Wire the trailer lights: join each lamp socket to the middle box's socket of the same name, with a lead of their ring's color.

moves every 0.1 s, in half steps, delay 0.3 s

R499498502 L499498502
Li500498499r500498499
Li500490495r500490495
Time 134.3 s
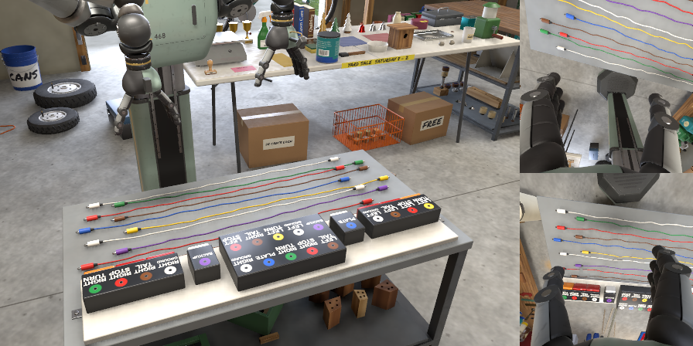C531 R425623517499600500586501552126t500425645i523574647m500574647r477574647e355527519 L513607565501600500415500448126t500576645i523426647m500426647r477426647e542517632

Li500486493r500486493
Li500480489r500480489
Li500485491r500485491
Li500487491r500487491
Li500491493r500491493
hold
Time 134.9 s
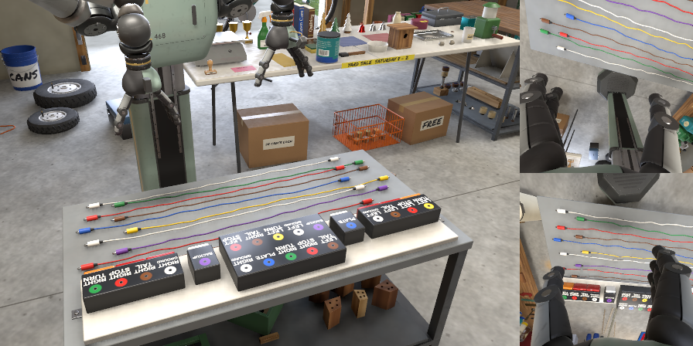C531 R425622517499600500586501552126t500425645i523574647m500574647r477574647e355527519 L513607565501600500415500448126t500576645i523409638m500426647r477409638e542517632

Li500497497r500497497
Ri500503499r500503499
Ri500511495r500511495 Li500499499r500499499
Ri500517491r500517491 Li500498498r500498498
Ri500521487r500521487
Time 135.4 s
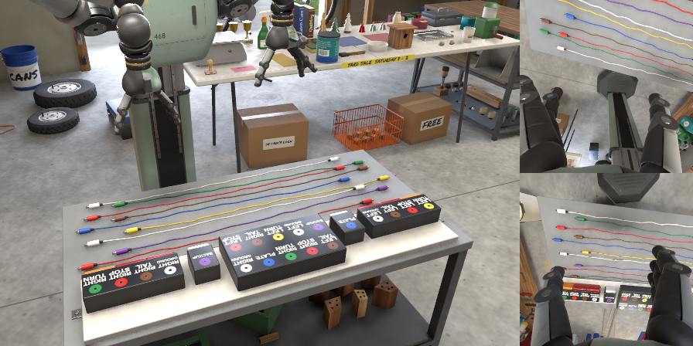C531 R425622517499600500586501552126t500425645i523574647m500574647r477574647e355527519 L513607565501600500415500448126t500576645i523399630m500426647r477399630e542517632

Ri500517489r500517489 Li500497497r500497497
Ri500511492r500511492
Ri500508494r500508494 Li500496496r500496496
hold
Li500497497r500497497
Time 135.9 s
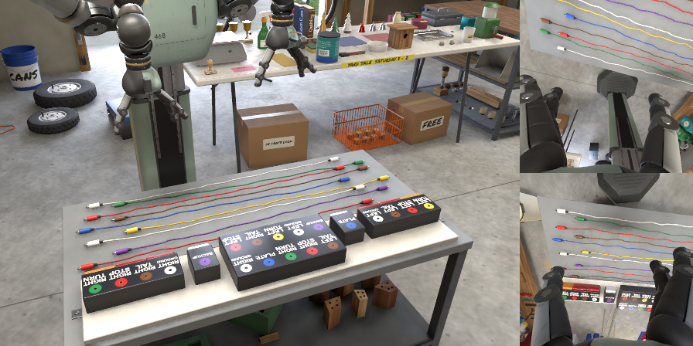C531 R425622517499600500586501552126t500424645i523597634m500574647r477597634e355527519 L513607565501600500415500448126t500576645i523400632m500426647r477400632e542517632

R501496503t500504500m500496500 Lt500496500m500504500
R501492503t500507500m500493500 L499494504t500493500m500507500
R499492502t500510500m500490500 L499492504t500490500i500497497m500510500r500497497
R498496503t500511500m500490500 L499494502t500489500m500510500
Rt500509500m500490500 Lt500491500m500511500r500497497
Rt500508499m500490499 Lt500492500m500511500
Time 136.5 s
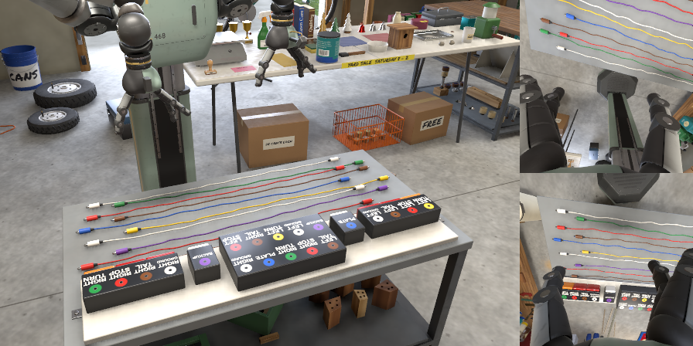C531 R425622517499600500586501552124t500428645i523603629m500570647r477603629e355527519 L513607565501600500415500448124t500572645i523400632m500430647r477400632e542517632

Rt500506499m500489499 Lt500494500m500511500
Rt500506500m500489500 Lt500494499m500511499
Rt500507500m500489499 Lt500494499m500511497
R498498503t500508500m500489494 L498498506t500493499m500511493
Rt500509500m500489489 Lt500492499m500511489
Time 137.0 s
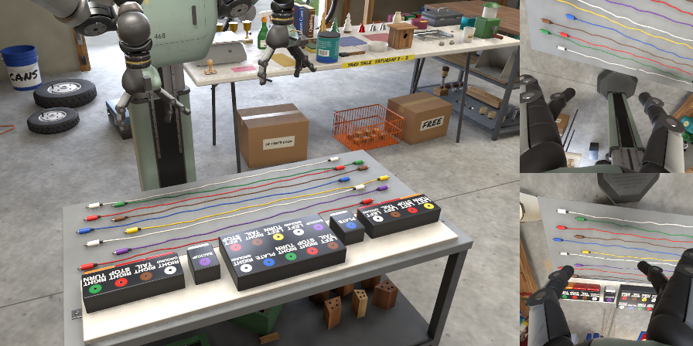C531 R425622517499600500586501552095t500441645i523603629m500553646r477603629e355527519 L513606565501600500415500448095t500559646i523401632m500447647r477401633e542517632

R499496504t500509499m500489486 Lt500491499m500511487
Rt500509496m500490490 Lt500491496m500510490
Rt500509493m500490494 L499498502t500490493m500510495
R499500502t500509490m500490498 Lt500491490m500510498
Rt500509487m500490499 Lt500490488m500511500
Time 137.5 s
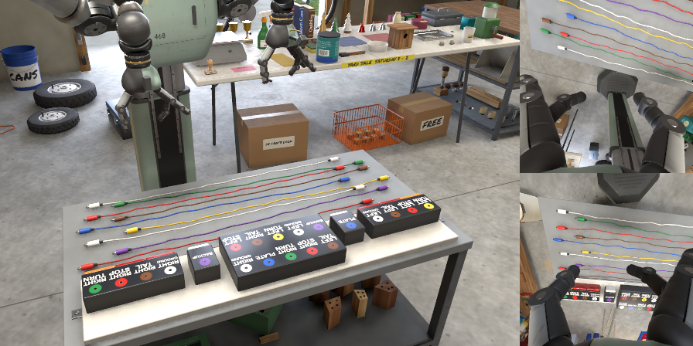C531 R425621517499600500586501552066t500451645i523603629m500535636r477603629e355527519 L513606565501600500415500448067t500550645i523401632m500465636r477401633e542517633

Rt500509490m500495500 Lt500490490m500505500
Rt500509493m500495500 Lt500491494m500505500
Rt500508497m500496500 Lt500493498m500504500 B501501499
Rt500507500m500496500 Lt500494500 B504505494
Rt500506501 Lt500494501 B508508491
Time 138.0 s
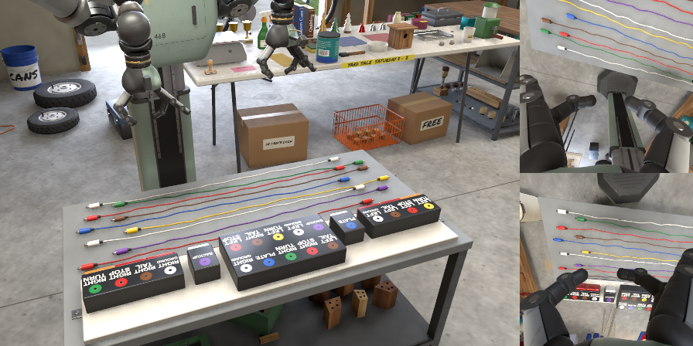C531 R425621517499600500586501552037t500466631i523603629m500521631r477603629e355527519 L513606565501600500415500448036t500534631i523401632m500479631r477401633e542517632

Rt500506501 Lt500494500 B506507493
Lt500495500
Rt500504500 Lt500495500 B501501499
Rt500504500 Lt500498500 B501501498
Rt500502498i500499501m500495498r500499501 Lt500497498i500498498m500507497r500498498 B501501497
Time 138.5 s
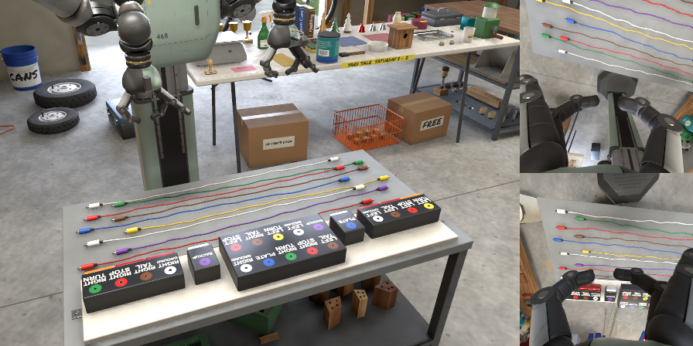C531 R426621516499600500587500550024t500476629i523603629m500517631r477603629e356527519 L515606562501600500414500449024t500524629i523401632m500483631r477401633e545517629

Rt500500499m500499500 Lt500499500i500497497m500500499r500496497 B502502497
Rt500501500m500501500 Lt500498500i500496496m500498500 B504504496
Rt500501501 Li500496496m500497501 B504505495
Ri500500499r500500499 Lm500498501 B505505495
Rt500501500 B505505495
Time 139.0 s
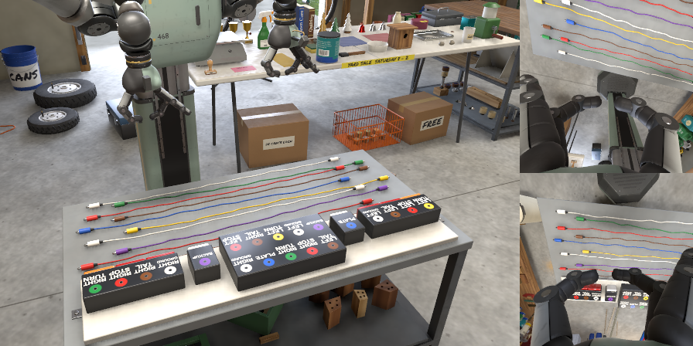C531 R426621516500600500587500549017t500480628i523602629m500515630r477602629e356527520 L515606562501600500413500450016t500520629i523402633m500486629r477401633e546517628

Ri500501499r500501499 B505505494
Ri500504496r500504496 B505506492
Ri500504496r500504496 Li500496496 B506507492
B507507492
Ri500502498r500502498 B507507492
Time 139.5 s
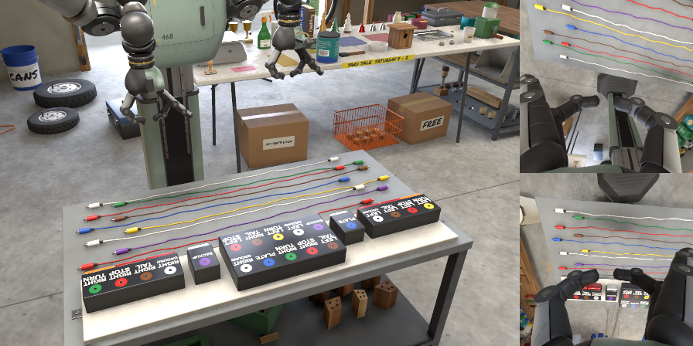C531 R428621515499600500588501548018t500481629i523599632m500517630r477599632e357527520 L517606559500600500412500452018t500519629i523402633m500483630r477398629e549517625

B507507492
Li500496496 B507508491
B507508491
B507508491
B507508491
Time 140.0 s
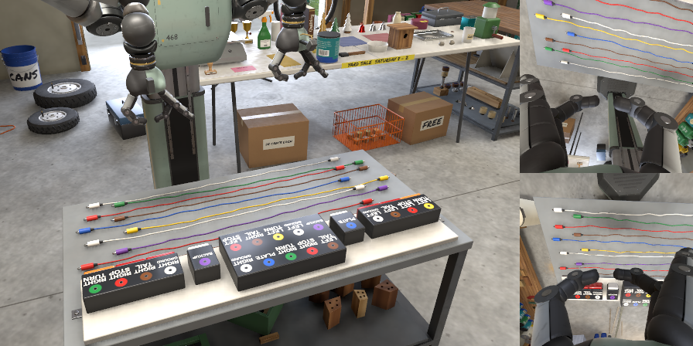C531 R429621513499600500589501545018t500481629i523599632m500517630r477599632e359527521 L520606555500600500411500455018t500519629i523402633m500483630r477398629e554517620

Li500496496 B507508491
B508508491
B507507491
B507507491
B506507492
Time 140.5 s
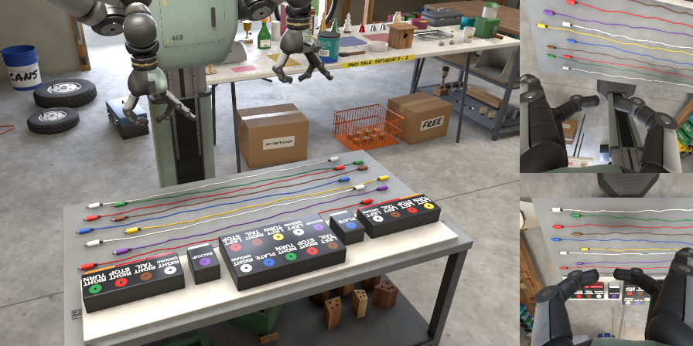C531 R430621512499600500591501542018t500481629i523599632m500517630r477599632e361527522 L523606550501600500409500458018t500519629i523403634m500483630r477398629e559517614

Li500496497 B506507493
B506506493
B506506493
Li500496496 B505506494
B504505495
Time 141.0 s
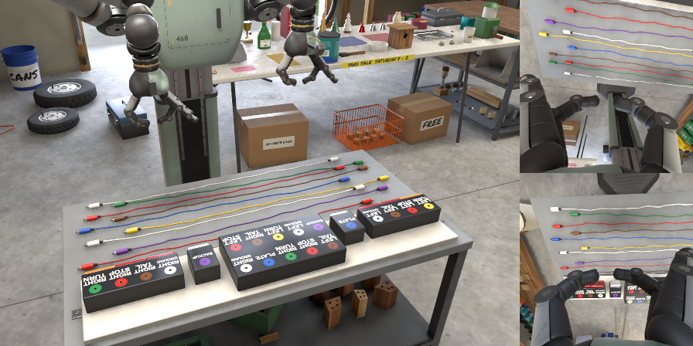C531 R431621511499600500592501539018t500481629i523599632m500517630r477599632e362527523 L525606546501600500408500461018t500519629i523403634m500483630r477398629e564517608

Li500496497 B504504495
Li500497498 B504504495
Li500496497 B503503497
Li500499499 B502502498
B501501498
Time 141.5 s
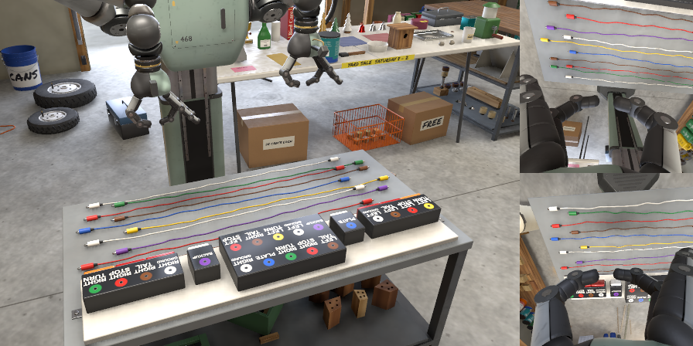C531 R433621510499600500593501537018t500481629i523599632m500517630r477599632e363527523 L527606543500600500407500463018t500519629i523400632m500483630r477398629e567517604

hold
hold
hold
hold
hold
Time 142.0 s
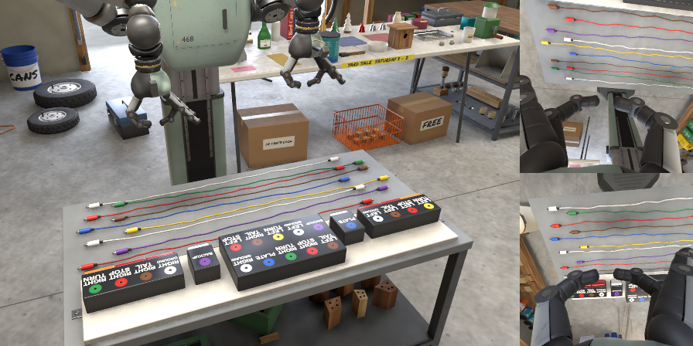C531 R433621509499600500593501536018t500481629i523599632m500517630r477599632e364527523 L527606541500600500407500464018t500519629i523398629m500483630r477398629e568517602

hold
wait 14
R499492502 L499492502
R499480502e503482499 L499480502e499482497
R499466502e503466497 L498466504e500466496
R500462504e504462495 L498462504e500462496
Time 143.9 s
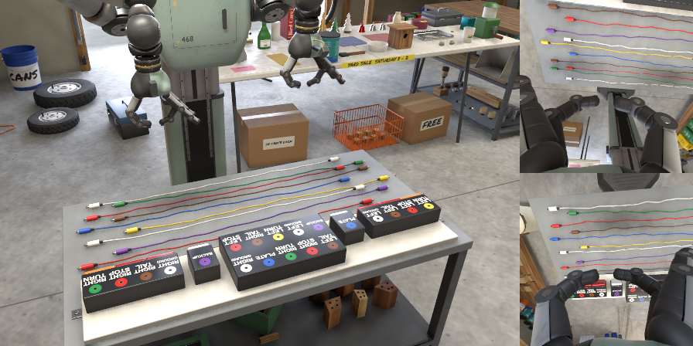C531 R433621509499600500593501536018t500481629i523599632m500517630r477599632e364527523 L527606541500600500407500464018t500519629i523398629m500483630r477398629e568517602

R500474504e503474497 L501472503e500474496
R499488502 L501488503e500488496
hold
hold
L499498502
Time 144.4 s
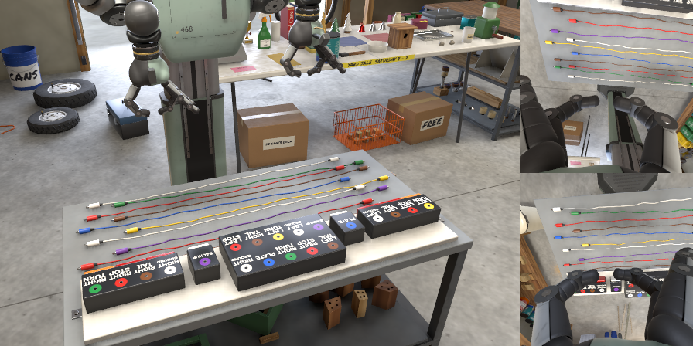C531 R433614509499600500593500536018t500481629i523599632m500517630r477599632e364520523 L527598541501600500407500464018t500519629i523398629m500483630r477398629e568510602

hold
hold
R501498503
R505500502501498498500
R511502505500494496500
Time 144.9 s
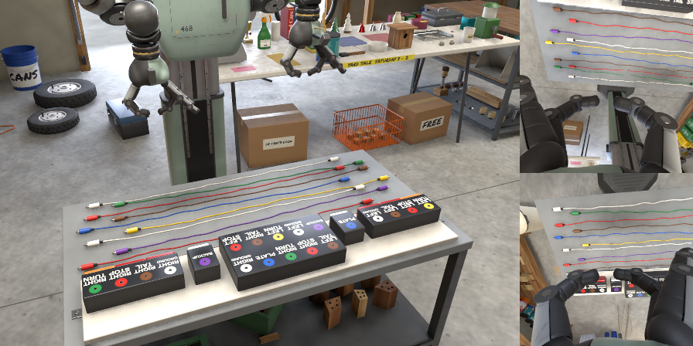C531 R433614509499600500593501536018t500481629i523599632m500517630r477599632e364519523 L527599541500600500407500463018t500519629i523398629m500483630r477398629e568509602

R515502507500492496500e501514492
R519504506501492494500e503518488
R524506506500490491500e501520487
R529506509500486489500e501522487
R534508511501484487500e502528486
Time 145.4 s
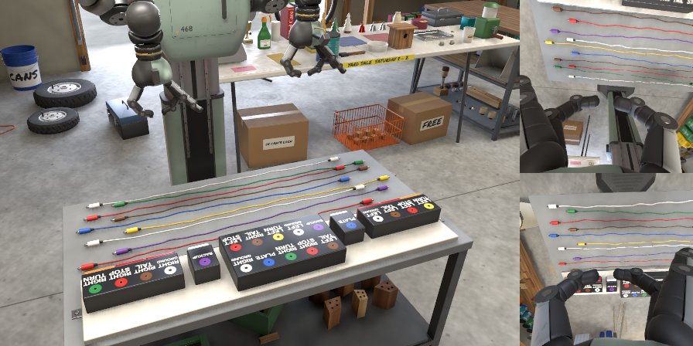C531 R436615510503600501591497541018t500481629i523599632m500517630r477599632e364522522 L527599541500600500407500464018t500519629i523398629m500483630r477398629e568510602

R537506510499482487500e500530485
R540504509498482484500e498532486
R543504511499482482500e496536485
R547504513498480479500e496540485
R549502513497480477500e498546486
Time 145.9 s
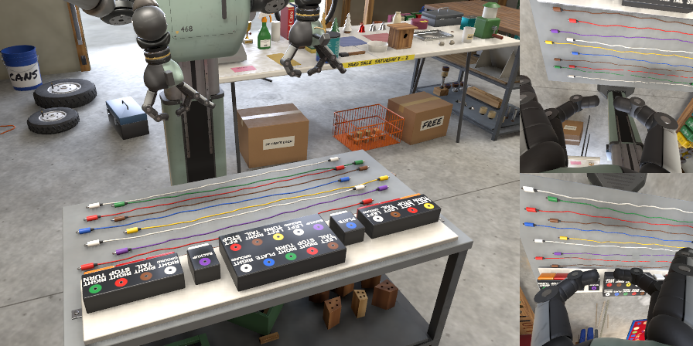C531 R444617511513599502584488553018t500481629i523599632m500517630r477599632e364527519 L527599541500600500407500464018t500519629i523398629m500483630r477398629e568510602

R551500512497480477500e496548485
R551496508496480476500e495550487
R550492505495482473500e489552491
R550488505494482471500e490556493
R548486502492484470500e486556496
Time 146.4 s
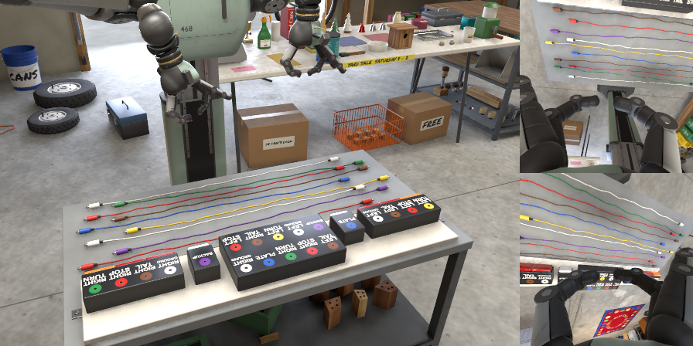C531 R458618514531595504569474567018t500481629i523599632m500517630r477599632e363538515 L527599541500600500407500464018t500519629i523398629m500483630r477398629e568510602

R545482498489486471500e484558497
R540480494489488471500e487562501
R536478492489490471500e483562503
R531480490491492472500e481560509 Le499500497
R524480491494492471500e480560511
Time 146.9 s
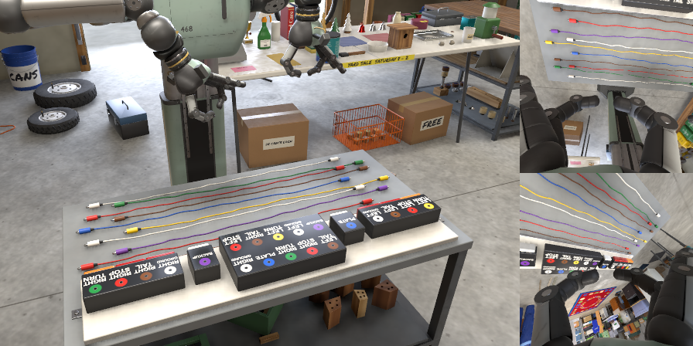C531 R472614514554584504549464579018t500481629i523599632m500517630r477599632e360552514 L527599541500600500407500464018t500519629i523398629m500483630r477398629e568510602

R518482495495492472500e475564517
R513484499499492473500e477558518
R508486501503490473500e478554521
R504488506505488474500e476556524
R499490506506488472500e476554529
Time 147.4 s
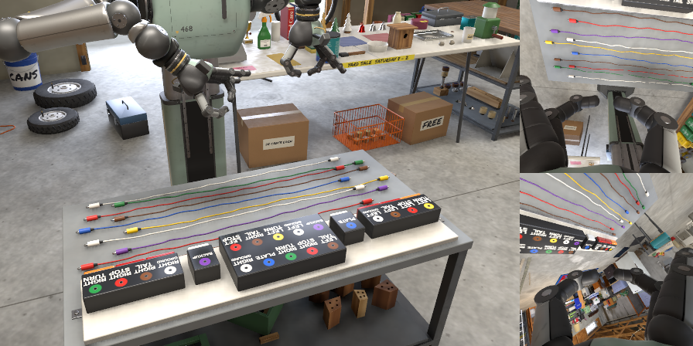C531 R480609511574567504533458585018t500481629i523599632m500517630r477599632e354569516 L527598541500600500407500464018t500519629i523398629m500483630r477398629e568509603

R495490506506490472500e475550530
R490492502503494473500e476550533
R489496495504500476500e478548534
R491502485505510480500e483546532
R496512474508522486500e488548532
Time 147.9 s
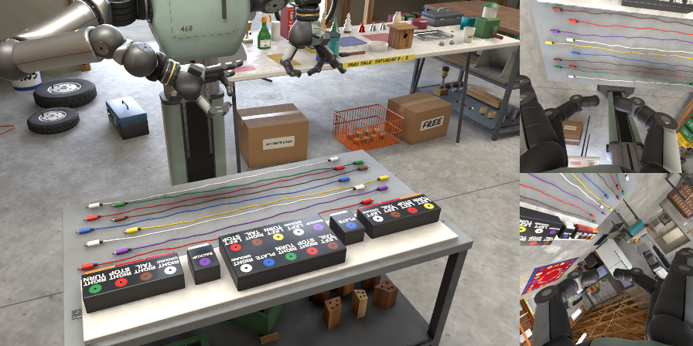C531 R480606512587546515513449585018t500481629i523599632m500517630r477599632e347583523 L527599541500600500407500464018t500519629i523398629m500483630r477398629e568509602

R499524462515536491500e494552532
R500534452523550497500e500556533
R494540447527558503500e506558531
R484540449529562504500e507554532
R474540451530564502500e507550532
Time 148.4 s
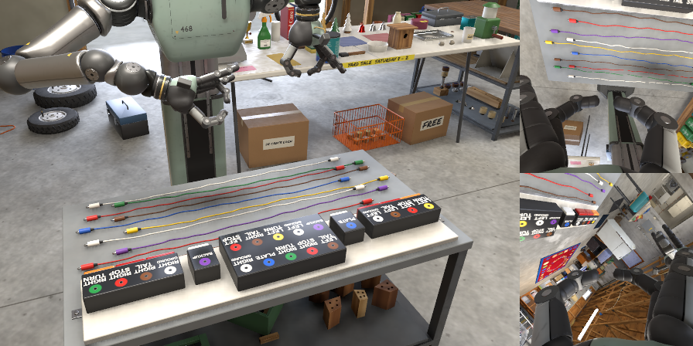C531 R479609504594533500521439576018t500481629i523599632m500517630r477599632e342595532 L527598541500600500407500464018t500519629i523398629m500483630r477398629e568509603

R464538453528564502500e509548533
R454536457526564501500e509546533
R446532460525562498500e508544535
R436530462521562497500e509542537
R430528466516560498500e510540540
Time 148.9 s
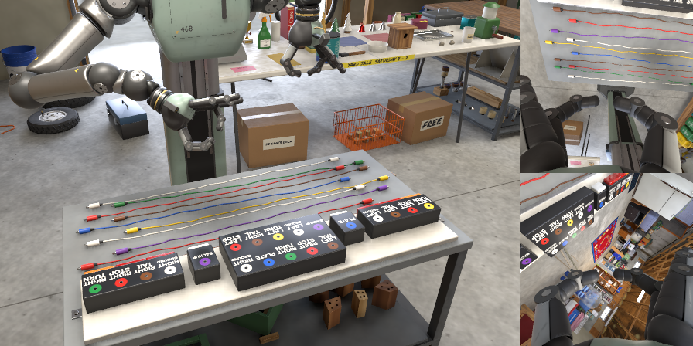C531 R472621489581542458556425535018t500481629i523599632m500517630r477599632e343609541 L527598541500600500407500464018t500519629i523398629m500483630r477398629e568509602

R422526469513560499500e512540541
R415526470511560500500e513540543
R410528475511556505500e514540542
R403530482512554508500e517538545
R399534489513552510500e514534546
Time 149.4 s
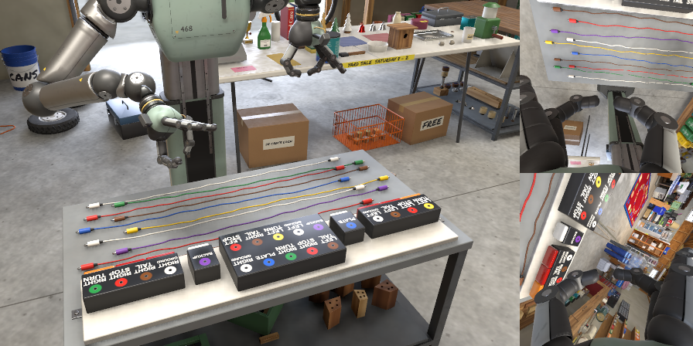C531 R452629479549550428561422486018t500481629i523599632m500517630r477599632e345620552 L527599541500600500407500464018t500519629i523398629m500483630r477398629e568509602

R394542500518548515500e514532546
R396546512521544516500e514524542
R402546522524538515500e510518535
R412550530526532514500e508516535
R425548539527526512500e509512528
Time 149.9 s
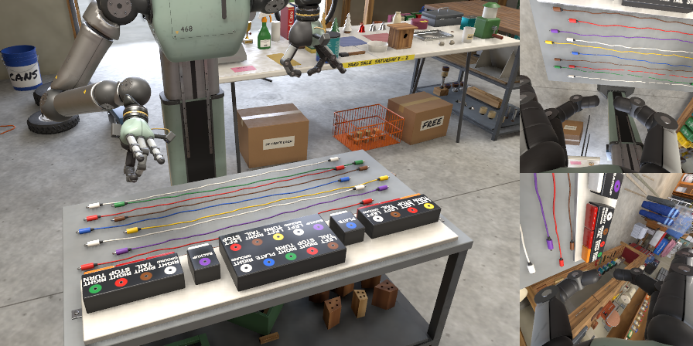C531 R424640476507563423552432449018t500481629i523599632m500517630r477599632e349630567 L527598541500600500407500464018t500519629i523398629m500483630r477398629e568510602

R437546542528522511500e508512526
R448540542527518508500e510510522
R455536541525514507500e508508521
R463532538522512505500e505506518
R470528537519510502500e504506515
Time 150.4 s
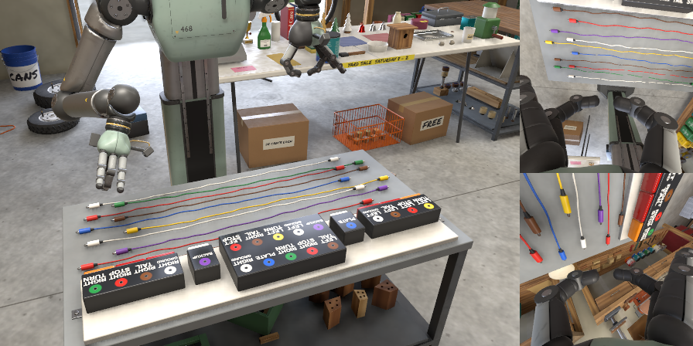C531 R402654486481580443541454421018t500481629i523599632m500517630r477599632e351635578 L527599541500600500407500464018t500519629i523398629m500483630r477398629e568510602

R476522533517508501500e505506513
R484514526513506501500e505504509
R490510517508504501500e505502504
R493506510e502502501
R498502505502500501500e501502498
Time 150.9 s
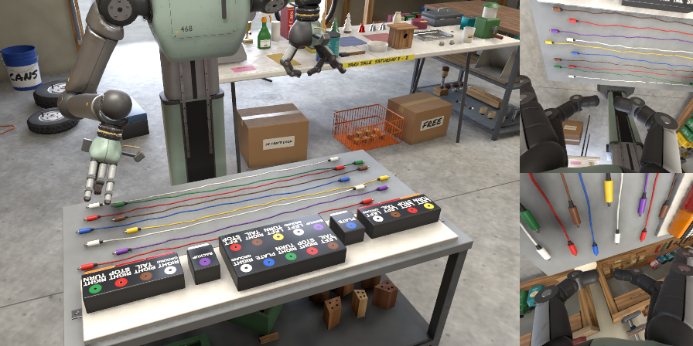C531 R393662496474588461534471411018t500481629i523599632m500517630r477599632e353637584 L527598541500600500407500464018t500519629i523398629m500483630r477398629e568510602

Re502500496
hold
hold
hold
L499500502
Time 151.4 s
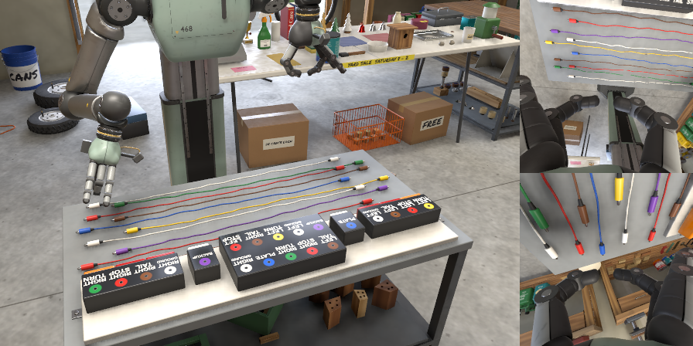C531 R392664497473589464534474410018t500481629i523599632m500517630r477599632e353637585 L527598541500600500407500464018t500519629i523398629m500483630r477398629e568510602

L500504500
L499508497498500499500
R499498502 L498514495496500500500
L499518493494500499500e509520489
L499524488494500499500e513526486
L498530486493500501500e512528483
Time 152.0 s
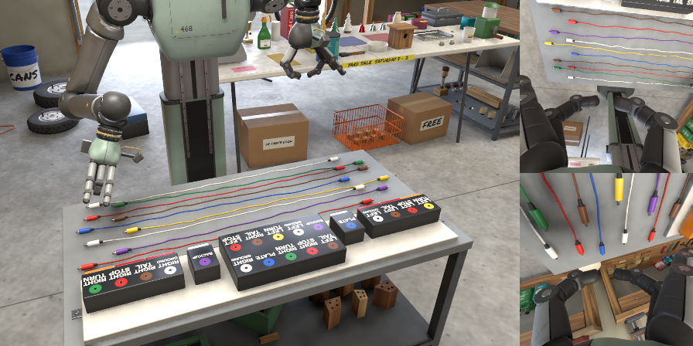C531 R392664497473589464534474410018t500481629i523599632m500517630r477599632e353637585 L527600540501600499407500464018t500519629i523398629m500483630r477398629e568510602

L497534483491498500500e512530483
L495538482489498500500e513534482
L491542481487498501500e515540481
L489544480486496502500e517544481
L489548480486494502500e517548481
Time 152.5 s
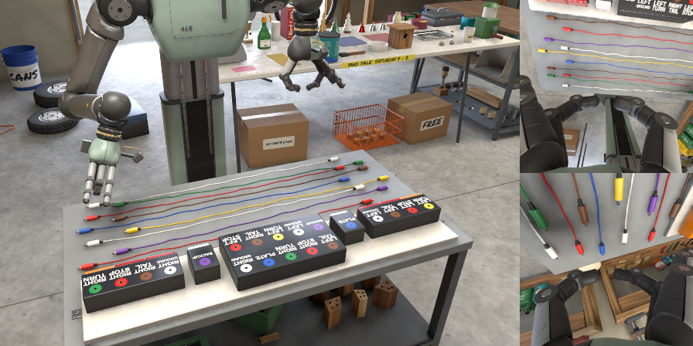C531 R392664497473589464534474410018t500481629i523599632m500517630r477599632e353637585 L526608536501600492407498463018t500519629i523398629m500483630r477398629e570516598

L489550480484494502500e517554481
L487552481483494503500e518558484
L485552480480492504500e517562486
L484552482480488506500e518566490
L485552484480486506500e515568491
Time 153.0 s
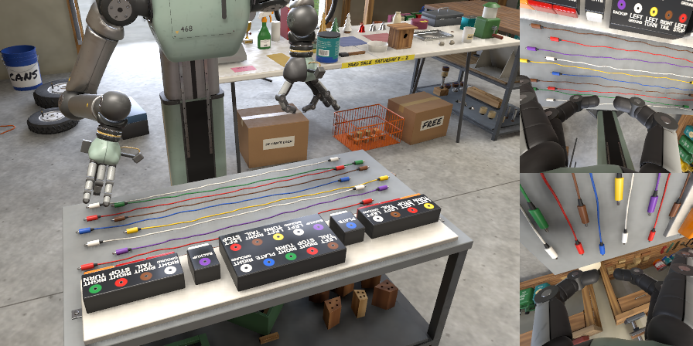C531 R392664497473589464534474410018t500481629i523599632m500517630r477599632e353637585 L524621529500598479409491460018t500519629i523398629m500483630r477398629e575529593

L485552484478484505500e516574494
L486548487477484507500e515576500
L488546492477482507500e515576507
L489544495477478507500e510578507
L492542499476474509500e511582514
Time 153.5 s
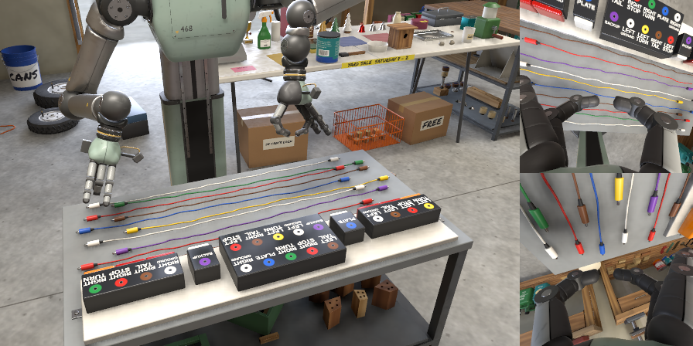C531 R392664497473589464534474410018t500481629i523599632m500517630r477599632e353637585 L519636523498592461415478452018t500519629i523398629m500483630r477398629e579547590

L493536501477472512500e508582521
L492530503476468513500e505580522
L488520503476462520500e502578525
L480512504476458529500e499576530
L478502501477452536500e498576530
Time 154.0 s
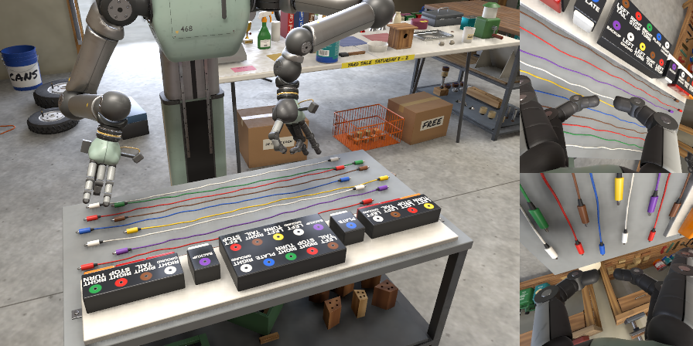C531 R392664497473589464534474410018t500481629i523599632m500517630r477599632e353637585 L517647521501582443431459440018t500519629i523398629m500483630r477398629e582568593

L475492497478446545500e493574530
L472482494476442553500e491572533
L478476490477438560500e490570537
L488468488477436566500e485562542
L497466488478434567500e484560539
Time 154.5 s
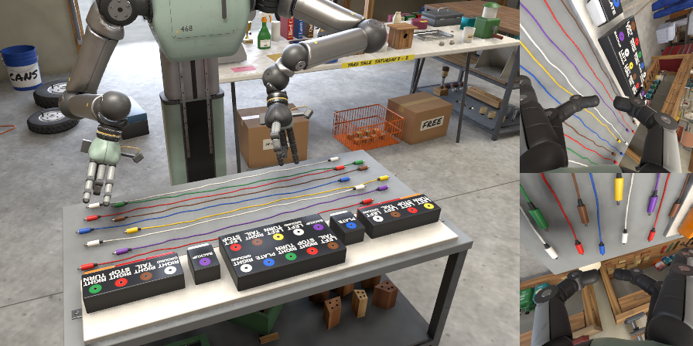C531 R392664497473589464534474410018t500481629i523599632m500517630r477599632e353637585 L511648520505569428480430431018t500519629i523398629m500483630r477398629e581588600

L510466487478432567500e478558538
L521466488479430565500e477556536
L534472489481430562500
L545478494482428560500
L557486500484428559500
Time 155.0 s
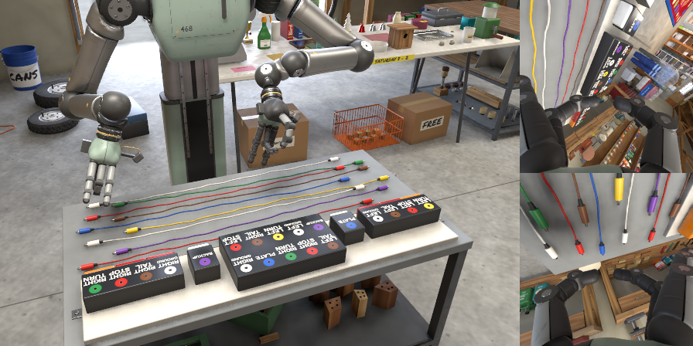C531 R392664497473589464534474410018t500481629i523599632m500517630r477599632e353637585 L511640516513559421563433461018t500519629i523398629m500483630r477398629e577607611

L567494508485428557500e467548540
L572504520487426553500e468540536
L575510528487426549500e471534535
L576522537490428546500e468534541
L575528547493430541500e469528543
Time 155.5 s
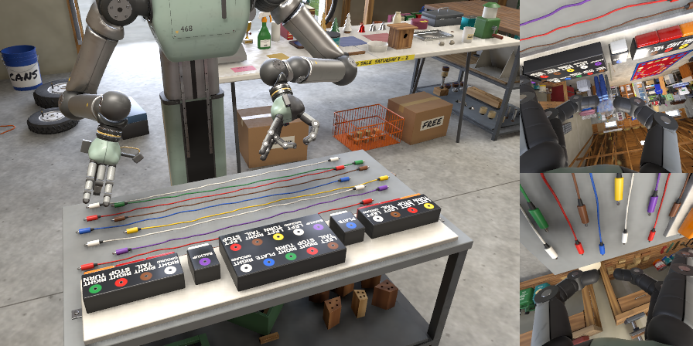C531 R392664497473589464534474410018t500481629i523599632m500517630r477599632e353637585 L527637516532561428595481526018t500519629i523398629m500483630r477398629e567623623

L573536557494430537500e469524543
L569538562494432532500e472520542
L561538565495438531500e472518542
L555536569498442528500e473516540
L549536571500444524500e475512537
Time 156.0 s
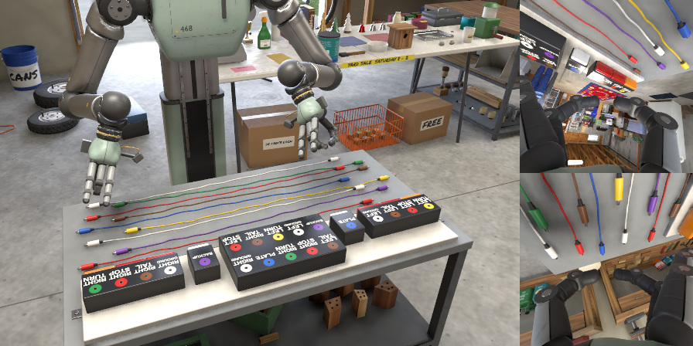C531 R392664497473589464534474410018t500481629i523599632m500517630r477599632e353637585 L548645528546573449557519580018t500519629i523398629m500483630r477398629e557632635

L542534567500448520500e478508534
L535532564500454515500e481506531
L530528560501458513500e482506529
L525524555501464512500e485504524
L520520548502468510500e488502521
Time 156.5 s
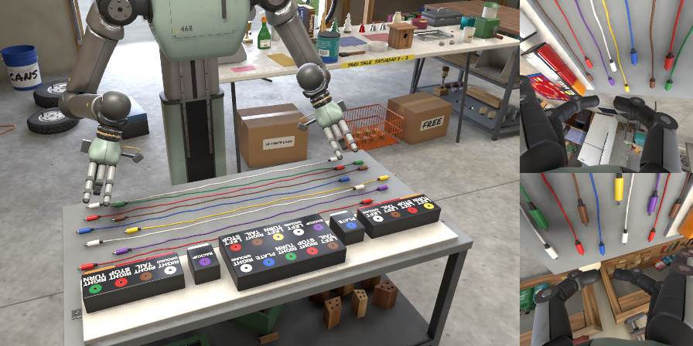C531 R392664497473589464534474410018t500481629i523599632m500517630r477599632e353637585 L562656547547584473503529596018t500519629i523398629m500483630r477398629e549636647

R499498502 L514516542501474507500e490500517
L511512534500480504500e492500514
L507508523501486503500e494500508
L505504513502492501500
hold
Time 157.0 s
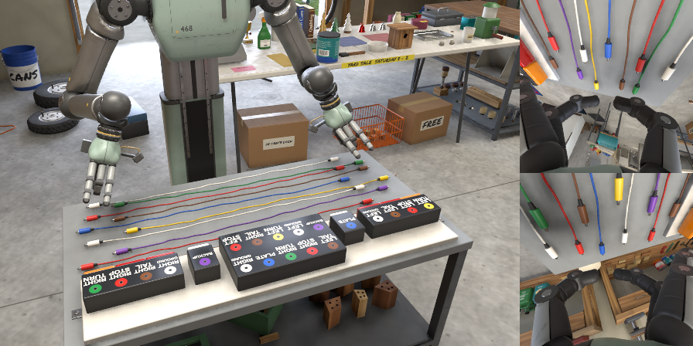C531 R392663497473589464534474410018t500481629i523599632m500517630r477599632e353637585 L568662560544589487472527592018t500519629i523398629m500483630r477398629e545638654

L499500502500500500500
L499498502
hold
R498500505 L498500505
R491516529502500501500 L484516526502500501500
R481534557504500500500 L468532551504500502500
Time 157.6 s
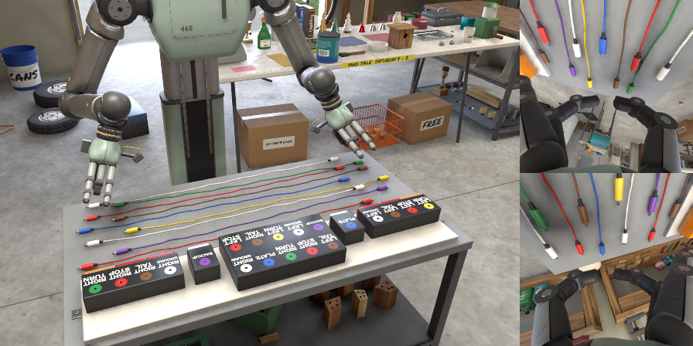C531 R392663497473589464534474410018t500481629i523599632m500517630r477599632e353637585 L569663563544589490467526591018t500519629i523398629m500483630r477398629e544638655

R475542574506500501500 L461540566507500503500
R475542574509502504500 L461542566509500504500
R477546566511502505500 L465546559510500502500
R482548553510502502500 L470546548510500502500
R489532534506500501500 L482530529507500503500
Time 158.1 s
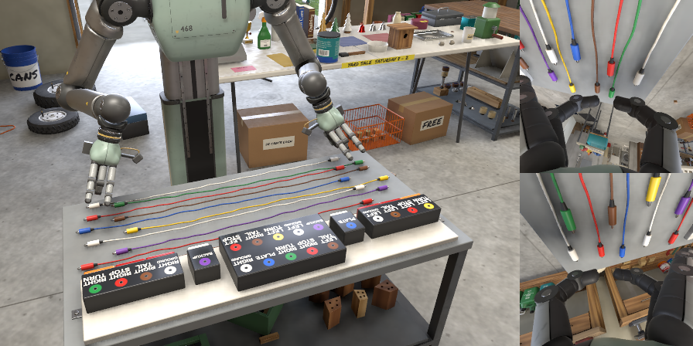C531 R388671510472590468534478409018t500481629i523599632m500517630r477599632e348634595 L562671574542591494466522592018t500519629i523398629m500483630r477398629e543635665

L494510513
hold
hold
hold
hold
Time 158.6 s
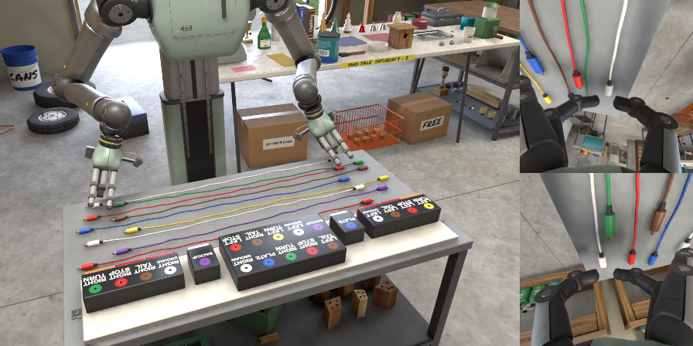C531 R384679520471592473534484407018t500481629i523599632m500517630r477599632e343630603 L557679582540592499466516593018t500519629i523398629m500483630r477398629e543631673

hold
R500500500 L498500499
hold
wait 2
R493518501505502502500 L505514502504500502500
R487538501511504505500 L509528504509498504500
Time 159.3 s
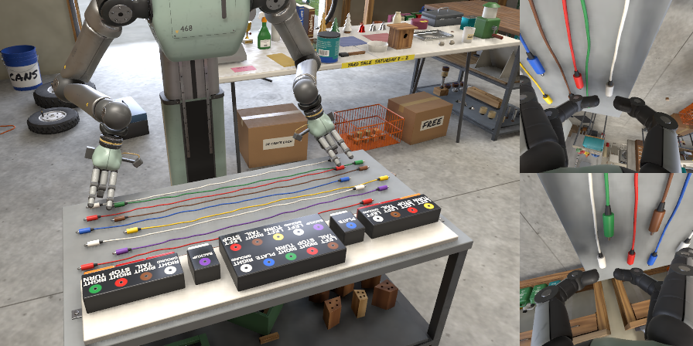C531 R384679519470592473533484407018t500481629i523599632m500517630r477599632e344630603 L557679582540592499466516593018t500519629i523398629m500483630r477398629e543631672

R489538500511504505500 L505532502509498504500
R496530498 L502528501
R500524500502500501500 L499524502503500499500
R500520504 L498518504
R498510504 L499510502500500500500
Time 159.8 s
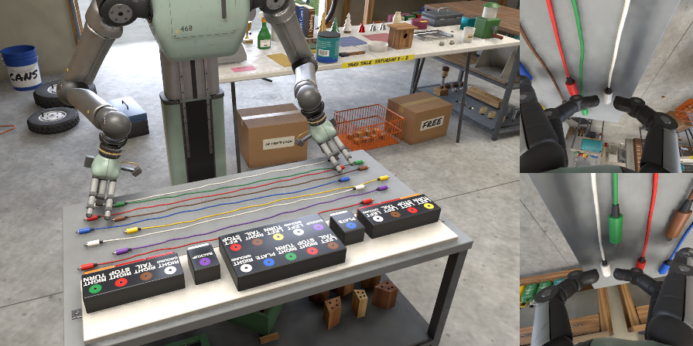C531 R382686519467592480532491406018t500481629i523599632m500517630r477599632e346632602 L558685582538592504465510593018t500519629i523398629m500483630r477398629e540634670

L499504502
hold
R500502500
Rt500501501m500499500 Lt500499500m500502500
Rt500504501m500495500 Lt500496500m500505500
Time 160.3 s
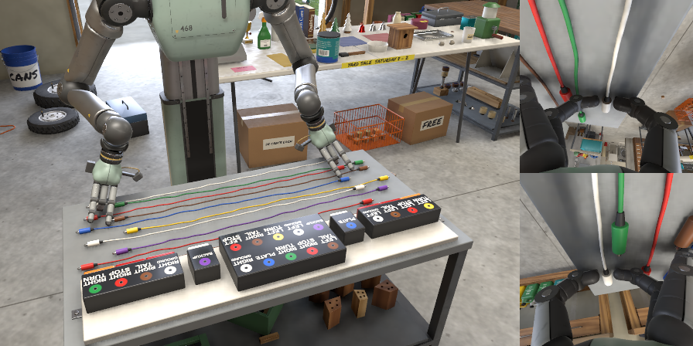C531 R382689519467592480532491406018t500482628i523599632m500517630r477599632e347633602 L558688582538592505465509593017t500518628i523398629m500483630r477398629e541634670

R498504499 L500504500
Rt500504501m500495500 Lt500496501m500505500
R498504499t500503501m500496500 Lt500497501m500501500
Rt500500499m500495498 Lt500499499i500501500m500505497r500501501
Rt500507496i500501499m500485491r500501499 Lt500493496i500504503m500516490r500504503
Rt500513491i500498502m500476482r500498502 Lt500487491i500506505m500525482r500506505
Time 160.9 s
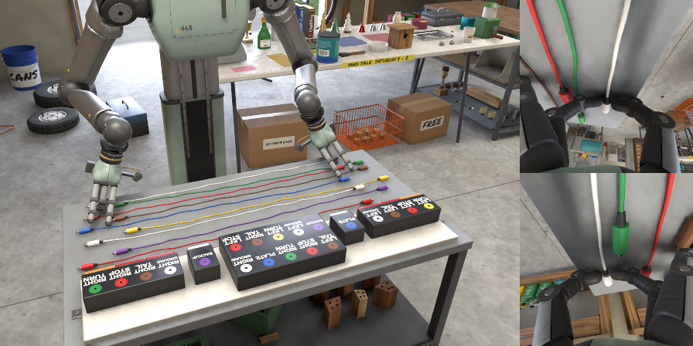C531 R382689519467592481532491406010t500485628i523599632m500513631r477599632e347633602 L558688582538592505465509593010t500515628i523398629m500487631r477398629e541634670

Rt500515491i500495504m500475481r500495504 Lt500485490i500506505m500525481r500506505
Rt500516490i500494505m500474480r500494505 Lt500484490i500506505m500526481r500506505
Rt500516491i500493505r500494504 Li500506505r500506505
Ri500493505r500495503 Lt500484490i500506505r500507505
Ri500493505r500497502 Li500506505r500506504
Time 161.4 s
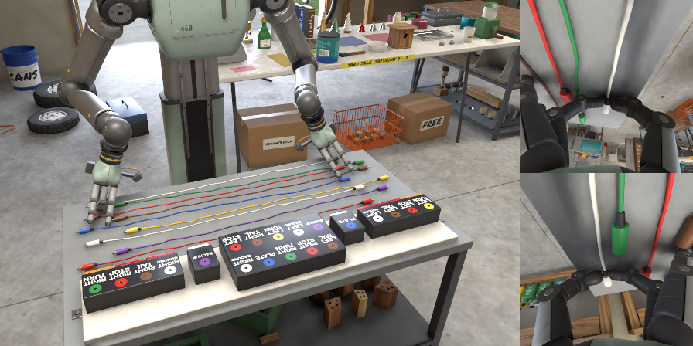C531 R382690519467592480532491406007t500486627i523597634m500511630r477596635e347633602 L558688582538592505465510593008t500514627i523401632m500489630r477403634e541634670

Lt500485491i500506505m500524482
Rt500514491m500475481 Lt500486491m500523483r500504502
Rt500513492m500476482r500502498 Lt500486492i500508506m500523484r500504502
Rm500476483 Lt500487492i500509506m500522485r500504502
R498498499501502503500t500514491m500475481 L500498500501498498500t500485491m500524483r500505502
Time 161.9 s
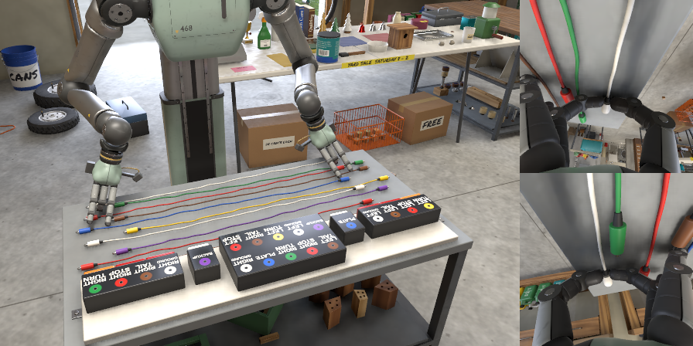C531 R382689519468592479532490406007t500487627i523594637m500512631r477586642e347633602 L558688582538592504465510593007t500514628i523402633m500489630r477412640e541634670

R505468480488510503500t500515490m500473479 L503470479491490491500t500484489i500507505m500526480r500505502
R512434459472518503500 L506436457481482485500t500482489i500507505m500527479r500505502
R518416447465520500500t500514491m500475480 L509418442474478479500t500484490i500507504m500526481r500504502
R519416447464520497500t500511494i500500499m500479485r500504498 L506418443473478481500t500487493i500507504m500521486r500505502
R519414449462520496500t500507497m500484490 L506418443471480482500t500491495i500507504m500517490r500506503
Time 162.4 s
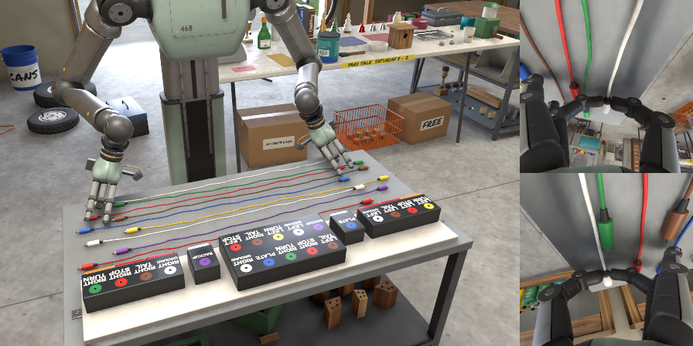C531 R383685516465590474527483405007t500487627i523588641m500512631r477584643e344631599 L559683579542591501461517591007t500514628i523409638m500489631r477419644e544632669

R516414450461518493500t500506497m500486491 L507420446471482482500t500492495i500507504m500515491r500503501
R517416448462518492500r500502498 L508418444468482483500r500501500
R518420447463516490500i500505497r500502499 L507422442467482485500i500503501r500498499
R518426440462514487500r500500499 L509430436465484486500
R518436436461514484500r500497501 L509440432464486488500
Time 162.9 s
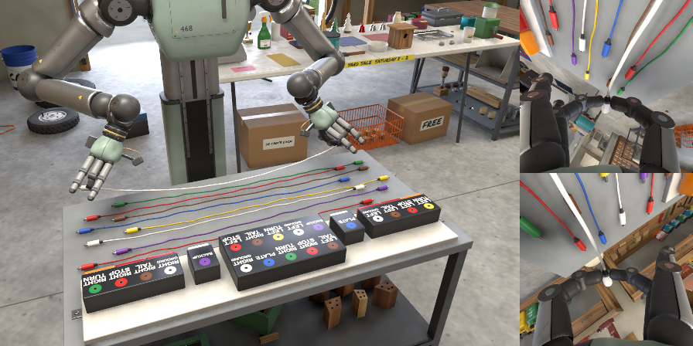C531 R388662500461578450509450414007t500486628i523583644m500511631r477587641e332618574 L561661563558580488451547573007t500514629i523419644m500489631r477425646e562625654

R520450432463512481500 L512452426463488490500i500502500
R521458424464510477500i500503498r500495503 L513460418461490493500
R521466420468508474500r500494503 L516468413461492498500
R523472416469506471500t500508496m500485490 L517474409460494502500t500490494m500516490r500499500
R522476413473504468500t500509495m500482488r500497501 L515478408462498507500i500499500
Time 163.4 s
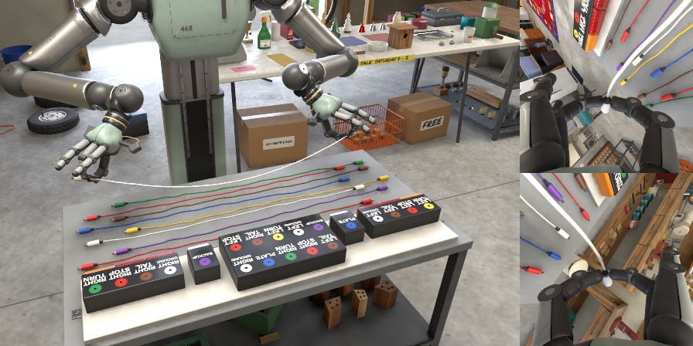C531 R393644482463562430490423437007t500486628i523586642m500511631r477584642e331607557 L564644543570566472449573546007t500514628i523422645m500489631r477423645e570620637

R523476411477502463500t500511494m500480486r500498501 L516478406463502514500t500489493m500518488
R523476411483502459500t500513492m500478483 L516478406464504521500t500487492m500521486
R523474411488500459500t500514491m500475481 L516476406469504525500t500485490m500523483
R519474414495500458500t500516490m500473478 L516476406475506530500t500484489m500526481
R516474413499502458500e599612514 L517476404478508534500t500482488m500528478
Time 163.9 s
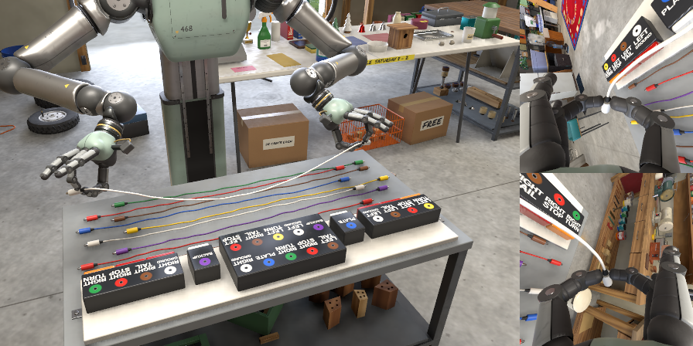C531 R399637457476552418463417458007t500486628i523587642m500511631r477579645e333601546 L568637517567557453443580517007t500514628i523422645m500489631r477422645e574614623

R513478414504504458500t500517490m500472478e620590493 L520480408482506536500
R515476410507504459500e635564469 L522480409485506537500
R517482413512504459500e640536452 L519482410489506539500
R519484423516504461500e624504440 L510486415493504539500
R525484439517504462500e611482438 L493488422495504540500e434464393
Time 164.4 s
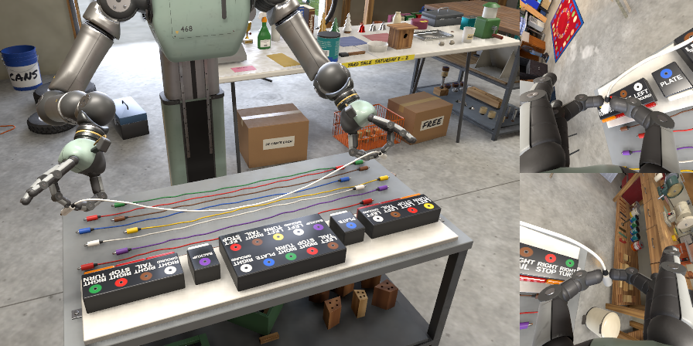C531 R405631432495557418433437461007t500486628i523587642m500511631r477578645e355625549 L573630490546563438421561505007t500514629i523422645m500489631r477422645e555630612

R530488452519504463500 L475490429497504540500e445454407
R535494472521506463500t500515490m500473479r500499500 L456496443498502539500
R536500488523508464500t500512493i500501499m500478484r500498501 L436502451500502539500t500485490i500502501m500524482r500501500
R539504502524508467500t500509495i500499500m500483488r500496501 L424506459502502540500t500489493i500504502m500519488r500504501
R544506509525508470500t500507496i500501499m500485490r500498501 L412508462503502537500t500492495m500515491
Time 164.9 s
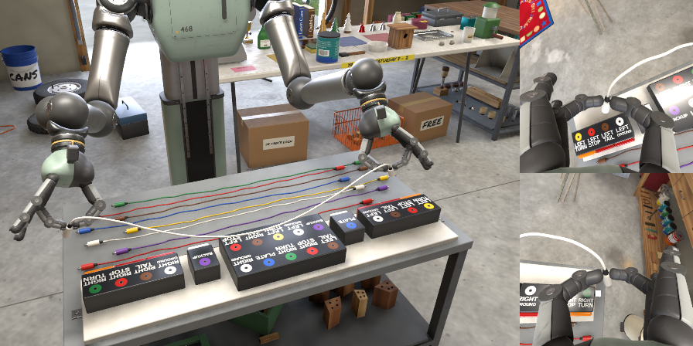C531 R413628413515568428414473457007t500487628i523587642m500511631r477578645e388627534 L570627467517572433404528506007t500514629i523422645m500489631r477422645e531627583

R544510514517506481500r500499500 L408510465503500523500i500501500r500501500
R545510516i500506496r500502499 L406510464i500499499r500498499
R545508516 L408512465
R545508516500500500500 L410510466500500500500
R546510514 L410510466
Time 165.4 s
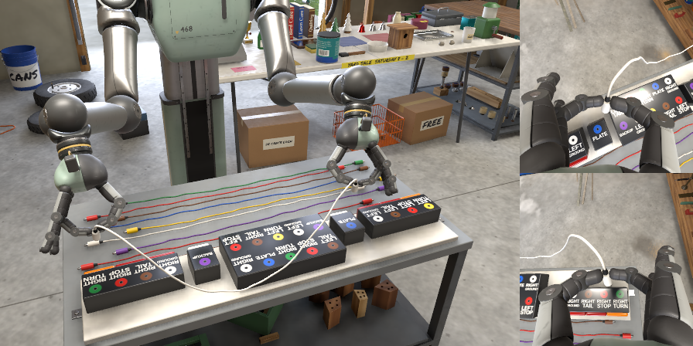C531 R425631414529575441408503460007t500486629i523582644m500511631r477575646e407620528 L547630455494575434400499508007t500514629i523425646m500489631r477426646e516619570

R549510513 L408510465i500498500r500498500
R548510515 L406510464
R544510515 L410510466e489478482
R540512518 L415514470
R538518522498500499500 L420520473497500501500t500490494m500516490
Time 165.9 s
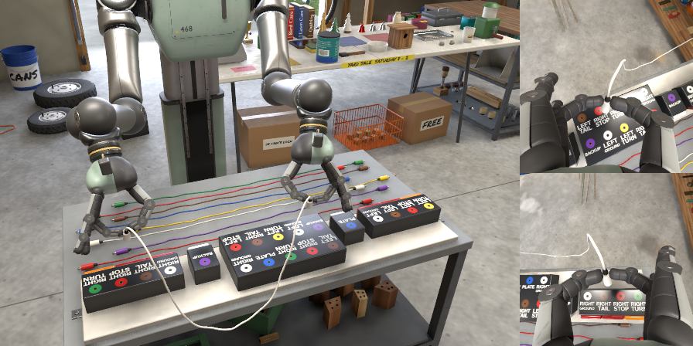C531 R438634418528575441408503460007t500486629i523583644m500511631r477576645e409623532 L522633445494576435400499508007t500514629i523423645m500489631r477423645e511618569

R531528529487500494500e475534535 L427528478486500502500t500491495m500515491r500501500
R521536536475500488500e454554558 L437536484472500503500
R511546543466500482500t500508495m500483488r500501500e439564582 L448546494463500505500t500490494m500516490
R508552545461500480500 L459552499454500504500t500489493m500518488r500499500
R503556543456500480500t500510494m500481486 L471558502452500505500t500487491m500521485e507548547
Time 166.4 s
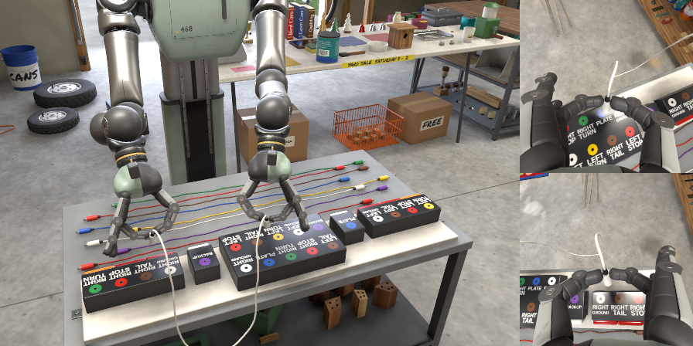C531 R447640423530571436408503460007t500486629i523583644m500511631r477576645e408629538 L500640436494571430400499508007t500514629i523422645m500489631r477423645e506615566

R499558537458500481500t500512493m500478484 L479562503454500505500t500485490m500523483e513536539
R497560525467500485500t500514492m500476482 L486562507465500504500t500484489m500526481e504522524
R498554514480500491500t500513492m500477482 L492552507479500502500t500482487m500528478
R499532508491500496500t500511493i500505497m500479484r500499500 L498532505t500485490i500501500m500524483r500501500
R500508504t500508496i500504497m500484489r500498501 L501508503496500500500t500488492i500503501m500519487r500502501
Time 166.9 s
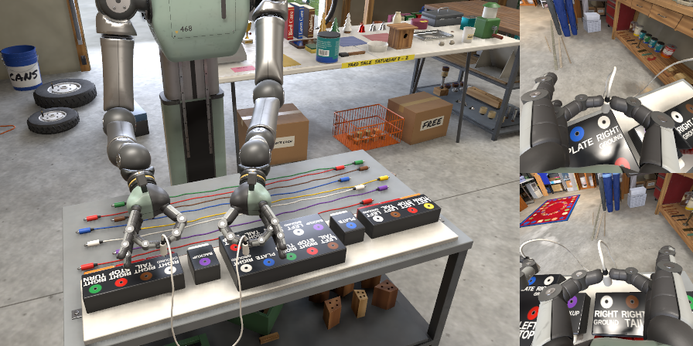C531 R449655433540539417409505458007t500486629i523583644m500511631r477578645e393644562 L490654435492539408400498508007t500514629i523422645m500489631r477422645e505628578

Ri500504497m500485490r500499500 Lt500492494m500514491r500502501
Li500501500
Rr500501499 Li500499500
L501496503t500491495r500499499
L501494503
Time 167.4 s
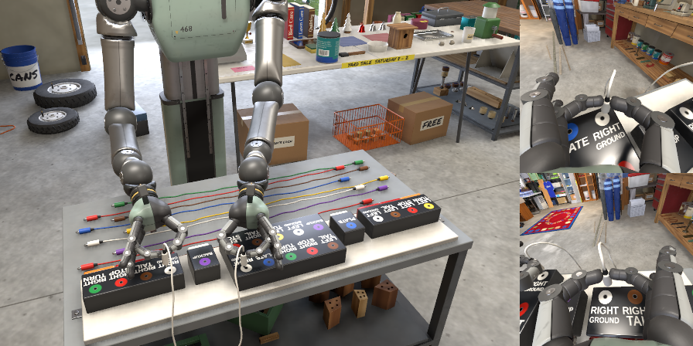C531 R449661434541532415409505458007t500486629i523583643m500511631r477576646e392645568 L489660435491532406400499509007t500514629i523424646m500489631r477424646e504630580

R501496503 L502494505
L502496505
Li500499499
hold
hold
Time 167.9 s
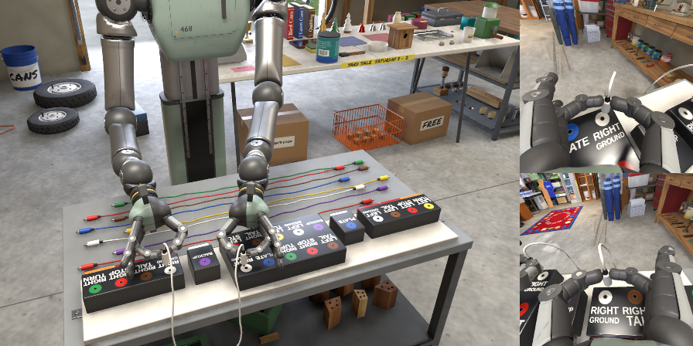C531 R449661434541532415409505458007t500486629i523583644m500511631r477577645e392645568 L489660435491532406400499509007t500514629i523423646m500489631r477423645e504630581

hold
R507512514496500505500i500506496m500483488 L504502506t500490494m500516490
R511526525494500508500t500509495 L506508511
R510528522t500510494m500481486 L506510511
R504514511t500509495m500483488 L504508506
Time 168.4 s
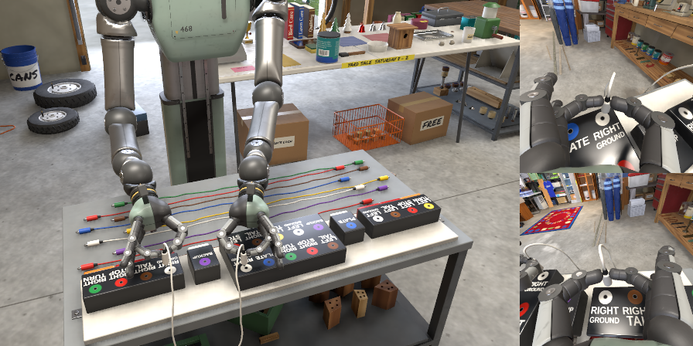C531 R449661434541532415409505458007t500486629i523583644m500511631r477577645e392645568 L489660435491532406400499509007t500514629i523422645m500489631r477423645e504630581

R500510504 L501508503
R501510503 L501508503
R501508503 L501508503
R501510503t500510494m500481486 L501510503
R501514503t500512493m500478484 L501512503t500488492m500519487
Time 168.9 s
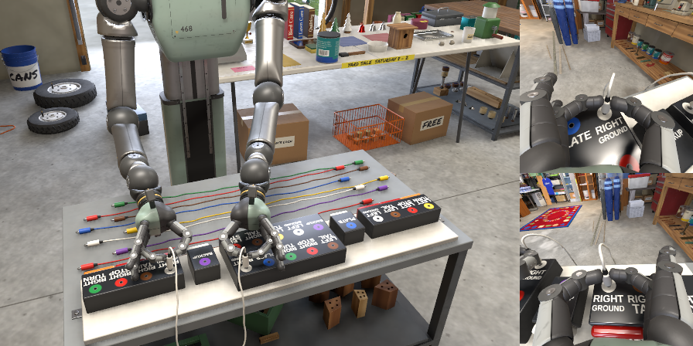C531 R450667437540532414409501458007t500486629i523584643m500511631r477577645e393646571 L490663436491532406400499509007t500514629i523422645m500489631r477423645e505630581

R501516503t500514491m500476481 L501514503t500486491m500522484
Rt500516490m500473478 Lt500484489m500525481
Rt500518488m500471475 Lt500482488m500527478
Rt500519487m500469472 Lt500481486m500530475
R501512503 Lt500480486m500531474
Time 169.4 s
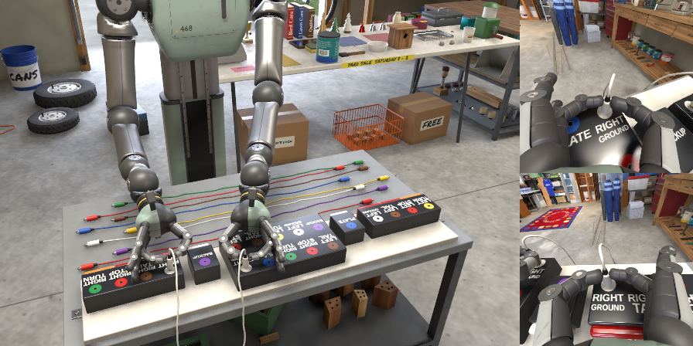C531 R450668437540531414409501458007t500486629i523584643m500511631r477577645e393646571 L490664436491531405400499509007t500514628i523422645m500489631r477423645e504630581

R501512503502500501500 Lt500480485r500494497
Lr500482490
Lr500480488
Lr500481487
Lr500488490
hold
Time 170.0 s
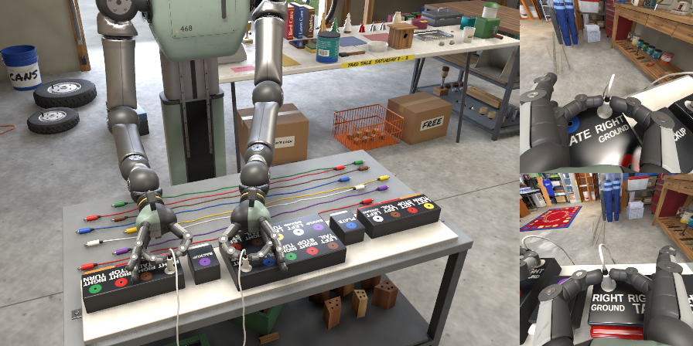C531 R450668437540531414409500458007t500486628i523584643m500511631r477577645e393646571 L490664436491531405400499509007t500513628i523422645m500489631r477412640e504630581

hold
hold
hold
hold
Rr500512494
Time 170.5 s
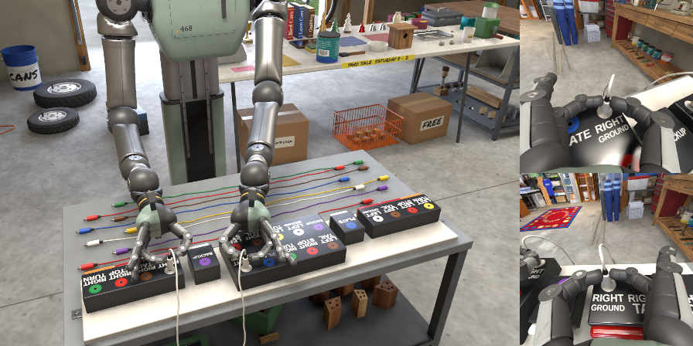C531 R450668437540531414409500458007t500486628i523584643m500511631r477577645e393646571 L490664436491531405400499509007t500513628i523422645m500489631r477397628e504630581

Rr500520488
Rr500520488
Rr500518486
Rr500513489
Rr500507494
Rr500502499
hold
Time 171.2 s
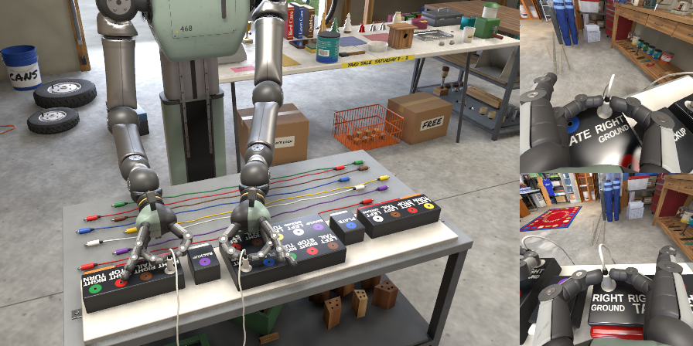C531 R450668437540531414409500458007t500486628i523584643m500511631r477598633e393646571 L490664436491531405400499509007t500513628i523422645m500489631r477397628e504630581

hold
R499512502 L503508503
R497512501503500499500
R497514501 L503512503500500500500
R496518500 L505516504
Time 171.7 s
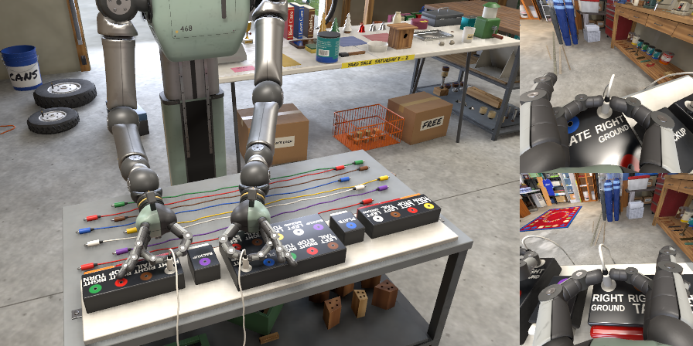C531 R450668437540531414409500458007t500486628i523584643m500511631r477605627e393646571 L490664436491531405400499509007t500513628i523422645m500489631r477397628e504630581

R497522503 L505520504
R497526503 L503524503502500501500
R498530504504500502500 L503526503
R498534504 L503532503
R498534504
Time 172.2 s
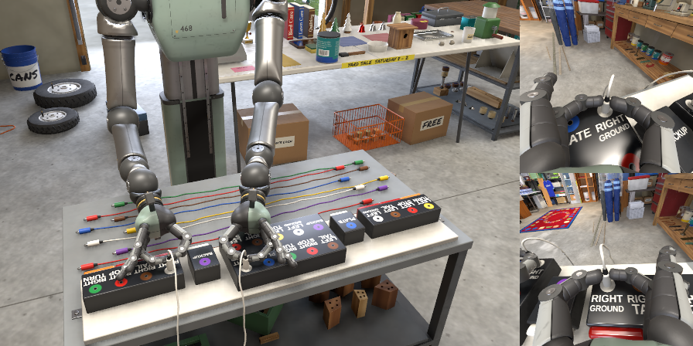C531 R450668437541530414409501458007t500486629i523584643m500511631r477604628e393646571 L490665436491531405400499509007t500513628i523422645m500489631r477397628e504630580

hold
Ri500501499m500476482r500501499
hold
Rt500515491i500501499m500480487 Lt500485490m500525482
R499514502503500499500t500505497m500492496 L503518503503500499500t500494497m500510495
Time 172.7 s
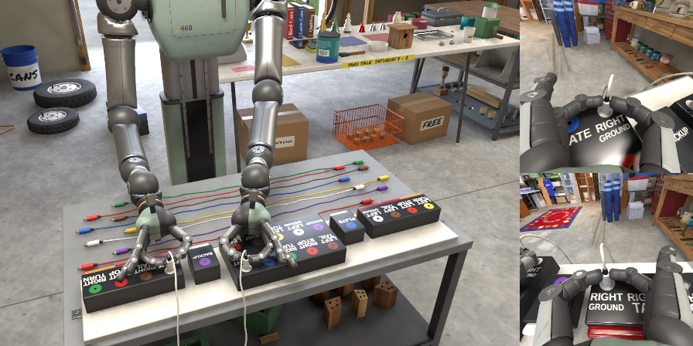C531 R450669437540530414409500458006t500486629i523584643m500511631r477605627e393646570 L490665436491530405400498509007t500513628i523422645m500489631r477397628e504629580

R499504502500500500500t500499500i500504498m500499500r500500501 L501506503502500501500t500501500m500501500
R502500501m500499500 L499500502m500499500
R501494503t500498500m500500499 L498494504t500501500
R495472515t500498500m500501500 L502474516t500501500m500499500
R489450530500500500500t500496500i500504497m500503499 L503450532498500499500t500503500m500498500
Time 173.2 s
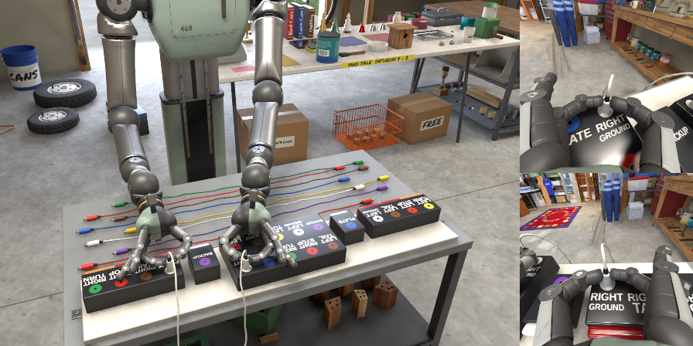C531 R450669437540530413409499458007t500486629i523580645m500512631r477605627e393646571 L490665436491530405400498509007t500514628i523422645m500489631r477397628e504630580

R484438541498500505500t500496500i500508495m500505500r500499500e473502525 L509438548500498496500t500505500i500492496m500495499
R482440545497498512500t500497500i500513491r500499501 L517440558504496491500t500503500i500486492r500500501e516530547
R482452540496496523500i500511492 L528452563510492483500t500502501i500486492e521526545
R481464537497494531500i500512490 L536466567517490477500i500487491m500499500r500501501e522520539
R479476537497494536500i500508493m500500499r500501499 L544480573522490475500i500489493e527516537
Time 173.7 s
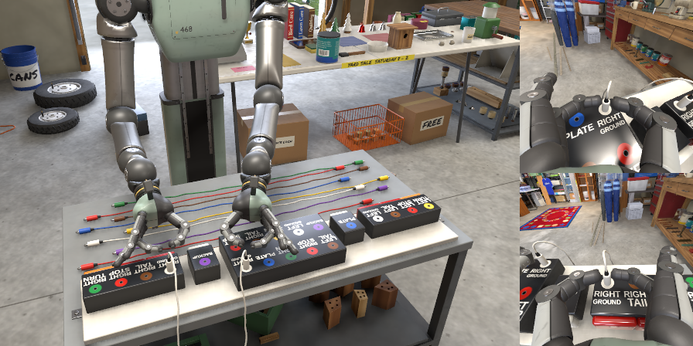C531 R448661442539531413409498458014t500483629i523585643m500515631r477604628e390647576 L491657442492531405400499508013t500517628i523421644m500486631r477397628e505636589

R478488538499494537500i500507494 L552490579522490475500i500491494e536514536
R479492541501494536500 L558498586526492477500i500494495e545512536
R477496540503496537500 L560500586527494479500i500497497e554506531
R478496538503496537500i500501499 L561500587529496480500i500498498
R478498538506494536500 L562502585531498481500
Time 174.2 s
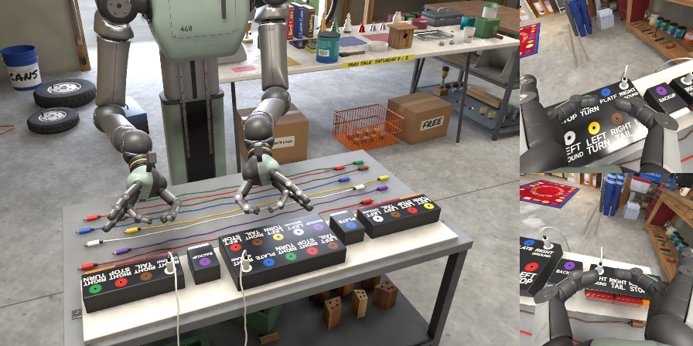C531 R442652452534539414416472454018t500481629i523600631m500517631r477602629e379646580 L502649461507546411402518501018t500519629i523401632m500483631r477398629e513642601

R476498538508494535500 L562502585532500482500
R479496537508496535500 L561502583532502484500i500496496
R478496538508496535500 L561500583532506484500
R478496538511494534500 L564502586533508484500
R478498538514492533500 L562502585533510486500i500497498
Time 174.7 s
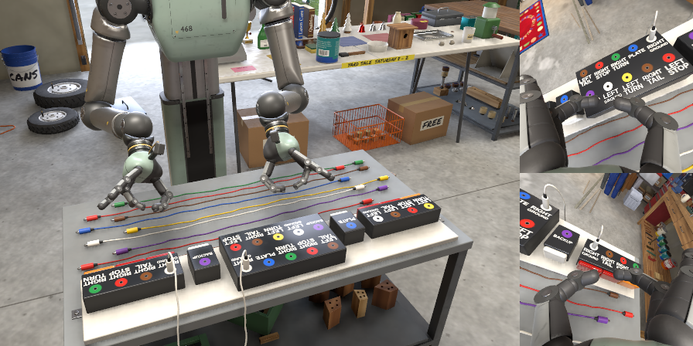C531 R434652463522554419434446447018t500481629i523602629m500517630r477602630e368643579 L520650487520567428407536507018t500519629i523400632m500483631r477398629e531642612

R477498540516492533500 L562502585533510486500
R475502541516492533500 L561504587532512488500i500497497
R474504543516492532500 L560508585532514488500i500499499
R473510549519492531500 L558512586531516490500
R473514556520492529500 L556514585531516490500
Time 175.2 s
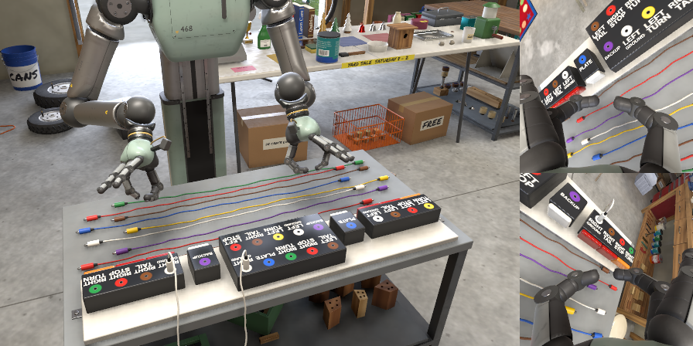C531 R428652473509566426455436438018t500481629i523602629m500517630r477602630e357637571 L534651508525581446413543524018t500519629i523399630m500483631r477398629e534643620

R470520561520490529500 L555520587531516490500
R469526563521488527500 L555524587529518489500
R468530567523488526500 L553526588526520490500
R467530568523486526500 L553526588526520490500
R465530568523486526500 L553528588526520490500
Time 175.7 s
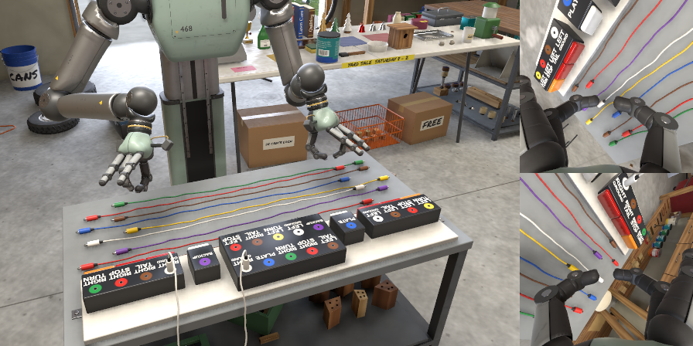C531 R420655487494578438479438424018t500481629i523602629m500517630r477602630e348629566 L550655532527590467423541549018t500519629i523398629m500483631r477398629e532645631

R465530568522484523500 L553528588526522490500
R466530566523484522500 L550526584525524489500
R467532564523482522500 L548528583525524489500
R471536559523480522500 L544534577524524491500
R474542552524480520500 L539540568522524490500
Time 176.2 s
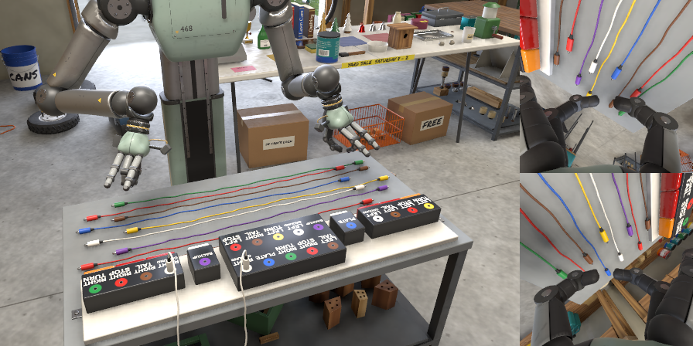C531 R410664505482587454504453412018t500481629i523602629m500517630r477602630e343628574 L564663555531594484438532572018t500519629i523398629m500483631r477398629e530645646

R481552537524480520500 L528550550522524490500
R488556525523480517500 L516556532520524489500
R495538511513488510500 L506538516511516494500
hold
R497500501500500500500 L499498502500500500500
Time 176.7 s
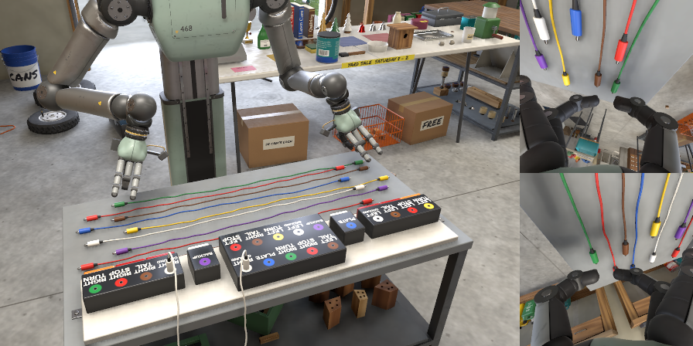C531 R403675520472591469527477407018t500481629i523602629m500517630r477602630e341628581 L576674574537593496460520589018t500519629i523398629m500483631r477398629e529642661

hold
R499498502
hold
hold
L498500499
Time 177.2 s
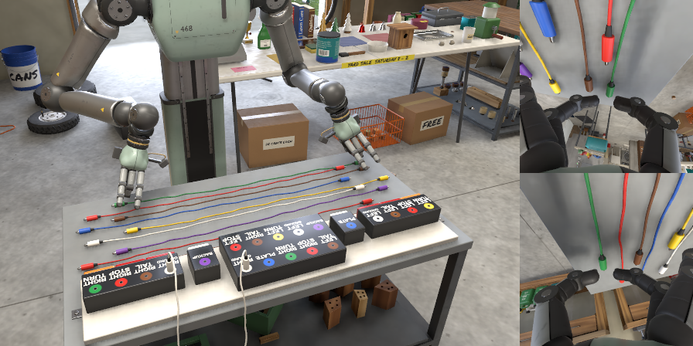C531 R402680521469591473534484407018t500481629i523602629m500517630r477602630e343630583 L577679576540592499467516593018t500519629i523398629m500483631r477398629e532640664

R500500500 L498502499
hold
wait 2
R489516500506500501500 L507514508506502501500
R481532498512502503500 L515528511510504502500
R487534499509502504500 L511530509510504502500
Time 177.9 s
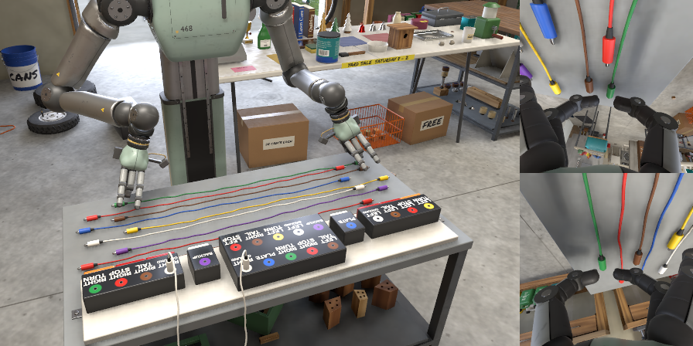C531 R402680521469591473533484407018t500481629i523602629m500517630r477602630e343630582 L576679576540592499466516593018t500519629i523398629m500483631r477398629e532640664

R496526500505500502500 L502528505
R499522502 L499524502
R499520502 L498520504500500500500
R499512502 L498512504
hold
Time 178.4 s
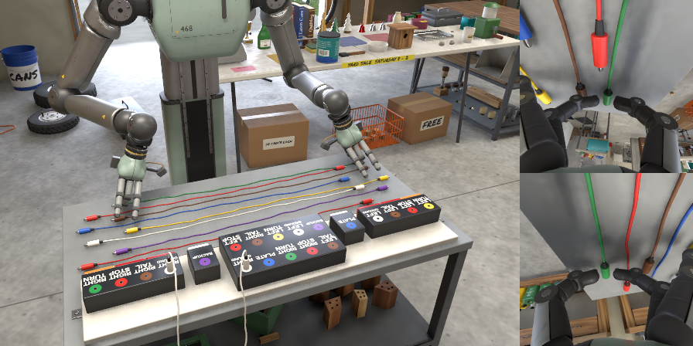C531 R400687520467592480533491406018t500481629i523602629m500517630r477602630e347633586 L579685577539592504469509594018t500519629i523398629m500483631r477397629e532640663

hold
Rt500500502 Lm500501501
Rm500499501r500501499 Lt500498500
Rt500504501m500495500 Lt500495500m500504501
Rt500504501
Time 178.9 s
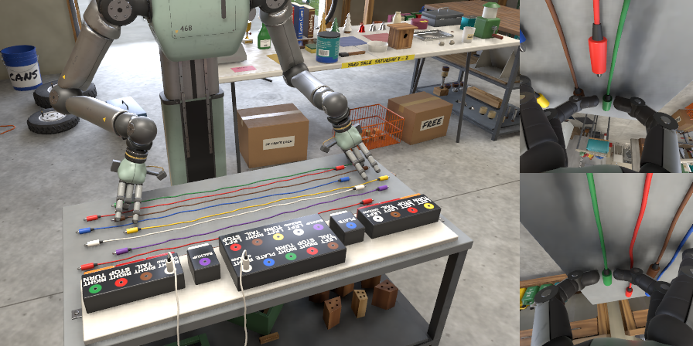C531 R399689521467592480533491406017t500482627i523602629m500517630r477602630e347633586 L579687577539592502469511594019t500519629i523398629m500482630r477398629e532640663

Rm500495500 Lt500496500m500504500
Rt500503501m500499500 Lt500496500m500504501
Rt500501500i500499501m500494497r500501499 Lm500504501
Rt500507496i500496504m500484490r500498501
Rt500513491i500494505m500475481r500496504 Lt500498498m500503498r500501501
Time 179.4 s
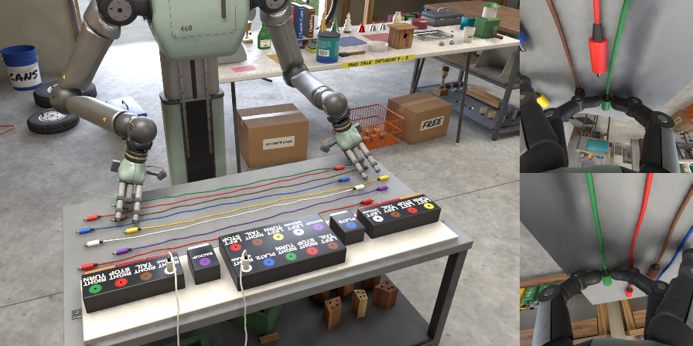C531 R399689521468592480533491406010t500485628i523602629m500513631r477601631e347633586 L579687577539592502469511594012t500515629i523398629m500485630r477398629e532640663

Rt500515490i500494505m500475481r500494505 Li500503502m500503497r500503503
Rt500516490i500494505m500474480r500494504 Lt500496497i500505504m500506497r500504503
Rt500516490i500494505r500494504 Lt500495497i500506505r500505504
Ri500494505m500474480r500495504 Lr500505504
Ri500493505m500474481r500493504 Lt500494497i500504503m500507498r500504503
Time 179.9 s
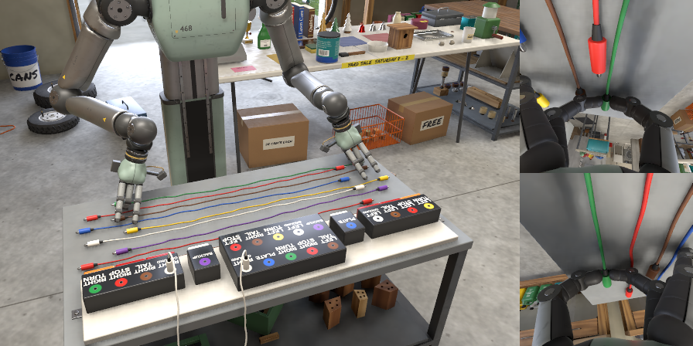C531 R399689521468592480533491406007t500486627i523599633m500511630r477596635e347633586 L578687577539592502469511594008t500513629i523398630m500488629r477398630e532640664

Rt500516490i500492506 Lt500494496i500504503m500508497r500504503
Rt500515491m500475482
Ri500493505m500476483r500495502 Lt500493496i500503502m500510496r500503502
Rt500514492i500493505m500477484r500495503
Rt500513493m500478486r500495503 Lt500492495i500503502m500511495r500503502
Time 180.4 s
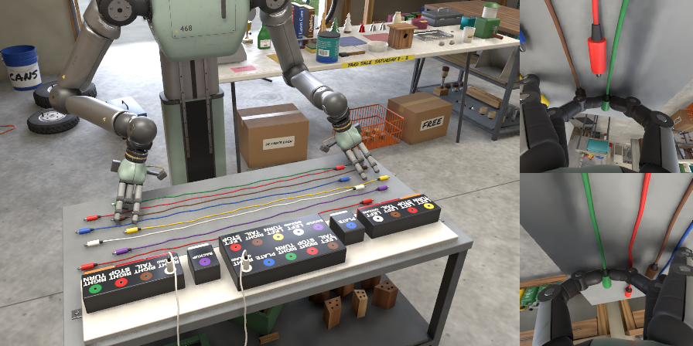C531 R399689521468592479533490406007t500486628i523596635m500511630r477586641e347633586 L578687577539592502469511594008t500513629i523405635m500488629r477405635e532640664

Rm500479486r500495502
Rt500512493i500494504m500480487r500498500 Lt500491494i500503502m500512494r500503502
Rt500511494m500482488r500499500 Lt500490493i500504502m500513493
Rm500483489r500499500
Rt500510495m500483490 Lt500489493i500504503m500515492r500502501
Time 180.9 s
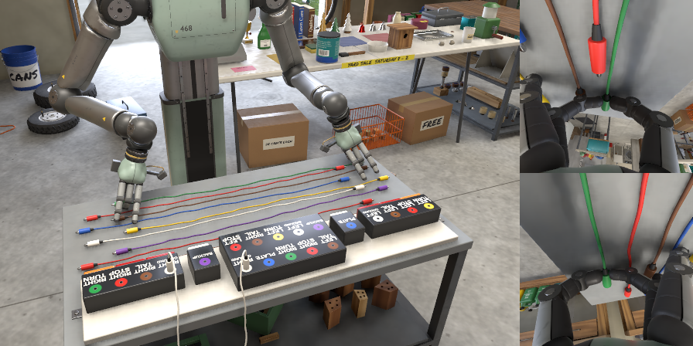C531 R400689520468592478533490406006t500486628i523594636m500511631r477580645e347633586 L578687577539592502469511594008t500513629i523407637m500488629r477409637e532640664

Rm500484490
Rt500509495 Lt500488492i500504503m500516491r500502502
Rm500485491
R498500499501502503500t500510494i500496503m500483489r500501500 L500506500t500487491m500517490r500503502
R502474481491512500500t500515490i500497502m500475482r500502499 L499482482496488494500
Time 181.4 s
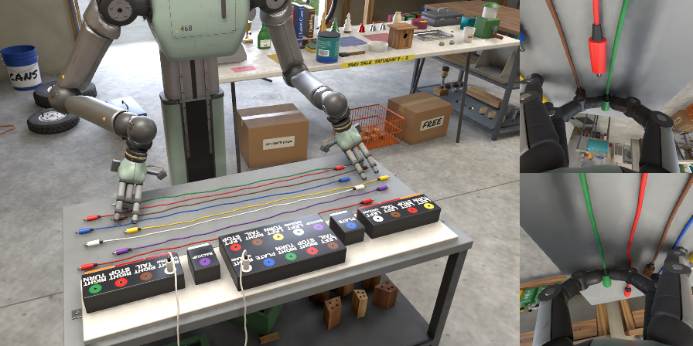C531 R400689520469592478533489406007t500486628i523593637m500511631r477577645e346633586 L578687577539592502469512594008t500513629i523408638m500488629r477412639e532640664

R506444457477522496500t500518488i500497502m500472478r500501500 L498452462486476487500i500505503m500519489r500501501
R509424442470528493500t500517489m500473480 L498428451480472482500t500486490i500505503m500521487r500502501
R508422444468528492500t500514492i500501500m500478485r500497501 L496424450477472483500t500488492i500506503m500518490r500503502
R508418444467526491500t500510494i500501500m500483489r500495502 L495424452474472484500t500491494i500506503m500513493
R507422446467524490500t500508495m500485491r500497501 L495426454474472484500i500506503r500503502
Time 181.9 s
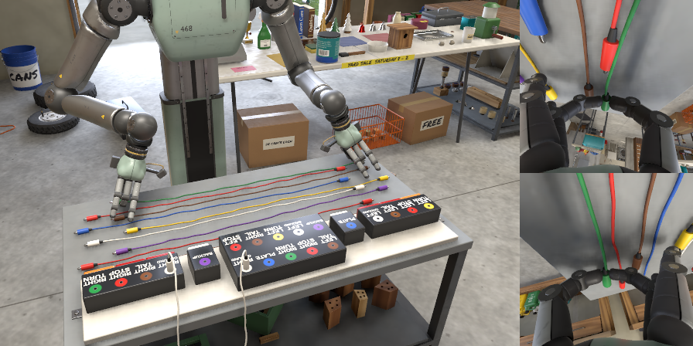C531 R400683516468591473525481405006t500486628i523587641m500511631r477579644e345631581 L578682573543590500461518590008t500513629i523412640m500487630r477414641e539638662

R508422444466524489500i500501499 L495424452473474483500i500505502r500502501
R509422442466524489500r500501500 L496426450470474484500
R509428442466522487500 L496432446469476486500i500502501
R508434440465520486500 L498436442467478485500
R507440435465520486500 L498442437465478484500
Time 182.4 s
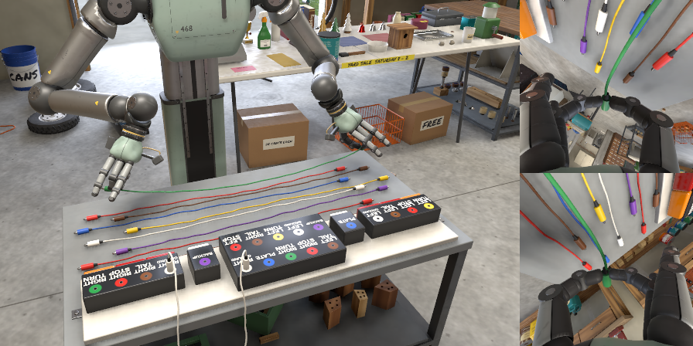C531 R403662499466582454499451413007t500486629i523586642m500511631r477575646e342624564 L578662559558581493445545571007t500513629i523420644m500488630r477418644e559629652

R507450431464520483500t500509495i500505497r500501499 L498452431465478486500r500501500
R507462426464516482500 L499464420466482489500
R507470422465514480500 L499472414463486490500
R506474419466514478500 L498474411459488493500r500503501
R504476418464512477500t500510495m500484490 L499478410460490497500t500489493m500516491
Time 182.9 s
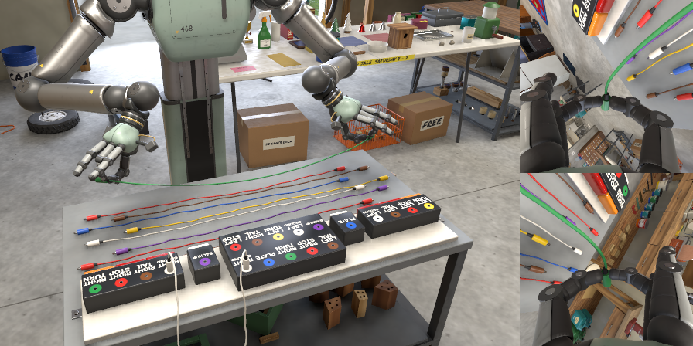C531 R405645481464568436476427436007t500486629i523584643m500511631r477576646e342615549 L577645542571569484441570540007t500513629i523422645m500488630r477419644e570621635

R506478419466510474500t500512493m500481487 L499480410459494503500t500487492m500518489
R506476419469508473500t500513492m500479485 L501478410459500508500t500486490m500521486
R508476420472504470500t500515491m500476483 L500478412461506513500t500484489m500523484
R506476419473502463500t500516489m500474480 L501478410464510521500t500483487m500526481
R503478420478500461500t500518488m500472478 L499478410471514526500t500482486m500527480
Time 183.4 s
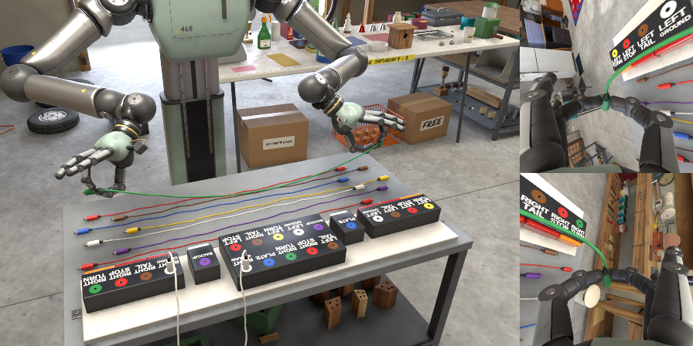C531 R407638458467551420453418467006t500486629i523588641m500511631r477577645e342602537 L577638517576557469442581505007t500513629i523422645m500488630r477422645e574613616

R505474417485496460500 L499478410477516531500
R505474417493494457500e508534510 L501478410480516535500
R504478418500492456500e515536507 L502480413483516536500
R503480425506492459500 L499484416489516539500e395534417
R504484434512492459500 L489490423493516539500e403508410
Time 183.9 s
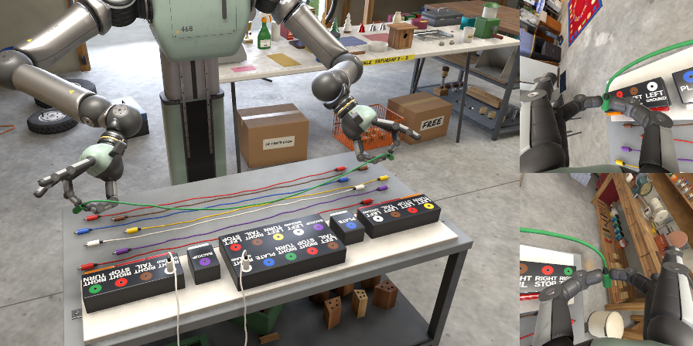C531 R409632434480541411428432485006t500487629i523588640m500511631r477577645e343593531 L577632491561559447426566489007t500513629i523422645m500488630r477422645e566619608

R504490447517492462500 L472494435494514537500
R505494460522492462500e542526486 L457500441495514540500t500483488i500501500m500524483
R505500478525492465500t500517488m500473479e550534486 L443506452500514539500t500484488
R506506487527494469500t500513491i500499501m500478484r500498501e560536483 L427508458500514539500t500487491i500503501m500519488r500503501
R509512495528496473500t500510494i500498501m500483489r500496502e562526480 L420512464501510536500t500490494i500503502m500514492r500504502
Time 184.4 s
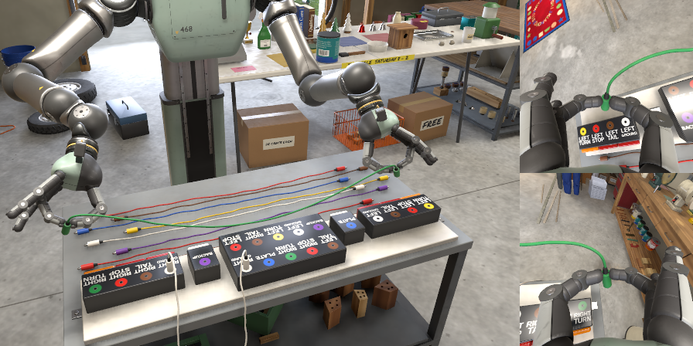C531 R410628414503551414409466476006t500487629i523588640m500511631r477577645e348600530 L573628468529570434407535496007t500513629i523422645m500488630r477422645e538626586

R512512499523496478500t500508495i500499501m500485491r500497501e558514478 L415514464504508530500t500491494i500501501m500513493r500502501
R513512501514496489500r500500501e538508484 L416516466503506517500
R513514501i500499500r500502499 L416514466i500499499r500498499
R510512502i500500499 L416514468
R510512502500502500500t500509495i500499500r500501499 L417514469
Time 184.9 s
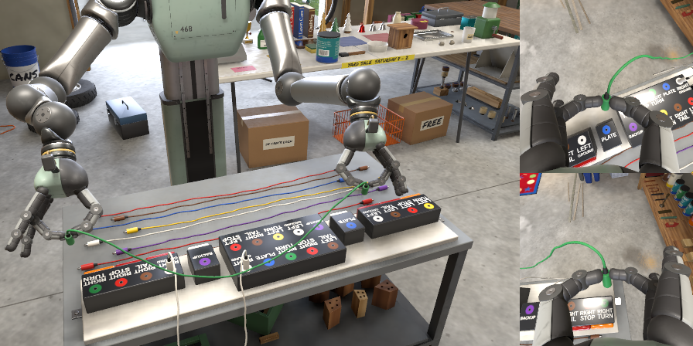C531 R413631410524566429406499467006t500486629i523586642m500511631r477575646e362607526 L553631455496575434400502508007t500513630i523425646m500488631r477425646e521619571

R507520508i500497502 L423520472
R506528511496500498500i500494503r500501500 L434524477496500500500
R502538521483500494500 L444530483481500502500
R498544530469500490500i500498501 L451536491467500505500
R492550536462500487500t500511494i500498501m500483489 L463540499459500503500t500489493i500498500m500516490r500499500e489554554
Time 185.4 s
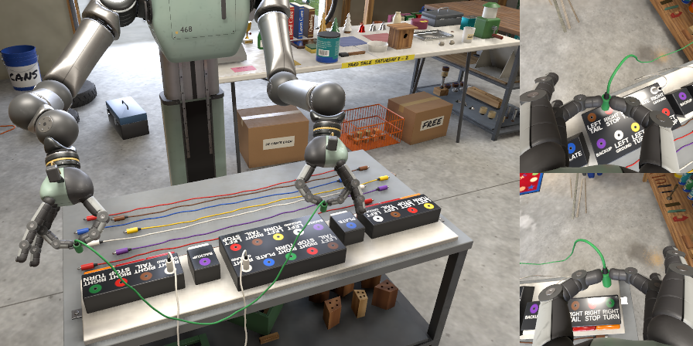C531 R415636410526568431406502467006t500486629i523585642m500511631r477577645e365610526 L530636446494575434400500509007t500513630i523424645m500488631r477423645e515618569

R490552537458500485500t500512492m500480486 L472542503456500504500t500488491m500519488e491550558
R491560535458500485500t500514491m500478484 L481550507456500504500t500486490m500521486
R492562532460500486500t500516489m500475481 L487552505459500503500t500484488m500523483
R494560524467502490500t500517488m500473479 L490554507468500503500t500486490m500521486r500501500
R495552515479502493500t500518487m500472477e523526522 L497548507479500502500
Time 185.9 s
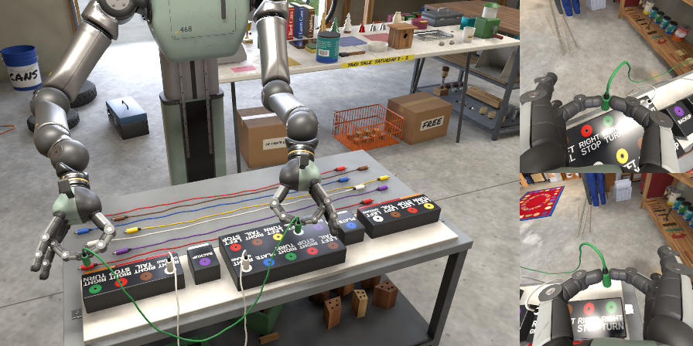C531 R415649417531545416406502466006t500486629i523580645m500511631r477577645e354622545 L517646442492554416400499509007t500513630i523422645m500488631r477422645e511630580

R499532508t500515490i500499500m500476482r500499500 L499530506490500502500t500490493i500501500m500516490r500503501
R500510504496500498500t500512493i500497501m500480487r500496501 L500508504t500491494m500513492r500501500
Rt500508495i500497501m500485491
Rr500499500 Lr500499500
Rr500502500
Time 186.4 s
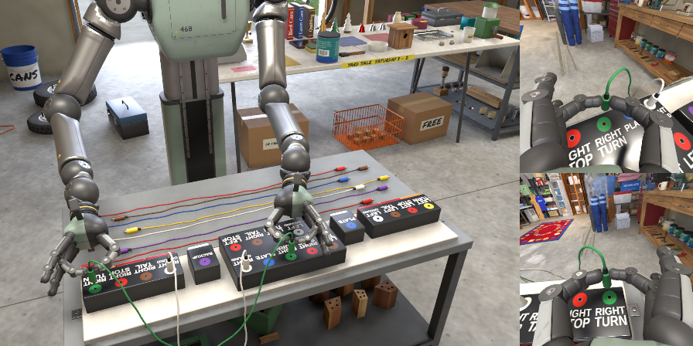C531 R413662421534522409406502466006t500486629i523579645m500511631r477577645e357630555 L515658443491532406400499509007t500513630i523422645m500488631r477423645e509635588

Rt500509495i500501500r500503499
hold
L501496503
hold
hold
hold
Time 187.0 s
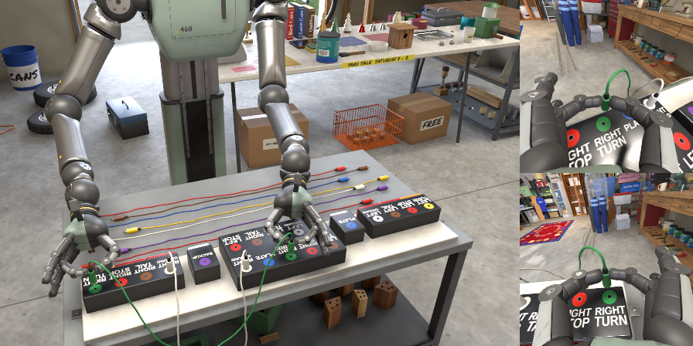C531 R413663421534521408406502466006t500486629i523577646m500511631r477577645e357630555 L515658443491532406400499509007t500513630i523423645m500488631r477423646e509635588

R499506508496500498500t500510494i500500499m500484490r500501500 L502510516500500496500m500514491r500499499
R496516514495500498500 L503520528500500491500t500490493m500515490
R496518514495500498500 L502520525501500494500
R497512507 L503512512
R500510504 L502512505501500498500
R502508501 L503510503
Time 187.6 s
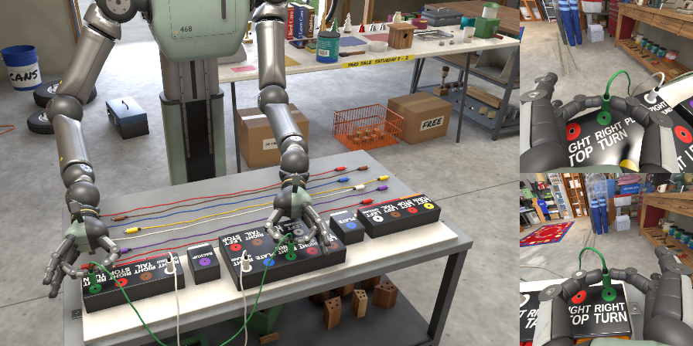C531 R413664423534519408406503466006t500486629i523577645m500511631r477578645e357631557 L515661446492532406400502509007t500513630i523423645m500488631r477423645e509637591

R501508503 L501508503
R501508503 L501510503
R501510503t500511493m500482488 L501512503t500488492m500518488
R501512503t500513491m500479485 L501514503t500486490m500521485
Rt500515490m500476482 Lt500484488m500524482
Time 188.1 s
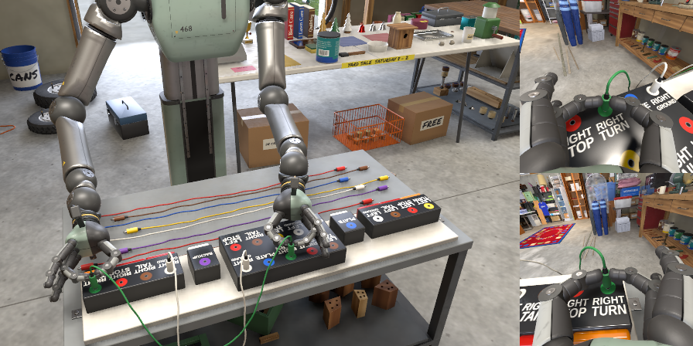C531 R412668423535517408406503465006t500486629i523577645m500511631r477578645e359632557 L516664447493532406400504509007t500513630i523423645m500488630r477422645e509638592

Rt500517488m500474479 Lt500482487m500527480
Rt500519487m500471477 Lt500480485m500529477
Rt500520485m500469473 Lt500480484m500530475
Lr500493497
Lr500483490
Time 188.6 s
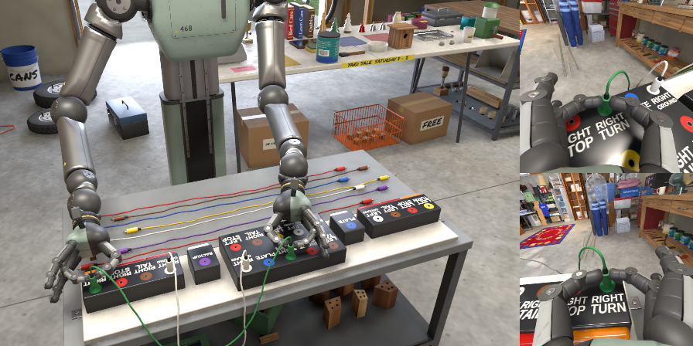C531 R412668423534517408406503465006t500486629i523577645m500511631r477578645e360633557 L515664447493532405400504509007t500513630i523423645m500488630r477422645e509637592

Lr500480488
Lr500482487
Lr500488491
R501508503
hold
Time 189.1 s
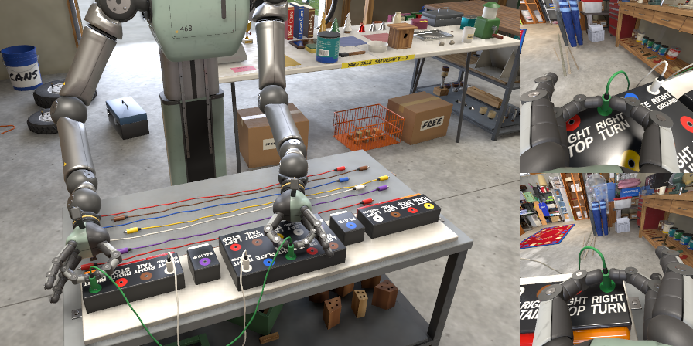C531 R412668423534517408406503465006t500487629i523577645m500511631r477578645e360633557 L515664447493532406400504509007t500513630i523423645m500488630r477408637e509637592

hold
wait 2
R501510503504500502500 L503514503502500505500
R502514501 L505518504503500508500
R502518501503500503500 L503522503
R501522503 L503528503503500503500
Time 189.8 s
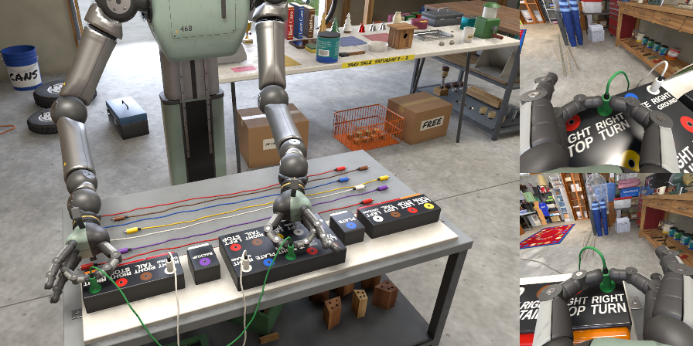C531 R412668423534517408406503465006t500487629i523577645m500511631r477578645e360633557 L515664447493532406400504509007t500513630i523423645m500488630r477396628e509637592

R501522503 L503526503
R500524504 L503526503m500525481r500500499
R500526504 L503526503r500498497
Lr500497497
Lr500496496
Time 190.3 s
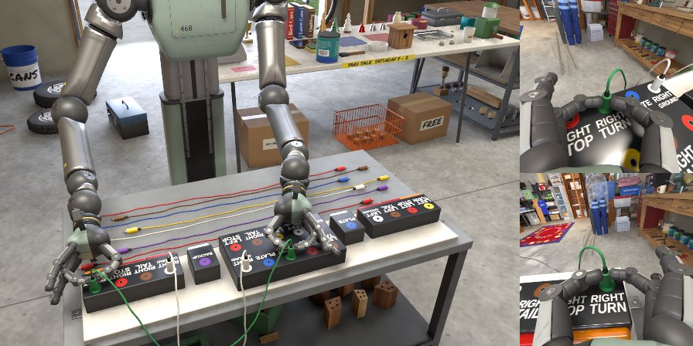C531 R412670423534518408406502465006t500487629i523577645m500511631r477578645e360633556 L516666447491532406400501510007t500513630i523423645m500488630r477396628e509637591

hold
R500524504t500516489m500475481 Lt500484488m500520487r500499499
R501514503t500506497m500490495 L503516503502500501500t500494497m500508497
R501502503502500501500t500499500m500499500 L501504503t500501500m500501500r500501500
R501498503500500500500m500501500 L501500503500500500500m500499500
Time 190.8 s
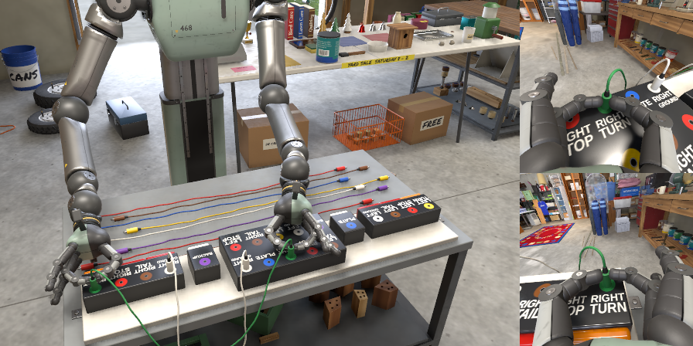C531 R412670423534518408406502466006t500487629i523577645m500511631r477578645e361633556 L516666447491531405400501510007t500513630i523423645m500488630r477395627e509637590

R500494504498500499500t500499500 L500496504t500501500
R498476514t500499500m500501500 L502478516t500502500m500498500r500499499
R493456525497500501500t500497500i500503499m500503500r500503499e467488516 L502458529t500504500m500496500r500498499
R490442537497498507500t500495500i500510495m500506499r500510495 L506444540502502496500t500506500i500492496m500496500r500497497
R490442542493496515500t500497500i500514492m500505499r500514492 L508444545506502487500t500504499i500484491r500498498
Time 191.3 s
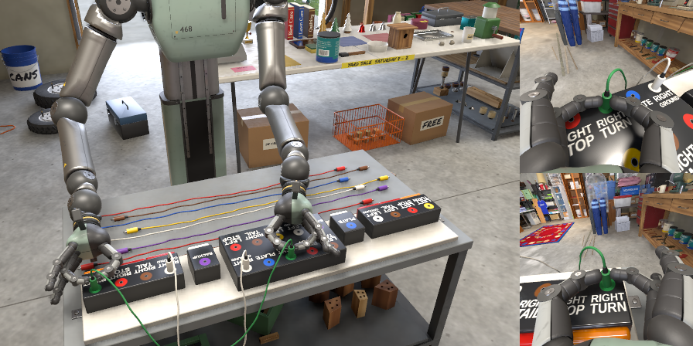C531 R412669423534518408406502466010t500485629i523577645m500512632r477578645e360633557 L516666447491532406401502510009t500514630i523423645m500487630r477399630e509638592

R490450542488492525500i500514492m500503499r500517489 L512450551510504478500i500481488e521514536
R490460542485490537500i500512492r500513491 L517460558514506469500i500485490
R488470545487490543500i500509494r500510492 L524472568516508465500i500490492r500501501
R488480550487492543500i500508494r500506495 L527484576516508465500i500493495
R488488551489492543500r500504496e453460512 L531492582518506466500i500495496
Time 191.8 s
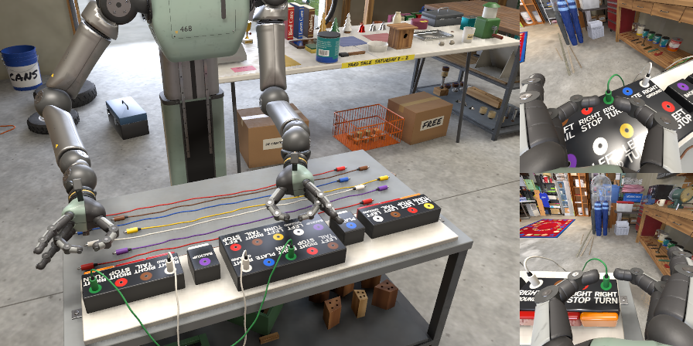C531 R409656433535518408409486462018t500481629i523592637m500517631r477594636e347628563 L518653459494538408402513512018t500519629i523407637m500483630r477396628e510642601

R488494550491494544500i500504497m500499500e459460508 L533496583519506467500
R489496548493496545500e465464508 L534500584519506467500
R488498550495496544500i500501499r500501499e468464507 L534502584519504467500i500498498
R488498550497498545500e471464506 L534500584519504467500
R488496550497500545500e476468504 L534500584521504468500
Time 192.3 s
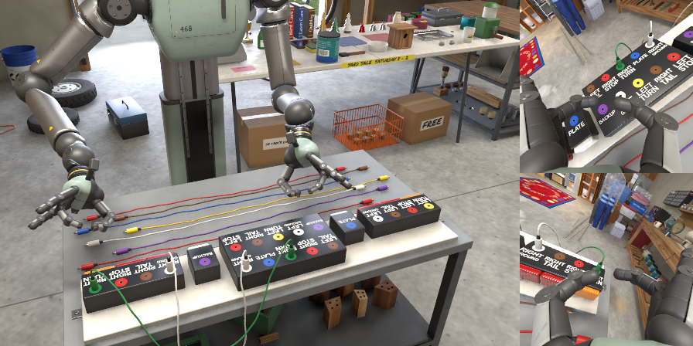C531 R406652446534523409426447459018t500481629i523602630m500517630r477601630e334617567 L526650480504553415412541522018t500519629i523399631m500483630r477397629e520645615

R488496550502502545500 L533502583523502469500
R488496550505502546500 L534502584524502467500
R488498550508502545500 L533502583523502469500
R488502551511504544500 L534504584525502470500
R488506551514506542500 L533508583527500470500
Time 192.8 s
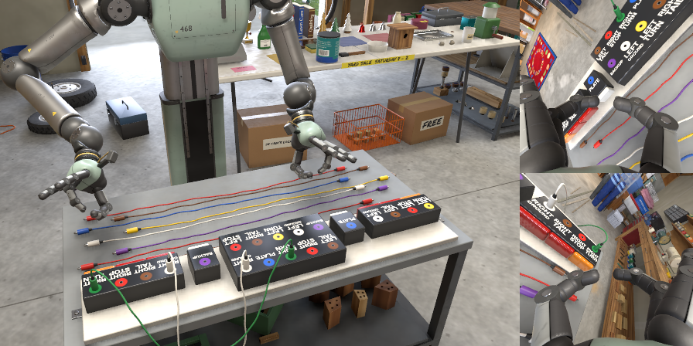C531 R402652459523535409455421459017t500481629i523602629m500517630r477602629e326607569 L535651503520565427429561535018t500519629i523399630m500483630r477397629e535644630

R486510555519504541500 L533514583528500471500
R486516555521504540500 L532518580528500473500
R482524558524504539500 L529522581529500474500
R483528561528502535500 L528526579532498477500
R483532562532502532500 L527530580535498481500
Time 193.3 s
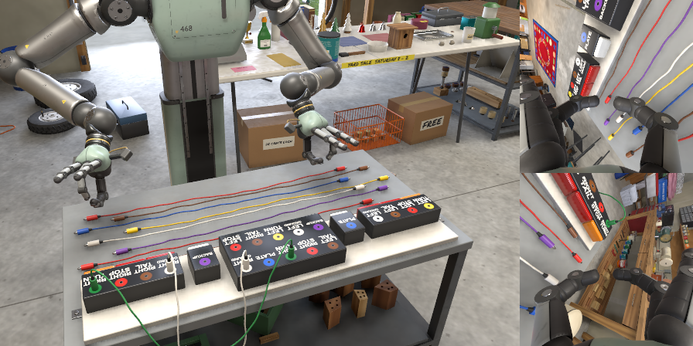C531 R397654473503552415488415448017t500481629i523602629m500517630r477602629e323603569 L544654526539573443448568551018t500519629i523399630m500483630r477397629e558632639

R481532562534500531500 L526530582536500483500
R481532562537498530500 L527530580536502488500
R481532562538498524500 L526530578538502493500
R481534557538496522500 L526532573539504500500
R481540551541492521500 L525536566536506508500
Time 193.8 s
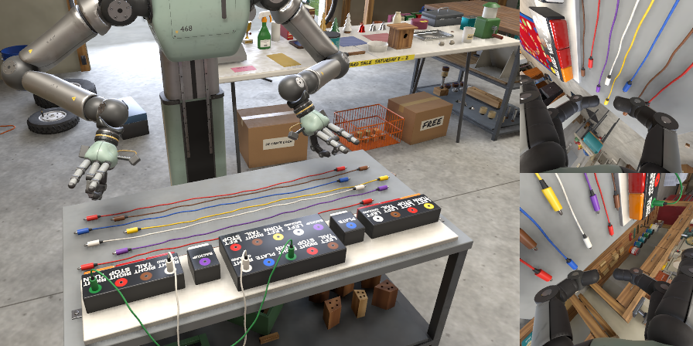C531 R392663489483572433513434426017t500481629i523602629m500517630r477602629e325607570 L553662548554578467460558571018t500519629i523399630m500483630r477397629e565625646

R484542541540490518500 L521540556534508513500e426540541
R489550530542490515500 L515548540534512518500e413548522
R493552516539488511500 L507550523528514520500e416546501
R499536506525492507500 L502534510516510514500
hold
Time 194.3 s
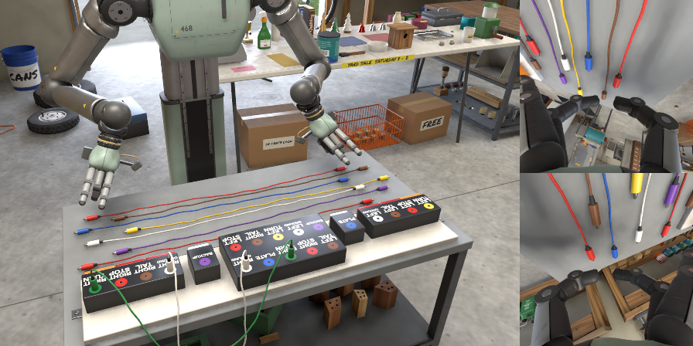C531 R387673504471588461528469409017t500481629i523602629m500517630r477602629e339628588 L559673566547588492463528589018t500519629i523399630m500483630r477397629e551633658

R499498502 L501498503501500498500
hold
hold
hold
hold
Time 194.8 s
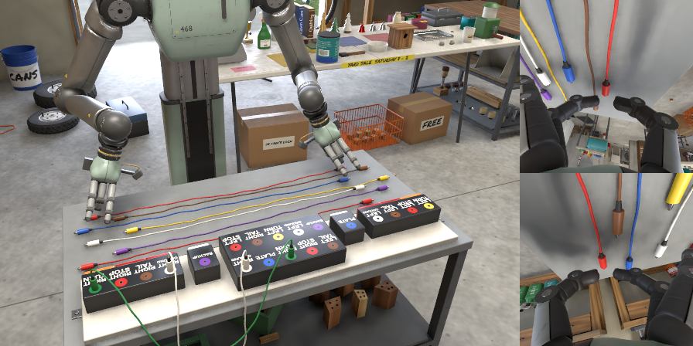C531 R387680505469591474533484407017t500481629i523602629m500517630r477602629e349635590 L560679568540591499467516593018t500519629i523399630m500483630r477397629e539639659

L497500501
R497500501 L497500501
hold
hold
hold
R494516499506496501500 L506516496505500502500
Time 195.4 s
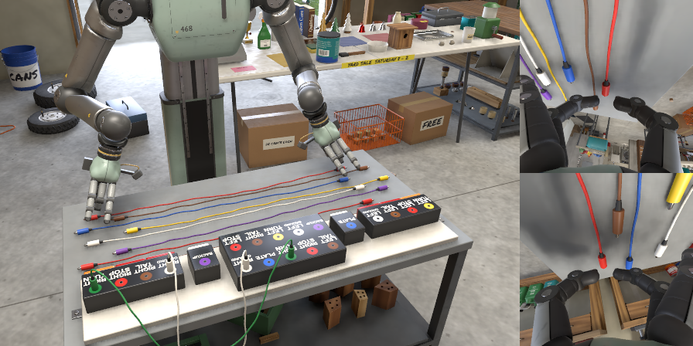C531 R387680505469591473533484407017t500481629i523602629m500517630r477602629e349635590 L560679568541591499467516593018t500519629i523399630m500483630r477397629e540639659

R489534500512494503500 L512530492511500505500
R494536499510496502500 L511532496509498504500
R496528498506496501500 L504528500
R499524502502498501500 L501524503502500501500
R498520504 L498518504
L499510502
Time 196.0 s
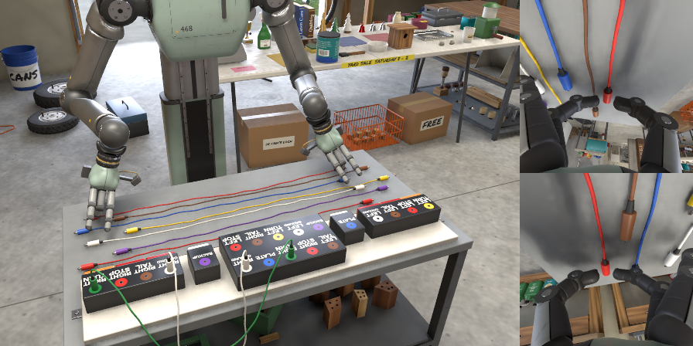C531 R385685505469592478536490407017t500481629i523602629m500517630r477602629e353637591 L561684566538592504466510593018t500519629i523399630m500483630r477397629e538641655

R499504502 L499506502
Li500498498
Rt500499502 Lt500501502
Li500498497
hold
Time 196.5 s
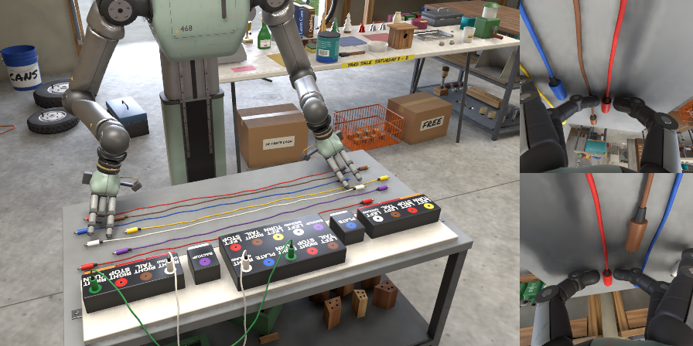C531 R385689505468592479537491408016t500482628i523602629m500517630r477602629e354638591 L562688567538592505466509593017t500518628i523398630m500483630r477397629e538641655

Rt500498503 Li500497497
Lt500501502i500498497
Rt500501502m500497500 Lt500498501i500499499m500502500
R498502499t500504501m500495500 Lt500496501m500505500
R496504498
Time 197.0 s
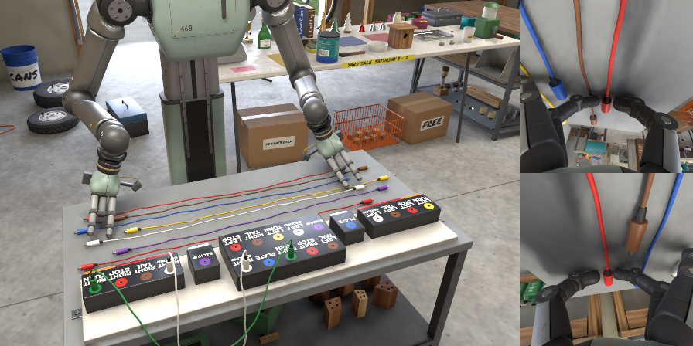C531 R385689505469593479537491408016t500482628i523602629m500517630r477602629e354638591 L562688567538592505466509593017t500518628i523398630m500483630r477397629e538641655

Rt500504501m500495500 Lt500497501m500505500
Rt500499500m500497498 Lt500500501m500500501
Rt500506497i500496503m500486492r500499502 Lt500497498i500501500m500509495r500502502
Rt500512492i500494505m500477483r500496503 Lt500490494i500503503m500519487r500505505
Rt500515490i500494505m500475481r500494505 Lt500484490i500506505m500527479r500506505
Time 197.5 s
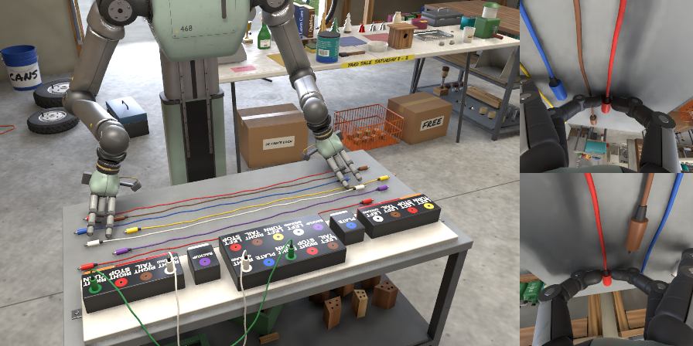C531 R385689505469593479537491408010t500486628i523602629m500513631r477602629e354638591 L562688567538592505466509593010t500515628i523398630m500487631r477397629e538641655

Ri500494505r500494505 Lt500484490i500508507r500506505
Rt500516490i500494505m500474481r500494505 Lr500506505
Ri500493505r500493505 Lt500484490i500507506r500506505
Rr500493505 Lt500483490i500507506m500527480r500507505
Rt500516490i500493505r500493504 Li500508506
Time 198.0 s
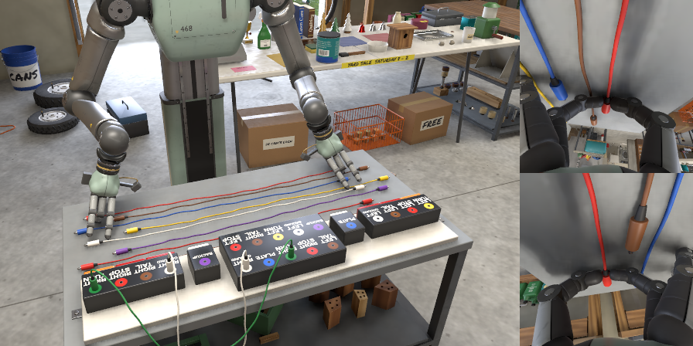C531 R385690505469593479537491408008t500486627i523597634m500512630r477597633e354638592 L562688566538592504466510593008t500514627i523399631m500489630r477403634e538641655

R499502502t500515491m500475482r500493504
Rm500476482r500493504 Lt500484490m500526481r500503502
R501490494496504500500t500516490i500493504m500474480r500493504 L500492496499496497500t500483490i500506505m500527480r500503502
R508460473480514500500r500493503 L503464475488484492500t500483489m500527479
R514430456468522499500t500515490i500493504m500475481r500494503 L507436455479474488500t500483489i500506505m500527479
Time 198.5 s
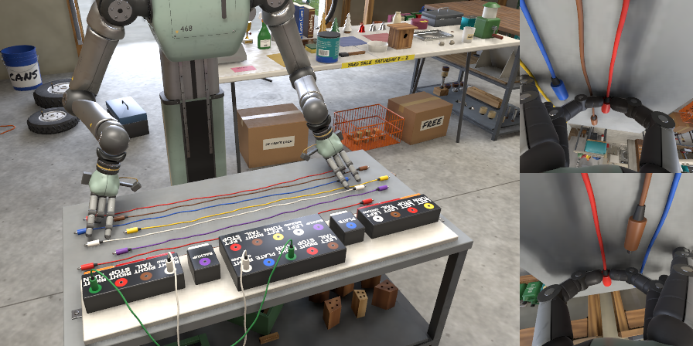C531 R385689505469592478537491408007t500486628i523595636m500511630r477587640e354638592 L562688566538592504466510593007t500514628i523400632m500489630r477411640e538641655

R516418450464524497500t500512493i500493504m500479486r500494503 L507422446475472487500t500486492i500507505m500523484
R518420451463524494500t500508495i500493504m500484490r500494503 L506422448475472487500t500490494i500508505m500518489r500502501
R518420451462524492500t500507497i500493504m500487493r500497501 L507422451473474488500t500492496i500505503m500515492r500501501
R517422453462522492500i500494503 L507424451473474488500t500491495i500503502m500516490
R517420453462520492500r500502499 L507424451471474487500i500503502m500515491
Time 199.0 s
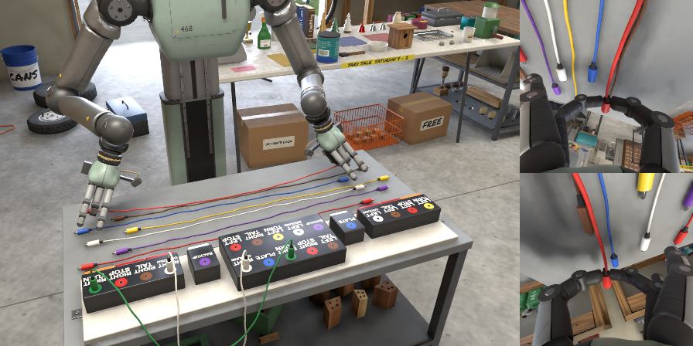C531 R387677496466587464524472407007t500486628i523586641m500511630r477578645e345631580 L563677558544590498453525585007t500514628i523408638m500489631r477413642e545638649

R517420448461520489500 L509424447470476489500r500498499
R518430447463518485500 L508432444469478490500i500501500r500497498
R519436443461516484500 L510438439467476490500
R519446438462516483500 L511448432467478490500
R520452432463514481500 L512456426465480491500i500502501
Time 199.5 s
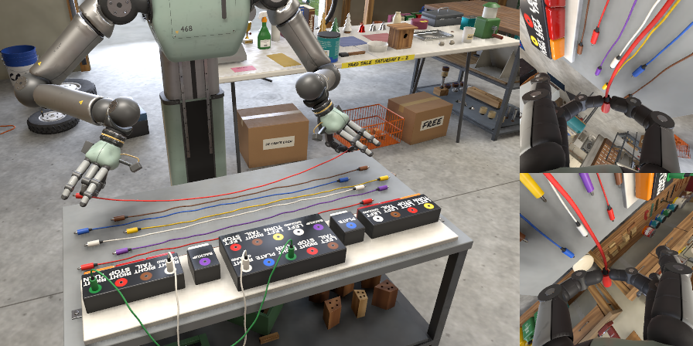C531 R392656481462573443503439421007t500486628i523578645m500511631r477576646e336615559 L565656543556582488439551561007t500514629i523415642m500489631r477414642e557633635

R521464428463512479500 L514466421465482491500i500504502
R523470425462510476500t500508495m500486491r500501499 L516472417464484492500
R525474421464508473500 L515474413462486496500i500503501m500516490
R522474422468506468500t500510494m500484489 L515476414461490498500t500489494i500503501m500519488
R522472422472504465500t500512493m500481487r500501500 L515476414460492502500t500487492i500503501m500521485
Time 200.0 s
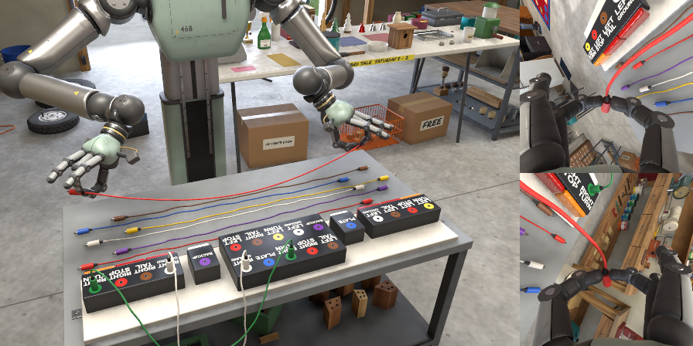C531 R397642463463555425482416448007t500486628i523578645m500511631r477576646e337602543 L568642524567571476435571529007t500514629i523417643m500489631r477413642e565624618

R521472424476500461500t500513491m500478484 L515476414460496506500t500485491m500524483
R521472424483498459500t500515490m500476482e514512493 L515476414461502513500t500484489m500526480
R519472423490498458500t500516489m500474480e517534501 L515476414465508519500t500482488m500528478
R520472421496498454500e525546503 L515476414471512526500
R521474424503496455500 L512478415477514531500
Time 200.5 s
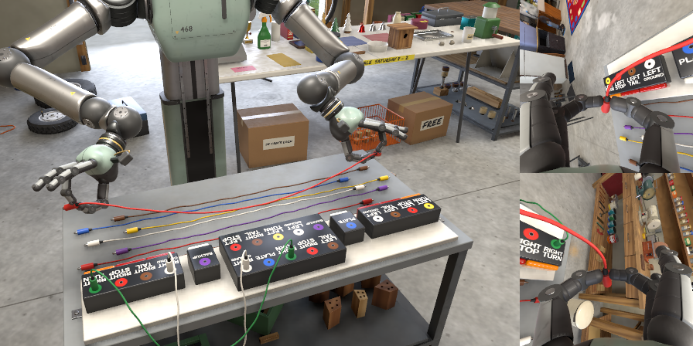C531 R403635440472541413454415475007t500486628i523578645m500511631r477578645e341590531 L572635499570559460434575496007t500514629i523421645m500489631r477413642e569614604

R521478430509496456500 L503482420482516534500
R519486445515498458500 L490490430487518534500
R521492459518500460500 L475496438492518536500e408518436
R525498474522500462500t500514491i500499500m500477483r500499501e558524478 L458504448496516538500
R530504487525500463500t500511493i500497501m500482488r500496502e559516476 L441510456498514539500t500485490i500502501m500525481r500498499
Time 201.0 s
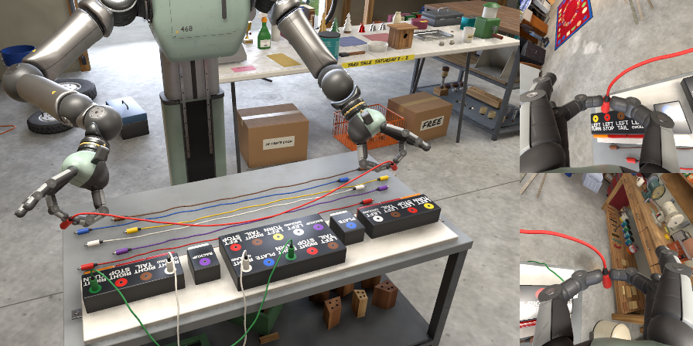C531 R409629419491548413424440475006t500486628i523578645m500511630r477578645e349601531 L575629475550562440417554487007t500513629i523422645m500489631r477413642e554623596

R532510497526500466500t500507496i500497501m500487492 L428514461501514538500t500488493i500504502m500521486r500500499
R531514503528502467500i500499500r500498500 L424516463503514537500t500492495i500505502m500516491
R532516506529502469500i500501500m500488492r500501499 L420518464504514535500i500502501m500515491
R534516507526502477500 L417520465505512528500i500499500r500505503
R531520510518502484500 L424520470502508519500i500498499r500507504
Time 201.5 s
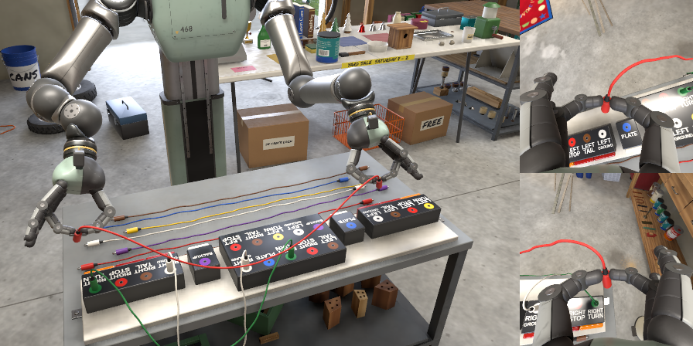C531 R417631411511565425408477467007t500486628i523575646m500511631r477575646e364608526 L561630459516572432402521499007t500513629i523423645m500489631r477413641e530624579

R526526516 L434522477500502511500
R516532523493500497500i500501499r500502500 L442528483491500505500i500499499r500502501
R511540529475500491500 L452534489475500502500
R504548535465500486500m500487492 L464538497463500503500r500501500e484552550
R499554537462500487500t500509495m500485491 L472540503459500503500t500490494i500499500m500518489
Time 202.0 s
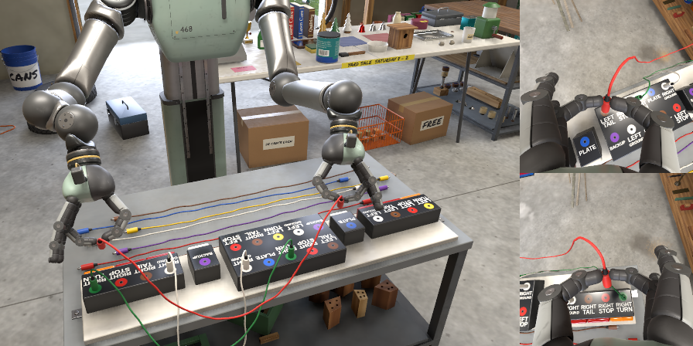C531 R425637413524575438406502467007t500486628i523577646m500511631r477576646e375610522 L540636449494575434400499508007t500514629i523424646m500489631r477420644e517619570

R496558538460500486500t500511493m500482488r500500499 L482546505459500503500t500488492m500520486
R496560533458500485500t500512492m500480486 L489550506458500505500t500486491m500523484r500501500
R495558526462502487500t500514491m500478484 L492550507461500504500r500502500
R494554517473502492500t500516489m500475481 L494550508473500501500
R497544512485500495500t500514491m500477484 L499542508486500502500t500489493i500502501m500519487r500502501
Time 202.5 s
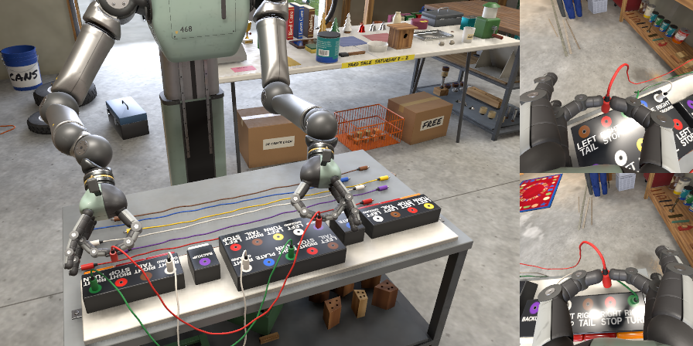C531 R427651421531552420406503466007t500486628i523577645m500511630r477578646e360624543 L530647447492552415400499509007t500514629i523422645m500489631r477421645e511632583

R499522506t500511493i500499501m500481487r500498501 L500522504t500492495m500515491
Rt500508495i500497501m500486491r500497502 L501504503i500501500r500500501
Rt500507496i500498501m500488493r500498501 L501496503498500499500
Ri500499500
Ri500501499r500501500
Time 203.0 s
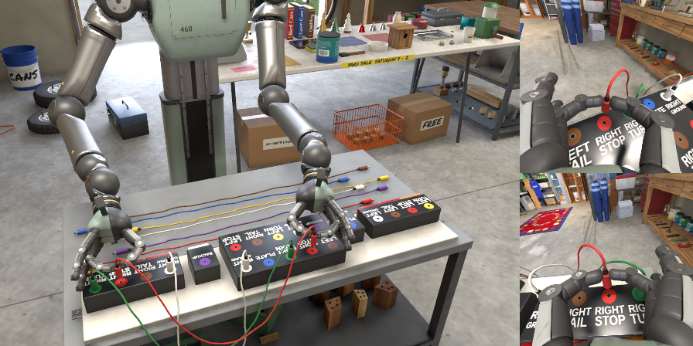C531 R426663425534532412406503465006t500486628i523577645m500511630r477578645e360631553 L528658448491533406400498509007t500514629i523423646m500489631r477424645e509636590

hold
hold
R501496503 L501496503
hold
hold
Li500499500r500499499
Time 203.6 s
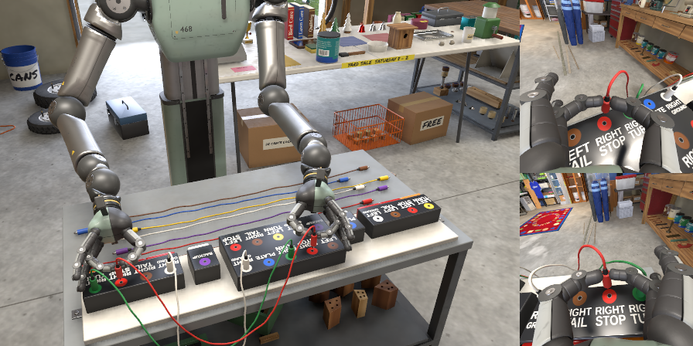C531 R426663425534532412406503465007t500486628i523576645m500511631r477577646e360631554 L528658448491532406400498509007t500514629i523424646m500489631r477423646e509636590

hold
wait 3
R499506513486500498500 L501510513501500498500
R495516522473500497500t500508495i500501500m500486491r500501499 L499522522502500495500t500491495m500517490
R495518522477500496500t500509494m500484489 L501520518t500490494m500517489
R498510510t500508495m500485491 L500514509
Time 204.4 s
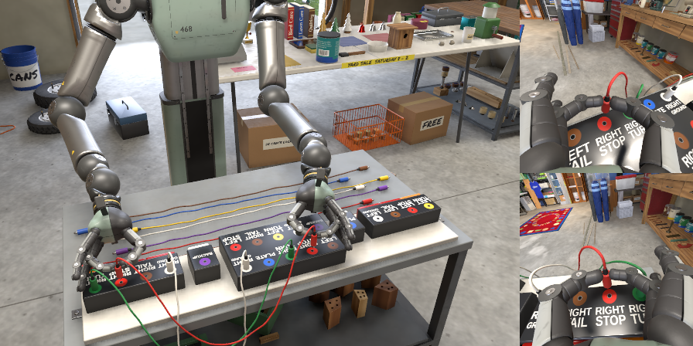C531 R426663425534531411406502465007t500486628i523576645m500511631r477577646e360631554 L528658448491532406400499509007t500514629i523423645m500489631r477422645e509636590

R500510504496502500500e506500496 L501512503
R501510503e505500494 L501510503
R501508503e506502496 L501506503
R501510503e508502497 L500510504
R501512503t500510493m500482488e510502498 L501512503t500488493m500520487
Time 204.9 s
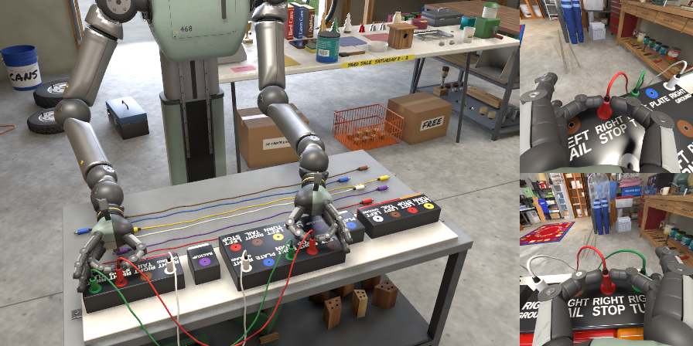C531 R425667428534518408406500466007t500486628i523577645m500511631r477578645e362634558 L528663451492533406400501509007t500514629i523423645m500489631r477422645e509638592

R501514503t500512492m500480486e509504500 L501516503t500486491m500523483
Rt500514491m500477483 Lt500484490m500526481
Rt500516489m500474480 Lt500483488m500528478
R502510501t500518487m500472477 Lt500481487m500530475
Rt500519486m500471475 Lt500480486m500531473
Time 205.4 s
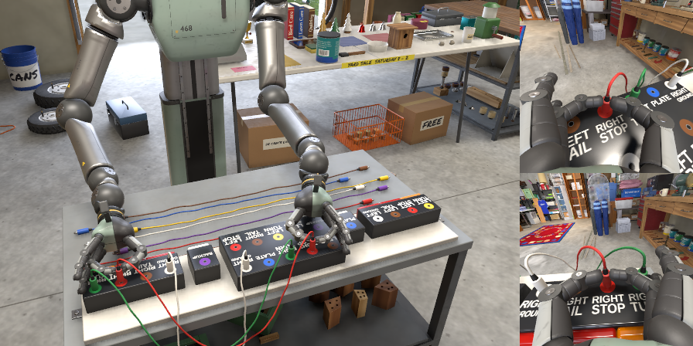C531 R425668428534517407406500466007t500486628i523577645m500511630r477578645e363634558 L528664451492533406400501509007t500514629i523423645m500489631r477422645e509637592

R501510503
Lr500493497
Lr500482489
Lr500480488
Lr500481487
Lr500488491
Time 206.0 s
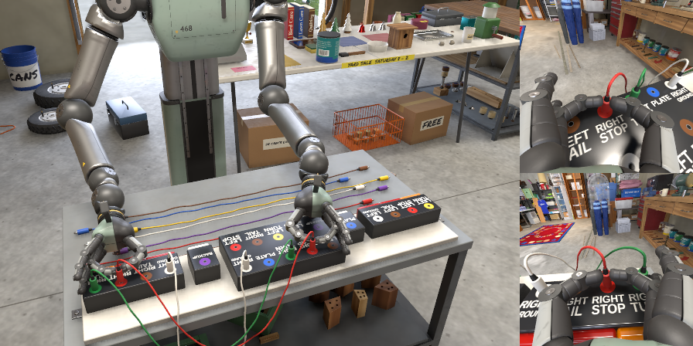C531 R425668428534517407406499466007t500487628i523577645m500511630r477578645e363635557 L528664451492533406400501509007t500513628i523423645m500489631r477419644e509637592

hold
hold
hold
hold
hold
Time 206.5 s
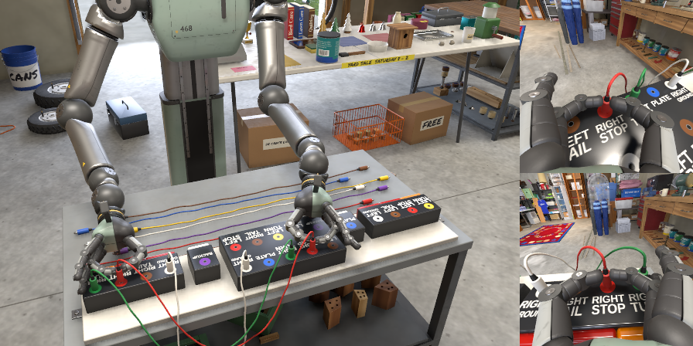C531 R425668428534517407406499466007t500487628i523577645m500511630r477578645e363635557 L528664451492533406400501509007t500513628i523423645m500489631r477397629e509637592

Rr500512493
Rr500520488
Rr500519488
Rr500518486
hold
Rr500506495
hold
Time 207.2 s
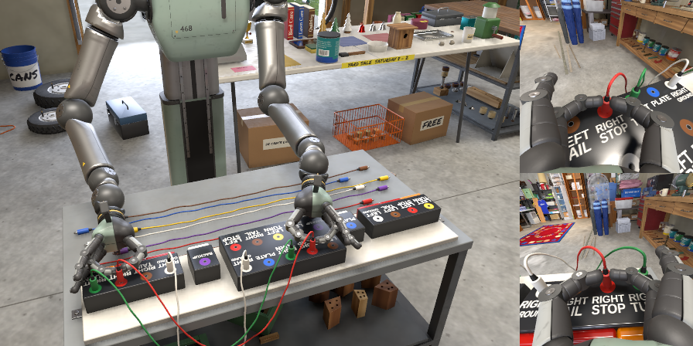C531 R425668428534517407406500466007t500487628i523577645m500511630r477594635e363635557 L528664451492533406400501509007t500513628i523423645m500489631r477396628e509637592

Rr500500501
hold
hold
R501512503504498500500 L501514503504500502500
R500516500509498500500 L503516503505500504500
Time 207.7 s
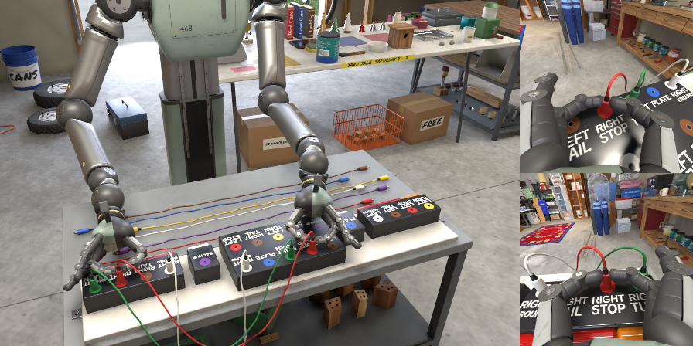C531 R425668428534517407406500466007t500487628i523577645m500511630r477605627e363635557 L528664451492533406400501509007t500513628i523423645m500489631r477396628e509637592

R500520500509500500500 L503522503
R500526500507500499500 L503526503503500503500
R501530503 L502530505
R500532504 L501526503
R500532504 L500528504
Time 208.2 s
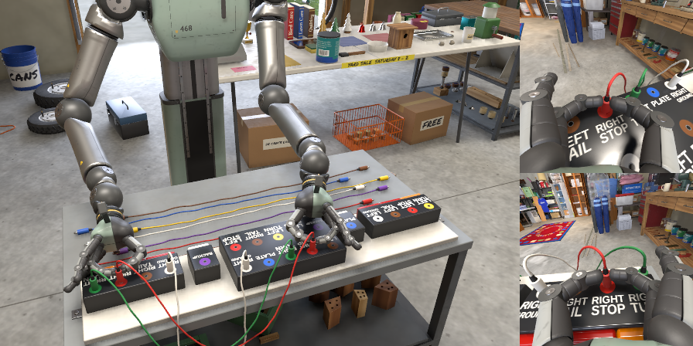C531 R425668428534520408406502465007t500487628i523577645m500511630r477604628e363634557 L528665451491533406400499509007t500513629i523423645m500489631r477396628e509637591

Rm500475481r500502497
R500526504
R500526504504500500500r500501499
Rm500475481r500498502
R500524504t500514490m500480487r500499501 L500526504t500485490m500525481
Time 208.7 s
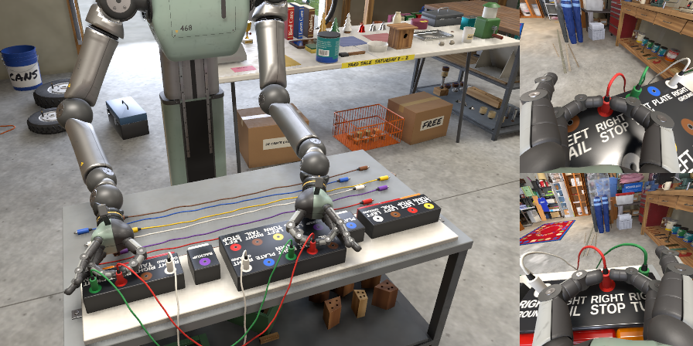C531 R425670427535520408406502465006t500487628i523577645m500511630r477603628e364634556 L528666451491533406400499509007t500513628i523423645m500489631r477396628e510637591

R500514504502500501500t500505497m500492496 L501516503502500501500t500494497m500510495
R501504503500500500500t500499500m500499500r500501499 L501504503t500501500m500501500
R501500503m500501500r500500499 L501500503m500499500
R500494504498500499500t500499500 L500494504500500500500t500501500
R495474515t500499500m500501500 L502476516t500501500m500499500
R491454529t500497500i500502499m500503500r500501499 L502454529498500499500t500503500m500497500
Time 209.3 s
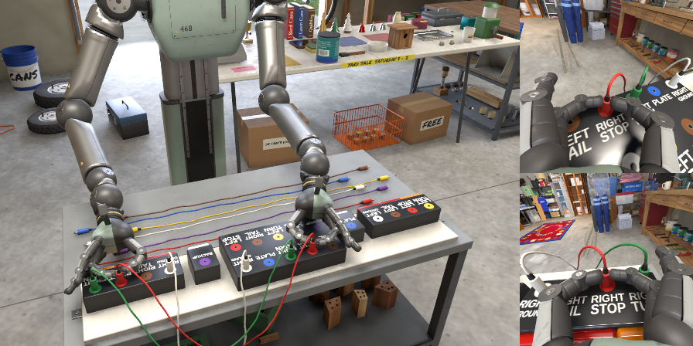C531 R425669427534520408406502465007t500486628i523577645m500511631r477604627e363634557 L529666451491533406400499509008t500514629i523423645m500489631r477396628e510637591

R489442539499500508500t500496500i500506497m500505500r500503498 L504442544502498495500t500504500i500492496m500495500
R489442543497498516500i500515492m500504500r500501500e450476514 L508444550508496488500t500503500i500486492r500501501
R490448546496496529500t500498501i500517490 L514450557513494477500i500486492m500498499
R491462544495494540500r500500501 L522462563520492470500i500487491e509518544
R492472547495494546500i500510493 L528476574524490467500i500488492e522518549
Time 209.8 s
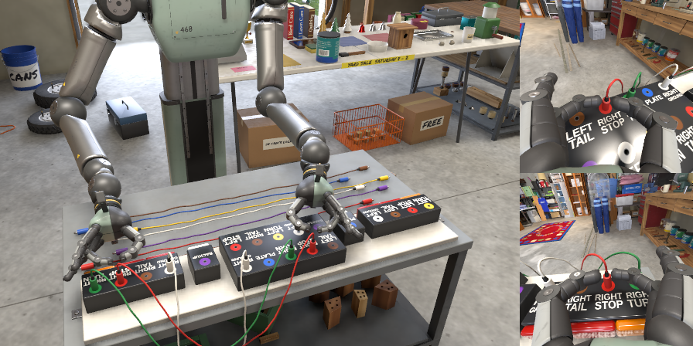C531 R423662432534521408406500465014t500483628i523579644m500515631r477602629e356633561 L529658456492534406400500508014t500517629i523421645m500485631r477396628e507640597

R492484551496494547500i500508494 L532488580526490468500i500490493e534516551
R492490551499496546500i500506495 L534494586527490470500i500493495e550512549
R492494551502496545500i500504497 L535498586530492472500e569506547
R492496551504496544500 L535502586531494475500
R492498551506498545500 L538502585533494475500
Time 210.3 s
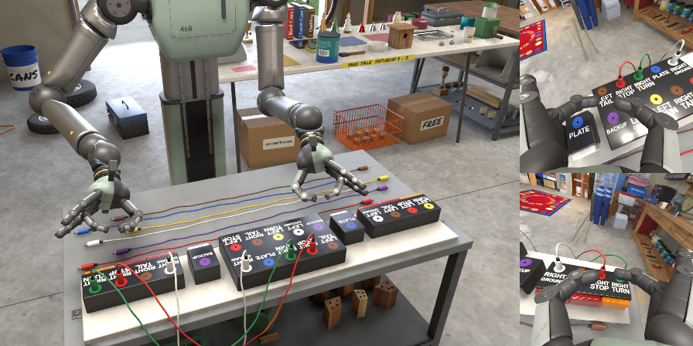C531 R420653445530529409415465461018t500481629i523599632m500517631r477603629e343624563 L536650474511551415403526503018t500519629i523400632m500483630r477397629e509645610

R492498551508498545500 L541502589535494476500i500498498
R493498549511498543500e491484487 L542502587537496477500
R492496551515498544500e495484482 L542502587538498480500
R492496551516498542500e500488480 L542502587539500482500
R492502551519498540500e504490476 L539502584540504485500
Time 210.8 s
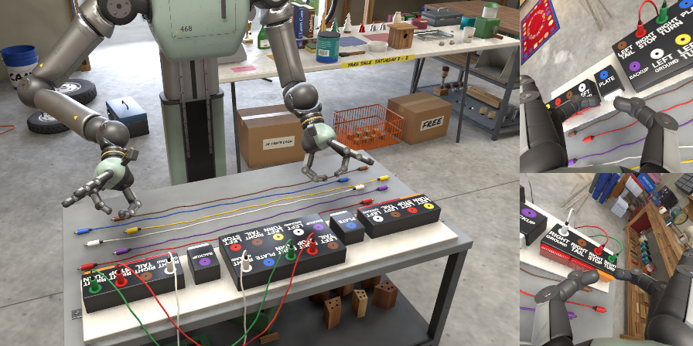C531 R417652458518543411438435456018t500481629i523603629m500517631r477603629e336618564 L545650498530568433412547508018t500519629i523399631m500483630r477397629e533643622

R489506552521498540500e506486468 L541506584542508486500
R489510552524496539500e507492475 L541512584541510488500
R490518555527494538500e511508490 L542518583539512491500
R489526559528494535500e518528508 L542524583538516493500
R490532561531492534500e524542520 L542528583537518495500
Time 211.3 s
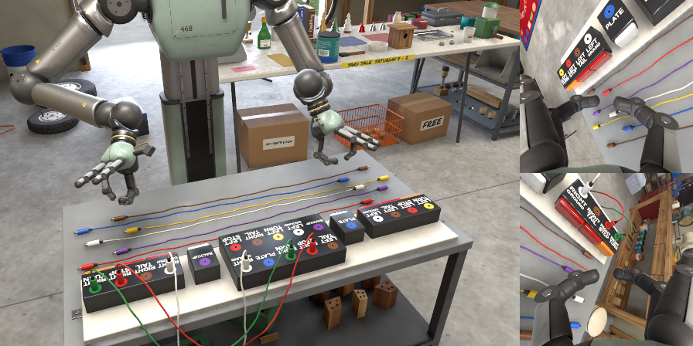C531 R414653472499560420467424443018t500481629i523603629m500517631r477603629e335613558 L556652522541582460421554528018t500519629i523399631m500483630r477397629e549637628

R486536560532490530500e527546528 L541530580537520497500
R487538558533488528500e528544530 L539534579534524498500
R487538558534486526500e529542533 L539534579532528497500
R486540555535484525500e528540535 L539536579531530499500
R486544551536482523500e531540538 L534540570529530500500
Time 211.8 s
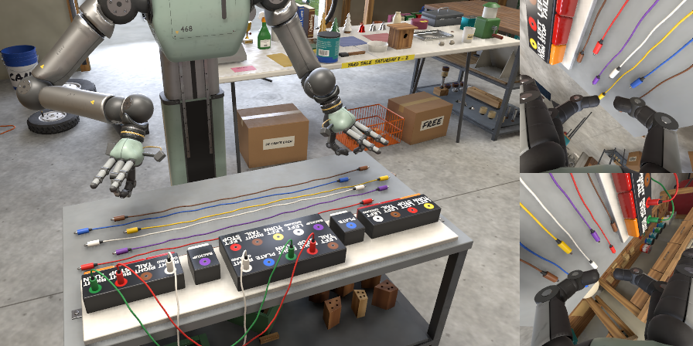C531 R410660488483577438496437423018t500481629i523603629m500517631r477603629e339619560 L567659545542589483431543558018t500519629i523399631m500483630r477397629e546639639

R490546542535480520500 L526544558526532501500
R493554530534478518500 L519552541524534500500
R494558517533478515500 L512554527520534500500
R497536507520486509500 L505534513511520500500
R498510504507494503500
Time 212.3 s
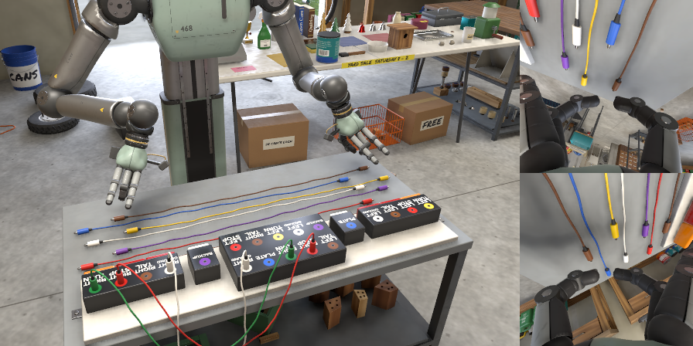C531 R407672502472588462521467408018t500481629i523603629m500517631r477603629e347630570 L576671564540591497452524584018t500519629i523399631m500483630r477397629e539640653

R499498502
hold
hold
hold
R498500499
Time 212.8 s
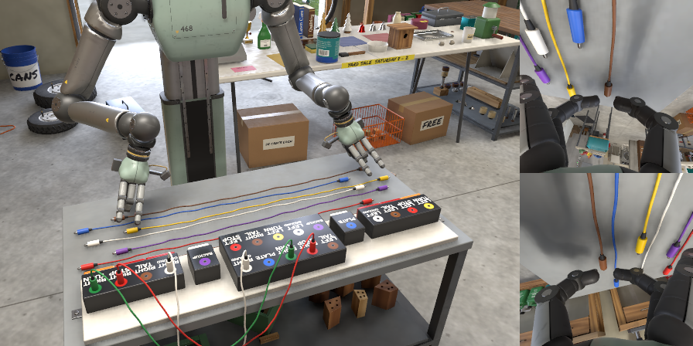C531 R406680505469591473534484407018t500481629i523603629m500517631r477603629e353635574 L578678567540592499466516593018t500519629i523399631m500483630r477397629e537641656

hold
L497500501
hold
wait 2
R491514500506502501500 L510516502506500501500
R486530498510502502500 L516532503510500502500
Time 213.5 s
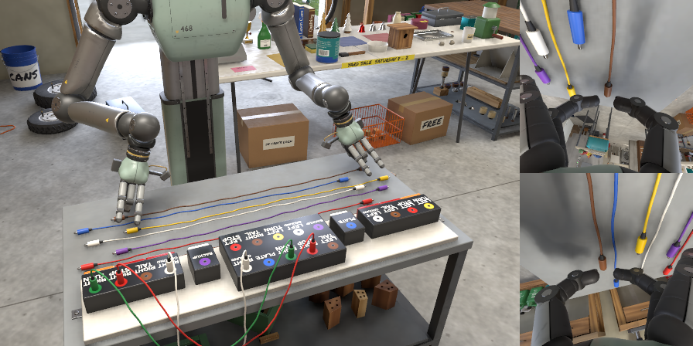C531 R406680505470591473533484407018t500481629i523603629m500517631r477603629e353635574 L578678567540592499466516593018t500519629i523399631m500483630r477397629e537641656

R490532498509502504500 L513532501509500504500
R496528498505500502500 L504528502505498502500
R499524502 L499524502
R498520504 L499520502
R499510502 L501510503
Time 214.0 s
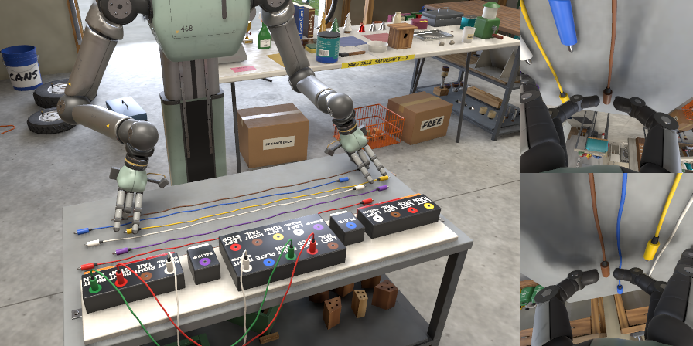C531 R404686504467592479533490406018t500481629i523603629m500517631r477603629e356637576 L580685568538592505465509593018t500519629i523399631m500483630r477397629e537641653

hold
R500504500 Li500498498
L500502500
Rt500500501m500498500 Lt500499501m500501500
Rt500504501m500495500 Lt500496501m500505500
Rm500495500
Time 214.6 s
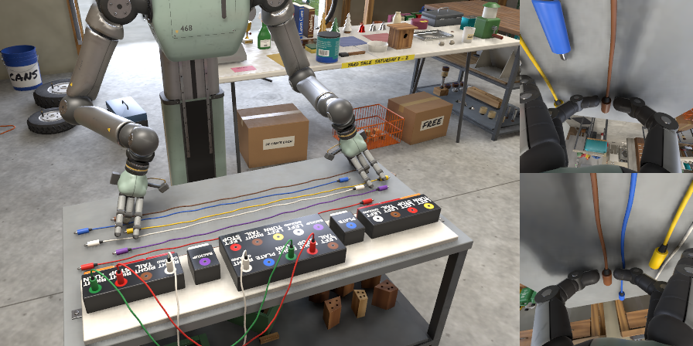C531 R404689504468592480533491406017t500482628i523603629m500517631r477603629e357638576 L580688568538592506465509593017t500518628i523399631m500483630r477397629e537641653

Rm500495500 Lt500496501m500505500
Rt500503501m500499499 Lt500497501m500501500
Rt500503498i500499501m500490494r500498502 Lt500496498i500500499m500510494r500502501
Rt500510494i500496504m500480486r500495504 Lt500490494i500502502m500520487r500504504
Rt500515490i500493506m500473479r500493506 Lt500485490i500505504m500526480r500506505
Ri500493506m500475481r500494505 L499502502i500507506m500525481r500506505
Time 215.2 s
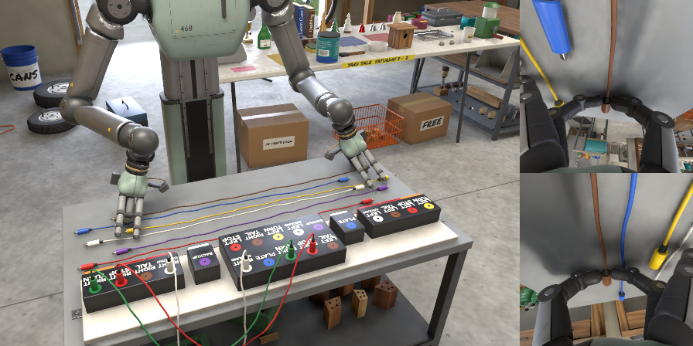C531 R404689504468592480533491406010t500485628i523603629m500513631r477603629e357638576 L580688568538592505465509593010t500515628i523399631m500487631r477397629e537641653

Rt500516491i500493505m500474481r500494505 Lt500484490i500508506m500526481r500506505
Rt500516490i500493505m500474480r500494505 Li500507505r500506505
Ri500493505m500473480r500493505 Lr500507505
Rt500516490i500493505m500474480 Li500506505
Rt500516491m500474482 Lt500485491m500524483
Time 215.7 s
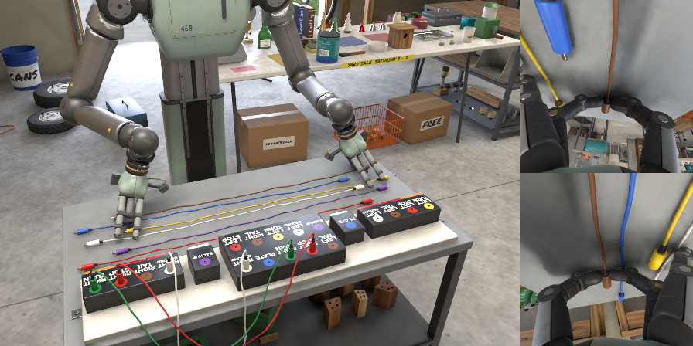C531 R404689504468592479533490406007t500486627i523596635m500511630r477595636e357638577 L580688567538592505465510593007t500514628i523402633m500489630r477405636e537641653

Rt500515491m500475482r500497502 Lt500486491m500523484r500503502
Rt500514492m500476484 Lt500487492i500508506m500522485r500503502
Rt500513493i500493504m500478485 Li500509506m500521485
Rt500512494m500480487 Lt500488492m500521486
Rt500511494i500493504m500481488 Lt500488493i500507505m500520487
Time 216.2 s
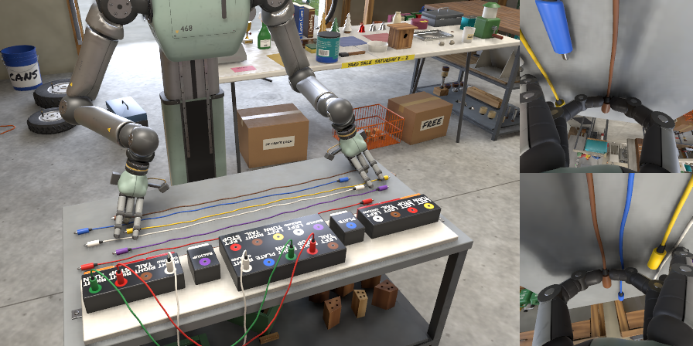C531 R404689504468592479533490406006t500486628i523594636m500510631r477588640e357638577 L580688567538592504465510593007t500514628i523403634m500489631r477412641e537641653

Ri500493504m500482489 Lt500489493
Rt500510495m500483490
Lm500519487
Rt500509495i500493504m500484490
R502490496496502500500t500513493m500479486r500501499 L502492496502496496500t500486490m500524482
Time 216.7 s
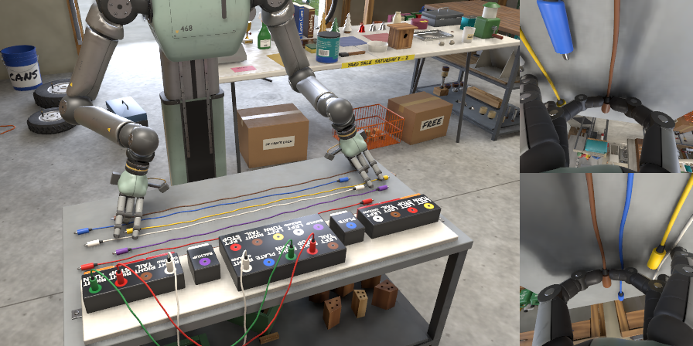C531 R404689504468592479533490406007t500486628i523592637m500510631r477587641e357638577 L580688567538592504465511593007t500514628i523403634m500489631r477414642e537641653

R514460478481508498500t500517489m500473479 L511462476492482488500t500484489m500526480
R526430461468512494500i500494504r500499500 L520434456483470479500t500483489i500507505
R529416456463514490500t500514492i500494503m500478484r500496502 L520422450479466478500t500487492i500507504m500522485r500501500
R528418458462514487500t500510494i500493504m500482489r500494504 L520422450478466477500t500490495i500507504m500517490
R530418459463512485500t500508496i500493503m500485491r500494503 L520420450475468478500t500492496m500515492r500501501
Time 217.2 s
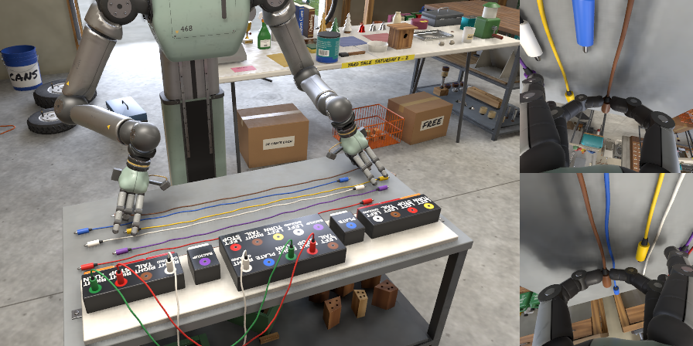C531 R406684500468590471529480406006t500486628i523586640m500511631r477587641e355636573 L582682564544590504457517589007t500514628i523409638m500489630r477414642e541640652

R531418457463510485500i500495503r500497501 L520420450473470477500i500505503r500503502
R531420457464508483500r500501499 L520424452473470477500r500503501
R529422456463508481500t500509495i500499501r500499500 L522426451473470477500r500498499
R530428454466508478500 L523434449471472478500t500491495i500501500r500499499
R535436448467506476500 L526440444468476479500r500501500
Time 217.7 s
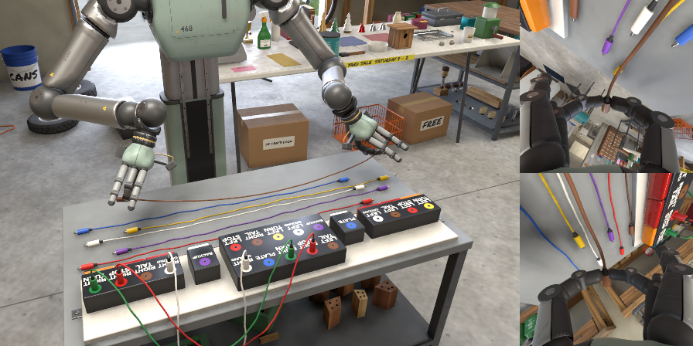C531 R414661487474578444514445417007t500486629i523578645m500510631r477580644e347624555 L588661550561579501440546566007t500514629i523417643m500489631r477416643e561629640

R537446442468506474500r500497501 L527448440465478480500r500500499
R540454437469504471500m500484490 L530454434465478480500i500502501r500501500
R544462432473502468500i500501499 L532462429463480481500i500503501r500503501
R546468428475502467500t500511493m500481488 L533470427459486484500r500505502
R546470427479502464500t500513492m500479486 L535474428457490487500t500490494m500517490r500505502
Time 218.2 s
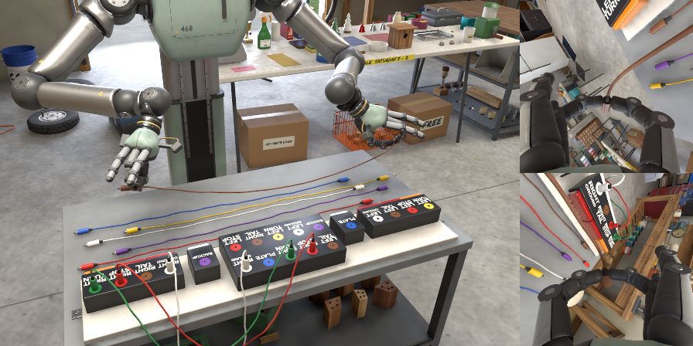C531 R424644472484561422494421439007t500486629i523577646m500510631r477578645e346610540 L595644534576565497440573532007t500514629i523419644m500489631r477417643e573617625

R547470425485500460500t500515491m500476483 L537474429455496493500t500488492m500519487
R546472427490500458500t500517489m500474480 L535472428455504502500t500486491m500522485
R545470426495500458500t500518488m500472478 L533470427458512510500t500484489m500524482
R545470424498502460500e551558508 L531472426464518521500t500483488m500526480
R544474428505502460500e563554502 L532474429471522526500t500482487m500527478
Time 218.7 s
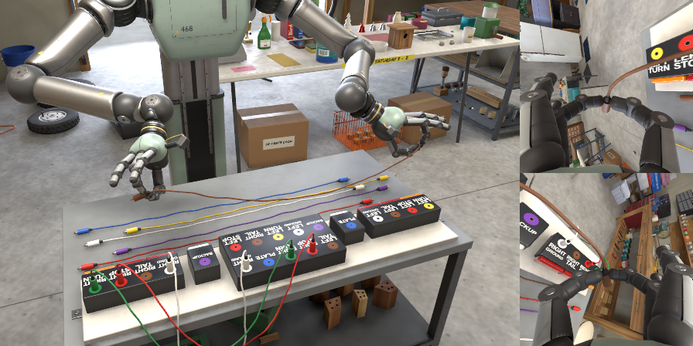C531 R437636450501548412466418455006t500486629i523578645m500510631r477577645e350600529 L605636513584552483447584495007t500514629i523422645m500489631r477422645e577606612

R545476435509504460500 L532478435475522530500e434566470
R548482447513506462500 L526482444481522533500
R559486463517506464500 L516488455483522536500
R566492480519508463500t500516489i500499501m500475480 L505496465486522540500t500484489i500501500m500525481
R573498498520510465500t500513491i500498501m500478484r500499500 L494500475491520540500t500486491m500523484r500501501
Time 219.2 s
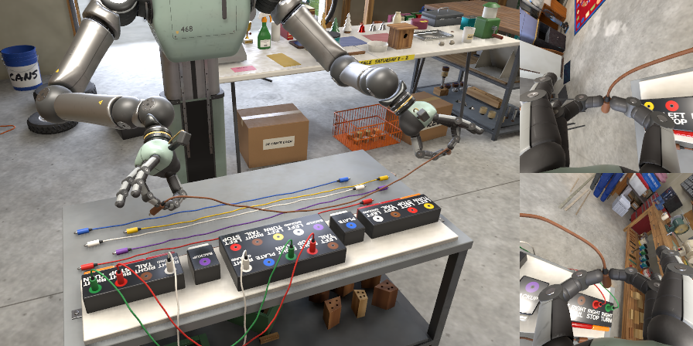C531 R451629431515547413436438455006t500486629i523578645m500510631r477577645e365614530 L614628492566560454427567483007t500514629i523422645m500489631r477422645e567618607

R582500513524510467500t500510494i500497501m500483489r500497501 L483502479491520540500t500489493i500503501m500518489r500504502
R586504524526510468500t500508495i500498501m500485491r500499501 L478506486493518541500t500491495m500515491r500503501
R586508528525512470500i500501500e592506506 L476510489496518542500i500500501r500501500
R588510529526514472500r500501500e588496505 L475510488498518543500t500490494i500499500m500516490r500499499
R586508528524512476500e586490504 L472508489500516539500t500489493m500518489
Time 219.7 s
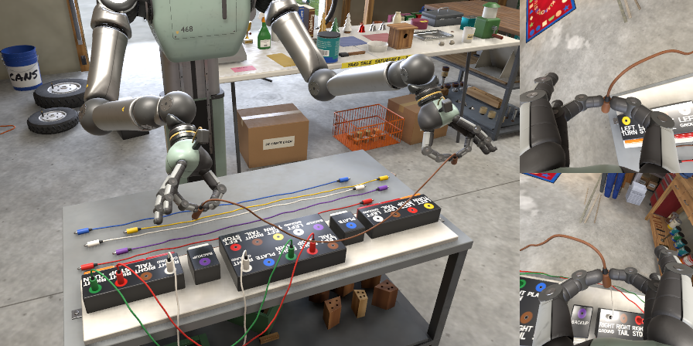C531 R472628428526557422417472452006t500486629i523576646m500510631r477576646e391623530 L613629483530572438406534494007t500514629i523424645m500489631r477424646e548622588

R592508531519510482500e577484500 L470506489500512529500t500491495m500514492r500499500
R592508531511506490500e562478493 L470506489501508518500r500499500
R589510532506502496500e552472491 L470508489i500499499r500499500
R587508531 L470508489m500514491
R587508531 L468508488
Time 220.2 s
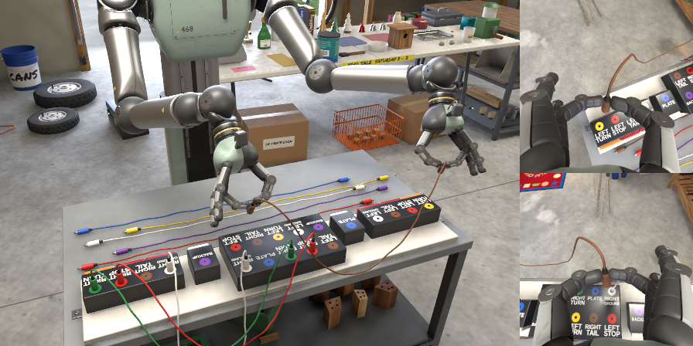C531 R497632436531567432409500458006t500486629i523577646m500510631r477576646e414623532 L605632479496576435400501508007t500514629i523424646m500489631r477424645e543610572

R587510531496500498500 L470510489497500501500
R584514532487500494500 L468512492487500501500
R578520531476500489500 L468514499475500502500
R569528531466500482500t500509494r500501499e513494501 L467520509463500503500e452542513
R558536531459500479500t500510494m500483489 L469526519454500504500t500490494m500516490e456544520
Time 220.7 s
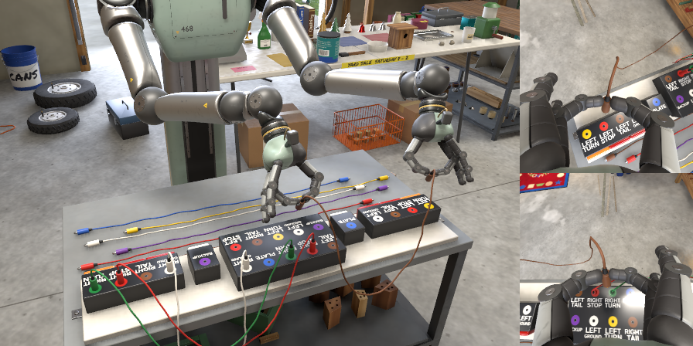C531 R522635444532566432409502459006t500486629i523577646m500510631r477576646e427616531 L597635475493575434400499509007t500514629i523423645m500489631r477423645e539611571

R547550528454500479500t500512493m500481487 L470534528451500506500t500488492m500519487e459542523
R538554528458500481500t500514491m500478484 L473538531454500505500t500487491m500521485e465534524
R526554525471500487500t500515490m500476482 L476542533468500503500t500485490m500524483
R517548521482498492500t500514491m500478484 L478538529481500502500t500483488m500526480
R505528513t500512493i500499500m500481487r500499501 L485520518t500485490i500500501m500524483
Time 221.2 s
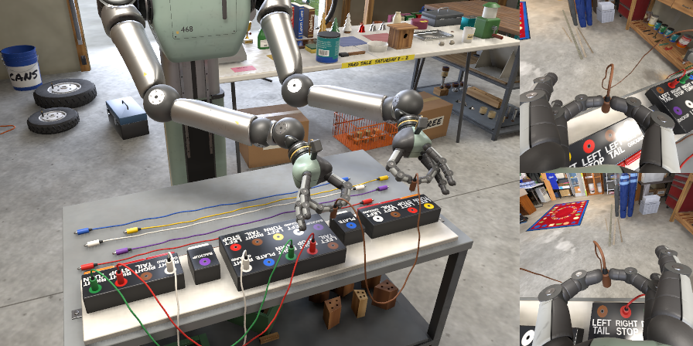C531 R539645451540533414409502459006t500486629i523577646m500510631r477577645e433615533 L589642478491545411400499509007t500514629i523423645m500489631r477423645e526622575

R498506505t500509495i500498500m500485491r500498501 L493504506t500488493i500503502m500519488r500503501
Ri500499500r500499501 Lt500492495m500514492
Ri500501500 Li500502500r500501501
Rr500501500 Li500499499r500499500
hold
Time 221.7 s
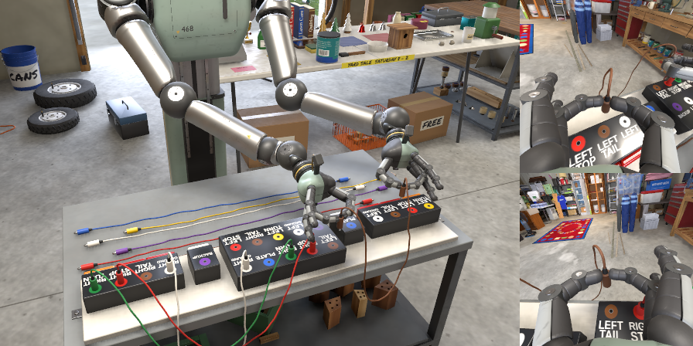C531 R543653454542521412409502458006t500486629i523576646m500510631r477576646e442616542 L586649483491533406400499509007t500514629i523424646m500489631r477424646e521627579

R497496503 L497494503
R494496504
hold
hold
R497496501 Li500499500r500499499
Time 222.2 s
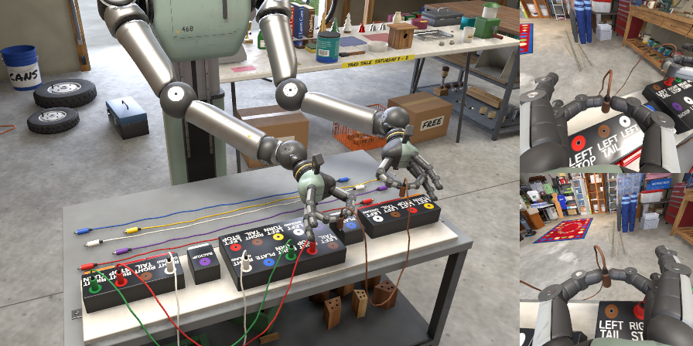C531 R543653454542521412409502458006t500486629i523577646m500510631r477577646e442616542 L586649483491534406400499509007t500514629i523424645m500489631r477424646e522627579

hold
hold
hold
hold
R497498503 L497498501
R497508503e506508501 L497508501e503512499
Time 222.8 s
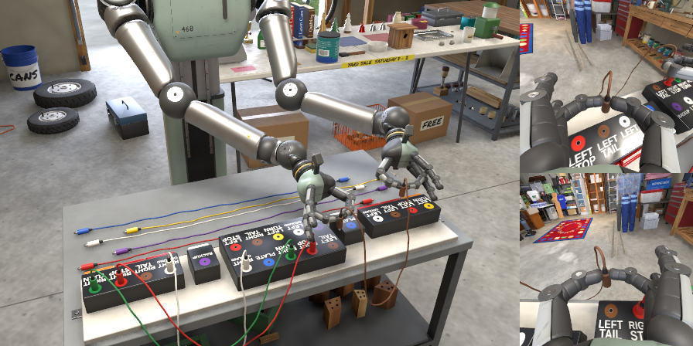C531 R543653454542521412409502458006t500486629i523577646m500510631r477577646e442616541 L586649483491534406400499509007t500514629i523423645m500489631r477423645e522626579

R497526503e506526501 L497526503e503528499
R497538501e507538503 L497538503e503540499
R497536501t500510494i500500499m500483489e506538501 L497536501e504540500
R498528504501500498500t500512493m500481487e504530500 L497526501e504532500
R497512503t500514491m500477483e506514501 L499512502e503516499
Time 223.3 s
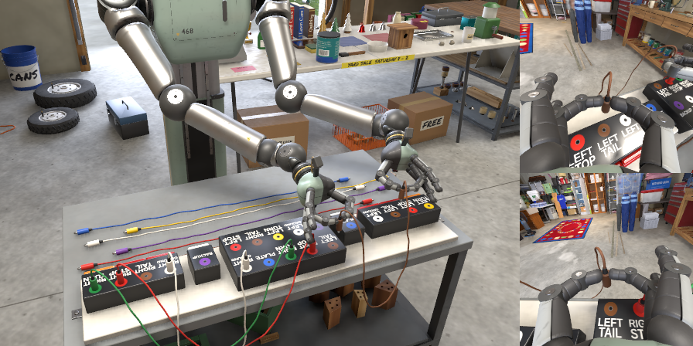C531 R542656454542521412409502458006t500486629i523577646m500510631r477578646e442619541 L586652483491534406400499509007t500514629i523423645m500489631r477423645e522629579

Rt500512493i500499500m500481487e506502501
Rt500509495i500499501m500485491 L497496503
Ri500500501r500499500
Ri500501500
hold
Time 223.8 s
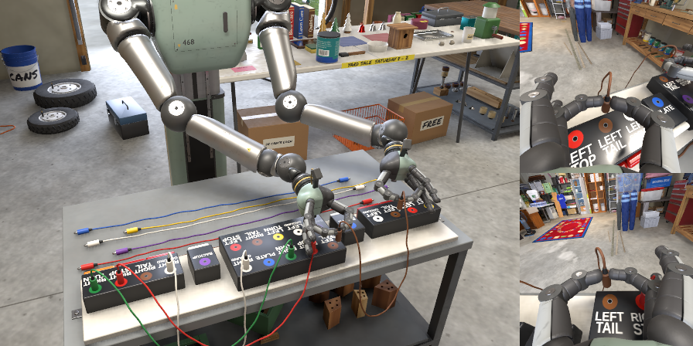C531 R543662454542521412409502458006t500486629i523577645m500510631r477578645e442626541 L586658483491534406400499509007t500514629i523423645m500489631r477423645e522636579

hold
hold
hold
hold
hold
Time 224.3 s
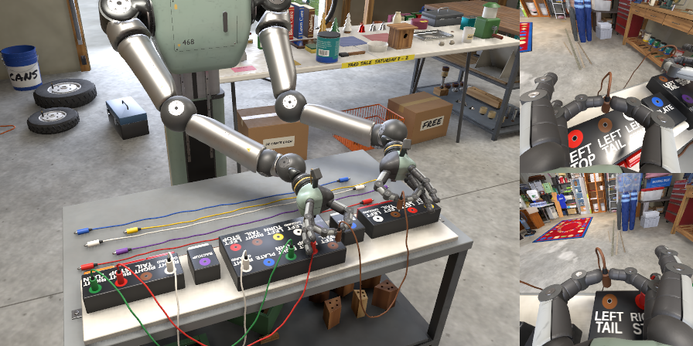C531 R543662454542521412409502458006t500486629i523577645m500510631r477577645e442626541 L586658483491534406400499509007t500514629i523423645m500489631r477423645e521636579

hold
hold
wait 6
R490508513497500503500t500510495m500484490 L494510513497500497500t500491494m500515491
R486518522494500504500t500510494m500483489 L494522524498500495500t500490494m500516490
R489518519495500502500 L495522522
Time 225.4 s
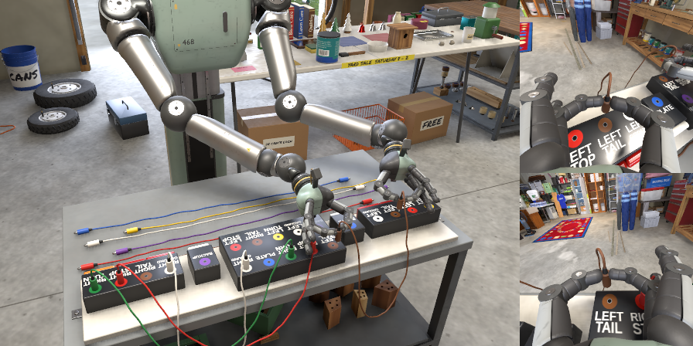C531 R543662454542521412409502458006t500486629i523577645m500510631r477577645e442626541 L586658483491534406400499509007t500514629i523423645m500489631r477423645e521636579

R493510510 L496512509
R496510505 L497510503498500499500
R496508500 L497508501
R497506501 L497508501
R497510503t500512493m500481487 L497510501t500489493m500518489
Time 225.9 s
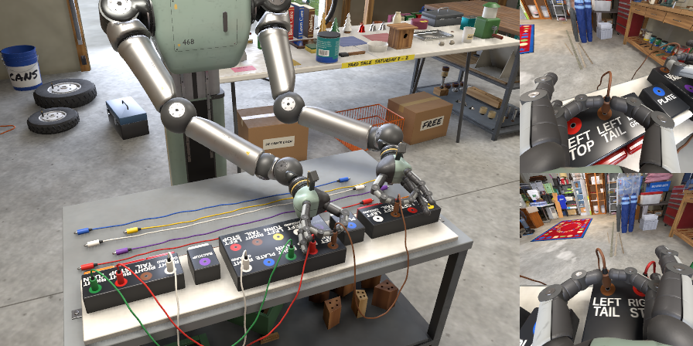C531 R541666458542519411410499457006t500486629i523577645m500510631r477577645e441628543 L586663487492533406400501509007t500514629i523423645m500489631r477423645e520638581

R497512501t500514492m500478485 L497512501t500487492m500521486r500499500
R496514500t500515490m500475482 L497514501t500485490m500524483
R496514500t500517489m500473479 Lt500484488m500526480
Rt500519487m500471476 Lt500482487m500529477
Rt500521485m500468472 Lt500480485m500531474
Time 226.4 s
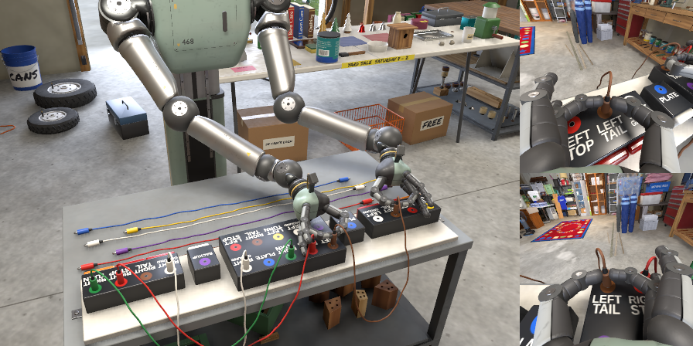C531 R541668458542519411410499457006t500486629i523577645m500510631r477577645e443628545 L585665487492532406400502509007t500514628i523423645m500489631r477422645e521639582

hold
L499510502
R495512498503502503500t500520485
R493512497503502508500 L502510501501500503500
R493514497503500508500 L504512502
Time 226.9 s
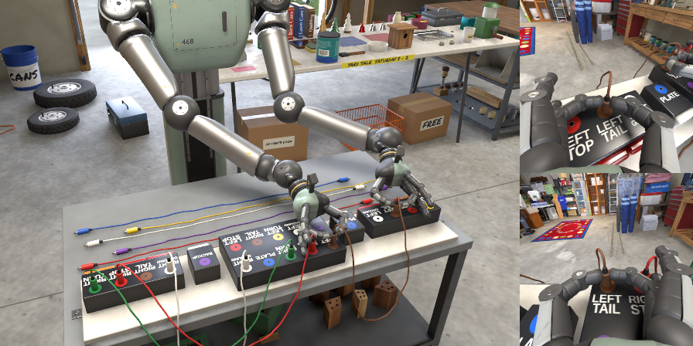C531 R541668458542519411410499457006t500486629i523577645m500511631r477577645e444628545 L585665486492532406400502509007t500513628i523423645m500489631r477422645e521639582

R493518497 L503516503
R493524497503502503500 L501518503502500501500
R492530499 L501520503
R490538498 L501526503
R490540498 L501530503
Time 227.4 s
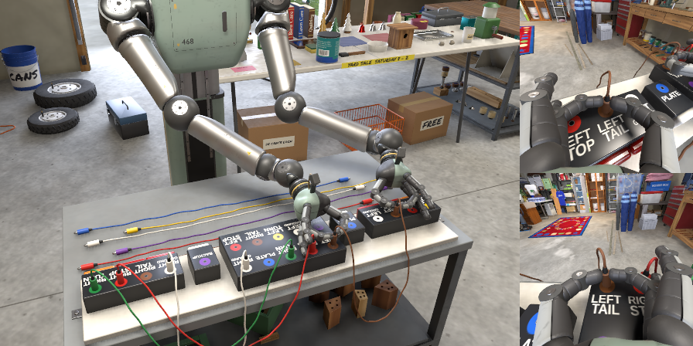C531 R541668457541521411410496457006t500486629i523577645m500510631r477577645e443628545 L586666486492532406400501509007t500513628i523423645m500489631r477422645e522639582

R490540498 L499532502
hold
hold
R494522499504500500500m500468473r500501500 L499518502502500501500t500485490m500525482
R496508500501500498500t500515489i500507497m500475481r500505498 L497506501500500500500t500495497m500510495
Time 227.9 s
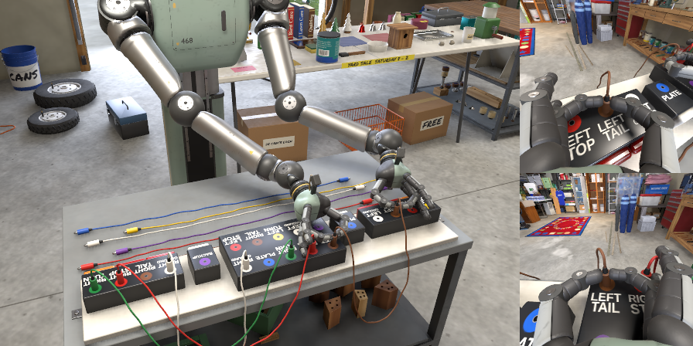C531 R541669458540520411410494458006t500486629i523578645m500510631r477577645e447626547 L586666486492531405400502509007t500513628i523423645m500489631r477422645e523639583

R496502500t500504496i500517491m500492493r500510495 L497502501t500501500m500501500
R497496503501502498500t500496500i500515491m500505499r500521487 L497496503m500499500
R492480512t500494500i500513491m500507499r500518489e477504483 L499480513t500501500
R487462523i500510492m500507500r500516488e455508473 L498462523498500499500t500501500m500499500
R479446528499498502500i500510492r500506496 L497446531501500494500t500503500m500498500
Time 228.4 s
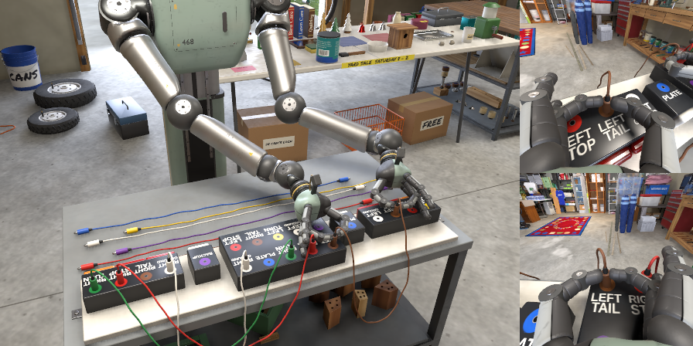C531 R541669458540520411410493458007t500486628i523588640m500511631r477582643e445627546 L586666487492531405400502509008t500515628i523423645m500489631r477422645e522640583

R471442531500498509500t500499500m500501500r500507495 L497442536503500488500t500504500i500491495m500495500r500491495
R465448528503498517500r500505496 L495448535506498483500t500503500i500484491r500486492e491508511
R457456527504496524500i500501499 L494458532511498476500i500483490m500497499r500486492e487520525
R445466524505494527500r500501499 L490470533512498473500i500484490r500487491e485526533
R433478522505494527500 L485480533512498473500i500490492r500489492e483528536
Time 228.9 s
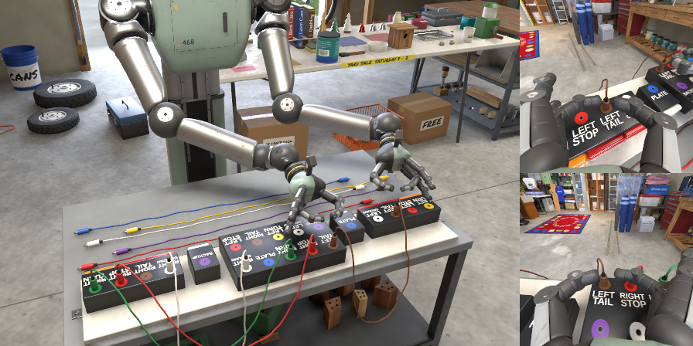C531 R537658464540523411410489457019t500481628i523602630m500518631r477601631e434630539 L586655493494533406401508509015t500518629i523419643m500485631r477418643e520639582

R423486520505496527500 L481490533514498474500i500493494r500491493e481530542
R419494518507496527500 L481496533514498474500e482530549
R417496517508494526500 L483498532513498475500i500497498r500496497e483530552
R417498517508494526500 L483500532515496476500e478524545
R417498517508494526500 L481500531516496474500e470520537
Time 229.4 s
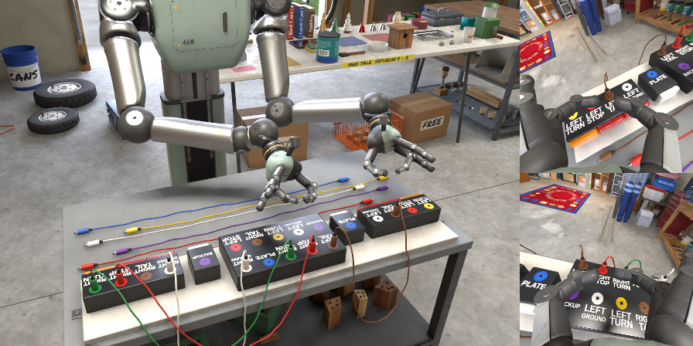C531 R520652470536537415418470452018t500481629i523602629m500518630r477603629e416629529 L583650502507545411405531508018t500519628i523400631m500483630r477400631e515646590

R417496517510494526500 L481500531516498474500e469518539
R417498519510494526500 L482500534517498477500
R419498518510494526500 L482498534519496478500
R418500520511494525500 L485498533519496478500
R417498519511494525500 L485500533519496478500
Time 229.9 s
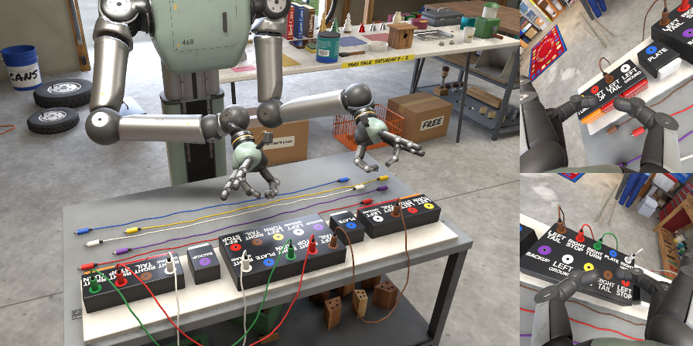C531 R498652474530553421430456444018t500481629i523602629m500518630r477603629e395629526 L579651511521554419415551512018t500519628i523397629m500483630r477397629e508652602

R417498519511494525500 L483500532521496479500e554518599
R419498518511494525500 L483500532522498479500
R422500517511494525500 L485500533522498481500
R420500516513492525500 L485502533523496482500
R419500518513492524500 L486502531523498484500
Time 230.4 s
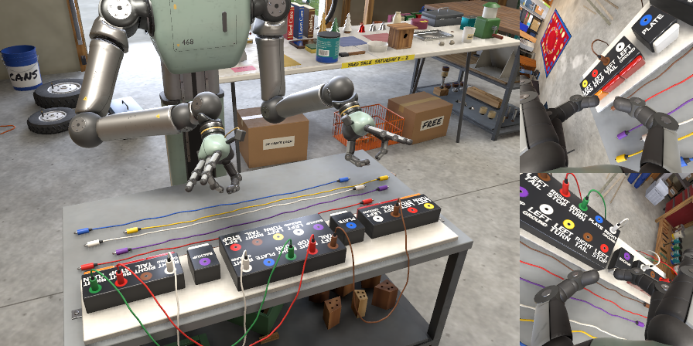C531 R476652480522566428446447435018t500481629i523602629m500518630r477603629e380636535 L575651519536563431426564520018t500519628i523398629m500483630r477397629e511658623

R419500518513492524500 L486502531524500485500
R418502516512492523500 L484504530526500486500
R419506514512492523500 L485506528528500486500
R420512512513490524500 L485510528527500488500
R420516512513490524500 L486512526526502490500
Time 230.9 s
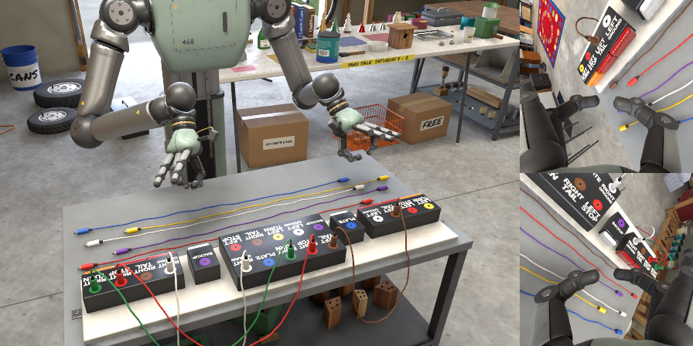C531 R453652485511578439464446424018t500481629i523603629m500518630r477603629e373644550 L571652528547570447436569534018t500519628i523398629m500483630r477397629e539652640

R421520510513490524500 L486518526529504494500
R422522508512490521500 L487520525528506495500
R420524508512490521500 L485520524528506495500
R418526507514488522500 L486522526529508498500
R422524507514488522500 L486522526529510500500
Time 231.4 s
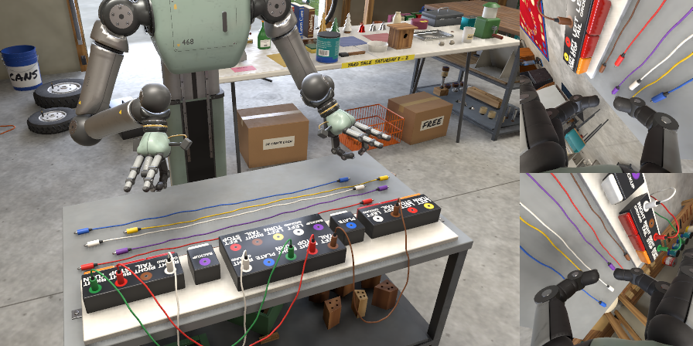C531 R432657488499586450483450415018t500481629i523603629m500518630r477603629e368648561 L568657536553577465443563553018t500519628i523398629m500483630r477397629e547649638

R422526508514486522500 L487524525528512502500
R420526507512486521500 L487524525525514503500
R422526508512486521500 L486522526524514504500
R424526507512486521500 L488522527524516504500
R429528507513486519500 L489526524524518506500
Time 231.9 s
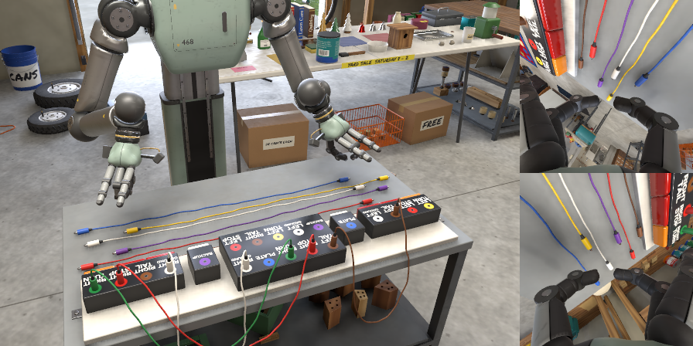C531 R409664490488591461503461408018t500481629i523603629m500518630r477603629e363649571 L564663542552583481450547573018t500519628i523398629m500483630r477397629e541651635

R436532506513484519500 L490532522523518508500
R447538506513484519500 L492534518521518507500
R464546506513484519500 L494544513518522508500
R481548502511484518500 L498548510516520507500
R493530501507490510500 L498532505511512505500
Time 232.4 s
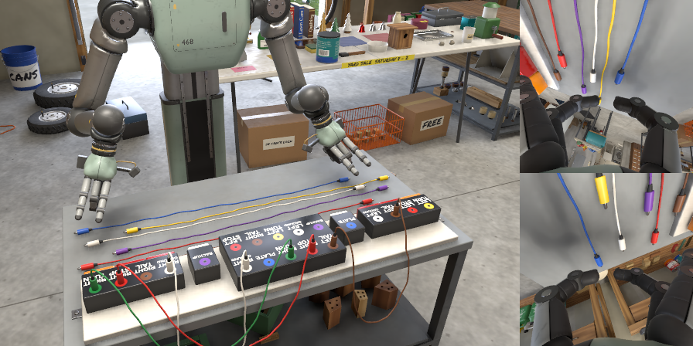C531 R390672491476592469522474406018t500481629i523603629m500518630r477603629e359649579 L561671548545589492462527588018t500519628i523398629m500483630r477397629e533654636

R499510502501496503500
hold
R500498504500500500500
hold
hold
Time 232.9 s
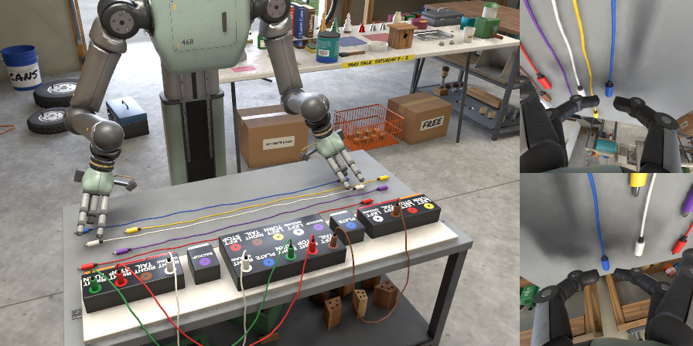C531 R386681492470591473533484407018t500481629i523603629m500518630r477603629e357648580 L560679550541591497472516595018t500519628i523398629m500483630r477397629e529656637

R502498501 L502500501
R503500499
L502500501
hold
hold
hold
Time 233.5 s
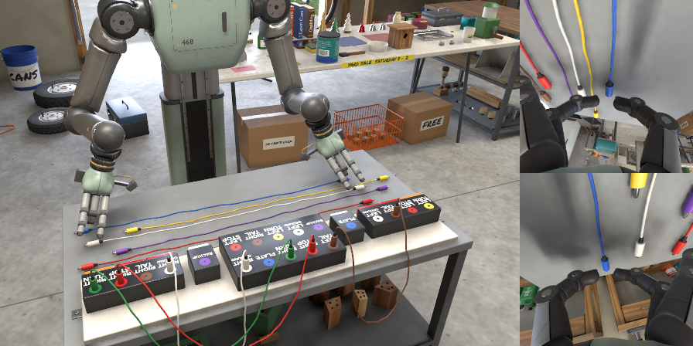C531 R386681492470592473533484407018t500481629i523603629m500518630r477603629e357648580 L560679550541591497471516594018t500519628i523398629m500483630r477397629e529656636

R491512496505496502500 L503512503505506502500
R482528492509492504500 L507526503511510505500
R486532492509492504500 L505530502509508504500
R496526498505494502500 L501526503505506502500
R501522503 L500524504
R500520504 L500520504
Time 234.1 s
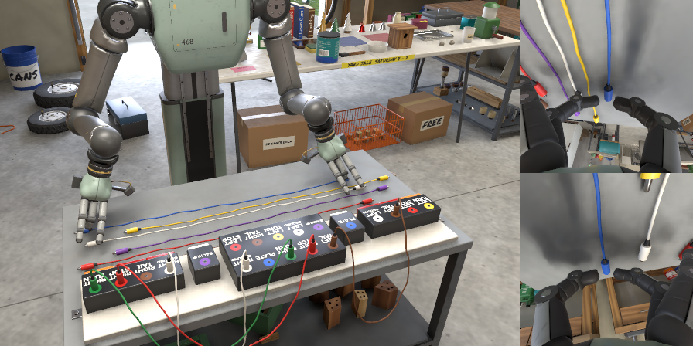C531 R384685490469592477537489408018t500481629i523603629m500518630r477603629e358649580 L561683550539592499475511596018t500519628i523398629m500483630r477397629e528656636

R499510502 L501512503
Lt500500501
hold
Rt500499502 Lt500501502
Rt500500501m500498500 Lt500500502m500502500
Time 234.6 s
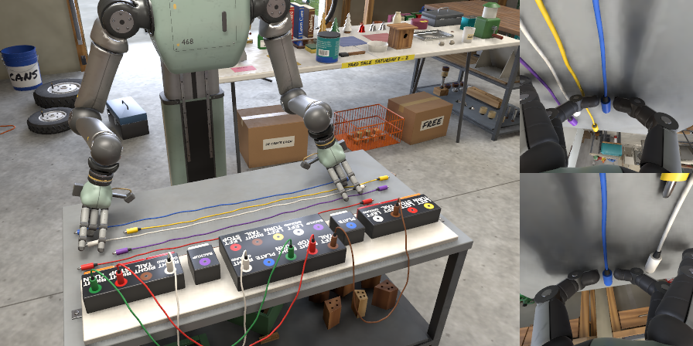C531 R384689490469592477539491408018t500482628i523603629m500518630r477603629e360650581 L562688550538592500477509597017t500518627i523398629m500483630r477397629e529656637

R498502499t500504501m500495500 Lt500497502m500505500
hold
Rm500495500 Lt500496501m500505500
Rt500503501m500496500 L500504500t500497501m500504500
Rt500501500m500495498r500499500 Lt500499499m500505497r500501501
Rt500507496i500495504m500485490r500497503 Lt500493496i500503502m500515490r500503503
Rt500513491i500494505m500477482r500494505 Lt500487492i500506505m500524482r500506505
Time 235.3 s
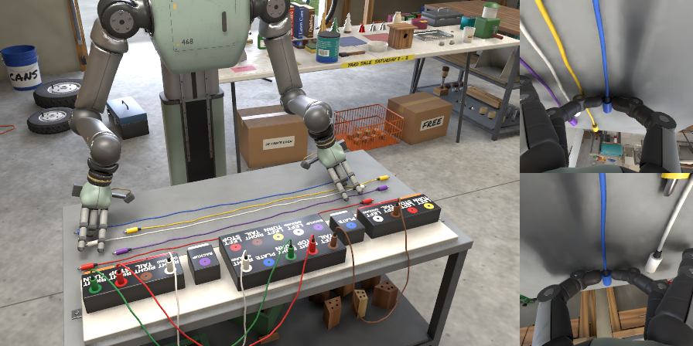C531 R384689490469592478539491408010t500485628i523603629m500513631r477603629e360650581 L561688550538593501477509597011t500516628i523398629m500487631r477397629e529656636

Rt500515490i500494505m500475481r500494505 Lt500485491i500506505m500524482r500508506
Rt500516490i500494505m500474481r500493506 Lt500483490i500506505m500525482r500507505
Ri500494505r500494504 Li500506505r500506505
Ri500493505r500496502 Li500506505r500507504
Rr500497502 Li500506505r500507504
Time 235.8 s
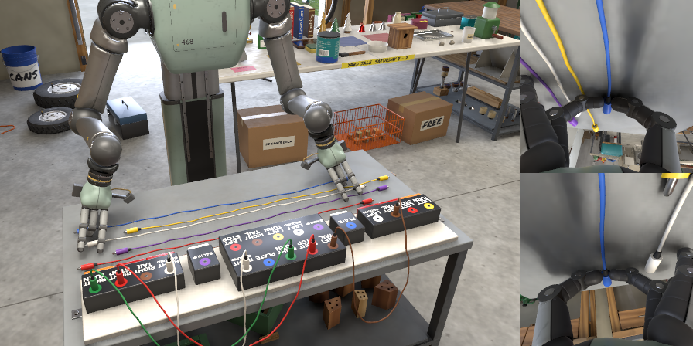C531 R384690490469592478539491408008t500486627i523598633m500512630r477596635e360650581 L561688550538593500477509597007t500515627i523400631m500490629r477403634e529656637

Rt500515491i500493505m500475482r500494504 Lt500484490m500524482r500504503
Rm500476483r500493504 Lt500485490i500508506m500524483
R501496498500502500500i500493504m500475482r500496502 L503498499499498497500t500484490i500509506
R516468483487514499500t500516489i500493504m500474480r500498501 L514472484491490487500m500525482
R535436466473526497500i500493504r500497501 L526440468480482476500t500484489m500525481
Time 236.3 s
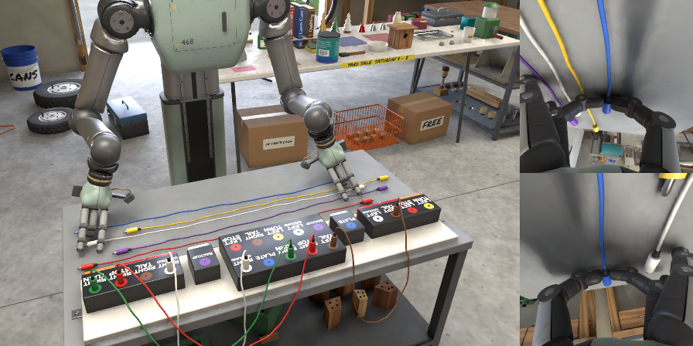C531 R384689490469592477539490408007t500486628i523594636m500511630r477589640e360650581 L561688550538593499477510597007t500515628i523402633m500490630r477415642e529656637

R544418456466530493500t500515490i500493504m500475481 L532424459473480472500t500485490i500507504m500524483
R544416456465528491500t500512492i500493504m500480486r500495502 L532422459470480473500t500488493i500507504m500519488r500501501
R543414458466528489500t500508495i500493504m500485491r500495502 L532420459467482476500t500492495i500507504m500514492r500502501
R542418460466528489500t500507496i500495503m500487492r500495502 L531424461466484478500t500493496i500507504m500512494
R544416456464528488500i500497501r500497501 L533422460464484477500i500507503
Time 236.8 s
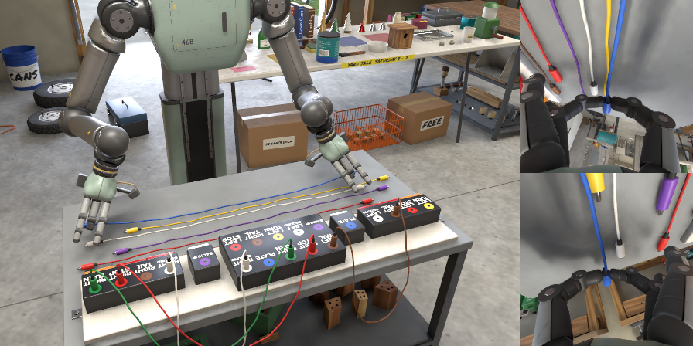C531 R390678483467588467524474407007t500486628i523586641m500511631r477581644e355645571 L566677544551586493470526592007t500514628i523411639m500490630r477411640e541651635

R545420454465526486500i500499500r500499500 L534424458461486480500r500502501
R547426453464524483500 L536428455459488484500
R551430451462524483500i500499500r500501500 L539434452457490487500
R554440450464522482500 L542444451458492492500
R558448445464520482500 L546452446455494497500t500491495m500513492r500502501
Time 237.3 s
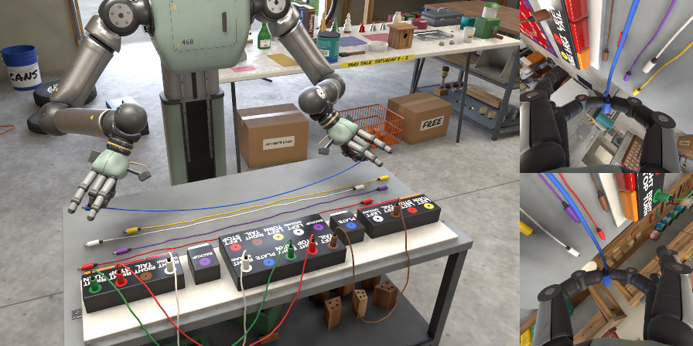C531 R402656470464577448497443418007t500486628i523578645m500511631r477576646e352634551 L575656532570568477465560572007t500515628i523422645m500490630r477414642e562638628

R562458440463518479500 L549460441456496504500
R566464438464516477500t500508495i500501500m500486491 L552464438457500511500t500490494m500516490
R568468437464514473500t500510494m500483489 L556466435459502519500t500488492m500519488r500502501
R568468437465512471500t500512493m500481487 L557468433462502525500t500486491m500521486e499498493
R567468436468510468500t500514491m500478484 L555468433468502532500t500485490m500523484e477530478
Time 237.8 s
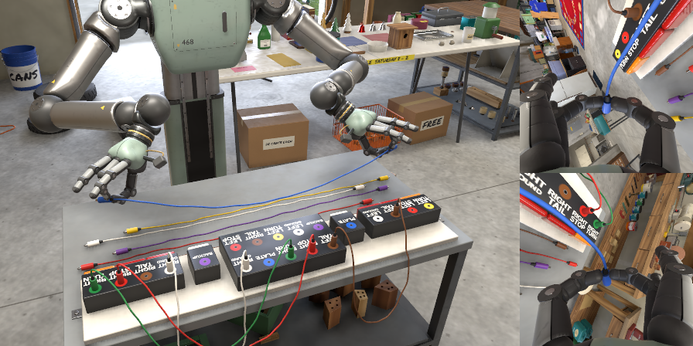C531 R417641454463562431471421446007t500486628i523577645m500511631r477577645e358621532 L587641517576551459465585539007t500515628i523423645m500489630r477416643e577620623

R566466436471508463500t500515490m500476482 L553468432470504537500t500483488m500525481r500501500e462544463
R567470440477504459500t500517488m500474479 L547472436476502539500e455544444
R570474448482500457500 L538474440480500539500r500502500
R572482462489498456500t500518488m500472479 L515480443482500540500r500503501
R575488475496496454500 L492488446485500544500t500487491i500501501m500521485r500505502
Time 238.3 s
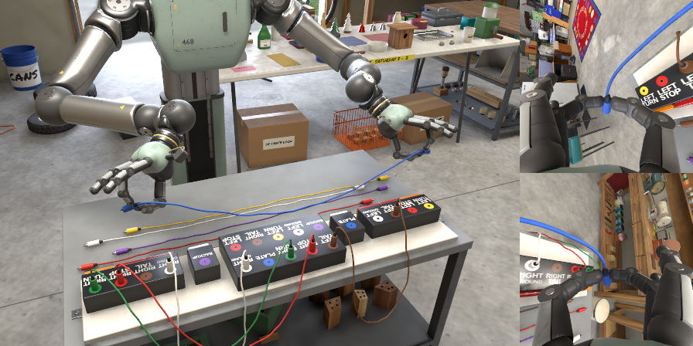C531 R436632436469548418444421476007t500486628i523578645m500511631r477577645e371611518 L602632497563552442443582512007t500514628i523423645m500490630r477418644e576621619

R579496494507496455500 L465498451487498543500t500489493m500518489
R583504507514494456500 L443504457490496542500t500493495i500502501m500512493r500504502e447504428
R584512518518494460500t500516489i500499500m500474480 L425510462492496542500t500493496i500501500m500512494r500501501e443504432
R586516524524494462500t500514491i500498500m500478484r500499500 L414512463494496543500e437504436
R591516528527496464500t500511494i500497501m500482489r500498501 L410516461495494544500i500499499r500499499
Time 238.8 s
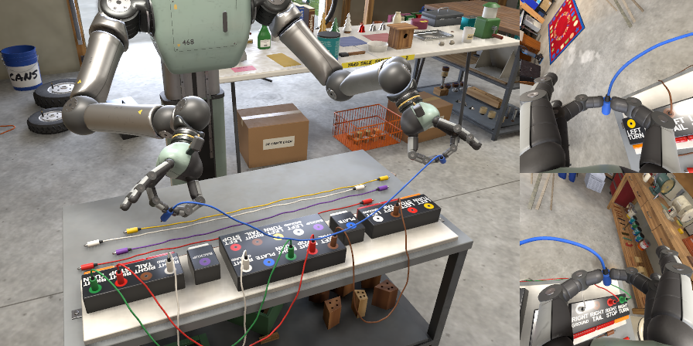C531 R457628426490552415416449479007t500486628i523578645m500511631r477577645e388619519 L604629481540562433416554501007t500514628i523423645m500490630r477423645e561627598

R589518527528496467500t500508495i500499501m500485491 L412516462498494543500
R585520525528496473500r500501500 L413520469501494538500
R579528525523498478500i500501500 L417522475499494530500
R567534526503498484500 L426530488488496517500
R555542525481500489500 L435538503476500504500
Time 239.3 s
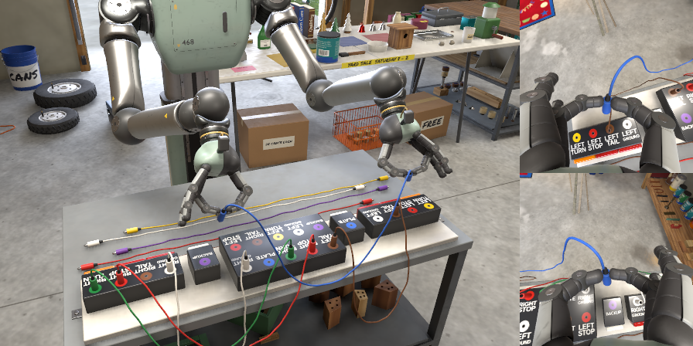C531 R485634432517571431406491468007t500486629i523576646m500511631r477576646e420630532 L579634469512571431401512494007t500515628i523424645m500490630r477424645e540629579

R538552522464500488500t500510494i500501499m500484490 L444544516464500497500t500491494i500499500m500513492r500499500
R528560521456500485500t500509494m500486491e447540524 L450550523456502495500t500490493m500516490
R518566519455500482500t500510493m500483489e449536525 L461556528451502496500t500488492m500518488
R510568516455500482500t500509494m500486491 L472558529451500496500t500486491m500521486
R503564512468500488500t500510493m500483489 L483556523465500495500t500485490m500523484
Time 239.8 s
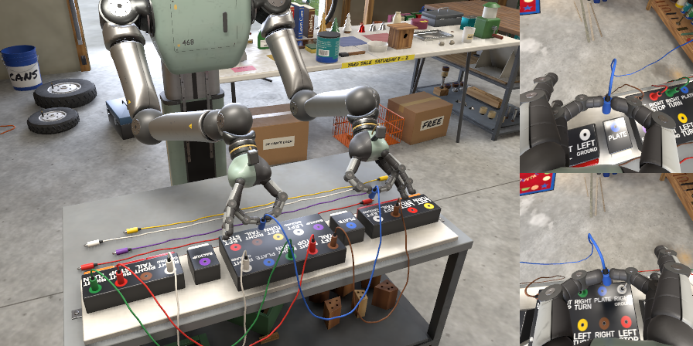C531 R501644438526563427406501467007t500486629i523577646m500511631r477577646e421635537 L562643467507560421400501492007t500515628i523423645m500490630r477423645e534641590

R500554511481500494500t500512492m500480487 L492552514479500497500t500483488m500525481
R499532506490500498500t500509495i500499500m500485491r500499500 L497534507489500500500t500486491i500501501m500521486r500501501e494506519
Lt500490493i500504502m500516490r500504502
Ri500501500r500500499 Lt500493495m500512494
R499496502i500501500m500486491 Li500501500r500501500
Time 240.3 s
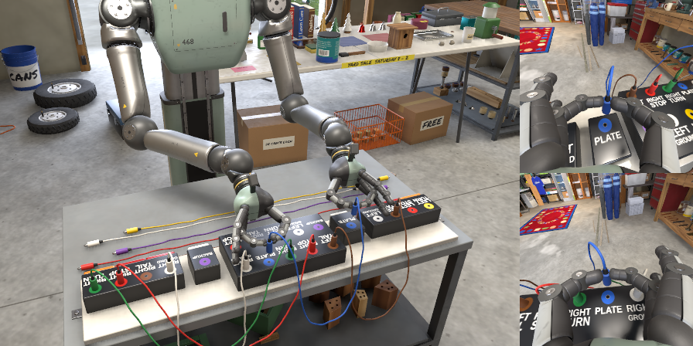C531 R504661441532533411406502466007t500486629i523577645m500511631r477577646e413642544 L556657473508530405400501492007t500514628i523422645m500490630r477422645e527653614

Lr500499499
hold
R497498501 L497498501i500498499r500498499
R496498500 L497496501
hold
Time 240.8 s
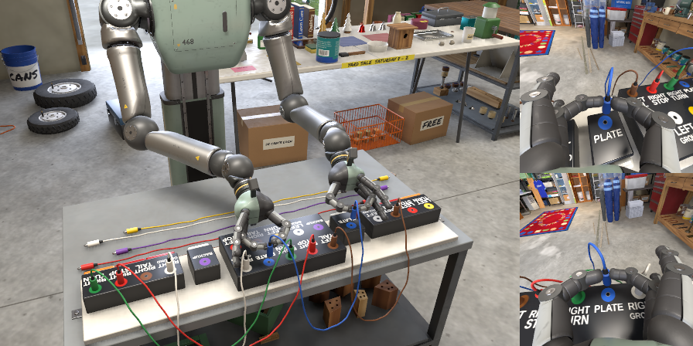C531 R504662441532532411406501466007t500486629i523578645m500511631r477576645e413643545 L556659473508528404400501492007t500515628i523425646m500490631r477425646e527654616

hold
hold
hold
hold
R500508511497500501500t500510494m500484490r500501500 L497510507495500496500t500491494i500499500m500513492r500499500
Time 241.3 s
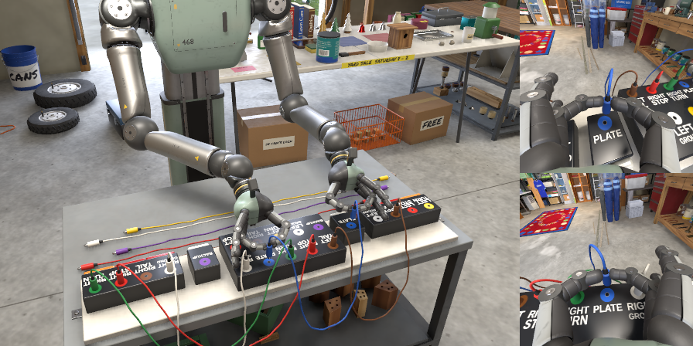C531 R503663441532532411406501466007t500486629i523577645m500511631r477577645e413643545 L556658473508528404400501492007t500515628i523423645m500490631r477423645e527654616

R499518517497500503500 L496522514493500492500m500514492
R500518515 L496522514t500490494m500515491
R499512508 L497514507t500491494m500514492
R498512504e500498496 L499510502498500499500
R498510499 L499508502
R498508499 L499508502
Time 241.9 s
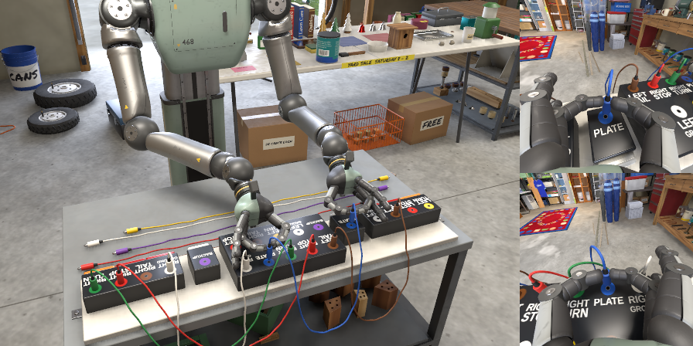C531 R504665443532531410406500466007t500486629i523577645m500511631r477578645e413644546 L555662475509525404400504492007t500514628i523422645m500490630r477422645e526655618

R499508502 L499510502
R498512504t500511493m500482489 L497512501t500489493m500517490
R497514501t500513491m500479486 L497516501t500487491m500520487
R497514501t500515490m500476483 Lt500485490m500523484
Rt500517488m500474480 Lt500484488m500525481
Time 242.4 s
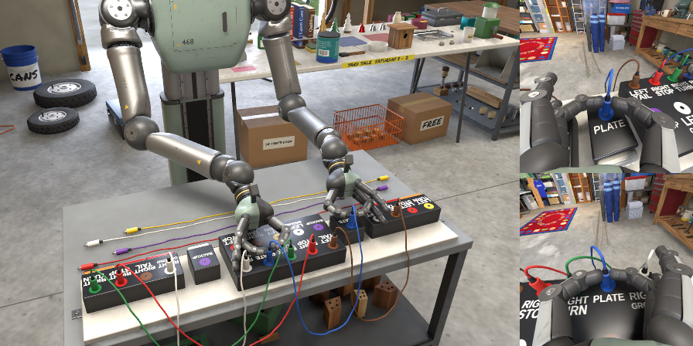C531 R504668444532531410406500466007t500486629i523577645m500511631r477578645e413643546 L555664475509524403400504492007t500514628i523422645m500490630r477422645e526655619

Rt500518486m500471477 Lt500482487m500528479
Rt500520485m500469474 Lt500481486m500529477
Lr500493496
Lr500481489
Lr500480488
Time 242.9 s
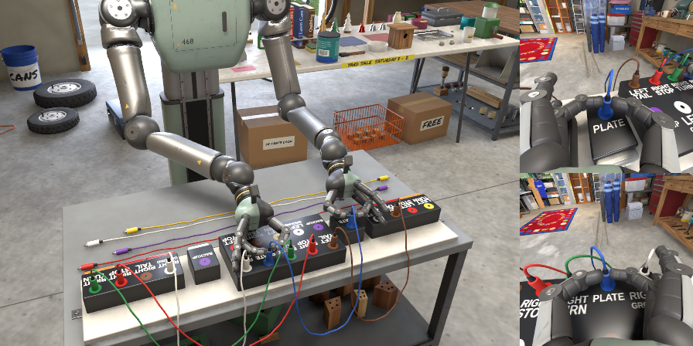C531 R504668444532530410406499466007t500487628i523577645m500511631r477578645e414643546 L555665475509523403400504492007t500514628i523422645m500489630r477422645e526655618

Lr500482487
Lr500490491
hold
Lr500495495
hold
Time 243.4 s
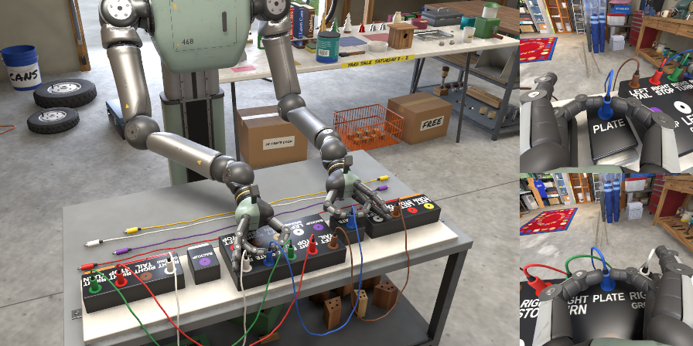C531 R504668444532530410406499466007t500487628i523577645m500511631r477578645e414643546 L555665475509523403400504492007t500514628i523422645m500489630r477402633e526655618

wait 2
Rr500512493
Rr500520488
hold
Rr500518486
R497510501500500500500r500513488
Rr500507494
Rr500502499
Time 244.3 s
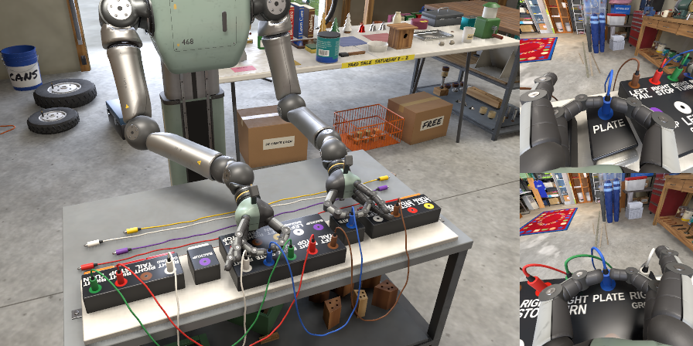C531 R504668444532530410406500466007t500487628i523577645m500511631r477596634e414643546 L555665475509523403400504492007t500514628i523422645m500489630r477400631e526655618

hold
hold
R497510503503500499500 L501512503504500500500
R495510502503500497500 L504512502
R496512500502500496500 L504514502504500500500
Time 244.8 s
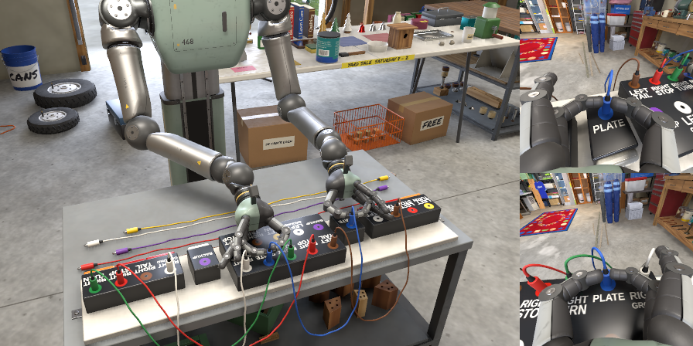C531 R504668444532530410406500466007t500487628i523577645m500511631r477605627e414643546 L555665475509523403400504492007t500514628i523422645m500489630r477400631e526655618

R496514500502500496500 L504518502
R497518501 L504522502
R497522501 L503526503
R497522501 L503532503
R497524503 L503534503
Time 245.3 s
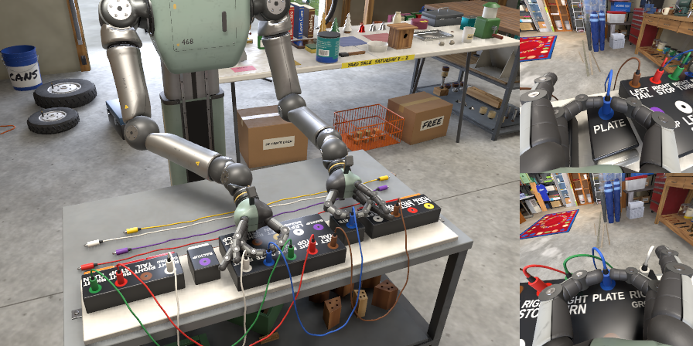C531 R503669444533530411406504466007t500487629i523577645m500511631r477604628e413644546 L555665475509525404400505492007t500514628i523422645m500490630r477400631e526655618

L503528503
hold
Rr500501499
R497524503
Rt500515489m500475482r500501499 L501526503t500485490m500523484
R497514501502500501500t500506497m500490495r500499500 L501516503503500499500t500495497m500509496r500498499
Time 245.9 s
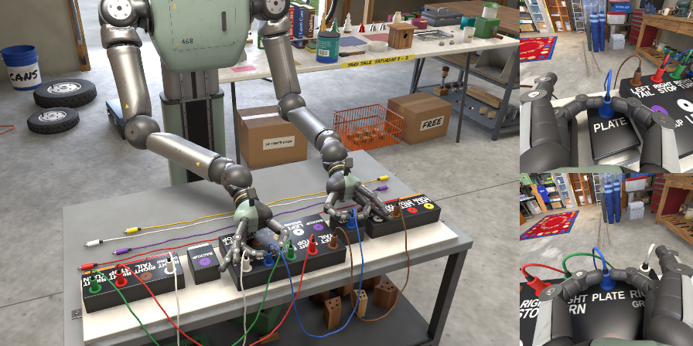C531 R503669443534529410406504466007t500487629i523577645m500511631r477605627e414644547 L556666475509524403400505492006t500514628i523422645m500490630r477400631e526654618

R497504501500500500500t500499500m500499500r500499501 L499504502500500500500t500501500m500501500r500499500
R499500502m500501500 L497500501m500500501
R498494504498500499500t500499500r500501499 L497496503t500501500m500499500r500501501
R494476513t500499500m500501500r500499501 L496478514t500501500
R488458525t500497500m500502500e476502500 L495460526499500497500t500503500m500498499
R481446533501498507500t500495500i500508496m500505499 L495446535501498492500t500504500i500492496m500495499r500499499
R476444538501494516500t500496500i500514492m500504499r500499501 L497444540507498484500t500503501i500485491m500495500r500498498
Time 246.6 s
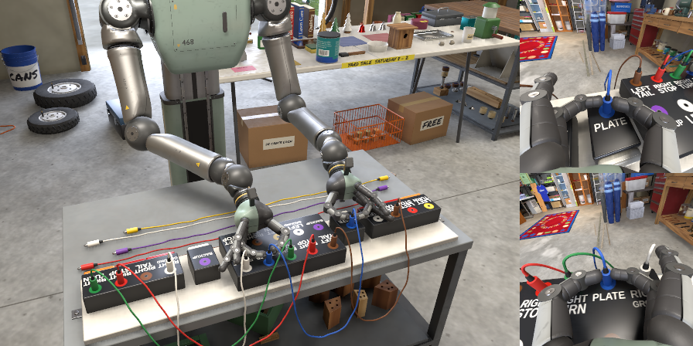C531 R504669444534529410406503466010t500485629i523577645m500513632r477605627e413644547 L556666475509525403400504492010t500516628i523422645m500488631r477399631e525655618

R469450539503490528500t500498500i500514492r500499501 L502450545515498472500t500501501i500481488e524498530
R460458539505488537500i500513491r500499501 L506458549521498463500i500485490e532496532
R449468540507486543500i500511493 L512472556524496461500i500489492r500497497e531494534
R438480544511486544500i500508494 L517482560527494460500i500494495
R433488546511486544500i500507495 L518492563528494462500i500496497r500496496
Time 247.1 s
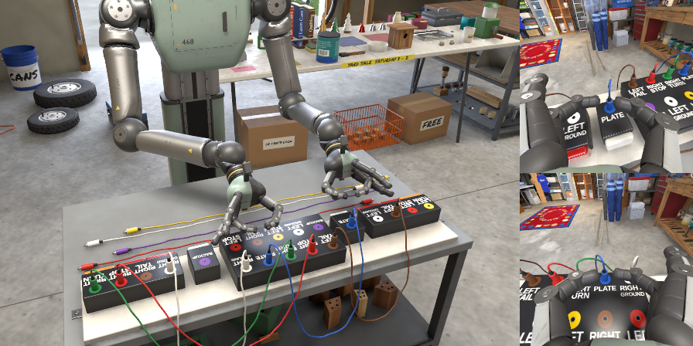C531 R498657452534534412408493462018t500481629i523589639m500517631r477604628e403645546 L556654484514529405402517491018t500519628i523410638m500484630r477400632e528655626

R428494547511484543500e435486488 L521496565530494463500
R427498546512482541500 L525500566534494465500i500499499
R427498546514482542500i500503497 L523500565535494467500
R426498548516482542500 L522500567537494471500e587456515
R426498548516482542500 L525500566539494472500i500498498
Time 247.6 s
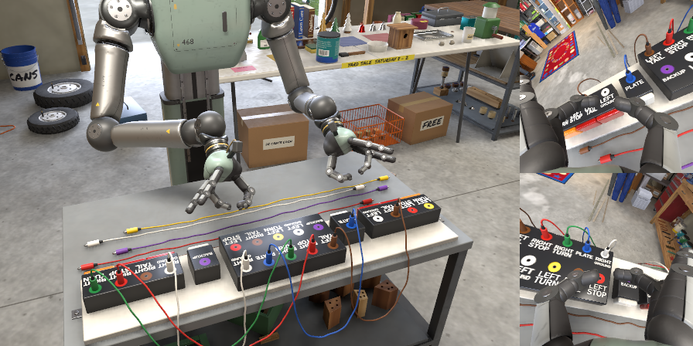C531 R482652464528554420424462448018t500481629i523600632m500517631r477603629e386641541 L561650501532544416416553496018t500519629i523398629m500483630r477400632e537653636

R426500548517482541500i500503497 L527502567540496474500i500498498
R427500546518482539500 L529502566543496478500
R426506543518480539500 L528504563545496483500
R425512539518478539500 L531508562546498486500
R426520532518478537500e494512528 L531518558548502491500i500497498
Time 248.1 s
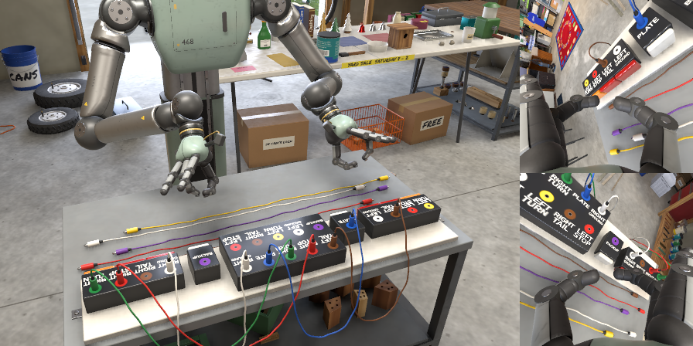C531 R462652477516573433453447430018t500481629i523600632m500517631r477603629e377645549 L568651519549559436433573515018t500519629i523401633m500483630r477400632e561639640

R427528526521478536500e491508525 L536522551547506493500i500495496
R426538519521476536500e488508527 L538532548547510497500i500496496
R428542513519476535500e487508529 L541536545546514501500i500497497
R429546512517474534500e483506527 L541540545544516505500i500498498
R431550511518472532500 L540542542543520506500i500497498
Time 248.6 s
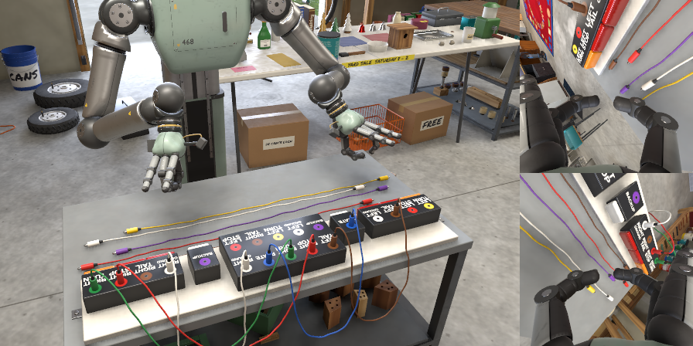C531 R441656487501586449488450415018t500481629i523600632m500517631r477603629e374649559 L577656536557574464442567547018t500519629i523400632m500483630r477400632e565636641

R439554509518470532500 L535546538542524508500
R448554507516470532500 L531550534539528511500i500497497
R465556504515468529500 L521552522534530513500
R480556504516470527500 L509552513529530513500i500499499
R492536503510482516500 L504534506518518508500
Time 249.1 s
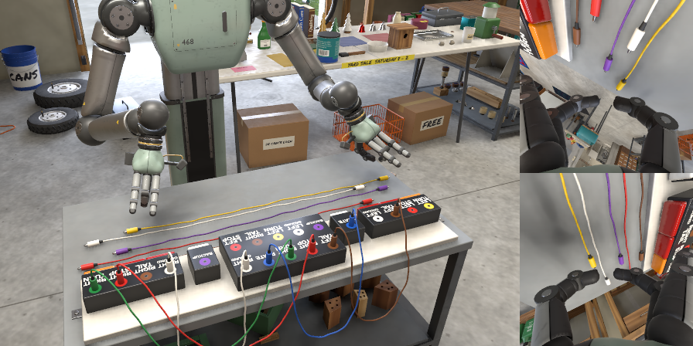C531 R423670490485592463525467409018t500481629i523600632m500517631r477603629e370651567 L588668548549586488451538579018t500519629i523399631m500483631r477400632e552645640

L501510503506506501500
R499500502500498500500
L498498504500500500500
R499498502 L499498502
hold
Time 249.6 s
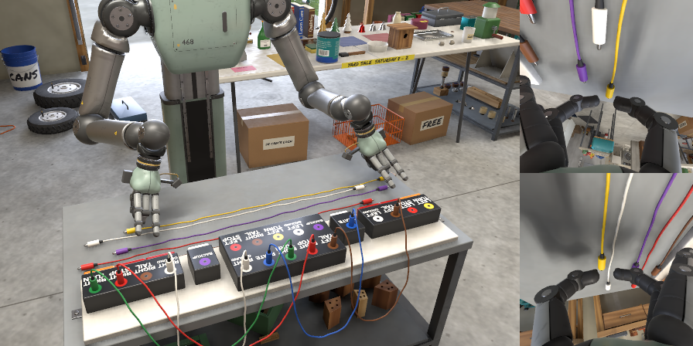C531 R417681491475592469548484414018t500481629i523600632m500517631r477603629e368650568 L591679551540591499466516593018t500519629i523397629m500483631r477400632e545649637

hold
hold
R496514500505504502500 L508514506505502502500
R492528499509506504500 L516530509510504502500
R495532498508506506500 L511532505510504502500
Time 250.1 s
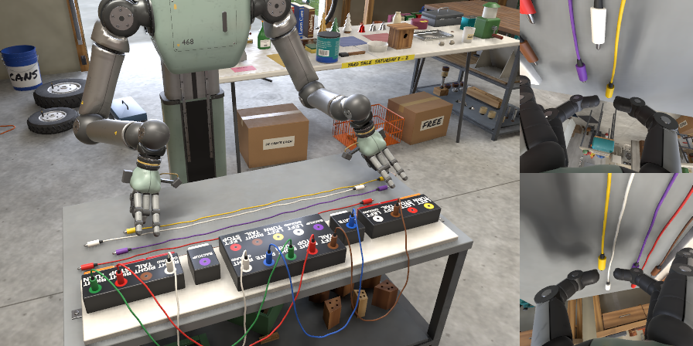C531 R417681491475592469548484414018t500481629i523600632m500517631r477603629e368650568 L591679551540591499466516593018t500519629i523397629m500483631r477400632e545649637

R498528499505504504500 L504526502505502502500
R499524502 L499524502
R498520504 L498518504
L498510504
Rt500500501
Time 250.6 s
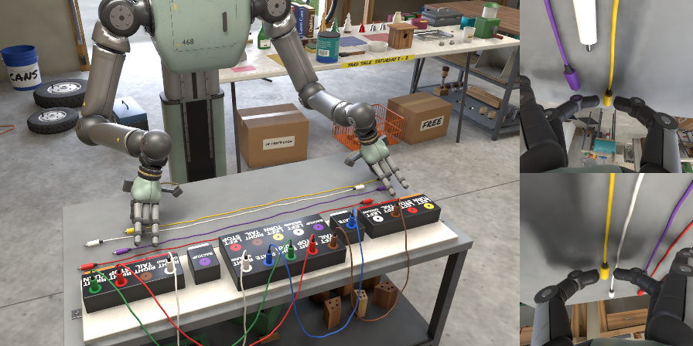C531 R416687491470592475545491411018t500481629i523600632m500517631r477603629e370651567 L593685552538592504468509594018t500519629i523397629m500483631r477400632e544650635

R500504500i500504496
hold
Rt500500502i500503498m500498500 Lt500500501m500502500r500497497
R498504499t500504501m500495500 Lt500496501m500505500
Rm500495500
Rm500495500 Lm500505500r500497497
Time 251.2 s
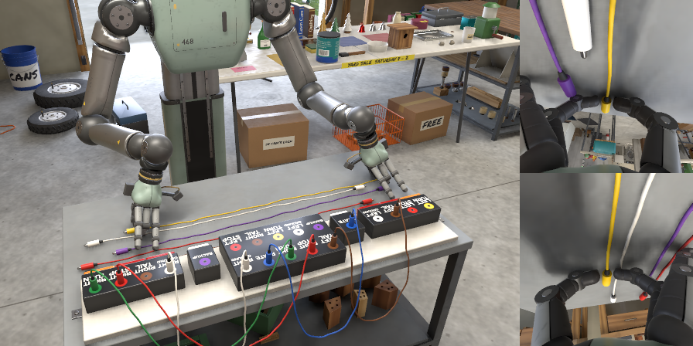C531 R416689491470592475545491411017t500482628i523600631m500517631r477603629e370651567 L593688552538592504468509594017t500518628i523397629m500483631r477400632e544650635

R498502499t500502501m500499499 Lt500502501m500501500
R498502499500500500500t500501500i500499501m500494497r500499501 Lt500496498i500503502m500510494r500498498
Rt500507495i500495504m500484489r500496503 Lt500490494i500506505m500520486r500501501
Rt500513491i500494505m500475482r500494505 Lt500484490i500506505m500526480r500504503
Rt500516490i500494505m500474480r500494505 Li500506505m500524482r500505504
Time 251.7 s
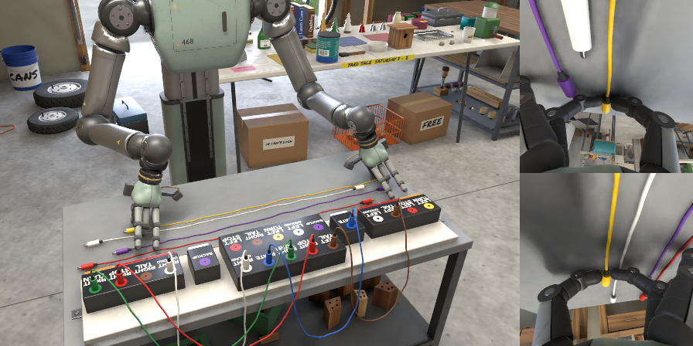C531 R416689491470592475545491411010t500485628i523602629m500513631r477603629e370651567 L593688552538592504468509594010t500515628i523397629m500487631r477401632e544650635

Ri500494505m500474481r500494505 Lt500483490i500506505m500525482r500506504
Ri500494505r500494505 Li500506505r500506504
Rt500517489i500494505m500474481r500493505 Li500506505
Ri500494505m500475481r500493505 Li500506505m500525482r500506504
Rt500516490m500475482 Lt500486491m500524483r500506504
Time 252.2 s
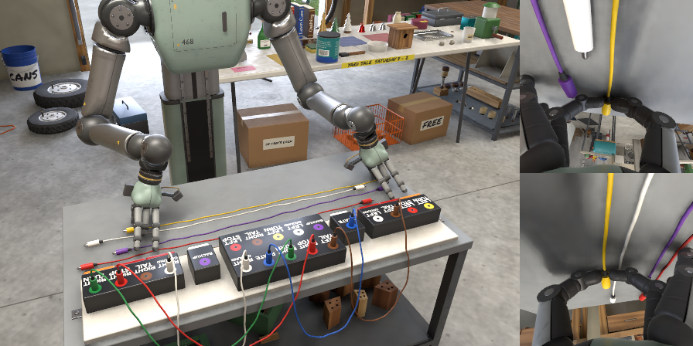C531 R416689491471592475545491411007t500485628i523599632m500510629r477596634e370651567 L593688552538592503468510594007t500514627i523401632m500490629r477406637e544650635

Rt500515491i500492506m500477484r500496503 Lt500487492i500506505m500522485
R499498497500502500500t500516490i500491506m500475482r500498501 L501498498501498498500t500486491i500508506m500524483r500502501
R508470482486512496500t500518489m500474480r500499500 L506472481492486488500t500484490i500509506m500525481
R518438464472522494500t500518488m500473479r500501499 L514442465481476478500i500508506
R525420454467526491500t500515491i500493504m500477484r500503498 L516424455474472475500t500485491m500524483r500502501
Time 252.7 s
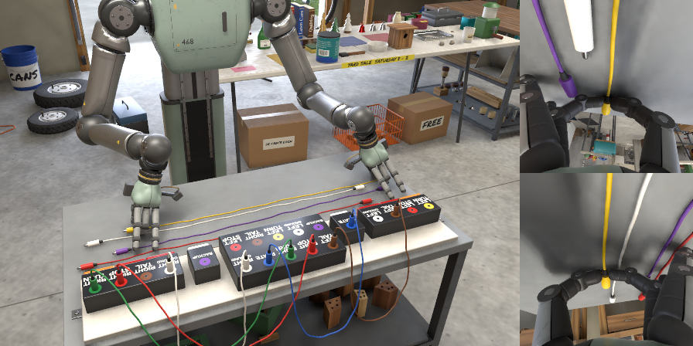C531 R416689491471592475545490411007t500486628i523598634m500510630r477588641e370651568 L593688552538592503468510594007t500514628i523402633m500489630r477415642e543650635

R528418453466526489500t500512493i500493504m500481488r500503498 L515422452474470475500t500489493i500501500m500519487r500503502
R528418453465524486500t500509495i500493504m500486492 L517422453471472476500t500492496i500501501m500514492r500505502
R527420455465522484500i500493504r500504498 L519424454470474475500t500493496i500501500m500512493r500502501
R527418455465522484500 L517422453467474476500i500502501
R528420453464520483500 L517422453466476478500r500501500
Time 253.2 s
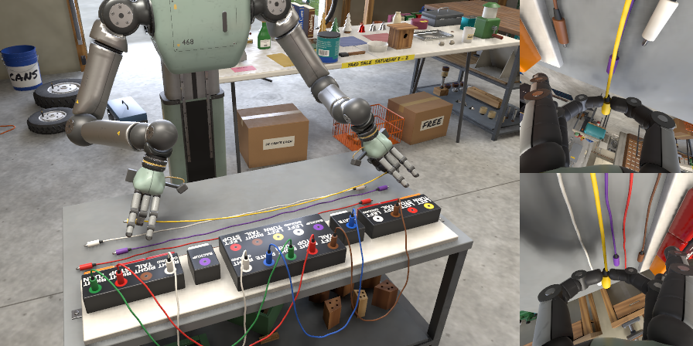C531 R422674481471586459527466410006t500486629i523586641m500510631r477584643e367645555 L597673542554584497454533582007t500514628i523413641m500489630r477417643e557642632

R529426451464518483500 L516430450465480480500i500503501r500501500
R530428448463518481500 L518432445462480478500
R533434442463518479500 L523438440461480480500i500503501r500502500
R536444440464514477500 L525446435460484482500i500504502r500502501
R541450435464512477500 L526452428457486483500
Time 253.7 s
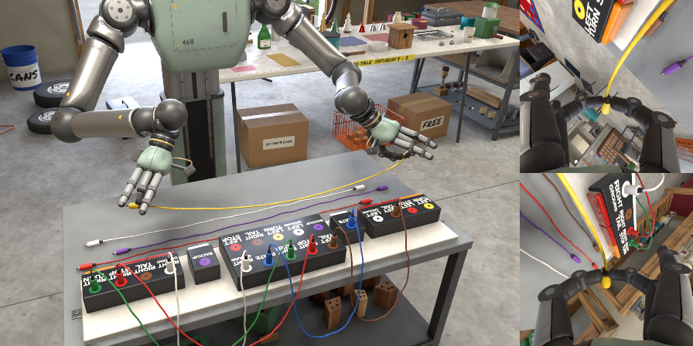C531 R429653467472572437503435424006t500486629i523579645m500510631r477587641e366633538 L602653529572568489448564556007t500514628i523416643m500489630r477421645e573627624

R542456431463510475500t500510494i500501499m500484490 L528456425456488485500
R543460429467506472500t500512493m500481488 L528460423455492488500t500491494i500502501m500515491
R544460428468504468500t500513492i500500499m500479486 L527460422452496494500t500489493m500518489
R547462436472500465500t500515490i500499500m500477483 L524464427452500500500t500488492m500520487
R550466444476496461500t500517489m500475481 L523468434453504507500t500486491m500522484
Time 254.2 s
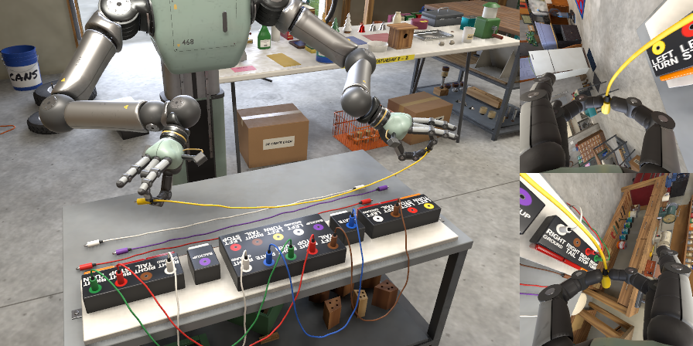C531 R440638449475553419479415451006t500486629i523579645m500510631r477588641e369616522 L609638510585549479454587518007t500514628i523421645m500489630r477422645e579612610

R558476460484492458500t500518487m500472478 L519476445457506513500t500484489m500525482
R563484478490490458500 L512486459460508521500m500526481
R570494496499488458500 L506496472463510527500t500482488m500527480
R576502511507486459500 L503504484468510532500
R583508520516484461500 L500508491471510535500t500484489i500501500m500525482
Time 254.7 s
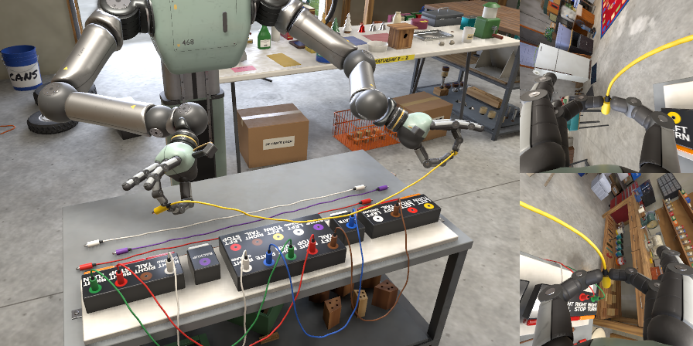C531 R454629431490539408450418471006t500486629i523578645m500510631r477588641e375607515 L616629490584538461452585480007t500514628i523422645m500489630r477422645e575613602

R586510524521486463500e568574540 L500510496476508539500t500487492i500503501m500521487r500502501
R587512526525488465500t500517489i500499501m500474480e584566542 L499510497479508541500t500491494i500504501m500516491r500503501
R583512525528488467500t500513492i500497502m500478485r500499501e594556545 L501510498483508543500t500492495i500502501m500514492
R585514525529488469500t500510494i500495502m500483489r500498501e605546545 L501512498486506544500i500499500r500501500
R585514525531490470500t500509495i500497501m500485491r500499500e612530544 L501512498490504546500r500498499
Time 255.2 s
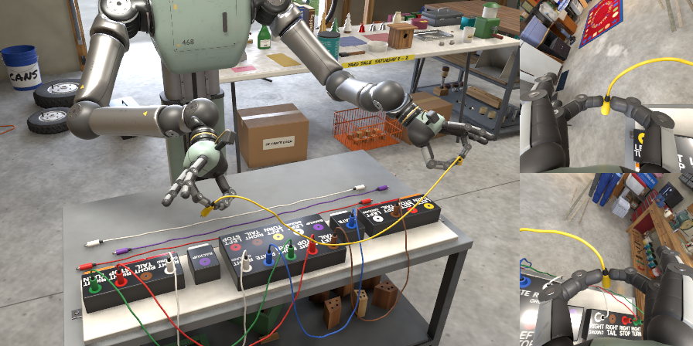C531 R477630434517547413428445457006t500486629i523578645m500510631r477588641e388624523 L617630484566548442426557464007t500514628i523423645m500489631r477423646e562630603

R580514527534492474500i500500499r500501499e611516541 L500514500493504545500
R569520531533492475500i500502499e596506539 L497516503494504543500
R555526538520494476500e553514537 L492520507489504530500
R540530542502496477500 L490522513480502515500
R521538547486498478500 L487530523475500502500
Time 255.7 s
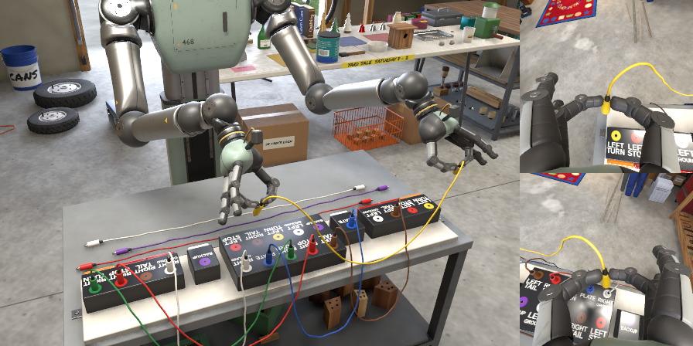C531 R501635440539562432422482440006t500486629i523574646m500510631r477583644e415634535 L617635483538563432408518464007t500514628i523423646m500489631r477424646e545634589

R511544553476498476500 L487530529468500492500e458546538
R502550554473500477500t500510494i500501500m500484490r500506496 L486536531466500487500
R498552552471500478500 L489540530466500487500t500490494i500499499m500515491
R497554545471500478500 L488544525466500487500
R497554536473500477500t500512493m500482488 L490544522468500488500t500489493m500518489
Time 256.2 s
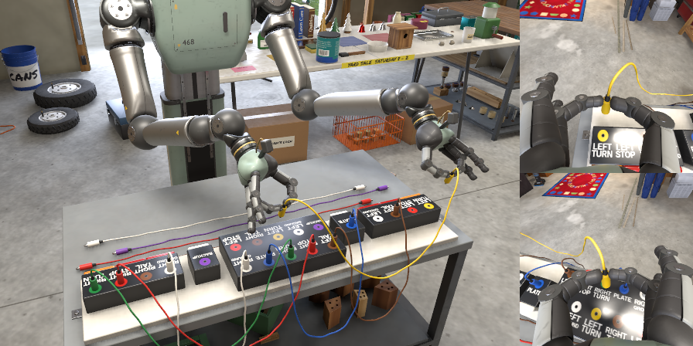C531 R512644452554551434423499436006t500486629i523576646m500510631r477583644e414643546 L615643486529553420406499466007t500514628i523423646m500489631r477423646e533639588

R496552524481500485500t500511493e481516531 L493548516475500491500t500491495i500501500m500514492
R495550515487500490500t500509495i500499500m500485491r500504497e492510518 L494546513485500495500
R498530505e499504508 L497528507i500500501
Re502500501 L499508502498500499500i500499500
Ri500501500r500505497
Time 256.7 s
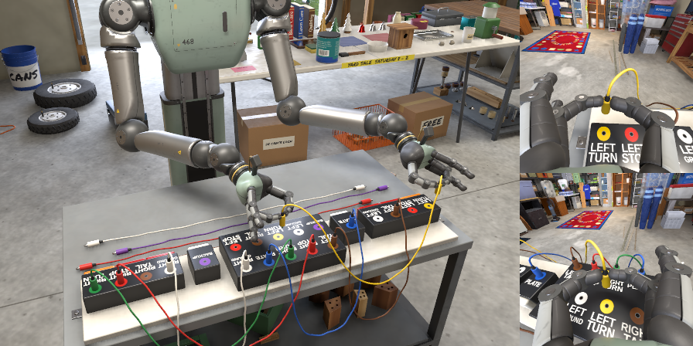C531 R512659463562524425423498436006t500486629i523577645m500510631r477584643e402651558 L612654492533525409406500466007t500514628i523423645m500489631r477423646e524648598

L497496501
hold
hold
L496498500
hold
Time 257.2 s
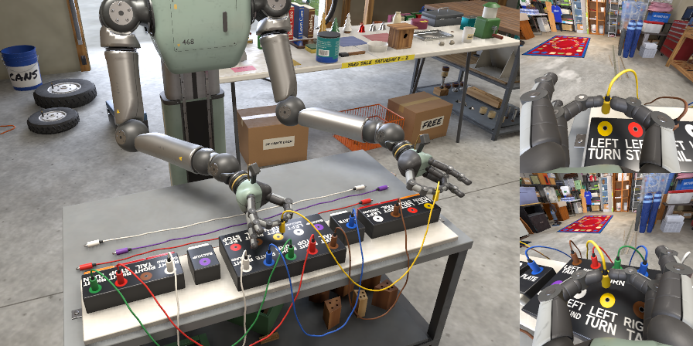C531 R512663464562521425423499436006t500486629i523577645m500510631r477585642e402652559 L612658493533522408406500466007t500514628i523423645m500489631r477423646e523649600

hold
hold
R491508511498500504500t500510494m500484490 L494510513501500503500t500490494m500515491
R487516518497500507500m500484489 L490522522502500505500
R488516517 L492522518502500505500
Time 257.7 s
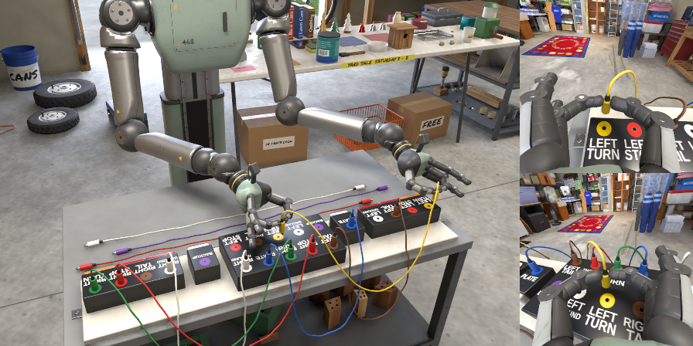C531 R512662463562521425423499436006t500486629i523578646m500510631r477587641e402652559 L612658493533522408406500466007t500514629i523423645m500489631r477423646e523649600

R495510506499502502500 L496514509m500516491
R497510501 L498510504
R499510502 L497510501
R497510501 L497508501
R497510503 L497510501t500489493m500517490
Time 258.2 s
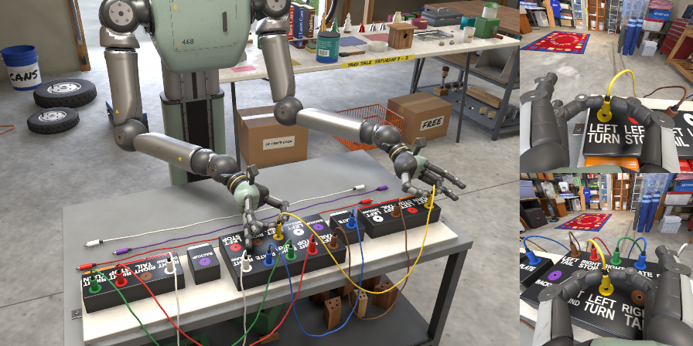C531 R510666466561522424423495437006t500486629i523578646m500510631r477587641e400653561 L611663496533524409406497466007t500514628i523423645m500489631r477423646e522650602

R497514501t500512492m500480487 L497512501t500487491m500520486
R500516500t500514491m500478484 L498514499t500485490m500523484
R498514499t500516489m500475481 L498514499t500483488m500526481
Rt500518487m500473478 Lt500482487m500528478
Rt500520486m500470475 Lt500480485m500530475
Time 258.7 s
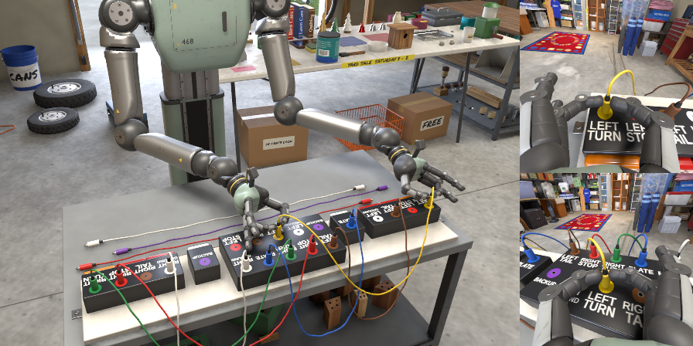C531 R510668466561521424423495437006t500486629i523578646m500510631r477587641e401653562 L611665496533524409406497466007t500514628i523423645m500489631r477423646e522650602

Rt500521484m500469473
hold
R498514499 L497514501504500502500
R498518499503500503500 L498516499505500502500
R498522499 L498520499
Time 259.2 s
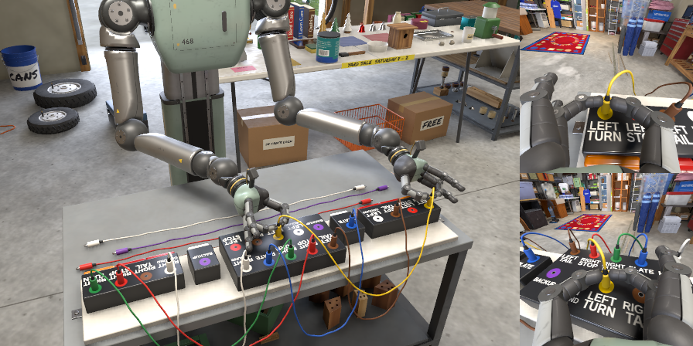C531 R510668466561521424423495437006t500486629i523578646m500510631r477587641e401653562 L611665496533523409406497466007t500513628i523423645m500489631r477423646e522650602

R496528498503500503500 L497524501504502502500
R498526499 L497528501
R496530500504500502500 L497524501
L497526501
R496532500 L497526501503500503500t500481486m500531473
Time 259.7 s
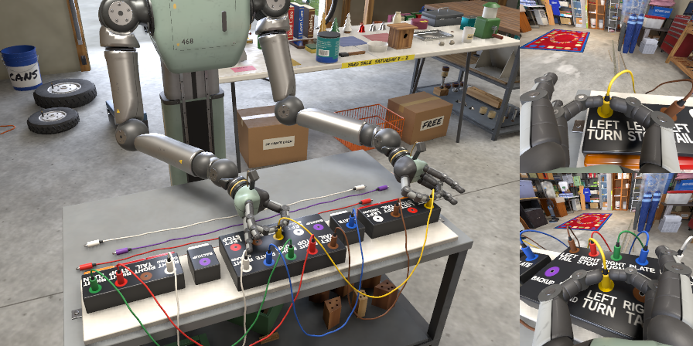C531 R510669466561522424423495437006t500486629i523578646m500510631r477588641e402653562 L611666496532525409406498466006t500513628i523423645m500489631r477423646e523650602

hold
hold
R497518501501500503500t500511493m500482489r500501499 L497514501502500501500t500490494m500518489
R497506501500500500500t500499500m500499500r500501500 L497504501500500500500t500499500m500501500
R497502501m500500501 L497500501t500501500m500500501
R497496503t500499500m500501500r500501500e493498497 L497494501m500499500
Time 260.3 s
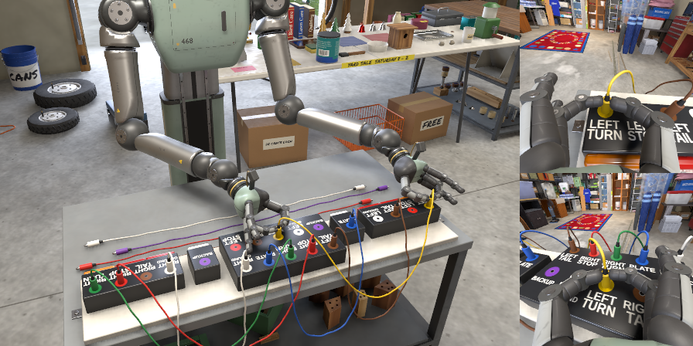C531 R510669466561521424423495437006t500486629i523578646m500510631r477588641e402653561 L611666496532525409406498466006t500513628i523423645m500489631r477423646e523650602

R491478511t500499500r500499501e485500500 L492476512t500501500
R482458520498502499500m500501500e479502508 L489456524499500497500t500501500m500499500
R470444528495506502500t500496500i500505498m500505500r500502498e478504514 L482444534497498492500t500505500i500498499m500496499r500498499
R462444531494512508500i500514492m500506500r500508495e484504517 L479444537497496483500t500504500i500487493m500495499r500487493
R453450527494518517500t500497500i500517489r500512492 L476452538500492471500i500486492r500486492
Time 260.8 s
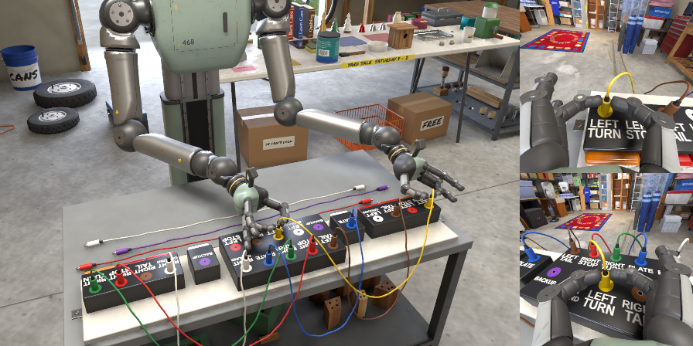C531 R509666467561522424423495437009t500484629i523578646m500511631r477588641e400653562 L610663497532525409406498466010t500515628i523423645m500487632r477423646e521651602

R445458524494520528500t500499500i500516489m500502499r500511492 L472460538505488460500i500484490m500498500r500486492
R434474520501516536500i500512491r500508493 L467474538512490459500i500487491r500488492
R422482517509510537500r500505496 L465484539522492462500t500500501i500490493r500490493
R415490514514504537500i500505496r500504496e467494485 L465492539532494468500i500493494r500491493e467512549
R411496512516498538500e456490476 L462498540537498473500r500494495e482512555
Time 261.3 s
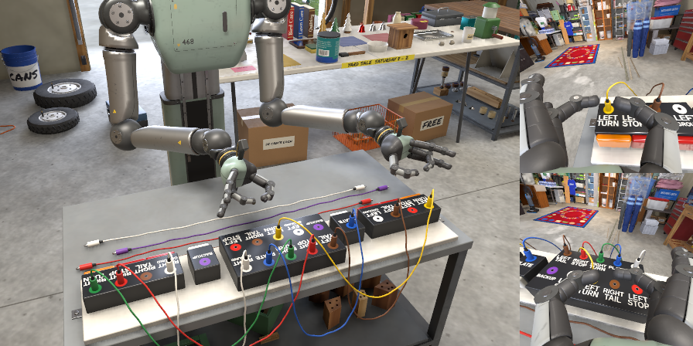C531 R497654474547526416417479447018t500481629i523595635m500517631r477598633e395655566 L605651507544518412411521460018t500519628i523407637m500483631r477409638e510654609

R411496512518494537500i500502498e451486473 L462500540540502479500i500498498e486508544
R409496511520492538500r500504496 L462500540543504482500
R411496512518490537500i500501499r500504496 L465498539543508487500i500499499
R412496510519488535500 L465500539544510489500
R409496511519486535500 L466500542545510492500
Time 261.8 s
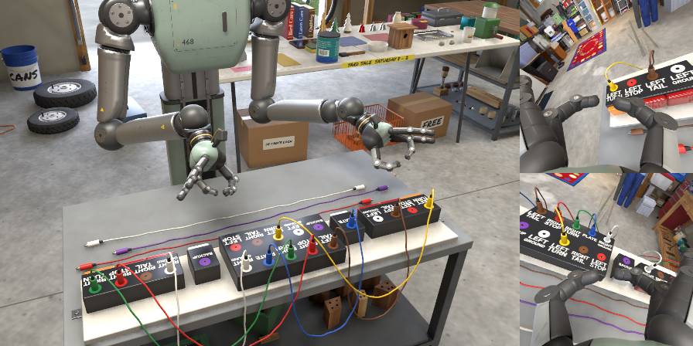C531 R473652478534552422429460442018t500481629i523602630m500517630r477599632e385653563 L595650519552532421422555471018t500519629i523398630m500483631r477398630e500657621

R408500513519484535500 L466500542545512492500
R411502512520484533500 L467502538545514494500
R413506509519484535500 L469508534545516494500
R414512505517484534500 L470514528545518494500
R414520501517482534500 L470518522544518496500
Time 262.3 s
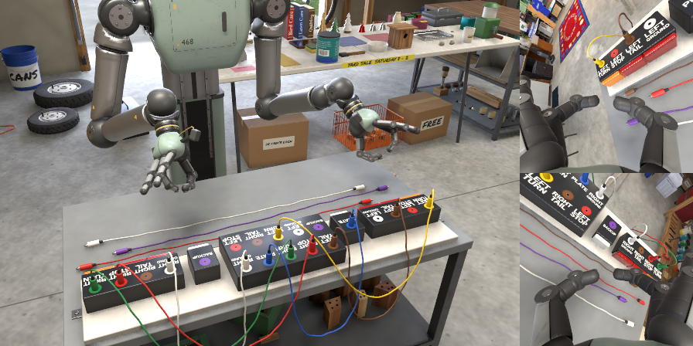C531 R448652481523574437453452426018t500481629i523603629m500517630r477599632e378653567 L585651529549558435427568505018t500519629i523398629m500483631r477398629e506658631

R414528496518482532500 L473522516544518496500
R417532493518482532500 L475528511544520496500
R418536491517480534500 L477530507543522497500
R416538491516480533500 L478532505541522497500
R418540491516480533500 L476534504541522497500
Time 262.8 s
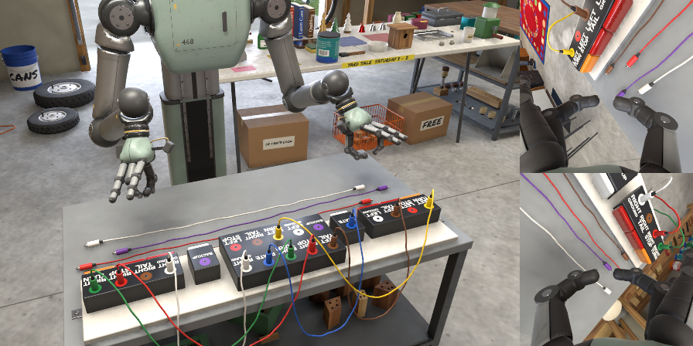C531 R425657482507588453481455413018t500481629i523603629m500517630r477599632e378654570 L578657536544578456435562544018t500519629i523398629m500483631r477398629e531655640

R422540493516480533500 L478536505541524497500
R433542494516478532500 L480540504540524498500e516492470
R443546494515478531500 L482544505538524498500e513492471
R460554495514478533500 L489550504538526498500e509496471
R477556498513478530500 L494552504536524499500
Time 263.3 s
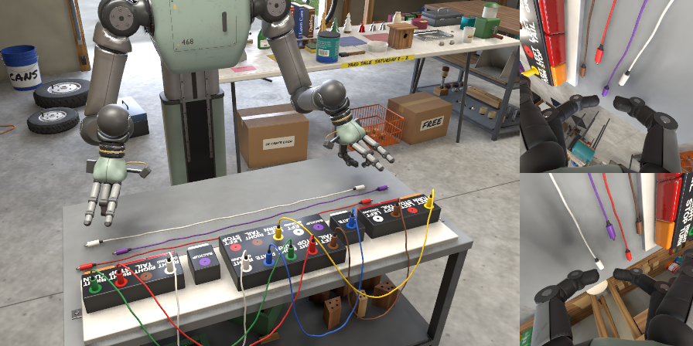C531 R403669479486593467512468406018t500481629i523603629m500517630r477599632e372652569 L572667537541589480450540577018t500519629i523398629m500483631r477398629e538653632

R491536500509486519500 L497534503522516499500
hold
hold
hold
R499498502 L499500502
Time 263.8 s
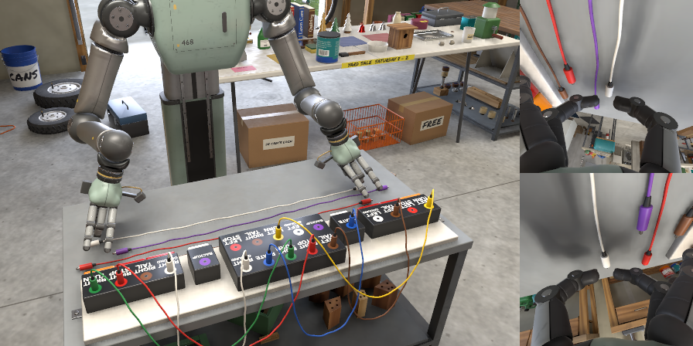C531 R395681478469591474533484407018t500481629i523603629m500517630r477599632e365649567 L569678538541591498467516593018t500519629i523398629m500483631r477398629e540651626

hold
L502502501
R502500501 L502502501
hold
R501498503
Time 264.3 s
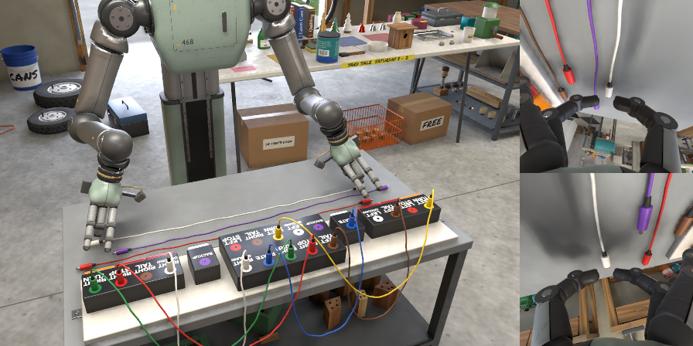C531 R395680479469591473533484407018t500481629i523603629m500517630r477599632e365649567 L569678538540591498467517593018t500519629i523398629m500483631r477398629e540651626

hold
hold
R499514497505494502500 L508514506507500503500
R499528493510488502500 L515530507514500504500
R498530495508488501500 L511532505512500503500
R498528499505492502500 L505526502
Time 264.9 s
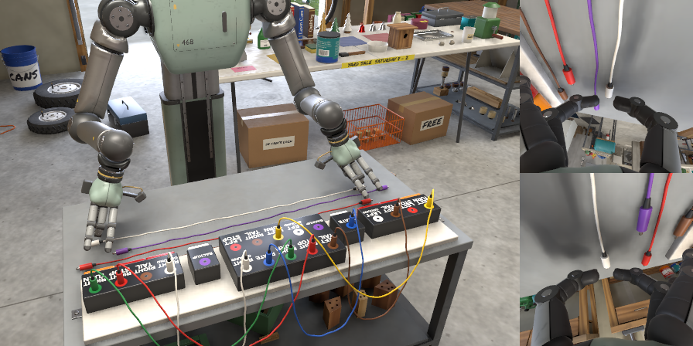C531 R395681479469591474534484407018t500481629i523603629m500517630r477599632e365649567 L570679538540592498467516593018t500519629i523398629m500483631r477398629e540651626

R498524504 L499522502502500501500
R501518503 L498520504
R501510503 L499510502
L499506502
R500504500
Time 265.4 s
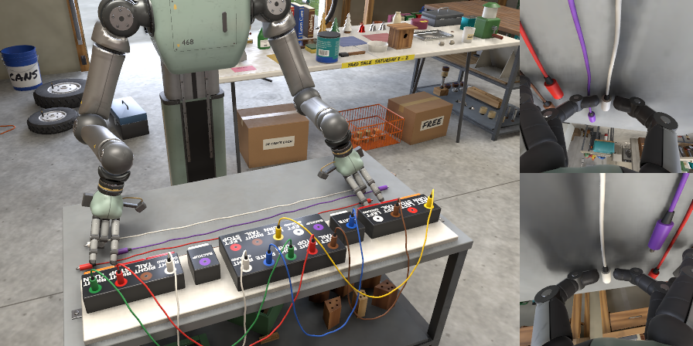C531 R395689478470592477541491409018t500481629i523603629m500517630r477599632e368650568 L572687539538592506466508594018t500519629i523398629m500483631r477398629e540651624

Lt500501501
Rt500501501m500498500r500504497 Lt500500501m500502500
Rt500504501m500495500 Lt500496501m500505500
Lm500505500
Rm500495500 Lm500505500
Rt500503501m500499500 Lt500500501m500501500
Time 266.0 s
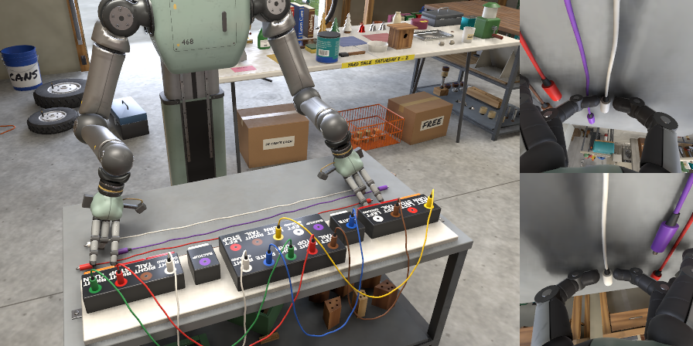C531 R394689478470592477541491409016t500482628i523603629m500516630r477600631e368650568 L572687539538592506466508594016t500518628i523397628m500484631r477398629e540651624

Rt500504498i500498502m500490494r500498502 Lt500496498i500502502m500511494r500502502
Rt500510494i500496504m500480487r500495504 Lt500489494i500504503m500521486r500505504
Rt500515489i500494505m500474479r500494505 Lt500484490i500506505m500527479r500506505
Rt500515490i500494505m500475481r500494505 Lt500484490m500526480r500506505
Rt500516490i500494505m500473481r500494505 Lt500483490i500507505r500506505
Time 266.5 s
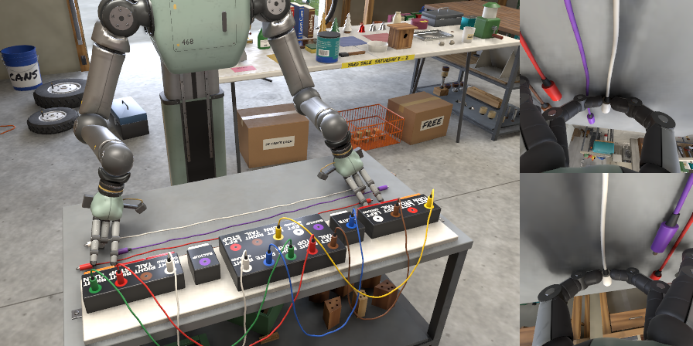C531 R394689478470592477541491409008t500486628i523602630m500512630r477602630e368650568 L572688539538592505466508594008t500515628i523397628m500489630r477399630e540651624

Ri500494505r500494505 Li500506505r500507505
Ri500493505m500473480r500493505 Li500506505r500507504
Rt500515490m500475481 Lt500484490i500507505m500526481r500507504
Rt500514491i500494504m500477483 Lt500485491i500506505m500525482r500507504
Rt500514492i500493504m500477484r500498501 Lm500524483r500507504
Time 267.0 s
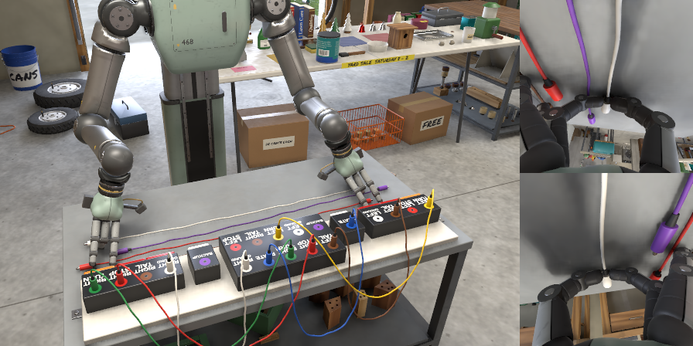C531 R395689478470592477541491409007t500486628i523595635m500511630r477593637e368650568 L572688538538592505466509594007t500514628i523398629m500489630r477408638e540651625

Rt500513493m500478486r500497502 Lt500486492i500507505m500523484r500507504
Ri500493504m500479486 Li500506505m500522485r500507503
Rt500512494i500493504m500480487r500497502 Lt500487493
Rt500511494m500481488r500499501 Li500506505m500521486
Ri500493504m500482489 Lt500488493
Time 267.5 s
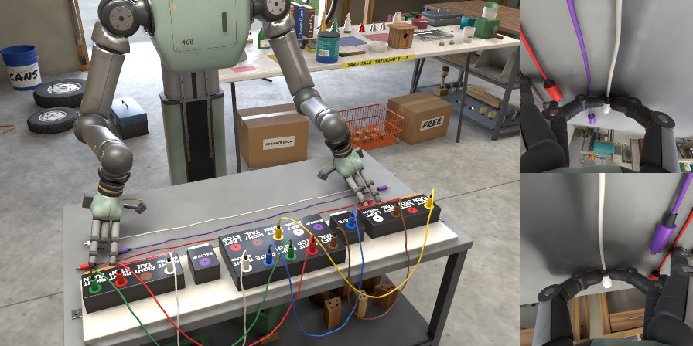C531 R395689477470592476541490409007t500486628i523593637m500511631r477588640e368651568 L572687538538592505466509594007t500514628i523399630m500489630r477418643e540651625

Rt500510495m500483490
Rm500484490r500501499 Lm500520487
Rt500509495i500493504
R509486495496506500500t500513493m500479486r500502499 L506490496496496494500t500484490m500526481
R525454478480518495500t500517489m500473479r500498501 L520458480488488479500t500483489m500527479
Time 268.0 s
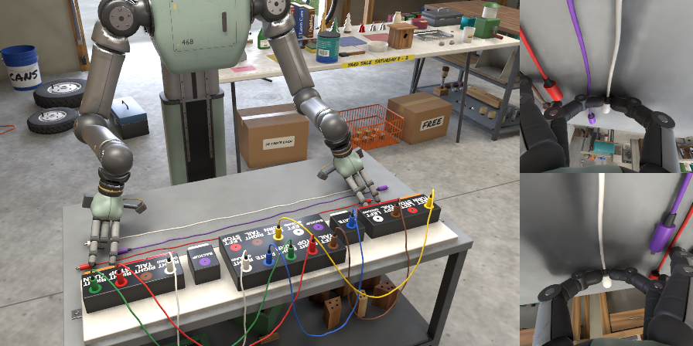C531 R395689477470592476541489409007t500486628i523591638m500511631r477588641e368651568 L572687538538592504466509594007t500514628i523399630m500489631r477422645e540651625

R540422465468526492500i500494503m500474480 L531430466481482469500t500484490i500506505m500526481
R545412463465528491500t500513492i500494503m500478485 L533418460475480469500t500487492i500507504m500522485r500502501
R545412463464526488500t500510494i500494503m500483489r500495503 L533420462472480470500t500491495i500507504m500517490r500504502
R543414463465526486500t500508495m500485491 L533418462470482469500t500492496i500507504m500515492r500502501
R543416463463526485500i500496502r500497502 L533422462469484471500i500506503
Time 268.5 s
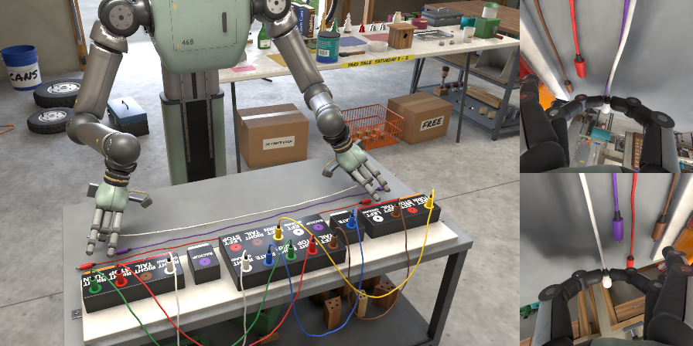C531 R401678472469589465527473408006t500486629i523584642m500511631r477586641e365647562 L576677533552585499460525588007t500514628i523406635m500489631r477422645e549647623

R546416462461524484500i500497502 L535422461467484472500m500515491r500498500
R549418461462522483500r500501499 L536424459463486475500i500504503r500498499
R552426458464522482500 L540430456462488476500
R556432453463522481500 L544436452462490478500
R562442451461520480500t500509495r500499500 L548446447459492484500i500505503
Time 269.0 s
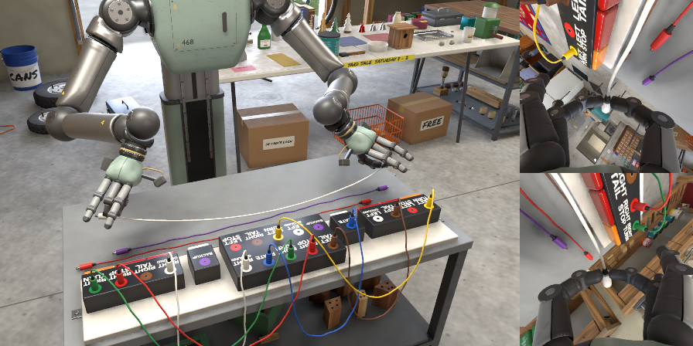C531 R413655460469576443500440420007t500486629i523578645m500511631r477583644e360635544 L586655522574566488459560568007t500514629i523415640m500489631r477423646e567631616

R566450451462516478500 L552452444457494487500i500506503
R570454446462516476500t500510495i500501500m500484490r500497501 L555456442455496493500t500490495m500516490r500499500
R573458445462514476500r500497501 L557460438454498499500t500489494m500518488
R575460446463512475500r500496501 L557462438454502505500t500487492m500521485
R575464451465510471500t500511493m500481487 L551464442457504513500t500485491m500523483
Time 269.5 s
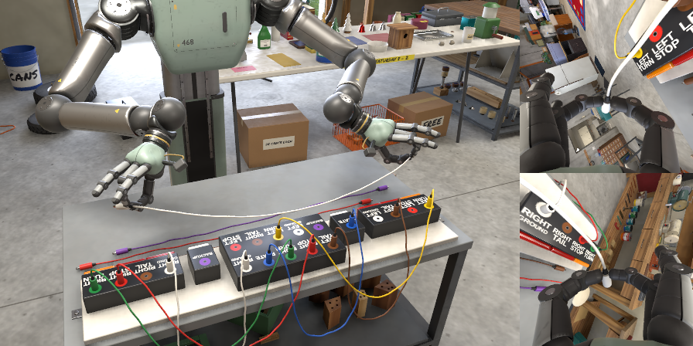C531 R430639446468557425475418448007t500486629i523577646m500511631r477582643e365619526 L599640507585545474466587537007t500514629i523420644m500489631r477423645e578613609

R577470460466508469500t500513492m500479485 L538468445460504521500t500484489m500526480
R580476475467506465500t500515490i500500499m500476482 L520478450463504527500t500482488m500528478
R583484487471502463500m500477483r500500501 L505484456465502533500e469544486
R587494502476500461500t500511493i500499500m500481488r500499501 L487492466471502535500
R589502516482498457500t500509495i500498501m500485491 L471500472475500537500t500485490i500502501m500525482r500502501
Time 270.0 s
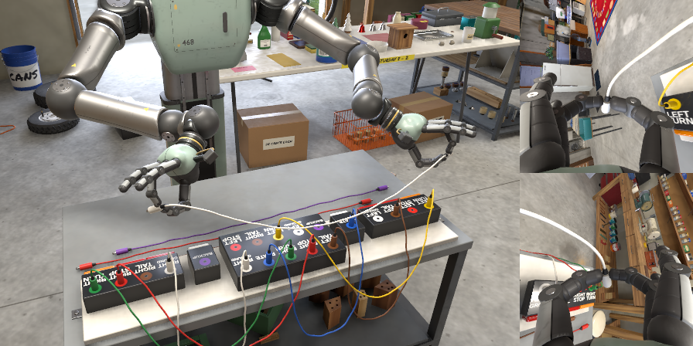C531 R451629432471537412449416481006t500486629i523578646m500511631r477577645e381604512 L613630490580541456455589501007t500514629i523422645m500489631r477422645e580608606

R591506526490494454500t500510494i500499501m500482489 L460508477477498540500t500489493i500504502m500520487r500504502
R590508530501492454500m500484490 L453508479479498541500t500492495m500515491
R591510532509492456500t500511493i500501500m500481487r500501500 L448510479481498542500i500501500r500501500
R589510532515492458500t500513492m500479485 L450510480485496542500i500499499r500499499
R593510531521492459500t500515490m500476482 L450510480487494543500
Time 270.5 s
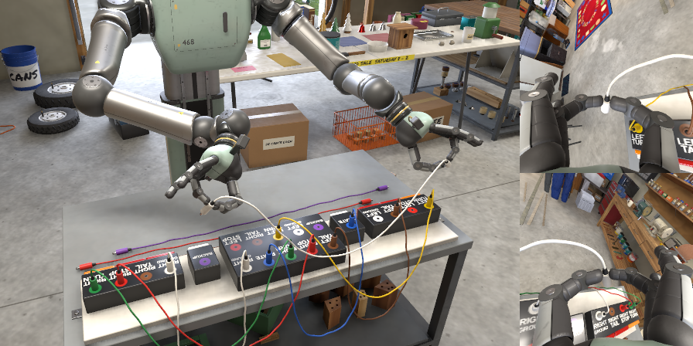C531 R476629434486531406420441493006t500486629i523576646m500511631r477577646e398601510 L607630480563554444427565481007t500514629i523424646m500489631r477424646e568622602

R592510529526494461500t500516489m500474480 L451510478489494543500
R586512528531494466500t500518488m500472478 L454512481491492544500
R584514532534494469500t500517488m500473479 L453512483493492545500i500498500r500498500
R576520535528496471500t500514491i500498500m500478484r500498500 L453516487493492539500
R561524539517498477500t500510494m500483489 L458520496489494528500e457510487
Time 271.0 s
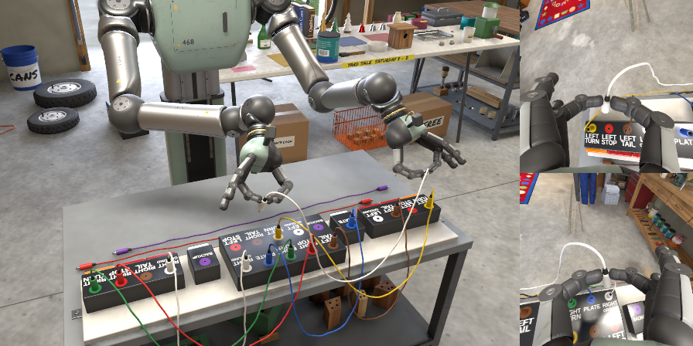C531 R502633442506550414405478480006t500486629i523577646m500511631r477578645e414616519 L594634474540568439409528471007t500514629i523424646m500489631r477424646e548633590

R547530547501498483500t500508495m500485491e515518524 L462526507483496514500
R532536554480498486500i500501500r500501500 L466530517472498498500
R518544557467500490500 L468534523467500490500
R508554559463500490500 L470542528464502488500t500491495m500516490r500499499
R502554554463500490500 L474544528462502487500
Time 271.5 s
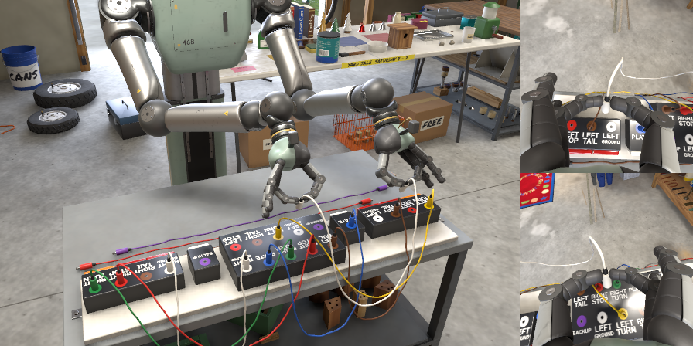C531 R521640452521560422403502475006t500486629i523575646m500511631r477576646e429625531 L582641472525569432406499465007t500514629i523422645m500489631r477422646e533637585

R500558548465500491500 L478546525465500486500t500490494m500517489r500500499
R499556537469500490500e521512522 L483548523468500488500t500488492m500520486
R498554523479500493500e521516527 L488552517477500492500r500501500
R497544512488500497500e517516525 L493544510489500495500t500491495i500501500m500516490r500501501
R497524507e509510515 L494522504495500498500t500492495m500515491
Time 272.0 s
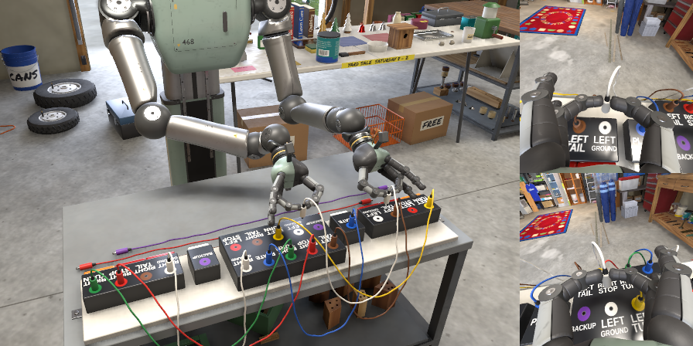C531 R523655466525529408403503474006t500486629i523577646m500511631r477577646e426627532 L576652479531540414406499466007t500514629i523422645m500489631r477422645e526652609

hold
R497498503500500500500
hold
hold
hold
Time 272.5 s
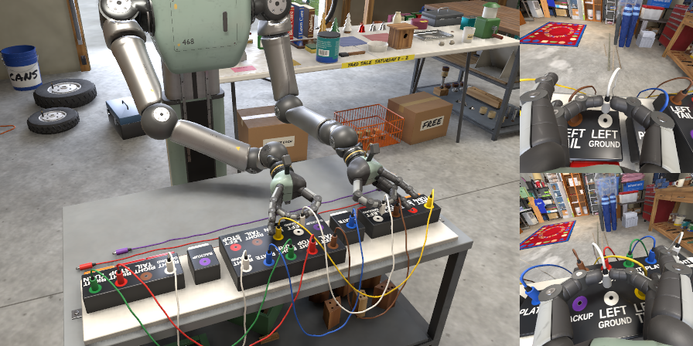C531 R523662468526521406403503474006t500486629i523577646m500511631r477577646e429630536 L575659480532532411406499466007t500514629i523423646m500489631r477423646e523655617

hold
R497496501 L497494501
hold
L497494501
hold
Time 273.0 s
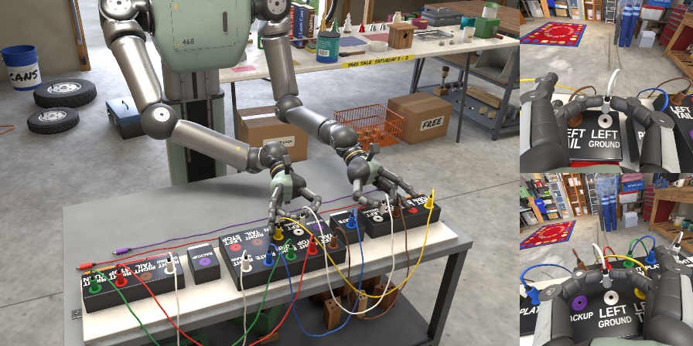C531 R523662468526521406403503474006t500486629i523577646m500511631r477577646e429630536 L575659480532532411406499466007t500514629i523423646m500489631r477423646e523655616

hold
L497498501
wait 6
R491508509497500501500t500509494i500501499m500484490r500501499 L493510506502500495500t500491494i500499500m500516490r500499499
R489516515494500504500t500510494 L489522510505500489500
R492516514m500483489 L490520508504500491500t500490494m500517489
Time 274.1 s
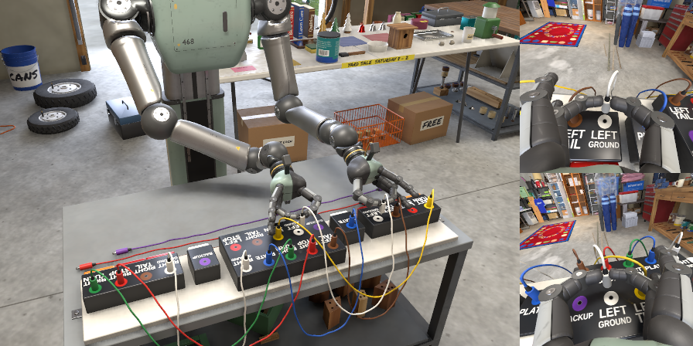C531 R523662468526521406403503474006t500486629i523577646m500511631r477577646e429630536 L575659480532532411406499466007t500514629i523423646m500489631r477423646e523655616

R495512506497500501500 L494512504
R497510503 L497510503
R497510501 L497510501
R497508501 L497508501
R497510501 L497512501t500489493m500518488
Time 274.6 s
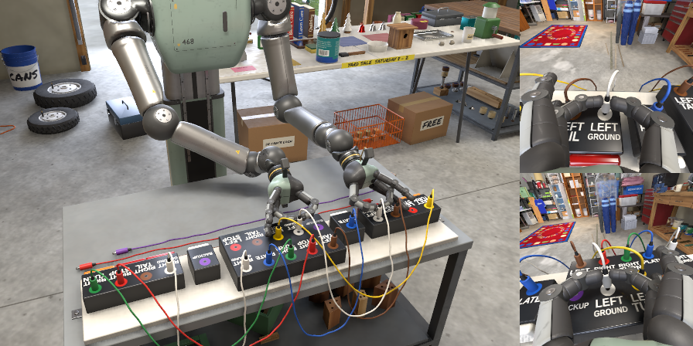C531 R521666470526518405403500474006t500486629i523577645m500511631r477578645e430631538 L574663482534532412406505466007t500514629i523422645m500489631r477422645e522655618

R497512501t500512492m500480486 L499516502t500487492m500521485
R497514501t500514491m500477484 L497516501t500485490m500524482
Rt500516489m500475481 L497514501t500484489m500527480
Rt500518488m500472478 Lt500482487m500529476
Rt500519486m500470475 Lt500480486m500531474
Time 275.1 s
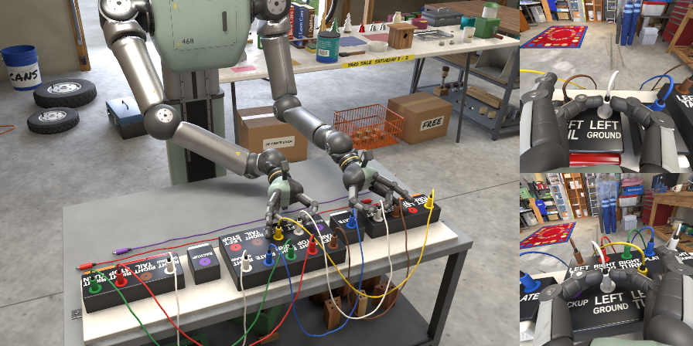C531 R522668471526518405404500474006t500486629i523577645m500511631r477578645e430632540 L574665482534532411406505466007t500514628i523422645m500489631r477422645e522655618

Rt500520485m500469473
Lr500493497
Lm500531473r500483490
Lr500480488
Lr500482487
Lt500481486r500488491
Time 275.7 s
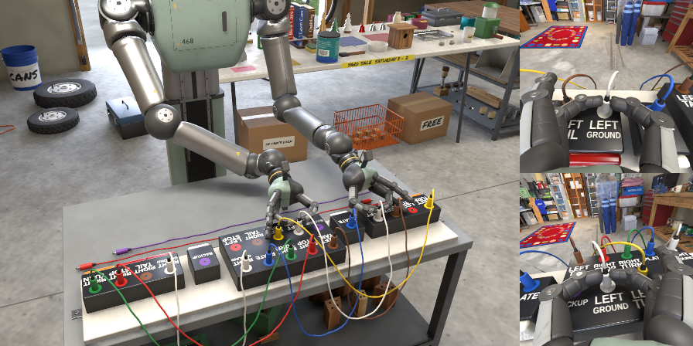C531 R522668471526518405404500474006t500487629i523577645m500511631r477578645e431632540 L573665482534531411406505466007t500513628i523422645m500489631r477419643e522655618

hold
hold
hold
hold
hold
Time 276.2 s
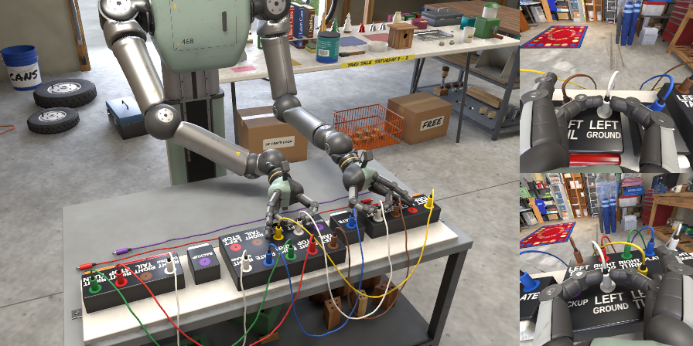C531 R522668471526518405404500474006t500487629i523577645m500511631r477578645e431632540 L573665482534532411406505466007t500513628i523422645m500489631r477397628e522655618

Rr500512493
Rr500520488
hold
Rr500519486
Rr500514488
Rr500511490
Rr500507494
Rr500502498
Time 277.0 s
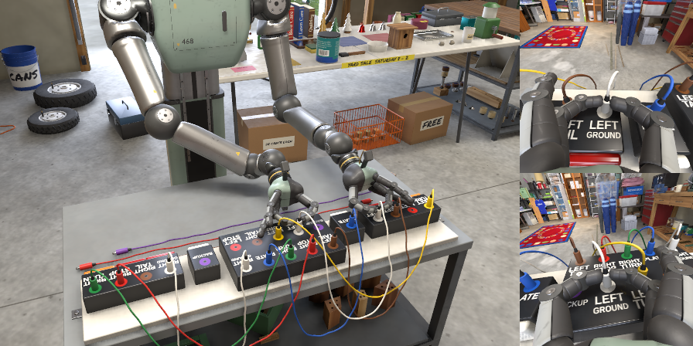C531 R522668470526518405404500474006t500487629i523577645m500511631r477597633e431632540 L573665482534532411406505466007t500513628i523422645m500489631r477396628e522655618

hold
hold
R496510498504500502500 L501512503
R496510498506500505500 L503514503501500503500
R495512498 L505516504500500504500
R495516498504502502500 L505518504
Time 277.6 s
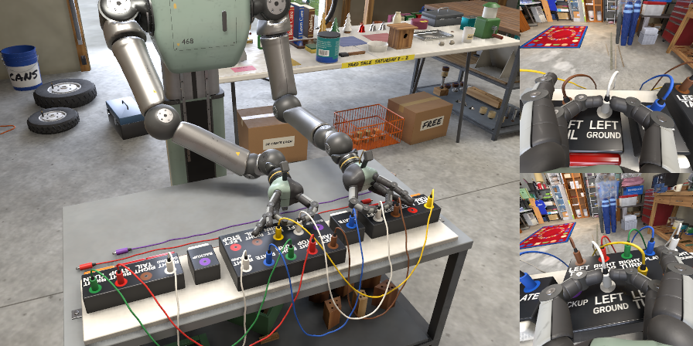C531 R522668470526518405404501474006t500487629i523577645m500511631r477605626e431632540 L573665482534532411406505466007t500513628i523422645m500489631r477396628e522655618

R496520500504502502500 L503522503
R495522502 L503524503
R495526502 L501524503
R495526502r500497503e499504502 L501528503504500502500
Rr500495505 L501530503
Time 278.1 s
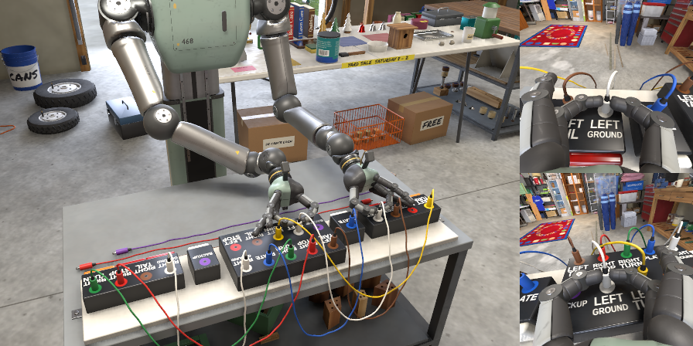C531 R522668470525521406403500474006t500487629i523577645m500511631r477605626e430632540 L574666482533531411406503466006t500513629i523422645m500489631r477396628e522655618

Rr500493507
Rr500492508
Rm500476482r500490508
Rt500516489m500481487r500496504 L501528503t500485490m500525481
R495514502501500498500t500506497m500493497r500498502 L499516502504500502500t500495497m500510495
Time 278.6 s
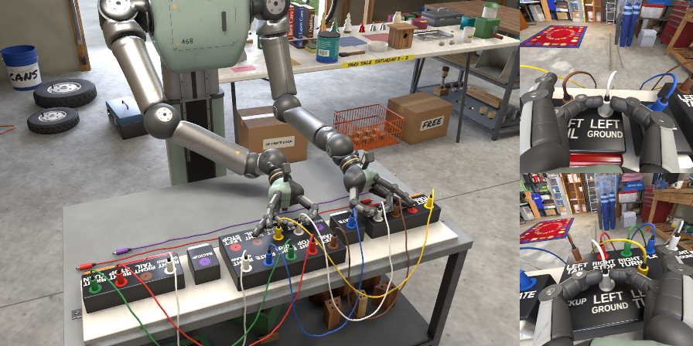C531 R522669470525521405403498474006t500486629i523577645m500510631r477605627e431632539 L574666482533531411406502466007t500513629i523422645m500489631r477396628e522655618

R497504503t500499500m500499500r500501500 L497506501502500501500t500501500m500501500
R497500501501500498500m500501500 L497500501500500500500m500499500
R497494503499500497500t500499500 L497496501t500501500
R492484512t500498500 L493484510t500501500
R490468522t500497500i500502499m500502500 L489468519t500503500m500498500
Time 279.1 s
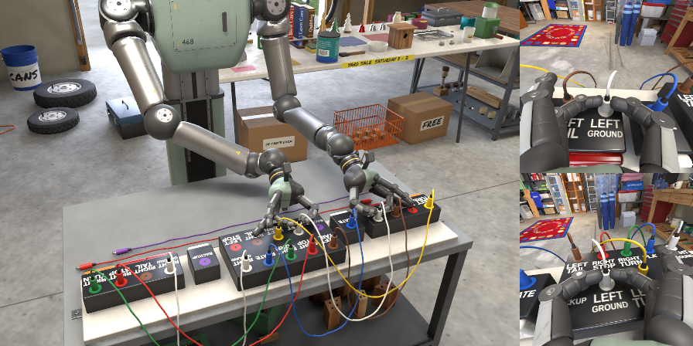C531 R522669470524522406403497474008t500486629i523577645m500512632r477604627e431632539 L574666482533531411406502466008t500514628i523422645m500488631r477397628e522656618

R489446530t500495500i500509495m500506499r500499500 L487446529t500505500i500492496m500495499e502500521
R489436534t500497500i500514493m500505499e499476478 L485434533t500504500i500486492
R491446529i500518489e503478479 L488444525t500502500i500483489m500497499
R494464519i500514491r500503497 L493462516i500484489m500499500r500501501
R494472513i500511492r500504496 L494472513i500488491
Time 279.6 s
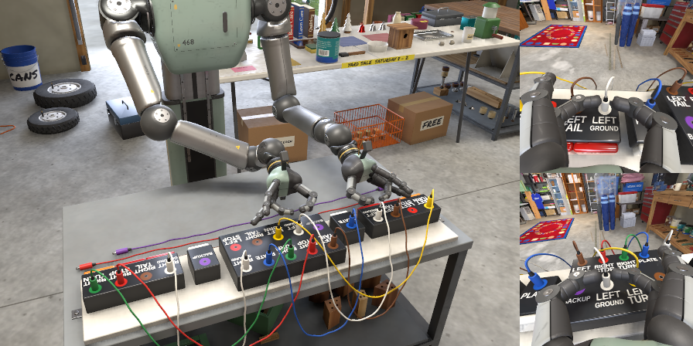C531 R520661475525521406403498474015t500482629i523582643m500515631r477602629e429631536 L572658486533531411406502466015t500518628i523419644m500485631r477397628e521656622

R495470515i500507495r500504496 L493470515t500500501
R499470522500498500500i500504497e501526527 L493470516i500496497
R494474517500500500500e491558558 L493474515
R487486505e493544545
R492496499498502499500 L497496501
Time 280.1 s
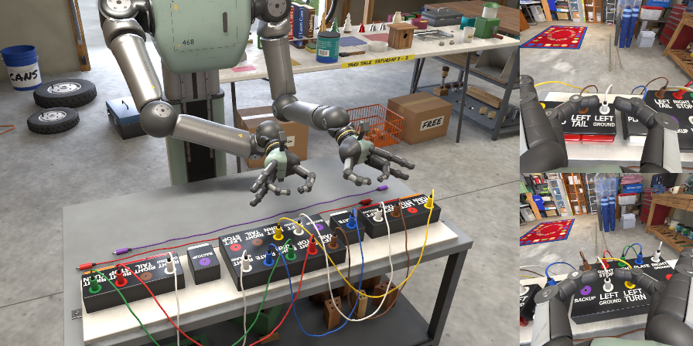C531 R519651480525521406404498474018t500481629i523602630m500517631r477600632e430626533 L571648491533531411406502466019t500519629i523399631m500483631r477397629e521657625

R496500498
hold
hold
L497496503
L496496505
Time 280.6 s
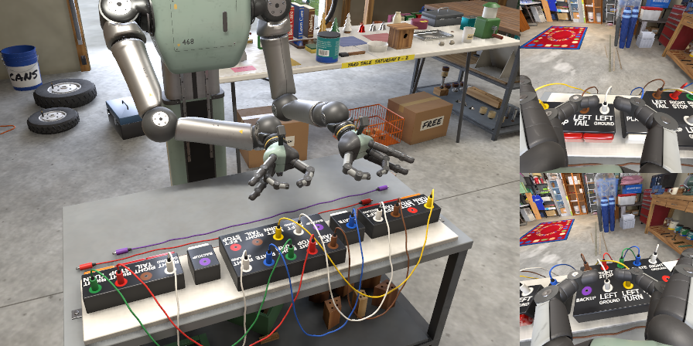C531 R519649481525521406403498474018t500481629i523602630m500517631r477600632e428634540 L570646492533531411406502466019t500519629i523398629m500483631r477397629e521657625

R497500503
hold
hold
hold
R497494501 L497496501
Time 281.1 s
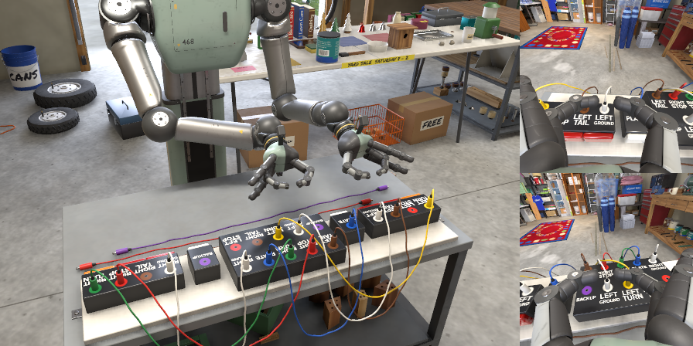C531 R518649481525521405403498474018t500481629i523602630m500517631r477600632e428634541 L570646492533531411406502466019t500519629i523398629m500483631r477397629e521657626

R497482501e502486501 L497484501e503486499
R497468501e502468501 L497468501e503468499
R497460501e502458501 L499458502e503458499
R497464503e499464502 L497462503e501462498
R497474503e499476502 L497474501e501474498
R497490501 L497490501
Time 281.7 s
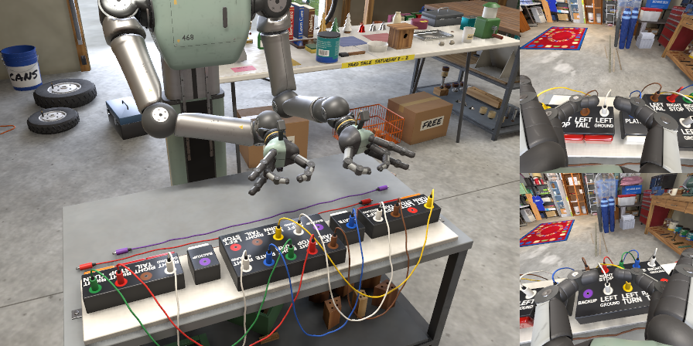C531 R519644481525521405403498474018t500481629i523602630m500517631r477600632e428631540 L570641492533531411406502466019t500519629i523398629m500483631r477397629e521653626

hold
hold
hold
hold
R495480515e502516521 L492480512
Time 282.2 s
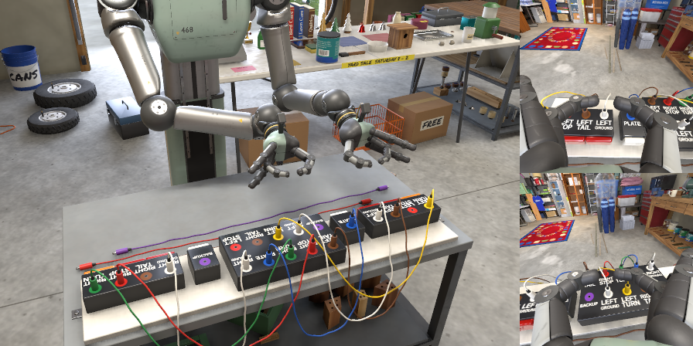C531 R518641481525521405403498474018t500481629i523602630m500517631r477600632e428626541 L570637492533531411406502466019t500519629i523398629m500483631r477397629e521648626

R491462525e499534546 L489462524501500498500
R484452530498494499500e483538543 L489450530501502492500
R477450527493486497500e456522504 L488448532504504486500
R467456520486474496500e412506462 L490458531509506475500
R457470513484462497500e369496440 L495470531515508467500
R445488510483458499500e342484441 L500488533518510464500
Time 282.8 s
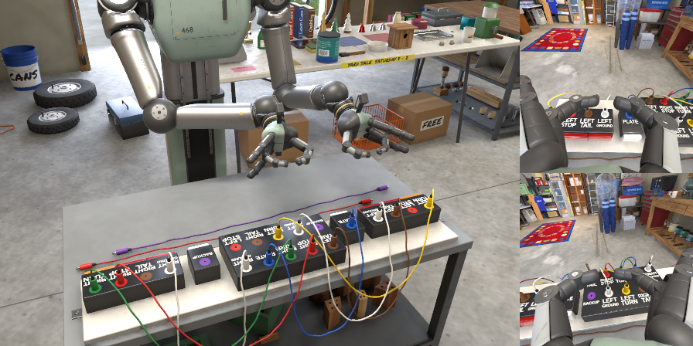C531 R517634485527521406404498472018t500481629i523602630m500517631r477600632e427631547 L569631497533531411406505466019t500519629i523398629m500483631r477397629e521648628

R436500506480458500500e332466448 L505502537519510463500
R428514503479458503500e331446456 L509516539519508463500
R422526502478460510500e338432466 L512528541520508465500
R419532499478462514500 L513532539524506467500
R420532497478464519500 L514532537526506468500
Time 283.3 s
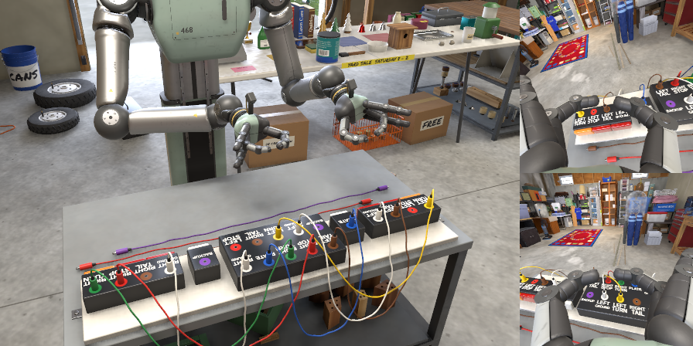C531 R506628489556508417417494444018t500481629i523602630m500517631r477600632e393629535 L569625505536533413410536476019t500519629i523398629m500483631r477397629e530646636

R420532497478466523500 L514532537526506468500
R420530497479470528500 L515532540527504470500
R422530498481476533500 L515530540528502473500
R423528496482480536500e430422508 L515532540532502473500
R423528496484482539500 L516532538534502474500
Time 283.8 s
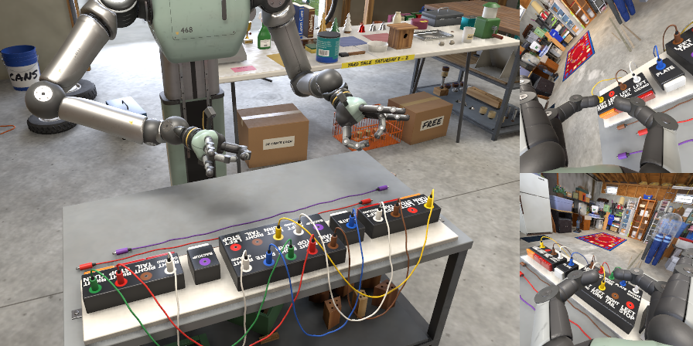C531 R485635489580504440443470423018t500481629i523602630m500517631r477600632e356610531 L573634516543539419426566493019t500519629i523398629m500483631r477397629e539642649

R425526497487486543500 L516532538535502476500
R424528498491488544500 L518532539538502480500
R424528498494490543500 L518530539539502482500
R425528497497492545500 L518530539539502487500
R428526498499494546500 L516528538539502491500
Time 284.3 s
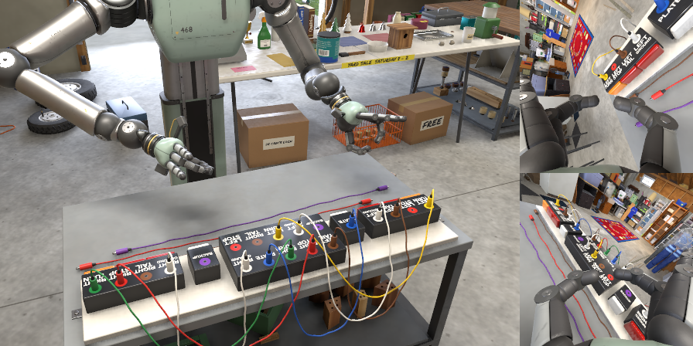C531 R464644488585524453473444422018t500481629i523602630m500517631r477600632e337590534 L577644526552550431444581516019t500519629i523398629m500483631r477397629e549636654

R427526497501496547500 L516528538540504494500
R428528498504498546500 L516526538541506497500
R425528497506498545500 L517528541541506501500
R425528497508498545500 L516526538542508504500
R425530497510498546500 L516524538541510507500
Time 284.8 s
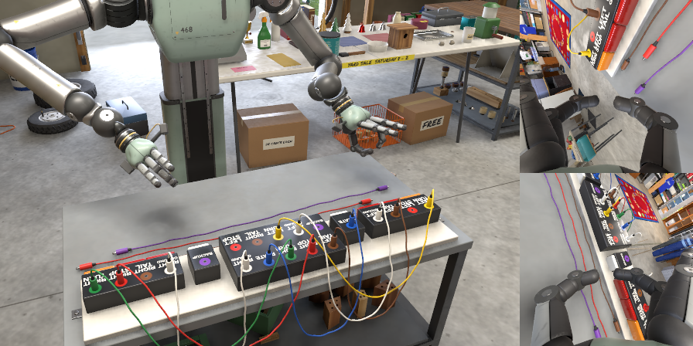C531 R443652487571556458504437423018t500481629i523602630m500517631r477600632e327577541 L582652536557565450455576547019t500519629i523398629m500483631r477397629e559629652

R427530497512498545500 L518524539539510511500
R428530498515500544500 L518526539536512512500
R428530498516500547500e532498459 L518524539535514514500
R431530497515500544500e538498456 L516524538534516518500
R435534497518500543500 L517528536533518519500
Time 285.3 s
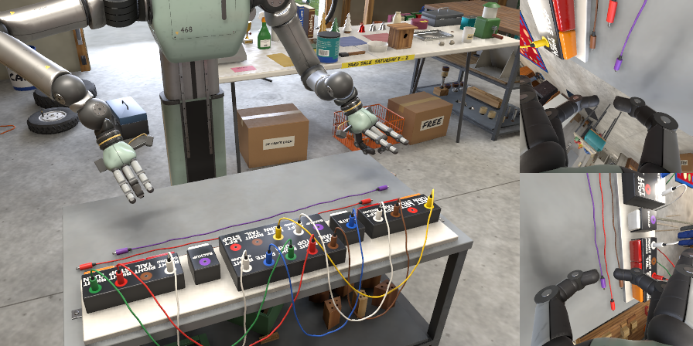C531 R422661486543583464530450419018t500481629i523602630m500517631r477600632e327573541 L586660547551582474458550576019t500519629i523398629m500483631r477397629e546639648

R441540500520500542500 L515532531530520520500
R454542499520500542500 L512536527528520521500
R471550500523500541500 L509544519527522523500
R488552501522502539500e600514429 L506548511523522522500
R497534503513502525500e575502451 L504532506516514514500
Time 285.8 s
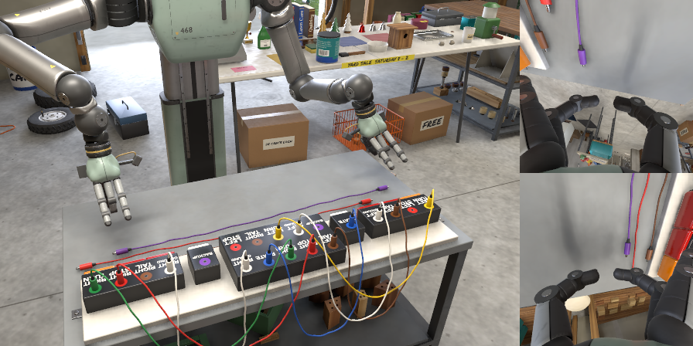C531 R402670485506598479544479413018t500481629i523602630m500517631r477600632e336573530 L590669557534594495467517593019t500519629i523398629m500483631r477397629e536644638

hold
hold
R498498505500498500500
hold
hold
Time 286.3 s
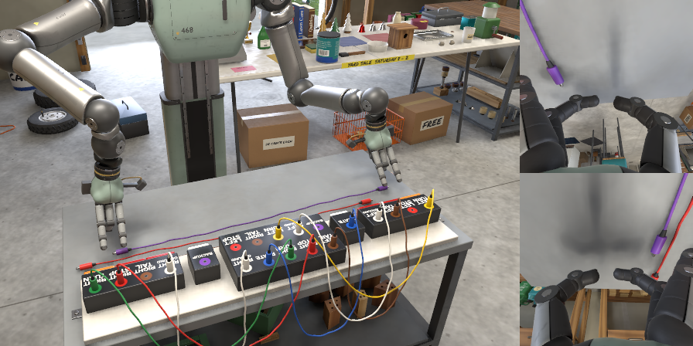C531 R397679485480598493546503411018t500481629i523602630m500517631r477600632e353576518 L591678559519598508480496598019t500519629i523398629m500483631r477397629e534645630

hold
hold
R503498503 L501498503
R504498502 L504500502
hold
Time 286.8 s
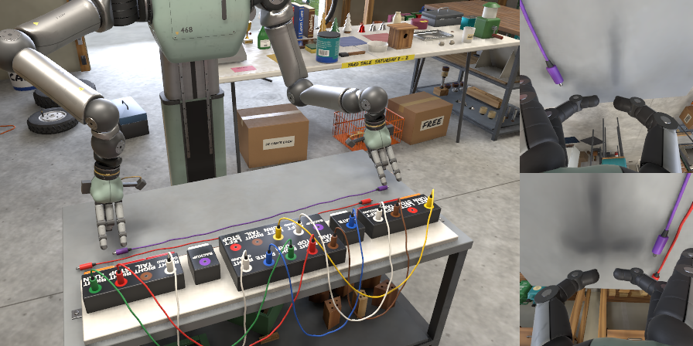C531 R397680485480598493547503412018t500481629i523602630m500517631r477600632e353576518 L591678559520598508480496598019t500519629i523398629m500483631r477397629e534645631

hold
hold
hold
R498516504e509502495 L500516504
R497534503e515500491 L501532507
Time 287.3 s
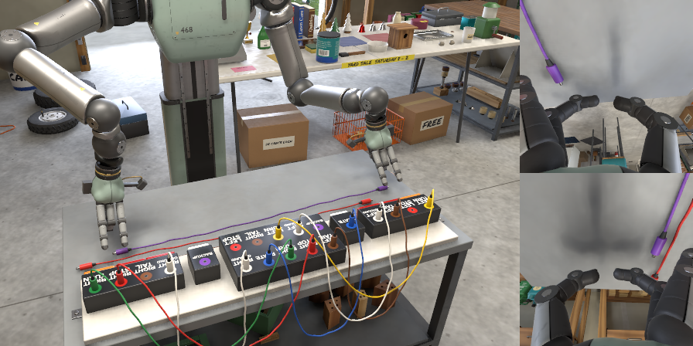C531 R398680485480598493547503412018t500481629i523602630m500517631r477600632e353576517 L592678559520598508480497598019t500519629i523398629m500483631r477397629e534645630

R497534501 L501534507
R499524502 L499524506
R497514512 L495514511
R492506523 L494506519
R485502542500502500500 L488502532
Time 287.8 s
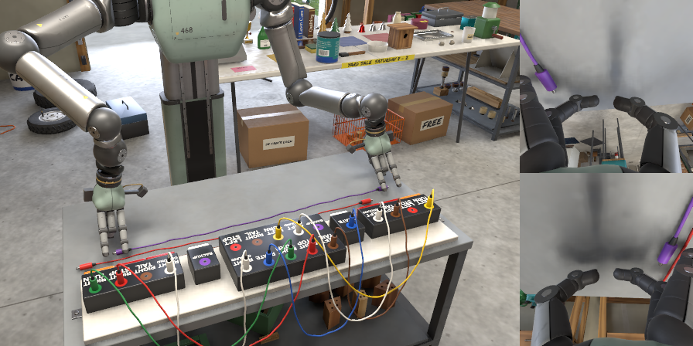C531 R397686485480598493547503412018t500481629i523602630m500517631r477600632e355576516 L592684560520598508480496598019t500519629i523398629m500483631r477397629e533646631

R482500558i500501499 L481500542i500499499
R481500566i500501499 L480500544
R483498561 L484498539
R495484531i500499500 L493484516500498500500i500501501
R509470495497504501500i500498502 L499470488499498497500i500502502
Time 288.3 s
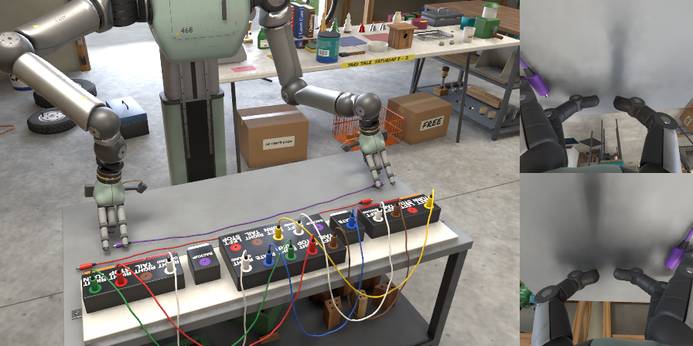C531 R394687495480598493546503411018t500481629i523604627m500517631r477600632e351577519 L589685567520598507480497598019t500519629i523396628m500483631r477397629e529647637

R529470469491512505500e537484473 L498472460495494491500
R547480460486520507500e571482455 L493482442491488485500i500501501
R556488455482524510500e589478448 L489490431489486482500
R558490454480526511500e598486452 L489492427489486482500
R559490452478528510500e607486458 L487492426487486481500
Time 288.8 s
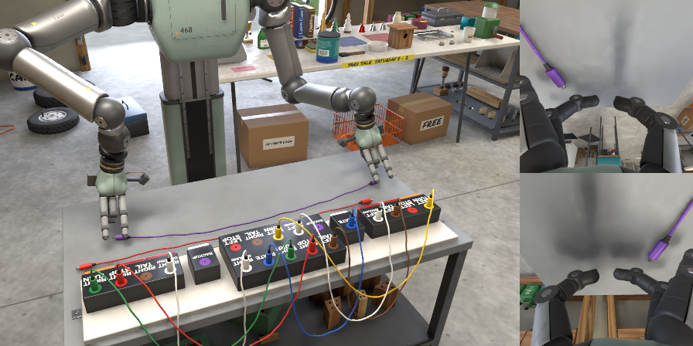C531 R397683497478597490541500409018t500481629i523604628m500517631r477600632e350576519 L587681565524597506476500597019t500519629i523397629m500483631r477397629e530647640

R556492455479526508500e603488467 L488492431487486481500
R534494474487516505500 L491496461492490490500
R510496493
L497496501
R497498503
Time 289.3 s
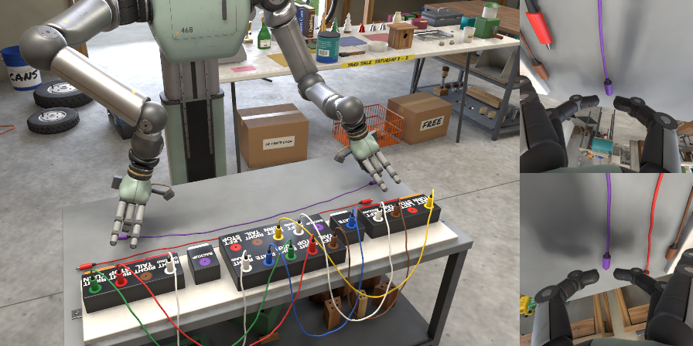C531 R412680483466592479519485403018t500481629i523603629m500517631r477600632e376571508 L584679546540592500465515592019t500519629i523397629m500483631r477397629e543641635

hold
hold
R500500500
hold
R497500501
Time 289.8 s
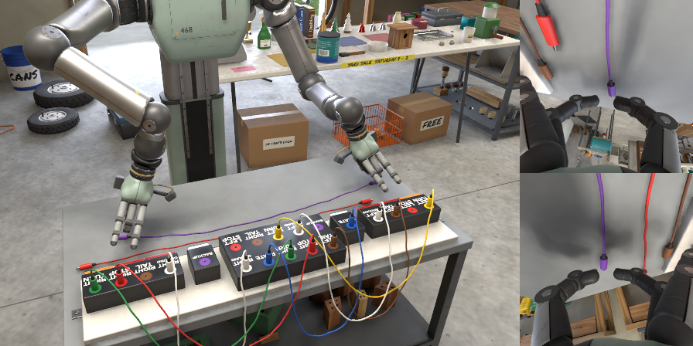C531 R412680483466592479518484403018t500481629i523603629m500517631r477600632e379571507 L584678545540592500464516592019t500519629i523397629m500483631r477397629e544641634

hold
hold
hold
R497506501502504501500 L500506504503492499500
R494512499504508500500 L502514505506484501500
R492516499506510501500 L505518504507482503500
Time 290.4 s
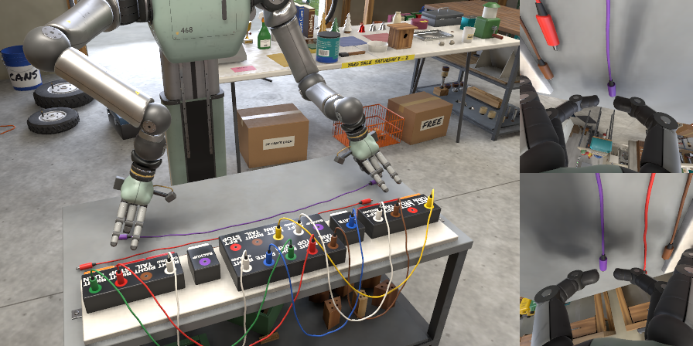C531 R412681483466592479518484403018t500481629i523603629m500517631r477600632e379572507 L584678545540592500464516592019t500519629i523397629m500483631r477397629e544641634

R490516498506508501500 L503518503505482502500
R494520499506508501500 L501522503505484502500
R497522501504506500500 L501524503504486502500
R499524502 L501524503502492501500
R499520502 L501520503i500499499
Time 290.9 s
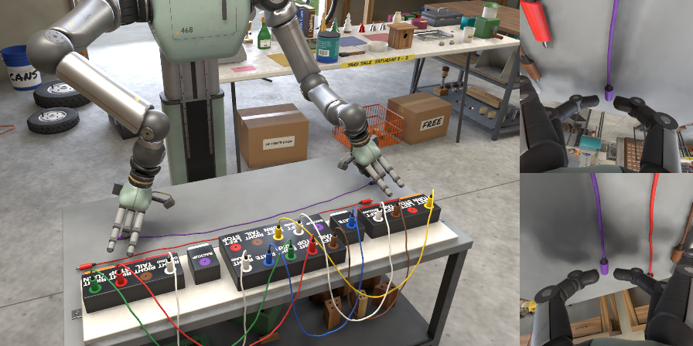C531 R410684482464592485512489401018t500481629i523603629m500517631r477600632e380574507 L585682546538592509452511587019t500519629i523397629m500483631r477397629e546640630

R499510502 L498512504i500499499
hold
hold
L500506500i500501501
Li500502502
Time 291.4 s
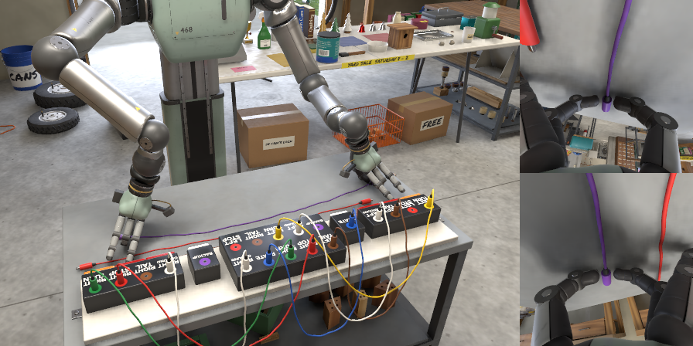C531 R410689482464592488509491401018t500482628i523603629m500517631r477600632e382577507 L585687546537592512447511584018t500519629i523394626m500483631r477397629e545640628

Rt500499502 Li500503502
Rt500500501m500498500r500503497 Lt500499500i500505504m500502500
Rt500504501m500495500 Lt500496500i500503503m500505500
Lm500505500
Rm500495500 Lt500496500m500505500
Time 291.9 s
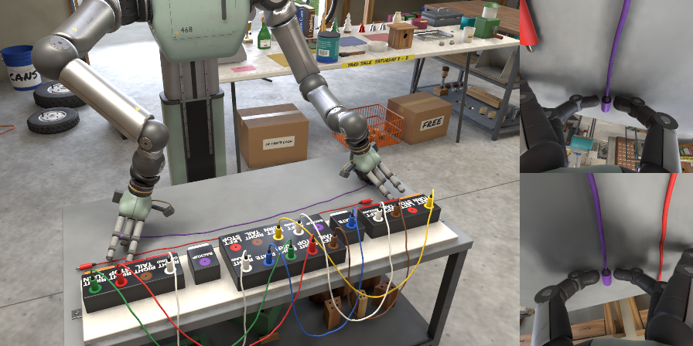C531 R410689482464592488509491401018t500482628i523603629m500517631r477600632e382577507 L585687546537592512447511584018t500519629i523395626m500483631r477397629e545640628

Rt500503501m500496500 Lt500497501m500504500
Rt500501499i500499501m500495497r500503497 Lt500501500m500501499
R500504500t500507496i500497503m500484490r500501499 Lt500495497i500504504m500511493r500502501
Rt500513491i500494505m500476482r500498502 Lt500489492i500507506m500521485r500504504
Rt500515491i500492506m500475481r500495504 Lt500484489i500509508m500526480r500506505
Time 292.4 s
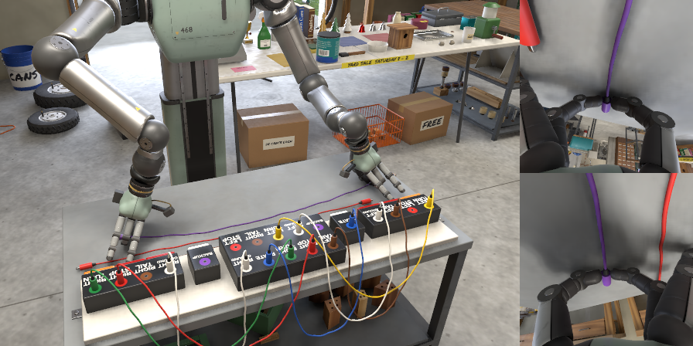C531 R410689482464592488509491401010t500485628i523603629m500513631r477599632e382577507 L585687546537592511447511584010t500515629i523395627m500487631r477397629e545640628

Rt500516490i500493505m500474481r500494504 Li500508507m500525481r500506505
Ri500494505r500494504 Lt500483489i500506506m500526481r500506505
Rt500516490i500493505r500495503 Lr500506505
Rr500493504 Lm500526481r500507505
Rt500515491m500476483r500493504 Lt500485490i500507506m500524483r500505503
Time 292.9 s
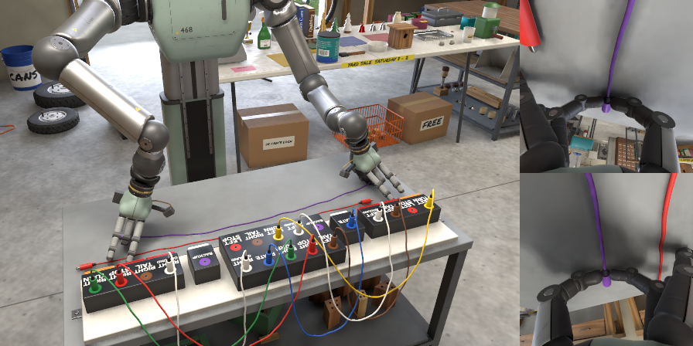C531 R410689482464592488509491401007t500486627i523597634m500511630r477594637e382577507 L585687546537592511447512584008t500514628i523395626m500489630r477403634e545640628

Ri500493505m500477484r500493504 Lt500486491i500507507m500523484r500503502
Rt500514492m500478485r500494503 Lt500487491m500522485r500503502
Lt500487492i500506505m500521486r500505503
R498498499500502500500t500515491m500477483r500497501 L500500500504498502500t500486490m500523484r500503502
R501470483485506493500t500516490m500475481r500497501 L499476482494490495500t500484489m500526481
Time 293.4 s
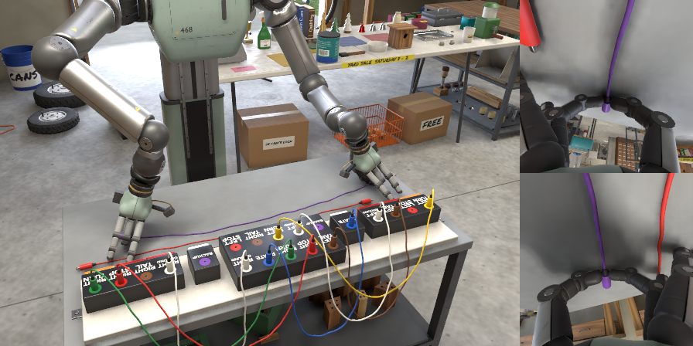C531 R410689482464592487509490401006t500486627i523595635m500510630r477584642e381577507 L585687546537592511447512584007t500514628i523395626m500489630r477411640e545640628

R504440467469512486500i500493504e459464503 L499448462482480487500t500483488i500506505m500526480r500501500
R507428461464514482500t500513492i500494504m500479485r500497501 L500432456476478485500t500483489i500506505m500526481r500500499
R506436468469512481500t500510495i500493504m500484490r500495502e444500516 L498436462475480487500t500486491i500506505m500521486r500502501
R508438468471510482500t500507496i500493504m500488493r500496502e434548529 L500440461475482488500t500490494i500506505m500516491r500506503
R502438466468510483500t500508496i500497502m500487492r500499501e432574539 L500442461475484488500t500491495i500507505m500514492
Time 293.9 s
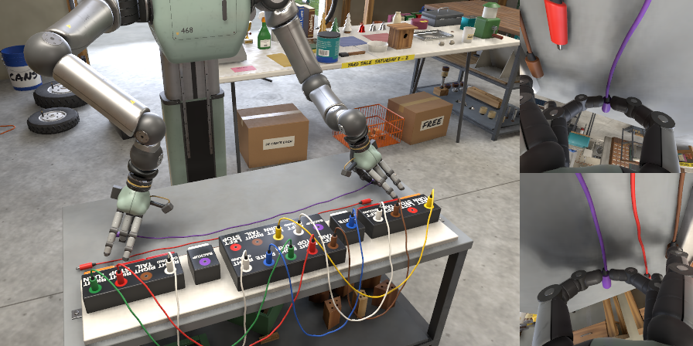C531 R411683478468592478504478403006t500486628i523589640m500510630r477578645e376573508 L585682541541591507441520578007t500514629i523400631m500489631r477415642e548639627

R500434461467510481500t500510494i500498501m500484490r500502499e442568542 L499438458473482488500i500507504r500503502
R501430459466510478500t500512493m500481488e447552540 L500434456468482488500i500507504r500502500
R504426458462510476500t500514491i500501499m500479485e455536537 L500432452466482487500i500507504r500500499
R505424454461512474500t500515490i500500499m500477483e457514531 L501428450464480488500i500507504
R508426453462512472500t500516489m500474481r500501500 L500432447461482489500i500506503r500501500
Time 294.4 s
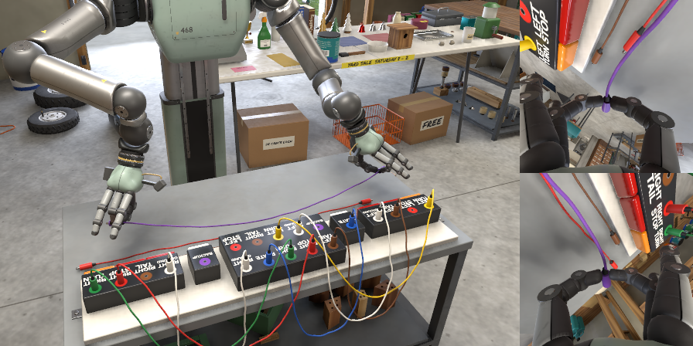C531 R413666467481587454488451414007t500486628i523582644m500511630r477575646e359583516 L585665530551586494433544559007t500514629i523409638m500489631r477420645e556633622

R510434450463510470500i500498501 L498438442461484489500i500506503
R511440446466508469500t500516489i500496502 L499442440462484492500i500505503
R511444441467508467500 L497446435461486493500
R513448438467506467500 L496452430459488494500
R512452435467506465500e478484514 L497456428457490498500
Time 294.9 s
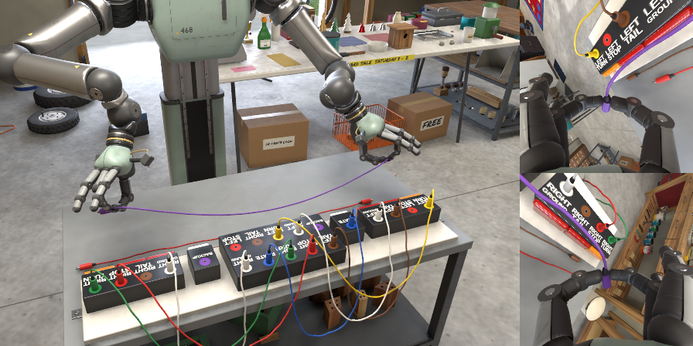C531 R415647453494569428465431436006t500486628i523581644m500510630r477578645e347586524 L585647515562574476431567528007t500514629i523419643m500489631r477422644e565624615

R514456436471506463500 L495460429460492502500t500490494m500516491
R519460443472506461500 L487466432460494506500t500491495m500514492
R528468453474506460500 L480470434458494510500
R540480470480508458500 L467482443459496512500t500490494m500516491
R553490485485508456500 L454490451461498518500t500491494m500514491
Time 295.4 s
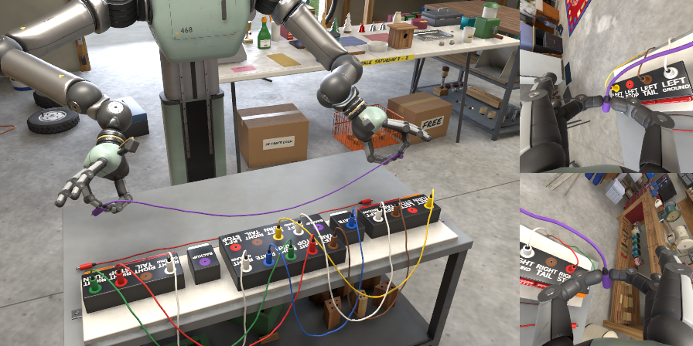C531 R419633435505546412439431460006t500486628i523577645m500510630r477578645e339582529 L584634495568560458432573493007t500514629i523422645m500489631r477422645e567616604

R564502500491510456500e551536475 L444502459467498525500t500489493m500517489
R573508513498512455500t500514491i500499500m500479485r500499500e561538473 L435508464472498529500t500491494i500501500m500514491
R580512521506516457500t500510494i500496501m500484490r500496501e566544475 L427516467474500532500t500490494m500516491
R582514522513518462500t500507496i500497501m500488493 L426518469479500537500t500491494m500514491
R582516522519520467500i500499500r500499500e578566492 L425518471484498539500
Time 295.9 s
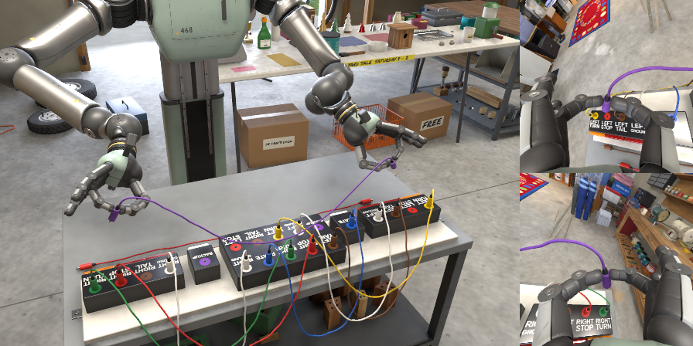C531 R430629428512528405413456476006t500486628i523577645m500510630r477578645e348589525 L574629479562552441422553466007t500514629i523422645m500489631r477422645e558621597

R580518523525522470500i500502500r500502500e587582507 L427518471487498538500i500499500
R571524523529524474500e595584514 L431524478491498540500
R562532524526522481500e593566514 L438528487492500536500
R550540525507514490500e568522496 L446534498485500518500
R541548525484506497500e547486479 L455540506478500499500
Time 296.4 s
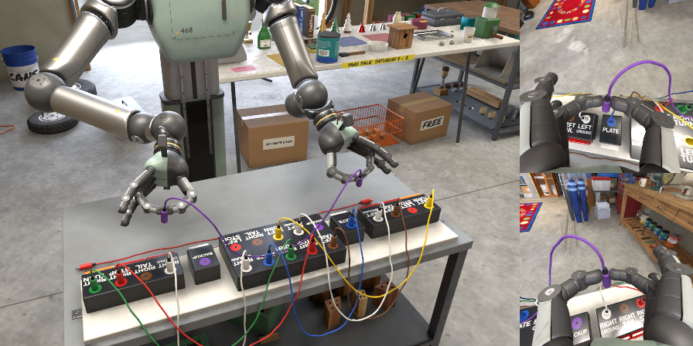C531 R452634433506538408401492490007t500486628i523575646m500511631r477575646e367605522 L554634469543559432411517459007t500514629i523423645m500489631r477422645e535633592

R527554523472500498500i500501499r500501499e543482478 L465546515475500488500
R515558520471500500500 L472546518473500488500
R507560519471500500500 L478550521475500488500t500490494m500516491
R506556516473500501500 L483548519476502489500t500491494i500501500m500515491
R502554514480500500500 L489550515482502492500m500514492
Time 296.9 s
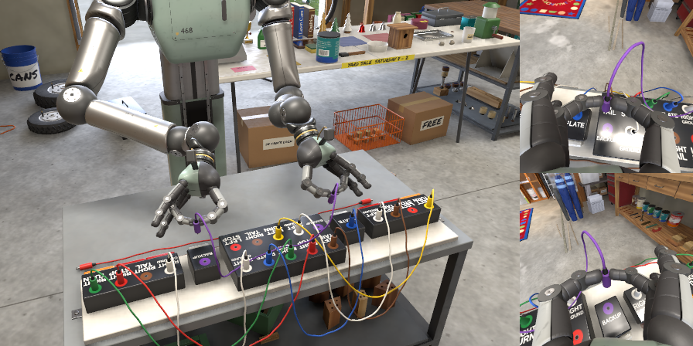C531 R465646439500538408400502500007t500486628i523577646m500511631r477577646e384610520 L540644468536553423409500458007t500514629i523422645m500489631r477422645e522640598

R502546510487500499500e536524518 L495546511489500495500
R499528506 L498526505495500498500
hold
hold
hold
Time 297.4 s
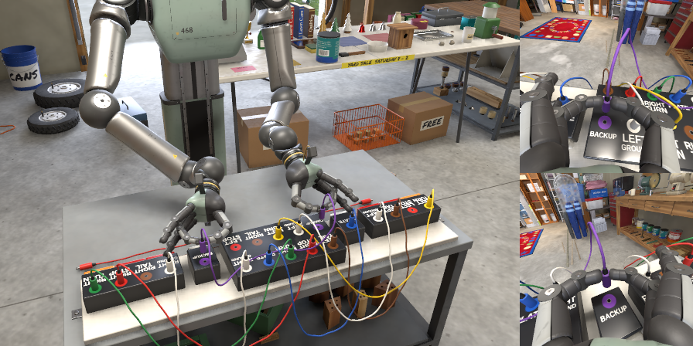C531 R466661442501519402400502500007t500486628i523578645m500511631r477577645e397614522 L536658472539535415409500458007t500514629i523423645m500489631r477422645e519645610

hold
hold
R498496504 L501496503
hold
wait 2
R503508508502500505500t500509494m500487492 L497508507502500496500t500490494i500499500m500516491
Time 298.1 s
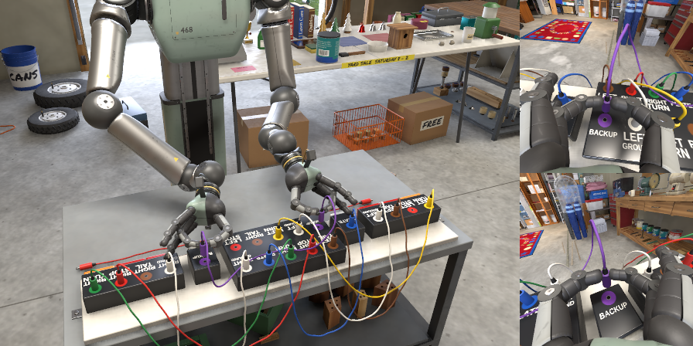C531 R466662442501518402400502500007t500486628i523578645m500511631r477578645e397615522 L536659472539534414409500458007t500514629i523423645m500489631r477422645e519645611

R502518514503500508500m500486492 L492518512502500495500m500516490
R503518512504500506500 L493520510502500495500
R499512506 L496512505
R499508502 L498508504
R499508502 L499510502
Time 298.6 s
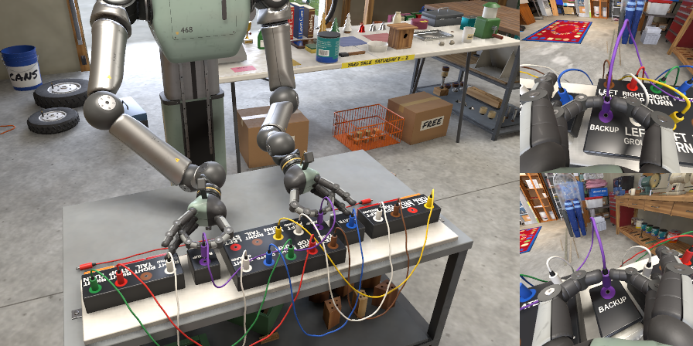C531 R467665443500520402400498500007t500486628i523578645m500511631r477578645e398616523 L535661473540534415409503458007t500514629i523422645m500489631r477422645e519645611

R501508503 L499510502
R500508504 L499510502t500489493m500518489
R499510502t500510494m500485491 L500514504t500487491m500521486
R499514502t500512492m500481488 L501516503t500485490m500524483
Rt500514490m500479485 Lt500483488m500526480
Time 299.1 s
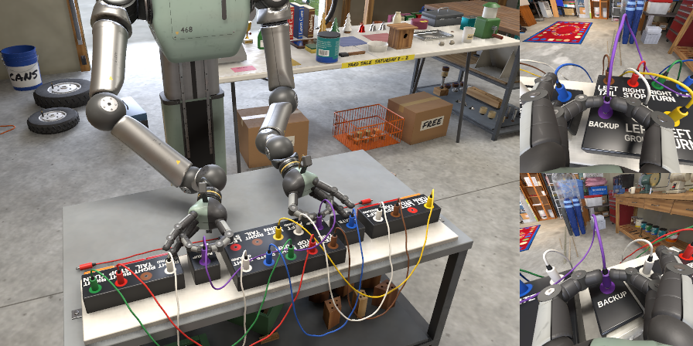C531 R467667444500520402400498500007t500486628i523578645m500511631r477578645e399617524 L535664473540534415409503458007t500514629i523422645m500489631r477422645e518645611

Rt500516489m500476483 L501512503t500481486m500529477
Rt500517487m500473479 Lt500480485m500531474
Rt500519486m500471477
hold
hold
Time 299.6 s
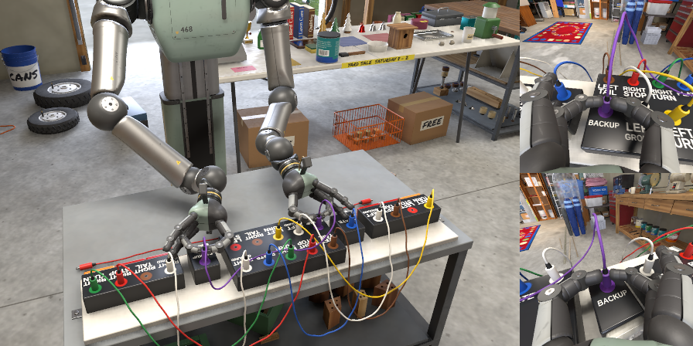C531 R467668444500520402400498500007t500486628i523578645m500511631r477578645e399618525 L535664473540533415409503458007t500514629i523422645m500489631r477422645e518645611

hold
Lr500493497
Lr500483491
Lr500480488
Lr500481487
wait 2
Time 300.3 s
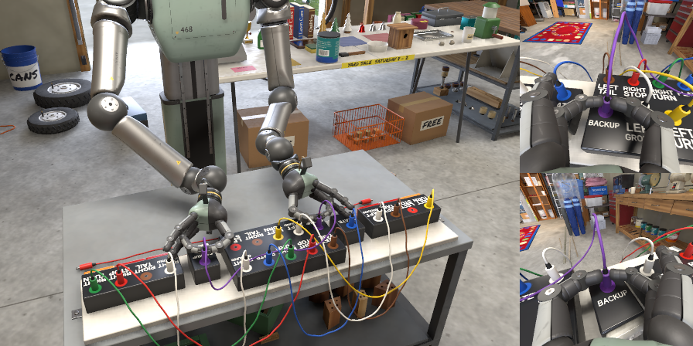C531 R467668444500520402400498500007t500486628i523578645m500511631r477578645e399618525 L535665473540533415409503458007t500514629i523422645m500489631r477411640e518646611

hold
Lr500498498
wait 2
Rr500512493
Rr500520488
Rr500520488
Rr500518486
Rr500515487
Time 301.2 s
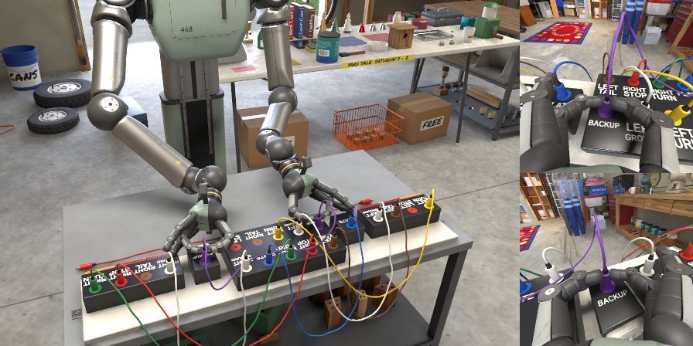C531 R467668444500520402400498500007t500486628i523578645m500511631r477582643e399618525 L535665473540533415409503458007t500514629i523422645m500489631r477398630e518646611

Rr500509492
Rr500502498
Rr500497503
hold
hold
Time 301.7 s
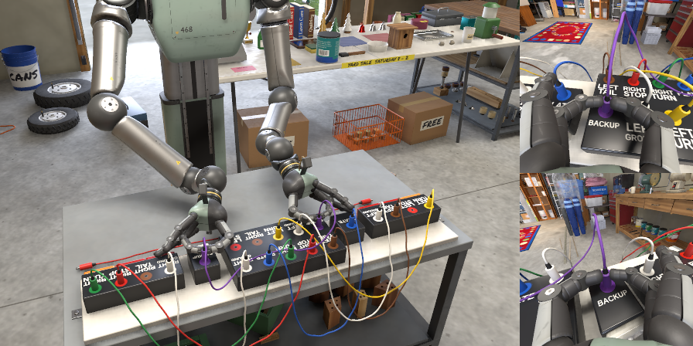C531 R467668444500520402400498500007t500486628i523578645m500511631r477606626e399618525 L535665473540533415409503458007t500514629i523422645m500489631r477398630e518646611

R497510503 L500512504501500503500e507500499
R497514503502500501500 L500516504
R497518501504502502500 L502522505501500503500
R497522501 L502528505
R497524503 L500534504
R497524503m500476483r500498501e500518515 L500538504
Re498518514 L500530504r500496496
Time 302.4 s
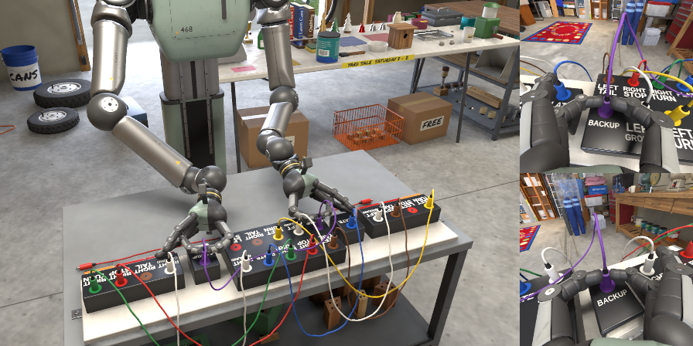C531 R467668443499521402400499500006t500486628i523578645m500511631r477604628e399618525 L535665473540533414409501458007t500514629i523422645m500489631r477398630e519645611

Lm500524484r500494494
Rr500496503
Rr500496504
Rt500515490m500481488r500498502 L500528504t500485489m500519488r500499499
R498512504t500505497m500493497r500499501 L501516503502500501500t500495497m500508497r500501501
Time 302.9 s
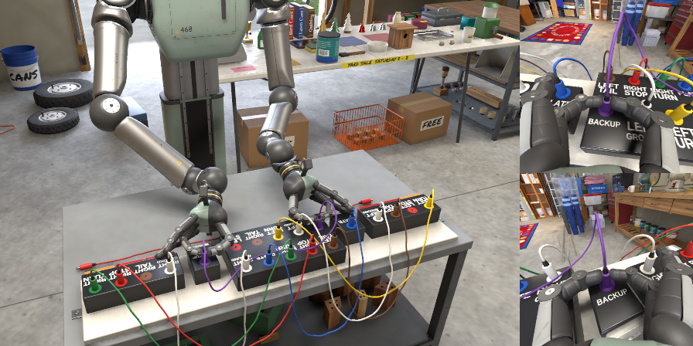C531 R467669443499521402400497500006t500487628i523578645m500511631r477604627e400620526 L535666473540532414409501458007t500514629i523422645m500489631r477397629e518646611

R498502504500500500500t500499500m500499500r500499500 L501506503t500501500m500501500r500502502
R499500502498500499500m500501500r500500499 L499500502501500498500m500500501
R501496503t500499500r500501500 L499496502t500501500m500499500
R501482513t500499500r500501499 L496482509t500501500
R501466522498500499500t500497500m500502500r500501499 L492468518t500504500m500498500
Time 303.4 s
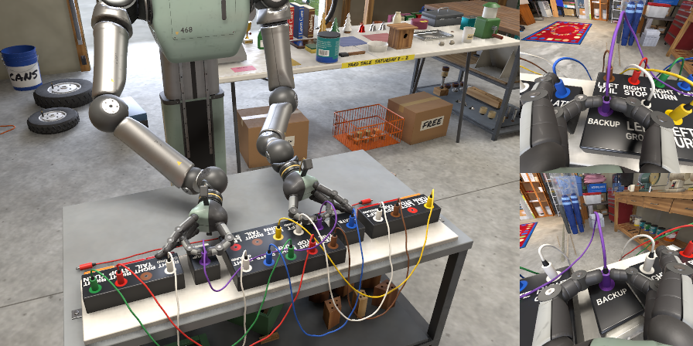C531 R467669443498522402400496501008t500486628i523578645m500512631r477604628e399620526 L535666473540533414409501458008t500514629i523422645m500488631r477395627e518646612

R499452530502500505500t500495500i500508496m500505499 L488452527504504495500t500506500i500492496m500495499
R496446533507498514500t500497501i500514492m500504500r500503497e488464473 L488448532509508489500t500504500i500486492e522498514
R488450532514494528500i500514492r500504496e478452466 L494452532517512481500t500502500i500481488m500497499r500501501e534494511
R480456530518492537500i500513491m500501500e469448466 L501458536527516475500i500485489e544492509
R467464529524492539500i500511493r500502498e458450472 L510466542530518472500i500489492
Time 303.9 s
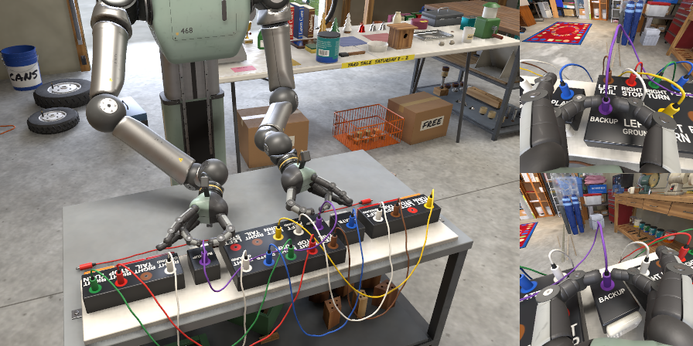C531 R467663447498522402400494500013t500483628i523579645m500514631r477601631e398617524 L533660476539533414409503459014t500517629i523421645m500485631r477396628e519647615

R456472528524492539500i500509494 L514476546532520473500i500493495
R443482529527490538500i500506495 L521484551532520473500i500496497
R436492530529488537500i500503497 L525494555531518475500
R432494529530488536500i500502498 L527500556533518475500i500499499
R430494528531488534500i500502498r500502498 L529500557533518475500
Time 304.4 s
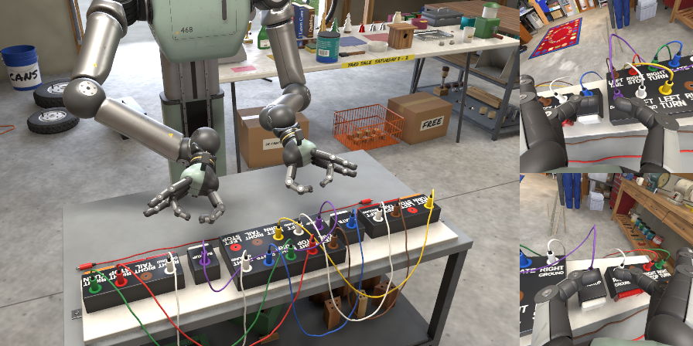C531 R460653455495538408407464490018t500481629i523599632m500517631r477602630e388603515 L534650487536545418408532477019t500519628i523399631m500483630r477397629e531644619

R432496529530486531500 L530500555533516475500
R430496528530486531500 L532502556535516476500
R431496526531486529500 L530500555536516479500
R432496524534484526500i500503498 L529502557538514480500
R428498524537482525500 L529502557539514478500
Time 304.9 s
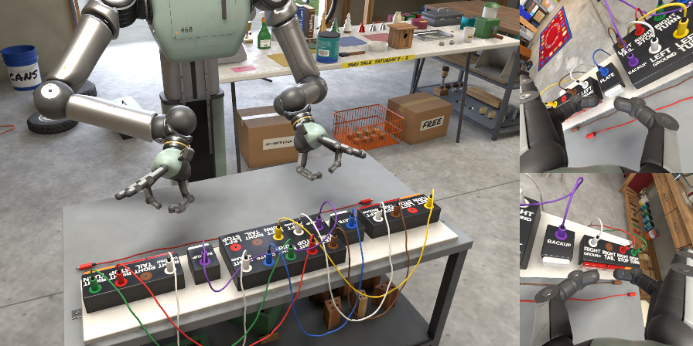C531 R442652463490561422426443465018t500481629i523598633m500517631r477602630e366611526 L542650502536560428418556506019t500519628i523399630m500483630r477397629e546639625

R428498524535480525500i500504496e492534542 L530502555538516480500
R431500521534478522500i500503497 L529506553539516482500
R430506519536478523500 L531510552541514483500
R430514514535476520500 L536514547541514483500
R433520507534474518500 L537518543540514485500
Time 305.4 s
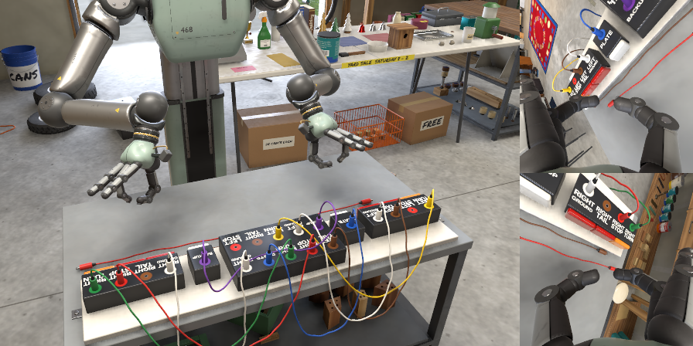C531 R423652470484580442449443435018t500481629i523600631m500517631r477601630e359624542 L550652517540574446433564538019t500519628i523399630m500483630r477397629e555635630

R436528502534470518500 L539526540541514488500
R434532496533468515500 L543530537542514490500
R434534496532466512500 L542532534544514496500
R435536497530464511500 L541532532542514499500
R436538495526462510500 L541534532542516504500
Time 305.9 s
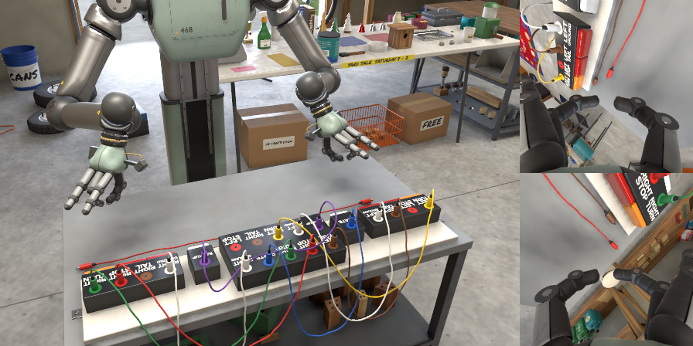C531 R404657473480592467477463410018t500481629i523602629m500517631r477601630e360630551 L560657530546584470450552569019t500519628i523399630m500483630r477397629e555634631

R442540498525460509500 L539536531539518511500
R448542498523458508500 L536538527533522519500
R459542499519458506500 L528540521526522525500
R473548501515456505500 L519544515522524530500
R487548501514458504500 L509544509514522533500
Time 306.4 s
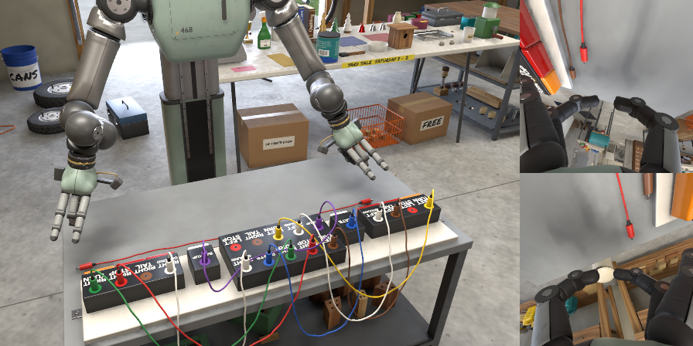C531 R387668472480597486512489401018t500481629i523602629m500517631r477601630e366636556 L572667539542591498462520590019t500519628i523399630m500483630r477397629e549638628

R495528502507474503500 L502530505506514520500
R499506502
hold
R501498503500500500500
L501498503500500500500
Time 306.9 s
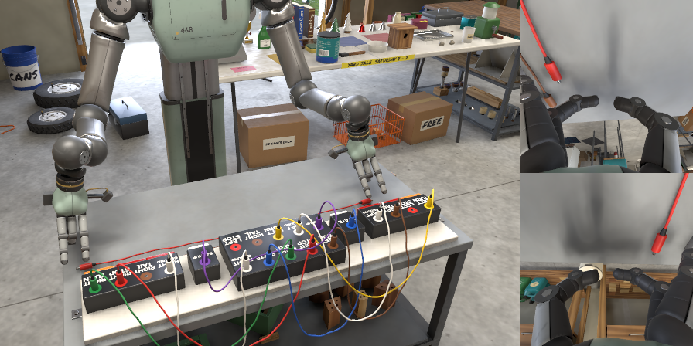C531 R380679472480598493546503411018t500481629i523602629m500517631r477601630e373640559 L576678542520598508479497598019t500519628i523399630m500483630r477397629e536643622

hold
R499500502 L500502500
R500514504 L500516500
R502532505 L503530499
R500534504 L502532501
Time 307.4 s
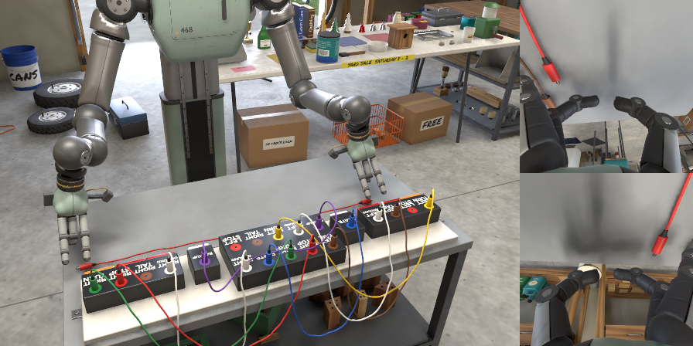C531 R380679472480598493547504412018t500481629i523602629m500517631r477601630e373640559 L576678542520598508479496598019t500519628i523399630m500483630r477397629e536643622

R500526504 L501526503
R497514512 L497514512
R493506521 L493506521
R486500540 L483502538
R483500556e473506540 L475500555i500501501
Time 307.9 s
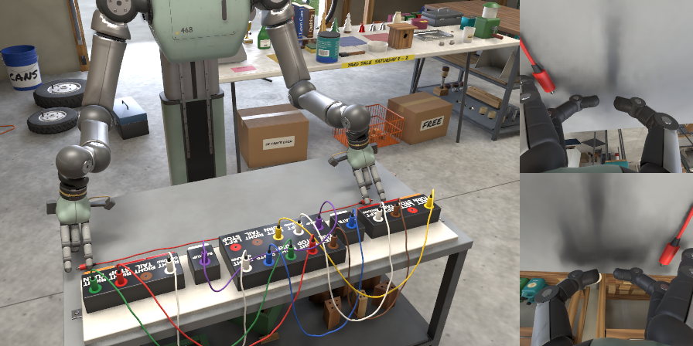C531 R381686473480598493547504412018t500481629i523602629m500517631r477601630e375642561 L576685542520598508479496598019t500519628i523399630m500483630r477397629e535644622

R483500562e470504546 L473500565i500501501
R483500561e474504548 L474500563
R483500562e474502552 L472500562
R485496557e475500546 L475496555
R496484529500502500500e479494517 L486484526i500501500
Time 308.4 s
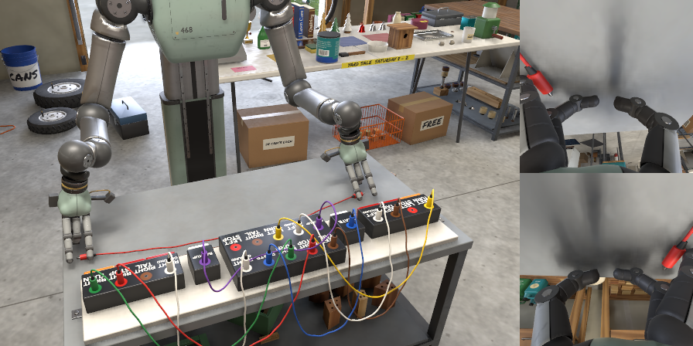C531 R377687484480598493547503412018t500481629i523603629m500517631r477601630e370643571 L571686553520598507479497598019t500519628i523398630m500483630r477397629e531646633

R507470499498506499500e482490485 L496472494498496499500i500499499
R522472477495512502500 L500474467496488494500
R535482467490520507500 L496482454496480489500
R540488465486526507500 L495488449496476485500
R543490464484528506500 L491492448494474484500
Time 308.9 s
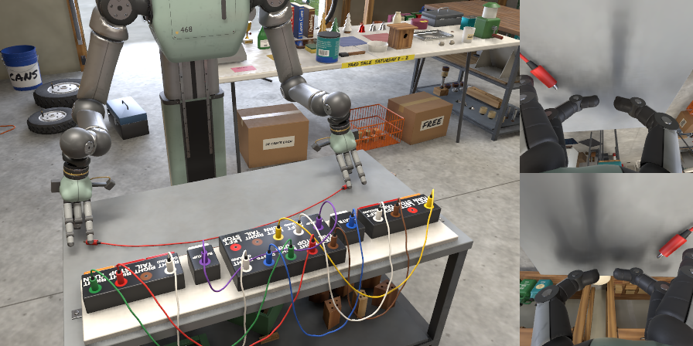C531 R375684494480598492545502411018t500481629i523603629m500517631r477601630e364642579 L566682562520598507478498598019t500519628i523399631m500483630r477397629e530646643

R545492463484528506500 L490494445492472483500
R545492463484528506500 L491494443492472483500
R546494462484528506500 L492494441492472483500
R543494464484526506500 L492494446491474485500
R525494478490516502500 L494496469493484490500
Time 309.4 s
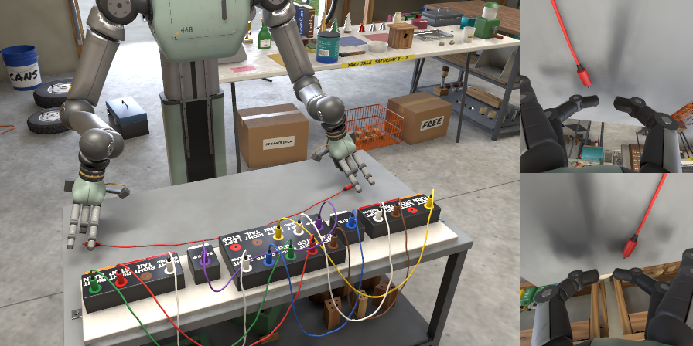C531 R386681484471595486524493403018t500481629i523603629m500517631r477601630e361638566 L565679548531595508457506590019t500519628i523397629m500483630r477397629e541642632

R509494495496506500500
R500496504
R498498504500500500500 L500498504499500502500
hold
hold
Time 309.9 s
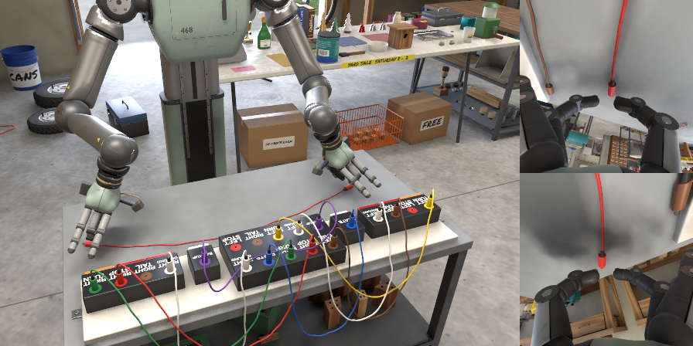C531 R394680476464591483506484402018t500481629i523603629m500517631r477601630e363634555 L563679537540591510442516580019t500519628i523397629m500483630r477397629e547638621

hold
hold
L498498504
L497500503
hold
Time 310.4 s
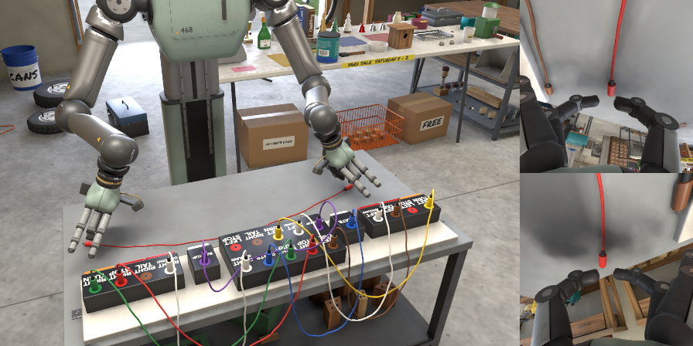C531 R394680476464591483506484402018t500481629i523603629m500517631r477601630e363634554 L563679537539592510442516580019t500519628i523397629m500483630r477397629e546639621

hold
hold
R500516500506510501500 L502514505505504502500
R501532498512520499500 L504528506508506506500
R503534499510516498500 L503532503508504506500
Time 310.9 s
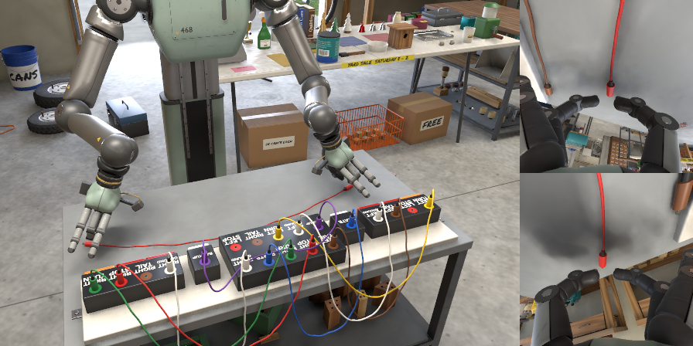C531 R394680476464591483506484402018t500481629i523603629m500517631r477601630e363634555 L563679537539592510442516580019t500519628i523397629m500483630r477397629e546639621

R502528501506510501500 L501528503505504504500
R499522502 L500522504
R499518502500502500500 L498520504
R500510504 L499510502
hold
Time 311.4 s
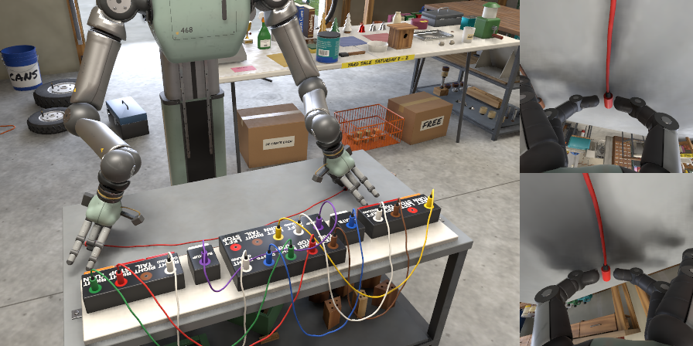C531 R394688476462592494494491401018t500481629i523603629m500517631r477601630e370636552 L564686538536592514445509583019t500519628i523397629m500483630r477397629e543640621

Lt500500501
Lt500500502
Rt500500501m500498500r500501499 Lm500502500
R497502501t500503501m500495500 Lt500496501m500505500
Rm500495500
Rt500503501m500495500 Lm500505500
Rt500503501m500496500 Lt500497501m500504500
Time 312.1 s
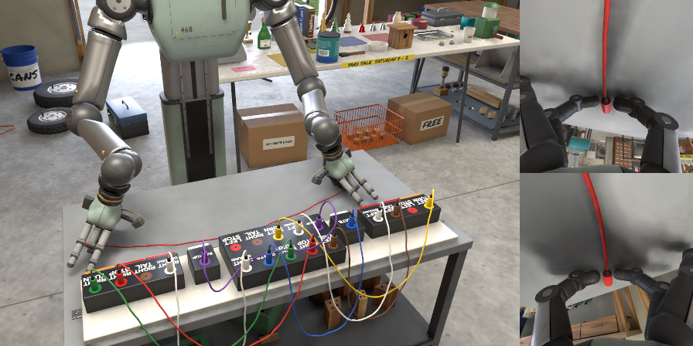C531 R394689476462592494494491401016t500483628i523603629m500517631r477601630e371636553 L563687538536592514445509583018t500518628i523397629m500483630r477397629e542640621

Rt500501499i500499501m500494497 Lt500499500m500504498
Rt500508495i500495504m500484489r500499501 Lt500493496i500504503m500514491r500503502
Rt500514491i500494505m500476481r500496503 Lt500487491i500506505m500523482r500506505
R497500501t500515490i500494505m500475481r500493505 Lt500485490i500506505m500525481r500506505
Rt500516490i500494505m500474480r500493505 Lt500483489i500506505m500525482r500506505
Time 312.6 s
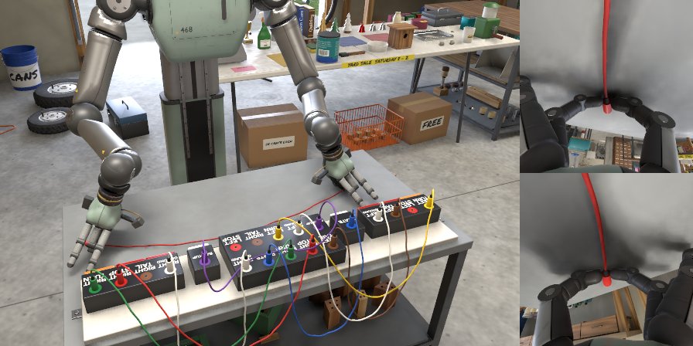C531 R394689476462592494494491401009t500485628i523602629m500512631r477601631e371636553 L563687538536592514445509583010t500515628i523397629m500488631r477397629e542641621

Rt500517490i500494505r500493505 Li500506505r500506505
Ri500493505r500493504 Li500506505r500507505
Rt500516490m500475481r500493504 Li500506505m500525482r500507505
Rt500514491i500493505m500476483r500493504 Lt500484490m500524484
Rt500513492m500477484r500493504 Lt500485490i500507505m500523484r500504503
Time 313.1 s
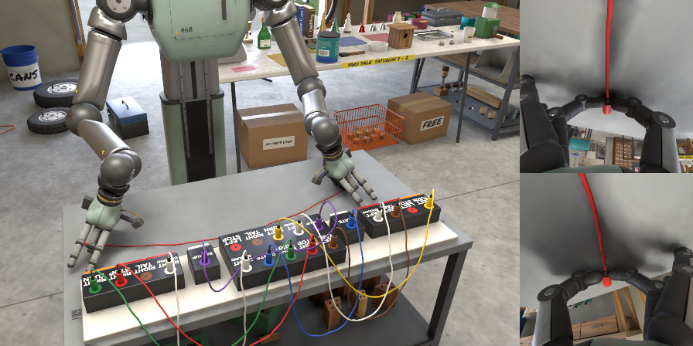C531 R393689476462592494494491401007t500486628i523596635m500511630r477592637e371636553 L563687538536592513445509583007t500515628i523401632m500490629r477405636e542641621

R502496501500502500500t500514491m500476483r500493504 L503498499500496500500t500484489i500509506r500502501
R517468488487510501500t500516489i500493504m500474480r500494503 L517472486489486495500t500483488i500508506m500525481r500501500
R534436474471520500500t500517489i500493504m500472479 L533442471477474487500r500499499
R544418467464524497500t500516490i500494503m500474481r500497501 L541424464469470486500t500484489i500507504m500523483
R544418467462524496500t500513492i500493504m500478485r500496501 L538422465469470486500t500487492i500506504m500519488r500496498
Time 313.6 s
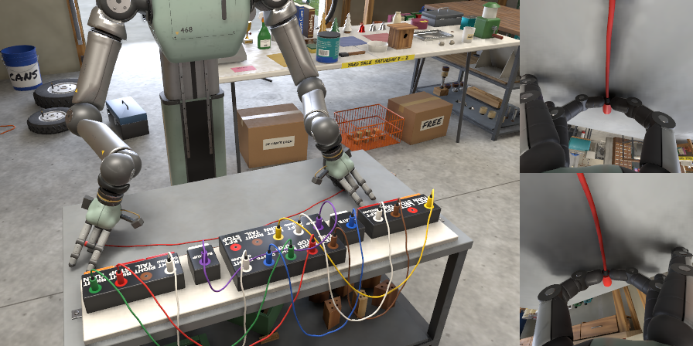C531 R394689476463592493493490401007t500486628i523593637m500511631r477582643e371636553 L564687537536592513445510583007t500515628i523404635m500490630r477412641e542640621

R541420468463522494500t500510495i500493504m500483490 L538424465468470488500t500491494i500506503m500514492r500498498
R541420468463522494500t500508495i500493503m500485491r500499501 L539424463466470487500t500492495i500505503m500512494r500497498
R541422468464522492500i500496502r500501500 L538426465466472487500t500491494i500502501m500513492
R542420466462520492500t500509495 L539424463466472487500t500492495i500502501m500512494r500502501
R544424465462518492500e509450447 L540428461465474486500r500502501
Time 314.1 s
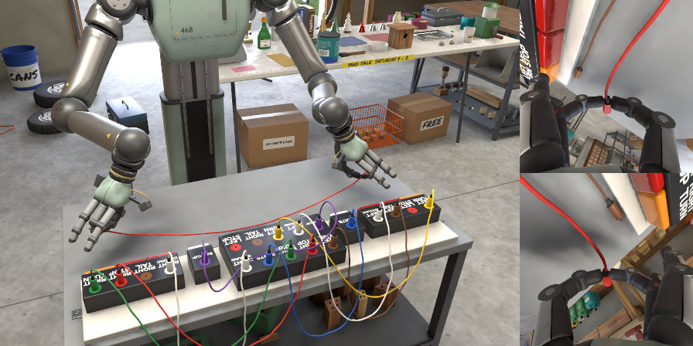C531 R404670466461588472474460412007t500486629i523582643m500511631r477575646e366627542 L574669528545589499428537559007t500515628i523414642m500490630r477415642e552635617

R547430464461518489500 L542432460464474488500
R552438462462518487500 L545442459463476490500i500501500r500502501
R558444460463516485500 L549446454461478489500
R564450456462514483500 L551454451461478489500
R567456454463512481500 L554458448461478489500i500502501r500502501
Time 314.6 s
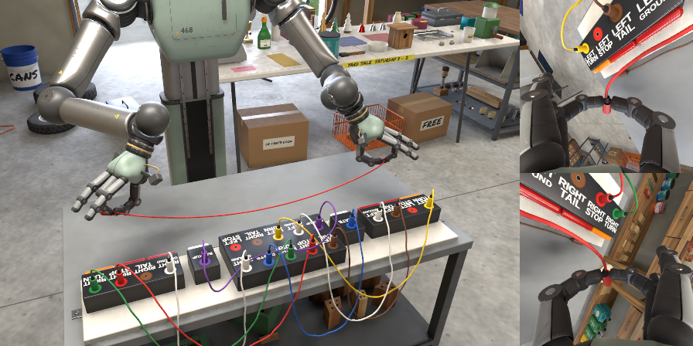C531 R416649456460576450455436438007t500486629i523578645m500511631r477576646e366614528 L585649517557581484423559523007t500515628i523418644m500490631r477415642e561626612

R570462453464512477500 L555464446460480491500t500491494i500503501m500513492
R570464453466510474500 L554464448458484492500
R569464454468506468500 L554466448456486495500t500489493m500516490r500501500
R568464456474504466500t500510494m500484490r500501499 L554466450455488497500t500487491m500518488r500501500
R569472463480502462500t500511493m500482488 L542474451456494504500t500486490m500521486r500502501
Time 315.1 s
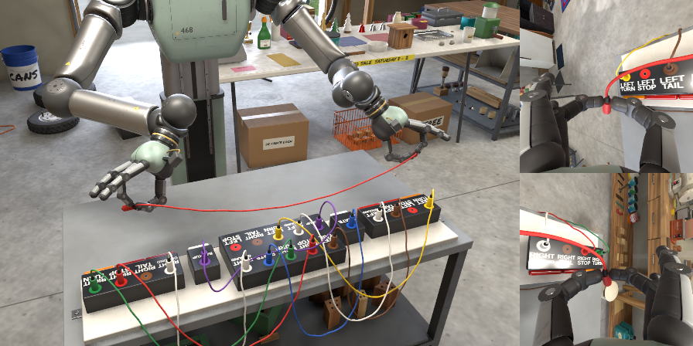C531 R433637443463562431437428470007t500486629i523578645m500511631r477576646e377605518 L599637502568567471427567484007t500515628i523420644m500490631r477418643e565620606

R572478471486502458500t500513492m500479486 L531480455457500511500t500484489m500523484r500503501
R573492485496500456500t500515490m500477483 L515494463465506524500t500483487m500525481
R575500494505500456500t500516489m500474481 L503502469473512531500
R575512508510500458500t500518487m500472478 L488514477483516536500t500481487m500527481r500501500
R578520516514500460500 L480520482493518541500t500484490i500501501m500523485r500502501
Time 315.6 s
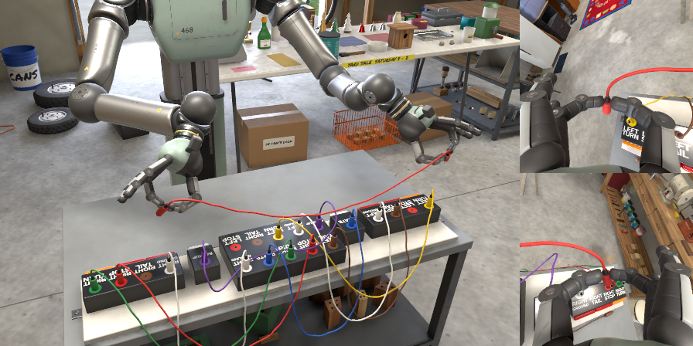C531 R453629431478556420416448487007t500486629i523578645m500511631r477577645e393610519 L612629488570554453428552453007t500515628i523422645m500490630r477420644e556624599

R576526521519500463500 L474524484502518540500t500487492i500504502m500518489r500504502
R565530525520500465500t500515490i500499500m500476483r500499501 L473526488505518537500t500491494m500514493
R552534535511500472500t500512492i500497501m500481487r500496502 L473528497498516528500i500501500r500501500
R537538539497500479500t500509494m500486491r500497502 L473530505489512515500r500499499
R520540544480500486500r500499500 L476532515478506501500
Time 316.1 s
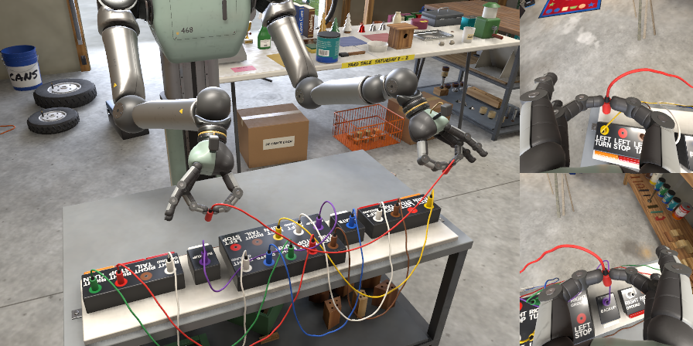C531 R476633432502568427402486484007t500486629i523578645m500511631r477577645e416622531 L610633480541566438410518460007t500514629i523423646m500489631r477424646e537628586

R507544552469500490500i500501500r500501499 L477534522470502493500
R496550553464500492500i500501499m500484490r500502499 L480540528466500487500t500489493i500498499m500515491r500498500e436540535
R491550549463500494500m500486491e452546557 L485542528466498487500t500490493m500514492
R493552541463502494500i500501499r500502500e454534547 L488544525466498487500t500489492m500516490r500499500
R495554535466500493500r500501500 L488546521468500488500t500490494m500514493
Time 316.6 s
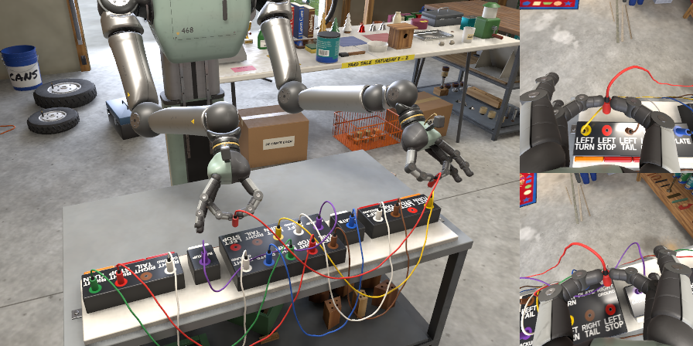C531 R486644443515561422401503484007t500486629i523576646m500511631r477575646e418633546 L603642482527561426405503468007t500514629i523424646m500490631r477424646e521631583

R496554524476500496500 L491548516475500491500
R496546514486500498500 L495544511485500495500
R499528508492500499500 L498528505m500514492
L498508504498500499500
Lt500491495m500516491
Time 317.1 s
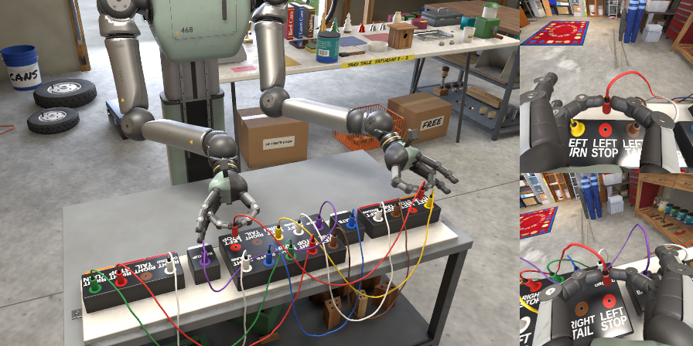C531 R484658453517535408402503483007t500486629i523577645m500511631r477577645e408643559 L600655487533534412406504466007t500514629i523423645m500490631r477423646e510638592

hold
hold
hold
R496498498
hold
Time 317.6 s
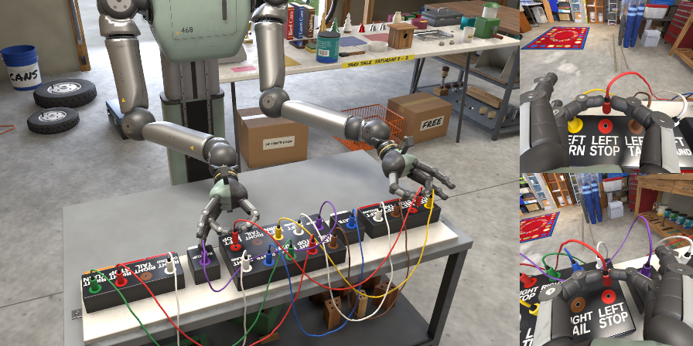C531 R484662454517531407402503483007t500486629i523577645m500511631r477577645e408643561 L600658488533531411406504466007t500514629i523423645m500490631r477423645e510639594

hold
hold
R499510513500500504500t500510494m500484490 L496510514500500496500t500489493m500517489
R502520521501500507500 L492520523500500491500
R501520518 L491520520
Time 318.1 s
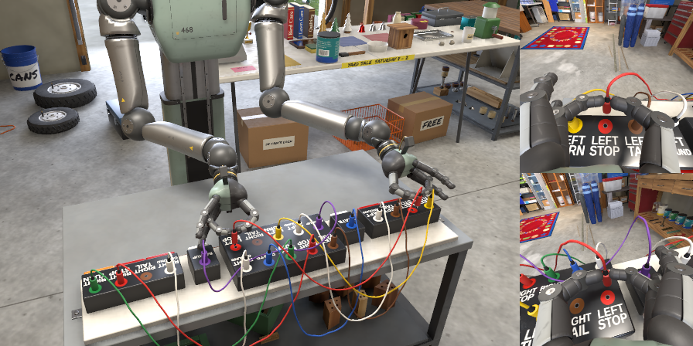C531 R484662453517531407402503483007t500486629i523577645m500511631r477577645e407643561 L600658488533531411406504466007t500514629i523423645m500490632r477423645e510639594

R500512509499500502500 L496512509499500497500
R500510504 L497510503
R499508502 L497508501
R499510502 L497508501
R497512501t500512492m500481487 L499510502t500488492m500519487
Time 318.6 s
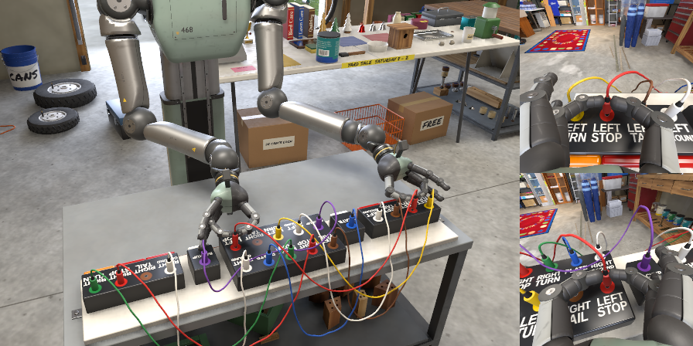C531 R484666456516532407401500483007t500486629i523577645m500511631r477577645e408644563 L599663491535530411406508466007t500514629i523423645m500490631r477423645e508641597

R497516501t500514490m500478484 L499514502t500486491m500522485
R498518499t500516489m500475482e499500493 L499516502t500484490m500524482
Rt500518487m500472478 Lt500482488m500527479
Rt500519486m500470476 Lt500480486m500529476
Rt500520485m500469474 Lt500479484m500531473
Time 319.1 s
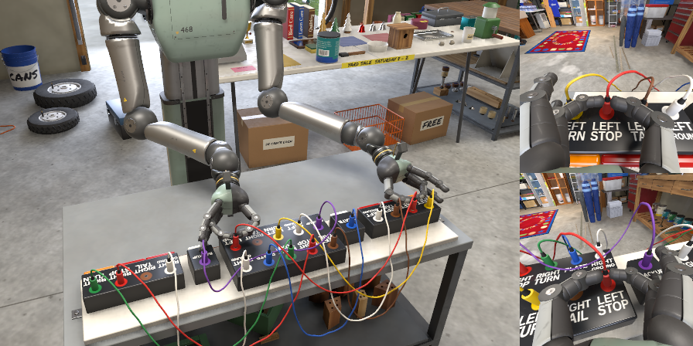C531 R485668456516531406401500483007t500486628i523577645m500511631r477578645e409644563 L599664491535529411406508466006t500514629i523423645m500490631r477423645e508641597

hold
hold
L499510502
hold
hold
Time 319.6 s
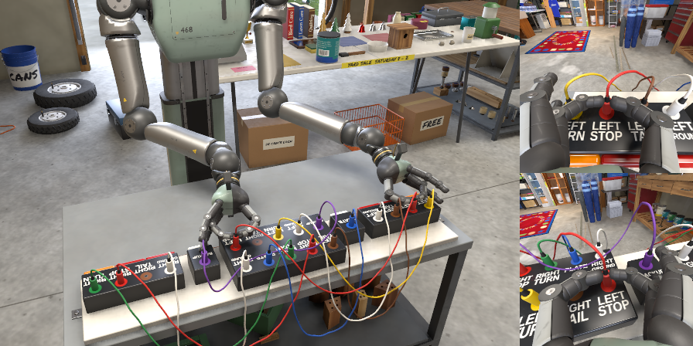C531 R485668456516531406401500483007t500487628i523577645m500511631r477578645e409644562 L599664491535529411406508466006t500514629i523423645m500490631r477423645e509641597

Rr500511494
Rr500520488
R495514502502500501500r500519488
Rr500518486
Rr500514487
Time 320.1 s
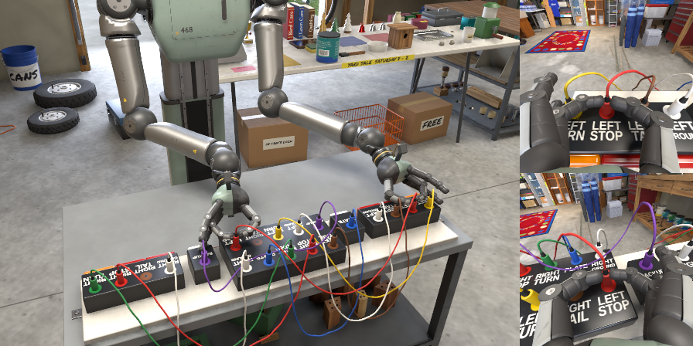C531 R485668456516531406401500483007t500487628i523577645m500511631r477582643e409644562 L599665491535529411406508466006t500514629i523423645m500490631r477423645e509641597

Rr500507494
Rr500502499
Rr500498502
hold
hold
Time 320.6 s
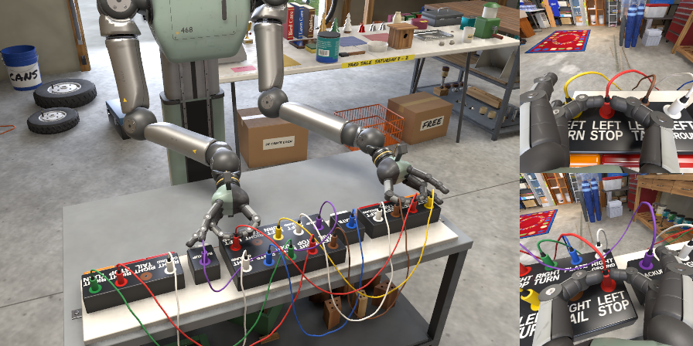C531 R485668456516532407401500483006t500487628i523577645m500511631r477606626e408644562 L599665491535529411406508466006t500514630i523423645m500490631r477423645e509641597

R495516502500500500500 L499506502499500502500
R493518501501500498500 L499510502
R492522503501500498500 L498514504499500502500
R492526503 L498520504499500502500
R493530501 L499524502
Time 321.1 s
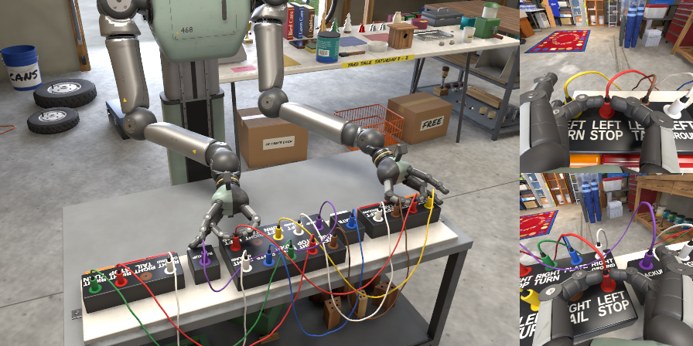C531 R485668456516531406401501483006t500487628i523577645m500511631r477600632e408644562 L599665491535529411406507466006t500514630i523423645m500490631r477423645e509641597

R494532499r500506494 L499528502
Rr500507493 L499530502
hold
hold
R495514502t500511493m500482489r500504496 L499516502502500501500t500488493m500519489
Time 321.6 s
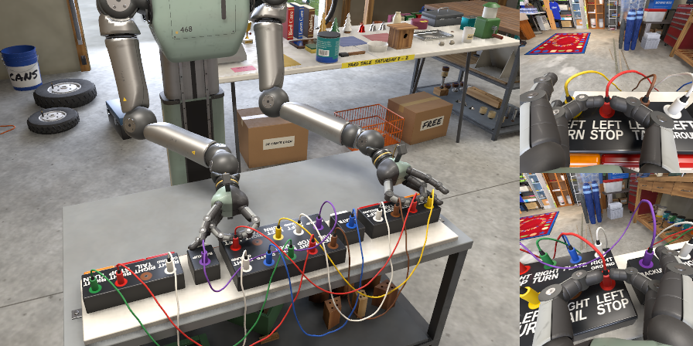C531 R484669456517530406402500482006t500487628i523577645m500511631r477601631e408644562 L599665491535527410406507466006t500514629i523423645m500490631r477423645e510641597

R497504503501500498500t500499500m500499500r500500501 L499504502500500500500t500500501m500501500
R497502501m500500501 L500500500t500501500m500500501
R498496504498500499500t500499500m500501500 L499496502m500499500
R496482514t500499500r500503498 L496482509t500501500
R494466524501500498500t500499500i500502499m500501499r500504496 L491466520501500498500t500501499i500498499m500499499r500498499
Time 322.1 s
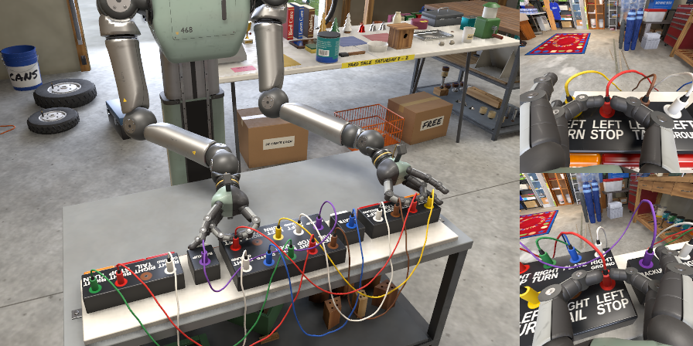C531 R484669456517530406402499482008t500486629i523577645m500511632r477600631e408644562 L599665492535527410406507466007t500515630i523423645m500489632r477423645e509642598

R489452530503498503500t500495500i500506497m500505499r500501500 L489450530503502493500t500505499i500497499m500495499r500497499e489508524
R486446531505494513500t500496500i500515492r500500501 L487446534508504486500t500504499i500486493m500494499r500487493e498512534
R478448529511488525500i500517491r500500501e470496484 L486448535520508476500t500502500i500483491m500495500r500486492e500514535
R469458525516484532500i500513492e465494475 L486458535527510469500i500484490r500486492
R455466521519482535500i500511492e457492474 L488468541531512466500i500489492r500487491
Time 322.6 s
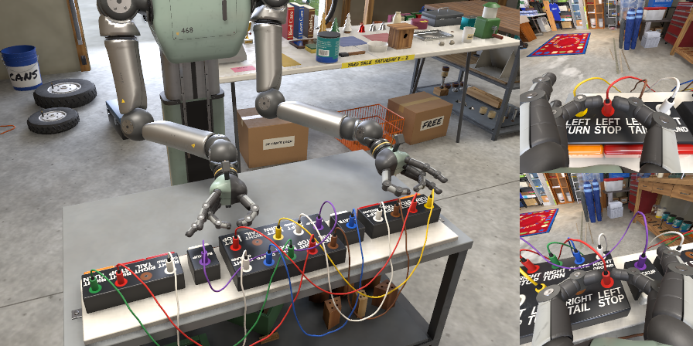C531 R483661461517532407402496481013t500483629i523580644m500514631r477603629e406645564 L597658496535528410406511467013t500518629i523420644m500486631r477420645e506643600

R444474523521480536500i500505496e452490474 L488478545533512467500r500490492
R435486523522480534500e445488477 L490490550534510469500r500493494
R427492522522480534500i500504497e437486478 L489498554536510470500i500496496
R424496518522478534500i500504496 L490500555536510470500r500496496
R424498518523478532500i500503497 L491502553537508473500i500497497
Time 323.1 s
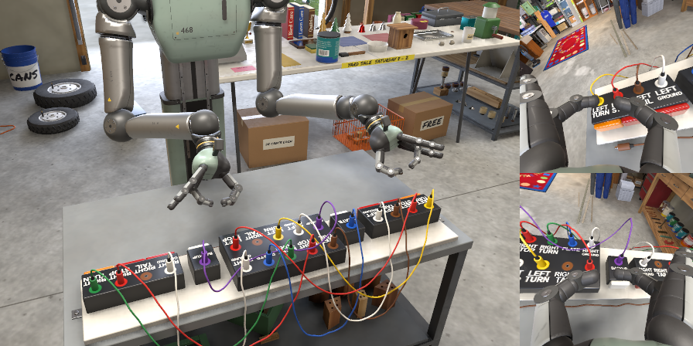C531 R472652468519552417411472463018t500481628i523598633m500517631r477602630e395643559 L594649507537541416412544483018t500519629i523401633m500483631r477401632e507646610

R423498520524478530500i500504497 L492502551540508474500
R423498520525476531500 L492502551542508475500
R422498522525474531500i500503497 L493500554543508478500
R427498522524474529500i500501499 L493502554541508481500
R426502517523474526500 L493506549542508484500
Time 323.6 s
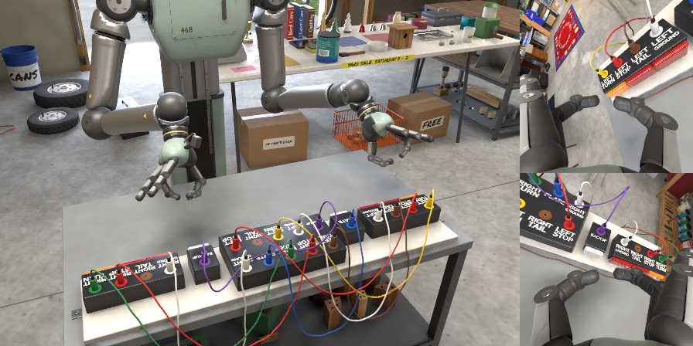C531 R451652473515573434433459438018t500481628i523601631m500517631r477602629e380641558 L592651521544558431427568510018t500519629i523401633m500483631r477401632e511649625

R427506511523474526500 L495510544545510488500
R430512504523472526500 L500512535546510490500
R429518496523470526500 L501516527545510494500
R430526490524470524500 L505522522546512496500
R431532486524468524500 L506528516546516501500
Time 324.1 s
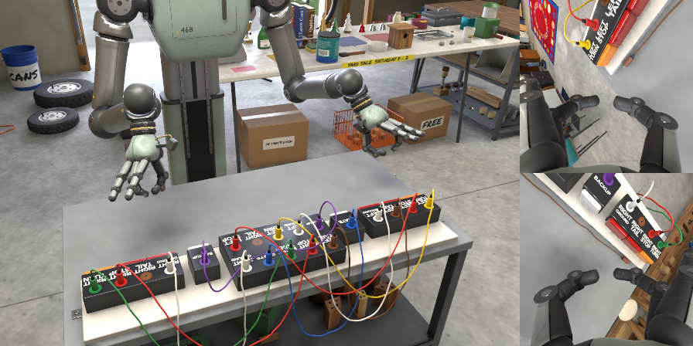C531 R431653478508589456463461416018t500481628i523603629m500517631r477602629e382644565 L591653535550574455440567544018t500519629i523401632m500483631r477401632e532646640

R433536483522468523500 L508530510543518506500
R435538479521466522500 L510532507543518511500
R437540478519466522500 L511534505541522512500
R442540482518464519500 L511536505536524517500
R448542485518464519500 L508540506533526519500
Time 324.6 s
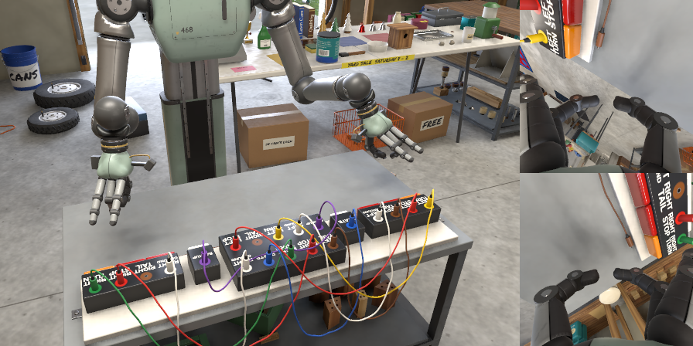C531 R412662475498597478498478403018t500481628i523603629m500517631r477602629e384644562 L593661540545587482450542576018t500519629i523401632m500483631r477401632e539643632

R457546489515462520500 L506542507529530522500
R472550494513462519500 L506546507527532523500
R486550498512464517500 L503546503522530523500
R496530500507478510500 L501530503511518514500
R499510502501492503500 L499510502502506505500
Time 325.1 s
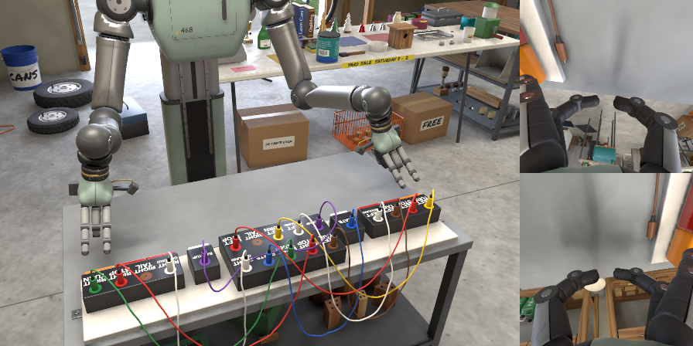C531 R398674470485598491534497406018t500481628i523603629m500517631r477602629e384642558 L595673541528596503468506595018t500519629i523401632m500483631r477401632e536642617

hold
hold
hold
hold
hold
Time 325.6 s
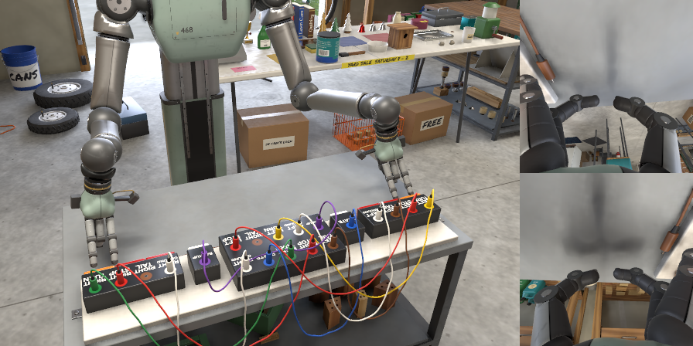C531 R397680470480598493547504412018t500481628i523603629m500517631r477602629e383642558 L595678542520598507479497598018t500519629i523401632m500483631r477401632e536641611

R502498501
hold
hold
hold
R506518505 L495516502500502500500
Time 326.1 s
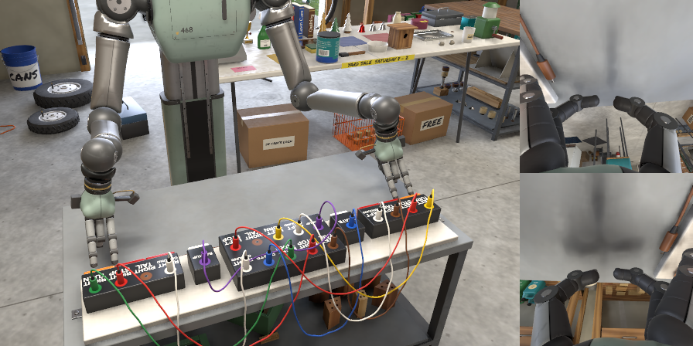C531 R397680470480598493547503412018t500481628i523603629m500517631r477602629e383642558 L595678541520598507479497598018t500519629i523401632m500483631r477401632e536641611

R512534508 L493532501
R506530507 L497528503
R495514502 L505514504500500500500i500498498
R486506498 L512510508i500498498
R478504495 L519508511i500497498
R476502494 L524506511
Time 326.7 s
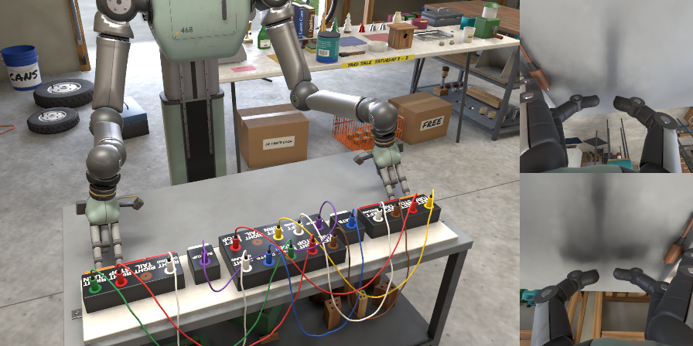C531 R399685471480598493547504412018t500481628i523603629m500517631r477602629e384642559 L594683541520598507480497598018t500519629i523401632m500483631r477401632e536641613

R480502495 L522506510504496500500i500497497
R497502501i500499501 L509506504i500497497
R514502508 L492508499
R521504512 L480508495
R520504514i500499501 L474508495
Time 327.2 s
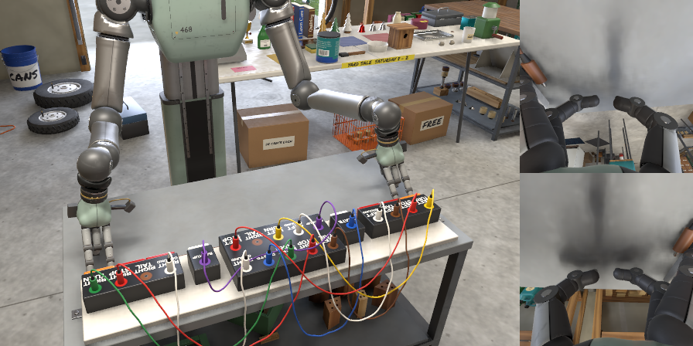C531 R394686470481598493547503412018t500481628i523603628m500517631r477602629e383643560 L598684544520598506482498598018t500519629i523398629m500483631r477401632e537641614

R510504516 L477508503
R500504520 L482508511
R492502527i500499501 L485506524i500502502
R488502536 L484502535i500503503
R486502546i500498502 L480498544i500504504
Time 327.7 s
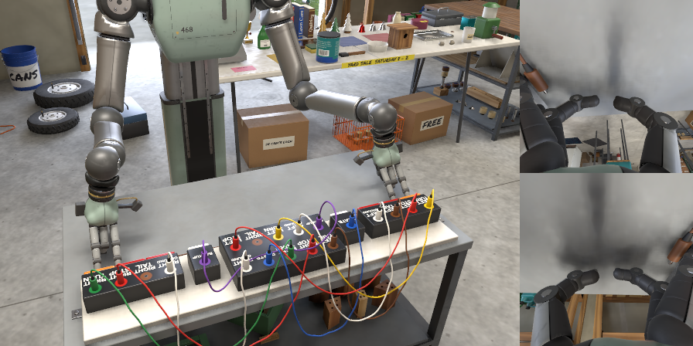C531 R398687473481598493547503412018t500481628i523604628m500517631r477602629e383643562 L595685544520598506479499598018t500519629i523394626m500483631r477401632e535642615

R485500552 L476500548i500505504
R486500555 L474500552i500506505
R486500555i500497503 L475500550
R487500553 L475500550i500504504
R487502553i500496503e471500540 L475498550i500501502
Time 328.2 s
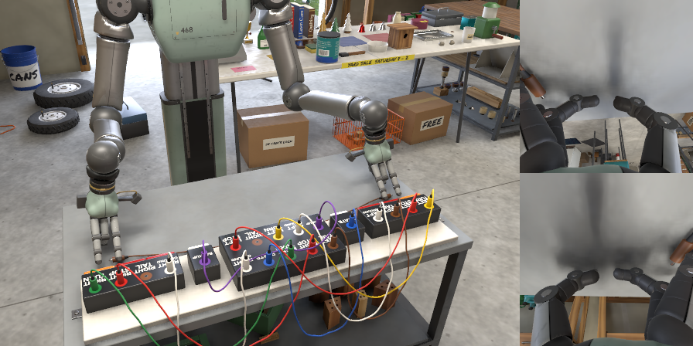C531 R395687482481598493547502412018t500481628i523606626m500517631r477602629e379646571 L590685553520598507480497598018t500519629i523393625m500483631r477401632e529646622

R486502555e471498540 L475498550i500500501
R488498551i500494504e476498538 L477496547i500499500
R494484528501500503500i500494505e487496514 L486482522
R504472500501502503500i500497503e491496485 L495472496499496497500
R517474481497508503500 L501474474498488495500i500499499
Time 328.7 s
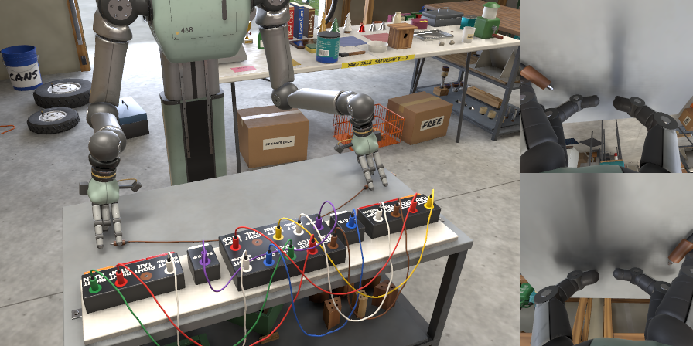C531 R392687497481598493547503412018t500481628i523605627m500517631r477602629e373646584 L583686566520598508480496598018t500519629i523398629m500483631r477401632e520649632

R527482475492514503500i500501500 L499484464497482492500i500498498
R532490473489520504500i500502499 L495490458496478489500
R536492470489522506500 L491492456495472487500
R536494470489522506500 L492494455493472486500
R537494471487522505500 L493496453493472486500
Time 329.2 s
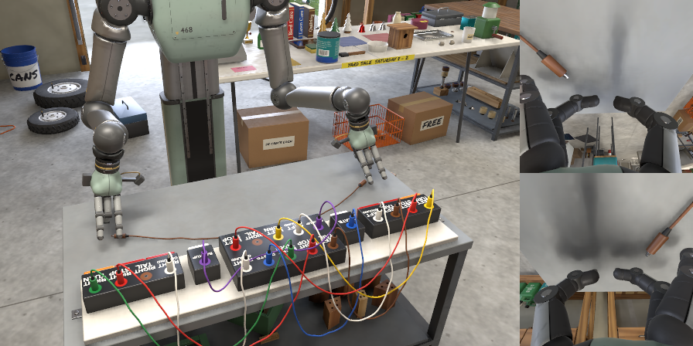C531 R394683497478597491542501409018t500481628i523601630m500517631r477602629e370645581 L581681564523597508472499596018t500519629i523399631m500483631r477401632e521649632

R537494471487522505500 L492496455495472487500
R536494470487520505500 L492496455495472487500
R538494469487522505500 L491494452493472486500
R535494472487520505500 L493494457493474486500
R520496485492512503500 L496496476497484492500
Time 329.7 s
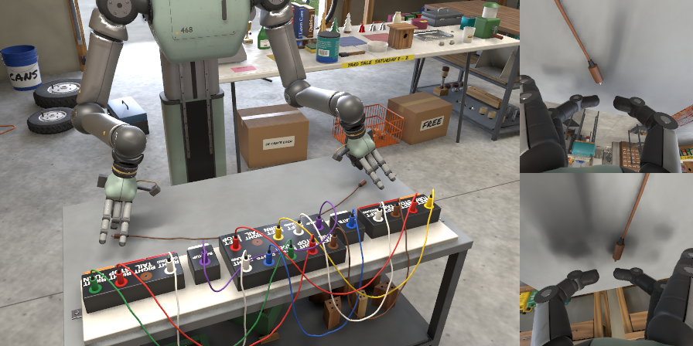C531 R404681488469594486522492403018t500481628i523602629m500517631r477602629e368641567 L579679552532594511448508585018t500519629i523399631m500483631r477401632e533645629

R506496496
hold
hold
hold
L500500500
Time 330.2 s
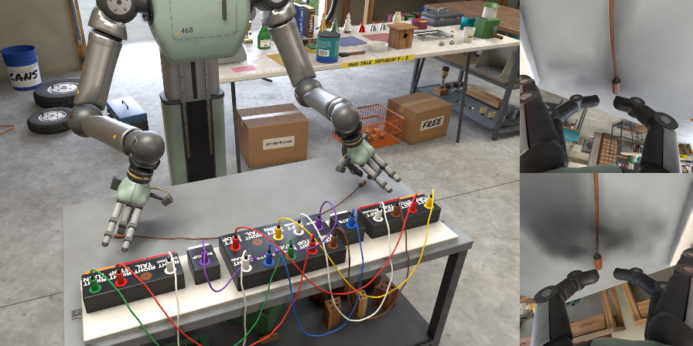C531 R410680482463591482509484402018t500481628i523602629m500517631r477602629e370638557 L578678543538591515435515574018t500519629i523399631m500483631r477401632e540642622

hold
L500500500
hold
hold
R496516509504500500500 L491514505503500503500
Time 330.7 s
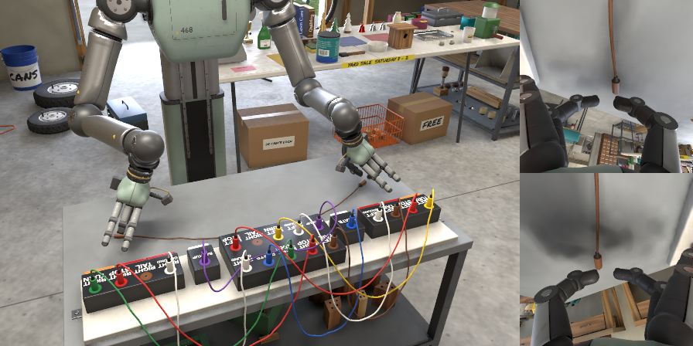C531 R410680482464591482509484402018t500481628i523602629m500517631r477602629e371638557 L578678543538591514435515574018t500519629i523399631m500483631r477401632e540642623

R494532517509502500500 L483530508506500507500
R496534514509502500500 L488534508506500507500
R498528505506500501500 L496528505505500504500
R499524502 L499524502
R500520500 L499520502
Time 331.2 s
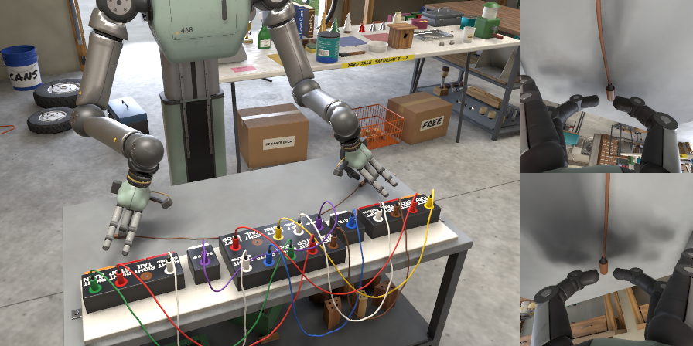C531 R410685484464592486508489401018t500481628i523602629m500517631r477602629e372639559 L576683543535592517435511575018t500519629i523399631m500483631r477401632e539643622

R499510502 L501510503
R499504502t500500501
hold
Rt500499502
Rt500500502m500498500 Lt500500501i500498498m500502500r500496497
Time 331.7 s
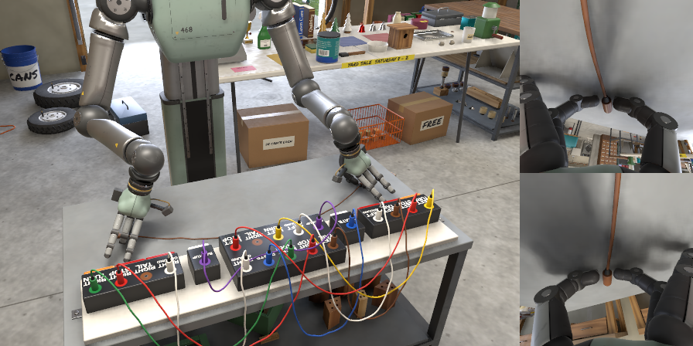C531 R409689485463592488508491401018t500482627i523602629m500517631r477602629e374640560 L576687544534592518434509575017t500518628i523399631m500483631r477401632e538643622

Rt500503502m500494500 Lt500496501m500505500
Lm500505500
Rt500503501m500494499 Li500498498m500505500
Rt500503501m500499499 Lt500497501m500501500
Rt500501499m500494496 Lt500496498i500499499m500510494r500502501
Rt500508495i500497502m500484489r500495504 Lt500490494i500502502m500520486r500505504
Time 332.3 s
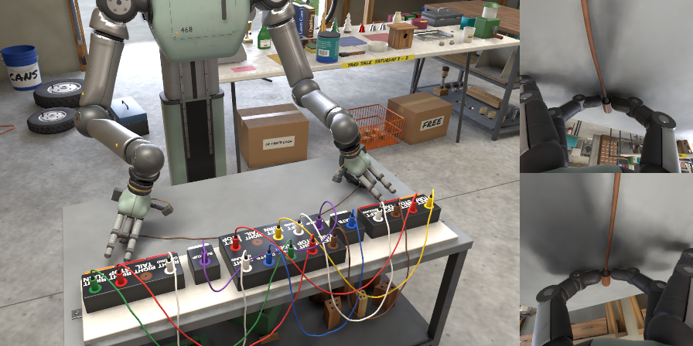C531 R409689485464592489509491401011t500484628i523602629m500513631r477602629e374640560 L576688544534592518434509575011t500515628i523399631m500487631r477398630e538643622

Rt500513492i500494505m500475482r500494505 Lt500485489i500505504m500527479r500506505
Rt500515491i500494505m500475482r500494505 Li500507506m500524482r500506505
Rt500516491i500494505m500475482r500494505 Lt500483489i500508506m500525482r500506505
Ri500494505m500475482r500494505 Li500507505r500507505
Rt500516490i500494505r500493505 Lr500507504
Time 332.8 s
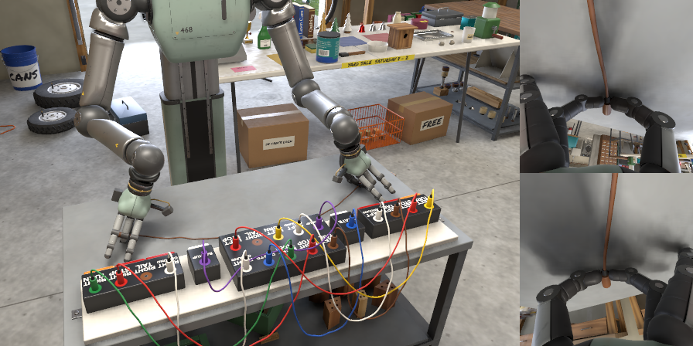C531 R409690485464592488509491401007t500485627i523599633m500510629r477598633e374640560 L576688543534592518434510575007t500514628i523401632m500490629r477402633e538643622

Ri500494505m500476482r500493504 Lt500484489i500506505m500524483r500507504
R499502502500500500500t500515491i500493505m500477483r500496503 Lt500485490m500523484r500507504
Rt500514492m500478485r500495503 Lt500486491m500522486r500507504
Rt500513492m500479486r500495503 Li500507505r500507504
Rm500480486r500498501 Li500508506m500521487r500506503
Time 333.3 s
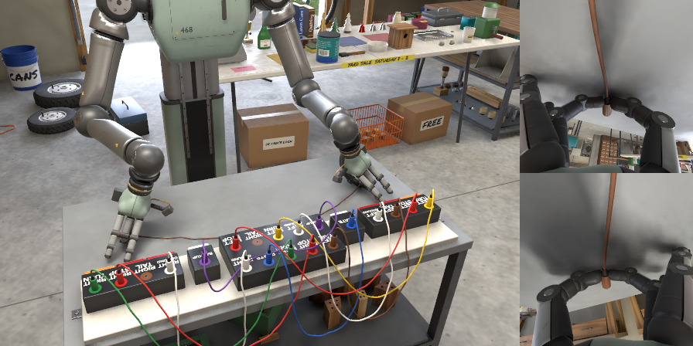C531 R410689484464592488509490401007t500485627i523595636m500510630r477588640e374640560 L576688543534592517434510575007t500514628i523402634m500490629r477412640e538643622

Rt500512493m500481487r500498501 L498504504t500487491m500520487r500505502
Rt500511493m500482488r500498501 Lt500488492i500507505m500519488
R498498499500502500500t500513492m500479486r500498501 L500498500500498500500t500486490i500508506m500521486
R498468479485508500500t500516490m500475482 L500472480491490491500t500484489m500524483
R497436457467516500500t500516489m500475481r500498501 L501440459481482483500t500483488m500525482
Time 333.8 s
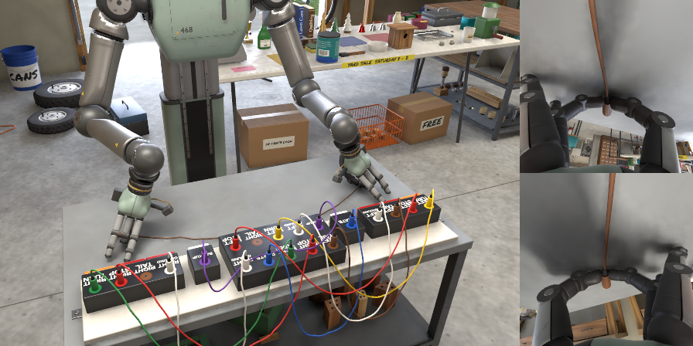C531 R410689484464592487508490401007t500485628i523593637m500510630r477584642e373640560 L576687543534592517435511575007t500514628i523403635m500490630r477422645e538643622

R497418444457518498500t500515491i500499500m500477485r500498501 L502422448475480478500t500485489m500523484
R497416444456518495500t500511494i500499501m500482490r500496502 L502420446473478477500t500488492i500502501m500518489r500502501
R498416446457516494500t500508496m500487493 L502420446471480478500t500491494i500503502m500513493r500504502
R500416447455514493500i500502498r500498501 L502420446471482478500t500492495i500501501m500511495r500502501
R500418447456514491500t500509495i500502498 L502422448468482479500i500501500
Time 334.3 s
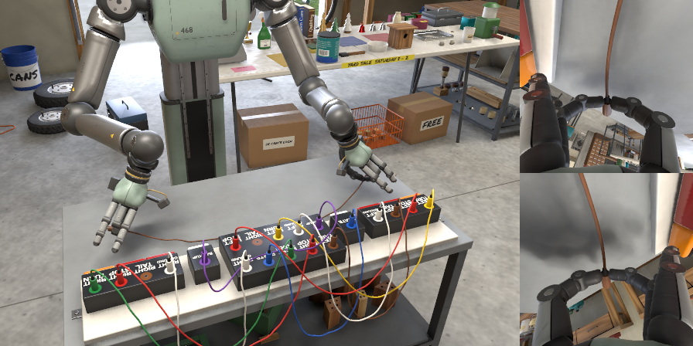C531 R409676474463587468497465406006t500486628i523586642m500510631r477582644e367635554 L577675534545589508428530563007t500514628i523411640m500490630r477423645e543640620

R499420445457512489500i500501499 L502424446467484481500i500499499r500498499
R500426443457510487500i500496502 L501430444467486481500
R501428439454510486500 L500432436464486482500
R503436435455508482500 L497440433464488483500
R503442431456504480500i500497502r500500499 L495444428463490485500
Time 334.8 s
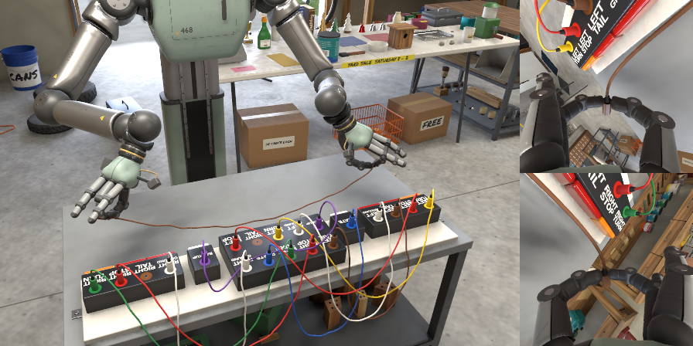C531 R409654458463571440482431430007t500485628i523587641m500510631r477580645e357622542 L577654519561579493428559537007t500514628i523416643m500489631r477424646e555631612

R504452427460502477500 L493452422462492487500
R504456423461502476500t500511493m500484490 L493458418461494489500
R507460422463500470500t500510494i500500499m500485491r500499501 L492462415459496494500t500491494m500513493r500499500
R507458422467496465500t500512493i500501499m500483489 L491462414457500498500t500489493m500516491
R507464431475494462500t500513492i500500499m500480487 L484464420459502503500t500488492m500518489
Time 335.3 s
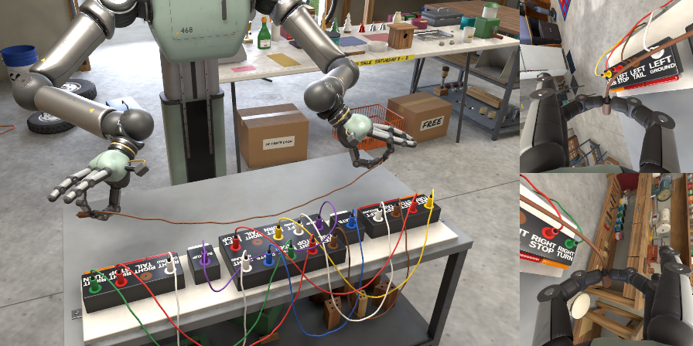C531 R410639438470548418464414463007t500485628i523581644m500510631r477579644e351606531 L576638498573563475436577506007t500514628i523416643m500489631r477423645e564617599

R508468438481494459500t500515490i500497501m500478484r500499500 L477470426460504510500t500486490m500521486
R513478451489496456500t500516489m500475482e527542519 L464478433463506518500t500484488m500523484
R518486466497496453500t500518487m500473479e530542516 L452486441465508524500t500483487m500525482
R523494482506496452500e537546519 L437496450470508528500t500484488m500523484
R528502495513496453500t500516489i500499501m500475482e549550518 L427504458474506532500t500487491m500519488r500501500
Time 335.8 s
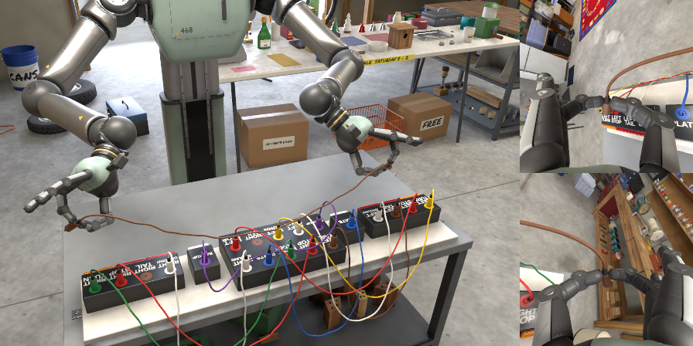C531 R413629417486535407436425481007t500486628i523580644m500510631r477578645e356612532 L572629475571552453433571477007t500514628i523416643m500490630r477422645e564607588

R531508503517498457500t500513491i500497501m500479486r500497501e560546514 L418508463478506534500m500519489
R533512509523500460500t500510494i500495502m500485491r500495502e570542510 L416512468480506535500t500490493i500496498m500514492r500502501
R535510509524502461500t500509495i500497501m500487493r500498501 L414512467483504538500t500492494m500511494r500501500e437536484
R535512509528504462500i500501500 L415514466487504538500r500499500
R536510508530506463500r500502499 L413512465491504540500i500498498
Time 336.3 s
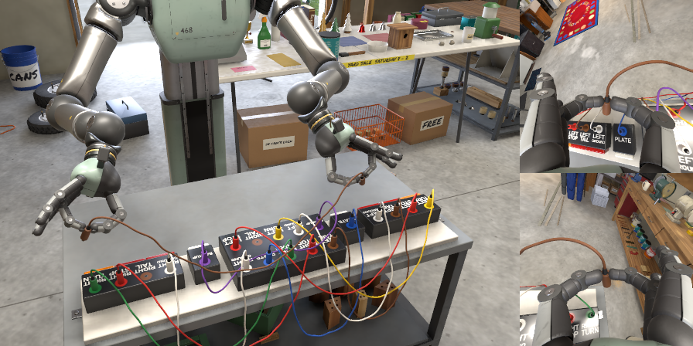C531 R421630414505546411411461475006t500486628i523577646m500510631r477576645e366624537 L552629461552557436415541468007t500514628i523416643m500490630r477423646e553615583

R536512508530506468500 L412512467493504539500i500499499
R536512512520504480500 L413514469496502524500i500501500
R535514514508502493500 L416516473496500509500i500504502
R529520518499500497500 L422518482496500500500
R524528524492500499500 L427522496492500499500i500505502e488490488
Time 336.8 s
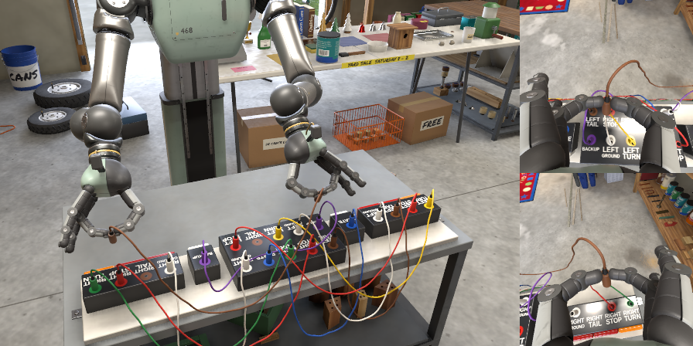C531 R431634416519563425403499474007t500486629i523577646m500510631r477576646e391630537 L528633451528565429405506468007t500514628i523413641m500489631r477422645e533623578

R515536529480500495500 L436526510479500493500e514498504
R508542535468500492500 L447534524468500488500i500504502
R504548539460500491500t500510493i500501499m500485491r500501500 L453542536465500486500i500504502
R500554539458500490500e443526568 L459546541463500485500
R495558535460500491500t500511492m500482489 L467550538463500485500
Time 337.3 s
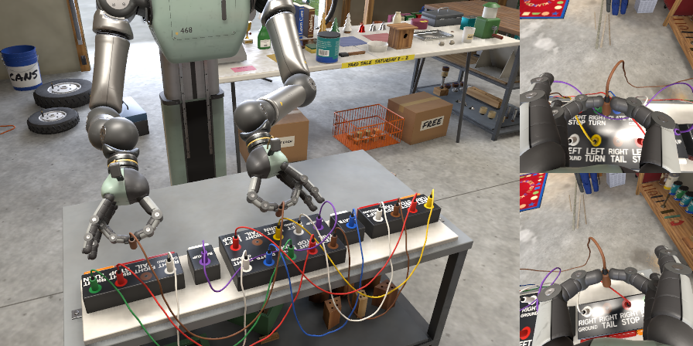C531 R437642421522556420403501475007t500486629i523577646m500510631r477576645e389634543 L508640448529556422406504467007t500514628i523419644m500489631r477422646e528622575

R495560531462502492500t500513491m500480487 L475554535465500486500
R497556521470502493500m500481488 L485550524472500489500
R501550513482500496500m500480487 L491548516483500494500
R501528507t500510493i500498501m500485491r500498501 L497528507492500499500
R500508504498500499500t500509495i500499501m500487493r500499500
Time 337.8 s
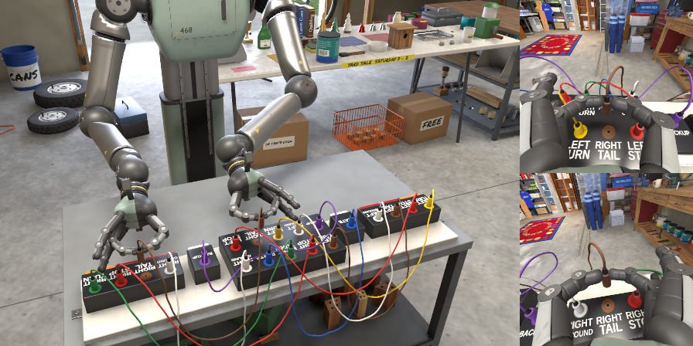C531 R437657430525524406403501474006t500486628i523578645m500510631r477577645e377642561 L498653457534523409406505466007t500514628i523422645m500489631r477422646e529624577

R501498503t500509494 L503498503500500500500
Rr500501500
hold
hold
R501496503 L503496503
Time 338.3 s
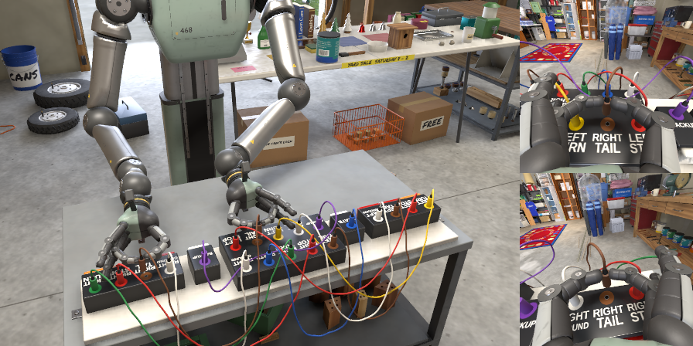C531 R437662431525518405403501474007t500486628i523577646m500510631r477576646e378643564 L498658458534518408406505466007t500514628i523422645m500489631r477422646e524627579

L502494505
hold
R501496503
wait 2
R502508510502500501500t500510493i500501499m500485491r500500499 L497510503504500500500t500491494m500513494
R504518515505500504500 L492520503508500497500m500513493
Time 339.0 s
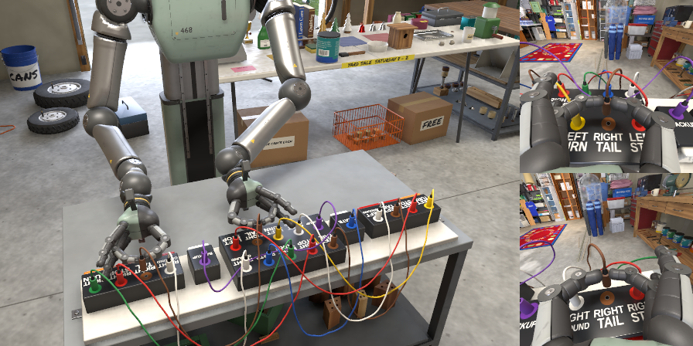C531 R437662431525518405403501474007t500486628i523577646m500510631r477577646e378643564 L498658459535518408406505466007t500514628i523422645m500489631r477422646e525627579

R503516512 L494520504505500498500t500490493
R501512507 L497514503
R500510504 L499510502502500501500t500490495m500517490e497498497
R501508503 L500508504e497496497
R501508503 L501508503e496500500
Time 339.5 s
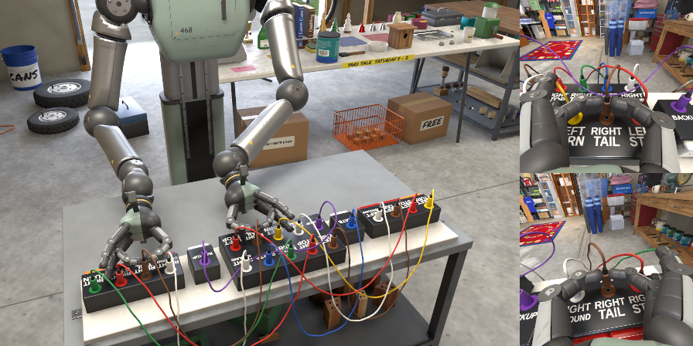C531 R437665432525521405403500474007t500486628i523577645m500510631r477577645e379644565 L497662459535521409406507466007t500514628i523422645m500489631r477422646e523627579

R501508503 L500512504t500489494m500518489
R501512503t500511492m500483490 L500514504t500487492m500521486
R499514502502500501500t500513491m500480487 L501514503t500485490m500524483
Rt500515490m500477485 Lt500483489m500526480
Rt500517488m500474482 Lt500481487m500529477
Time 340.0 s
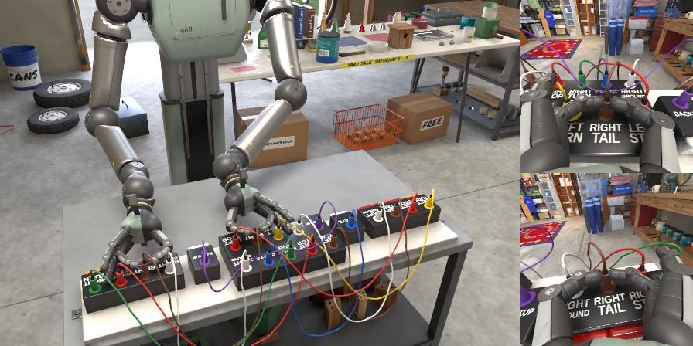C531 R437667433525520405403500474007t500486628i523578645m500510631r477577645e379644565 L496664459535521409406507466007t500514629i523422645m500490631r477422646e522627579

Rt500518486m500472478 Lt500480485m500531474
Rt500520484m500470475
Rr500506497
Rr500518490
Rm500469475r500520488
Rr500519487
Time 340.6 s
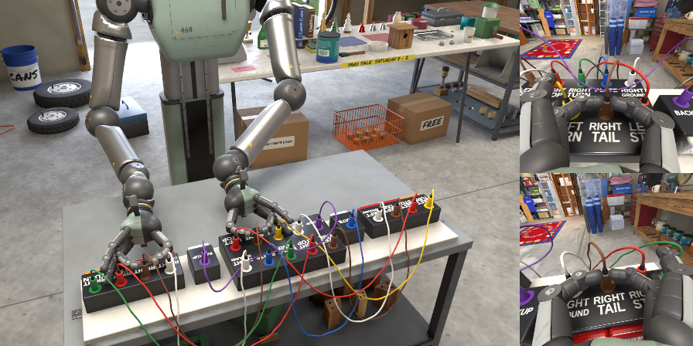C531 R437668433525520405403499474006t500486628i523578645m500510631r477577645e380644565 L496665459535521409406507466006t500514629i523422645m500490631r477422646e521628579

Rr500516487
hold
Rt500519485r500505496
Rr500499500
hold
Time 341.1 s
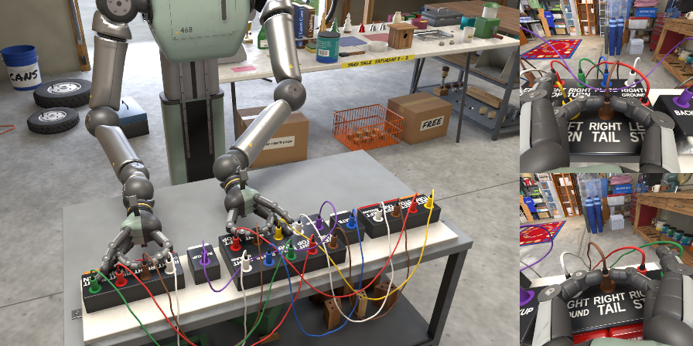C531 R437668433525520405403500474006t500486628i523578645m500511631r477600631e380644565 L496665459535521409406507466006t500514629i523422645m500490631r477422646e521628579

hold
R499512502504500502500e496496494 L503510503
R498516499505500502500 L505514504
R497520501 L505518504
R497524501504500502500 L505522504500500500500
R499526502r500503498 L505526504
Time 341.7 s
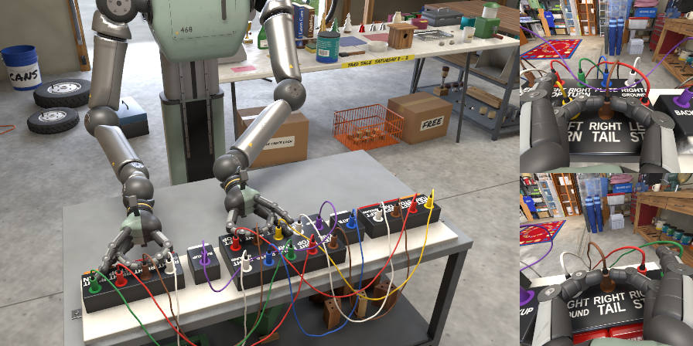C531 R437668432525521406403500474006t500486628i523578645m500510631r477601630e379644565 L496665459535521409406507466006t500514629i523422645m500490631r477422646e521628579

R499528502r500501500 L505532504
R497528501r500500501
Rm500476483r500501500
Rr500503497
Rr500505495
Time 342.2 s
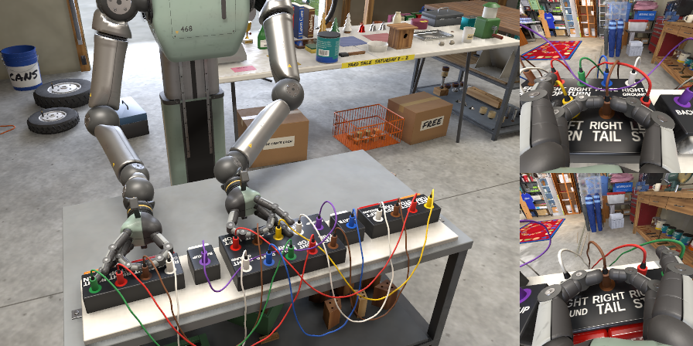C531 R437669432525522406403498474006t500486628i523578645m500510631r477601630e380643564 L497666459534520408406506466006t500514629i523422645m500490630r477422646e520628579

R497526501t500515489m500481488r500501499 Lt500480486m500531475r500499499
R499514502503500499500t500505497m500492497r500502498 L503518503503500499500t500485490i500494497m500524483r500493496
R501504503501500498500t500499500m500499500r500501499 L501506503500500500500t500496497i500485491m500508494r500490495
R501500503499500497500m500500501 L502502501t500504500i500481489m500495499r500482489
R499494506t500499500m500500499 L500496504t500505500i500484489m500493500r500480487
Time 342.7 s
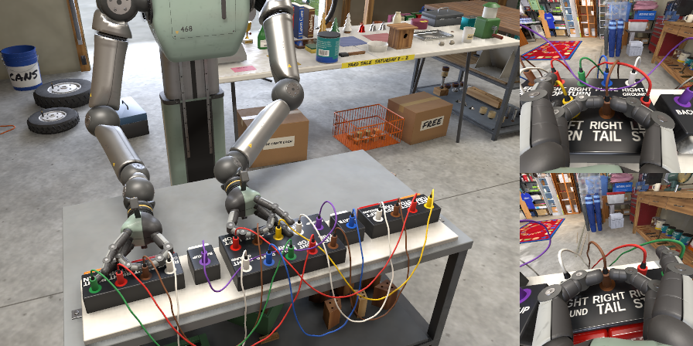C531 R437669432525522406403498474006t500486628i523578645m500511631r477602630e380643564 L497666459534520408406506466006t500514629i523422645m500490630r477422645e520628579

R498474519t500499500m500500499 L497474516t500506501i500488491m500493501r500484488e520494500
R492450532t500497500m500502499 L493450530m500495501e535490500
R487438543499498502500t500494500i500508496m500506499r500501499 L502438545502502496500t500502501i500494494m500499501r500488490e550488505
R486440546500494509500t500496500i500514493r500502498 L511442553505506494500i500496496r500493494e560486512
R480448544502490514500i500514492m500503499 L525450557510508492500t500499500i500496496m500501500r500498499e577482519
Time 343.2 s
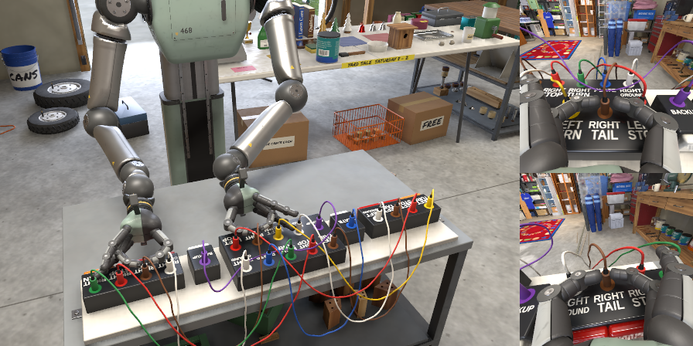C531 R437666434525522406403498474009t500485628i523578645m500512632r477601631e378644566 L495663460534520408406506467017t500518628i523402633m500483630r477406636e522628580

R477460542504486520500t500500501i500513491 L536464560515512487500t500499500i500498498r500501501e589480527
R472476542503484521500i500512491r500503497 L550478564516514485500e598476540
R469486543503484521500 L561490569517514486500e600472554
R469492545505484522500 L567496574517514486500i500498498e599470567
R467494544505484522500i500503498 L570498578517514486500r500498498e598464575
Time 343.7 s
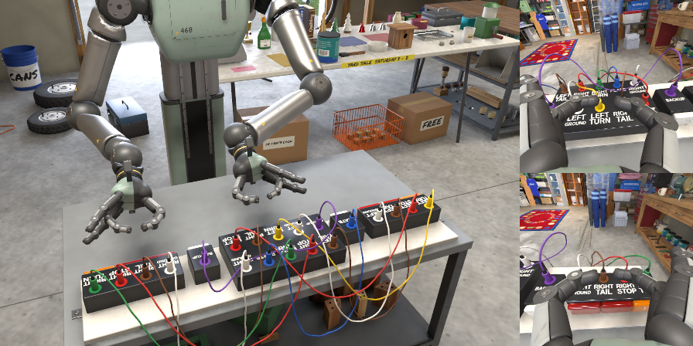C531 R431653446530527408407487466018t500481629i523594636m500517631r477600631e364641572 L501650475529526408405517475018t500519629i523402633m500483631r477397629e541624584

R466496546505484522500 L572500579517514486500i500495495e593458582
R467498544505486522500i500501499 L571502576516514485500e586450585
R467498544505484522500 L573502577517516486500i500494495e580442591
R467496544505484522500 L571500576517514488500e572436594
R467496544503484521500 L571500576517514488500i500497497e562430592
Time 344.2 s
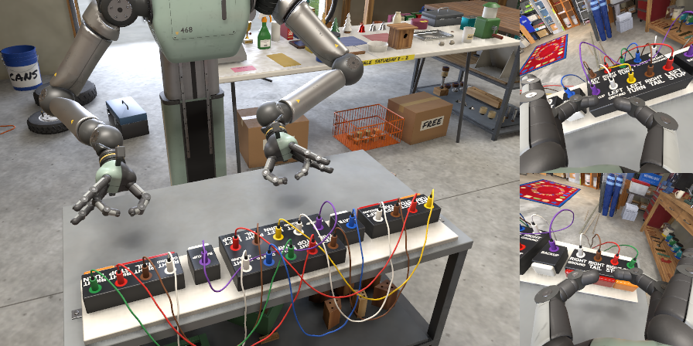C531 R422652458536538415417471452018t500481629i523602629m500517630r477600631e344631576 L520650495521538410406532491018t500519629i523403634m500483631r477399631e567615602

R468496542503484521500e445436499 L572500574517516486500i500498498e554424590
R467496538505486522500e451432493 L575500571517514486500e542420587
R470494532505486522500 L579498569517514486500
R472494527505484522500 L579496562519516487500
R473494521505484522500 L584494558519516487500
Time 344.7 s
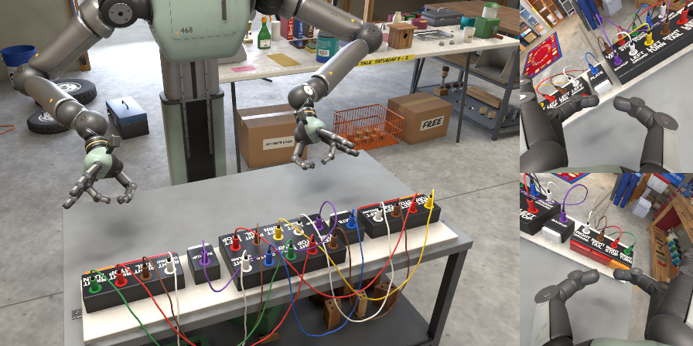C531 R412651470539551423434456438018t500481629i523602629m500517630r477600631e325611577 L541651517515550415412546512018t500519629i523398630m500483631r477399631e588593631

R475492513505484522500 L586492552517514486500
R476490509505484522500 L589492551517514486500
R476490509505486522500 L590490548517514486500
R476492509505486522500 L592490548517514486500
R477492507505484522500 L590490549517514486500
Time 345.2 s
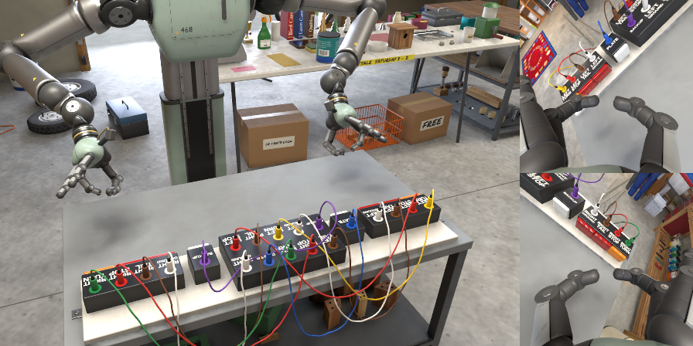C531 R405650475538561430452448429018t500481629i523602629m500517630r477600631e319598574 L562650531511561421421553530018t500519629i523398630m500483631r477399631e591577649

R478492505505486522500 L584490547517514486500
R485494504503492512500 L549494527510508492500
hold
L499500502
hold
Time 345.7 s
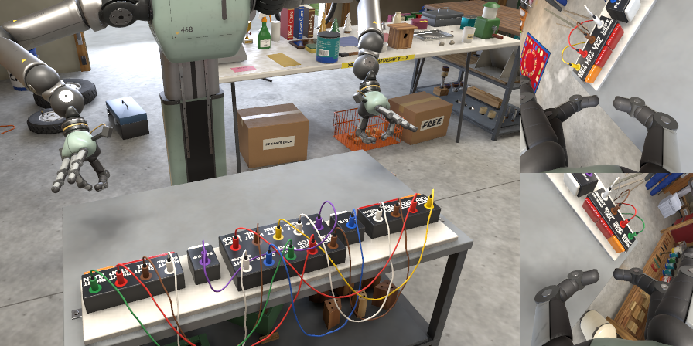C531 R399648476534571438473444421018t500481629i523602629m500517630r477600631e316586568 L585648543510571430433557547018t500519629i523398629m500483631r477399631e589565662

R499498502
hold
L497500501
hold
R497500501 L497500501
hold
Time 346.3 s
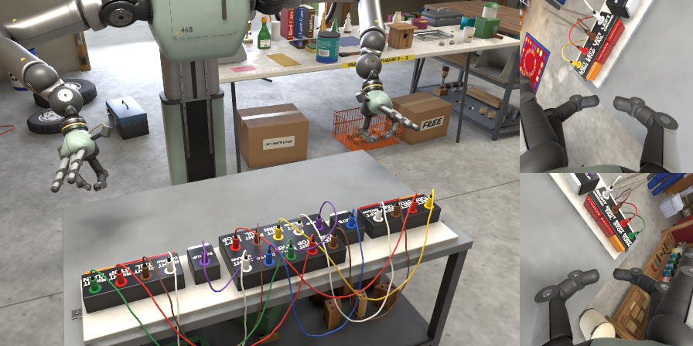C531 R399648477534571439473445421018t500481629i523602629m500517630r477600631e316585568 L586648544511571431433557548018t500519629i523398629m500483631r477399631e589564663

hold
hold
hold
hold
hold
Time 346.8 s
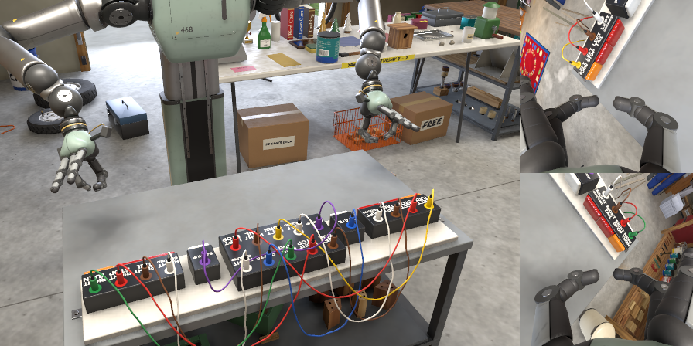C531 R399648476534571439473445421018t500481629i523602629m500517630r477600631e316585568 L585648544511571431433557548018t500519629i523398629m500483631r477399631e589564663

hold
hold
hold
hold
hold
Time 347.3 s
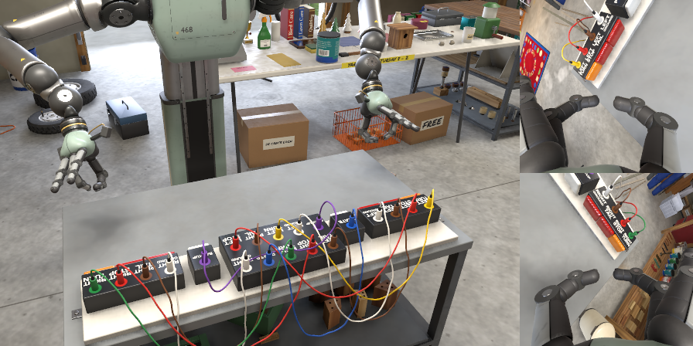C531 R399648476534571439473445421018t500481629i523602629m500517630r477600631e316585568 L585648544511571431433557548018t500519629i523398629m500483631r477399631e589564663

done
